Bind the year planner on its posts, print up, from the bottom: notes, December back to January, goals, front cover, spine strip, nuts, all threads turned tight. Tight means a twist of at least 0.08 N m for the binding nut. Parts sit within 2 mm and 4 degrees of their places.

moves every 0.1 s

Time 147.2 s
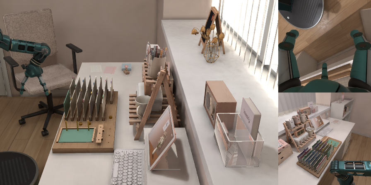C527 R353713676500600500590500543148t500416653i573542653m427542653e312629662

hold
R502498504502498499500t500506500i495497500m505497500
R506496510504495499500t500512500i490494500m510494500
R512491520508488497500t500511500i490494500m510494500
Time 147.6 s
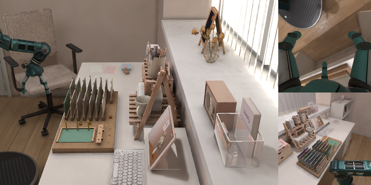C527 R354712679501600504588497547134t500425653i565538653m435538653e312629662

R518485531513482495500t500509500i491495500m509495500
R521477542517475494500t500506500i491495500m509495500
R522470550520469493500t500505500i491495500m509495500
R520465554520465491500t500505500i491495500m509495500
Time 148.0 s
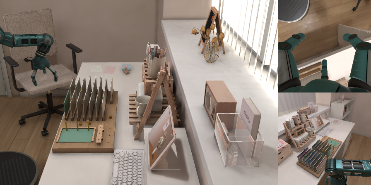C527 R363702698504596529563475573112t500433653i555531653m445531653e314628665

R515462554519464490500t500507500i491495500m509495500
R509460551518463490500t500508500i491495500m509495500
R503458548517462490500t500508500i490494500m510494500
R498458544515461490500t500508500i490494500m510494500
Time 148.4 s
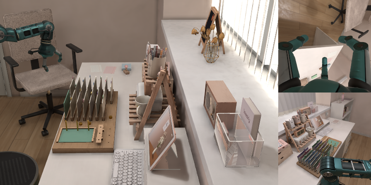C527 R366685719495585552514450585089t500442653i544525653m456525653e315627668

R495457540513461489500t500508500i490494500m510494500
R492457536512460487500t500508500i490494500m510494500
R489458533511460486500t500509500i489494500m511494500
R487459529509460486500t500512500i489494500m511494500
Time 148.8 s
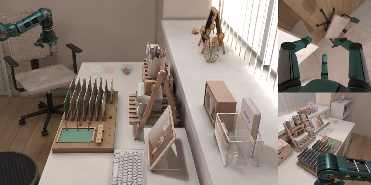C527 R362669732480580557465440572067t500451653i533519653m467519653e316626672

R486460525508461485500t500512500i489493500m511493500
R486462521507461484500t500513499i489493499m511493499
R485463517506462482500t500513499i488493499m512493499
R486463515504462481500t500513500i495497500m505497500
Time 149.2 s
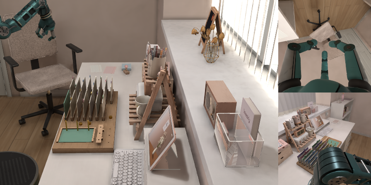C527 R355651742468581549418451528032t500470652i518510652m482511652e317625677

R487464512503463480500t500512500i496498500m504498500
R489465510502464479500t500512500i497498500m503498500
R490466508502465477500t500503498i492496497m508496497
R492469507502468478500t500512494i479488489m521488489
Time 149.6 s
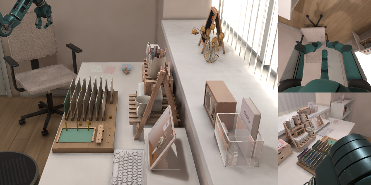C527 R351637746474590536404480481015t500481651i512507651m488507651e317624682

R494473505501473480500t500501500i499500500m501500500
R497479504500480484500t500510497i492495495m508495495
R498485502500487489500t500495504i508504504m493504504
R499492501500493494500t500499501i501500501m499500501
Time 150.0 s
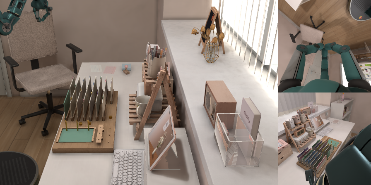C527 R350630747484594531409498458003t500488650i507504649m493504649e316623685

Rt500496503i507504504m493504504
hold
hold
hold
B500500498
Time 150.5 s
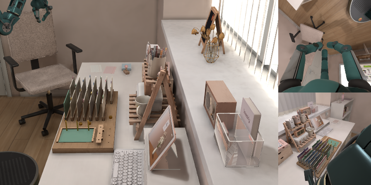C527 R350629747485594530410500455016t500484653i514508653m486508653e316623685

B500500493
R500500500 B500500486
B500500478
B500500471
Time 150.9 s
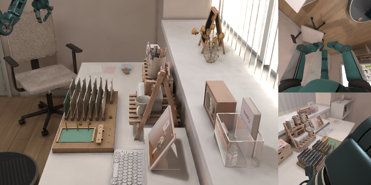C527 R353629744486594531409500459016t500484653i514508653m486508653e317623684

R501500499 B500500464
B500500458
B500500451
B500500445
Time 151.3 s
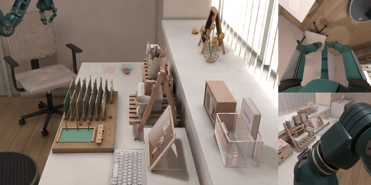C527 R364629735489594532405500469016t500484653i514508653m486508653e321623678

B500500440
B500500435
B500500430
R501500499 B500500425
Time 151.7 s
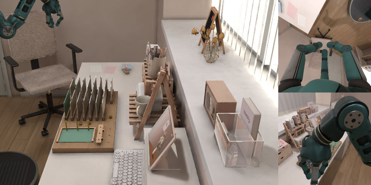C527 R379629717495594534401500487016t500484653i514508653m486508653e326623670

B500500422
B500500418
B500500416
B500500413
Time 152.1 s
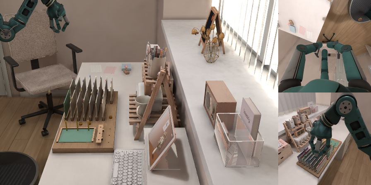C527 R391629695502594534400500507016t500484653i514508653m486508653e331623657

B500500412
B500500410
B500500410
B500500410
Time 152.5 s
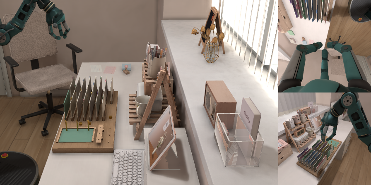C527 R400629661512594532406500535016t500484653i514508653m486508653e332623643

B500500410
B500500412
B500500414
B500500417
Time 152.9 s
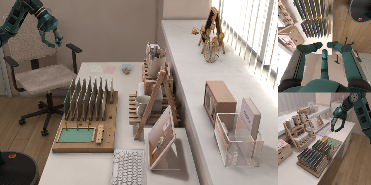C527 R400629629519594528418500557016t500484653i514508653m486508653e329623629

B500500420
B500500424
B500500428
B500500433
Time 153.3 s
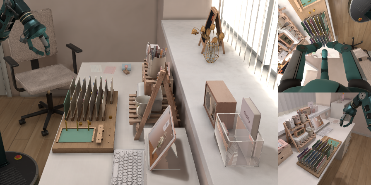C527 R393629602525594523433500574016t500484653i514508653m486508653e324623618

B500500438
R500499501 B500500443
B500500449
B500500455
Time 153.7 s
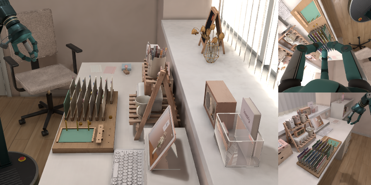C527 R384629583528594519446500584016t500484653i514508653m486508653e319623611

B500500462
B500500469
B500500475
R500500501 B500500483
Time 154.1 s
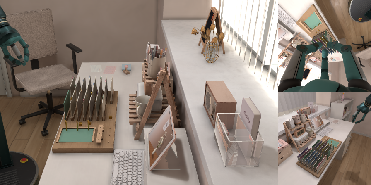C527 R377629574530594516454500589016t500484653i514508653m486508653e315623607

R501500501 B500500490
B502500497
B508500500
B517500501
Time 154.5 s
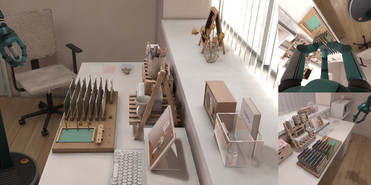C527 R377629571530594515456500590016t500484653i514508653m486508653e315623605

B528500500
B539500500
B549500500
B557500501
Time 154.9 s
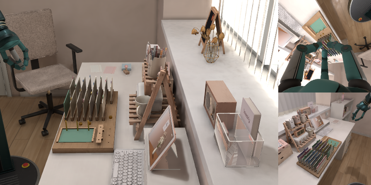C527 R383629558530594515456500590016t500484653i514508653m486508653e321623592

B563500501
B567500501
B570500501
B572500500
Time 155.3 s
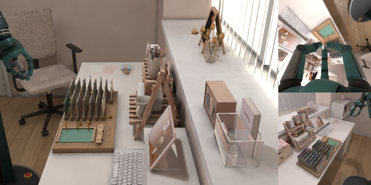C527 R393629537530594515456500590016t500484653i514508653m486508653e333623567

B572500500
B569500500
B566500501
B560500501
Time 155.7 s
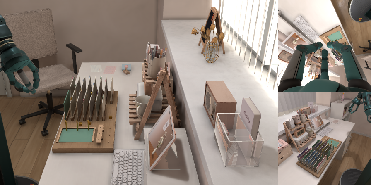C527 R408629507530594516455499590016t500484653i514508653m486508653e346623542

B554500501
B545500500
B535500500
B525500500
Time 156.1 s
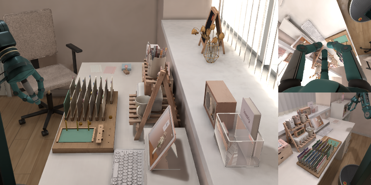C527 R416629490530594516455499589016t500484653i514508653m486508653e354623524

B514500500
B505500503
B500500514
B499500532
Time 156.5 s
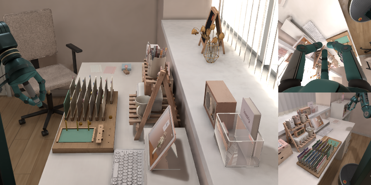C527 R418629488530594516454500589016t500484653i514508653m486508653e356623521

R500500502 B500500550
R502501501500499500500 B500500562
B500500569
B500500571
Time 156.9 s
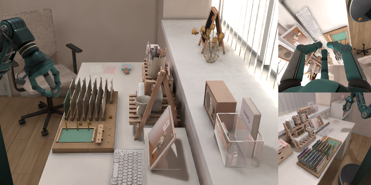C527 R427629503528594520442500581016t500484653i514508653m486508653e362623529

B501500568
B500500559
B500500547
B500500530
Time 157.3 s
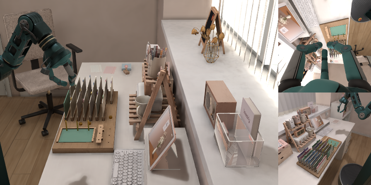C527 R437629527523594525427500568016t500484653i514508653m486508653e367623537

hold
R500500498
R499500498
hold
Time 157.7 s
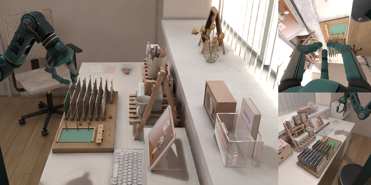C527 R438629529522594526425500567016t500484653i514508653m486508653e367623538

R499500500500501500500
hold
hold
hold
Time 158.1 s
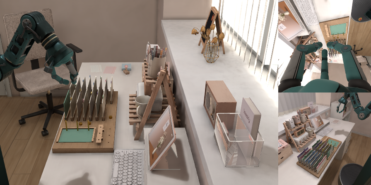C527 R437629529523594525426500567016t500484653i514508653m486508653e367623538

R500503500e500503500
R500509500e500509500
R500515500e500515500
R500520500e499520500
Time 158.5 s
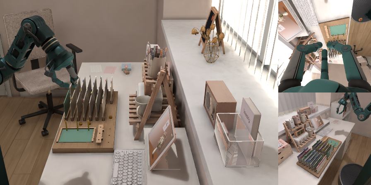C527 R437634529523594525426500567016t500484653i514508653m486508653e367626538

R500525500e498523500
R500528500e496525501
R500525500e498523500
R500522500e500522500
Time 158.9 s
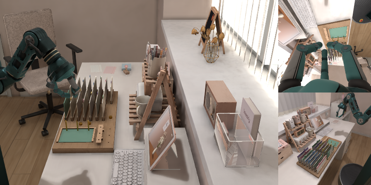C527 R437644529523594525426500567016t500484653i514508653m486508653e366635538

R500521500e500522500
R500520500e501521500
R500521500e500521500
R500520499e501521500
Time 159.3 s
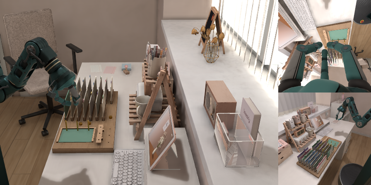C527 R437653529523594525426500567016t500484653i514508653m486508653e366644538

R500521499e500521500
R500520500e501521500
R500522500e500522500
R500522500e500522500
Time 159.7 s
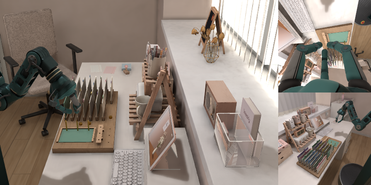C527 R437662529523594525426500567016t500484653i514508653m486508653e366653538

R500522500e500522500
R500522500e500522500
R500521500e500522500
R500520500e501521500
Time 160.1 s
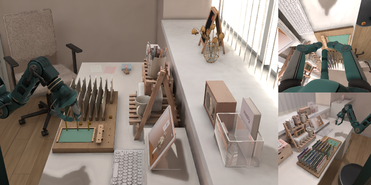C527 R437671529523594525426500567016t500484653i514508653m486508653e366662538

R500519500e502521500
R500515500e504520499
R500509500e504513499
R500504500
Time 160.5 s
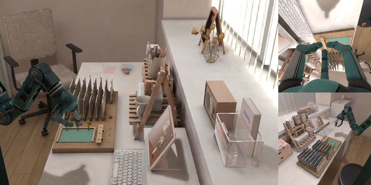C527 R437676529523594525426500567016t500484653i514508653m486508653e367670538

hold
hold
hold
hold
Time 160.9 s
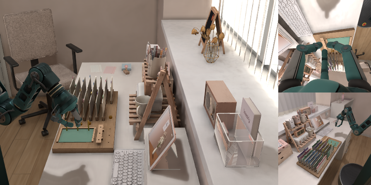C527 R437676529523594525426500567016t500484653i514508653m486508653e367670538

R499502512500497500500
R498503525500494500500
R498504539500490500500
R497504547500488500500
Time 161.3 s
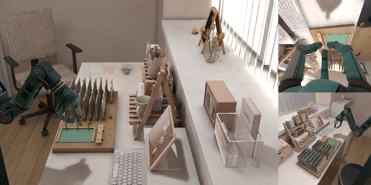C527 R437677538521594527421500561016t500484653i514508653m486508653e366671541

R497505555500486500500
R496506560500485500500
R496507563501484500500
R496507565501483500500
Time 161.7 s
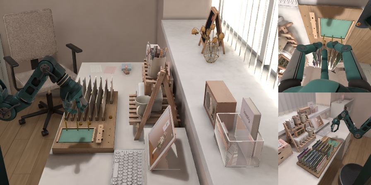C527 R435680565514594531409500541016t500484653i514508653m486508653e364672549

R496507566501483500500
R496506566501483500500
R497506565501483500500
R497506563501484500500
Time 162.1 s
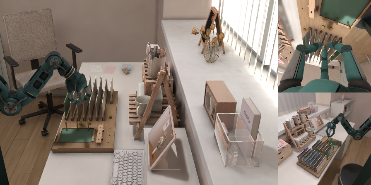C527 R433683592505594533402500518016t500484653i514508653m486508653e364671558

R497506558501485500500
R497505552501487499500
R497504542500489499500
R498502532500492500500
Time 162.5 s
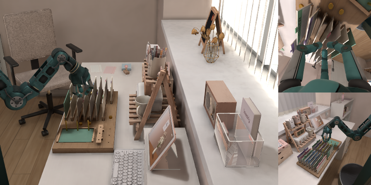C527 R431685611500594534400500502016t500484653i514508653m486508653e366669566

R499501518501496500500
hold
hold
hold
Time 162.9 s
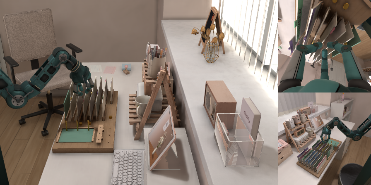C527 R431685615499594534400500498016t500484653i514508653m486508653e367668568

hold
R501507497
R502513496500499500500
R501516496
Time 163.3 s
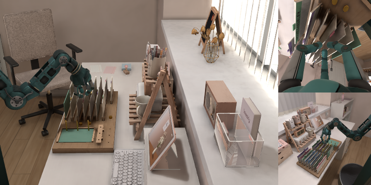C527 R431687614499594534400500498016t500484653i514508653m486508653e366669567

R500515498
R500516499
R500515500t500503500i497498500m503498500
R500511500t500505500i495497500m505497500
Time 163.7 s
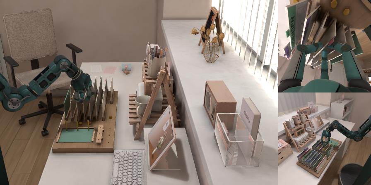C527 R432694614499594534400500497013t500485653i513507653m487507653e363670565

R500506500t500505500
Rt500505500i495497500m505497500
Rt500501500i495497500m505497500
Ri494497499m501500499
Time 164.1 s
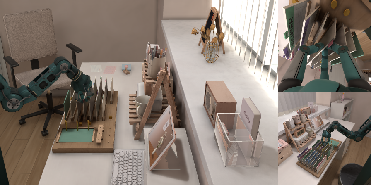C527 R432695614499594534400500497005t500488653i509505654m491505654e363670565

Rt500508496i491495495m509495495
Rt500521488i478487483m522487483
Rt500531479i468481469m533481470
R500499501t500533476i466480465m534480466
R500494500t500532477i467480466m533480468
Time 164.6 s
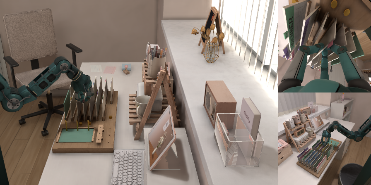C527 R432695614499594534400500497000t500490652i505503652m495503651e363670565

R500487500m534480466
R500477500t500531478i467480467
R500470499i466481466
R502467493505504503500
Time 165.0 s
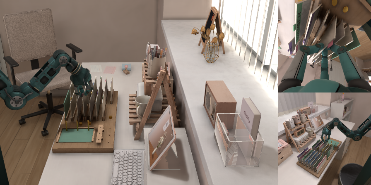C527 R432685614499594535400500497000t500490652i505503651m495503651e366669566

R504467485510507508500
R506469476515511511500
R508473470517514513500
R508479466519516515500
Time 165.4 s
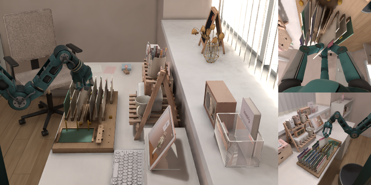C527 R434674606493585552402486510000t500490652i505503651m495503651e373666562

R508485465519517516500
R506493464518519517500
R504500463517520517500
R500507463516520517500
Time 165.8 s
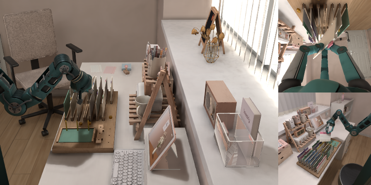C527 R436670590493564576416455530000t500490652i505503651m495503651e375666550

R495512464516519518500
R491516465515519519500
R489519467515519519500
R487522468515519519500
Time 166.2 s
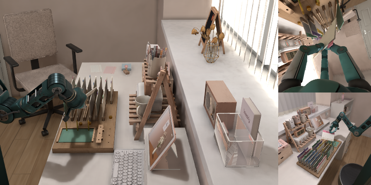C527 R433677576501545589441428537000t500490652i505503651m495503651e367670542

R485524470514519519500
R484525472514519519500
R484526474514519519500
R485525477514518519500
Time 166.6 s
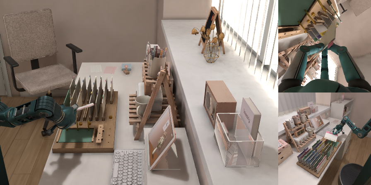C527 R427686565517528594473409532000t500490652i505503651m495503651e355674539

R486524480513517518500
R488522484512515516500
R490519488510512513500
R495515492505507508500
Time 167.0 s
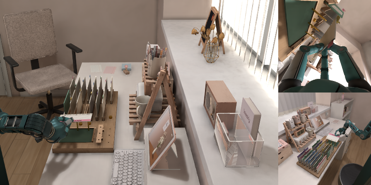C527 R423694559530519594496402521000t500490652i505503651m495503651e348676539

R498510496
R501505499
R501502500500500500500
R500500500
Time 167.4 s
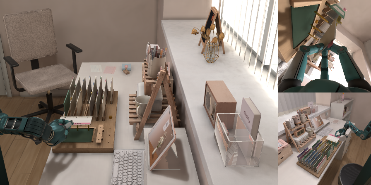C527 R423697558532518593500402519000t500490652i505503651m495503651e347676539

hold
hold
hold
R500504500500501499500
R500509500500502499500
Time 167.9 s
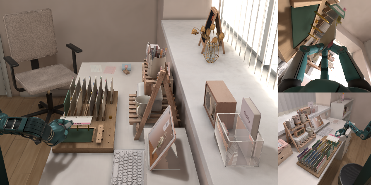C527 R423697558532518593499402519000t500490652i505503651m495503651e347676539

R500511500
R500510500
R500508500
R500507500
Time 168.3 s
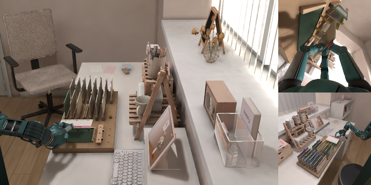C527 R423701558533518593499402519000t500490652i505503651m495503651e346677539

R500506499
R500506499
R500507500
R500508501
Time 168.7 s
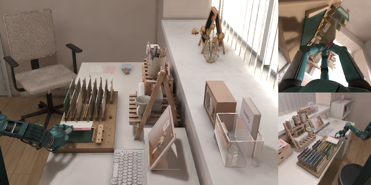C527 R423704558533518593499402519000t500490652i505503651m495503651e346677539

R499506501
hold
hold
R500500500
R500501500t500525485i473484476m527484477
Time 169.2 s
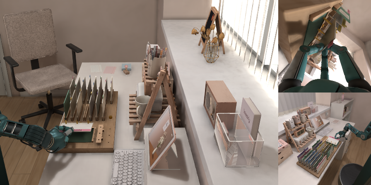C527 R423705558533518593499402519000t500490652i505503651m495503651e346677540

R500504500499500500500t500509496i490494494m510494494
R500507500497500500500t500499500i501500500m499500500
R500507501493500500500t500499500
R500506502488500499500t500499499i501501499m499501499
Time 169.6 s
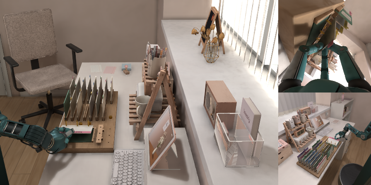C527 R423708558533521592499402522002t500487653i507504652m493504652e345677540

R500507502484500499500t500499499i501501499m499501499
R500509501481500500500t500496499i506503500m495503500
R500508497481500500500t500495499i508504500m494503501
R501506493481500499500m494503501
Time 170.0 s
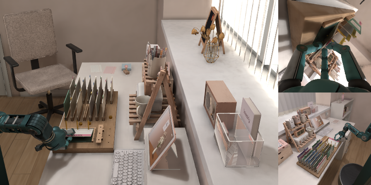C527 R423712558533544583499412547012t500483652i512507652m489506651e343677543

R501501489480500499500i503502501
R500495486480500499500t500502501
R500487489481495497500t500504499i495497498m506497498
R499481495482489495500t500512495i485491492m515491492
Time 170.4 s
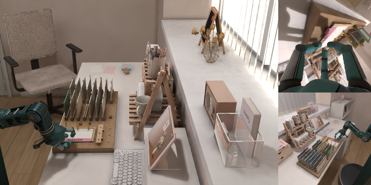C527 R423711553534562570497426567018t500482652i515509653m486508652e342678544

R499477504483484493500t500502499i497498499m502499499
R498476512484480491500t500498502i504503503m494503503
R498475522485476490500
R497475531486475490500
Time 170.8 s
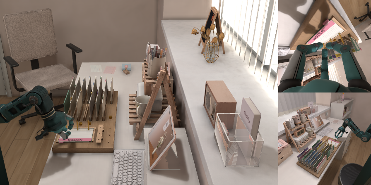C527 R422701557524576560467448579012t500485652i512507652m488507652e344677545

R496476539487474490500i502501500
R496477544489473490500
R496479548490472491500
R496481551491472491500
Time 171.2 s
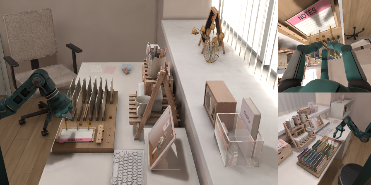C527 R420692574514584553433468567015t500484653i514508652m486508653e347677549

R496483553491472491500
R496486553491472491500
R496489553492472491500
R496493550492473492500
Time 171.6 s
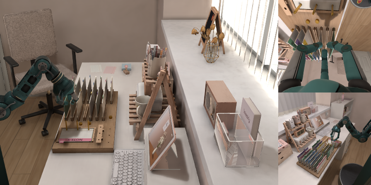C527 R418686595505589545409486538016t500484653i514508652m486508653e353675556

R496498546493474492500
R497501541493476493500
R497504534494480494500
R498504526496484496500
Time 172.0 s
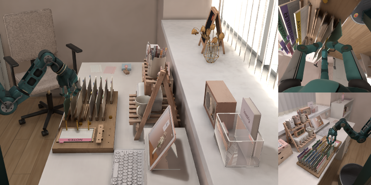C527 R417686612500593536400498506016t500484653i514508652m486508653e356673564

R499503515498491498500
R500501505500497499500
hold
hold
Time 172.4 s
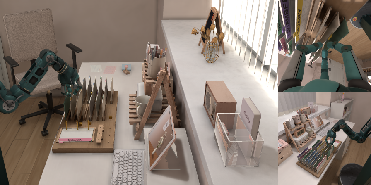C527 R416687616499594534400500497016t500484653i514508652m486508653e356673565

hold
hold
R500508500
R499516500
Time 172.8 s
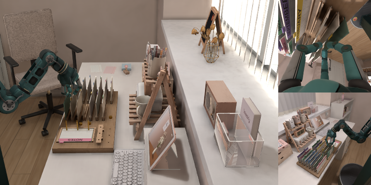C527 R416688616499594534400500498016t500484653i514508652m486508653e356673565

R499519499
R500516500t500503500i498499500m503498500
R500511500t500505500i496498500m505497500
R500506500t500505500
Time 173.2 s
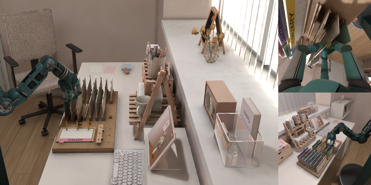C527 R416695616499594534400500498011t500487653i513507652m488507653e353674563

R500502500t500505500i496498500m505497500
Rt500501499i496498500m501499499
Rt500500499i496497500
Ri495497500m500500499
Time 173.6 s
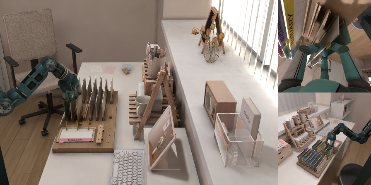C527 R416695616499594534400500498006t500487653i509505653m490506652e352674563

Ri495497500
Rt500507497i492495495m508495496
Rt500519489i478487482m523487484
R500499500t500529480i467481467m533481470
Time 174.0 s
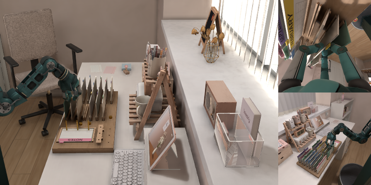C527 R416695616499594534400500498000t500489652i506503652m494503651e352674563

R500494500t500531478i466480465m533481467
R500487500t500530479
R500477500m532481469
R500470499501501501500
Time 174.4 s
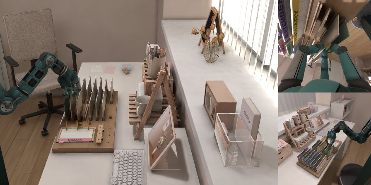C527 R416691616500594534400500498000t500490651i505503651m495503650e354674564

R503467492505503504500
R505467484509507508500
R508469476514510512500
R509472470517513514500
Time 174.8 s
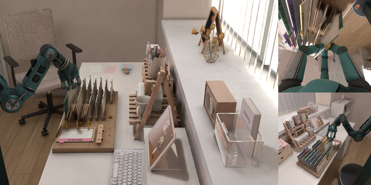C527 R418676609493587548401488508000t500490651i505503651m495503650e362671564

R510478465518516516500
R510484464518517517500
R510492463518518517500
R509498462517519517500
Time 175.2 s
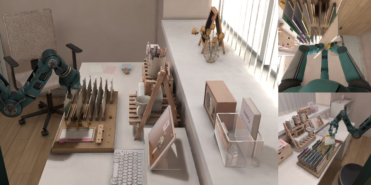C527 R422670595489569571411461525000t500490651i505503651m495503650e367670554

R507505462516519518500
R506509463516519518500
R504515464515519519500
R502519465514520519500
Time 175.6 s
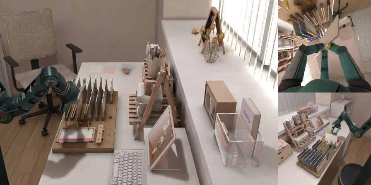C527 R425673580496549587434433534000t500490651i505503651m495503650e364672544

R501522466514520519500
R501524468514520519500
R500526471514520519500
R500528473513520519500
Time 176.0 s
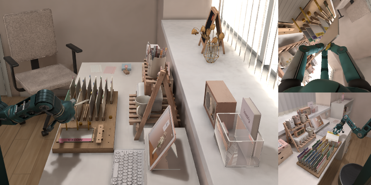C527 R425681569509533594461414534000t500490651i505503651m495503650e356674539

R499528476513520518500
R499526480513519517500
R499523484511516515500
R499521487509513513500
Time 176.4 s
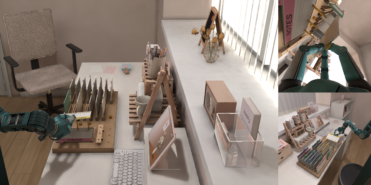C527 R426692561527520594492403523000t500490651i505503651m495503650e350676539

R500515491505507507500
R500510495
R500505499
R500502500499500501500
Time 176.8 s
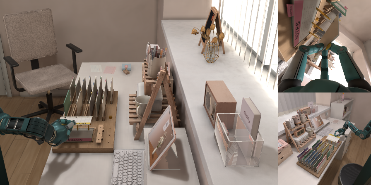C527 R426697558532518593499402519000t500490651i505503651m495503650e349676538

hold
R500499500500500500500
hold
hold
R500505500500501500500
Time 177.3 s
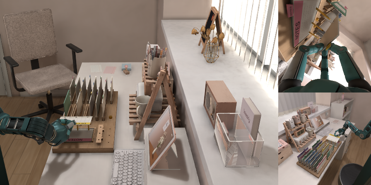C527 R426697558532518593500402519000t500490651i505503651m495503650e349676538

R500509501
R499511501
R500510500
R500509500
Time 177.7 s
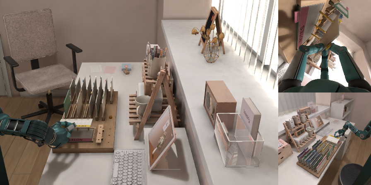C527 R426701558533518593500402519000t500490651i505503651m495503650e348676539

R500506499
R500505499
R500505499
R500508500
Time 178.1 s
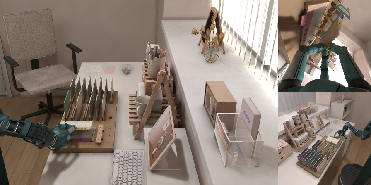C527 R426703558533518593500402519000t500490651i505503651m495503650e348676539

R500509500
R500507500
hold
hold
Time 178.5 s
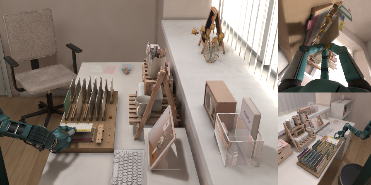C527 R426706558533518593500402519000t500490651i505503651m495503650e348676539

hold
R500503500t500516491i481489486m518489487
R500507500498500500500t500499500i499500500m501500500
R500507501493500499500i501500500m499500500
R500506502488500499500t500499500i501501500m499501500
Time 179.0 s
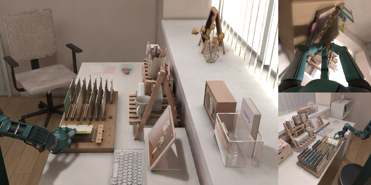C527 R426708558533521592499403523002t500487652i507504652m493504651e348676539

R500507502483500500500t500499499i501501499m499501499
R500508501481500500500t500499499i501501499m498501499
R500507498481500500500t500496499i507504499m495503500
R500504494481500499500t500495500i508505500m495503501
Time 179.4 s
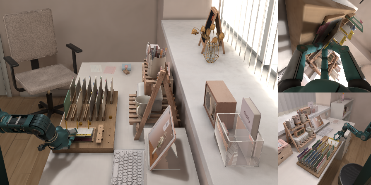C527 R426712558533544584499411546008t500484652i509505651m491505650e345677542

R500499488480500499500m495503502
R500493485480499499500t500501501i502501501
R504485490481495497500t500505499i494496498m504497498
R508478498482490495500t500513494i482490491m516491491
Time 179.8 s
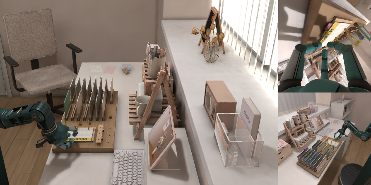C527 R426711553533562571497426567017t500482652i515509652m487508652e346677543

R512473508483484492500t500501501i500500501m499501501
R515471517484480491500t500497502
R517472527485477490500
R518474535486475490500
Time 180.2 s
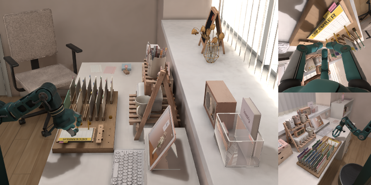C527 R432699559524576560468448579013t500485652i513507652m487507652e354675545

R519476542488473490500
R521477547489473490500
R522479551490473490500
R522482554490473490500
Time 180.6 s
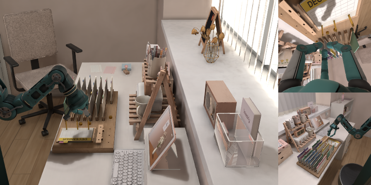C527 R438690575514583554437465569015t500484652i513508653m486508652e365671552

R521485555491473490500
R520488556491472491500
R519492554492472491500
R519496551492472491500
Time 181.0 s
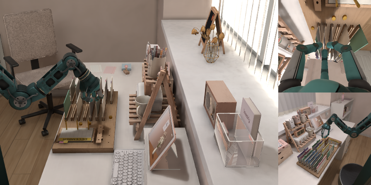C527 R448685600504589545409485538015t500484652i514508653m486508652e375665562

R517501546492474492500
R514504542493476492500
R511507534495480493500
R508507525496485495500
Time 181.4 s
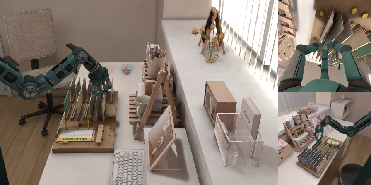C527 R454686617500593536400498505015t500484652i514508653m486508652e381658571

R505505513498492497500
R502502504
hold
hold
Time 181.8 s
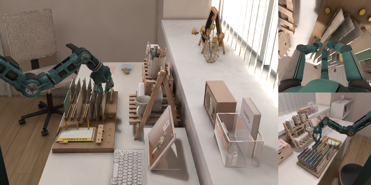C527 R455687621499594534400500498015t500484652i514508653m486508652e382657573

R500500500500500500500
R500500500
R500504500
R500512500
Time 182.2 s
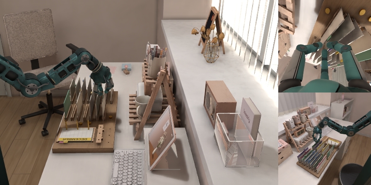C527 R455688621499594534400500497015t500484652i514508653m486508652e382657573

R500517500
R500517499
R500513500t500505500i495497500m504498500
R499509500
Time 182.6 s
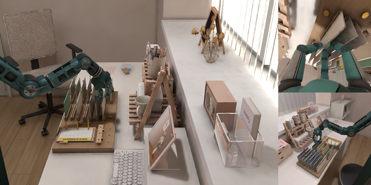C527 R455695621499594534400500498011t500486652i512507653m488507653e381658572

R499504500t500505500m504497500
Rt500505500i495497500m505497500
Rt500499500i495497500m505497500
Rt500499499i494497499m500500499
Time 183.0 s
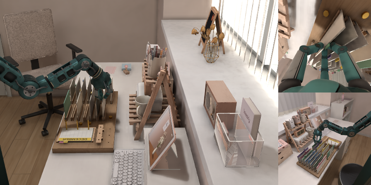C527 R455695621500594534400500498004t500487653i508505654m492505653e380659572

R500501500t500514493i485491489m515492490
Rt500526485i473484476m527484477
Rt500533477i465480463m535480465
R500496500i466480465m534481467
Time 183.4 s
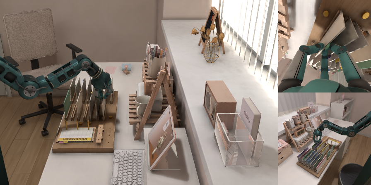C527 R455695621499594534400500498000t500490652i505503652m494503651e380659572

R500491500t500531478
R500482500
R500473500i467481466
R502469496501502502500
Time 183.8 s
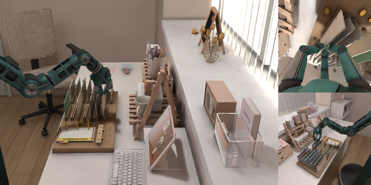C527 R455689621500594534400500498000t500490652i505503651m495503650e382657573

R504472489504505504500
R505478479507510506500
R506482472509513508500
R507486466511516509500
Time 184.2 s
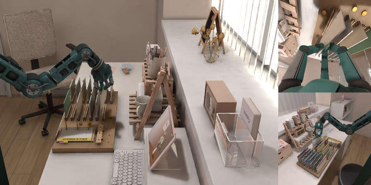C527 R457678612497590544401491512000t500490652i505503651m495503650e386655569

R507490463513518511500
R504495460515520513500
R502498459516521514500
R498501458516521514500
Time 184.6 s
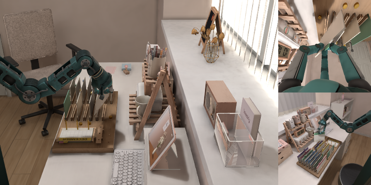C527 R459676598497579561410472533000t500490652i505503651m495503650e387657558

R494504459516521515500
R490506461517520516500i467482467
R485509463517520516500
R481511465517519516500
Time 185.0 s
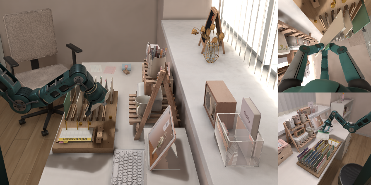C527 R455678583502562578431444546000t500490652i505503651m495503650e382661547

R477513468517518517500
R474515471518518517500
R472517473518518517500
R472518475518517517500
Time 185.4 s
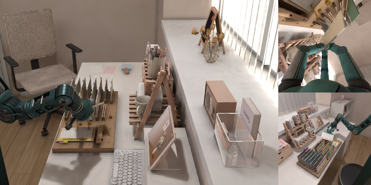C527 R444684569514540591463417542000t500490652i505503651m495503650e371668539

R472518477517516517500
R473519480516515516500
R474518483515514514500
R478517486513512512500
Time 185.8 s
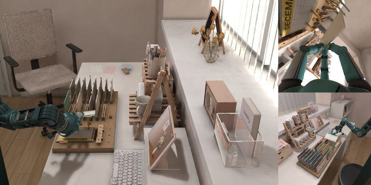C527 R433691561527523593490404527000t500490652i505503651m495503650e358673537

R482516488510509510500t500531477i467482468
R488514492506506507500
R495511495503503503500
R499507497
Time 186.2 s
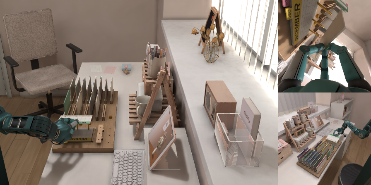C527 R429696559532518593500402519000t500490652i505503651m495503650e352675537

Ri467482468
Ri467482468
Ri467483468
Ri467483468
R500503500i467483469
R501507500i467483469
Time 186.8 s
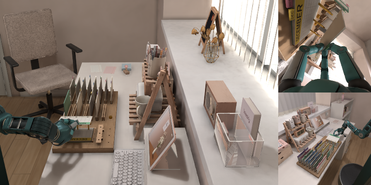C527 R429696558532518593500402519000t500490652i505503651m495503650e352675537

R501510500i467483468
R500511500i467483468
R500509500i467483469
R500507500i467483469
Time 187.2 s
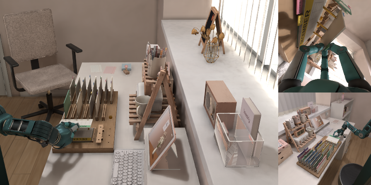C527 R429701558532518593500402519000t500490652i505503651m495503650e352675537

R500506499i467483469
R500506499t501532477i467483469
R500506499t501532477i467483469
R500508500t501532477i467483469
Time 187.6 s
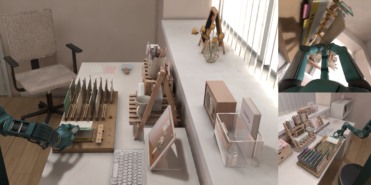C527 R430703558532518593500402519000t500490652i505503651m495503650e352675537

R500508501t501532477i467483469
Rt501532477i467483469
Rt501532477i467483469
Rt501532477i467483469
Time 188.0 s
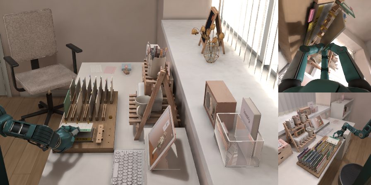C527 R430705558532518593500402519000t500490652i505503651m495503650e352675537

Rt501532477i467483470
R500502500t500517490i481491487m519489486
R500506500499500500500t500499500i499500500m501500500
R500508501495500500500i501500500m499500500
R500507502490500500500t500499500i501501500m499501500
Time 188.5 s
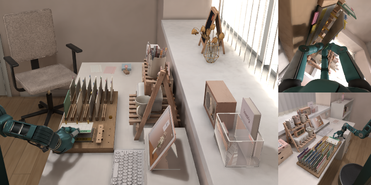C527 R430707558532521592500402522002t500487653i507504652m493504651e352675538

R500506503486500499500t500500499i501501499m499501499
R500507502483500499500t500499499i502501499m498501499
R500507500481500500500t500496499i507504500m495503500
R500504496480500500500t500495499i508505500m494503501
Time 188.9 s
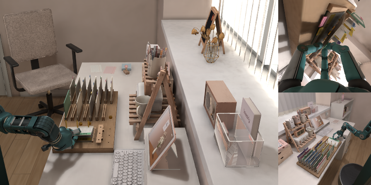C527 R430711558532541585499410543008t500485652i509505652m491505650e349676540

R500499491480500500500t500496500i506503501m495503502
R500495486480500499500
R501488488481498498500t500501500i498499500m501500500
R501481496483494497500t500508496i489494494m510494494
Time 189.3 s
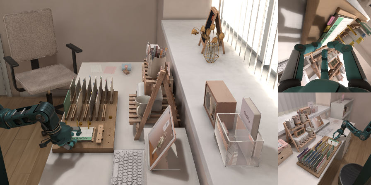C527 R430710553533563571498426567018t500481652i515508652m486508652e349676542

R501474508484490495500t500501500i499500500m499500500
R500471521485486493500t500502500i497498499m503498499
R498471533486482491500t500507497i491495495m509495495
R497472543488479491500t500499501i504502502m496502502
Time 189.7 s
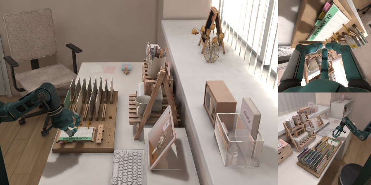C527 R430700558528573562481441578009t500484651i510506651m490506650e351676545

R496474551489477490500t500498502
R496476557490475490500
R495479561491474490500
R495482564492473490500
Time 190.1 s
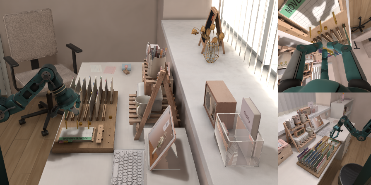C527 R427689583518580557444461573015t500484652i514508652m486508652e355675552

R495486566492472489500
R495490566492472490500
R496494566493473490500
R497497567494474490500
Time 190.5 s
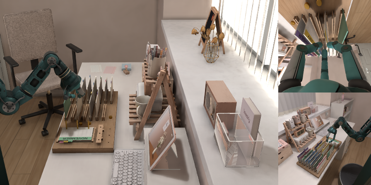C527 R425685610508585552415479548016t500484652i514508653m486508652e360672563

R497500566495475491500
R497502564495476492500
R498504560495478492500
R499505555496480493500
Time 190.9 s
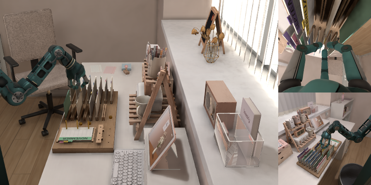C527 R423685633502588547403491521016t500484652i514508653m486508652e363667575

R499505547497483494500
R499504537498487495500
R500503524499492497500
R500502511500496498500
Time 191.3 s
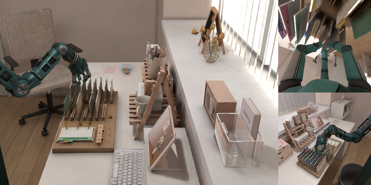C527 R423687652499591542400500498016t500484652i514508653m486508652e365663584

R500501502
hold
hold
hold
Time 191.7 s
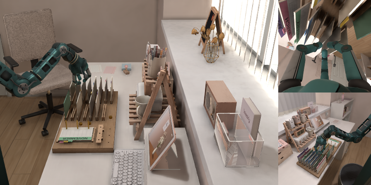C527 R423687653499591542400501497016t500484652i514508653m486508652e365663584

R501508499500501501500
R501516499
R500519499
R500516500t500503500i497498500m502499500
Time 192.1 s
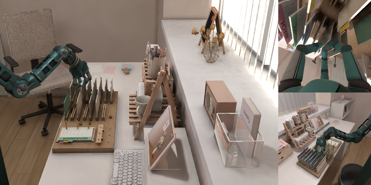C527 R423692652499591542400500498016t500484652i514508653m486508652e364664583

R500511500t500505500i495497500m504498500
R500506500t500505500
Rt500505500i495497500m504498500
Rt500500499i499500500m504497500
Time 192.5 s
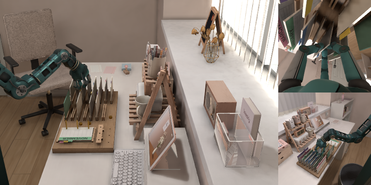C527 R423695652499591542400500498007t500488653i510506653m489506653e363664582

Rt500499500m505497500
Rm505497499
Rt500501500i498499499m502499499
Rt500513493i484490490m515491490
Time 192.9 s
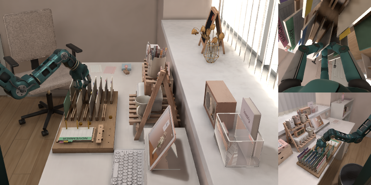C527 R423695652499591542400500498005t500487653i510506653m493504653e363664582

Rt500525485i471483477m527484477
R500500500t500531477i465480466m535480465
Rt500530479
hold
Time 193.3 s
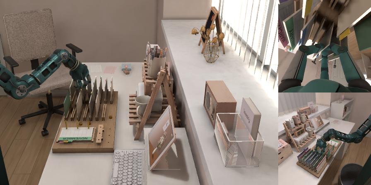C527 R423696652499591542400500498000t500490651i505503651m495503651e363664582

R500499500
R500494500
R500487500
R500477500
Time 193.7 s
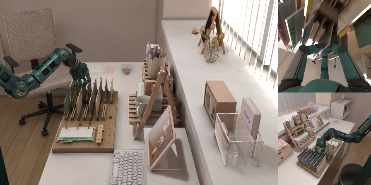C527 R423693652499591542400500498000t500490651i505503651m495503651e364664582

R500470499501501500500
R499466494503504503500
R497468486506508506500
R498470477509512508500
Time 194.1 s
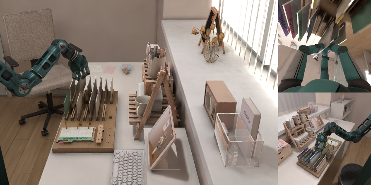C527 R422680650498589546400496503000t500490651i505503651m495503651e366662583

R500473468512515510500
R502476461514517513500
R503480455515518515500
R503485450516518516500
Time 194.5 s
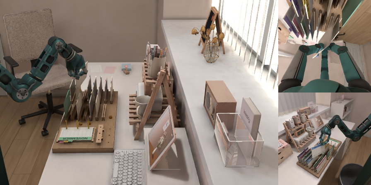C527 R423670635497578563406477524000t500490651i505503651m495503651e368665574

R501489447516518516500
R499493445516518517500
R497497444517518518500
R496502443517519518500
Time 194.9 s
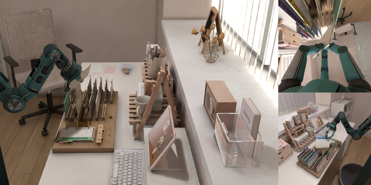C527 R423666614499560580423449538000t500490651i505503651m495503651e366670559

R494507443517519518500
R493512444517518518500
R493517445517518518500
R493522447516518517500
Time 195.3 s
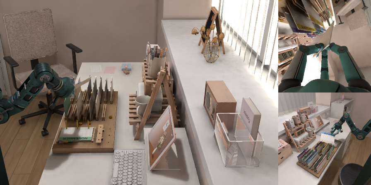C527 R421670591510540591450423539000t500490651i505503651m495503651e355675547

R493527450515518517500
R494530454514518517500
R495532458513518515500
R496533462512516514500
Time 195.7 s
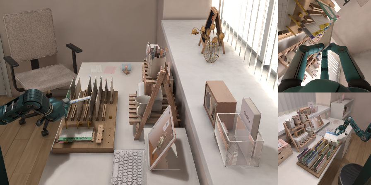C527 R419681571526524593480407530000t500490651i505503651m495503651e343677543

R496534467510514512500
R498530473508512510500
R498525480506509508500
R499518488503505504500
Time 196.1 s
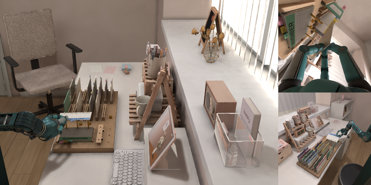C527 R418693560539517590498402519000t500490651i505503651m495503651e339678543

R499512494
R500506498
hold
hold
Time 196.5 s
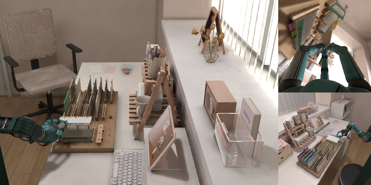C527 R418697558540517590500402519000t500490651i505503651m495503651e338678543

hold
R501504501
R501508502500501500500
R500510501
R500510500
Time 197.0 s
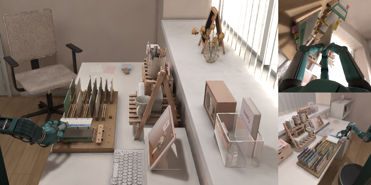C527 R418699558541517590500402519000t500490651i505503651m495503651e338678544

R500508499
R500506500
R500505499
R500506499
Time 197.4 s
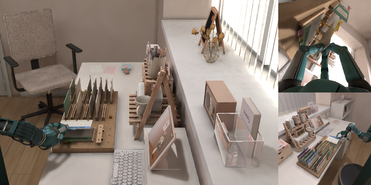C527 R418702558541517590500402519000t500490651i505503651m495503651e338678544

R500508499
R500509500
R500506500
hold
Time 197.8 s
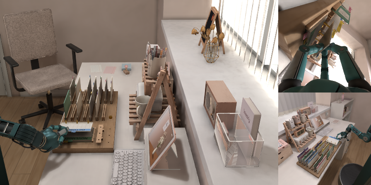C527 R418705558541517590500402519000t500490651i505503651m495503651e338678544

hold
hold
R499504500499500500500t500516491i481489486m519489486
R499507500498500500500t500499500i499500500m501500500
R500507501493500500500i501500500m499500500
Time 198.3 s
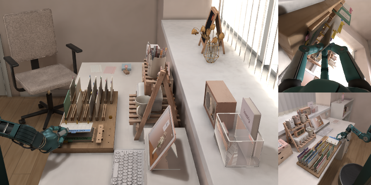C527 R418707558541518589500402520000t500488652i506503651m494503652e337678544

R500506502488500500500t500499500i501501500m499501500
R500506502483500500500t500500499i501501499m499501499
R500505501481500500500t500499499i502501499m498501499
R500503497481500499500t500496499i505503500m494503500
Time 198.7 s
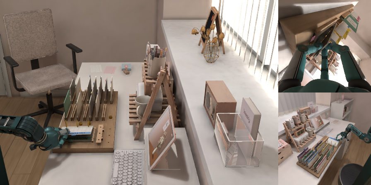C527 R418710559541534585500407537005t500486652i508505651m492504652e335678546

R500501493481500499500t500495500i507504501
R500497488481500499500t500495500m495503501
R501492486480499499500t500499501i502501501m498501501
R504486491480494497500t500501501
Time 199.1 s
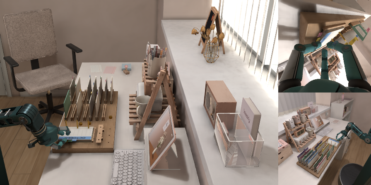C527 R418709554541558571498423564018t500480652i514508652m487508652e334678547

R508481499481489495500t500503500
R512477509482483493500
R515475518483479492500t500502500
R517475527485476491500
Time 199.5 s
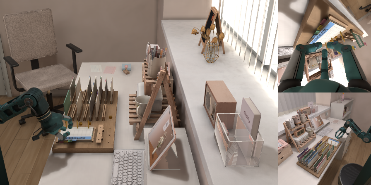C527 R422701556533572561476444579015t500483652i514508652m486508652e340678546

R518477533486474491500
R520478538487473491500m499500500
R521479543488473491500
R522481546489473491500
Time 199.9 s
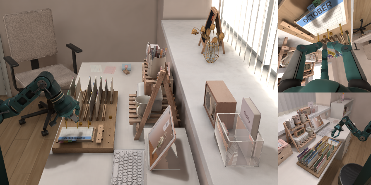C527 R430692571520580557441464572015t500484653i514508652m486508652e352676549

R522483548489473492500
R521485549490472492500
R521487549490472492500
R520491548490472492500
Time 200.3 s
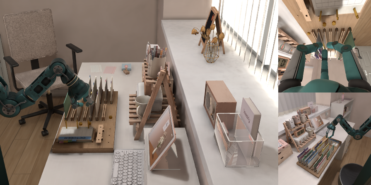C527 R437687589510586551416479551015t500484653i514508652m486508652e366671557

R519494546491472492500
R516499541492474493500i501500500
R514502537492476493500
R511506530493479494500
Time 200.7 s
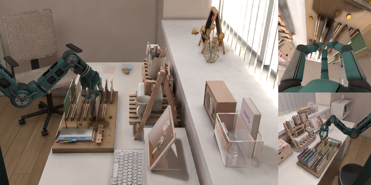C527 R445685608500592539401495513016t500484653i514508652m486508652e375664566

R509507523495484495500
R505505512497491497500
hold
hold
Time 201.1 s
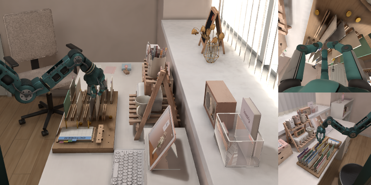C527 R447687615498594534400499497016t500484653i514508652m486508652e377662569

hold
hold
hold
R500508500
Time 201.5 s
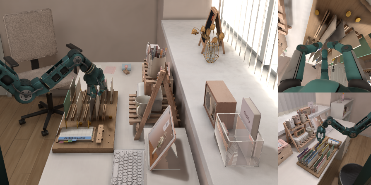C527 R447687614499594534400500497016t500484653i514508652m486508652e377662569

R500515500
R499518500
R500516500t500503500i498499500m502499500
R500511500t500505500i496498500m504497500
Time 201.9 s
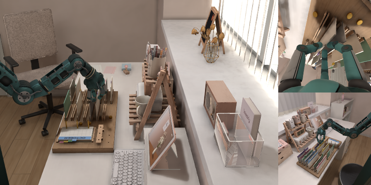C527 R447694614499594534400499498015t500485653i514508652m486508652e375664568

R500506500t500505500
Rt500505500i496498500m505497500
Rt500501500i496498500m505497500
Ri501500500
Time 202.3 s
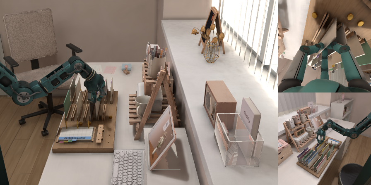C527 R447695614499594534400500498007t500489653i510506653m490506653e374664568

Rt500500499m506496499
Rt500514493i486492491m515491490
Rt500526484i472484479m527484477
Rt500534476i465480468m534480464
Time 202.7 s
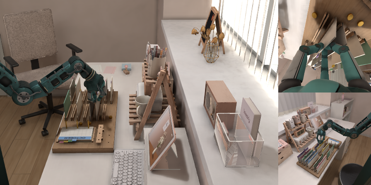C527 R447695614499594534400500498000t500489653i506504650m494503652e374664568

R500494499i469482471m533480466
R500487499i468482470
R500477500t500532478m532481468
R500471499501501500500m532481468
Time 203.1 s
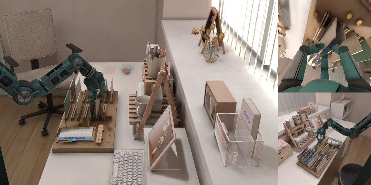C527 R447690614499594534400500498000t500490652i505503650m495503651e376663568

R502471493504505503500
R505477484508510506500
R507484476512515510500
R506489470514518512500t500532477m532480468
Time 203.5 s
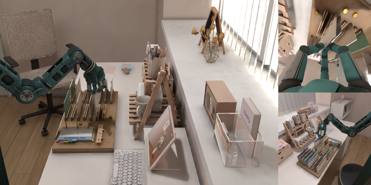C527 R449681609497590544401492510000t500490652i505503650m495503651e380661566

R506493465515520514500m531480468
R504498462516521514500m531480468
R500502461517521515500m531480468
R496505461517521516500m531480468
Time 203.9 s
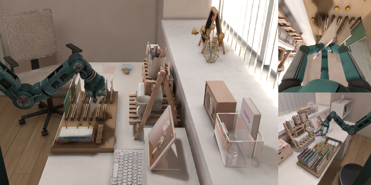C527 R450679597496579561409472531000t500490652i505503650m495503651e380662555

R492507461517521516500t501532477m531480468
R488509462516520516500t501532477m531480468
R482511464516519517500t501532477m531479468
R478512467517518517500t501532477m531479468
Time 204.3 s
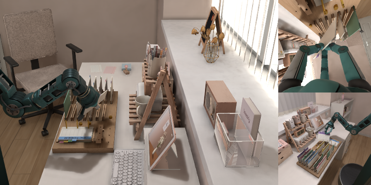C527 R446682580501559581434440545000t500490652i505503650m495503651e374667545

R474514469518519518500t501532477m531479468
R472515471518518518500t501532477m531479469
R471516473517518518500t501532477m530479469
R472516476517518517500t501532477m530479469
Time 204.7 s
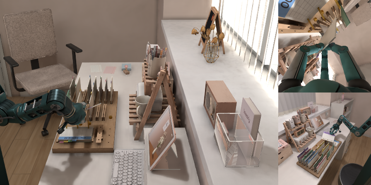C527 R436686569510541591460418542000t500490652i505503650m495503651e362672539

R473516480517517517500t501532477m530479469
R475515483517516516500t501532477m530479469
R479514486514514514500t501532477m530479469
R484513488511511511500t501532477m530478469
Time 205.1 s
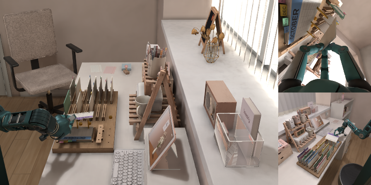C527 R426692561526523594490404526000t500490652i505503650m495503651e350676539

R491511493506506507500t501532477m530478469
R497509496t501532477m530478469
R500505498500500500500t501532477m530478469
R501502499t501532477m530478469
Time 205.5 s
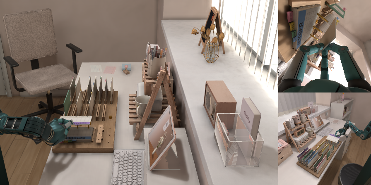C527 R423696558532518593500402519000t500490652i505503650m495503651e347676539

Rt501532477m530478469
R500500500500500500500t501532477m529478469
Rt501532477m529478469
R501504500t502532477m529478469
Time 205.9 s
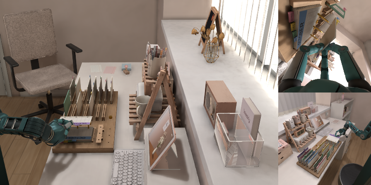C527 R423697558532518593500402519000t500490652i505503650m495503651e347676539

R501509501t502532477m529478469
R501511501t502532476m529477469
R500510500t502532476m529477469
R500508499t502532477m529477470
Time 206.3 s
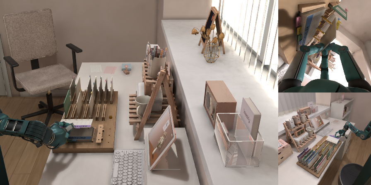C527 R424700558532518593500402519000t500490652i505503650m495503651e347676539

R500506499t502532477m529477470
R500505499t502532477m529477470
R500505499t502532477m529477470
R500508500t502532477m529477470
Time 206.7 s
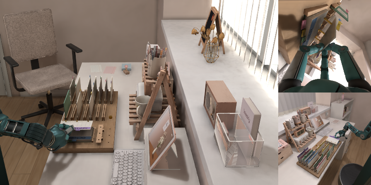C527 R424703558532518593500402519000t500490652i505503650m495503651e347676539

R500509500t502532477m528477470
R500506500t502532477m528477470
R500502500t502532477m528476470
Rt502532477m528476470
Rt502532477m528476470
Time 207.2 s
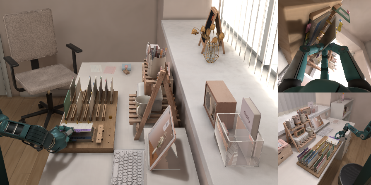C527 R424705558532518593500402519000t500490652i505503650m495503651e347676539

R500501500t502526484i475485479m523481479
R500504500499500500500t501509495i491495494m508493494
R500507500497500500500t500499500i501500500m499500500
R500507501493500500500t500499500
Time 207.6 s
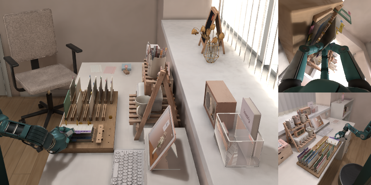C527 R424707558532521593500402522002t500487653i507504650m493504652e347676539

R500506502488500500500t500499500i501501500m499501500
R500504502484500500500t500499499i501501499m499501499
R499502501482500500500t500496499i504502500m495503499
R500501498481500499500t500496499i505503501m494504500
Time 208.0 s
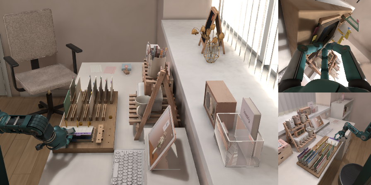C527 R423709558532541585500410543008t500484652i509505650m490505651e345677542

R500500494480500499500t500496500i506503503
R500497489480500500500t500499500i504502502m496502501
R500493486481500500500m499501500
R500485492482496497500t500504498i497498498m504498498
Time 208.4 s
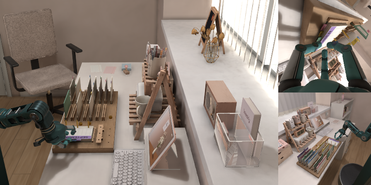C527 R424709554532561573499423564017t500482652i514508652m486508652e344677543

R499479504483492496500t500508497i492495496m509495496
R498476519484487494500t500501500i499499500m501500500
R497475532485484493500t500503499i495497498m504498498
R497475544486480492500t500497502i505503503m494503503
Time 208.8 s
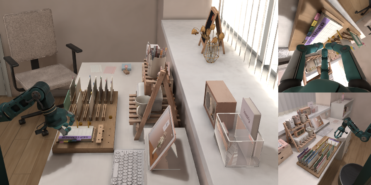C527 R423700560527574562482441579007t500486651i509505650m491505650e346677546

R496476552487478491500
R495477559488475491500
R494479562489474491500
R494481565490473491500
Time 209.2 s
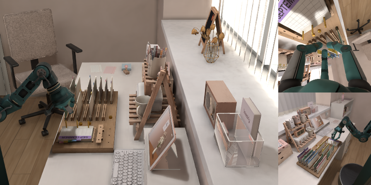C527 R420690586516583554444463574015t500484652i513508653m486508653e350676552

R494483566491473491500
R492486566492472491500
R491489567492472491500
R490492566493473492500
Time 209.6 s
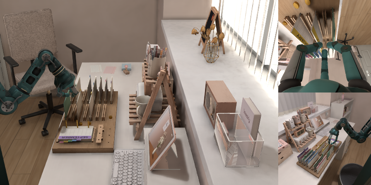C527 R416685613507588547416480550015t500484652i514508653m486508653e356673564

R489494566493473492500
R488498566493474492500
R488501564494476493500
R488504560495479493500
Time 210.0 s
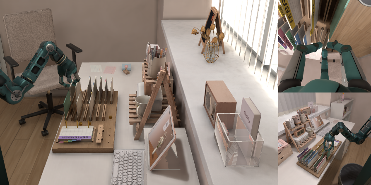C527 R411684640501592539402493518015t500484652i514508653m486508653e358668577

R490506554496481494500
R491507545497485495500
R494507535498489496500
R497505519499494498500
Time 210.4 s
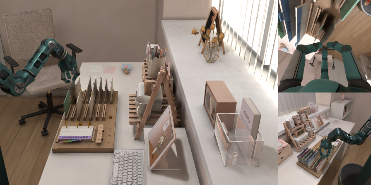C527 R407687657500594534400500499015t500484652i514508653m486508653e358664587

hold
hold
R500500499
R500501500
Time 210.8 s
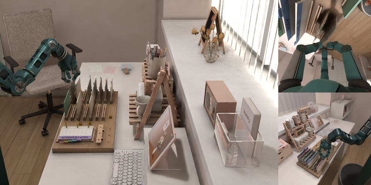C527 R408687657499594534400500498015t500484652i514508653m486508653e358663588

R500508500
R500516499
R500519498
R500516499t500503500i497498500m503498500
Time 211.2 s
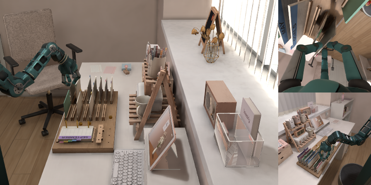C527 R407692657499594534400500498015t500484652i514508653m486508653e357665586

R500511499t500505500i495497500m505497500
R500506500
Rt500505500i495497500m505497500
Rt500499500i499500500m505497500
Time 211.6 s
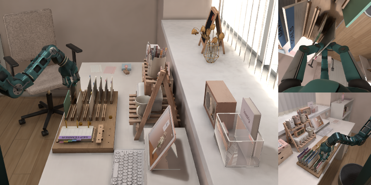C527 R408695657499594534400500498006t500488653i510505653m490506653e356665585

Rm506497499
Rt500508497i491495495m508495495
Rt500521488i476486483m521488483
Rt500531479i466480469m531482470
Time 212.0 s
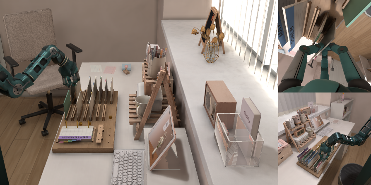C527 R408695657499594534400500498000t500489652i506503652m494503652e356665586

R500499500t500532477i465480466m534480466
R500494500m533480467
R500487500i466480466m534481466
R500477500t500531478
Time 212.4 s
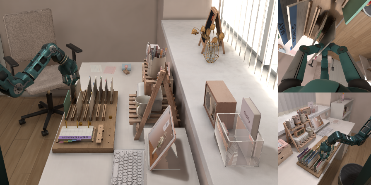C527 R407692657499594534400500498000t500490652i505503651m495503651e357665586

R499470498501500501500
R498469491504503504500
R497472483507506507500
R496477473510510510500
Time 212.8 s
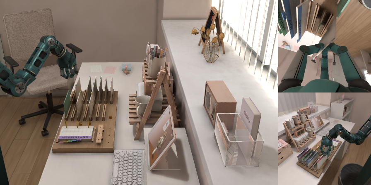C527 R406680653496591541400494503000t500490652i505503651m495503651e359664587

R497480466512512513500
R498484459514514515500
R500487455516516517500
R501491450517517518500
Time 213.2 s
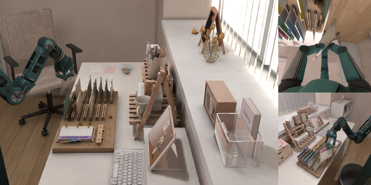C527 R406674639489581558405474518000t500490652i505503651m495503651e361668575

R502493446518517518500
R503497443518517518500
R505500442517518518500
R506503441517518518500
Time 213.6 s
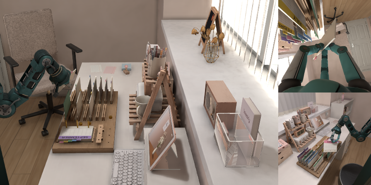C527 R407672616488560579422445530000t500490652i505503651m495503651e357674558

R507505441517518518500
R508509441516518518500
R509512442515518518500
R511516444515519518500
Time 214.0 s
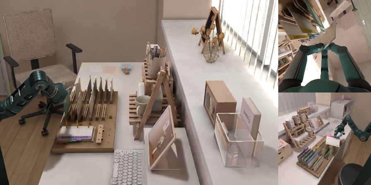C527 R411675590500535594451418531000t500490652i505503651m495503651e349677547

R512519446514520518500
R514523450512519517500
R515527454510518517500
R516529460509516515500
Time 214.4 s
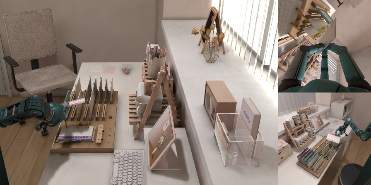C527 R418684570519521596481405524000t500490652i505503651m495503651e345677542

R515529465507515514500
R513528472505512511500
R510524479503509509500
R506518488501505505500
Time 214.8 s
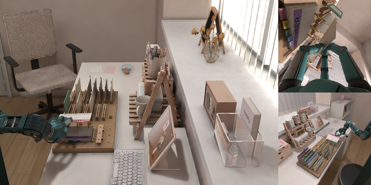C527 R423695559531517594499402519000t500490652i505503651m495503651e347676539

R502511494500502502500
R500505498
hold
hold
R500504501
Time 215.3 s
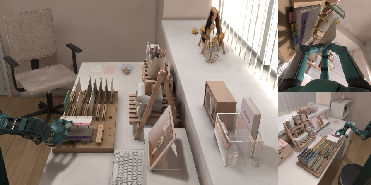C527 R423697558532518593500402519000t500490652i505503651m495503651e347676539

R500508501499500500500
R500510501
R500510501
R500508500
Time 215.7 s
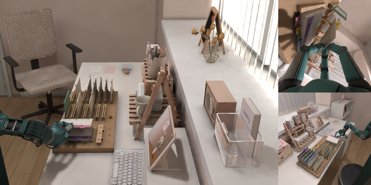C527 R423701558531518593500402519000t500490652i505503651m495503651e347676539

R500506499
R500505499
R500506499
R500508500
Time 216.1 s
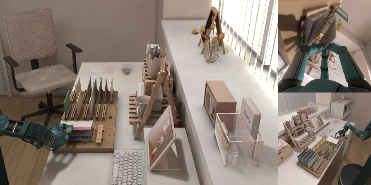C527 R423703558531518593500402520000t500490652i505503651m495503651e347676539

R500509500
R500506500
hold
hold
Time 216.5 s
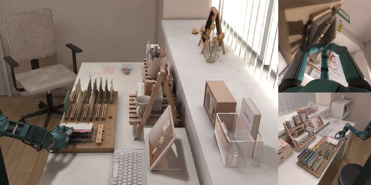C527 R423706558531518593500402520000t500490652i505503651m495503651e347676539

hold
R500504500499500500500t500517491i481489486m519489486
R500507500497500500500t500499500i499500500m501500500
R500506501493500500500i501500500m499500500
R500503502488500499500t500499500i501501500m499501500
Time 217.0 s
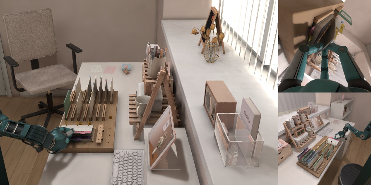C527 R423708558531523592500403524003t500487653i507504652m493504652e346677540

R500502502484500499500t500499499i501501499m499501499
R499501501482500500500t500499499i502501499m498501499
R500500498480500500500t500495499i507504500m494503500
R500500494480500500500t500495500i508505501m494504501
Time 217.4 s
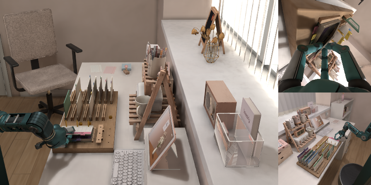C527 R423709558532545584499412547008t500484652i510506651m491505651e344677542

R500497489481500500500t500496500i506503501
R500493486481499499500t500500501i502501501
R501488490481495496500t500502500
R502484499482490494500t500503500
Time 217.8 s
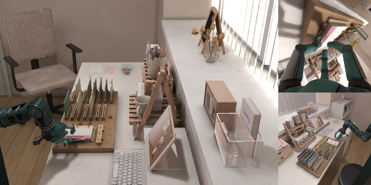C527 R423707553531565569495428570018t500482653i515509653m486508653e344677544

R502481511483484493500
R502479519484480491500
R503479527486476490500
R503479533487475490500
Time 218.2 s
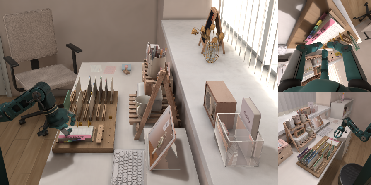C527 R424699560523577560468448579016t500484652i515508653m486508653e347677546

R503480539488474490500
R502481543489473490500
R502482546490472490500
R502483547491472491500
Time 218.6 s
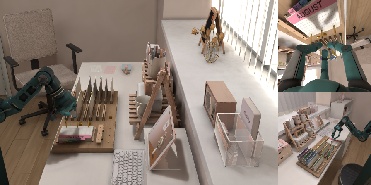C527 R425692574514583554437465570016t500484652i515508653m486508653e352676550

R502485548492472491500
R501488548492472491500
R500491546492472491500
R500494545492473491500
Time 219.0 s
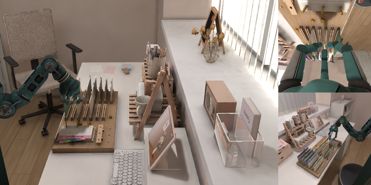C527 R425686596504589545409485537016t500484652i515508653m486508653e358673558

R500498541493474492500
R499501536493476492500
R499503529495480493500
R499505522496485495500
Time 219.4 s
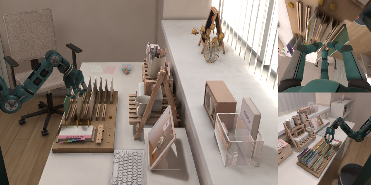C527 R424686610500593537400497508016t500484652i515508653m486508653e361671564

R499503512498492497500
hold
R500500500
hold
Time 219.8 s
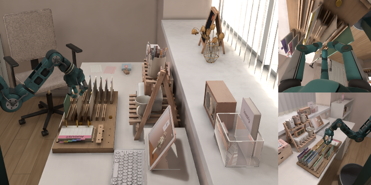C527 R424687614500594534400501498016t500484652i515508653m486508653e361671566

R500502499
R500508499500500501500
R499515499
R499517500
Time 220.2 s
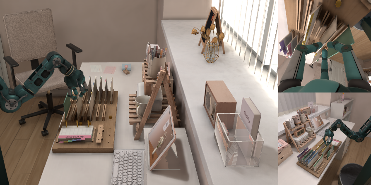C527 R424690614499594534400500498016t500484652i515508653m486508653e360672565

R500516500t500503500i497498500m503499500
R500511500t500505500i495497500m504497500
R500506500t500505500
R500502500t500505500i495497500m505497500
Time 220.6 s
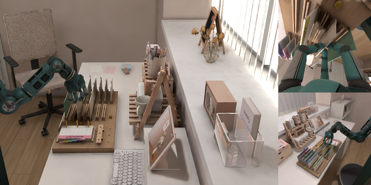C527 R424695614499594534400499498010t500487653i512507653m488507653e358673564

Rt500501500i495497500m505497500
Ri500500499m505497500
Rt500502499i498499499m502499499
Rt500515492i484491489m515491489
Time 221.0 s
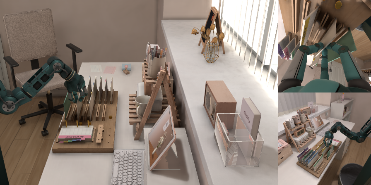C527 R424695614499594534400500498005t500488653i509505653m492505654e357673563

Rt500526484i471483477m528484476
R500499500t500533476i465479466m535480465
R500494500i467480468m533480467
R500487500i468481469
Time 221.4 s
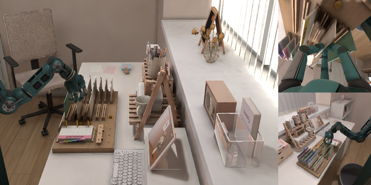C527 R424695614499594534400500498000t500490652i505503651m495503651e358673564

R500477500t500531478i467481467m534481466
R500471499501500501500
R500472494504504504500
R501477487507509508500
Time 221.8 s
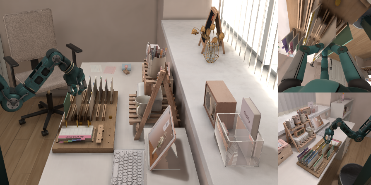C527 R424686614498594535400499498000t500490652i505503651m495503651e362671566

R500484480511514512500
R500489476514517514500
R499495471515518516500
R499498468515519517500
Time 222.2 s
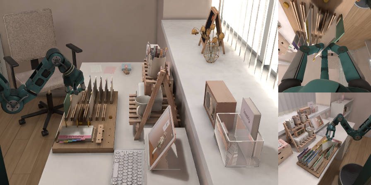C527 R424679604491584554405477520000t500490652i505503651m495503651e365670560

R498502466516520518500
R497505464516520518500
R497508463516520518500
R497510463515520517500
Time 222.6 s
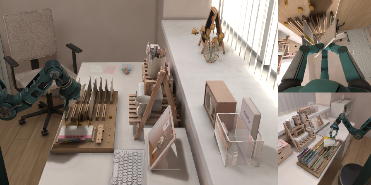C527 R423680592490569572419452535000t500490652i505503651m495503651e362673550

R496512463515520517500
R496513464516519517500
R496514466516519517500
R497514467516520517500
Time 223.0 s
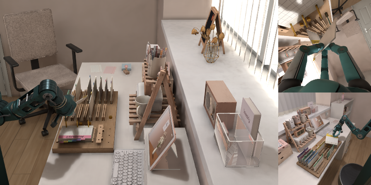C527 R422685576499547589449424540000t500490652i505503651m495503651e355675543

R499515470515520517500
R501515472515520517500
R501516476515520516500
R502515479514519515500
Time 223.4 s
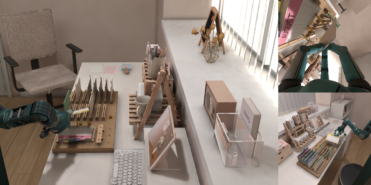C527 R422691564517528595480407531000t500490652i505503651m495503651e350676540

R502513483512516513500
R502512487510513511500
R501511492506508506500
R500509496
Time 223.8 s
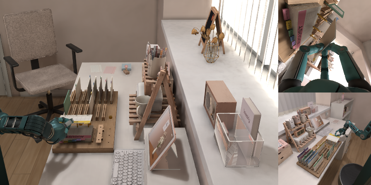C527 R423696559532518593500402519000t500490652i505503651m495503651e347676539

R500505498
hold
hold
hold
R500504501
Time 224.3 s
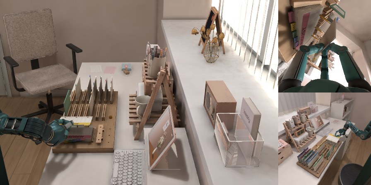C527 R423697558532518593500402519000t500490652i505503651m495503651e347676539

R500508501
R500510500500500501500
R500509500
R501508499
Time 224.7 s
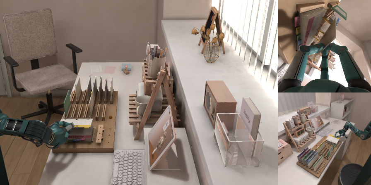C527 R423700558532518593500402519000t500490652i505503651m495503651e347676539

R500507500
R500506499
R500505499
R500507499
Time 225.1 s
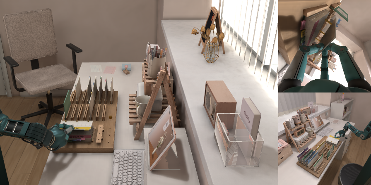C527 R423703558532518593500402519000t500490652i505503651m495503651e347676539

R500509500
R499507500
hold
hold
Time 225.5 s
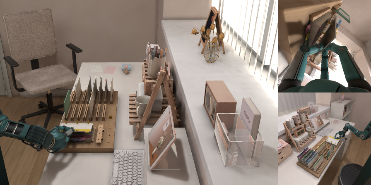C527 R423706558532518593500402519000t500490652i505503651m495503651e347676539

hold
R500502500499500500500t500517491i481489486m519489486
R500505500497500500500t500499500i499500500m501500500
R500504501493500499500i501500500m499500500
R500502502488500499500t500499500i501501500m499501500
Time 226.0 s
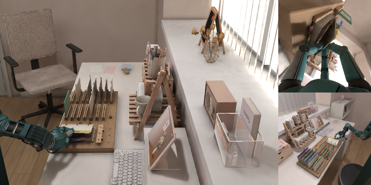C527 R423707558532522592500403524003t500487653i507504652m493504652e346677540

R500501502484500500500t500499499i501501499m499501499
R500501501481500500500t500499499i502501499m498501499
R500500498481500500500t500496499i506504500m494503500
R500499494481500499500t500495500i508504501
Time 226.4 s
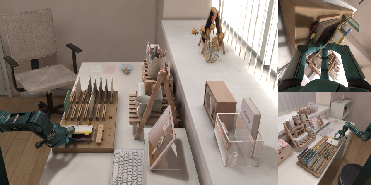C527 R423708558532544584500412547008t500485652i509505651m491505651e344677542

R500497489481500499500t500496500i506503501m495503501
R500493486481499499500t500499500i502501501
R500488493481496498500t500502500
R501483504482492496500t500503500
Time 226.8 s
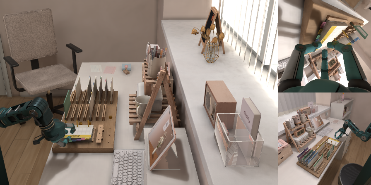C527 R423706553532565569497428569018t500482652i514508652m486508652e345677543

R500481520484487494500
R499480532485483493500
R498480544486480492500
R498481551488478492500
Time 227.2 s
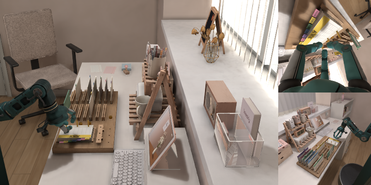C527 R423698565524577559474446580016t500484652i514508652m486508652e347677547

R498482558489476491500
R498483562489474491500
R496484565490473491500
R496485566491473491500
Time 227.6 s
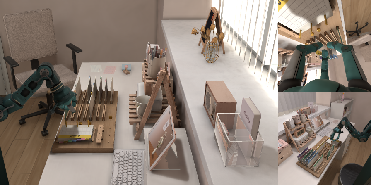C527 R421691589514584553440464572016t500484652i514508652m486508652e352676554

R495487567492472491500
R495489567492472491500
R494491567492472491500
R494493566493473492500
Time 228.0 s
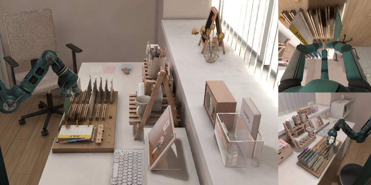C527 R419687617505589546413481546016t500484652i514508652m486508652e358672567

R494495565494475492500
R494497563494477492500
R495499560495479493500
R496502554496481494500
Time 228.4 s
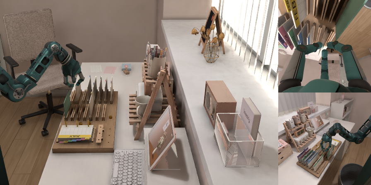C527 R416686643500593538401494515016t500484652i514508652m486508652e361666581

R497504544497485495500
R498504534498489497500
R500503519499494498500
hold
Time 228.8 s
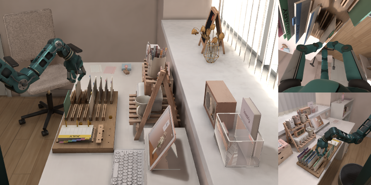C527 R415687657499594534400499498016t500484652i514508652m486508652e362661589

hold
hold
hold
R500508499
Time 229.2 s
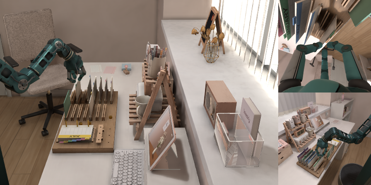C527 R415687657499594534400500498016t500484652i514508652m486508652e362661589

R500516499
R500519499
R500516500t500503500i498499500m502499500
R500511500t500505500i496498500m504498500
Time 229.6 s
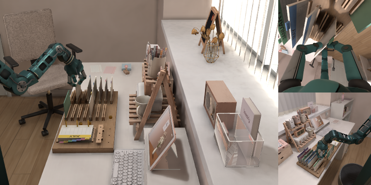C527 R415694657499594534400500498015t500484652i514508652m486508652e361662587

R500506500
Rt500505500i496498500m504498500
Rt500501500i496498500m504498500
Rt500499500i501500500m504497500
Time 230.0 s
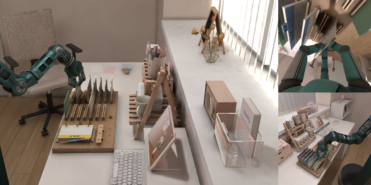C527 R415695657499594534400500498007t500489653i510506653m490506653e361663587

Rm505497500
Rt500508496i492495495m507496495
Rt500521488i477487484m521488484
R499499500t500531480i466481471m531482470
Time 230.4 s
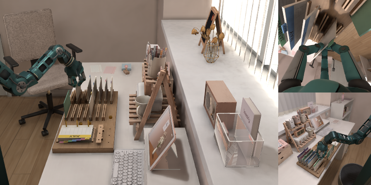C527 R415695657499594534400500498001t500489652i507504650m494504651e361663587

R499494500t500532477i468481470m532481468
R500487500m531481469
R500477500i468482469m531481470
R501470498501500501500t500531478m531481470
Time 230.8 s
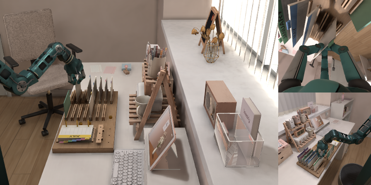C527 R415691657499594534400500498000t500490652i506503650m495503650e361662588

R504467492503503503500m531481470
R507469483507507506500
R511471474510510509500m530481470
R513475466513513512500m530481470
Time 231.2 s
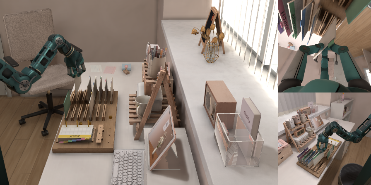C527 R417679653497591541400495504000t500490652i505503650m495503651e366661586

R515477460515515514500m530481470
R515480455517517516500m530481470
R514484451517518517500m530481470
R513487448517518517500m530481470
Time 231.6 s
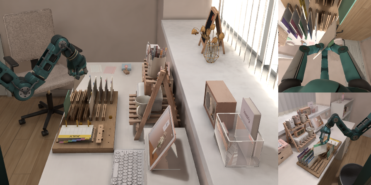C527 R423670637491579561407472522000t500490652i505503650m495503650e372663574

R511491445517518517500m530480471
R509495443517518517500m530480471
R506500441517518518500t501531478m529480471
R504504441517518518500t501531478m529480471
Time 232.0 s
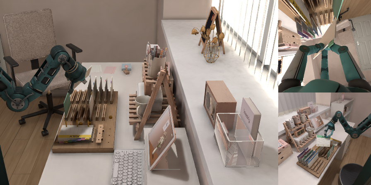C527 R427666612493556583428440535000t500490652i505503650m495503651e371668558

R501510441516519518500t501531478m529480471
R498515442515519519500t501531478m529480471
R495521444515518519500t501531478m529480471
R494526446514518518500m529480471
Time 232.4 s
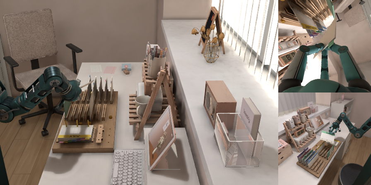C527 R427671588505536593456417534000t500490652i505503650m495503650e362673545

R493531449513518517500t501531477m529480471
R493534453512517517500t501531477m529480471
R493536458511516515500t501531477m529479471
R493535464509514513500t501531478m529479472
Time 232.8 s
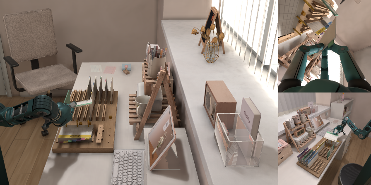C527 R425684568522522595485404525000t500490652i505503650m495503650e351676540

R493533471506511511500t501531478m528479472
R495528478504509508500t501531478m528479472
R498520486502505504500t501531477m528479471
R499511494t501531478m528479472
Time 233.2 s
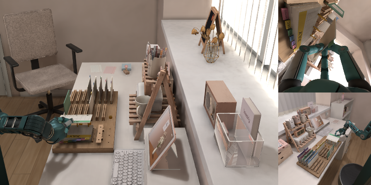C527 R423696559532518593499402519000t500490652i505503650m495503651e347676539

R500505498t501531478m528479472
Rt501531478m528479472
Rt501531478m528479472
Rt501531478m528478472
Rt501531478m528478472
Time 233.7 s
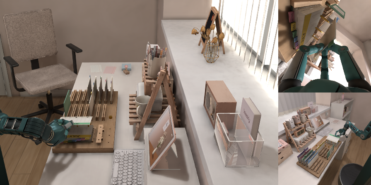C527 R423697558532518593499402519000t500490652i505503650m495503651e347676539

R501503501500501501500t501531477m528478472
R501508501501501501500t502531477m527478472
R500510501t502531477m527478472
R500510500t502531477m527478472
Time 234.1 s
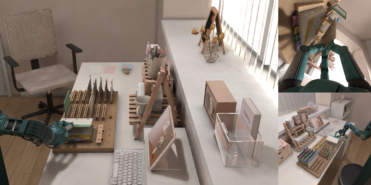C527 R423700558532517593500402518000t500490652i505503650m495503651e347676539

R500508499t502531477m527478472
R500507499t502531477m527478472
R500505499t502531478m527478473
R500505499t502531477m527478472
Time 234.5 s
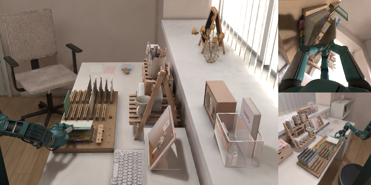C527 R423703558532517593500402518000t500490652i505503650m495503651e347676539

R500507500t502531477m527478472
R500509500t502532477m527477472
R500507500t502532477m527477472
Rt502532477i468482470m526477473
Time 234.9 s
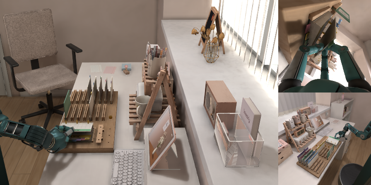C527 R423706558532517593500402518000t500490652i505503650m495503651e347676539

Rt502532477m526477473
Rt502532477m526477473
Rt501525484i475485479m521482481
R500501500499500500500t500509496i490494494m507493495
R500502501497500500500t500499500i501500500m499500500
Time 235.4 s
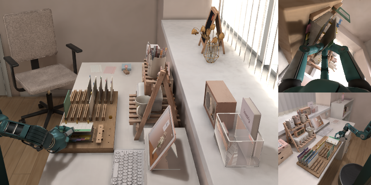C527 R424706558532518593500402519000t500489652i506503650m494504651e347676539

R500502502493500500500t500499500
R500501502488500500500t500499499i501501499m499501499
R499501502484500500500t500499499i502501499m499501499
R499501501482500499500t500497499i503502500m497502500
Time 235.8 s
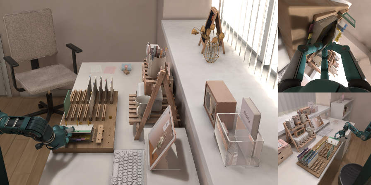C527 R423707558532535588500407537005t500486652i508505650m492505651e345677541

R500500498481499499500i503502500
R501499494480500500500m498501500
R501497489480500500500
R500494487481499499500t500501500i499500500m501500500
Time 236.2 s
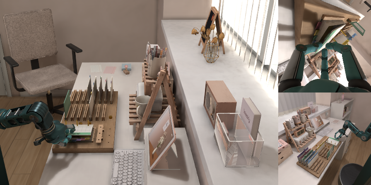C527 R423707556532555577500419558010t500484652i511506650m490506651e344677543

R502487495482496497500m500500501
R503483507483492496500i501501501m498501501
R504481523484487494500i503502502m497502501
R505481536485484493500t500500501m497502501
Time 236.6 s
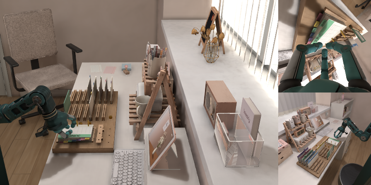C527 R425700559528572563485438577012t500484652i512507651m488507652e347677545

R506480548486480491500t500499501
R507481555487478491500i502501501
R507482560488476491500m499501500
R507483563489474491500
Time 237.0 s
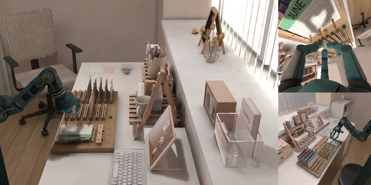C527 R427693582519581556453457577015t500484653i514508652m487508652e353675551

R507484566490473490500
R507485566491473490500
R508487566491473491500
R508489566492472491500
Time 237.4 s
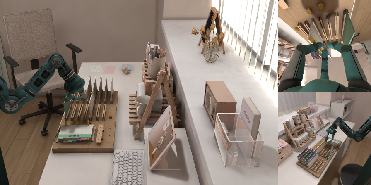C527 R430687609509586549422475557016t500484653i514508652m486508652e362671563

R509491567492472491500
R510493566493474491500
R511495566493475492500
R511498564494476493500
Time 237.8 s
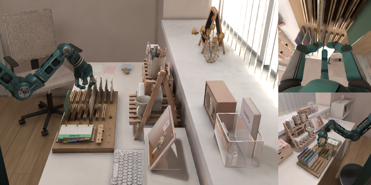C527 R433685636502591541404490526016t500484653i514508652m486508652e370663578

R512501561495478493500
R512504555495481494500
R511505545496485495500
R509504534498489496500
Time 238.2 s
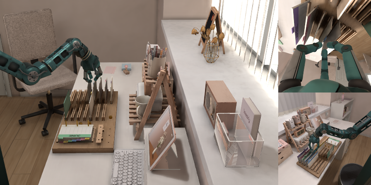C527 R438687658499594534400498501016t500484653i514508652m486508652e376651591

R505503518
R502501505
R501500499500500500500
R501500499500500500500
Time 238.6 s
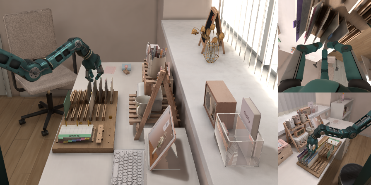C527 R438687661499594534400500497016t500484653i514508652m486508652e377648594

hold
R500502499
R500508499
R500516499
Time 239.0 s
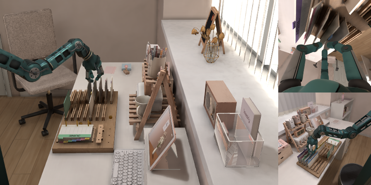C527 R438689660499594534400500498016t500484653i514508652m486508652e377649594

R500519499
R500517500t500503500i498499500m502499500
R500511500t500505500i496498500m504498500
R499506500t500506500
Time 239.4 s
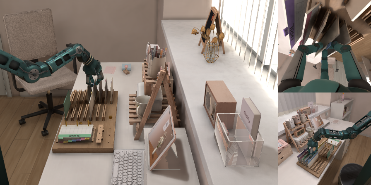C527 R438695660499594534400499498010t500487653i512507652m488507652e376650593

R500501500501500499500t500506500i496498500m504498500
Rt500501500i496498500m504498500
Ri501500500m505497500
R500501500t500509496i492495495m508495495
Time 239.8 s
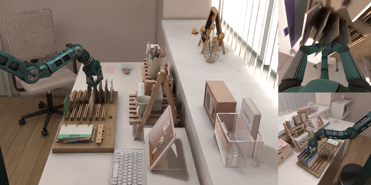C527 R438695660499594535400500498006t500488653i510506653m491505653e376650593

Rt500522488i478487484m521488484
Rt500531478i467481471m531482470
R499499500t500533476i468481470m532481469
R499493500t500533476i470482471m530482471
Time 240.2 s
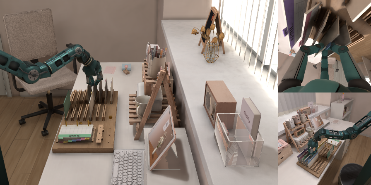C527 R438695660499594535400500498000t500490653i506503650m494503650e375650593

R500487500t500532477i470482472
R501477500i470482472
R500470498500501501500
R499466493503504502500i471482472m529482472
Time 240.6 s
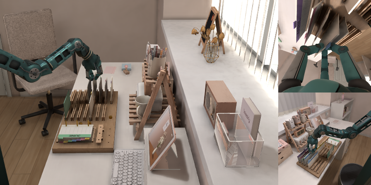C527 R438685660499594535400500499000t500490653i506503650m494503650e376649594

R497468486507508504500t500532476i471481472m529481471
R499471475510512506500i471481472m529481472
R502475467512515508500i471481472m529481472
R504480458514516510500i471481472m529481472
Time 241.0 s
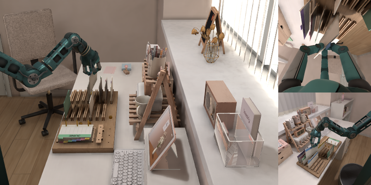C527 R438674650499587549402490516000t500490652i506503650m494503650e377653588

R504484452516517512500i471481472m529481472
R502489446517518514500i472481472m529481472
R500493443518518515500i472480472m528480472
R496498441519518516500t500533476i472480473m528480472
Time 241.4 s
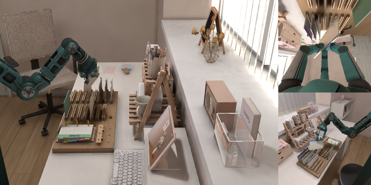C527 R439669631499574567411469533000t500490652i506503650m494503650e378660573

R494501440519518517500i472480473m528480472
R492505439518518518500i472480473m528480472
R491508439518517518500i472480473m528480472
R490513440518517518500i473480473m528480472
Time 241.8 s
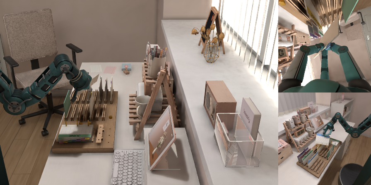C527 R436671604503551586435436541000t500490652i506503650m494503650e371668555

R488516441518517518500i473480473m528480472
R487519443517517518500t500533475i473479473m527479472
R487521445517517518500i473479473m527479472
R487525449516516518500i473479473m527479472
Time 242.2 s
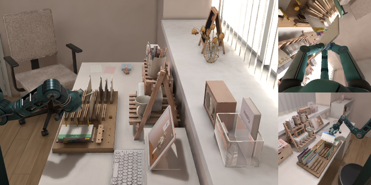C527 R432677583514533593461415536000t500490652i506503650m494503650e359674544

R487528453514516518500i473479474m527479473
R488530457512515517500i473479474m527479473
R489530463511513515500i474479474m527479473
R491529470509510512500i474479474m527479473
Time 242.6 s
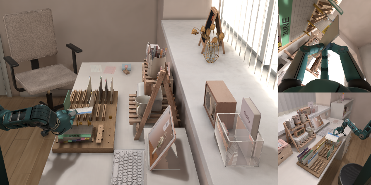C527 R427690564529519594492403522000t500490652i506503650m494503650e350676540

R494526477506508510500i474479474m526479473
R497519486503505506500i474479474m526479473
R499512494i474479474m526479473
R500505499i474479475m526479474
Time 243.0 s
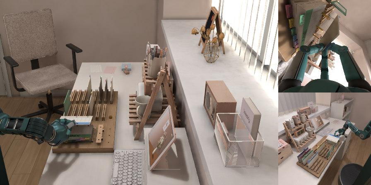C527 R426697558533517593500402518000t500490652i506503650m494503650e348676539

Ri474479475m526479474
Rt500534474i475479475m526479474
Ri475479475m526479474
R500500500i475479475m525479474
R500504499i475479475m525479474
R501507499499499500500i475479475m525479474
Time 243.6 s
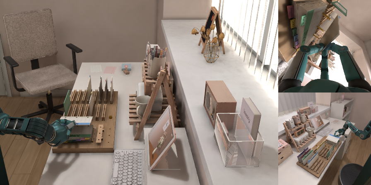C527 R426698558533518593500402519000t500490652i506503650m494503650e348676539

R501509499i475478476m525479475
R500509500i476478476m525479475
R500509500i476478476m525478475
R500507500i476478476m525478475
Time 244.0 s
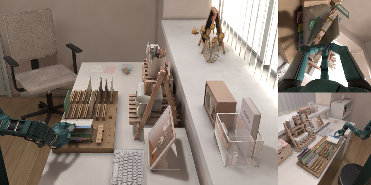C527 R426701558532518593499402519000t500490652i506503650m494503650e349676538

R500505499t500534473i476478476m524478475
R500505499i476478476m524478475
R500507499i476478476m524478475
R500509500i476478476m524478475
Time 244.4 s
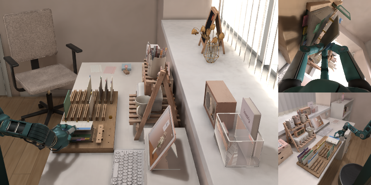C527 R426704558532518593499402519000t500490652i506503650m494503650e349676538

R500507500i477478476m524478475
Ri477478477m524478476
Ri477478477m523478476
Ri477478477m523478476
Rt500527481i480485484m518483483
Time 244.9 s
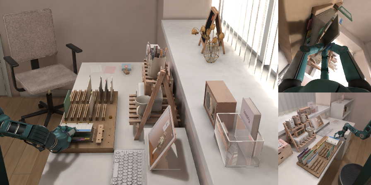C527 R426706558532518593500402520000t500490652i506503650m494503650e349676538

R500499500499500500500t500510495i494493496m507493496
R500499500498500500500t500499500i501500500m499500500
R500500501493500500500t500499500
R499500502488500500500t500499499i501501499m499501499
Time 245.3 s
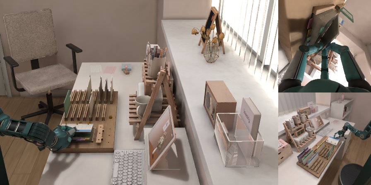C527 R426706558532525591499403526003t500487653i507504651m493504651e348676539

R499500502484500500500t500499499i502501499m498501499
R500501501482500500500t500497499i504503500m496502500
R500501498481500499500t500496499i506504501m495503501
R500500494480500499500t500497500i506503502m495503502
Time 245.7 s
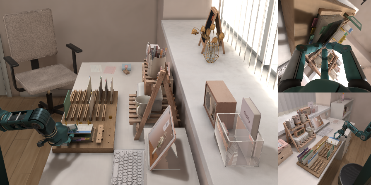C527 R426707558533547582499413550013t500483652i512507651m489507651e346677542

R501499489481500499500
R501497485482500500500m498501501
R501494485482500500500t500501500m498501501
R501489490482499499500t500501500m499500500
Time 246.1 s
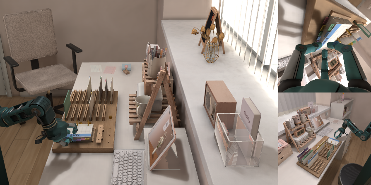C527 R426706552533567567498430571017t500483652i514508652m486508652e347677543

R505486501482496498500t500504498i496498498m504497498
R510484513484492496500t500501500i500500501m500500501
R516483526486487495500t500503499i496498499m504497498
R520482535487483494500t500506497i492496496m508495495
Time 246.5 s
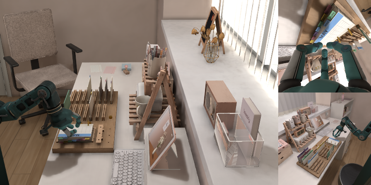C527 R431699558529578555484447584011t500486651i512507651m489507651e351676545

R523482543488480492500t500499501i501501501m498501501
R525483549490478491500
R526484555491476491500
R527484558492475491500
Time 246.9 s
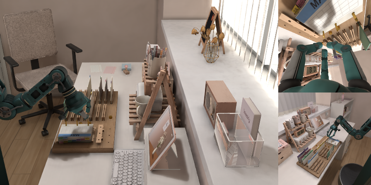C527 R439693575523583551456462581014t500484652i513508652m487508653e362672552

R526485560492473491500
R525487561493472491500
R523489562494472491500
R521491563495472491500
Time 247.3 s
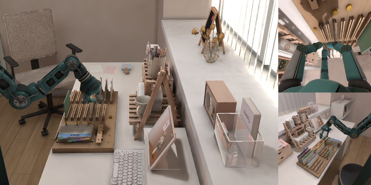C527 R450688604512586549421479557015t500484653i514508653m486508653e373666563

R520493564495473491500
R519494565495474492500
R517496564496475492500
R515498562497476493500
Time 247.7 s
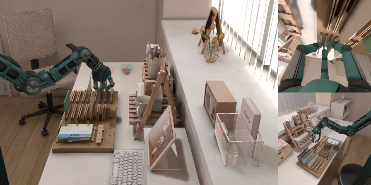C527 R457686627505589546405490529016t500484653i514508653m486508653e383655576

R513501557497479494500
R511502552498482494500
R508504542498486495500
R506505532499489497500
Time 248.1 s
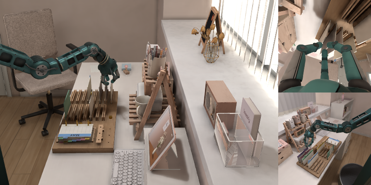C527 R461687650499591542400499501016t500484653i514508653m486508653e389642587

R503504518500494498500
hold
hold
hold
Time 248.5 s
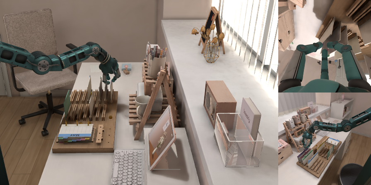C527 R461687653499591542400500497016t500484653i514508653m486508653e391637590

hold
R501500500
R501501500
hold
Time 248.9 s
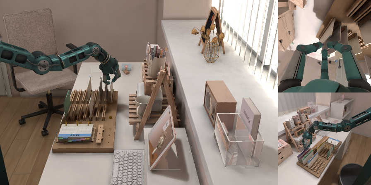C527 R462688653499591542400500497016t500484653i514508653m486508653e391637590

R500500499
hold
hold
R500507500
R500515500
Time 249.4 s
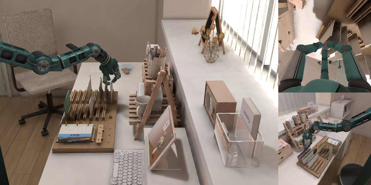C527 R462689653499591542400500497016t500484653i514508653m486508653e391637590

R500518500
R500515500t500503500i497498500m503498500
R500510500t500505500i495497500m505497500
R500506500t500505500
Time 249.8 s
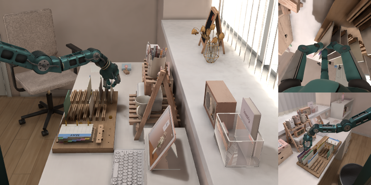C527 R462695653499591542400500497009t500487653i511506653m489506653e391637590

R500502500t500505500i495497500m506497500
Rt500501500i495497500m506497500
Rt500500499i494497499m501499499
Rt500508496i491495494m509495494
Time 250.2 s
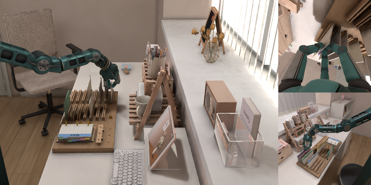C527 R462695653499591543400500497004t500487653i507504654m492505653e391637590

Rt500522488i478487483m522487483
Rt500531479i468481469m533481469
Rt500533477i466480466m535480466
Rt500532477m533480467
R499499500i467480467m533480468
Rm533480468
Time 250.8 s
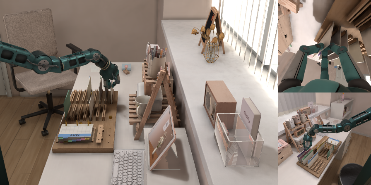C527 R462695653499591542400500498000t500490652i505503651m495503651e391637590

hold
R500499500
Ri468480467m532480468
Ri468480467m532480468
R500496500i468480467m532480468
R500491500i468480467m532479468
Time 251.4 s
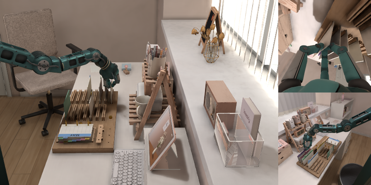C527 R462694653499591543400500498000t500490652i505503651m495503651e391637590

R500483500i468479467m532479468
R499474500i468479467m532479468
R499468494501502501500i468479468m532479469
R498467485504506503500i468479468m532479469
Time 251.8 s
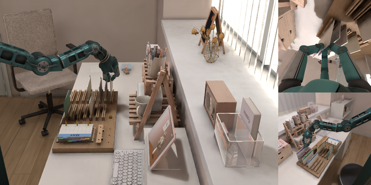C527 R461683652499590543400500500000t500490652i505503651m495503651e390638590

R498469473507510506500i468479468m532479469
R497470464510513508500i468479468m531479469
R496473457512516510500i469479468m531479469
R493476452514518512500i469479468m531479469
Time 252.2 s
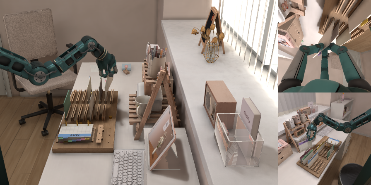C527 R460671637500583556403487519000t500490652i505503651m495503651e390646581

R490479449516519514500t500532477i469479468m531478469
R486484446517519516500i469478468m531478469
R482489445518519517500i469478468m531478469
R479495444518519517500i469478468m531478469
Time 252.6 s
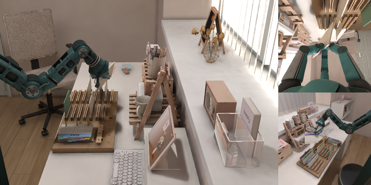C527 R454665616502567574416461537000t500490652i505503651m495503651e387655566

R475501444518519518500i469478468m531478469
R472508444518519518500i469478468m531478469
R470515445518518518500i469478468m530478469
R469521446518518518500t500532476i469478468m530478469
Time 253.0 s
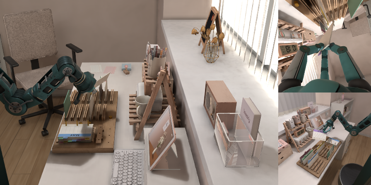C527 R443668594510547587440432543000t500490652i505503651m495503651e375666551

R468524448518518518500i469478468m530478469
R468527451517518518500i469478468m530478470
R468530454517518518500i470478468m530478470
R469532458516517517500i470478468m530478470
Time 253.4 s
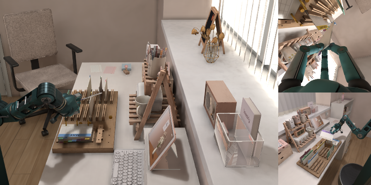C527 R430679574524529593471411536000t500490652i505503651m495503651e356675542

R471532463514516516500i470478468m530478470
R474531467513514514500i470478468m530478470
R478528472511512512500i470478468m530478470
R482525478508510510500i470478468m530478470
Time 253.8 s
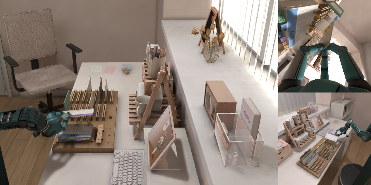C527 R421689562536519591492403524000t500490652i505503651m495503651e342678542

R488520485505506507500i470478468m529478470
R494515492i470478469m529478471
R499508497i470477469m529478471
R500504499500500500500i470477469m529478471
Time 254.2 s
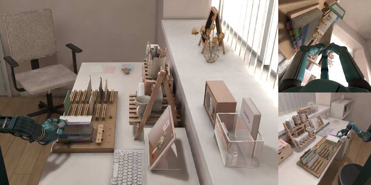C527 R418696558540517590499402519000t500490652i505503651m495503651e339678543

Ri470477469m529478471
R500500500i470477469m529477471
Rt500533476i470477469m529477471
R500502501i471477469m529477471
R500507501500501499500i471477469m529477471
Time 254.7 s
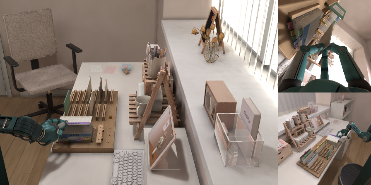C527 R418697558540517590499402519000t500490652i505503651m495503651e339678543

R500511501500502499500i471477469m529477471
R500511500i471477469m528477471
R500509500i471477470m528477472
R500507500i471477470m528477472
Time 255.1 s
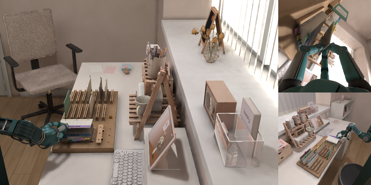C527 R418701558542517589499402519000t500490652i505503651m495503651e337678544

R500506499i471477470m528477472
R500506499i471477470m528477472
R500507499t500533475i471477470m528477472
R500508500i471477470m528477472
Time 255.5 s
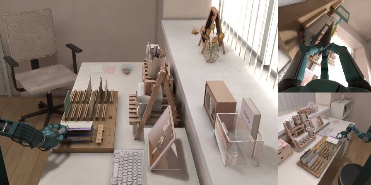C527 R418703558542517589499402519000t500490652i505503651m495503651e337678544

R500507500i471477470m528477472
R500504501i471477470m528477472
Ri472477470m527477472
Ri472477470m527477472
Ri472477470m527477473
Ri472477470m527477473
Ri472477470m527477473
R500501501i472477470m527477473
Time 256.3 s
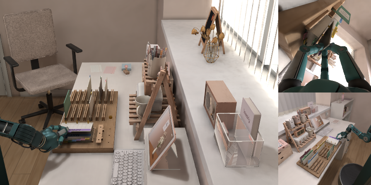C527 R418705558542517589499402519000t500490652i505503651m495503651e337678544

Ri472477470m527477473
Ri472477471m527477473
Ri472476471m527477474
Ri472476471m527477474
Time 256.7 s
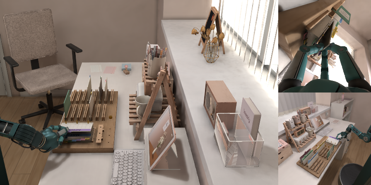C527 R418705558542517589499402519000t500490652i505503651m495503651e337678544

Rt500526482i478481479m521481481
R500496501499500500500t500510495i492493494m508493495
R500493501497500500500t500499500i501500500m499500500
R500495502493500500500t500499500
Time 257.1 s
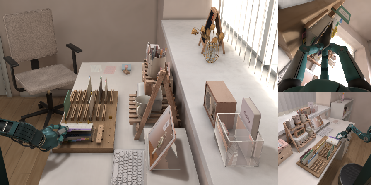C527 R418704558542519589499402521001t500488653i507504652m494504652e337678544

R500499502488500500500t500499499i501501499m499501499
R500502502484500500500t500499499i501501499m498501499
R500503501482500499500t500496499i506504500m494503500
R501502497481500499500t500495500i508504501m494504501
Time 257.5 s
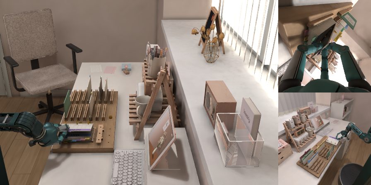C527 R418705559542537583499409541007t500485652i509505651m491505651e335678546

R501501493481500500500t500495500
R500500489481500500500t500498501i503502501m497502501
R500498485482500499500
R500494486482500499500t500501500
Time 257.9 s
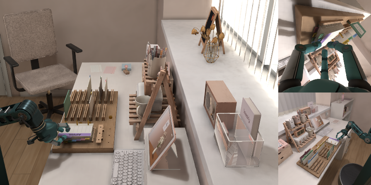C527 R418706555542555572498421561018t500481653i515509652m486508652e334678546

R501489490482499500500t500503500i499499500
R504484503482496498500t500504498i496498498m504498498
R508482516483491497500t500502500i499500500m501500500
R512480531484487495500
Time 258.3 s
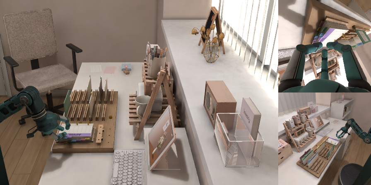C527 R419700554540572556492441581013t500484652i513507652m488507652e337678546

R515479541485483495500m498501501
R517479550486480494500
R519479555487477494500
R520481560488475493500
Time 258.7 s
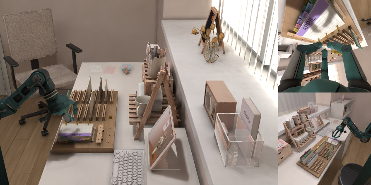C527 R426692573532580550465461585016t500484653i514508652m486508652e348677550

R521482562489474493500
R521485563490473494500
R521486563491471494500
R522490563491471494500
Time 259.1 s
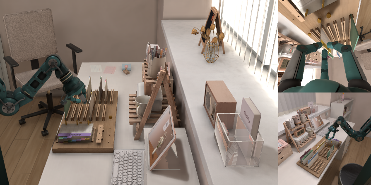C527 R434686599520586547432478570016t500484653i514508652m486508653e362671561

R522493563492472494500
R522496564492472494500
R522498564493472495500
R523500564494474495500
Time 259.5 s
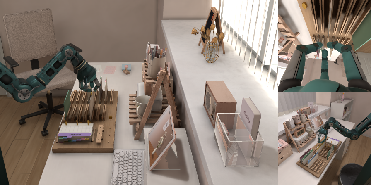C527 R443684625509590542408491539016t500484653i514508652m486508653e373662575

R523503563494476495500
R521505559495478496500
R519506553496481496500
R516507544497485497500
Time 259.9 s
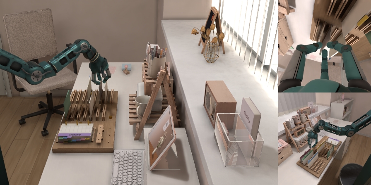C527 R450685647501593537401497511016t500484653i514508652m486508653e383647589

R512508534498489498500
R507505519499494499500
hold
R502501499
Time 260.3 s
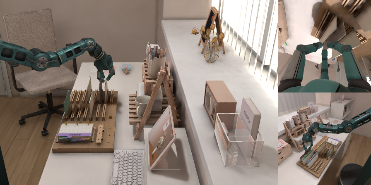C527 R454687659498594533400499497016t500484653i514508652m486508653e387636596

hold
hold
hold
hold
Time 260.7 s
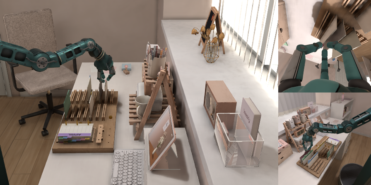C527 R454687659499594534400500498016t500484653i514508652m486508653e387636596

R500500499
hold
hold
hold
R499508499
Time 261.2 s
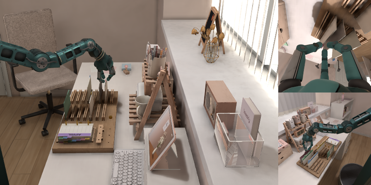C527 R454687658499594534400500498016t500484653i514508652m486508653e387637596

R499515499501500499500
R499518499
R500515500t500503500i498499500m502499500
R500511500t500505500i496498500m504497500
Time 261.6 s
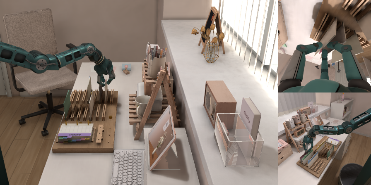C527 R454694658499594535400500498015t500484653i514508652m486508653e386638595

R500506500t500505500
Rt500505500i496497500m505497500
Rt500501500i495497500m505497500
Rm500500499
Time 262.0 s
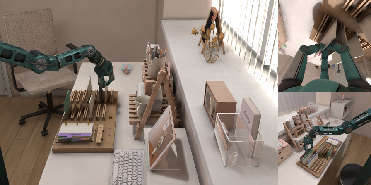C527 R454695658500594535400500498007t500489653i510506653m490506653e386638595

Ri494497499
R500501500t500509496i492495495m509495495
Rt500521489i478487483m524486484
R500499500t500531479i467481468m534480470
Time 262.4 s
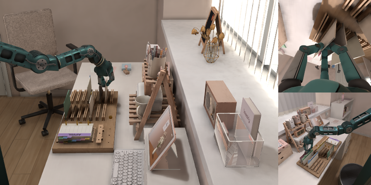C527 R454695658500594535400500498000t500489653i506504652m494504651e386638595

R500494500t500533476i465480464m534480467
R499487500i466480466m533481468
R499477500t500532477m534480467
R500470498
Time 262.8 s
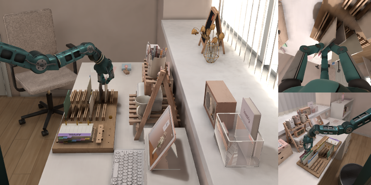C527 R454691658500594534400500498000t500490652i505503651m495503651e386639595

R501465491502503503500
R502464481505507506500
R503464470509511508500
R502466462511513510500
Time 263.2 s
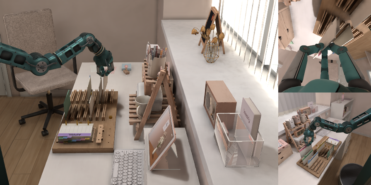C527 R454676652497591541400494506000t500490652i505503651m495503651e388640591

R500469455513515513500
R498473451514517514500
R495479447515519516500
R492485444516519517500
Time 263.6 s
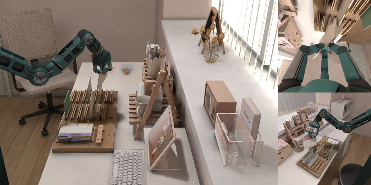C527 R454664633493580559407473526000t500490652i505503651m495503651e390647578

R488493441517519518500
R484501440517520518500
R481509440517520518500
R478515441517519517500
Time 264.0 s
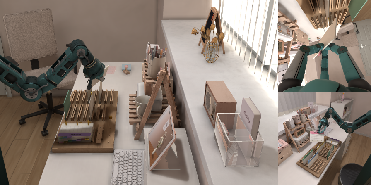C527 R448663609495562578427445540000t500490652i505503651m495503651e386657560

R476520441517519517500
R475524443517519518500
R474528445517519518500
R474531447517519517500
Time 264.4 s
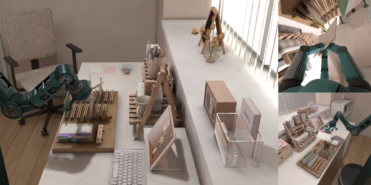C527 R438672586506542591455420540000t500490652i505503651m495503651e371669545

R474532452516518517500
R475534456515518516500
R478534461513516515500
R480533466512514513500
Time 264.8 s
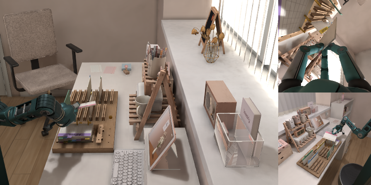C527 R429683569521526594481407530000t500490652i505503651m495503651e354675539

R484530472510512511500
R487526479507509509500
R493519488503505505500
R498512495
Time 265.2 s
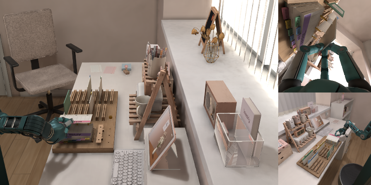C527 R423695559532518593499402519000t500490652i505503651m495503651e347676539

R500505498500500500500
hold
R500500500
hold
hold
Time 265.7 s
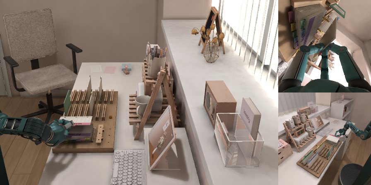C527 R423697558532518593499402519000t500490652i505503651m495503651e347676539

hold
R500504500499501500500
R500508500
R499510501499501499500
R500509500
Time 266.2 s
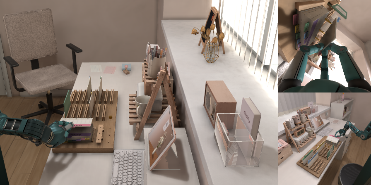C527 R423699558534518592499402520000t500490652i505503651m495503651e346677540

R500508500
R500506499
R500506499
R500506499
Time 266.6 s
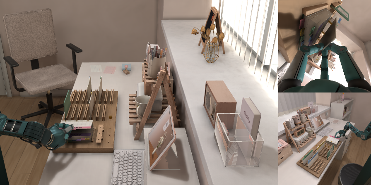C527 R423702558534518592499402520000t500490652i505503651m495503651e345677540

R500507500
R500507500
R500505500
R500502500
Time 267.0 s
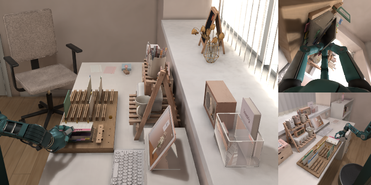C527 R423705558534518592498402520000t500490652i505503651m495503651e346677540

hold
hold
R500497500499500501500t500517490i481489485m519489486
R500493501497500501500t500501500i499500500m501500500
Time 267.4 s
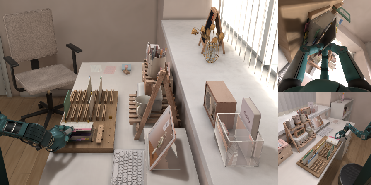C527 R423704558534520592499402521000t500489653i506503651m495503651e346677540

R500494501493500500500t500499500i501500500m499500500
R500498502488500499500t500499500i501501500m499501500
R500501502484500499500t500499499i501501499m499501499
R500502501482500500500t500499499i502501499m498501499
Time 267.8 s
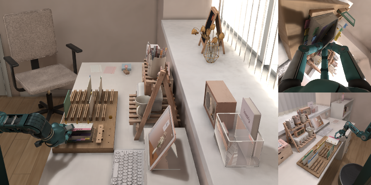C527 R423704558534536587499408539005t500486653i508505652m492504651e344677541

R500502498481500500500t500495499i506504500m495503500
R500501494481500499500t500495499i508504500m494503501
R500498488481500499500i506503501m495503502
R501494486481499499500t500501500i502501501
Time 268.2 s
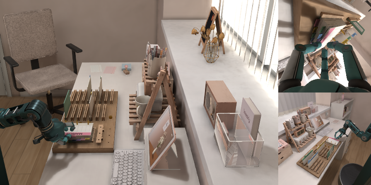C527 R423705555534558574498422562017t500481652i515508652m487508652e343677543

R503489491481495497500
R504486500481489495500
R506485511483483493500t500501500
R508484520484480491500
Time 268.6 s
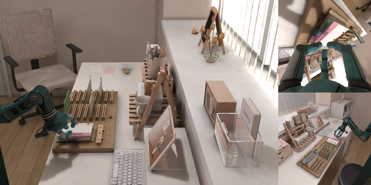C527 R425700555529571564484438577016t500483652i514508653m486508652e347677544

R510483529485477490500
R511482535487475490500
R513482540488473490500
R513482543489473490500
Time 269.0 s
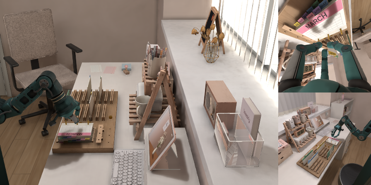C527 R429692570518581556444461574016t500483652i514508653m486508652e353675548

R513484546490473491500
R513485547490473491500
R513487548491472491500
R513488548491472491500
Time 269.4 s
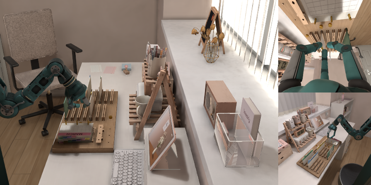C527 R434687589507587549416479550016t500483652i514508653m486508652e362672555

R512491547492472491500
R511494544492472491500
R508500540492474492500
R507503535493477493500
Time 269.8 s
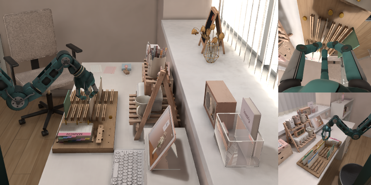C527 R438685607501592539401494516016t500483652i514508653m486508652e369668564

R505505529494481494500
R504506521496485495500
R502504512498491497500
R500502504
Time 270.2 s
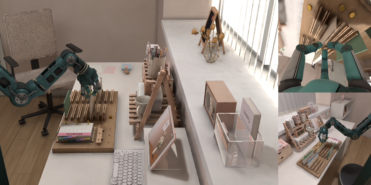C527 R440687614499594534400500497016t500483652i514508653m486508652e371666568

hold
hold
R500507499
R500515499
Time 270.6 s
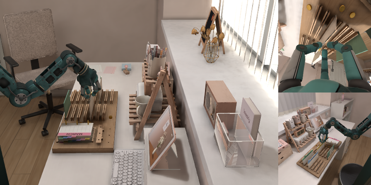C527 R439688614499594534400500498016t500483652i514508653m486508652e371666568

R500519499
R500516500t500503500i497499500m502499500
R500511500t500505500i496497500m504498500
R499506500t500505500i495497500
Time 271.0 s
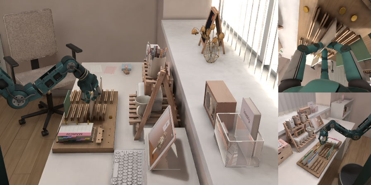C527 R439695614499594534400500498010t500487652i512507653m488507653e369667567

Rt500505500i495497500m504497500
Rt500503500i495497500m505497500
Rt500499500i499500500
Rt500499499i500500499m506497499
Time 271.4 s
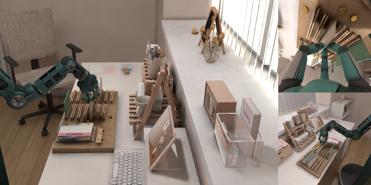C527 R439695614499594534400500498005t500488653i509505654m491505653e368668566

Rt500509496i490494494m508495495
Rt500522489i476486483m522487483
R500499500t500531480i466480469m532481469
R500494500t500532477i465480466m534480465
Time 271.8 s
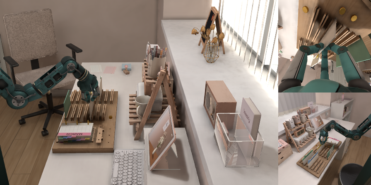C527 R439695614499594534400500498000t500490652i505503651m495503652e368668566

R500487500
R500477500m533481466
R500471499501500500500m534481466
R499472494504504504500
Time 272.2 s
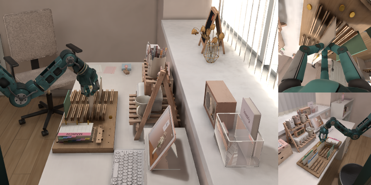C527 R439686614499594535400500498000t500490652i505503651m495503651e371666568

R497477488507509508500
R496483482511514512500
R495489478514517515500
R493495473516519516500
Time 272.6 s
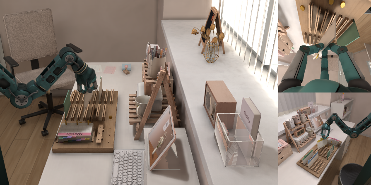C527 R437679607492586551403481517000t500490652i505503651m495503651e374665564

R492498470516520517500
R490502468516520517500
R490505466516520517500
R489508465516520517500
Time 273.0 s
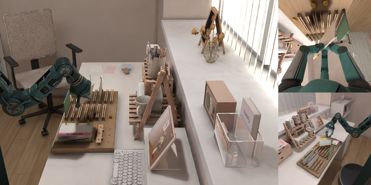C527 R433680594492569572419453536000t500490652i505503651m495503651e371669553

R489510464516520518500
R489512464516519517500t500531478
R489513463516519517500
R489514464516520517500
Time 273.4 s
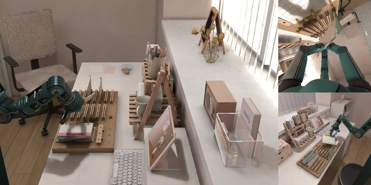C527 R429684579499549587445427541000t500490652i505503651m495503651e362672545

R488514465516520517500
R489515468516520517500
R490515470516519517500
R491515473515519516500
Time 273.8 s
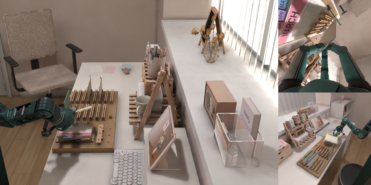C527 R425690566516530594476409533000t500490652i505503651m495503651e353675540

R492515475514518515500
R493514480513515513500
R495512485510512511500
R497511491506507507500
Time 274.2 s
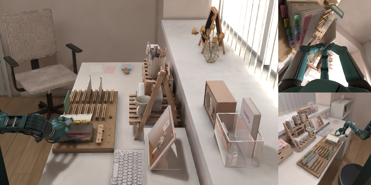C527 R423695559531518593499402520000t500490652i505503651m495503651e348676539

R499509495
R500505498
hold
hold
hold
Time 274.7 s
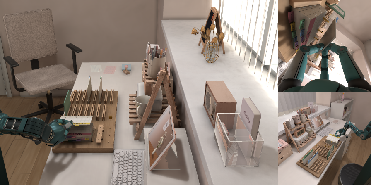C527 R423697558532518593500402519000t500490652i505503651m495503651e347676539

hold
hold
hold
R500499501
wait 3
R500505499
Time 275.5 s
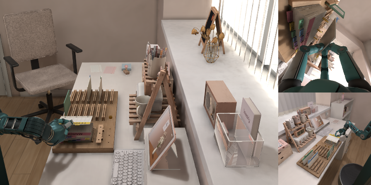C527 R423696558532518593500402519000t500490652i505503651m495503651e347676539

R500510499
R500511499
R500510500
R501508500
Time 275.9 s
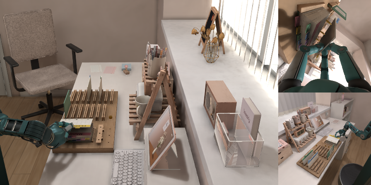C527 R423700558532518593499402519000t500490652i505503651m495503651e347676539

R500507500
R500505499
R500505499
R500506499
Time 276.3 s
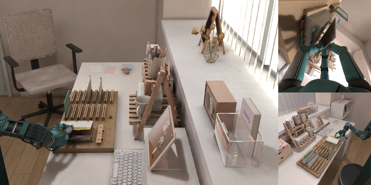C527 R423703558532518593500402519000t500490652i505503651m495503651e347676539

R500507500
R500505500
hold
hold
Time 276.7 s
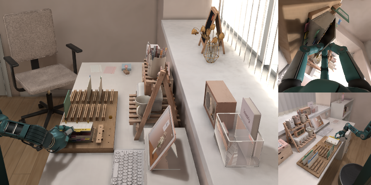C527 R423705558532518593499402519000t500490652i505503651m495503651e347676539

Ri466480466
R500499501499500500500t500517491i480489486m519489486
R500495501t500501500i499500500m501500500
R500494501496500500500t500499500i501500500m499500500
R500496502491500500500t500499499i501501499m499501499
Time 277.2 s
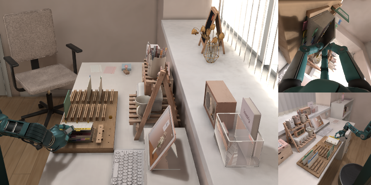C527 R423703558532520593499402522002t500487653i507504652m493504653e347677539

R500500503485500500500t500499499i501501499m499501499
R500501502482500500500t500499499i502501499m498501499
R500501499481500500500t500495499i507504500m494503500
R500500496481500500500t500495499i508505501
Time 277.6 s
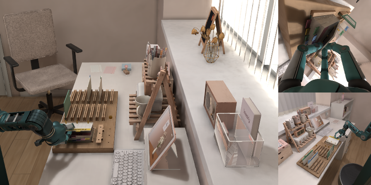C527 R423704558532539587499409541006t500485653i508505651m491505651e345677542

R500498491481500499500t500496500i506503502m495503501
R500495486481500499500t500499500
R502491490481498498500t500501500i499499500m501499500
R505487501482494497500t500508497i490494495m510494495
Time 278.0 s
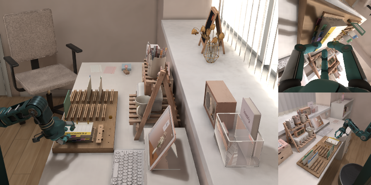C527 R423703553532563571498425567018t500481652i515509653m486508652e346677543

R508484516483489495500t500501501i499499500m500500501
R510483530484486493500t500503499i495497498m503498498
R512483542486482492500t500498502i504503503m494503503
R513483550487479491500i503502502
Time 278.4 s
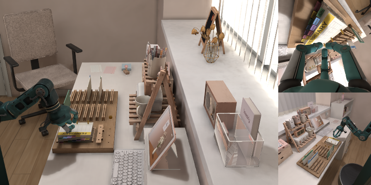C527 R427697564526575561478444580009t500485651i510506651m490506651e351676546

R515484556488477491500t500499501
R515485561489475491500i502501500
R515486564489474490500
R515487565490473490500
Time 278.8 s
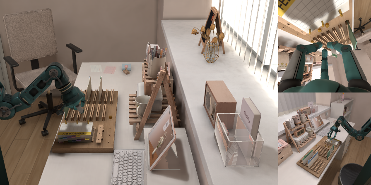C527 R433691588516583554444462574015t500484653i514508652m486508653e361673555

R514488565491473491500
R514489566491472491500
R514491565492473491500
R514492565493473491500
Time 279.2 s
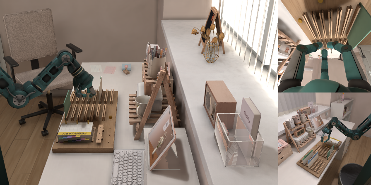C527 R438686615507588547416480550016t500484653i514508652m486508653e370666569

R514494565493474491500
R513496564493476492500
R512499561494478493500
R511502556495480494500
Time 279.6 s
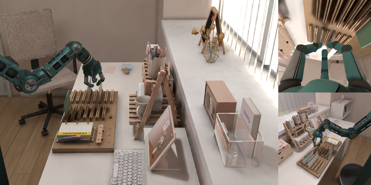C527 R443685638502592540403492522016t500484653i514508652m486508653e377655584

R509505548496483495500
R507506538497487496500
R505506525499492497500
R503503511500496498500
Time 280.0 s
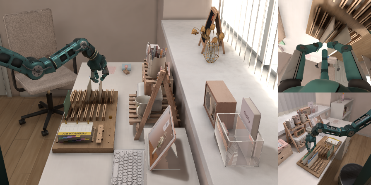C527 R446687658499594534400499498016t500484653i514508652m486508653e381645594

hold
hold
hold
R500501499
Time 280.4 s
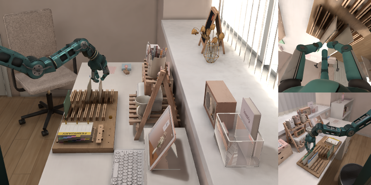C527 R446687658499594534400500497016t500484653i514508652m486508653e381645594

hold
R500501499
R500501499
hold
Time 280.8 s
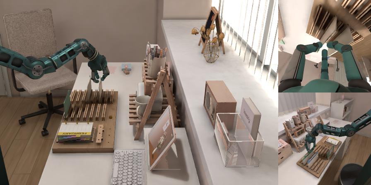C527 R446688658499594534400500497016t500484653i514508652m486508653e381645594

hold
hold
R500507500
R499514500
R499518500
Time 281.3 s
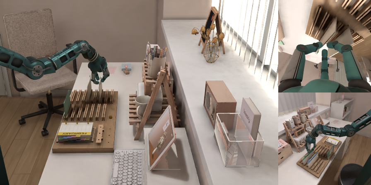C527 R446690658499594534400500497016t500484653i514508652m486508653e381645593

R500516500t500503500i498499500m503498500
R500511500t500505500i496498500m505497500
R500506500t500505500
Rt500505500i496498500m505497499
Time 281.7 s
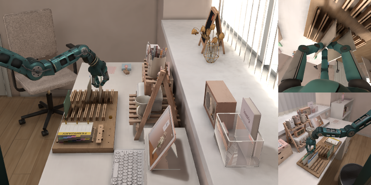C527 R446695658499594534400500497008t500488653i511507652m490506653e381646593

Rt500501500i496498500m501499499
Ri496497500
Rt500500499i495497499
Ri495497499
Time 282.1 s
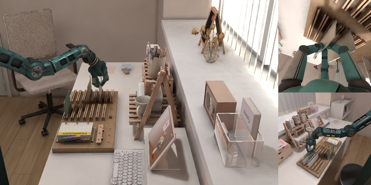C527 R446695658499594534400500497006t500488653i509505653m490506652e381646593

Rt500513493i485492490m514492491
Rt500525485i473484477m527484479
Rt500533477i465480464m535480467
R500499500t500531478m533481468
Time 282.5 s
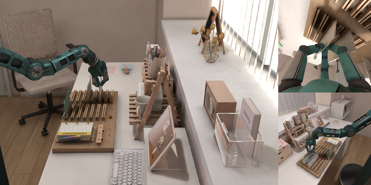C527 R446695658499594534400500497000t500490652i505503651m495503650e381646593

R500498500i467481466
Rm532482469
R500499500
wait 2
R500494500
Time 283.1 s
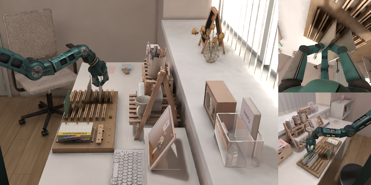C527 R446695658499594534400500497000t500490652i505503651m495503650e381646593

R500487500
R500477500
R500471498501501501500
R499471492503504503500
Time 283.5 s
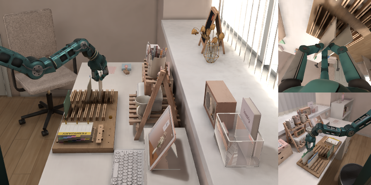C527 R446685658499594535400500499000t500490652i505503651m495503650e381645594

R497477483506507506500
R495484474509511509500
R495488467511513511500
R494493460513516513500
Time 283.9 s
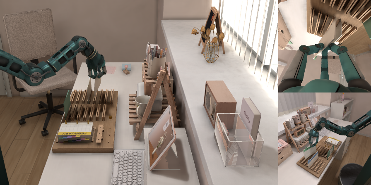C527 R444679647494588548402486514000t500490652i505503651m495503650e381650587

R492496455514517515500
R491500451515518516500
R490503448516519517500
R489506445516520517500
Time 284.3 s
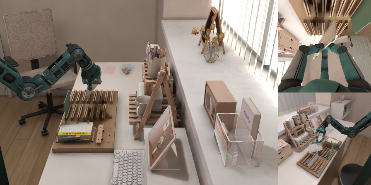C527 R441678630492575565412464531000t500490652i505503651m495503650e379660571

R488508443516520517500
R487510441517520517500
R487511440517519517500
R486513440516519517500
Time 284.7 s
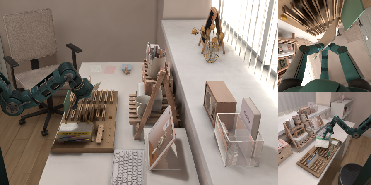C527 R435682603498554584438433541000t500490652i505503651m495503650e369669555

R485513442516519517500
R484514444516519517500
R484514445516519517500
R485515448515518517500
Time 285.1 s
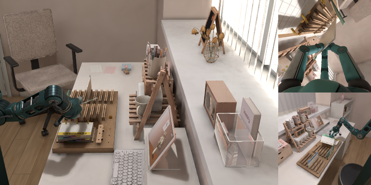C527 R429687580513534593468413537000t500490652i505503651m495503650e357674544

R485515451515517516500
R486514457513515514500
R487514463512514512500
R490513470510511510500
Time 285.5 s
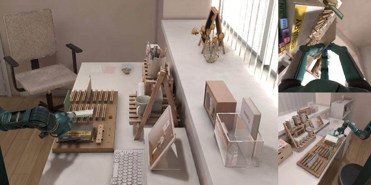C527 R424692563528520594493403523000t500490652i505503651m495503650e349676540

R492512476507509508500
R496510485503505505500
R498509494
R500505499
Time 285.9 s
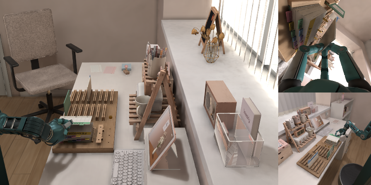C527 R423696558532518593500402519000t500490652i505503651m495503650e347677539

hold
R500500500
hold
R500501500
R500505501
R500509501500501499500
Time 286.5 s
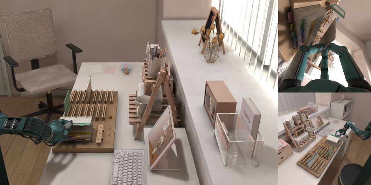C527 R423697558532518593500402519000t500490652i505503651m495503650e347677539

R500511501
R500510500
R500508500
R500507499
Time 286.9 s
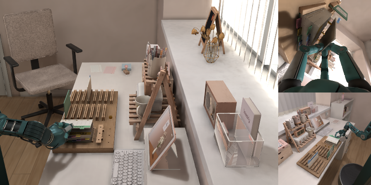C527 R423701558533518593499402519000t500490652i505503651m495503650e346677540

R500506499
R500505499
R500505500
R500504500
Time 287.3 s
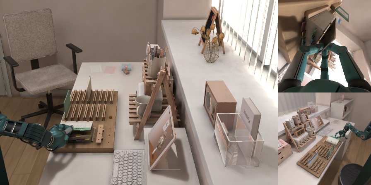C527 R423703558533518593499402519000t500490652i505503651m495503650e346677540

R500503501
hold
hold
R499500500
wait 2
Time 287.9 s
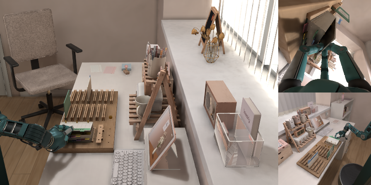C527 R423704558533518593499402519000t500490652i505503651m495503650e346677540

R500496500t500517491i481489486m518490487
R500493501498500500500t500501500i499500500m501500500
R500494501493500500500t500499500i501500500m499500500
R500497502488500500500t500499499i501501499m499501499
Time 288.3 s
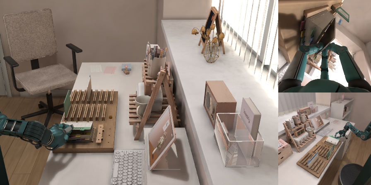C527 R423703558533522592499403523002t500487653i507504652m493504651e345677540

R500500502484500500500t500499499i501501499m499501499
R500501501481500499500t500499499i502501499m498501499
R500501498480500499500t500496499i507504500m495503501
R501500494481500500500t500495500i508505501m495503502
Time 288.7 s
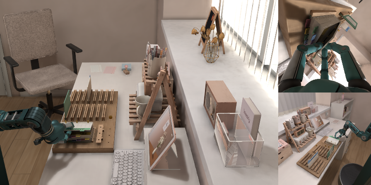C527 R423703558534544583498412547008t500485652i509505651m491505650e343677543

R501497488481500500500m495503502
R501493486481499499500t500499501i502501501
R502489495481496497500t500505499i494497498m504498499
R503486507483492496500t500512495i485491493m513493493
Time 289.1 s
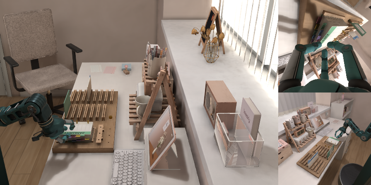C527 R423702554533564569496428569016t500482652i514508652m487508652e345677543

R504484522484487494500t500501500i500500501m499501501
R506484534485484493500
R507485545486480492500t500495503i507504503
R507486552487478491500
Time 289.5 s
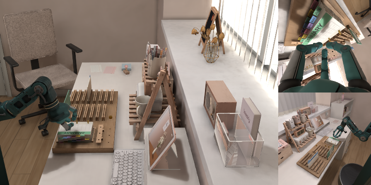C527 R425696566526576560473446580014t500484652i513507652m487507652e349676547

R507486558488476491500
R507487563489474491500
R507488566490473491500
R506489566490473490500
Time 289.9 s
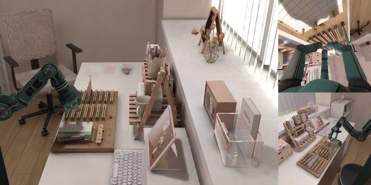C527 R428691591515583554440465571016t500484653i514508652m486508652e357674556

R506489567491473490500
R506491567492472491500
R506492566492473492500
R505494566492474492500
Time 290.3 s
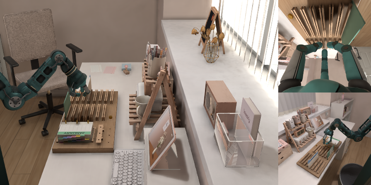C527 R429687615507587548415480549016t500484653i514508652m486508652e364669569

R504495565493475492500
R503497563494476493500
R502499558494479493500
R501502551495482494500
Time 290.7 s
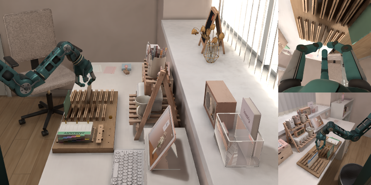C527 R431686644501592538401495514016t500484653i514508652m486508652e370660584

R500504541496485495500
R499504532498488497500
R500503517
R500501505
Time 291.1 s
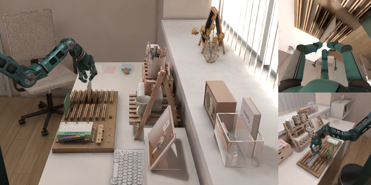C527 R430687658499594534400500497016t500484653i514508652m486508652e371654591

R500501499500500500500
R500500499
hold
R501501500
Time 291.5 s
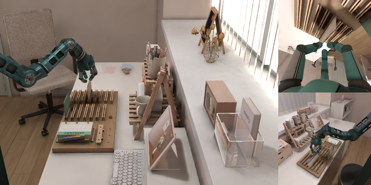C527 R430687658499594534400500497016t500484653i514508652m486508652e371654591

R501508499
R501515499
R500519499500501500500
R500516500t500503500i498499500m502499500
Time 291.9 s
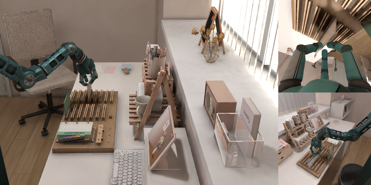C527 R431693658499594534400500498016t500484653i514508652m486508652e371655591

R500511500t500505500i496498500m504497500
R500506500t500505500
Rt500505500i496498500m505497500
Rt500501500i496498500m505497500
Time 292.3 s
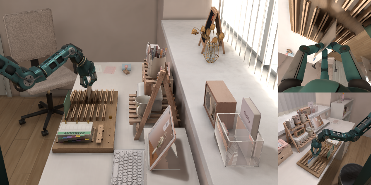C527 R431695658499594534400500498007t500489653i511506653m490506653e370656590

Ri499500500m505497500
Rt500502499i499499499
Rt500515492i485491490m515491489
Rt500526484i472484478m528484476
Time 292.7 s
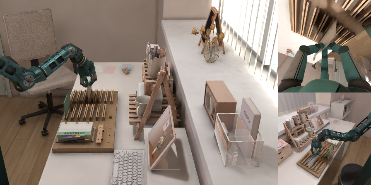C527 R431695658499594534400500498001t500489653i507504651m494504652e370656590

R500499500t500533476i466480468m535480464
R500494500i469482470m533480466
R500487500i468481469m533481467
R500477500t500531478
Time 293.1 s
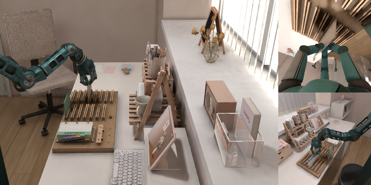C527 R431693658499594534400500498000t500490652i505503650m495503651e370656590

R500469498501500500500
R500467492504503503500
R500470483507507507500
R500473473510510511500m532480468
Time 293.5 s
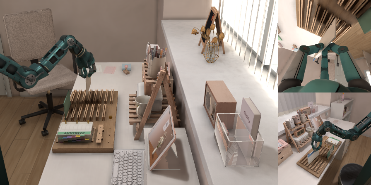C527 R430679653496591541400494504000t500490652i505503650m495503651e373655590

R500475466513513514500m532480468
R500478460515515516500m532480468
R499480455516516517500m532480468
R498484450517517518500m532480468
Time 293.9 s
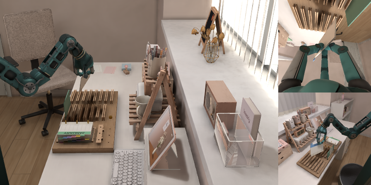C527 R430670637488578561407470521000t500490652i505503650m495503651e376659579

R498488447518518518500m532480468
R497492444518518518500t501532477m531480468
R496496442517518519500m531480468
R495501441516518519500t501532477m531479468
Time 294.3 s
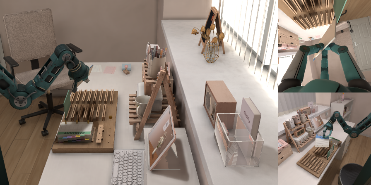C527 R429666615490558581426441532000t500490652i505503650m495503651e374665562

R494505441516518519500t501532477m531479468
R492511442516518518500t501532477m531479468
R492516443516519518500t501532477m531479468
R492522444515519518500t501532477m531479468
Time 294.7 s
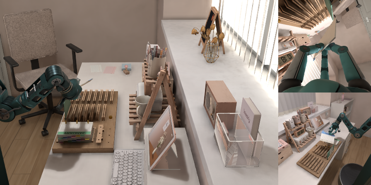C527 R426671591502536593454418532000t500490652i505503650m495503651e364672547

R492526446514519518500t501532477m531479468
R493530450512518517500t501532477m531479468
R494533453510518516500t501532477m531479469
R495535458509516514500t501532477m531479469
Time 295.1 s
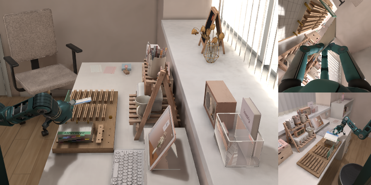C527 R424683571520522596483405526000t500490652i505503650m495503651e352675541

R495534463508515512500t501532477m530479469
R496531470506512510500t501532477m530479469
R497526476504509508500t501532477m530478469
R499518486t501532477m530478469
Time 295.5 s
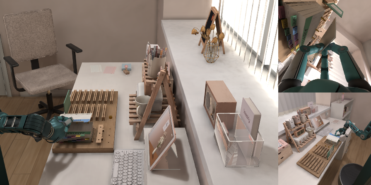C527 R423695559532517593499402518000t500490652i505503650m495503651e347676539

R500512494500502502500t501532477m530478469
Rt501532477m530478469
Rt501532477m530478469
Rt501532477m530478469
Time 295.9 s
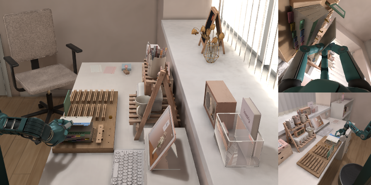C527 R423697558533518593500402519000t500490652i505503650m495503651e347677539

R500500500t501532477m530478469
R500501500t501532477m530478469
R501504500t501532477m530478469
R501508500500499500500t501532477m530478469
R500510500t502532477m529477469
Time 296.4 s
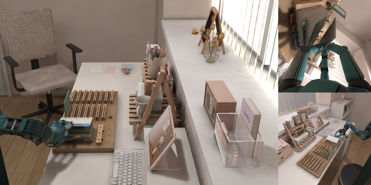C527 R423698558532518593500402519000t500490652i505503650m495503651e347676539

R500510500t502532477m529477469
R500508500t502532477m529477469
R500506499t502532477m529477469
R500505499t502532476m529477469
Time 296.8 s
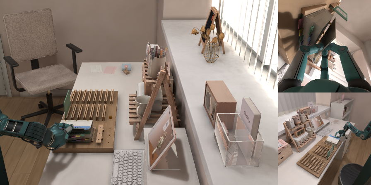C527 R423702558532518593500402519000t500490652i505503650m495503651e347676539

R500505499t502532476m529477469
Rt502532476m529477469
Rt502532477m529477470
Rt502532477m529477470
Rt502532477m529477470
Rt501525483i474485478m523481478
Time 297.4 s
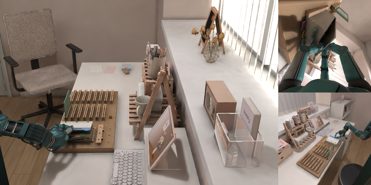C527 R423703558532518593500402519000t500490652i505503650m495503651e347676539

R500497500499500500500t500509495i490494494m508493494
R500495500497500500500t500499500i501500500m499500500
R500495501493500500500t500499500
R500498502488500500500t500499500i501501500m499501500
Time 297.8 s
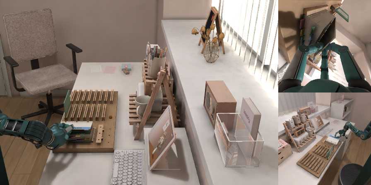C527 R423702558532522592500403524003t500487653i507504651m493504652e347677539

R500500502484500500500t500499499i502501499m499501499
R500501501482500500500t500496499i504502500m495503499
R500501497481500499500t500495499i506504501m494504500
R500500493480500499500t500496500i506503502
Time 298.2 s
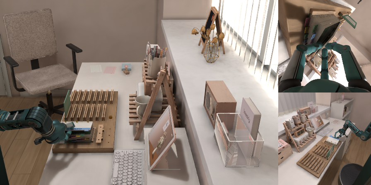C527 R423703558532544584499412547011t500483652i510506651m489506651e345677542

R501497489481500499500t500499500
R500493487481499499500t500502500
R499490492481495497500t500503499i496498498m504497498
R497488501482489495500t500509496i489493494m512493494
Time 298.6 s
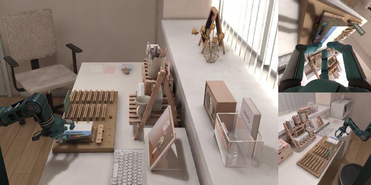C527 R423701553531565569496428569015t500483652i513508652m487508652e346677543

R494486512483483492500t500501500i498499500m502499500
R492484520484480491500t500505498i495497497m505497497
R491484528486477490500t500496503i506504504m493504504
R490485533487475490500t500497502
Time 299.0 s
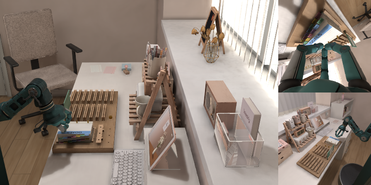C527 R420695560523576560468448579004t500488650i508505649m492505650e346677546

R489486539488473490500m494504503
R488486542489473490500
R488486545490473491500
R488487547491472491500
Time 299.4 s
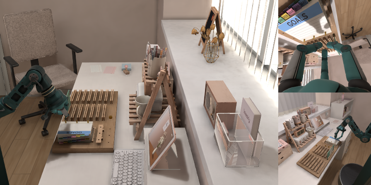C527 R416690574514583554437465569015t500484652i513508653m486508653e345677550

R489489548492472491500
R490491547492472491500
R492493546492472491500
R493496544492472491500
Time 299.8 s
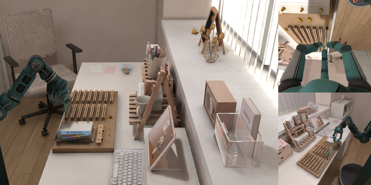C527 R410686596503589545409484538015t500484652i514508653m486508653e348676555

R495499540493474491500
R496502536494476492500
R497504529495480493500
R498504522496485495500
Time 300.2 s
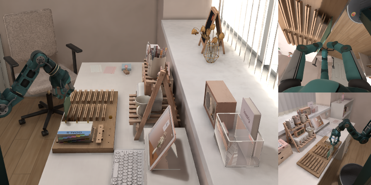C527 R408686609500593537400497508015t500484652i514508653m486508653e350675561

R500503512498491497500
hold
R500500500
hold
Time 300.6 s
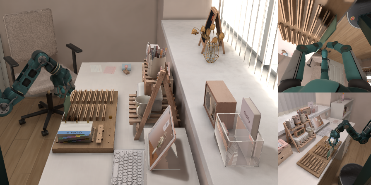C527 R408687613499594534400500497015t500484652i514508653m486508653e350675562

R500501500
R500508500
R500515499
R500518499
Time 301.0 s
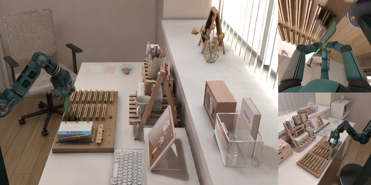C527 R408690613499594535400500497015t500484652i514508653m486508653e349675561

R500516499t500503500i497498500m503498500
R500511500t500505500i495497500m505497500
R500506500t500505500
Rt500505500i495497500m505497500
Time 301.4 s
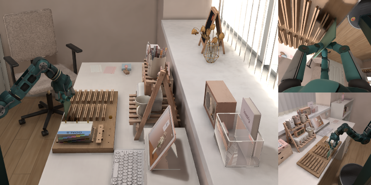C527 R408695613499594535400500497007t500488653i510506653m489506653e347676559

Rt500500499i494497500m505497500
Rt500501499i496498499m501499499
Rt500514493i484491489m515491490
Rt500526485i473484476m527484477
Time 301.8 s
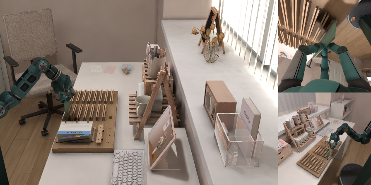C527 R408695613499594535400500497002t500488652i507504653m493504652e346676559

Rt500533477i465480464m534480466
Ri466480466m533481468
R500496500i467480467e500496501
R500489500t500531478i467480467m532481469e500489501
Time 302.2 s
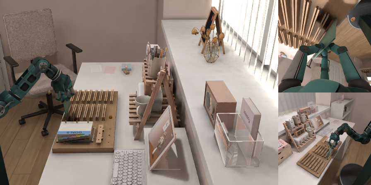C527 R408694613499594535400500497000t500490652i505503652m494503651e346676559

R500481500i467480467m532481469e501482501
R500475500e502478502
R500473500e502477502
R500474500i467480467m531480469e502477502
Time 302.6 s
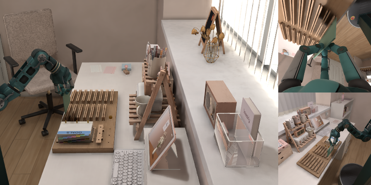C527 R408684613499594535400500497000t500490652i505503652m494503651e347668559

R500478500i467480467m531480470e501478501
R500480500i468479467m531480470e500479500
R500480500i468479467m531480470e499479500
R499479500i468479467m531480470e500479500
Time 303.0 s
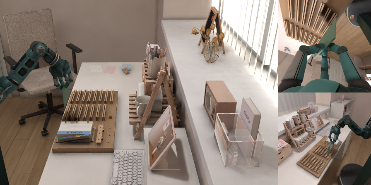C527 R408675613499594535400500497000t500490652i505503652m494503651e347659560

R499479500i468479467m531480470e500479500
R500480500i468479467m531480470e500479500
R500484500i468479467m531480470e498479499
R500492500i468479467m531480470e497485498
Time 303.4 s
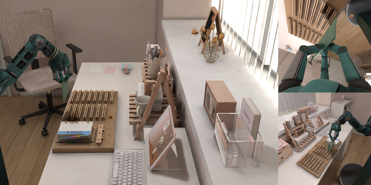C527 R408668613499594534400500497000t500490652i505503652m494503651e347650559

Ri468479467m530479470
Ri468479467m530479470
Rt500531477i468478467m530479470
Ri468478467m530479470
R500499499500501500500i468478467m530479470
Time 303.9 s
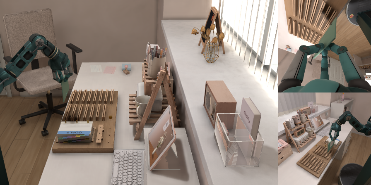C527 R408668613499594534400500497000t500490652i505503652m494503651e346649559

R501500496503504503500i468478467m530479470
R502503490506508507500i468478467m530479470
R505506484510513511500i469478467m530479470
R506509479513516513500i469478467m530479470
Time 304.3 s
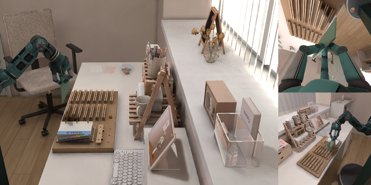C527 R409669611496592540400494505000t500490652i505503652m494503651e346649557

R507511475515519515500i469478467m530479470
R507512471516520516500i469478467m529479471
R508513469516520517500i469478467m529479471
R508515467516520517500i469478467m529479471
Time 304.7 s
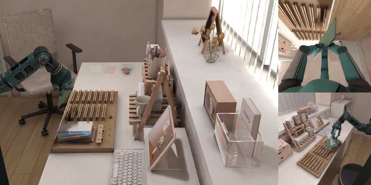C527 R412674600490577563411465529000t500490652i505503651m494503651e344650551

R509516465516520516500i469478467m529479471
R509516464516520516500i469478467m529479471
R508517464516520517500i469477467m529478471
R508517464515520517500i469477467m529478471
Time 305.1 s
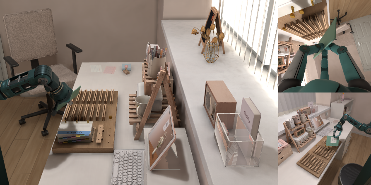C527 R416680586495558581433438540000t500490652i505503651m494503651e342650547

R508517464515520517500t500532477i469477467m529478471
R508517465516520517500i469477468m529478472
R507517467516520517500i469477468m529478472
R507517469515520516500i469477468m528478472
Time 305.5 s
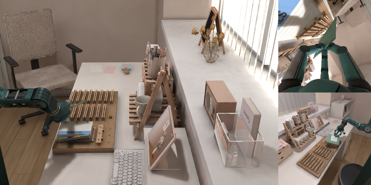C527 R419686572508538592463415538000t500490652i505503652m494503651e345650544

R506516472515519516500i470477468m528478472
R505516475515519516500i470477468m528478472
R504514479513517514500i470477468m528478472
R502513483510514511500i470477468m528478472
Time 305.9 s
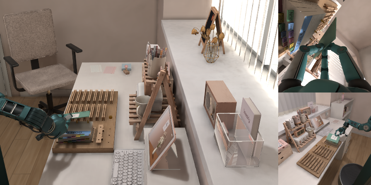C527 R422693561527522594492403525000t500490652i505503652m494503651e347649540

R502511489506508507500i470477468m528478472
R501509494i470477468m528478472
R500506498500501501500i470477468m528478472
Ri470477468m528478472
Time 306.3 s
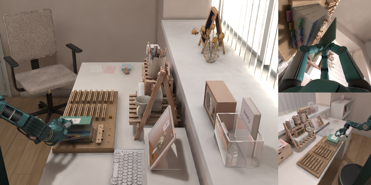C527 R423696558533518593500402520000t500490652i505503652m494503651e349649538

R500501500500500500500t500532476i470477468m528478472
Ri470477468m527478472
R500499500i470477468m527478473
Ri470477468m527478473
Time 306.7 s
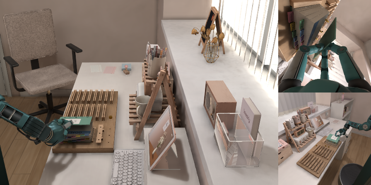C527 R423696558533518593500402520000t500490652i505503652m494503651e349649538

Ri470477468m527478473
R500504501i471477468m527478473
R500509501501500500500i471477468m527478473
R500511500i471477468m527478473
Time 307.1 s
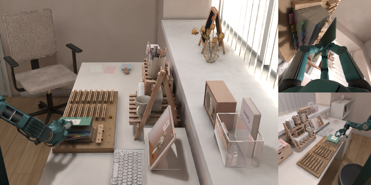C527 R423698558533518593500402519000t500490652i505503651m494503651e349648538

R500510500i471476468m527478473
R501508500i471476469m527478474
R500507500i471476469m526478474
R500505499i471476469m526478474
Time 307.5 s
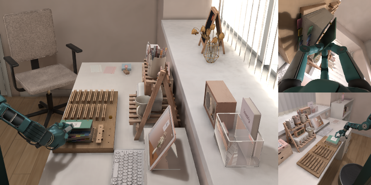C527 R423702558533517593499402519000t500490652i505503651m494503651e351648537

R500504499i471476469m526478474
R500502499i471476469m526478474
Ri471476469m526478474
Ri471476469m526478474
Ri471476469m526478474
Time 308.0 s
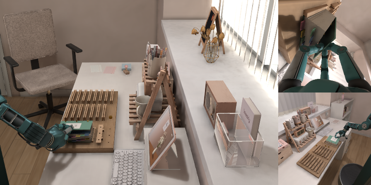C527 R423703558533518593500402519000t500490652i505503651m494503651e351648536

Rt500530479i472480473m525482478
R500497500t500514492i487489490m512490492
R500494500498501500500t500499500i500500501m500500501
R500494501494500500500t500499500i501500500m499500500
R500497502489500500500t500499499i501501499m499501499
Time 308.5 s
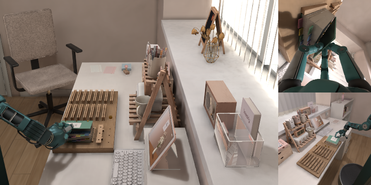C527 R423701558533521592500403522003t500487653i507504653m493504652e349648538

R500499502485500500500t500499499i501501499m499501499
R499501501483500499500t500498499i503502499m497502499
R500501498481500499500t500495500i507504500m494503501
R500501495481500499500t500495500i508504500
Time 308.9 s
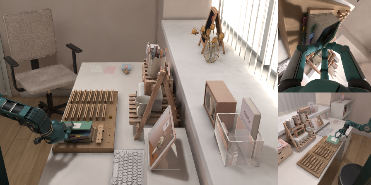C527 R423702558533542584499411545009t500484652i510506651m490506651e344650542

R500498490481500500500i505503501m496503501
R501495485480500500500i503502501m496502501
R505492486480495498500t500494500i506504500m492504500
R510491492480487497500t500490500i510506500m489506500
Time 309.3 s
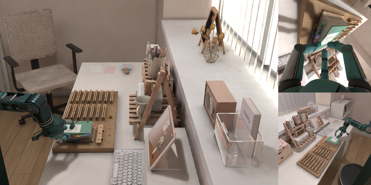C527 R423701553533561572498424565020t500480652i515509652m485508652e341650544

R516491498480479496500t500492500
R520492503480474495500
R523493507481470495500
R525493511482469495500
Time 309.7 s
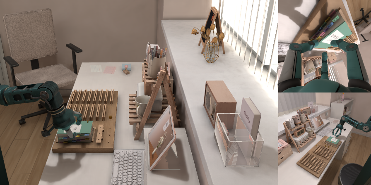C527 R429698552518578560471446579040t500471652i525514652m476514652e351648544

R527494514483468495500
R528496516484467496500
R528498518485466496500
R528499519485466496500
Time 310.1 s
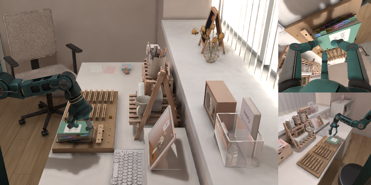C527 R441696558496591540429469563041t500471652i525514652m475514652e365644547

R526502519486467496500
R524504519486467496500
R520508518487467496500
R517510517487469496500
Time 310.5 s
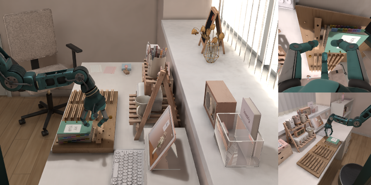C527 R451698566487598517405483528041t500471652i525514652m475514652e376638553

R512514514489473496500
R507515511491478497500
R503512507495486498500
hold
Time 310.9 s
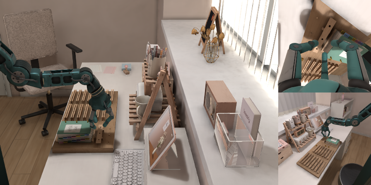C527 R455704570488599500401488498041t500471652i525514652m475514652e380635557

R500501500500499499500
hold
hold
R499507500
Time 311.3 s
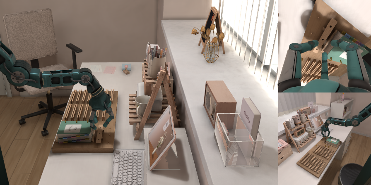C527 R455704570489599500401489497041t500471652i525514652m475514652e379635557

R498516500
R498521500
R499521500
R500517500
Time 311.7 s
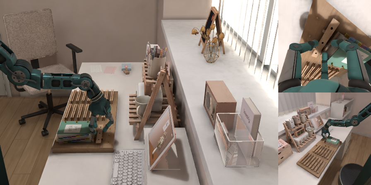C527 R454712570489599500401489498041t500471652i525514652m475514652e381635557

R499513500
R500508500500500497500
R500504499500500494500
R500501499500500494500
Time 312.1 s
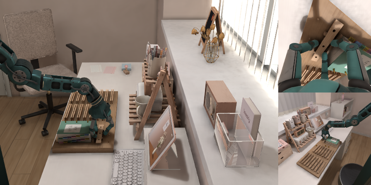C527 R455715570492600500400492498041t500471652i525514652m475514652e380635557

hold
hold
hold
Rt500504500i496498500m504498500
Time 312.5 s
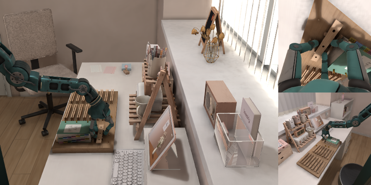C527 R455715570495600500400495498041t500471652i525514652m475514652e378636557

hold
Rt500504500i496498500
Rt500504500i496498500m504498500
Rt500499500i496498500m504498500
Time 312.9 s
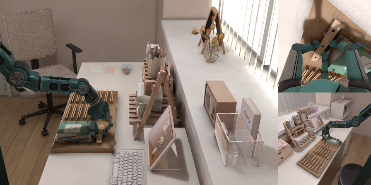C527 R454715570495600500400495498031t500476652i521512653m479512652e378636557

Rt500499500i496498500m499500500
Ri495497500
Ri499500500m501500500
Rt500504499i496498498m506497498
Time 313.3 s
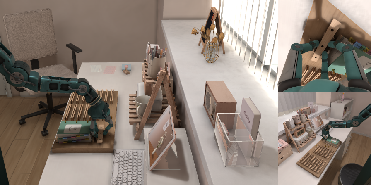C527 R454715570495600500400495498030t500474652i518510653m480512652e378636557

Rt500508497i493496496m510494496
hold
Rt500508497m505497498
Rt500507498i497497499m502498500
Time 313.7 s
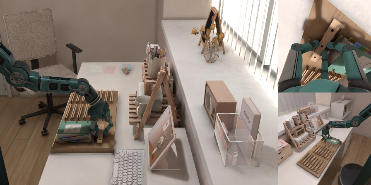C527 R455715570495600500400495498023t500474652i514508651m485508650e378636557

Ri498497499m501499500
Ri498497499m501498499
Rt500508497i498497499m501497499
Ri499496499m501497499
R500498500i499496499m501497500
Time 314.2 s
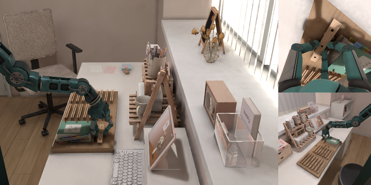C527 R455715570495600500400495498023t500474653i515508651m485509651e378636557

R500495500i499496498m501497499
R500490500i499495499m501496499
R500484500i499495499m501496499
R501479502500504500500i500495499m500496499
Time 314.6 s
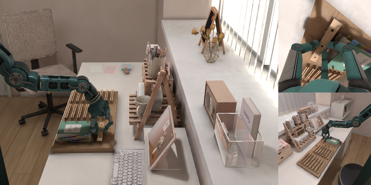C527 R455712570495600500400495498024t500474653i515509651m485509651e377637557

R501478504499510500500t500508497i500495499m500496499
R499479507498518499500i500495499m500496499
R494481509498523499500i500495499m500496500
R489484511498528499500i500495499m500496500
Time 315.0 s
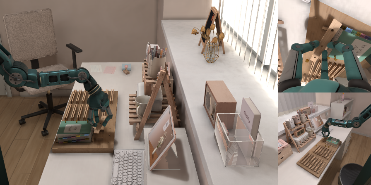C527 R454703572496600499402496520024t500474652i515509651m485509651e375638559

R485486513498531499500i500495499m500495499
R483490514498533498500i500495499m500495499
R480493514498534498500i500495499m500495499
R479495514498534498500i500495499m499495499
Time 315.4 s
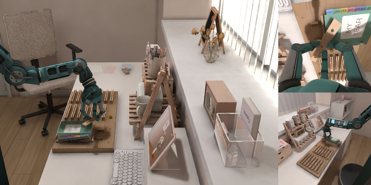C527 R448699577498600498417499556024t500474652i515509651m485509651e373638564

R478497514499534499500i500495499m499495499
R478499514499534499500i500495499m499495499
R478500513499533499500i500495499m500495499
R479501512499532498500i500495499m500495499
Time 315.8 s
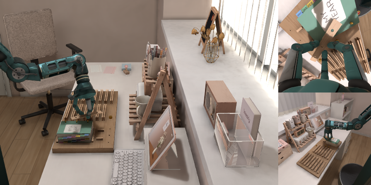C527 R438698583500600497458503591024t500474652i515509651m484509651e373637570

R481502510499529499500i500495499m500495499
R484503508499525499500i500495499m500495499
R487503506499520499500i500495499m500495499
R492504502499512500500i500495499m500495499
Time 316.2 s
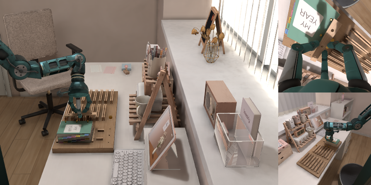C527 R431699586501600495493505600024t500474652i515509651m484509651e373636573

R497504499500505500500i500495499m500495499
R500504498i499495499m500495499
R500502499i499495499m500495500
Ri500495499m500495500
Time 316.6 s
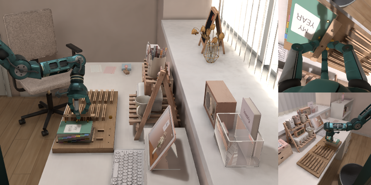C527 R430700586501600495498505600024t500474652i515509651m484509651e373635573

Ri500495499m500495499
Ri500495499m500495499
R498501497i499495499m500495499
R495503493i499495499m499495499
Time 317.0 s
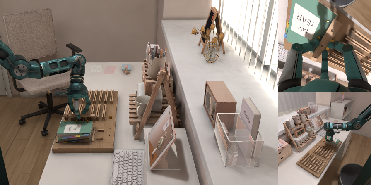C527 R430700586501600495498505600024t500474652i515509651m485509652e373636573

R493505490i499495499m499495499
R494505490i500495499m499495499
R497504492i500495499m500495499
R499504496i499495499m500495499
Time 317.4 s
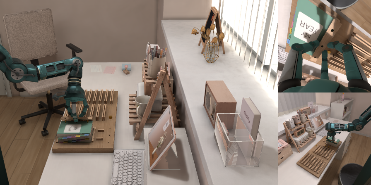C527 R428702582501600495498505600024t500474652i515509651m484509651e370638570

R500504498i499495499m500495499
R500504499i499495499m500495499
R500503500i499495499m500495499
R500503500i499495498m500495499
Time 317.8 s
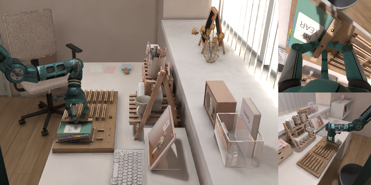C527 R428704581500600495498505600024t500474652i515509652m484509651e370638570

Ri499495498m500495499
R500501500i500495498m500495499
Ri500495499m500495499
Ri500495499m500495499
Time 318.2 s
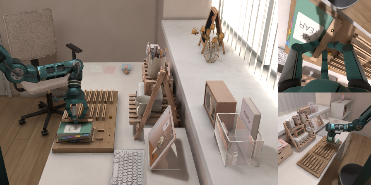C527 R428704582501600495498505600024t500474652i515509651m484509651e370638570

R500500500i500496499m500496499
Rt500503499i500498500m500498500
Rt500499500i500500499m499500500
Rt500499500i501501500
Rt500499500i502501500m498501500
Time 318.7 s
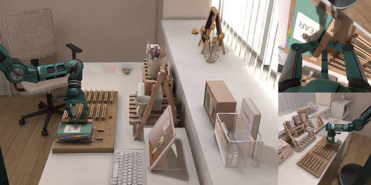C527 R428704582501600495498505600026t500472653i515509651m484509651e370638570

hold
hold
R500499500
R500497500
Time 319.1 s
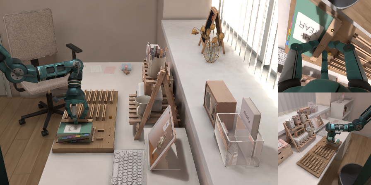C527 R428704582501600495498505600029t500472653i517510651m482510651e370638570

R500492500
R500488500
R507484505500491500500
R518481513501478501500
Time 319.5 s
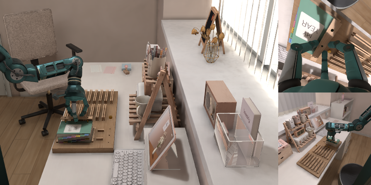C527 R428701582501600495497505600029t500472653i517510651m482510651e370638570

R530478521501465501500
R537477527501456501500t500502500i502501502m499501501
R540478529501450501500t500506500i499500502m501499501
R541479529501446501500
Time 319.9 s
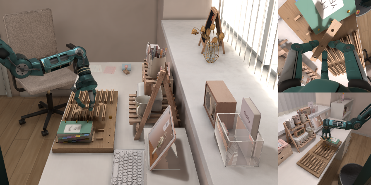C527 R443691592501600497440503580029t500474653i518511653m482511652e375634574

R542480529502445501500t500502499i498499499m501499499
R542480529502448501500t500505497i494497496m505497497
R539482527502454501500t500507496i492495495m508496496
R534485523502462500500
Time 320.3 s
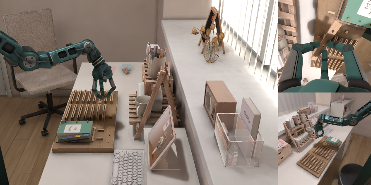C527 R459683604499600499402500519022t500476652i515508651m485509651e385626577

R522491515502476500500t500506498
R509496507501489499500
hold
hold
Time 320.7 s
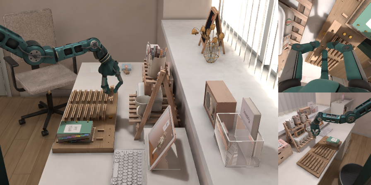C527 R465680608500600499400500497021t500476652i514508650m486508650e389621577

hold
hold
hold
R500501500
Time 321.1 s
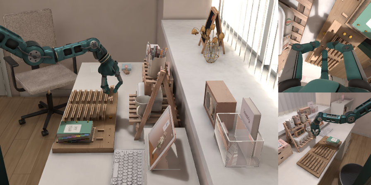C527 R465681608500600500400500497021t500476652i514508650m486508650e389622577

hold
hold
hold
R500503500
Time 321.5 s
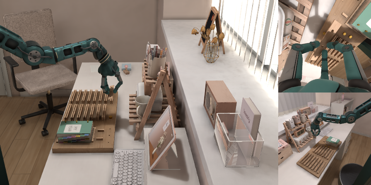C527 R465681608500600500400500497021t500476652i514508650m486508650e389622577

R500509500e501508500
R500517499e501517500
R500524499e501522500
R500526500e501521500
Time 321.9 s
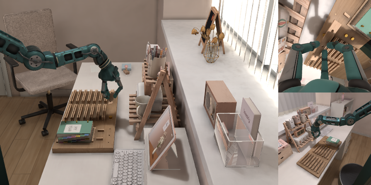C527 R465689608500600500400500497021t500476652i514508650m486508650e389627577

R500523500e501520500
R500520500e500520500
R500519500e500520500
R500519500e500521500
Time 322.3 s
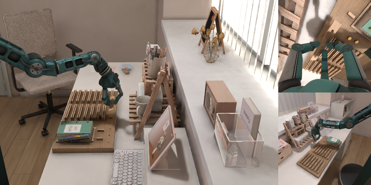C527 R465696608500600500400500497021t500476652i514508650m486508650e389635577

R500521500e500521500
R500521500e500521500
R499518500e500521500
R500511500e500519500
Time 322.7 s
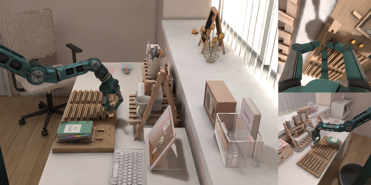C527 R465705608500600500400500497021t500476652i514508650m486508650e389644577

hold
hold
hold
hold
hold
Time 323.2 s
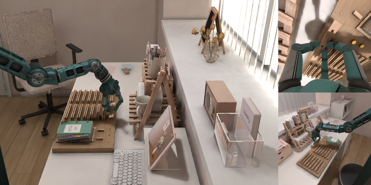C527 R465706608500600500400500497021t500476652i514508650m486508650e389646577

R499496500
R500492498
R502493490500502501500
R505497480500503501500
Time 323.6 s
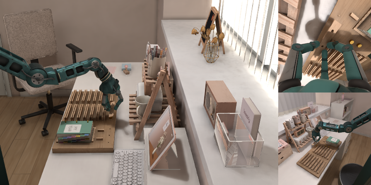C527 R465703606499600500400499499021t500476652i514508650m486508650e389647577

R507501473500504500500
R508504470501504500500
R508505471501504500500
R507505475500504500500
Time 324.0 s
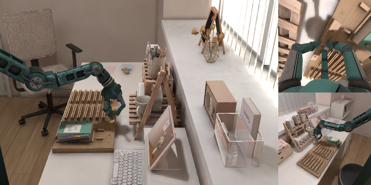C527 R469705594499600501400499505021t500476652i514508650m486508650e390648571

R504503485
hold
hold
hold
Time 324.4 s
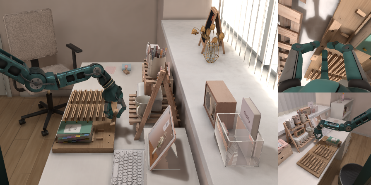C527 R469705592499600500400499506021t500476652i514508650m486508650e390648569

hold
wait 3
R500498500
R500492500e500493500
R500484500e500484500
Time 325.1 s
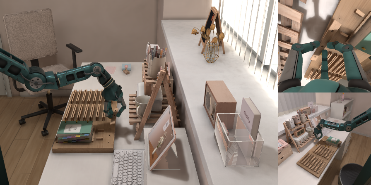C527 R469704592499600500400499506021t500476652i514508650m486508650e390648569

R500476500e500478500
R499472500e500478500
R500474500e500479500
R500478500e500479500
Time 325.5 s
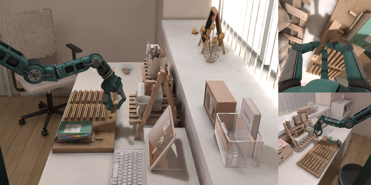C527 R469693592500600500400500506021t500476652i514508650m486508650e390639569

R500480500e500479500
R500480500e500479500
R500480500e500480500
R500481499e500480500
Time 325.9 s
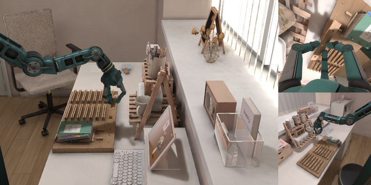C527 R469684592499600500400499506021t500476652i514508650m486508650e390630570

R500482499e499480500
R499488500e499481500
hold
R500500500
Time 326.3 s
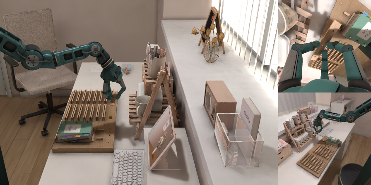C527 R469680592499600500400499506021t500476652i514508650m486508650e390623569

hold
hold
hold
R495501499501505500500
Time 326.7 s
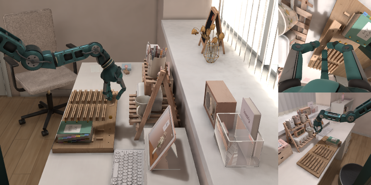C527 R469680592499600500400499506021t500476652i514508650m486508650e390623569

R490503499502511501500
R485505498502516502500
R483506498503520503500
R479508498503523503500
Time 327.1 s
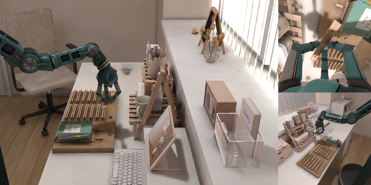C527 R463683591497600505405496531021t500476652i514508650m486508650e387626569

R477508497504526503500
R474510497504527503500
R473510496504529504500
R472511496504529504500
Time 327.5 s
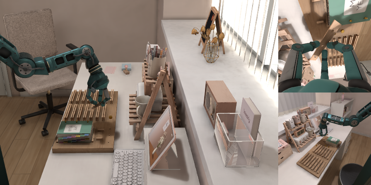C527 R452687590496599512424489564021t500476652i514508650m486508650e381631569

R472511496504529504500
R472512496504528504500
R473511496504529504500
R474511496504528504500
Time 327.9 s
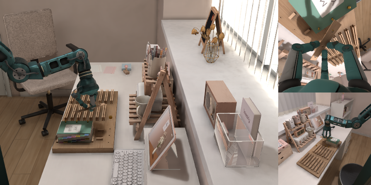C527 R441691588498598519457482588021t500476652i514508650m486508650e375636567

R475511496504527504500
R477511496504524504500
R481510496504522503500
R485510496503518502500
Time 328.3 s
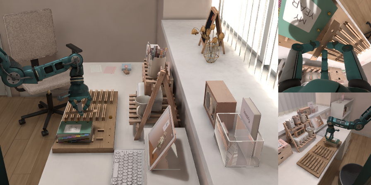C527 R433695587501597524486476596021t500476652i514508650m486508650e370640564

R488509497502514502500
R493507497
R497506498
R500504499500500500500
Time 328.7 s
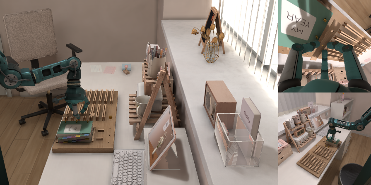C527 R430699586502597526499474597021t500476652i514508650m486508650e367641562

hold
hold
hold
R497502495501499501500
R495503490
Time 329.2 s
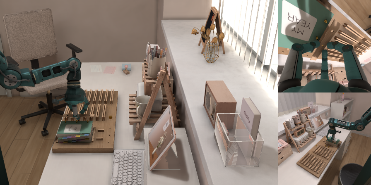C527 R429699584501596527498473596021t500476652i514508650m486508650e367642562

R495504488
R496504490
R497505493
R499504496
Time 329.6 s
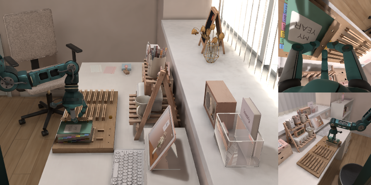C527 R428701581501596527498473596021t500476652i514508650m486508650e365643560

R500504499
R500504499
R499503500
R500502500
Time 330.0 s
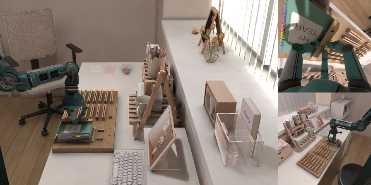C527 R428702581501596527498473596021t500476652i514508650m486508650e365643560

hold
R500501500
R500500500
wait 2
Rt500505498i499499499m501499499
Rt500501500i504502501m496502501
Rt500499500i508504502m492504502
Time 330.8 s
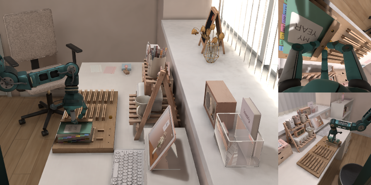C527 R428703581501596527498473596022t500476652i515508650m485508651e365643560

Ri508505502m492505502
hold
Rt500497501i504502501m496502501
Rt500496501i503502500m497502500
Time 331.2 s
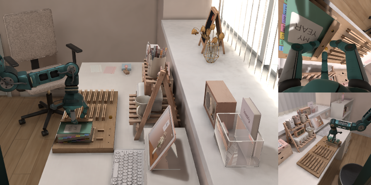C527 R428703581501596527498473596035t500475652i522513652m478513653e365643560

R500499500t500495501
Rt500492501i504502500m496502500
R500498500t500494500i502501500m498501500
R500497500t500493500i503502500m497502500
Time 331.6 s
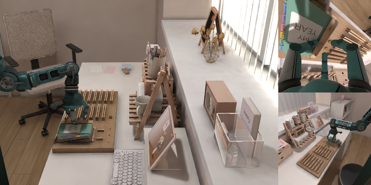C527 R428702581501596527498473596044t500469653i526515652m474515653e365643560

R500495500t500496500
R500492499t500501500
R500489500t500503500i500500501m501500500
R500488500t500503499i496498499m504498499
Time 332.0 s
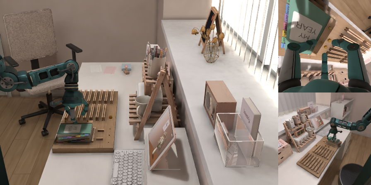C527 R428700580501596527498473596048t500466653i527516652m472516653e365643560

R499488500t500505498i492495497m508495497
R500492500t500501500i500500499m499500500
Ri503502501
hold
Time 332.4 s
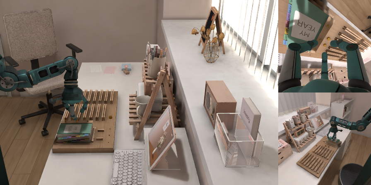C527 R428696581501596527498473596042t500469652i525514651m475514652e365643560

R500500500
R502499501500498500500
R511495508499487498500
R522490517496475496500
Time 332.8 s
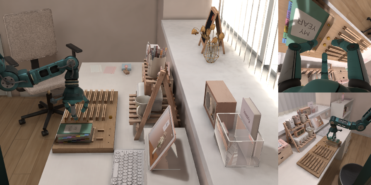C527 R429695582500596526492474596046t500469652i527516653m473515652e366642560

R533486525494462495500
R540484530493454494500t500502500i497499500m502499500
R543482532492448493500t500508500i493496500m507496500
R542482532492446492500t500512500i490494500m510494500
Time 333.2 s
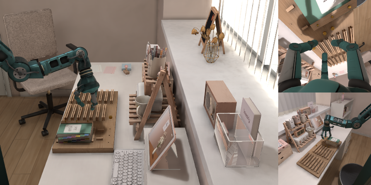C527 R444689593495599515436485575041t500471652i525514653m475514652e376635569

R541481532493446492500t500502499i496498499m503498499
R540482531494449493500t500506498i491495497m508495497
R536484528495457494500t500503500i497498500m503498500
R530488522496466495500t500503500i497498500m503499500
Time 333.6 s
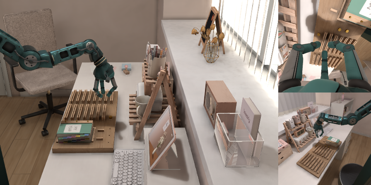C527 R460682605497600502401497515022t500480651i516509651m483510651e386625576

R517493513498480496500t500504499i495497498m505497498
Rt500499501i501500501m499501501
R500500500t500501499i498499499m502499499
Rt500499501i503502502m498501502
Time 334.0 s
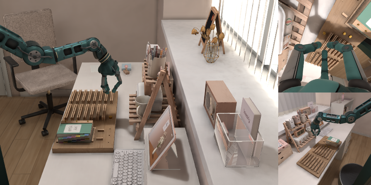C527 R465680608500600500400500497019t500481652i514508652m485509651e389622577

Rt500501500i499499500m501499500
Rt500504499i495497498m505497498
R500504500t500500501i501501501m499500501e500505500
R499511500i503502501e500512500
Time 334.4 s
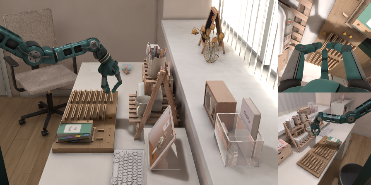C527 R465681608500600500400500498014t500483651i512507651m487507651e389622577

R499520500e500519500
R500526500e500521500
R500526500e501521500
R500522500e500520500
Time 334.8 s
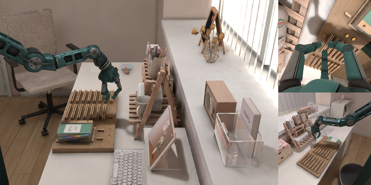C527 R465690608500600500400500498021t500481653i516509652m484509653e389630577

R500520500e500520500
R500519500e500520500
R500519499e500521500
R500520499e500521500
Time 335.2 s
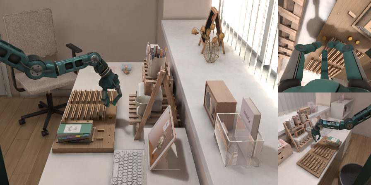C527 R465698608500600500400500498021t500481653i516510652m484509653e388638577

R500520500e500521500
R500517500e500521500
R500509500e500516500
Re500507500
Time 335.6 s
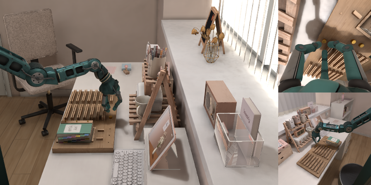C527 R465705608500600500400500498021t500481653i516510652m484509653e388647577

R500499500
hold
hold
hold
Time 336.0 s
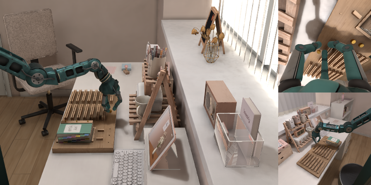C527 R465705608500600500400500498021t500481653i516510652m484509653e388647577

hold
R500496500
R500489502
R500476513500499500500
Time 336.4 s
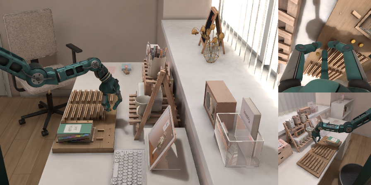C527 R465703608500600500400500498021t500481653i516510652m484509653e389646577

R499464525500498500500
R500456534500497500500
R499455536
R499457535499498501500
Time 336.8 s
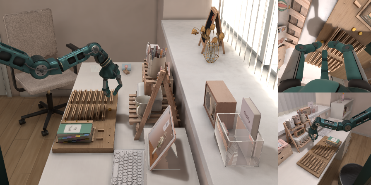C527 R465687621501600500400501495021t500481653i517510652m484509653e391638585

R499462531500498501500
R500476520
hold
hold
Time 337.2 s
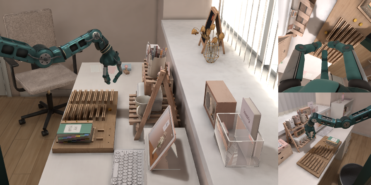C527 R465676629500600500400500493021t500481653i517510652m484509653e394630591

hold
hold
hold
R500502500
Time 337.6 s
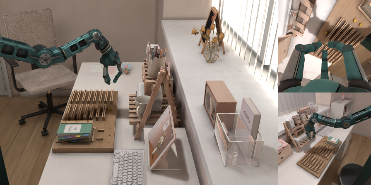C527 R465677629500600500400500493021t500481653i517510652m484509653e394630591

R500507500e500508500
R500514500e500516501
R500521500e500523500
R500526500e499524500
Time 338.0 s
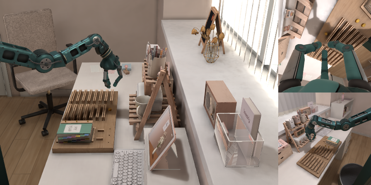C527 R465683629500600501400500493021t500481653i516510652m484509653e394635591

R500528500e499524500
R500526500e499523500
R500523500e500523500
R500522499e500523500
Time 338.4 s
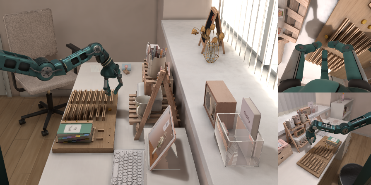C527 R465694629500600500400500493021t500481653i517510652m484509653e394645591

R500522499e500523500
R500521500e500522500
R499521500e500522501
R499519500e500521501
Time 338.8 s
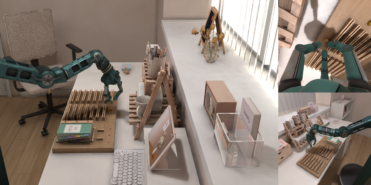C527 R465703629500600500400500493021t500481653i517510652m484509653e394654590

R500513500e500518501
hold
hold
hold
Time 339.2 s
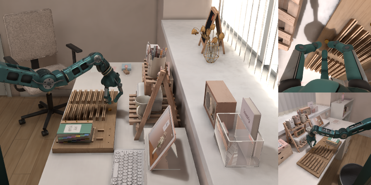C527 R465705629500600501400500493021t500481653i517510652m484509653e394659591

hold
hold
R499508500499500500500t500498500i501501500m498501500
R498516501
R498521501
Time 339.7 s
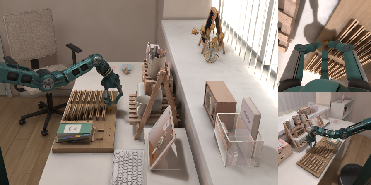C527 R464708629500600500400500493023t500480653i517510652m483510653e393659591

R499521500
R500518500
R500515500t500503500i498499500m503498500
R500509500t500503499i497498499m503498499
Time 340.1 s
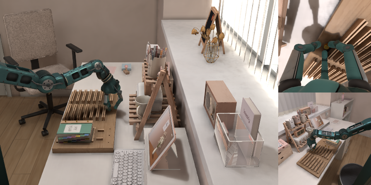C527 R464716629500600499400500493024t500480653i517510652m483510653e393661591

R500504500t500506498i493496497m507496497
Rt500501500i499500500m501500500
R501500500t500502499i497498498m504498498
R503500500t500504498i493496496m508495496
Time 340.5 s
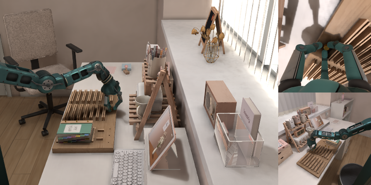C527 R464717629500600500400500493018t500484652i515509652m485509652e393661591

R504500500t500507497i490494495m511494495
R506500500m510494495
R505500500
R504500500t500499500i494497497m506497497
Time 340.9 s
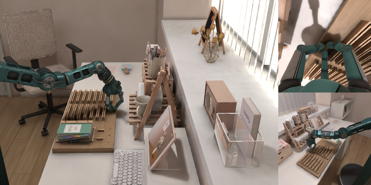C527 R466717630500600500400500493012t500489650i514508651m487508651e394657591

Rt500495502i499500500m500500499
Rt500492503i503502501m496502501
Rt500492502i504502501m496503501
Rt500495501i504502501m496502501
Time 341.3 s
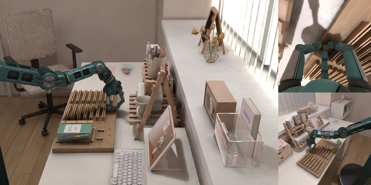C527 R467717630500600500400500493019t500483652i515509652m485509652e395657591

Ri502501501m498501501
hold
hold
R498500500
R495500499
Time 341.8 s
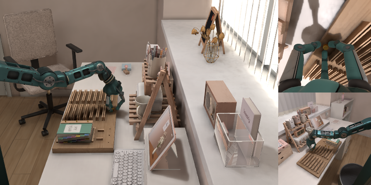C527 R467717630500600500400500493025t500479652i518511653m482510653e395657591

R494502499
R495502500
R497502500
hold
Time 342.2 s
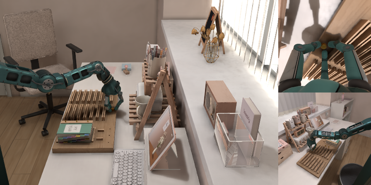C527 R465717629500600500400500493024t500479652i518510653m483510652e393660591

hold
R501501499
R502500499t500503500i497499500m502499500
R503500499t500505500i496497500m504498500
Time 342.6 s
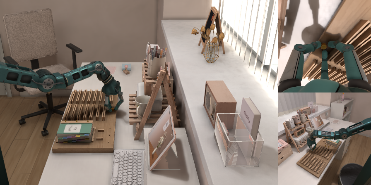C527 R465717629500600500400500493022t500481652i517510653m483510653e393659591

Ri495497500m505497500
Rt500505500i495497500m505497500
Rt500505500i495497500m505497500
Rt500501500i499499499m503498499
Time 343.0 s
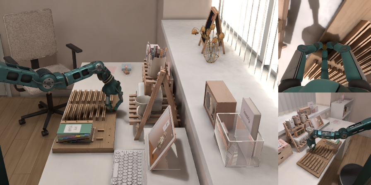C527 R465717629500600500400500493014t500485653i513507653m486508654e394659591

Rt500503498i495497497m506497497
Rt500506496i491495494m510494494
Rt500509495i488493493m512493493
Rt500508496
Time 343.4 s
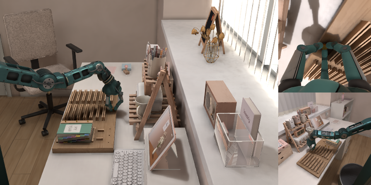C527 R466717629500600500400500493012t500486652i512507652m487507652e394659591

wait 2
R500499500
R500495500e499496500
R500490500e499490500
R500484500e499484500
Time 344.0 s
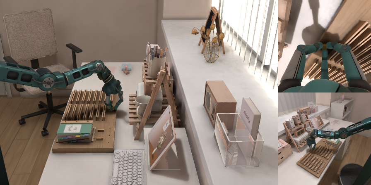C527 R466716629500600500400500493012t500486652i512507652m487507652e394657591

R499479500e499481500
R500474500e499479500
R500475500e500479500
R500477500e500480500
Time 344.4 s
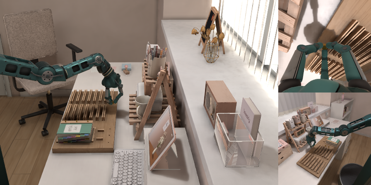C527 R466705629500600500400500493012t500486652i512507652m487507652e394649591

R500481500e499481500
R500482500e499481500
R500480500e499480500
R500479500e499480500
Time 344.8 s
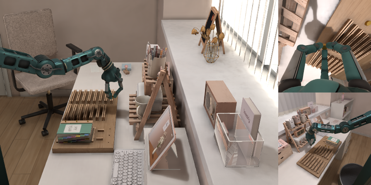C527 R466697629500600500400500493012t500486652i512507652m487507652e394641591

R500480500e499481500
R500483500e499482500
R500482500e499482500
R500481500e499482500
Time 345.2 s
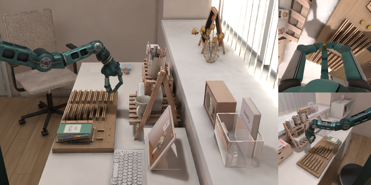C527 R466690629500600500400500493012t500486652i512507652m487507652e394633591

R500482500e499482500
R499482500e499482500
R500482500e499481500
R500482500e500481500
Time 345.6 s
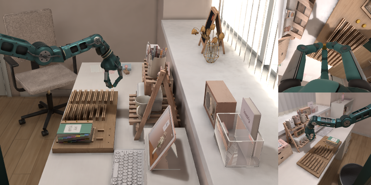C527 R466682629500600500400500493012t500486652i512507652m487507652e394626591

R500482499e500481500
R500479499e499481499
R500479500e499480500
R500481500e500481500
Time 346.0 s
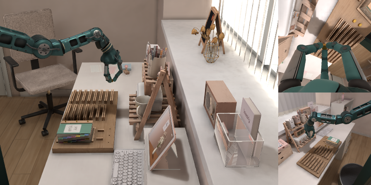C527 R466674629500600500400500493012t500486652i512507652m487507652e394618591

R500482500e499482500
R500483500e499482500
R500482500e499481500
R500483500i490493494e499481500
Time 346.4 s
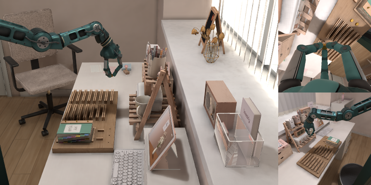C527 R466667629500600500400500493012t500486652i512507652m487507652e394610591

R500487500e499482500
R499493500e499488500
hold
hold
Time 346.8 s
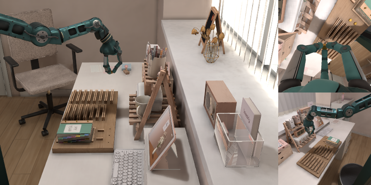C527 R465663629500600500400500493012t500486652i512507652m487507652e394605591

hold
Ri490493494
Ri490493494
R496506491500502500500i490493494
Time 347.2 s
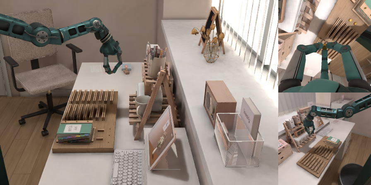C527 R465663629500600500400500493012t500486652i512507652m487507652e394605591

R489515478500505500500i490493494
R483525466500509500500i490493494
R480528461500512500500i490493494
R478531458500515500500i490493494
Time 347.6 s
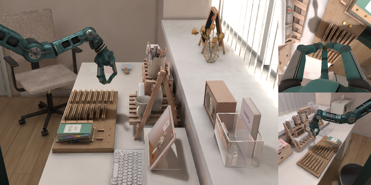C527 R459673615500600500400500507012t500486652i512507652m487507652e387620583

R478531458500516500500i490493494
R478532458500517500500i490493494
R479532458500517500500i490493494
R479531458499516500500i491493495
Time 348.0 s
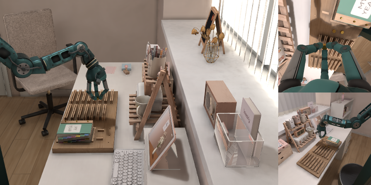C527 R451685601500600501404500528012t500486652i512507652m487507652e376634573

R479531458499515500500i491493495
R480530461500513500500i491493495
R482527464500510500500i490493494
R487519474499507500500i490492494
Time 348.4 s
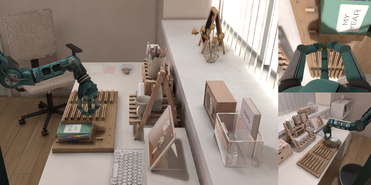C527 R442698583501600500411500546012t500486652i512507652m487507652e367641564

R494508488i490492494
Ri491492494
Ri491492494
Ri491492494
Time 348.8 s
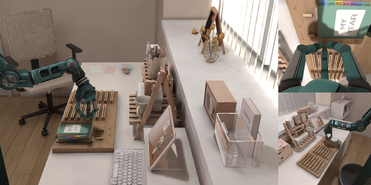C527 R441699581501600499412501548012t500486652i512507652m487507652e365642563

R500500500i491493495
R500501499i491493495
R499503497501500501500i491493495
R498504496i491492495
R499505496i491492494
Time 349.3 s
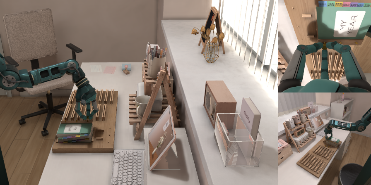C527 R441700580500600500412500548012t500486652i512507652m487507652e365643562

R500504498i491492494
R500504499i491492494
R500504500i491492495
R500504500t500508496i491492495
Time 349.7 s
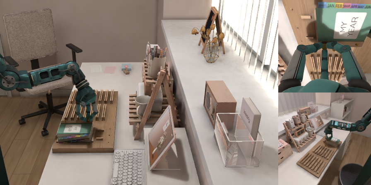C527 R441702580500600500412500548012t500486652i512507652m487507652e365643562

R500503500i491492495
Ri490492494m510494494
Ri490492494
Ri490492494
Ri490492494
R500501500500503500500i490492495m510494495
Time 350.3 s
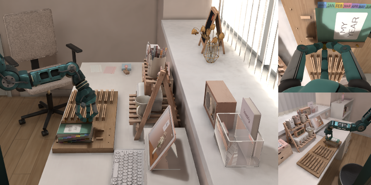C527 R441703580500600500412500548012t500486652i512507652m487507652e365643562

R500501500500513500500i490492495
R500501500500527500500i490492495
R500501501501543500500i491492494
R501501501501555499500i491492494
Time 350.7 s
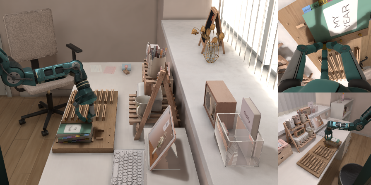C527 R441703580500600501434499575011t500486652i512507652m487507652e369640565

R501500501501561499500i491492494
R501500500501562499500i491492495
R501500500502563499500i491492495
R501500500503563499500i491492494
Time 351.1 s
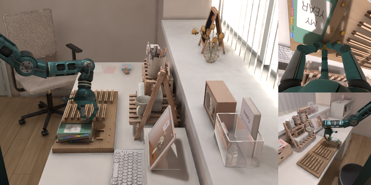C527 R441703580504600502525497597011t500486652i512507652m488507652e382630570

R501500499503563499500i490491494
R501499499504562500500i490491494
R501499499504562500500i491492494
R501500499505562501500i491492494
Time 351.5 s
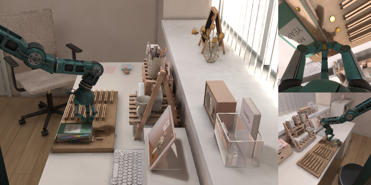C527 R441703580507600501590493543011t500486652i512507652m488507652e394620568

R501500498505562501500i490491494
R501500498504563502500i490491494
R501500498504563503500i491491494m509494495
R501500499503562503500i490491494
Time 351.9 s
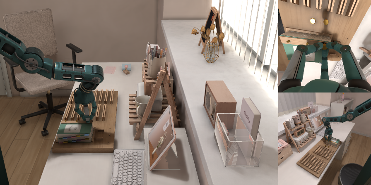C527 R441703579505600501595495469011t500486652i512507652m488507652e393623560

R501500499503563503500i490491493
R501500499502563502500i490491493
R500500498502563502500i490491494
R500500499502563502500i491491494
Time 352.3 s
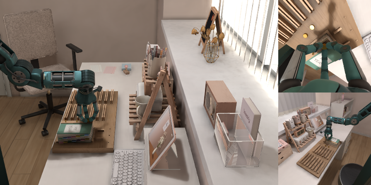C527 R441703579501600500527499404011t500485652i512507652m488507652e382634554

R499500499501563501500i491491494
R499500500501563500500i491491494
R499500500500562500500i491491494m508495495
R499500500500560500500t500506497i493494496m506496497
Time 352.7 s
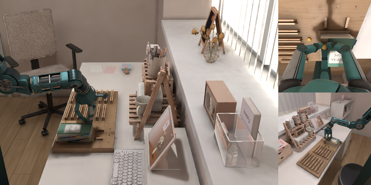C527 R441703579498600500443499418012t500485652i512507652m488507652e368642553

R499500500500549499500t500502499i498498499m502499499
R500500500500536498500t500499500i501500500m499500500
R500500500500520498500t500499500i501501500m499501500
R500499500500504499500t500498500i502501500m498501500
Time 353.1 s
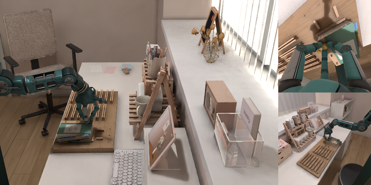C527 R441703579500600500414500449015t500483652i514508653m487508652e362645555

R501499500500487500500t500498500i502501500m498501500
R502500500500473500500t500497500i502501500m497502500
R501500499500458500500t500498500i503502500m497502500
R500500500500446499500
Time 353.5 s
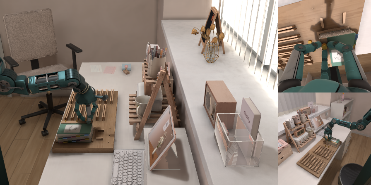C527 R441703579499600500444499417021t500480652i516509653m484509652e365644554

R501499500501439499500
R501499500500437499500
R502499500500437498500t500499500
R501500500500437498500
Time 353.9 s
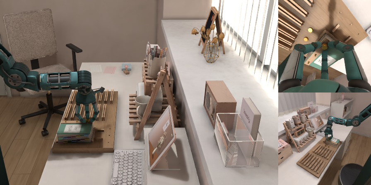C527 R441703579502600500528500404023t500480652i517510653m483510652e378637554

R500499500500437498500
R500499500499437497500
R500499500498437497500
R499499501497437497500
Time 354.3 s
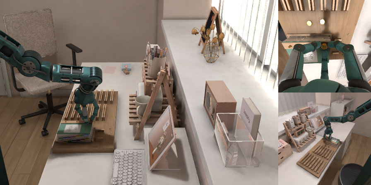C527 R441703579505600502592496462024t500479652i517510653m483510652e391625558

R499499501497437497500
R499500501497437498500
R500499501496437499500
R500499501495437499500
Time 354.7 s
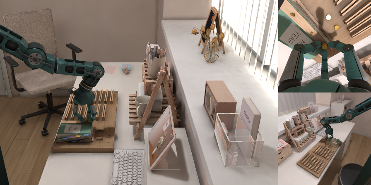C527 R441702579506600503587493548024t500479652i517510653m483510652e395620567

R500500501496437500500
R500501500496437501500
R500500500496437501500
R499500500496437501500
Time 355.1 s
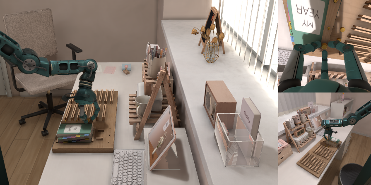C527 R441702580503600502517497598024t500479652i517510653m483510652e385628570

R499501500497437501500
R499501499498437501500
R499500499499437501500
R499500499499437500500
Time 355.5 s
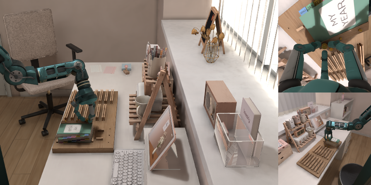C527 R441702580500600501434499576024t500479652i517510653m483510652e371639566

R499500499499438500500
R500501499499441500500t500502500i498499500m501499500
R501500500500450499500t500504500i495497500m504498500
R501501499501462499500t500504500
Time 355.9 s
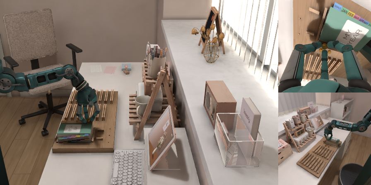C527 R441703580500600500400500508019t500482652i515509653m485509652e362644559

R500500499500478499500t500504500i496498500m504498500
Rt500501500i498499499m501499500
R500500500t500503498i494497496m505497497
Rt500505497i491495494m508495495
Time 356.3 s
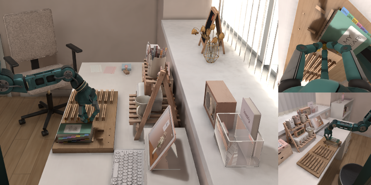C527 R441703579500600500400500496014t500484652i513508652m487508652e361645557

R500500500500502501500i492495495
R500500500501511501500t500507497i489493494m510494494
R500500500500524500500
R500500500500540500500m510494494
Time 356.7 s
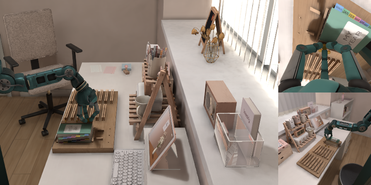C527 R441703579500600500402500518012t500485651i512507651m488507651e362645558

R500500501500552500500
R500499501500559500500t500509495i487492492m512493493
R500499500500562499500t500510495i485491491m514492492
R500499500501563499500t500512494i484490490m515491491
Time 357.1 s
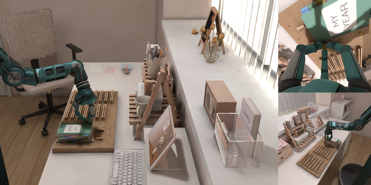C527 R441703579501600501447500585011t500486651i512507651m488507651e370640565

R500499500501564499500
R500499500502564499500
R501499500502563499500
R501499500503563499500
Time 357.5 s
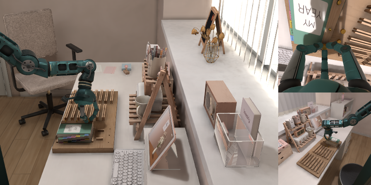C527 R441703579504600502533497594011t500486651i511507651m488507651e384629570

R500498500504563499500
R500499500504563499500
R500499500504563500500
R501499499504563501500
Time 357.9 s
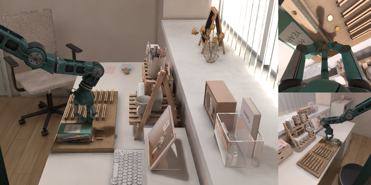C527 R441703580507600502594493533011t500486651i511507651m488507651e394620568

R501499499504563502500
R501499499504563502500
R501499499504563502500
R500499499503563502500
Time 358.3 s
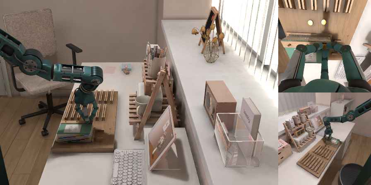C527 R441703579505600501585497448011t500486651i511507651m488507651e392624559

R500499500502563503500
R500500500502563503500
R500500500501563502500
R500499500501563502500
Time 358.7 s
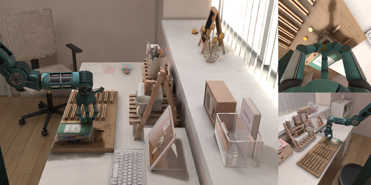C527 R441703579501600500513500401011t500486651i511507651m488507651e380636554

R499500500501563501500
R499500500500562501500
R499500500500560500500t500510495i486491491m514491492
R499500501500553500500t500505498i493496497m506496497
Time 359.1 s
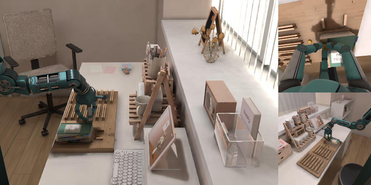C527 R441703579500600500433500426011t500486651i511507651m488507651e366643554

R499499501500541499500t500499500i501500500m499500500
R500499501500525500500
Rt500498500i501501500m499501500
R500500500500494500500i501501499m498501499
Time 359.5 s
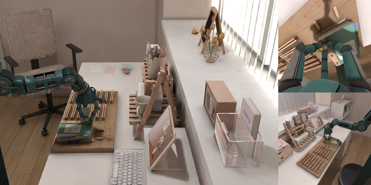C527 R441703579500600501414500449015t500484651i514508652m486508652e362645555

R499500500500479500500t500498500
R499500499500463500500t500499500
R500500500500449500500
R501500500500441499500t500501500
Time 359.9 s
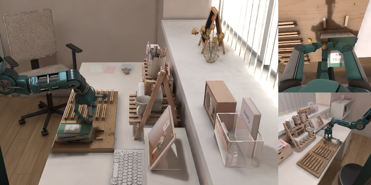C527 R441703579500600500446500416018t500482651i515508651m485509651e366643553

R501500500500438499500m500500501
R501500500500437499500t500499500i501501500
R501499500500437498500t500499500
R500499500500437497500m499500500
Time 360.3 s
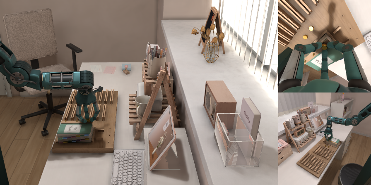C527 R441703579502600500531500405019t500482651i515509651m485509652e381635554

R499499500499437497500t500499501i502501501m499501501
R500499500498438497500t500498501m498501501
R500499501498437497500
R500499501497437498500
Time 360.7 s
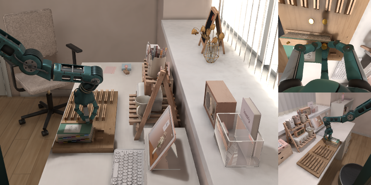C527 R441703579506600502597495475022t500481652i517510652m483510652e392624559

R499499501496437498500t500499500
R499499501496437498500
R499500501496437499500
R500500500496437500500
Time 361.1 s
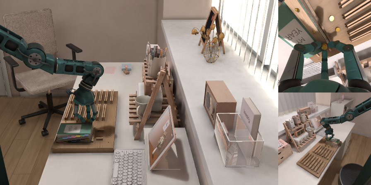C527 R441703579506600503580494559023t500480652i517510652m483510652e394621568

R500500500496437500500
R500501500496437501500
R500500500496437501500
R500500500497437501500
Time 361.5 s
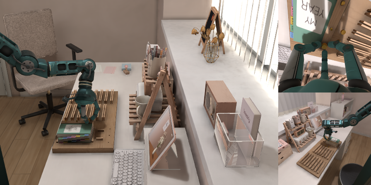C527 R441703580502600502504498600023t500480652i517510652m483510652e383629570

R499501500497437501500
R499501499498438501500
R499500499499437501500
R499500499500438500500
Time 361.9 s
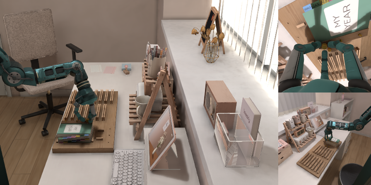C527 R441703580499600501425499566023t500480652i517510652m483510652e370640565

R499500499500439499500
R500500499500446499500t500504500i496498500m504498500
R501500499500457499500
R501500500500472499500t500504500i496498500m504497500
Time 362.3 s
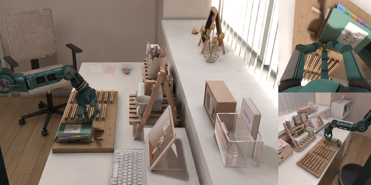C527 R441703579500600500400500508018t500483652i515509652m485509653e362645558

R500501500500487500500t500501500i499499500m501499500
R500501500500496500500t500504498i494497497m506497497
Rt500508496i489494493m511494493
Rt500505497i492495495m508495495
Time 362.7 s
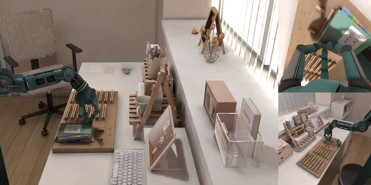C527 R441703579500600500400500495013t500485651i513508652m488507652e361645557

R500500500500507500500t500507497i490494495m510494495
R500499500500519500500t500508496i489493494m511494494
R500500500500534501500
R500500500500548501500
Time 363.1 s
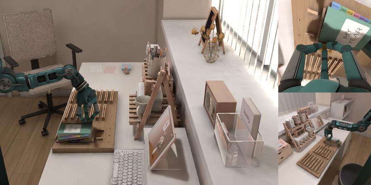C527 R441703579499600501404499528012t500486651i512507651m488507651e362644559

R500500500500557500500t500509496i488493493m512493493
R499500500500561499500t500510495i486492492m514492492
R499499500500563499500t500511494i485491491m515491490
R500499500501564499500t500512494i484491491m516490490
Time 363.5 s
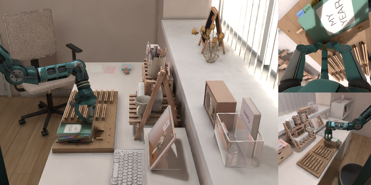C527 R441703579501600501449499586011t500486651i512507651m488507651e372638566

R500499501502563499500
R500499500502563499500
R500499500503563499500
R500499500503563499500
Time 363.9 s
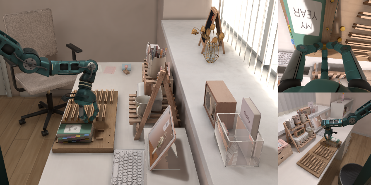C527 R441703579505600502545496589011t500486651i512507651m488507651e386627570

R500499500504563499500
R500499500504563500500
R500499499504563501500
R500499499504564501500
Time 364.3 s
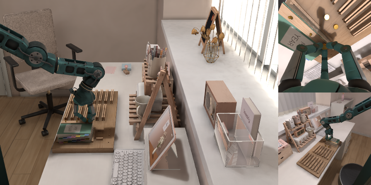C527 R441703579506600502595493531011t500486651i512507651m488507651e396619566

R500499500504563502500
R500499500504563503500
R501499500503563503500
R501500500502563503500
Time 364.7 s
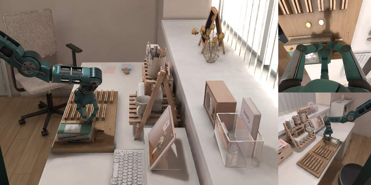C527 R441703579504600501584497446011t500486651i512507652m488507651e391626558

R500500500502563503500
R500500500502563502500
R500500500501563502500
R500500500500563502500
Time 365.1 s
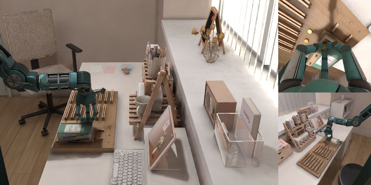C527 R441703579500600500499500400011t500486651i512507651m488507651e377637553

R500500500500562501500
R499500500500562500500
R500500500500557500500t500507496i490494494m510494494
R500500500500546500500t500501499i498499499m502499499
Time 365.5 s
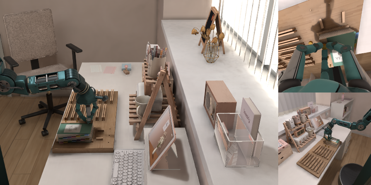C527 R441703579499600500432499427011t500486651i512507651m488507651e365644554

R500499500500531499500t500499500i501500500m499500500
R500499500500516499500t500499500i501501500m499501500
R500500500500501500500t500498500i502501500m499501500
R500500500500485500500t500498500
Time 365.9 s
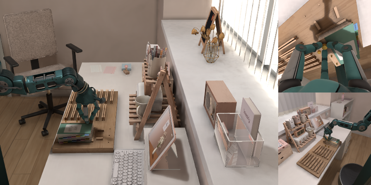C527 R441703579500600500415500448016t500483651i514508652m486508652e362645555

R499500500500469500500m499500499
R499500499500454500500t500500499
R500500500500444500500t500499500i502501500m498501500
R501500500500439499500t500499501
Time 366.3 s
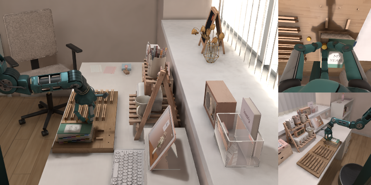C527 R441703579500600500467500406019t500482651i515509652m485509651e368642553

R501500500500438499500t500499501i502501500
R501499500500437499500t500499501m498501501
R501499500500437498500
R500499500500437497500t500499501i501501501
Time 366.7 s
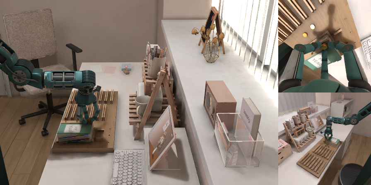C527 R441703579503600501553499415022t500480652i517510652m483510652e383633554

R499499500499437497500t500499500
R500499501498437497500
R500499501497437497500
R500499501496437498500
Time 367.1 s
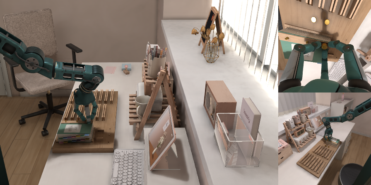C527 R441703579506600502597494477024t500480652i518510653m483510652e394622561

R499499501496437498500
R499499501496437499500
R499501500496437499500
R500500500496437500500
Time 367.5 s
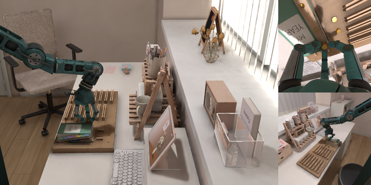C527 R441703579506600503579493561024t500480652i518510653m483510652e393621569

R500500500496437501500
R500500501496437501500
R499501500496437501500
R499501500497437501500
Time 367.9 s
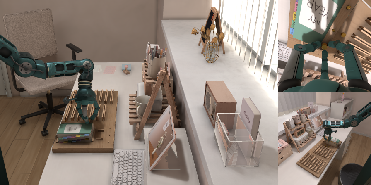C527 R441703580502600501491499600024t500480652i518510653m483510652e381631570

R499500499498437501500
R499500499499437501500
R499500499499437500500
R500501499499438500500
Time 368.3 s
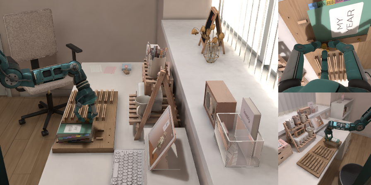C527 R441703580500600500417499555024t500480652i518510653m483510652e367641564

R500500499500442500500t500503500i496498499m502499500
R500500500500453499500t500504500i495497499m504498500
R501500499500466499500t500504500i495497500
R500501499500481500500t500504500m504498500
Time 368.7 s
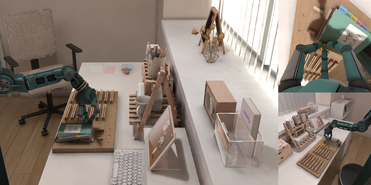C527 R441703579500600500400500502016t500483652i514508652m486508652e361645558

Rt500504499i495497498m505497498
Rt500508496i490494494m511494494
Rt500512493i484491489m516491490
R500500500500503500500
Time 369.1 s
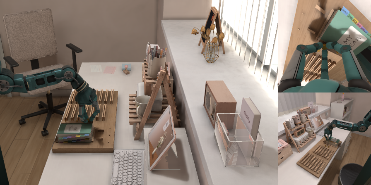C527 R441703579500600500400500496011t500486651i512507651m488507651e361645557

R500500500500514500500t500512494
R500500500500527500500
R499500500500543500500m516491490
R499500500500554500500t500512494i485491491
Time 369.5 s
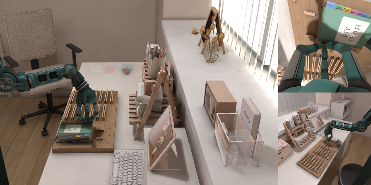C527 R441703579500600501408499540011t500485651i511507651m488507651e363644560

R500500500500560500500t500513493
R500499500500562499500
R500499500501563499500
R500499500501563499500
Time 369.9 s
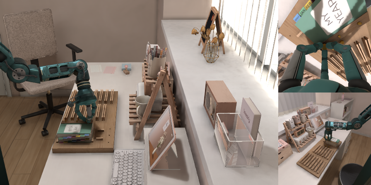C527 R441703579501600501461499592011t500486651i511507651m488507651e374637567

R500499500502563499500
R500499500503564499500
R500499500503563499500
R500499500503563499500
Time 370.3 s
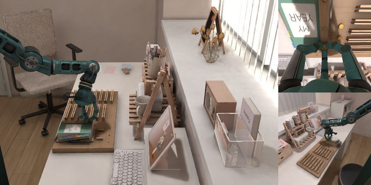C527 R441703580505600502557496582011t500486651i512507651m488507651e388625570

R500498499504563499500
R500498499504563500500
R500499499504563501500
R500499500504563502500
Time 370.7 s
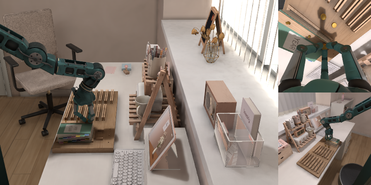C527 R441703579507600501600493507011t500486651i512507651m488507651e396619565

R500499500504563502500
R500499499504563503500
R500499499503563503500
R500500499502563503500
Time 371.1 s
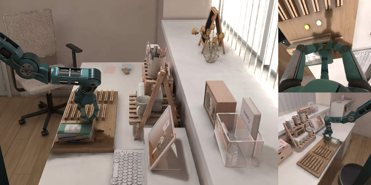C527 R441703579503600501569498427011t500486651i512507651m488507651e390627557

R500500500501564502500
R500499500501564502500
R499499500501564501500
R499500500500563500500
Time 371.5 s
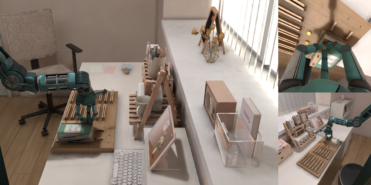C527 R441703579500600500497500400011t500486651i512507651m488507651e376638553

R499500500500562500500
R500499500500560499500t500510495i487492492m513492492
R500499500500550499500t500504498i495497497m505497497
R500499500499538499500t500499500i501500500m499500500
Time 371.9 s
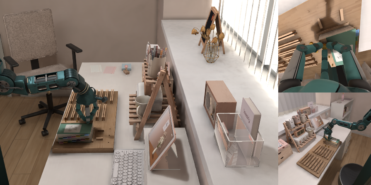C527 R441703579499600501425500433012t500485651i512507652m488507651e364644554

R500499500499522499500t500499500
R500499500t500499500i501501500m499501500
R500499500500491499500t500498500i501501500m498501500
R500499500500477499500
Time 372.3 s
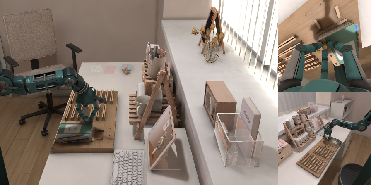C527 R441703580500600501419500441017t500483651i515508652m486508652e362645555

R500500499500462499500
R500500499499450500500i501501500
R501500499500443500500t500499500i502501500m499501500
R502500500500442499500
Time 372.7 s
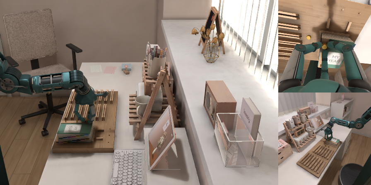C527 R441703579500600500476500403020t500482652i516509652m484509652e370642553

R501500500501442498500t500498500i502501500m498501500
R500499500500441498500t500498501m498501501
R500499500500441498500
R500499501499441498500
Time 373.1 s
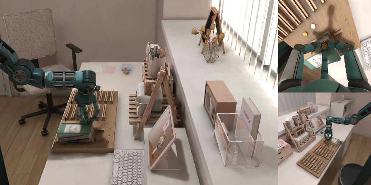C527 R441703579503600501555499417024t500480652i517510652m483510652e383633555

R500499500499442497500
R500499500498442497500
R500499500497442497500
R500499501497442498500
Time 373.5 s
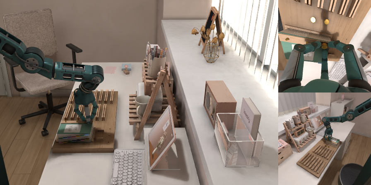C527 R441703579506600502599494484024t500479652i517510652m482510653e394623561

R499500501497442498500
R499499501497442499500
R499500501496442499500
R500500501496443499500t500502500i499499500m502499500
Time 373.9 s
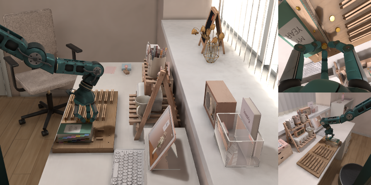C527 R441703579506600503579494561024t500480652i517510652m482510653e394620568

R499501500496452500500t500505500i496498500m505497500
R500500499497464501500t500505500
R500500499498480500500t500505500i496498500m504498500
R500500500499492500500t500501499i499499499m503499498
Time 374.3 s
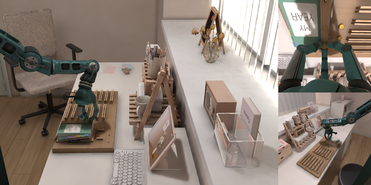C527 R441703579505600502545496589015t500485653i514508652m486508653e388625570

Rt500505497i494496496m508496495
Rt500508496i489494494m513493493
R500500500500502500500t500510495i488493493m513492492
R499500500501510500500m512493493
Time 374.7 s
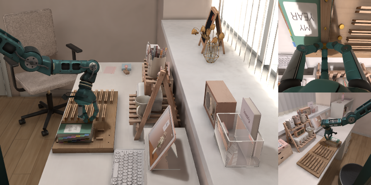C527 R441703579504600501546497589011t500486651i512507651m488507651e388625571

R499500500502521499500t500508496i490494495m511494494
R500501500503537499500t500509496
R500504500503549500500t500504499i495497498m506496497
R500504500504555501500t500502500i494497497m507496496
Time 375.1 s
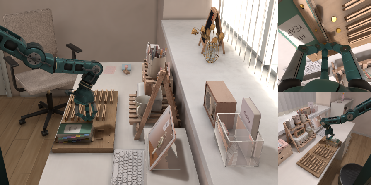C527 R441702579507600502585493552003t500491649i509505650m491505650e393621569

R500504500504556502500t500503499i493496496m508495495
R500504500504557502500i492495495m509495494
R500504500504557502500t500504498i491495494m510494494
R500504500503557502500t500505498i490494494m511493494
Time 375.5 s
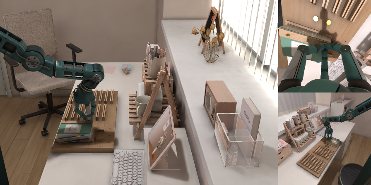C527 R441702579506600502597495476003t500491649i509505650m491505650e395621562

R500504500503557503500t500506497i489494493m512493493
R500504500503557503500t500507496i488493492m513492492
R500504500502557503500
R500505500502557503500
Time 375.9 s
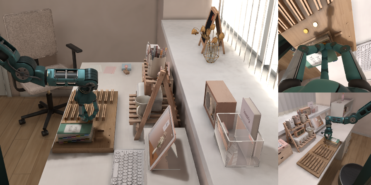C527 R441702579503600500559498419003t500491649i509505650m491505650e386631556

R500505500501558502500
R500505500501557502500
R500505500501556502500
R500504500501547501500m514492491
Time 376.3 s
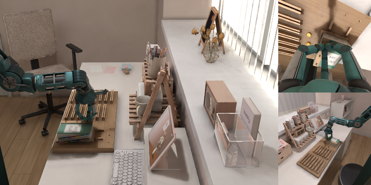C527 R441702579500600500475500403003t500491649i509505649m491505650e373640553

R500504501501536500500
R500504501500521500500t500504498i492495495m509495495
Rt500496501i501501500m500500499
R501505501500502500500t500490503i508505503m492505502
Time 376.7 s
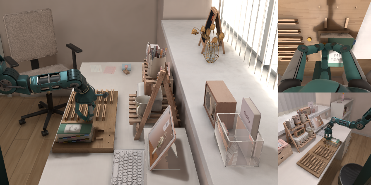C527 R441702579500600500452500412003t500490649i509505649m491505650e368643553

Rt500489504i510506504m490506503
R500504501t500487505i510506504m490506504
Rt500495501i504502501m492504503
R499500500t500499500m498501501
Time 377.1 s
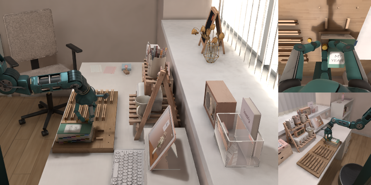C527 R441703580500600501452500412027t500478653i518511653m480511653e368643553

Rm501499500
Rt500501500
R501501500t500501500
hold
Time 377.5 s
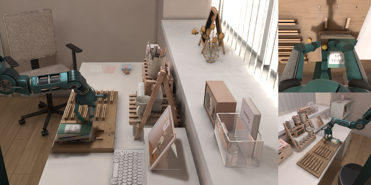C527 R441703579500600501452500412025t500479653i518510652m482510653e367643553

hold
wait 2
Rt500506500i496498500m505497500
hold
Rt500506500i496498500m505497500
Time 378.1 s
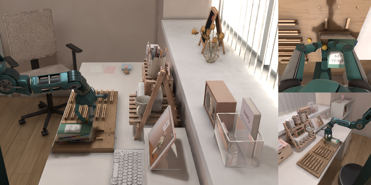C527 R441703579500600501452500412018t500484653i516509652m485509653e368643553

Rt500506500i496497500m505497500
Rt500500499i496498500m501499499
Rt500500499i498499500
Rt500513493i487492492m515491491
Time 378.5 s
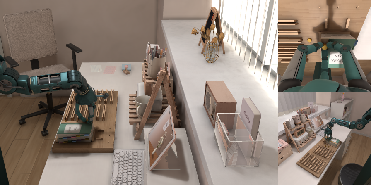C527 R441703579500600501452500412014t500485653i513508653m487508653e368643553

Rt500525487i474485481m528484480
Rt500525486i473484480m529483479
Ri474485480
hold
hold
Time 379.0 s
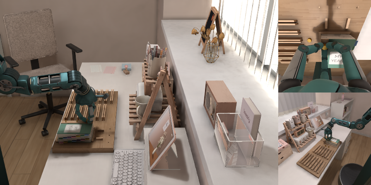C527 R441704580500600501452500412010t500487652i512507652m488507652e368643553

R500499500500504500500
R499499500500513500500
R499499500500522500500
R500499499500526500500t500526484i471483477m531482476
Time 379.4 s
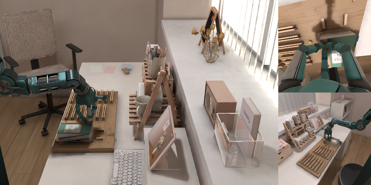C527 R441704580500600501439500421010t500487652i512507652m488507652e365644554

R500499500500527500500t500529481i468481472m534480471
R499499500500526500500t500531479i465480468m537478467
R499500500500521500500i464479467m536479467
R498500499500512500500t500528480
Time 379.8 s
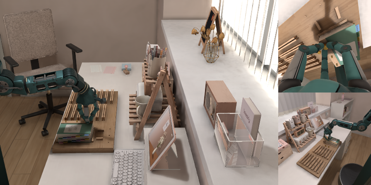C527 R442704580500600501414500448009t500489651i513507652m488507652e362645555

Ri463479467
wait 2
Rt500517491i477487485m523487485
Rt500502499i497499499m503499499
Rt500499500i501500500m499500500
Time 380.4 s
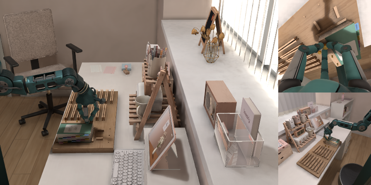C527 R441703579500600501414501450011t500488652i513508652m488507652e362645555

R499500500t500499500i501501500m499501500
Rt500499499i501501499m499501499
Rt500499499i502501500m498501500
Rt500495499i504502500m496502500
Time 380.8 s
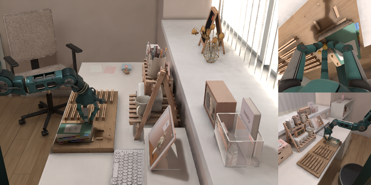C527 R441703579500600501414500450017t500484652i516509652m486508652e362645555

Rt500494500i504502500
Rt500496500i502501500
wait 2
R500499500
hold
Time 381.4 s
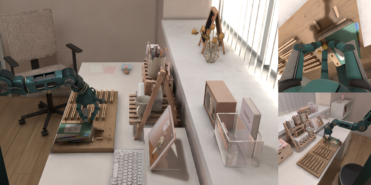C527 R441703579500600501414500450024t500480652i518511652m483510652e362645555

hold
Rm499500500
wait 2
R500495500
R500491501499498500500
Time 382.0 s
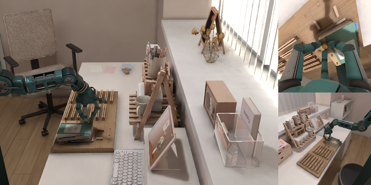C527 R441702579500600501414500449025t500480652i518511652m482510652e361645555

R501489506499488500500
R503489512500476500500t500501500i498499500m501499500
R504493517500465500500t500504498i494497497m506496497
R503499520500459500500t500501500i499499500m501499500
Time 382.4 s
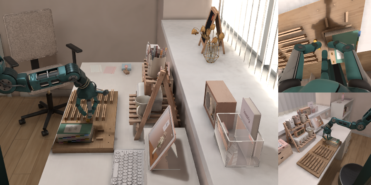C527 R442699584500600500432500426021t500481652i516510652m484509652e366643556

R501507520500456500500t500504498i494496497m507496497
R499512518500456500500t500510496i487492493m513492493
R498515513501461500500t500500501i499500500m501499500
R498514510501468500500t500503499i495497498m504497498
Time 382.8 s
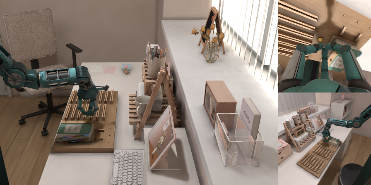C527 R441704591500600500491500400006t500486650i509505649m492505649e375638558

R498510505501481500500t500493504i509505505m491505505
hold
R500500500500499500500t500495502
hold
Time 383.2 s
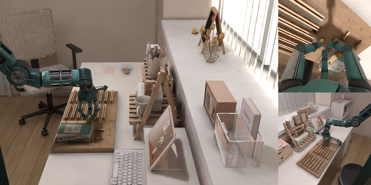C527 R441705592500600500503500400020t500481653i516509652m485509653e378636559

R500501500501500500500
R497508502506500501500
R495515504511500501500
R496519503513501500500
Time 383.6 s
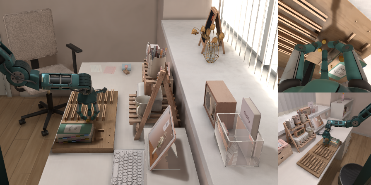C527 R440709594499599510503510401021t500481652i516509652m484509653e379636558

R498519501511501500500
R500516499507500500500
R500512500
R500508500
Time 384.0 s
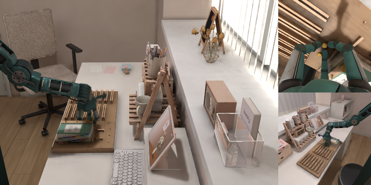C527 R440715594499598519502519402021t500481652i516510652m484509653e381634556

R500504499499500500500
R500501497495500500500
R500498495490500500500
R500497495487500499500
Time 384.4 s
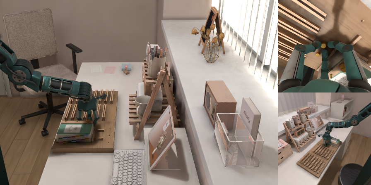C527 R440715592499600510503510401021t500481652i516510652m484509653e381634557

R500498496487500499500
R500501499492500500500
R500502502
R500504502t500501500
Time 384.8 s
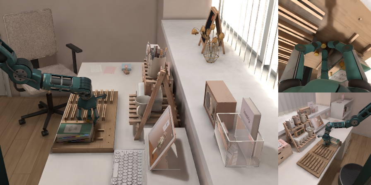C527 R440716592500600500503500400021t500481652i516510652m484509653e381634559

R500505501
hold
hold
hold
R500500501m499501500
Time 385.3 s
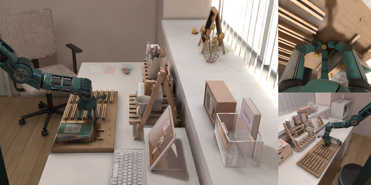C527 R440717592500600500503500400020t500481652i516510652m484509653e381634560

R500499503t500502500i498499500m502499500
Rt500505500i496498500m505497500
Ri496497500
Rt500505500i495497500m505497500
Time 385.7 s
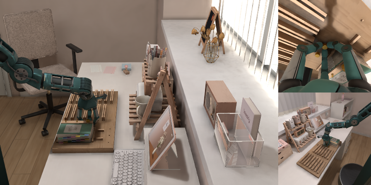C527 R440717593500600500503500400015t500485653i514508653m487508653e381634560

Rt500501499i497499498m503498498
Rt500504498i493496496m507496496
Rt500508496i490494494m511494493
Rt500509496i489494494
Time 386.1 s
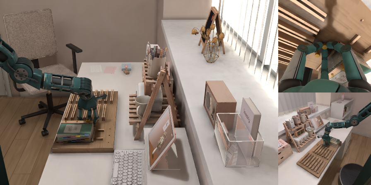C527 R440717593500600500503500400012t500486652i513508652m488507652e381634560

hold
hold
R500498500e501497500
R500491500e501490500
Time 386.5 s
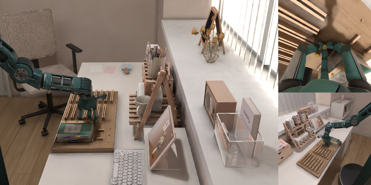C527 R440716593500600500503500400012t500486652i513507652m488507652e381633560

R501482500e501482500
R500476500e499479500
R500475500e499478500
R499479500e500478500
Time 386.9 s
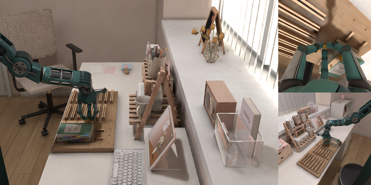C527 R440708593500600500503500400012t500486652i513507652m488507652e381626560

R500486500e502481501
R500494500e501490501
hold
hold
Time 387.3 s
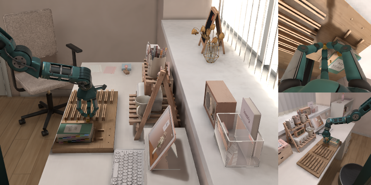C527 R440704593500600500503500400012t500486652i513507652m488507652e382621560

hold
hold
R497498498499487499500
R494496497499473499500
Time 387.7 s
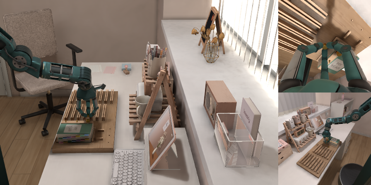C527 R439704592501600499514499401012t500486652i513507652m488507652e382621560

R492494496499460498500
R491494494499452498500
R490493494498445497500
R489492493498442498500
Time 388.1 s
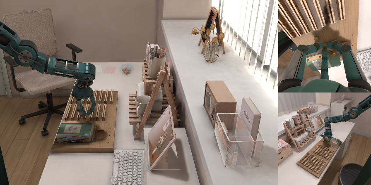C527 R436702590505600499567496426012t500486652i513507652m488507652e387616562

R489493493498440498500
R490494493498440499500
R491495493498440499500
R493496493498440500500
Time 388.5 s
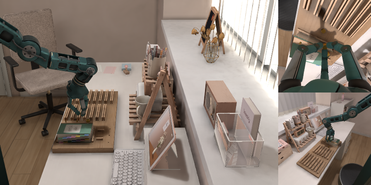C527 R432699587507600503599493512012t500486652i513507652m488507652e389613567

R494497494498440500500
R495498494497440500500
R495499494497440500500
R496499494497441500500
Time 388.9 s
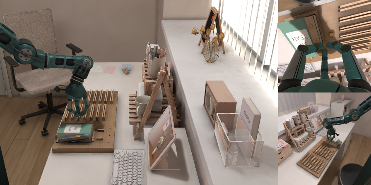C527 R430698585504600504565494576012t500486652i513507652m488507652e383617571

R496499494497440500500
R496499495497440500500
R497500495497440500500
R497501495498441500500t500508496i491493495m509494495
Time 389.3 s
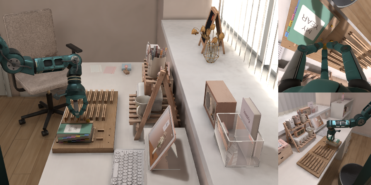C527 R429698583500600502477498597012t500486652i513507652m488507652e369627568

R497501495498443500500i491493495m509494495
R497501496498446500500i491493495m509494495
R498502496498454499500i491493495m509494495
R499503497499464499500i491493495m509494495
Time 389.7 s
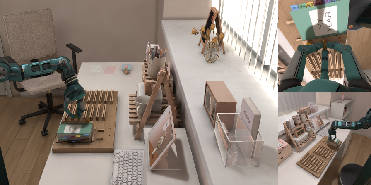C527 R428699581500600500419500558012t500486652i513507652m488507652e357633561

R499502498500479500500i491493495m509494495
R500501499500492500500i491493495m509494495
Ri491493495m509494495
Ri491493495m509494495
Ri491493495m509494495
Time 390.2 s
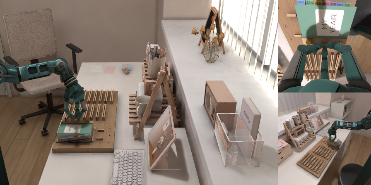C527 R428699581500600499412500548012t500486652i513507652m488507652e354634559

R500503497i491493495m509494495
R500505495501501500500i491493495m509494495
R500506496i491493495m509494495
R500504498i491493495m509494495
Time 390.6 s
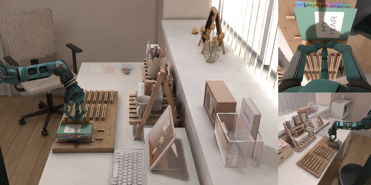C527 R428701579500600500412500548012t500486652i513507652m488507652e354635559

R500504499i491493495m509494495
R500504500i491493495m509494495
R500504500i491493495m509494495
R500503500t500509495i491493494m509494495
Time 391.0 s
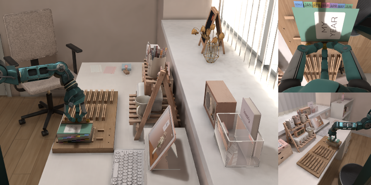C527 R428703579500600500412500548012t500486652i513507652m488507652e354634559

Ri491493494m509494495
Rt500508496i491493495m509494495
Ri491493495m509494495
Ri491493495m509494495
R500502500500502500500i491493495m509494495
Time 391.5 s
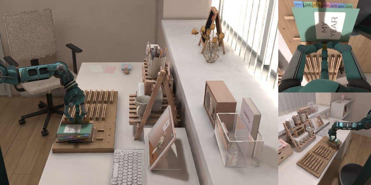C527 R428703579500600500413500549011t500486652i513507652m488507652e354634559

R500502500500512500500i491493495m509494495
R499501500500525500500i491493495m509494495
R500501501500541500500i491493495m509494495
R500502501500554500500i491493495m509494495
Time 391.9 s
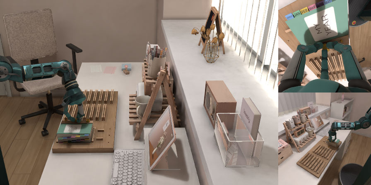C527 R428703579501600501432500574011t500486652i513507652m488507652e359633562

R500501501501561500500i491493495m509494495
R500501501501562500500i491493495m509494495
R501501501501562500500i491493495m508494495
R501500501501562500500i492493496m508494496
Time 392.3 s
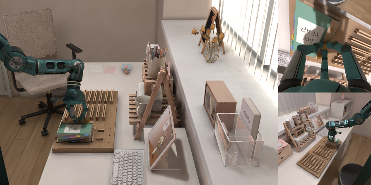C527 R428703579503600501522499598011t500486652i513507652m489507652e373625568

R501500501502562500500i491493496m508494496
R501500500503562500500i492493496m508494496
R501500500503562501500i492493495m508494495
R501500500503563501500i492493495m509494495
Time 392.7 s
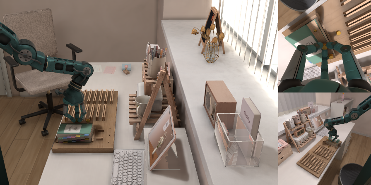C527 R428703579504600501589496546011t500486652i513507652m488507652e385617567

R502500500502562501500i492493495m509494495
R502500500502562501500i492493495m509494495
R502500500502563501500i492493495m508494495
R502500500502563501500i492493495m508494495
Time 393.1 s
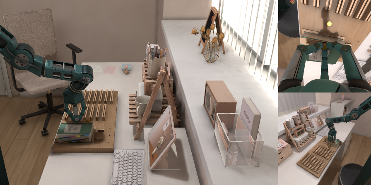C527 R428703579503600500592497461012t500486652i512507652m488507652e384619560

R502501500502562501500i492493495m508493495
R501501499502562501500i492493495m508493495
R501500499502562501500i492493495m508493495
R501500499501563500500i493493495m508493495
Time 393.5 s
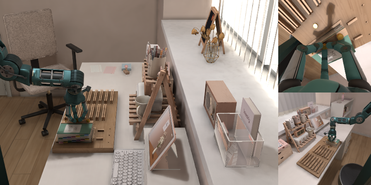C527 R428703579500600500530500405011t500486652i512507652m488507652e372628554

R501500499500563500500i492493495m508493495
R501500499500562500500i493493496m508493496
R500500499501560499500i493493496m508493496
R500500499500557499500t500508496i494494496m507494496
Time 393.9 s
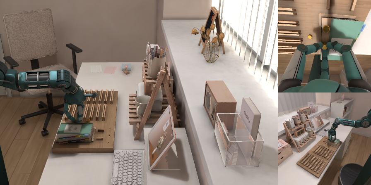C527 R428703579499600500448500414012t500486652i513507652m488507652e357634552

R500500499500549499500t500503498i497497498m503497498
R500500500500539499500t500499500i500500499m500500499
R500500500500523498500t500499500i501501500m499500500
Rt500498500i502501500m499501500
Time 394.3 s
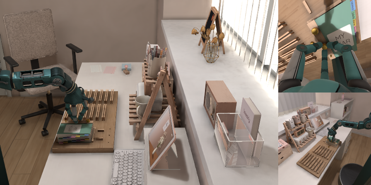C527 R428703579500600500416500447015t500484652i514508652m487508652e350636552

R501499500500492500500t500498500i502501500m498501500
R501499500500478500500t500497500i503502500m497502500
R501500500500462500500i502501500m497502500
R501501500500451500500
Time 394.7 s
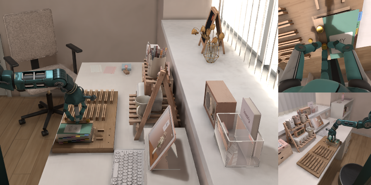C527 R428703579500600500441500419021t500481652i516509652m484509652e353636552

R502499500500443500500t500499500i501501500m498501500
R501499500500439499500
R501499500500437499500i501501501
R501500500500437499500
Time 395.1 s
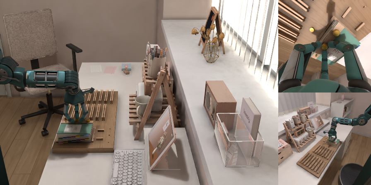C527 R428703579501600500511500401023t500480652i517510652m483510652e366631552

R501499500500436499500
R500500500500436499500
R500500500499437499500
R500499500498437499500t500499500
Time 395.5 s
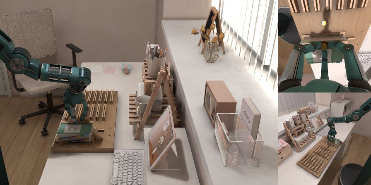C527 R428703579503600501585498447024t500480652i518510653m482510652e381622557

R500499501498437499500
R499499501498437499500
R499499501498437499500
R499500501498438500500
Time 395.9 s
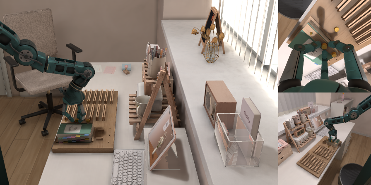C527 R428702579504600501594496533024t500479652i518510653m482510652e386616565

R500500501498437500500
R500500500498437500500
R499500500497437500500
R499500500498437500500
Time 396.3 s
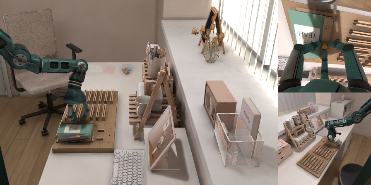C527 R428702579502600501524498597024t500479652i518510653m482510652e377622569

R499500500498437500500
R499500499498437500500
R499501499499437500500
R499501499499437501500
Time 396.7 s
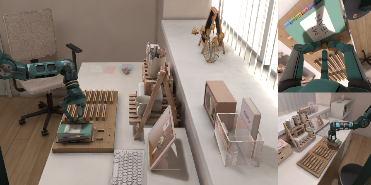C527 R428703579500600501439500579024t500479652i518510653m482510652e362631564

R500500499499439500500
R500500499500441500500
R500500499501447500500t500504500i495497500m504498500
R500500499501457499500
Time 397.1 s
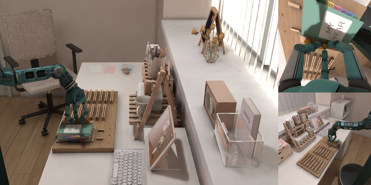C527 R428703579499600500402499520023t500480652i517510653m483510652e352635556

R501500500500470499500t500504500i495497500m504498500
R500501500500485499500t500504500m504498500
Rt500502499i495497497m504498498
Rt500505498i491495495m508496496
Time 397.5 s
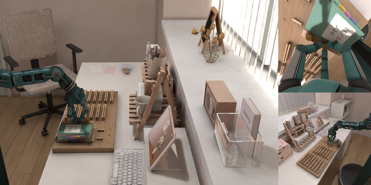C527 R428703579500600500400500493014t500485652i513508653m487508652e349636554

Rt500504498
R501500500500506500500t500506497i489494494m509495495
R500500500500517500500t500507496i487493493m511493493
R500500500500532501500
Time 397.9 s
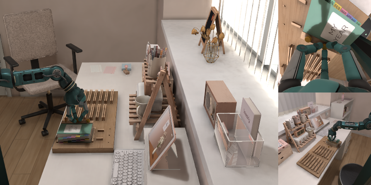C527 R428703579500600500400500508012t500486651i512507652m488507651e350636555

R500500500500545501500t500507496
R500500500500554500500t500508496i488493493
R500500500500560499500t500509495i486492491m513492492
R501499501500563500500t500511495i484491490m515491491
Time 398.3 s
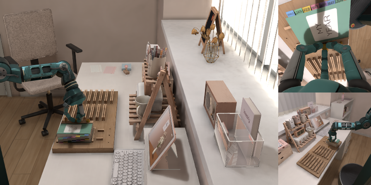C527 R428703579501600501435500576011t500486651i512507652m488507651e357633561

R501499501500563500500t500512494i483490490m516490490
R501499500501563500500m516490490
R501499500501563499500m516490490
R501499500501563499500i483490489m516490490
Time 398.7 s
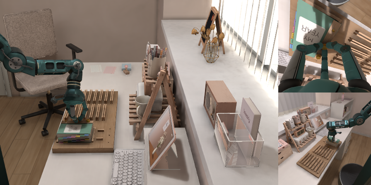C527 R428703579502600500518499598011t500486651i512507652m488507651e372625568

R501499500502563500500
R501499500503563500500
R501499500503563500500
R501499500503564500500
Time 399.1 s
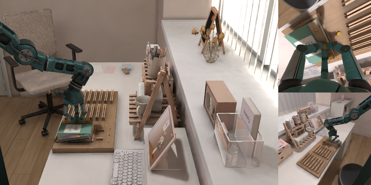C527 R428703579503600500587497549011t500486651i512507652m488507651e385617568

R501499500503564501500
R501499500503564501500
R501499500503564501500
R501500500503564501500
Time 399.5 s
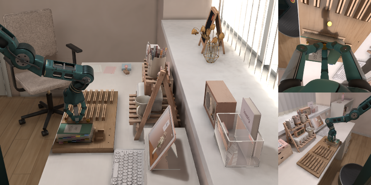C527 R428703579502600499593498462011t500486651i512507652m488507651e385618560

R501500500502564500500
R501499500502564500500
R500499500502564500500
R500500500502564500500
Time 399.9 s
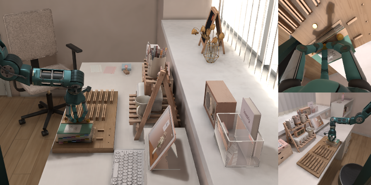C527 R428703579500600499530499404011t500486651i512507652m488507651e372628554

R500500500501564500500i483489489m515490490
R500499500501564499500i483489489m515490490
R500499500501562499500i484489489m515490490
R500499500501558498500t500509495i487492492m511492493
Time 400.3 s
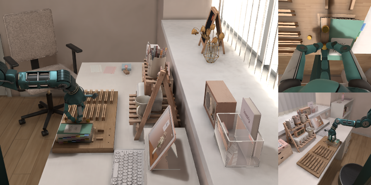C527 R428703579498600499446499416011t500486651i512507652m488507651e357634552

R500499500501548498500t500503499i496497498m504497498
R500499501500536498500t500499500i501500500m499500500
R500499501500521498500t500499500i501501500
R501499501500506499500t500498500i501501500m499501500
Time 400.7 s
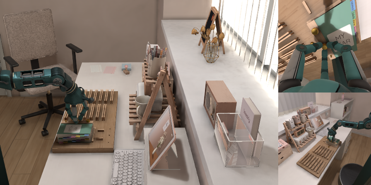C527 R428703579500600500415500447015t500484651i514508652m487508652e350636553

R501499500500489500500t500498500i501501500m498501500
R500499500500475500500i501501499
R500500499500460500500t500500499
R501500500501449500500t500499500i503501500m498501500
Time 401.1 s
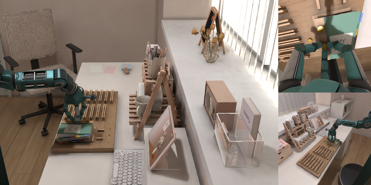C527 R428703579500600499444499417018t500483651i515509652m485509652e353635552

R501500500501441500500
R501499500501438499500t500498501
R501499500500437499500m499501500
R501500500500437499500t500498501m499501501
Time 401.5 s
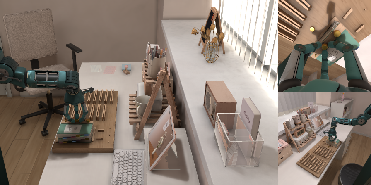C527 R428703579501600500527500404022t500481652i517510652m483510652e367631552

R501500500500437499500
R500499500499437499500
R500499501499437499500
R499500501499437499500
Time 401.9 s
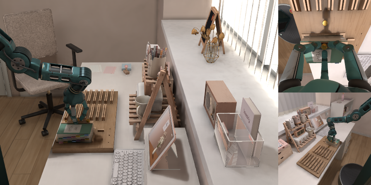C527 R428703579503600501592498460023t500480652i517510652m482510653e382621558

R500499501498437499500
R500499501498437499500
R500499501498437499500
R499500500498437500500
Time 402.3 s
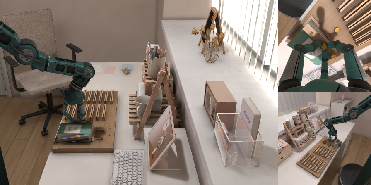C527 R429703579503600502593496536023t500480652i517510652m482510653e386616566

R499500500498437500500
R500500500498437500500
R499500500498437500500
R499500500498437500500
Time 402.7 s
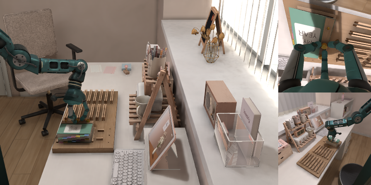C527 R429703579502600502530498595023t500480652i517510652m482510653e377622569

R499500500498437500500
R500500500498437500500
R499500500499437500500
R499501499499437500500
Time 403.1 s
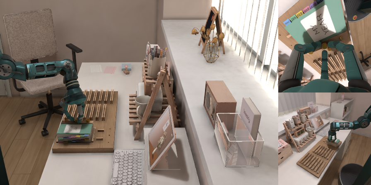C527 R428703579500600500436500577023t500480652i517510652m482510653e362631564

R499501499500439500500
R500500499500441500500m501499499
R500500499500449499500t500505500i496498500m505497499
R500500499500459499500m505497500
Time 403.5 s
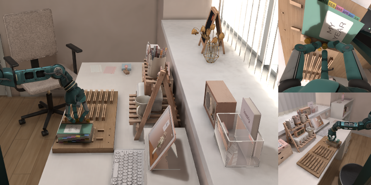C527 R428703579500600500401500516022t500481652i517510652m484509652e351636556

R500501499500474500500t500505500
R501500500501488500500t500501499i498499499m501499499
Rt500507497i491495495m509495495
Rt500512494i484491491m515491491
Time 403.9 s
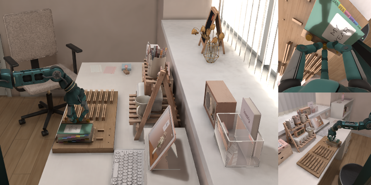C527 R428703579500600500400500493013t500486651i513508652m488507652e350636554

Rm515491491
R500500500500508500500t500508496i488493493m511494493
R500500500500520500500m511494494
R500500500499535500500
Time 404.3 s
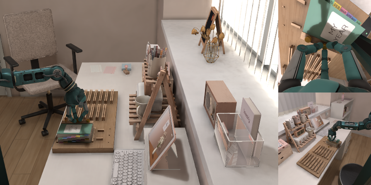C527 R428703579500600501401500511011t500486651i513507651m488507651e350636555

R500500500500547500500
R500500500500556500500t500509495m512493493
R500500501500560500500t500511495i486492492m514492492
R500500501500562500500t500512494i484491491m515491491
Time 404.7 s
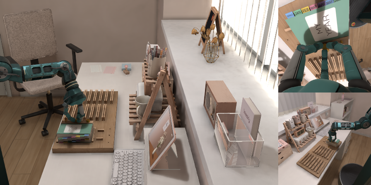C527 R428703579500600500438500578011t500486651i512507651m488507651e358633561

R500500501501563500500t500513493i484491490m516491490
R500500500501564500500
R500500501501564500500
R500499501502564500500
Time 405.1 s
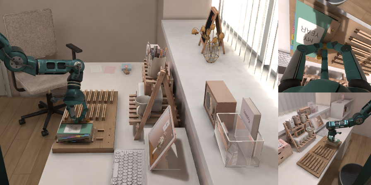C527 R428703579502600501522499598011t500486651i512507651m488507651e373625568

R500499501502563500500
R500499501502563500500
R500499501503563500500
R500500500503563500500
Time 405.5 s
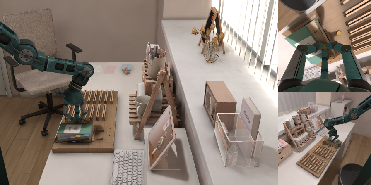C527 R428703579504600501590496544011t500486651i512507651m488507651e385616567

R501500500502563501500
R501499500502563501500
R501499500502564501500
R501500500502563501500
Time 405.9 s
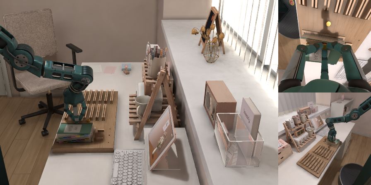C527 R428703579503600500590498457011t500486651i512507651m488507651e384619560

R501500500502563501500
R500500500501563501500
R500500500501563501500
R500500500501563501500
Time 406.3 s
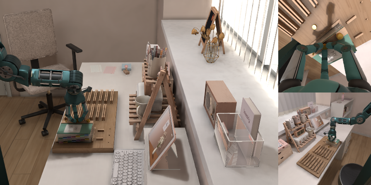C527 R428703579501600500535499406011t500486651i512507651m488507651e371628553

R500500499501563500500
R500500499500562500500
R500500500500560500500
R500500500500555500500t500508496i490494494m511494494
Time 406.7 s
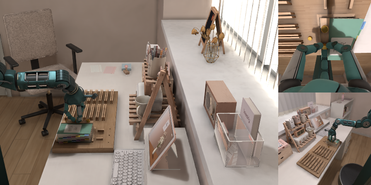C527 R428703579499600500442500419011t500486651i512507651m488507651e356635552

R500500500500545499500t500502499i497498499m503498499
R500500500500533499500t500499500i501500500m499500500
R500500500500518500500t500499500i501501500m499501500
R500500500500503500500t500498500i502501500
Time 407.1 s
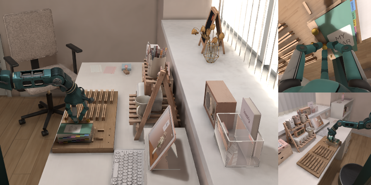C527 R428703579500600500415500447015t500485652i514508652m486508652e350636553

R499500500500486500500m499501499
R499500499500471500500
R500500499500457500500t500499500
R500500500500447500500t500499500m499501500
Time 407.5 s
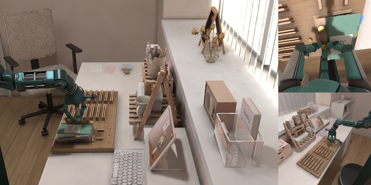C527 R428703579500600500447500415018t500482652i515509652m485509651e353635552

R500500500500441500500
R501500500500438500500
R502499500500437499500t500499500i501501500m499501501
R501499501500437499500t500498501
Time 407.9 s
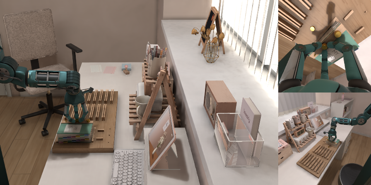C527 R428703579502600500531500405020t500482652i515509652m484509652e368630553

R500500500500437499500i502501501m498501501
R500500500499437499500i502501501
R500499500499437499500t500499500
R500499501498437499500
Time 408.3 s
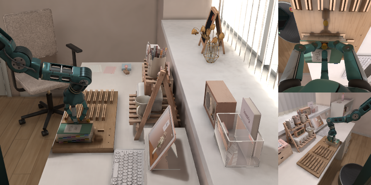C527 R428703579503600501589498454023t500480652i517510652m483510652e382621558

R500499501498437499500
R500499501498437499500
R499499501498437500500
R499500501498437500500
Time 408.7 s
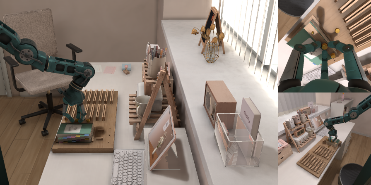C527 R428703579503600502586497550023t500480652i517510652m483510652e386616566

R500500500498437500500
R499500500498437500500
R499500500498437500500
R499501500498437500500
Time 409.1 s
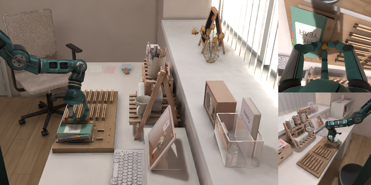C527 R428703579501600501515498599023t500480652i517510652m483510652e376623569

R500500500498437500500
R499500499499437500500
R499500499499437500500
R499501499499437500500
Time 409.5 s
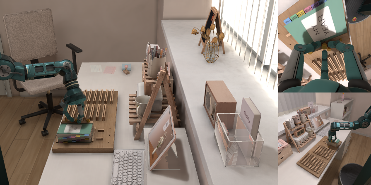C527 R428703579500600500432500574023t500480652i517510652m483510652e361632563

R500500500500439500500
R500500499500442500500t500501500i498499500m501499500
R500500499500451499500t500505500i496497500m504498500
R500501499500462499500
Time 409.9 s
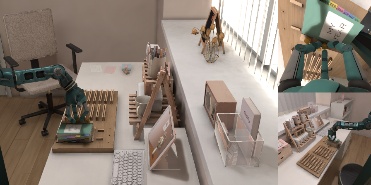C527 R428703579500600500400500507018t500482652i515509653m485509652e351636556

R500501500501477499500t500505500i496498500m504498500
Rt500502499i496498498m503498498
R500500500500498500500t500507497i490494495m509495495
Rt500511494i484491490m515492491
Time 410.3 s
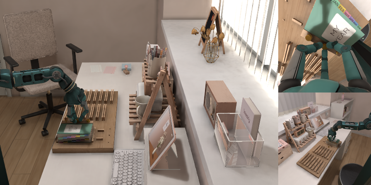C527 R428703579500600500400500493013t500485652i513507652m487507652e349636554

R500500500500501500500t500512494i483490490m515491491
R500500500500510500500
R500500500500523501500
R499500500500538501500
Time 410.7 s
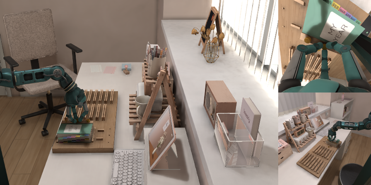C527 R428703579500600500401499514011t500486652i512507652m488507651e350636555

R499500500500549500500
R500500500500557500500t500512494i484491490m516491491
R500500501500561500500t500513493m516490490
R500499501500563500500
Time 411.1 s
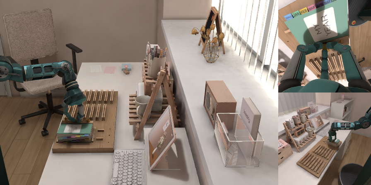C527 R428703579500600501442500581011t500486652i511507652m488507651e359632562

R500499500500563499500i483490489
R500500500501563499500
R500499500501563500500
R500499500502563500500
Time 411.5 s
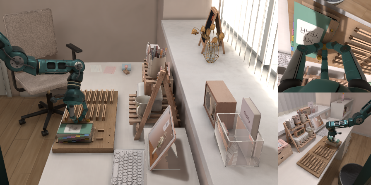C527 R428703579502600501526499596011t500486651i511507652m488507651e374624568

R500499500502563500500
R500499500502563500500
R500499500502563500500
R500499500502564500500
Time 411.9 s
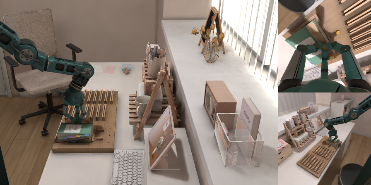C527 R428703579504600501591496540011t500486651i511507652m488507651e386616567

R500499499502563501500
R501499499502563501500
R500499499502563501500
R500499499502563501500
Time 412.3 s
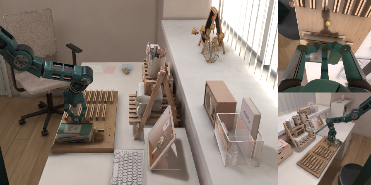C527 R428703579502600500589498454011t500486651i512507652m488507651e384619559

R500499499502563501500
R500500499501563501500
R500500500501563501500
R500499500500564500500
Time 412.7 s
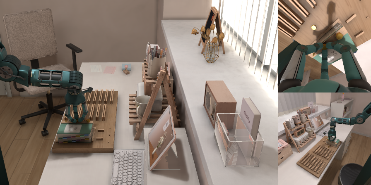C527 R428703579499600500520500402011t500486651i512507652m488507651e371629553

R499499499500563500500
R499500500500562499500
R499500500500560499500
R499499500499554499500t500507497i491494495m509494496
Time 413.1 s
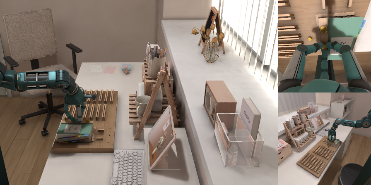C527 R428703579498600501439499421011t500486651i512507652m488507651e356635552

R500499500499543498500t500501500i499499500m501499500
R500499500499529498500t500499500i501500500m499500500
R500499500500515498500t500499499i501501499m499501499
R500499500500500499500t500498499i501501499m498501499
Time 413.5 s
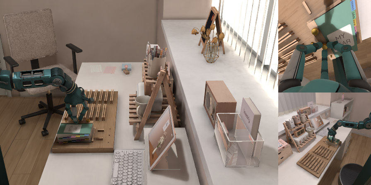C527 R428703579500600501415500447015t500484651i514508652m486508652e350636552

R500500499499484500500t500498499i501501499
R500500499499469500500t500498500i501501500m498501500
R500500500500456500500i502501500
R501499500500448500500t500499501
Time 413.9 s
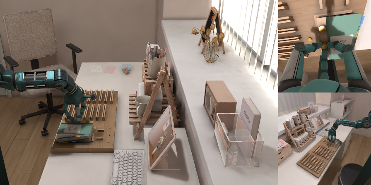C527 R428703579500600500449500414019t500482651i516509652m484509651e354635552

R501500500500443500500t500498501i502501501m499501501
R501500500500441499500m498501501
R501499500501441499500
R501499500500441499500
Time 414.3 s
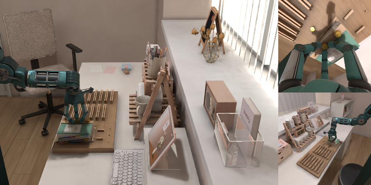C527 R428703579501600500519500402023t500480652i517510653m483510652e367630553

R501499500500441499500
R500500500499441499500i501500500
R500500500499441499500
R500499501499442499500t500499500
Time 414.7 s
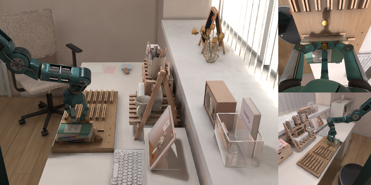C527 R428703579503600501590498457023t500480652i518510653m483510652e381622557

R500499501498442499500
R499499501498441499500
R499500500498441499500
R500500500498442500500
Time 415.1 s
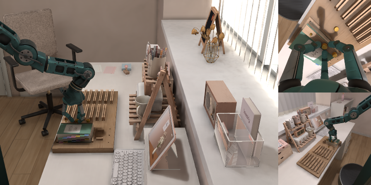C527 R428703579504600501592496538024t500479652i518510653m483510652e386616565

R500500500498442500500
R500499501498445500500t500504500i496498500m503498500
R499500500498456500500i495497500m504498500
R500501500498470500500t500504500
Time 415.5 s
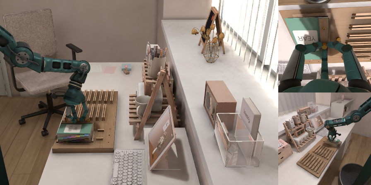C527 R428703579502600501547498588017t500483652i514508653m485509652e380620569

R499501500499485500500t500504500i497498499m504498500
Rt500503499i495497497m504498498
R500500500t500506497i490494495m509495495
Rt500509495i487492492m513493492
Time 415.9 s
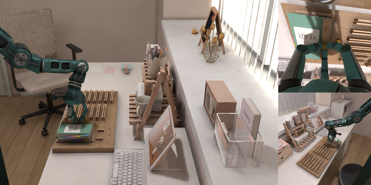C527 R428703579502600501539498592012t500485652i512507652m487507652e378621569

R500500500500505500500i488493493m512493493
R500499500500515500500
R500499500501528500500
R500500500502542499500
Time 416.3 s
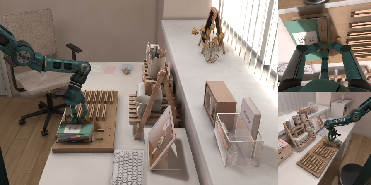C527 R428703579503600501563498578012t500485651i512507651m488507651e381619569

R500499499502552500500
R500499499502556500500i488493493
R500499499502556501500t500510495i486492492m514492492
R500499500502557501500t500512494i484491491m515491491
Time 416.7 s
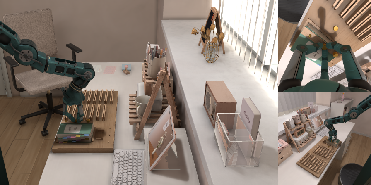C527 R428703579503600501599497511011t500486651i512507651m488507651e387616565

R500500500502557501500i484490490m516490490
R500500499502557501500
R500500499502556501500
R500499500501556502500
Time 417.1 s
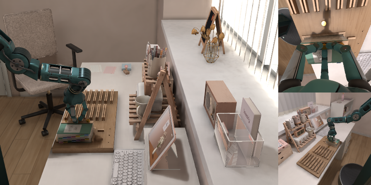C527 R428703579502600501577499436011t500486651i511507651m488507651e381622557

R500500500501557502500
R500500500501557501500
R499500500500557500500
R499499500500557500500
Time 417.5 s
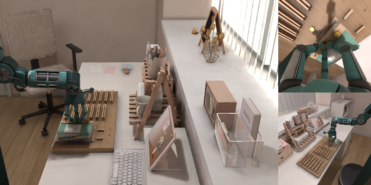C527 R428703579501600500507499400011t500485651i511507651m488507651e368630553

R499499500501552501500t500509495i489493493m511493493
R499500500501542500500t500510495i488493493m512492493
R499502501500529500500t500505498i494496497m507496497
R499504501499514500500t500495502i502501501m499500501
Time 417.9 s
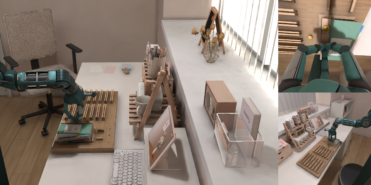C527 R428702579501600501456501410004t500491649i508505650m490506650e357634552

Rt500494503i503502502m497502502
Rt500493503i504502502
Rt500494501i505503501m496503501
R499505500500499501500t500496500i505503501m495503501
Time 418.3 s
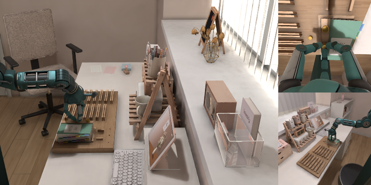C527 R428702579501600501454501411013t500483651i512507651m489507650e356635552

Rt500498500
Rm496503501
Rm498501500
Rt500499501i502501501m499501501
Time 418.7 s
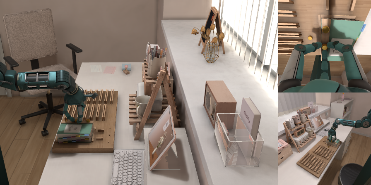C527 R428703579500600501455501411019t500482651i515509652m484509651e356635552

Rt500498501i502501501
R499501500i502501501m499501501
R500501500i502501500
R500501500
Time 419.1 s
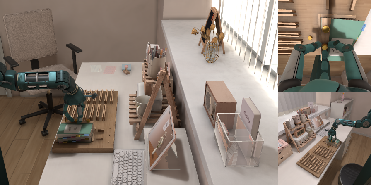C527 R428703579500600500455500411023t500480652i517510652m483510652e356635552

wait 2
Rt500501500i499499500m501499500
Rt500505500i496498500m504498500
hold
Rt500505500i496498500m504498500
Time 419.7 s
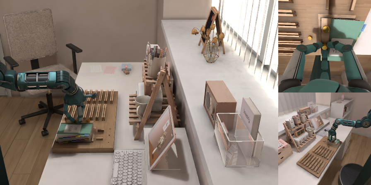C527 R428703579500600500455500411016t500484652i515508652m486508652e356635552

Rt500505500i496498500m504498500
Rt500499500i496498500m504498500
Rt500504498i496497498m505497498
Rt500516491i481489487m520489487
Rt500528483i469482474m532482474
Rt500531479i465480468m536479467
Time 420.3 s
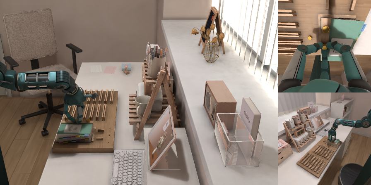C527 R428704579500600500455500411010t500486652i512507652m488507652e356635552

Rm535480468
hold
R500499500500501500500
R500499500500508500500
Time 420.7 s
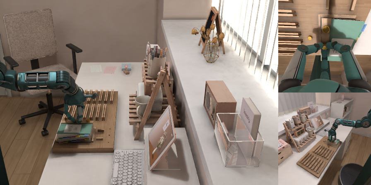C527 R428704579500600500454500411010t500487651i512507651m489507651e356635552

R500499500500518500500
R500499500500525500500
R500499500500527500500
R500499500500526500500
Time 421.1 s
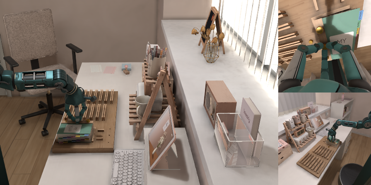C527 R428704579500600501427500431010t500487651i512507651m488507652e353636552

R499499500500525500500
R499499500500517499500
R500499500500508499500t500528481i467480471m534480470
Rt500526483i468481473m532481473
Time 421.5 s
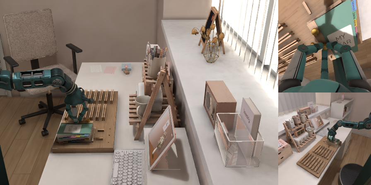C527 R428704579500600501415501447009t500487651i512507651m489507651e350636552

Rt500529480i466480469m535480468
Rt500525484i470482475m531482474
Rt500511495i486492492m514492492
Rt500499500i500500501m500500501
Rt500499500i501500500m499500500
Rt500498499i501501499m499500499
Rt500498499i501501499m499501499
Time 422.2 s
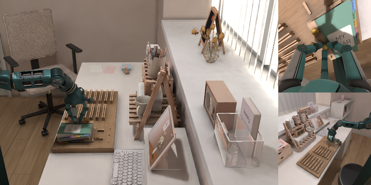C527 R428703579500600501415501447015t500485652i514508652m486508652e350636552

Rt500497499i502501499m498501499
Rt500498500i502501499
R499500500i501501500
Rt500499501i502501501m498501501
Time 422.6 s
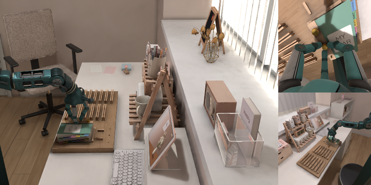C527 R429703579500600501415501447019t500482651i515509651m485509652e350636552

R499499500t500498501
Rt500498501
Rm499501500
Ri501501500
Rt500499500
hold
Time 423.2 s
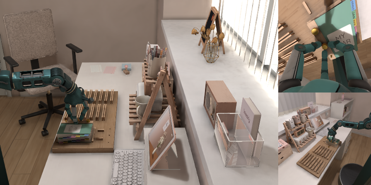C527 R428703579500600501415501447023t500480652i517510652m483510652e350636552

R500497500
R500492500499499501500
R502489504499491500500
R504489510500479500500t500501500i499500500m501499500
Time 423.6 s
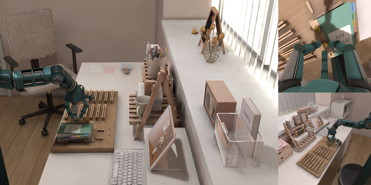C527 R429700580500600500420500440024t500480652i518510652m483510652e350636553

R505494515500468500500t500503499i497498499m504498499
R505498519500461500500t500501500i500500501m501500500
R503505520500457500500t500503499i496498498m504497498
R501511520500456500500t500509496i488493494m511493494
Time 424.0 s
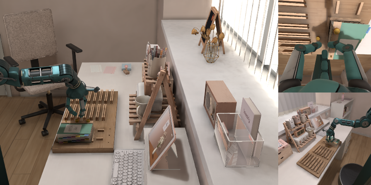C527 R430700588500600499463499407018t500482651i515509651m486508651e359634555

R499515517501461500500t500500501i500500501m499501501
R498514514501467500500t500497502
R499509508501479500500
R500504504i503502501
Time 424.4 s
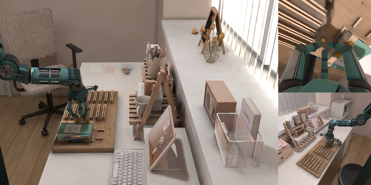C527 R429705593500600500502500400020t500482653i516509653m484509652e368629558

R500501500
hold
hold
hold
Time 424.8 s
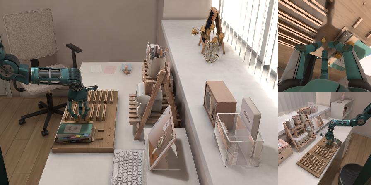C527 R429705593500600500502500400021t500481653i516509653m484509653e369629558

R499507501
R498514503499500500500
R498519502
R500520501
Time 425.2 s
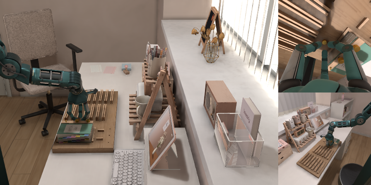C527 R429711593500600499502499400021t500481653i516509653m484509653e370628559

R500518500
R501513500
R500510500
R500506500
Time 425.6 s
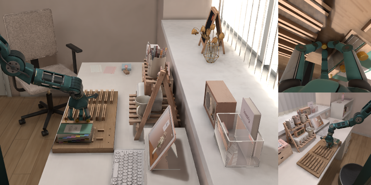C527 R429717593500600500502500400021t500481653i516509653m484509653e374626560

R499504500
hold
Rt500499500
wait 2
R500500500
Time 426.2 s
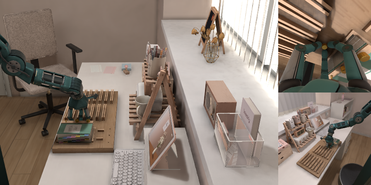C527 R429717593500600500502500400021t500481652i516509652m484509652e375625560

R501500500t500502500i498499500m502499500
Rt500505500i496498500m504498500
hold
Rt500505500i496497500m505497500
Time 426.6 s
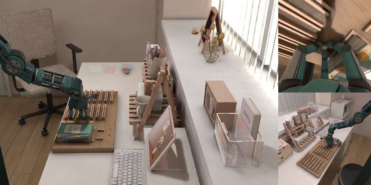C527 R429717593500600500502500400015t500485653i514508653m486508653e375625560

Rt500501500i495497500m505497500
Rt500502499i496498498m504497498
Rt500505497i493496495m509495495
R501501501t500509495i489494493m512493492
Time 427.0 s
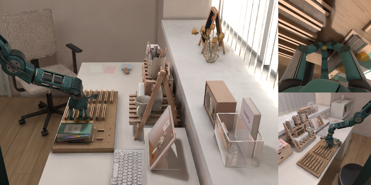C527 R429717593500600499502499400013t500486653i512507653m487508653e375625560

hold
Rm510494494
hold
hold
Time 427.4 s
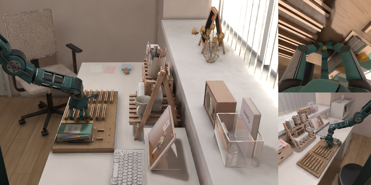C527 R429717594500600500502500400012t500486652i512507652m487507652e375625560

R499497499e501498500
R500491500e501491500
R500484500e501483500
R500481500e501480500
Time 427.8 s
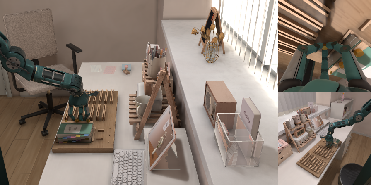C527 R429712594500600500502500400012t500486652i512507652m487507652e375622560

R499484500e501483500
Re501492500
R500498500
hold
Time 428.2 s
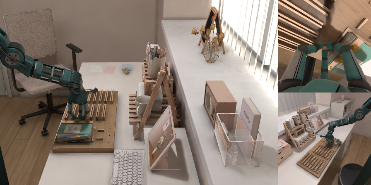C527 R429709594500600500502500400012t500486652i512507652m487507652e375617560

hold
hold
R500490500
R499481500500498500500
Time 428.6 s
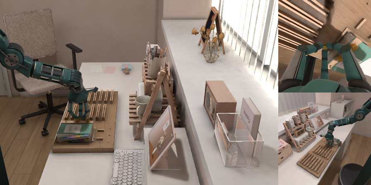C527 R429707594500600500502500400012t500486652i512507652m487507652e374618560

R498479499500487500500
R497482497500473500500
R497486496500460500500
R496488496499451500500
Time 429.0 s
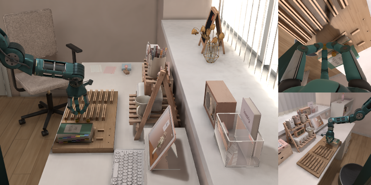C527 R428700592501600500543499410012t500486652i512507652m487507652e375618560

R494491495499446500500
R493492494499442500500
R492494494499441501500
R492496494499441501500
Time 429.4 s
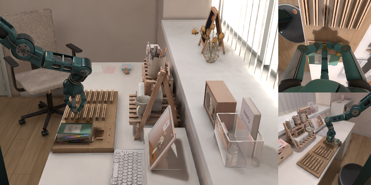C527 R425697590502600500595498469012t500486652i512507652m487507652e384610565

R492497493499440500500
R491499493499440500500
R491500493499440500500
R492500493499440500500
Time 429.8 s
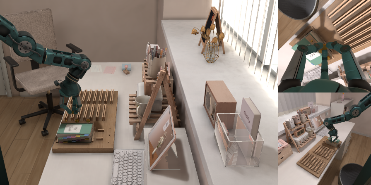C527 R422697587502600501586498551011t500486652i512507652m487507652e384609570

R491501493499440500500
R491501493499440500500
R492502493499440500500
R492502493499440500500
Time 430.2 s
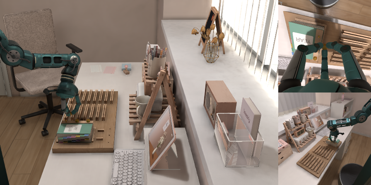C527 R419697585501600502529498596011t500486652i512507652m487507652e370618569

R492503493499440500500
R492503493499440500500
R494502493499443500500
R494502494499446500500i490493494m509493495
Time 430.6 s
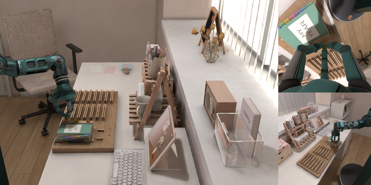C527 R417698582499600500440499580011t500486652i512507652m487507652e354627562

R495503496500454500500i490493494m509493495
R496504497500464500500i490493494m509493495
R499502498500479499500i490493494m509493495
Ri490493494m509493494
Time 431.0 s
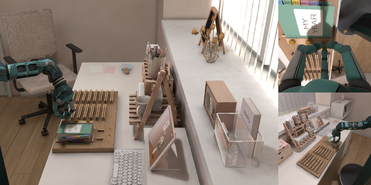C527 R415699580500600500412500547011t500486652i512507652m487507652e345629556

Ri491493494m509493494
Ri491493494m509493494
Ri491493494m509493495
R500502498i491493494m509493495
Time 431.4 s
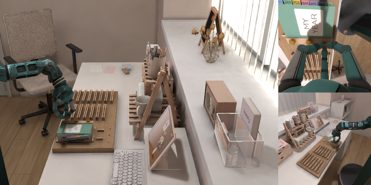C527 R415699580500600500412500548011t500486652i512507652m487507652e344629555

R501504496i491493494m509493495
R501505496i491493495m509493495
R500505498i491493495m509493495
R500505499i491493495m509493495
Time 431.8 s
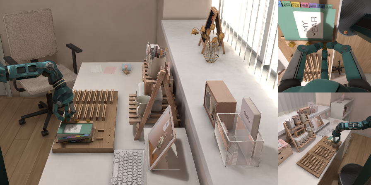C527 R416701579500600500412500548012t500487652i512507652m487507652e344629555

R500504500i491493495m509493495
R500504500i491493495m509493495
R500503500i491493495m509493495
Ri490493495m509493495
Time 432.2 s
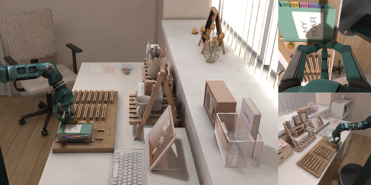C527 R416703579500600500412500548012t500487652i512507652m487507652e345629555

R500501500i490492495m509493495
Ri490492494m509493495
Ri490492494m509493495
R500501500500502500500i490492494m509493495
R500501500500512500500i490492494m509493495
R500501501500525500500i490492494m509493495
R500501501500541501500i490492494m509493495
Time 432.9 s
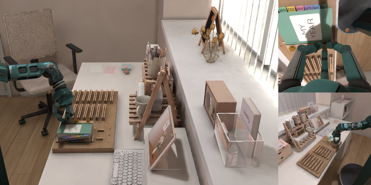C527 R415703579500600500421500562011t500487652i512507652m487507652e347629557

R501501501500554501500i491493494m509493495
R501501500500560500500i491493494m509493495
R501501500500561500500i491492494m509493495
R501500500500562501500i490492495m508493496
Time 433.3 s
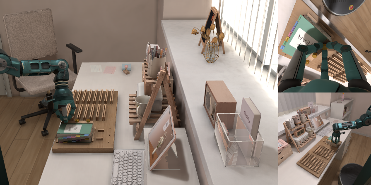C527 R415703579501600501489499599011t500487652i512507651m487507652e359624564

R501500500500562501500i490492495m508493496
R501500500500562501500i490492495m508493496
R501500500500562501500i490492494m508493495
R502500500500562501500i490492494m508493495
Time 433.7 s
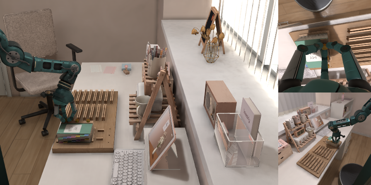C527 R415703579500600500560499580011t500486652i512507652m487507652e373618567

R502500500500561501500i490492494m508493495
R501500499500561500500i491492494m508493495
R501500499500562500500i491492494m508493495
R501500499501562500500i491492494m508493495
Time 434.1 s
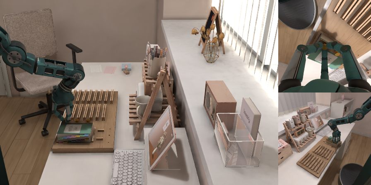C527 R415703579500600499600500496011t500486652i512507652m488507652e376617561

R501500499501562500500i491492494m508493495
R501500499501562500500i491492494m508493495
R501500499501562500500i491492495m508493496
R501500499500562499500i491492495m508493496
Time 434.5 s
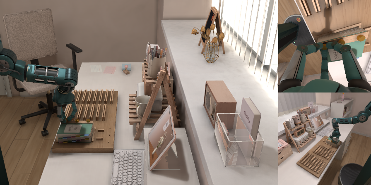C527 R415703579499600499570500428011t500486652i512507652m488507652e365623554

R500500499500562499500i491492495m508493496
R500500499500562499500i492492495m508493495
R500500499501562499500i492492494m508492494
R500500499501560499500i492492494m508492494
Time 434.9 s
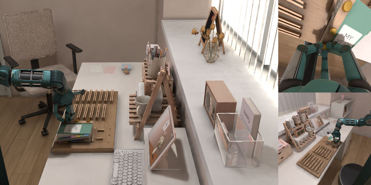C527 R415703579499600499480499402012t500486652i512507652m487507652e350629551

R500500499500557499500t500507497i493493496m507494496
R500500500500549499500t500503499i497497499m503497499
R500499500500538499500t500499500i500500501m500500501
R500499500500523499500i501500500m499500500
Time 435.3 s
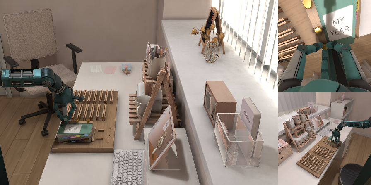C527 R415703579499600500422499437013t500485652i513507652m486508653e341630550

Rt500498500i501501500m499501500
R500500500500492499500t500498499i502501499m498501499
R500500500500477500500t500497499i503502499m497502499
R500500499500463500500t500498500
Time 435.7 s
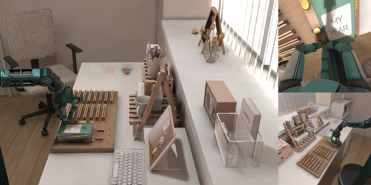C527 R415703579499600500426499432018t500483651i515508652m484509652e341630550

R501500500500452500500t500498500m498501500
R501500500501445500500t500498501i502501501
R501500500501440500500
R501500500500438500500
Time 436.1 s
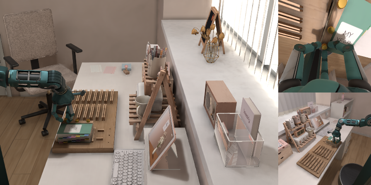C527 R415703579500600500491500400023t500480652i517510652m483510652e351628551

R501499500500437500500
R501499500500436500500
R501500500500437501500
R500500500500437501500
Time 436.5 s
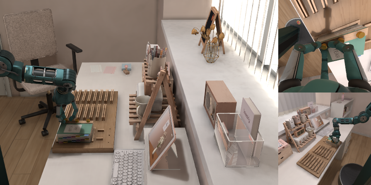C527 R416703579500600500572500431023t500480652i517510652m483510652e367623555

R500499501500437501500
R500499501500437500500
R500500501500437500500
R499500500500437500500
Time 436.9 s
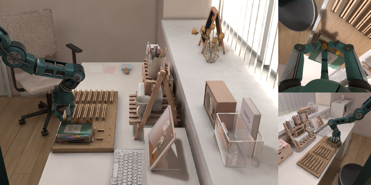C527 R416703579500600501599500512024t500480652i517510652m483510652e377616562

R499499501500437500500
R500500501500437500500
R500500500500437499500
R499500500500437499500
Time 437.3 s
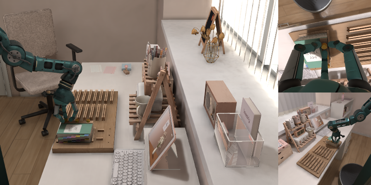C527 R416703579500600501553499585024t500480652i517510652m483510652e371619567

R499500500499437499500
R499500500499437500500
R499500499500437500500
R499500499500437500500
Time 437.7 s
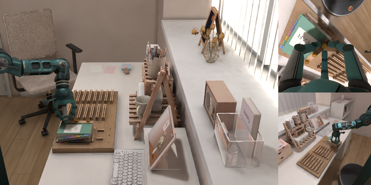C527 R416703579499600500467499594024t500480652i517510652m483510652e356626563

R499500499500437499500
R499500499500439499500
R499500499501442500500
R500500500501447500500t500504500i497498500m503499500
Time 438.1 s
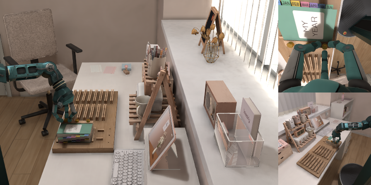C527 R415702579499600500407499536024t500480652i517510652m483510652e344630554

R501501500501456499500t500505500i496497500m503498500
R501501499501468499500t500505500m504498500
R501501499500483499500t500504500i496498500m504498500
Rt500503499i496498498m503498499
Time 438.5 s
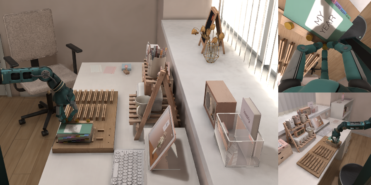C527 R416703579500600500401500490015t500485652i514508653m485508653e339630551

R500500500t500505497i492496496m507496496
Rm507496496
R500500500500504500500t500506497i491495495m509495495
R500500500500514500500t500508496i488493493m511493494
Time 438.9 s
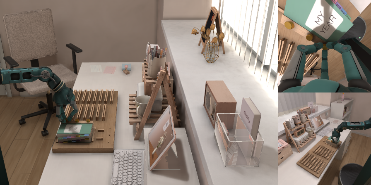C527 R416703579500600500400500491012t500486651i513507652m487508652e339630551

R499500500500528501500m512493493
R499500500500542501500
R500500500500551500500t500509496i488493493m512493493
R500500500500557500500t500511495i486492492m514492492
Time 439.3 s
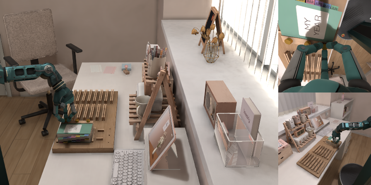C527 R415703579499600500406499533012t500486651i512507652m487507651e344629555

R500500501500561500500t500512494i484491491m515491491
R500500501499563500500i483490490m516490490
R501499501499563500500t500512493
R501499501500563501500
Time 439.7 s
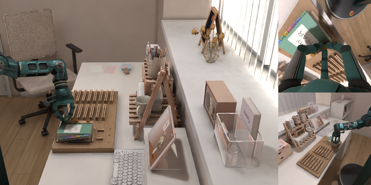C527 R415703579500600500474500597011t500487651i512507652m487507651e357625563

R501500501500563501500
R501500501500563501500
R501499500501564500500
R502499500501564500500
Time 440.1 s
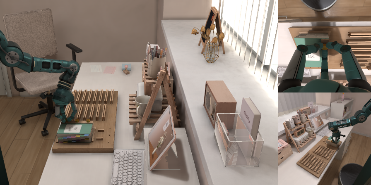C527 R415703579500600499549500587011t500487651i512507652m488507651e371618567

R502500500501564500500
R502500500501564500500
R502499500501563500500
R502500500501563500500
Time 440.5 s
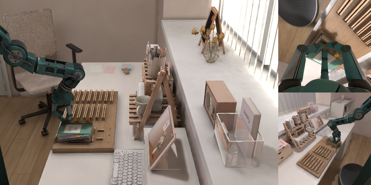C527 R415703579500600499599500517011t500487651i512507652m488507651e376616562

R502500500501564500500
R502500500501564499500
R501500499501564499500
R501500499501565499500
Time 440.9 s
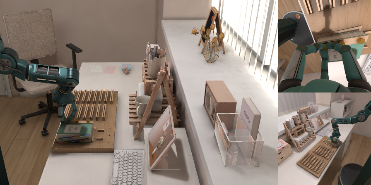C527 R415703579499600498568499426011t500487651i512507652m488507651e367623555

R501500499501565499500i484489490m515490491
R501500500501564498500i484489490m515490491
R501500500501564498500i484489490m515490491
R500499500501561498500i484489490m515490491
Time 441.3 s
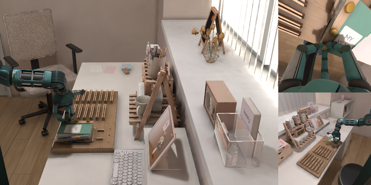C527 R415703579499600499496499400011t500487651i512507652m488507651e351628551

R500499500500558498500t500512494i485490490m514490491
R500500500500550499500t500506497i493495496m507495496
R501500500501541498500t500499500i499500500m500500501
R501499501501527498500i501500500m499500500
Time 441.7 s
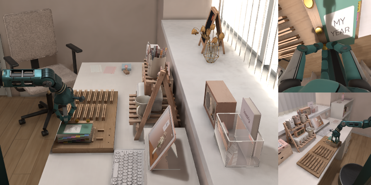C527 R415703579498600500424499435012t500486651i512507652m487508652e341630550

Rt500498500i501501500m499501500
R500499501500495499500t500498500i501501499m499501499
R500500500500481500500t500498500i501501499m498501499
R500500499500466500500
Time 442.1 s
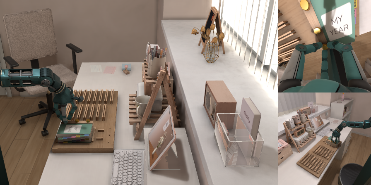C527 R415703579499600500425499434017t500484651i515508652m485509651e340630550

R501500500500454500500m499500500
R501499500501447500500t500499500i502501500
R501500500501442500500t500498501i502501501m499501501
R502500500501438500500t500497501i502501501
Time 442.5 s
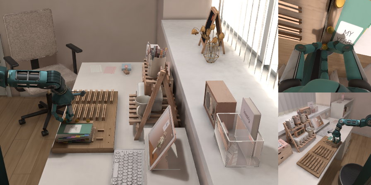C527 R415703579500600500486500401020t500482651i516509652m484509652e350629551

R502500500500437500500
R501499500500436500500
R500500500500436500500m499501500
R500499500500437501500
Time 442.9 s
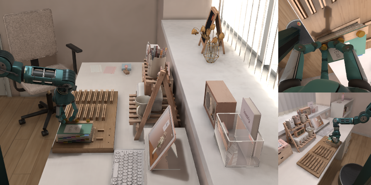C527 R416703579501600500569500428023t500480652i517510652m483510652e366623554

R500499501499437501500
R500499501499437500500
R500500501500437500500
R499500500500437500500
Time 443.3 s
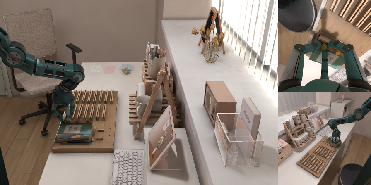C527 R416703579500600500600500508023t500480652i517510652m482510652e376616562

R499500500500437500500
R499500500500437500500
R500500501500437500500
R500500500499437500500
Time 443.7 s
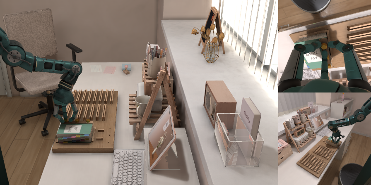C527 R416703579500600501565499576023t500480652i517510652m482510652e371618567

R499500500499437500500
R499500500500437499500
R499500500500437499500
R499500499500437500500
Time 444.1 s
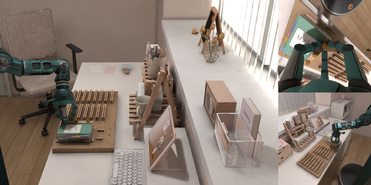C527 R416703579500600501482499598023t500480652i517510652m482510652e357625563

R499500499500437500500
R499500499500438500500
R500500499501442499500
R500500499501446499500t500502500i498499500m502499500
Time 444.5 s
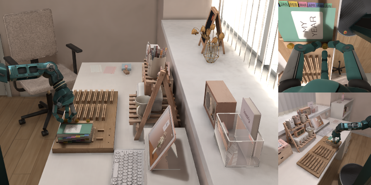C527 R416703579499600500408499540023t500480652i517510652m482510652e344629555

R500500500501454499500t500504500i496498500m504498500
R501500500500465499500t500504500i496497500
R501500500500480499500t500504500i496498500m504498500
Rt500501499i497498498m501499499
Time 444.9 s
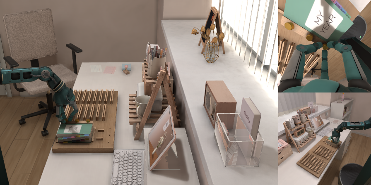C527 R416703579500600500400500490016t500484652i515508653m486508652e339630551

R500501500t500504497i492495495m507496496
Rt500509495i485491491m513493492
Rt500512494i481489488m517490490
R500499500500502500500t500506497i487493493m510494494
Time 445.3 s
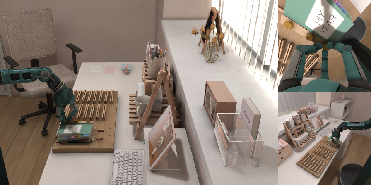C527 R416703579500600500401500489011t500487650i513508652m488507651e339630551

R500500500500512500500
R500500500500525501500
R500500500500539501500
R500500500500549500500
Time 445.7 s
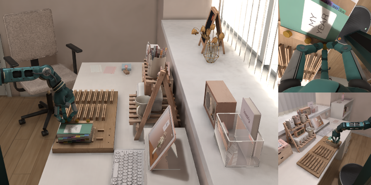C527 R415703579499600500402499521012t500487650i513507652m488507651e342630553

R500500501500557500500t500508497i486492492m511494494
R500500501500561500500t500509496i485491491m513493493
R500500501500562500500t500511494i483490489m515492491
R501500501499563500500t500511494
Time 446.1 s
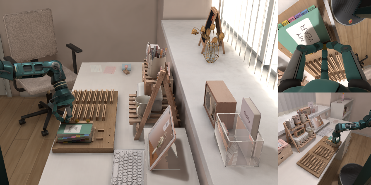C527 R415703579500600501449499586011t500487651i513507651m488507651e352627560

R501500502500564501500
R501500502500563501500i483490490
R501500501501563501500
R501500501501564501500
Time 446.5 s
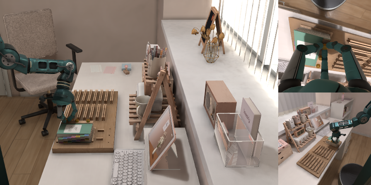C527 R415703579500600500535500594011t500487650i512507651m488507650e368620567

R501500501501563501500
R501499501500563501500
R501500501501564500500
R502500501501564500500
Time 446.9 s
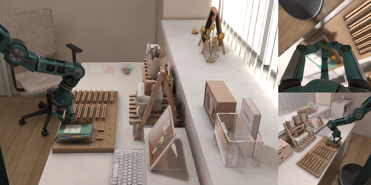C527 R415703579500600499595500532011t500487650i512507651m488507650e377616564

R501500501501564500500
R502500501501564500500
R502500500501564499500
R502500500501564499500
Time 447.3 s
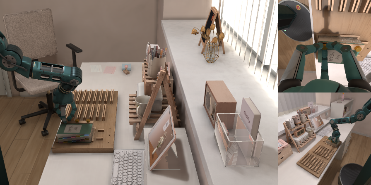C527 R415703579499600498585500447011t500486651i512507651m488507650e371620557

R501500500501565499500
R501500500501565498500
R501500500501564498500
R501500500501564498500
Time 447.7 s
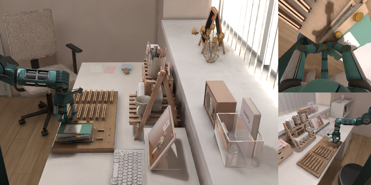C527 R415703579499600498511499401011t500486651i512507651m488507650e355627552

R501500500501562498500
R501500500501558498500
R501500500501552498500t500507497i491494495m508495496
R501500500501543499500t500501500i499499500m501499500
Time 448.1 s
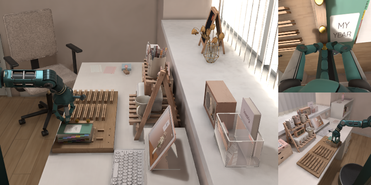C527 R415703579499600499436499424011t500486651i512507651m488507651e342630550

R501500500501530499500t500499500i501500500m499500500
R501499500500515499500t500498500i501501500m499501500
R500500500500499499500i501501499
R500500500500483500500m500500499
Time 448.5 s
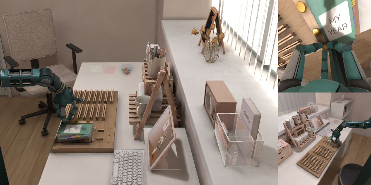C527 R416703579500600500419500442016t500484651i514508652m485508651e340630550

R500500500500469500500
R500500500500456500500
R501500500500448500500
R501500500500442500500
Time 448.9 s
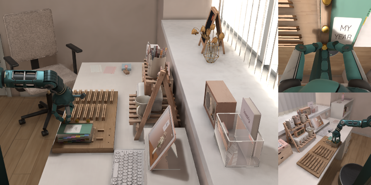C527 R415703579500600500462500407016t500484651i514508651m486508651e346629550

R501500500500439500500
R501499500500437500500
R501499500500436501500
R501500500500436501500
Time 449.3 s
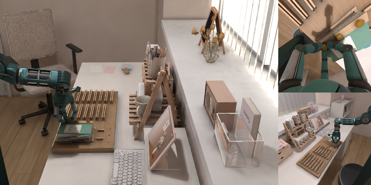C527 R416703579501600500547500412017t500484651i514508651m485508651e362625553

R501500500500437501500
R500500500500437500500
R500499500499437500500
R500499500499437500500t500501499
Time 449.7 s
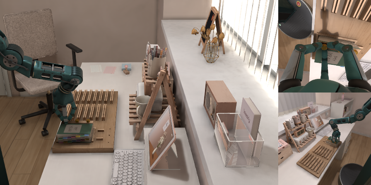C527 R416703579500600500598500481017t500483651i514508651m485508651e375618559

R500499501500437500500
R500500501500437500500
R500500501499437500500
R500500500499437500500
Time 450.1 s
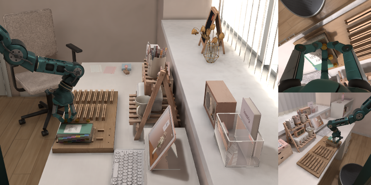C527 R416703579500600501576500565017t500483651i514508651m485508651e375617566

R500500500500437500500
R500500500500437500500t500502499
R499500500500437500500
R499500500500437499500
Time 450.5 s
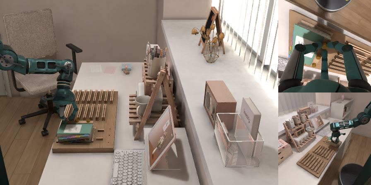C527 R416703579499600501498499600017t500483651i515508651m485508651e362623565

R499500499500437499500
R499500499500437499500
R499500499500438500500
R499500500500441500500t500501500
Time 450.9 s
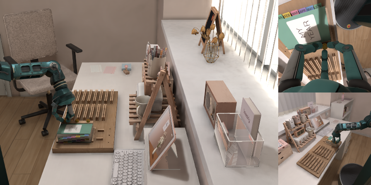C527 R415703579499600500421499561017t500484650i515509651m485508651e347629557

R500500500500444499500t500496502i501500501m498501502
R500501500501452499500t500495502i498499501m501500502
R501501499501462499500
R501500499500477499500i497498500m504498500
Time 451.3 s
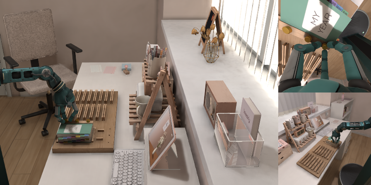C527 R415703579499600500400499503020t500480652i515509652m485509652e340630551

Rt500504499i495497497m505497497
Rt500510496i488493493m511494493
Rt500515493i482490488m517490488
hold
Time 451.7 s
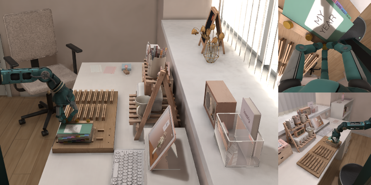C527 R415703579500600500401500489012t500485650i513507651m488507651e339630551

Rt500509496m515491491
R501499500500510500500t500508496i484491490
R501499500500523500500
R500499500500537500500
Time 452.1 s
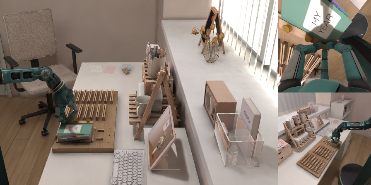C527 R415703579500600500400500504011t500486650i512507651m488507651e340630552

R500499501500547500500
R500500501500555500500
R501499501500560500500
R501499500500563500500
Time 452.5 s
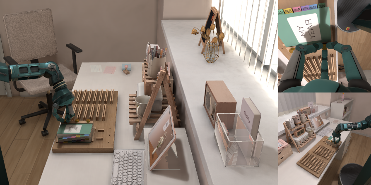C527 R415704579500600501421500562011t500486650i512507651m488507651e348628558

R501499501500563501500
R501499501500563501500
R501499500500563501500
R501499500500564501500
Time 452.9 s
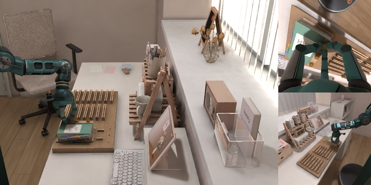C527 R416703579501600501509499600011t500485650i512507651m489507651e363623565

R501499500500564501500
R500499500500564501500
R500499500501563501500
R500499500501564501500
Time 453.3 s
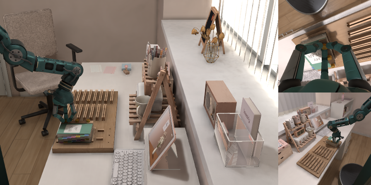C527 R416703579501600499583500556011t500485650i512507651m489507651e375616566

R500499500501564501500
R500499500501564500500
R500499501501564500500
R500499501502564499500
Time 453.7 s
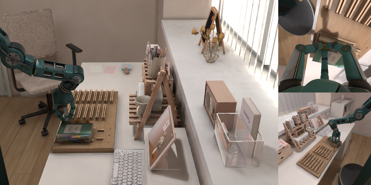C527 R416703579500600498598500481011t500485650i512507651m489507651e374618559

R501499501502564499500
R500499500501563499500
R500499500501563500500
R500499501501564500500
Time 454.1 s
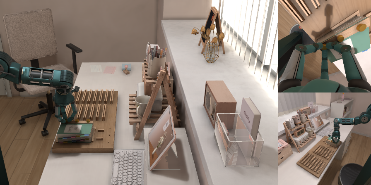C527 R416703579500600499547499412011t500485650i511507651m488507651e360626552

R500499501500563500500
R500499500500561499500
R500499500500558499500
R500499500500554499500t500506497i490495494m510494494
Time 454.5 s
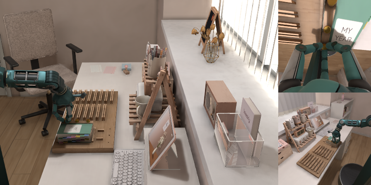C527 R415703579499600500453499412011t500485650i511507651m488507651e345630550

R501499501500544499500t500502499i498499499m502499499
R501499501500532499500t500499500i501500500m499500500
R501499500500517499500t500498500i501501500m499501500
R500499500500503500500
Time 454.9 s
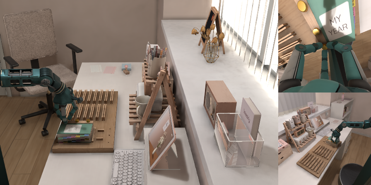C527 R416703579500600500418500443015t500484650i513508651m485508652e340630550

R500500500500487500500t500499500
R500500500500473500500t500501500
R499501500500460501500m502499499
R500500500500450501500
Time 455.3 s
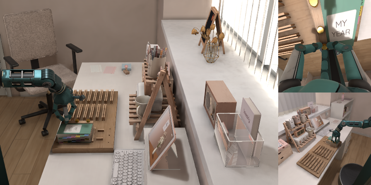C527 R416703579500600500434500425016t500484650i513508651m486508652e343630550

R501500500501444500500t500501500
R501500500501441500500
R501500500500441500500
R501500500500440500500
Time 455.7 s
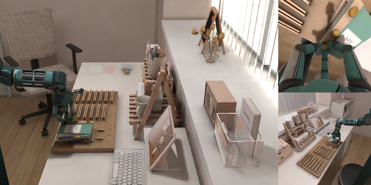C527 R415703579500600500507500400015t500484650i514508651m486508651e356627551

R500500500500440500500
R500500500500440501500
R501500499499440501500t500501499
R501500500499441500500
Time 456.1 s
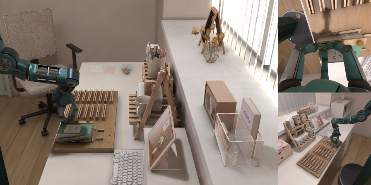C527 R416703579500600501585500448015t500484650i514508651m486508651e371621556

R500500500499440500500t500502499
R500500500499440500500
R500499500499440500500m502499499
R500499500500441500500
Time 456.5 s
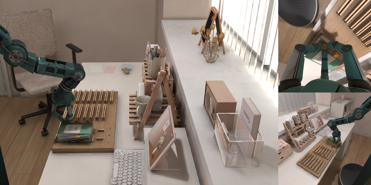C527 R416703579500600500596500529015t500484650i514508651m487508651e377616564

R500500500500441500500m501500500
R500501500500442500500t500496502i502501501m498501501
R500500500499452500500t500501500i495497498m504498498
R499500500499465500500t500507497i488493494m511493494
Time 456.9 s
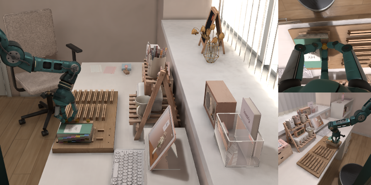C527 R416703579499600500547500588016t500482651i514508652m487508651e370619567

R499501500500481500500t500513494i482490489m517490490
Rt500506497i489494494m509495495
Rt500507497i488493493m510494495
Ri489494494m508495496
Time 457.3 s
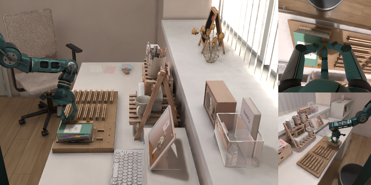C527 R416703579500600500532500595009t500485650i511506650m491505649e368620567

R499503499500502500500t500502499i496497498m503498499
R499504498500512500500t500498501i499499500m499500500
R499504498500524500500t500497502i498499500m501500500
R499505499500540500500i497498499m502499499
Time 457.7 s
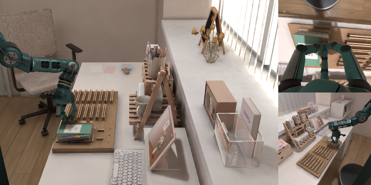C527 R416702579500600500545500589004t500489648i509505649m492505649e370619567

R499505499500552501500t500499501i496498498m503498499
R499505499500558501500i495497498m504498498
R499505499500559501500t500501500i494496497m505497497
R499504499500559501500
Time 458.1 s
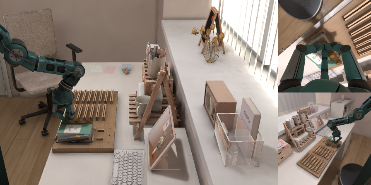C527 R416702579501600500594500534004t500489648i509505649m492505649e377615565

R499505500501559501500t500502500i492495496m507496496
R499505500501559500500t500503499i491495495m508495495
R499505500501559500500t500504498i490494494
R499505501500559500500t500505498i489494493m510494494
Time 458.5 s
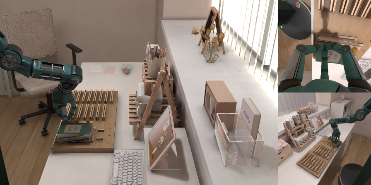C527 R416702579501600500590499456004t500489648i509505649m492505649e372620557

R499505501500559501500
R499505501501559501500
R500504501501559500500
R500504502501559500500
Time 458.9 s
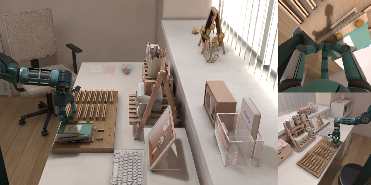C527 R415702578500600499530499405004t500489648i509505649m492505649e359626552

R500504502501557500500
R501504502501548500500
R501504502501536500500m511494493
R501505502501520500500t500502499i494496496m507496496
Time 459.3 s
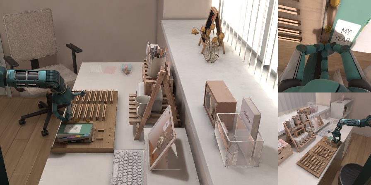C527 R415702578500600500465500406003t500489648i508505649m491505649e347629550

Rt500496503i503502501m498501501
R502505503500503500500t500491504i509505503m492505503
Rt500490505i510506504m491505504
Rt500488505m490506504
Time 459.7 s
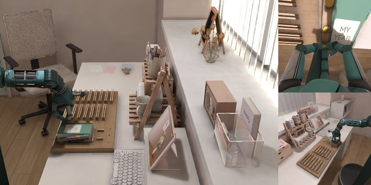C527 R416703579500600500459500409017t500482652i514508651m486508651e345630550

R500503501t500496501m492504503
Rt500499500m498501501
Rt500501499m501500500
hold
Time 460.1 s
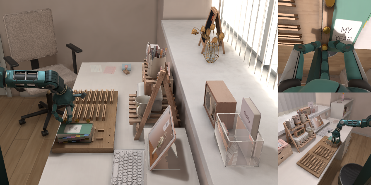C527 R416703579500600500458500409026t500478653i518510653m481511653e345630550

R500501500t500501500
hold
hold
hold
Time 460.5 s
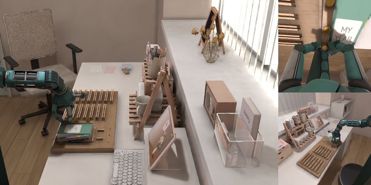C527 R416704579500600500458500409025t500479653i518510653m482510653e346629550

Rt500503500i497498500m503498500
Rt500506500i495497500m505497500
hold
Rt500506500i495497500m505497500
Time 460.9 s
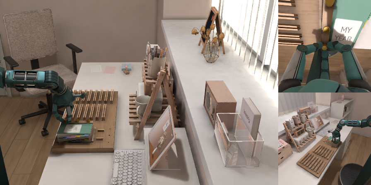C527 R416703579500600500458500409016t500484653i515509653m485508653e346629550

Ri500500499m501499500
Rt500512494i484491491m515491491
Rt500523485i470483478m529483478
Rt500524483i471483477m531482475
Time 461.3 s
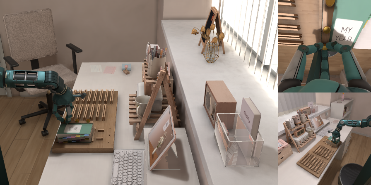C527 R416704579500600500458500409010t500487652i511507651m487507652e346629550

Rt500521487i474485481m527484480
Rt500523485i472484478m530482476
R500500500500501500500t500526483i469482474m533481472
R500500500500509500500t500529480i466480470m536479468
R500499499500519500500
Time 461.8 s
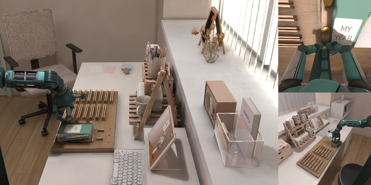C527 R416704579500600500451500413010t500488651i511506651m488507652e345630550

R500499499500525500500
R500500500500527500500
R499499500500526500500
R499499500500524500500
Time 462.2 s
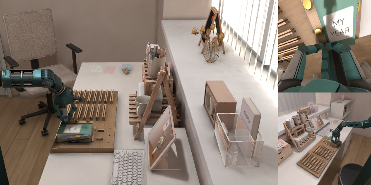C527 R416704579499600500423500436009t500489651i511506651m487508652e341630550

R499500500500515500500t500527481
R499500501500507499500
hold
hold
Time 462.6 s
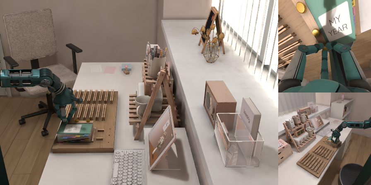C527 R416704579500600500417500444009t500489651i511506651m487508652e340630550

Rt500521487i473485479m529483478
Rt500507496i490494494m511493494
Rt500499500i500500501m500500501
Rt500499500i501500500m499501500
Rt500499500i501500500m499501500
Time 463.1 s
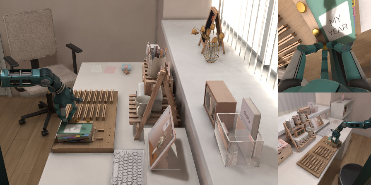C527 R416703579500600500417500444014t500486652i513508652m485508653e340630550

Rt500499499i501501499m498501499
Rt500497499i502501499m497502499
R500500499i502501499
Rt500498500m498501500
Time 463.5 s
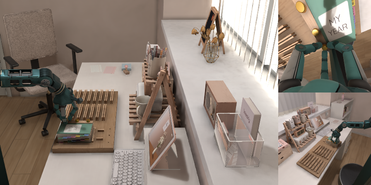C527 R416704579500600500417500444019t500483651i515509651m483510652e340630550

Rt500498501i502501501
Rt500498501i502501501
Rt500498501i502501501m500500501
R500499500t500498501
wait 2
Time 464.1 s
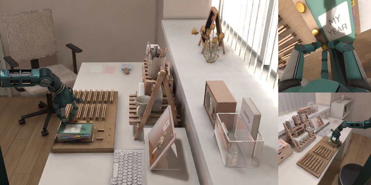C527 R416703579500600500417500444023t500480652i517510652m482510653e340630550

hold
R500500500500492501500
R500500500500483501500
R500500500500474500500
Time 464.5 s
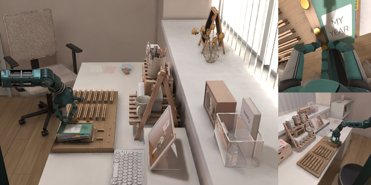C527 R415703579499600500427499432023t500480652i517510652m483510653e341630550

R500500500500468499500
R501499500500470499500
R501500500500477500500
R501500500500488500500
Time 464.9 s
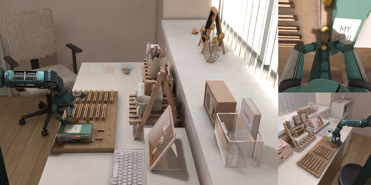C527 R416703579500600500457500410023t500480652i517510652m483510653e345630550

R500501500t500502500i498499500m503498500
Rt500505500i496498500m505497500
R499501500500500501500
Rt500505500i496498500m505497500
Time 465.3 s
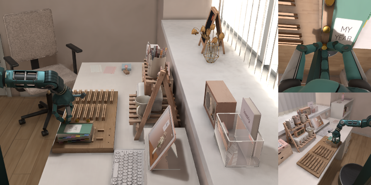C527 R415703579500600500458500409015t500484653i514508652m486508653e345629550

Rt500499500i496498500m505497500
Rt500500499i496498500m501500499
Rt500507497i493496496m508495495
R501501500t500520490i479488485m523487484
Rt500530482i468481472m534480471
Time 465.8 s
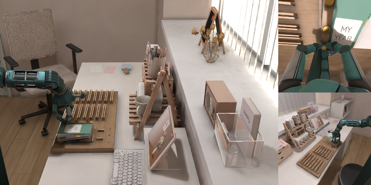C527 R415704579499600500458500409011t500485652i511507652m488507652e346629550

Rt500531479i466480468m537478466
Ri466480469
Rm536479467
R501500500500501499500m536479467
R501499500500509499500
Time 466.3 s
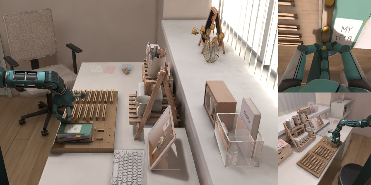C527 R415704579500600500456500410009t500487651i511506651m488507652e346629550

R501499499500519500500
R501500500500525500500
R501499500500526500500
R500499500500526499500
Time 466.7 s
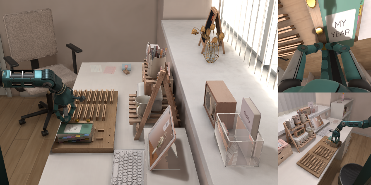C527 R416704579499600500429499429009t500486652i509505650m487507652e342630550

R500500501500524500500i468482471
R500500502500516499500
R501500502i470483473m537478467
hold
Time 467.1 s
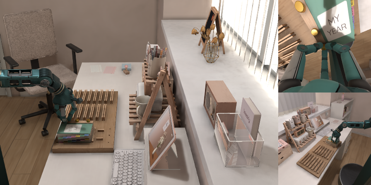C527 R415704579500600500418500443009t500486652i509505650m488507652e340630550

hold
Rt500517491i483490488m521487486
Rt500499500i499500500m501500500
Ri500500499m499500500
Rt500498500i500500499m499501500
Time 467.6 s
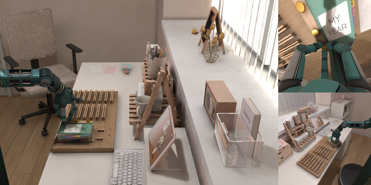C527 R416703579500600500417500444013t500484652i511507651m486508653e340630550

Rt500498500i500500499m499501499
Rt500497500i501500500
Ri501501500m498501500
Ri501501499m498501500
hold
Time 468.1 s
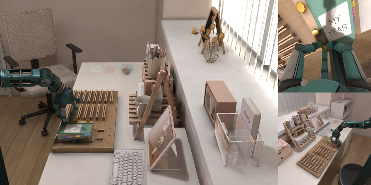C527 R416704579500600500417500444018t500481652i513508651m484509652e340630550

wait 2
R499499500
R499499500500500501500
Ri502501501
Rt500499500i503502501
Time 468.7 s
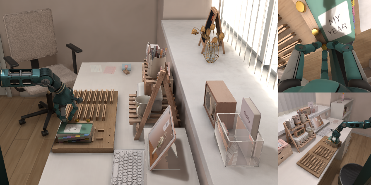C527 R415703579499600500417500444019t500481652i514508650m483510652e340630550

Ri503502502
hold
R500498499t500498500i502501501m499501500
R500493499
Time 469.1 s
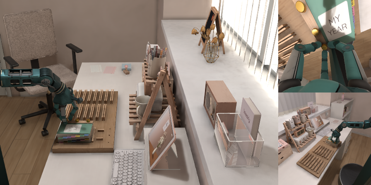C527 R416703579499600500417500444023t500480652i517510652m483510652e340630550

R500487500t500496500i504502500m496502500
R500482500
R498477499t500495500i505503500m495503500
R495472498
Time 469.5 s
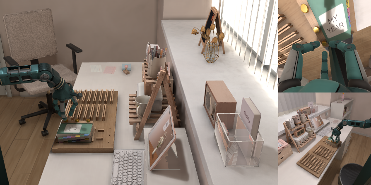C527 R415698579500600500417500444030t500476652i520511652m480512652e338630550

R491469497t500495500i505503500m496503500
R487468495
R485470494t500495500i505503500m496503500
R483472494
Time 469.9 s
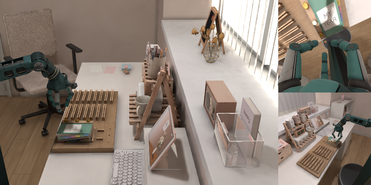C527 R410683577500600500417500444042t500470652i525515652m475515652e333631548

R484476494t500495500i504503500m495503500
R485481494
R488486496t500495500i504503500m495503500
R491491497
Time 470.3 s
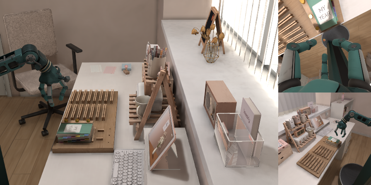C527 R404675575500600500417500444053t500465652i530517652m470517652e328631546

R496495499
hold
R500500500
hold
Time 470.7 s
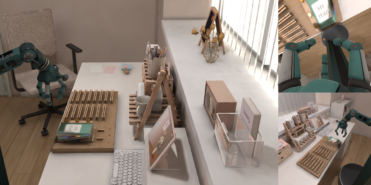C527 R403674574500600500417500444058t500463652i532518652m468519652e327631546

hold
hold
hold
hold
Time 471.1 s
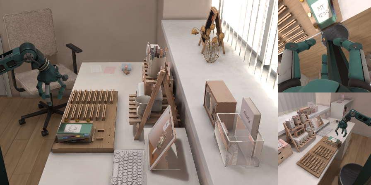C527 R403674574499600500417500444058t500463652i532518652m467519652e327631546

hold
hold
hold
hold
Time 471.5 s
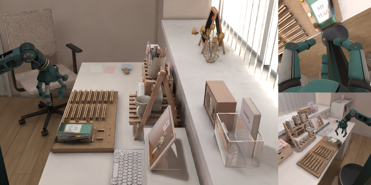C527 R403674574499600500417500444058t500463652i532518652m467519652e327631546

done
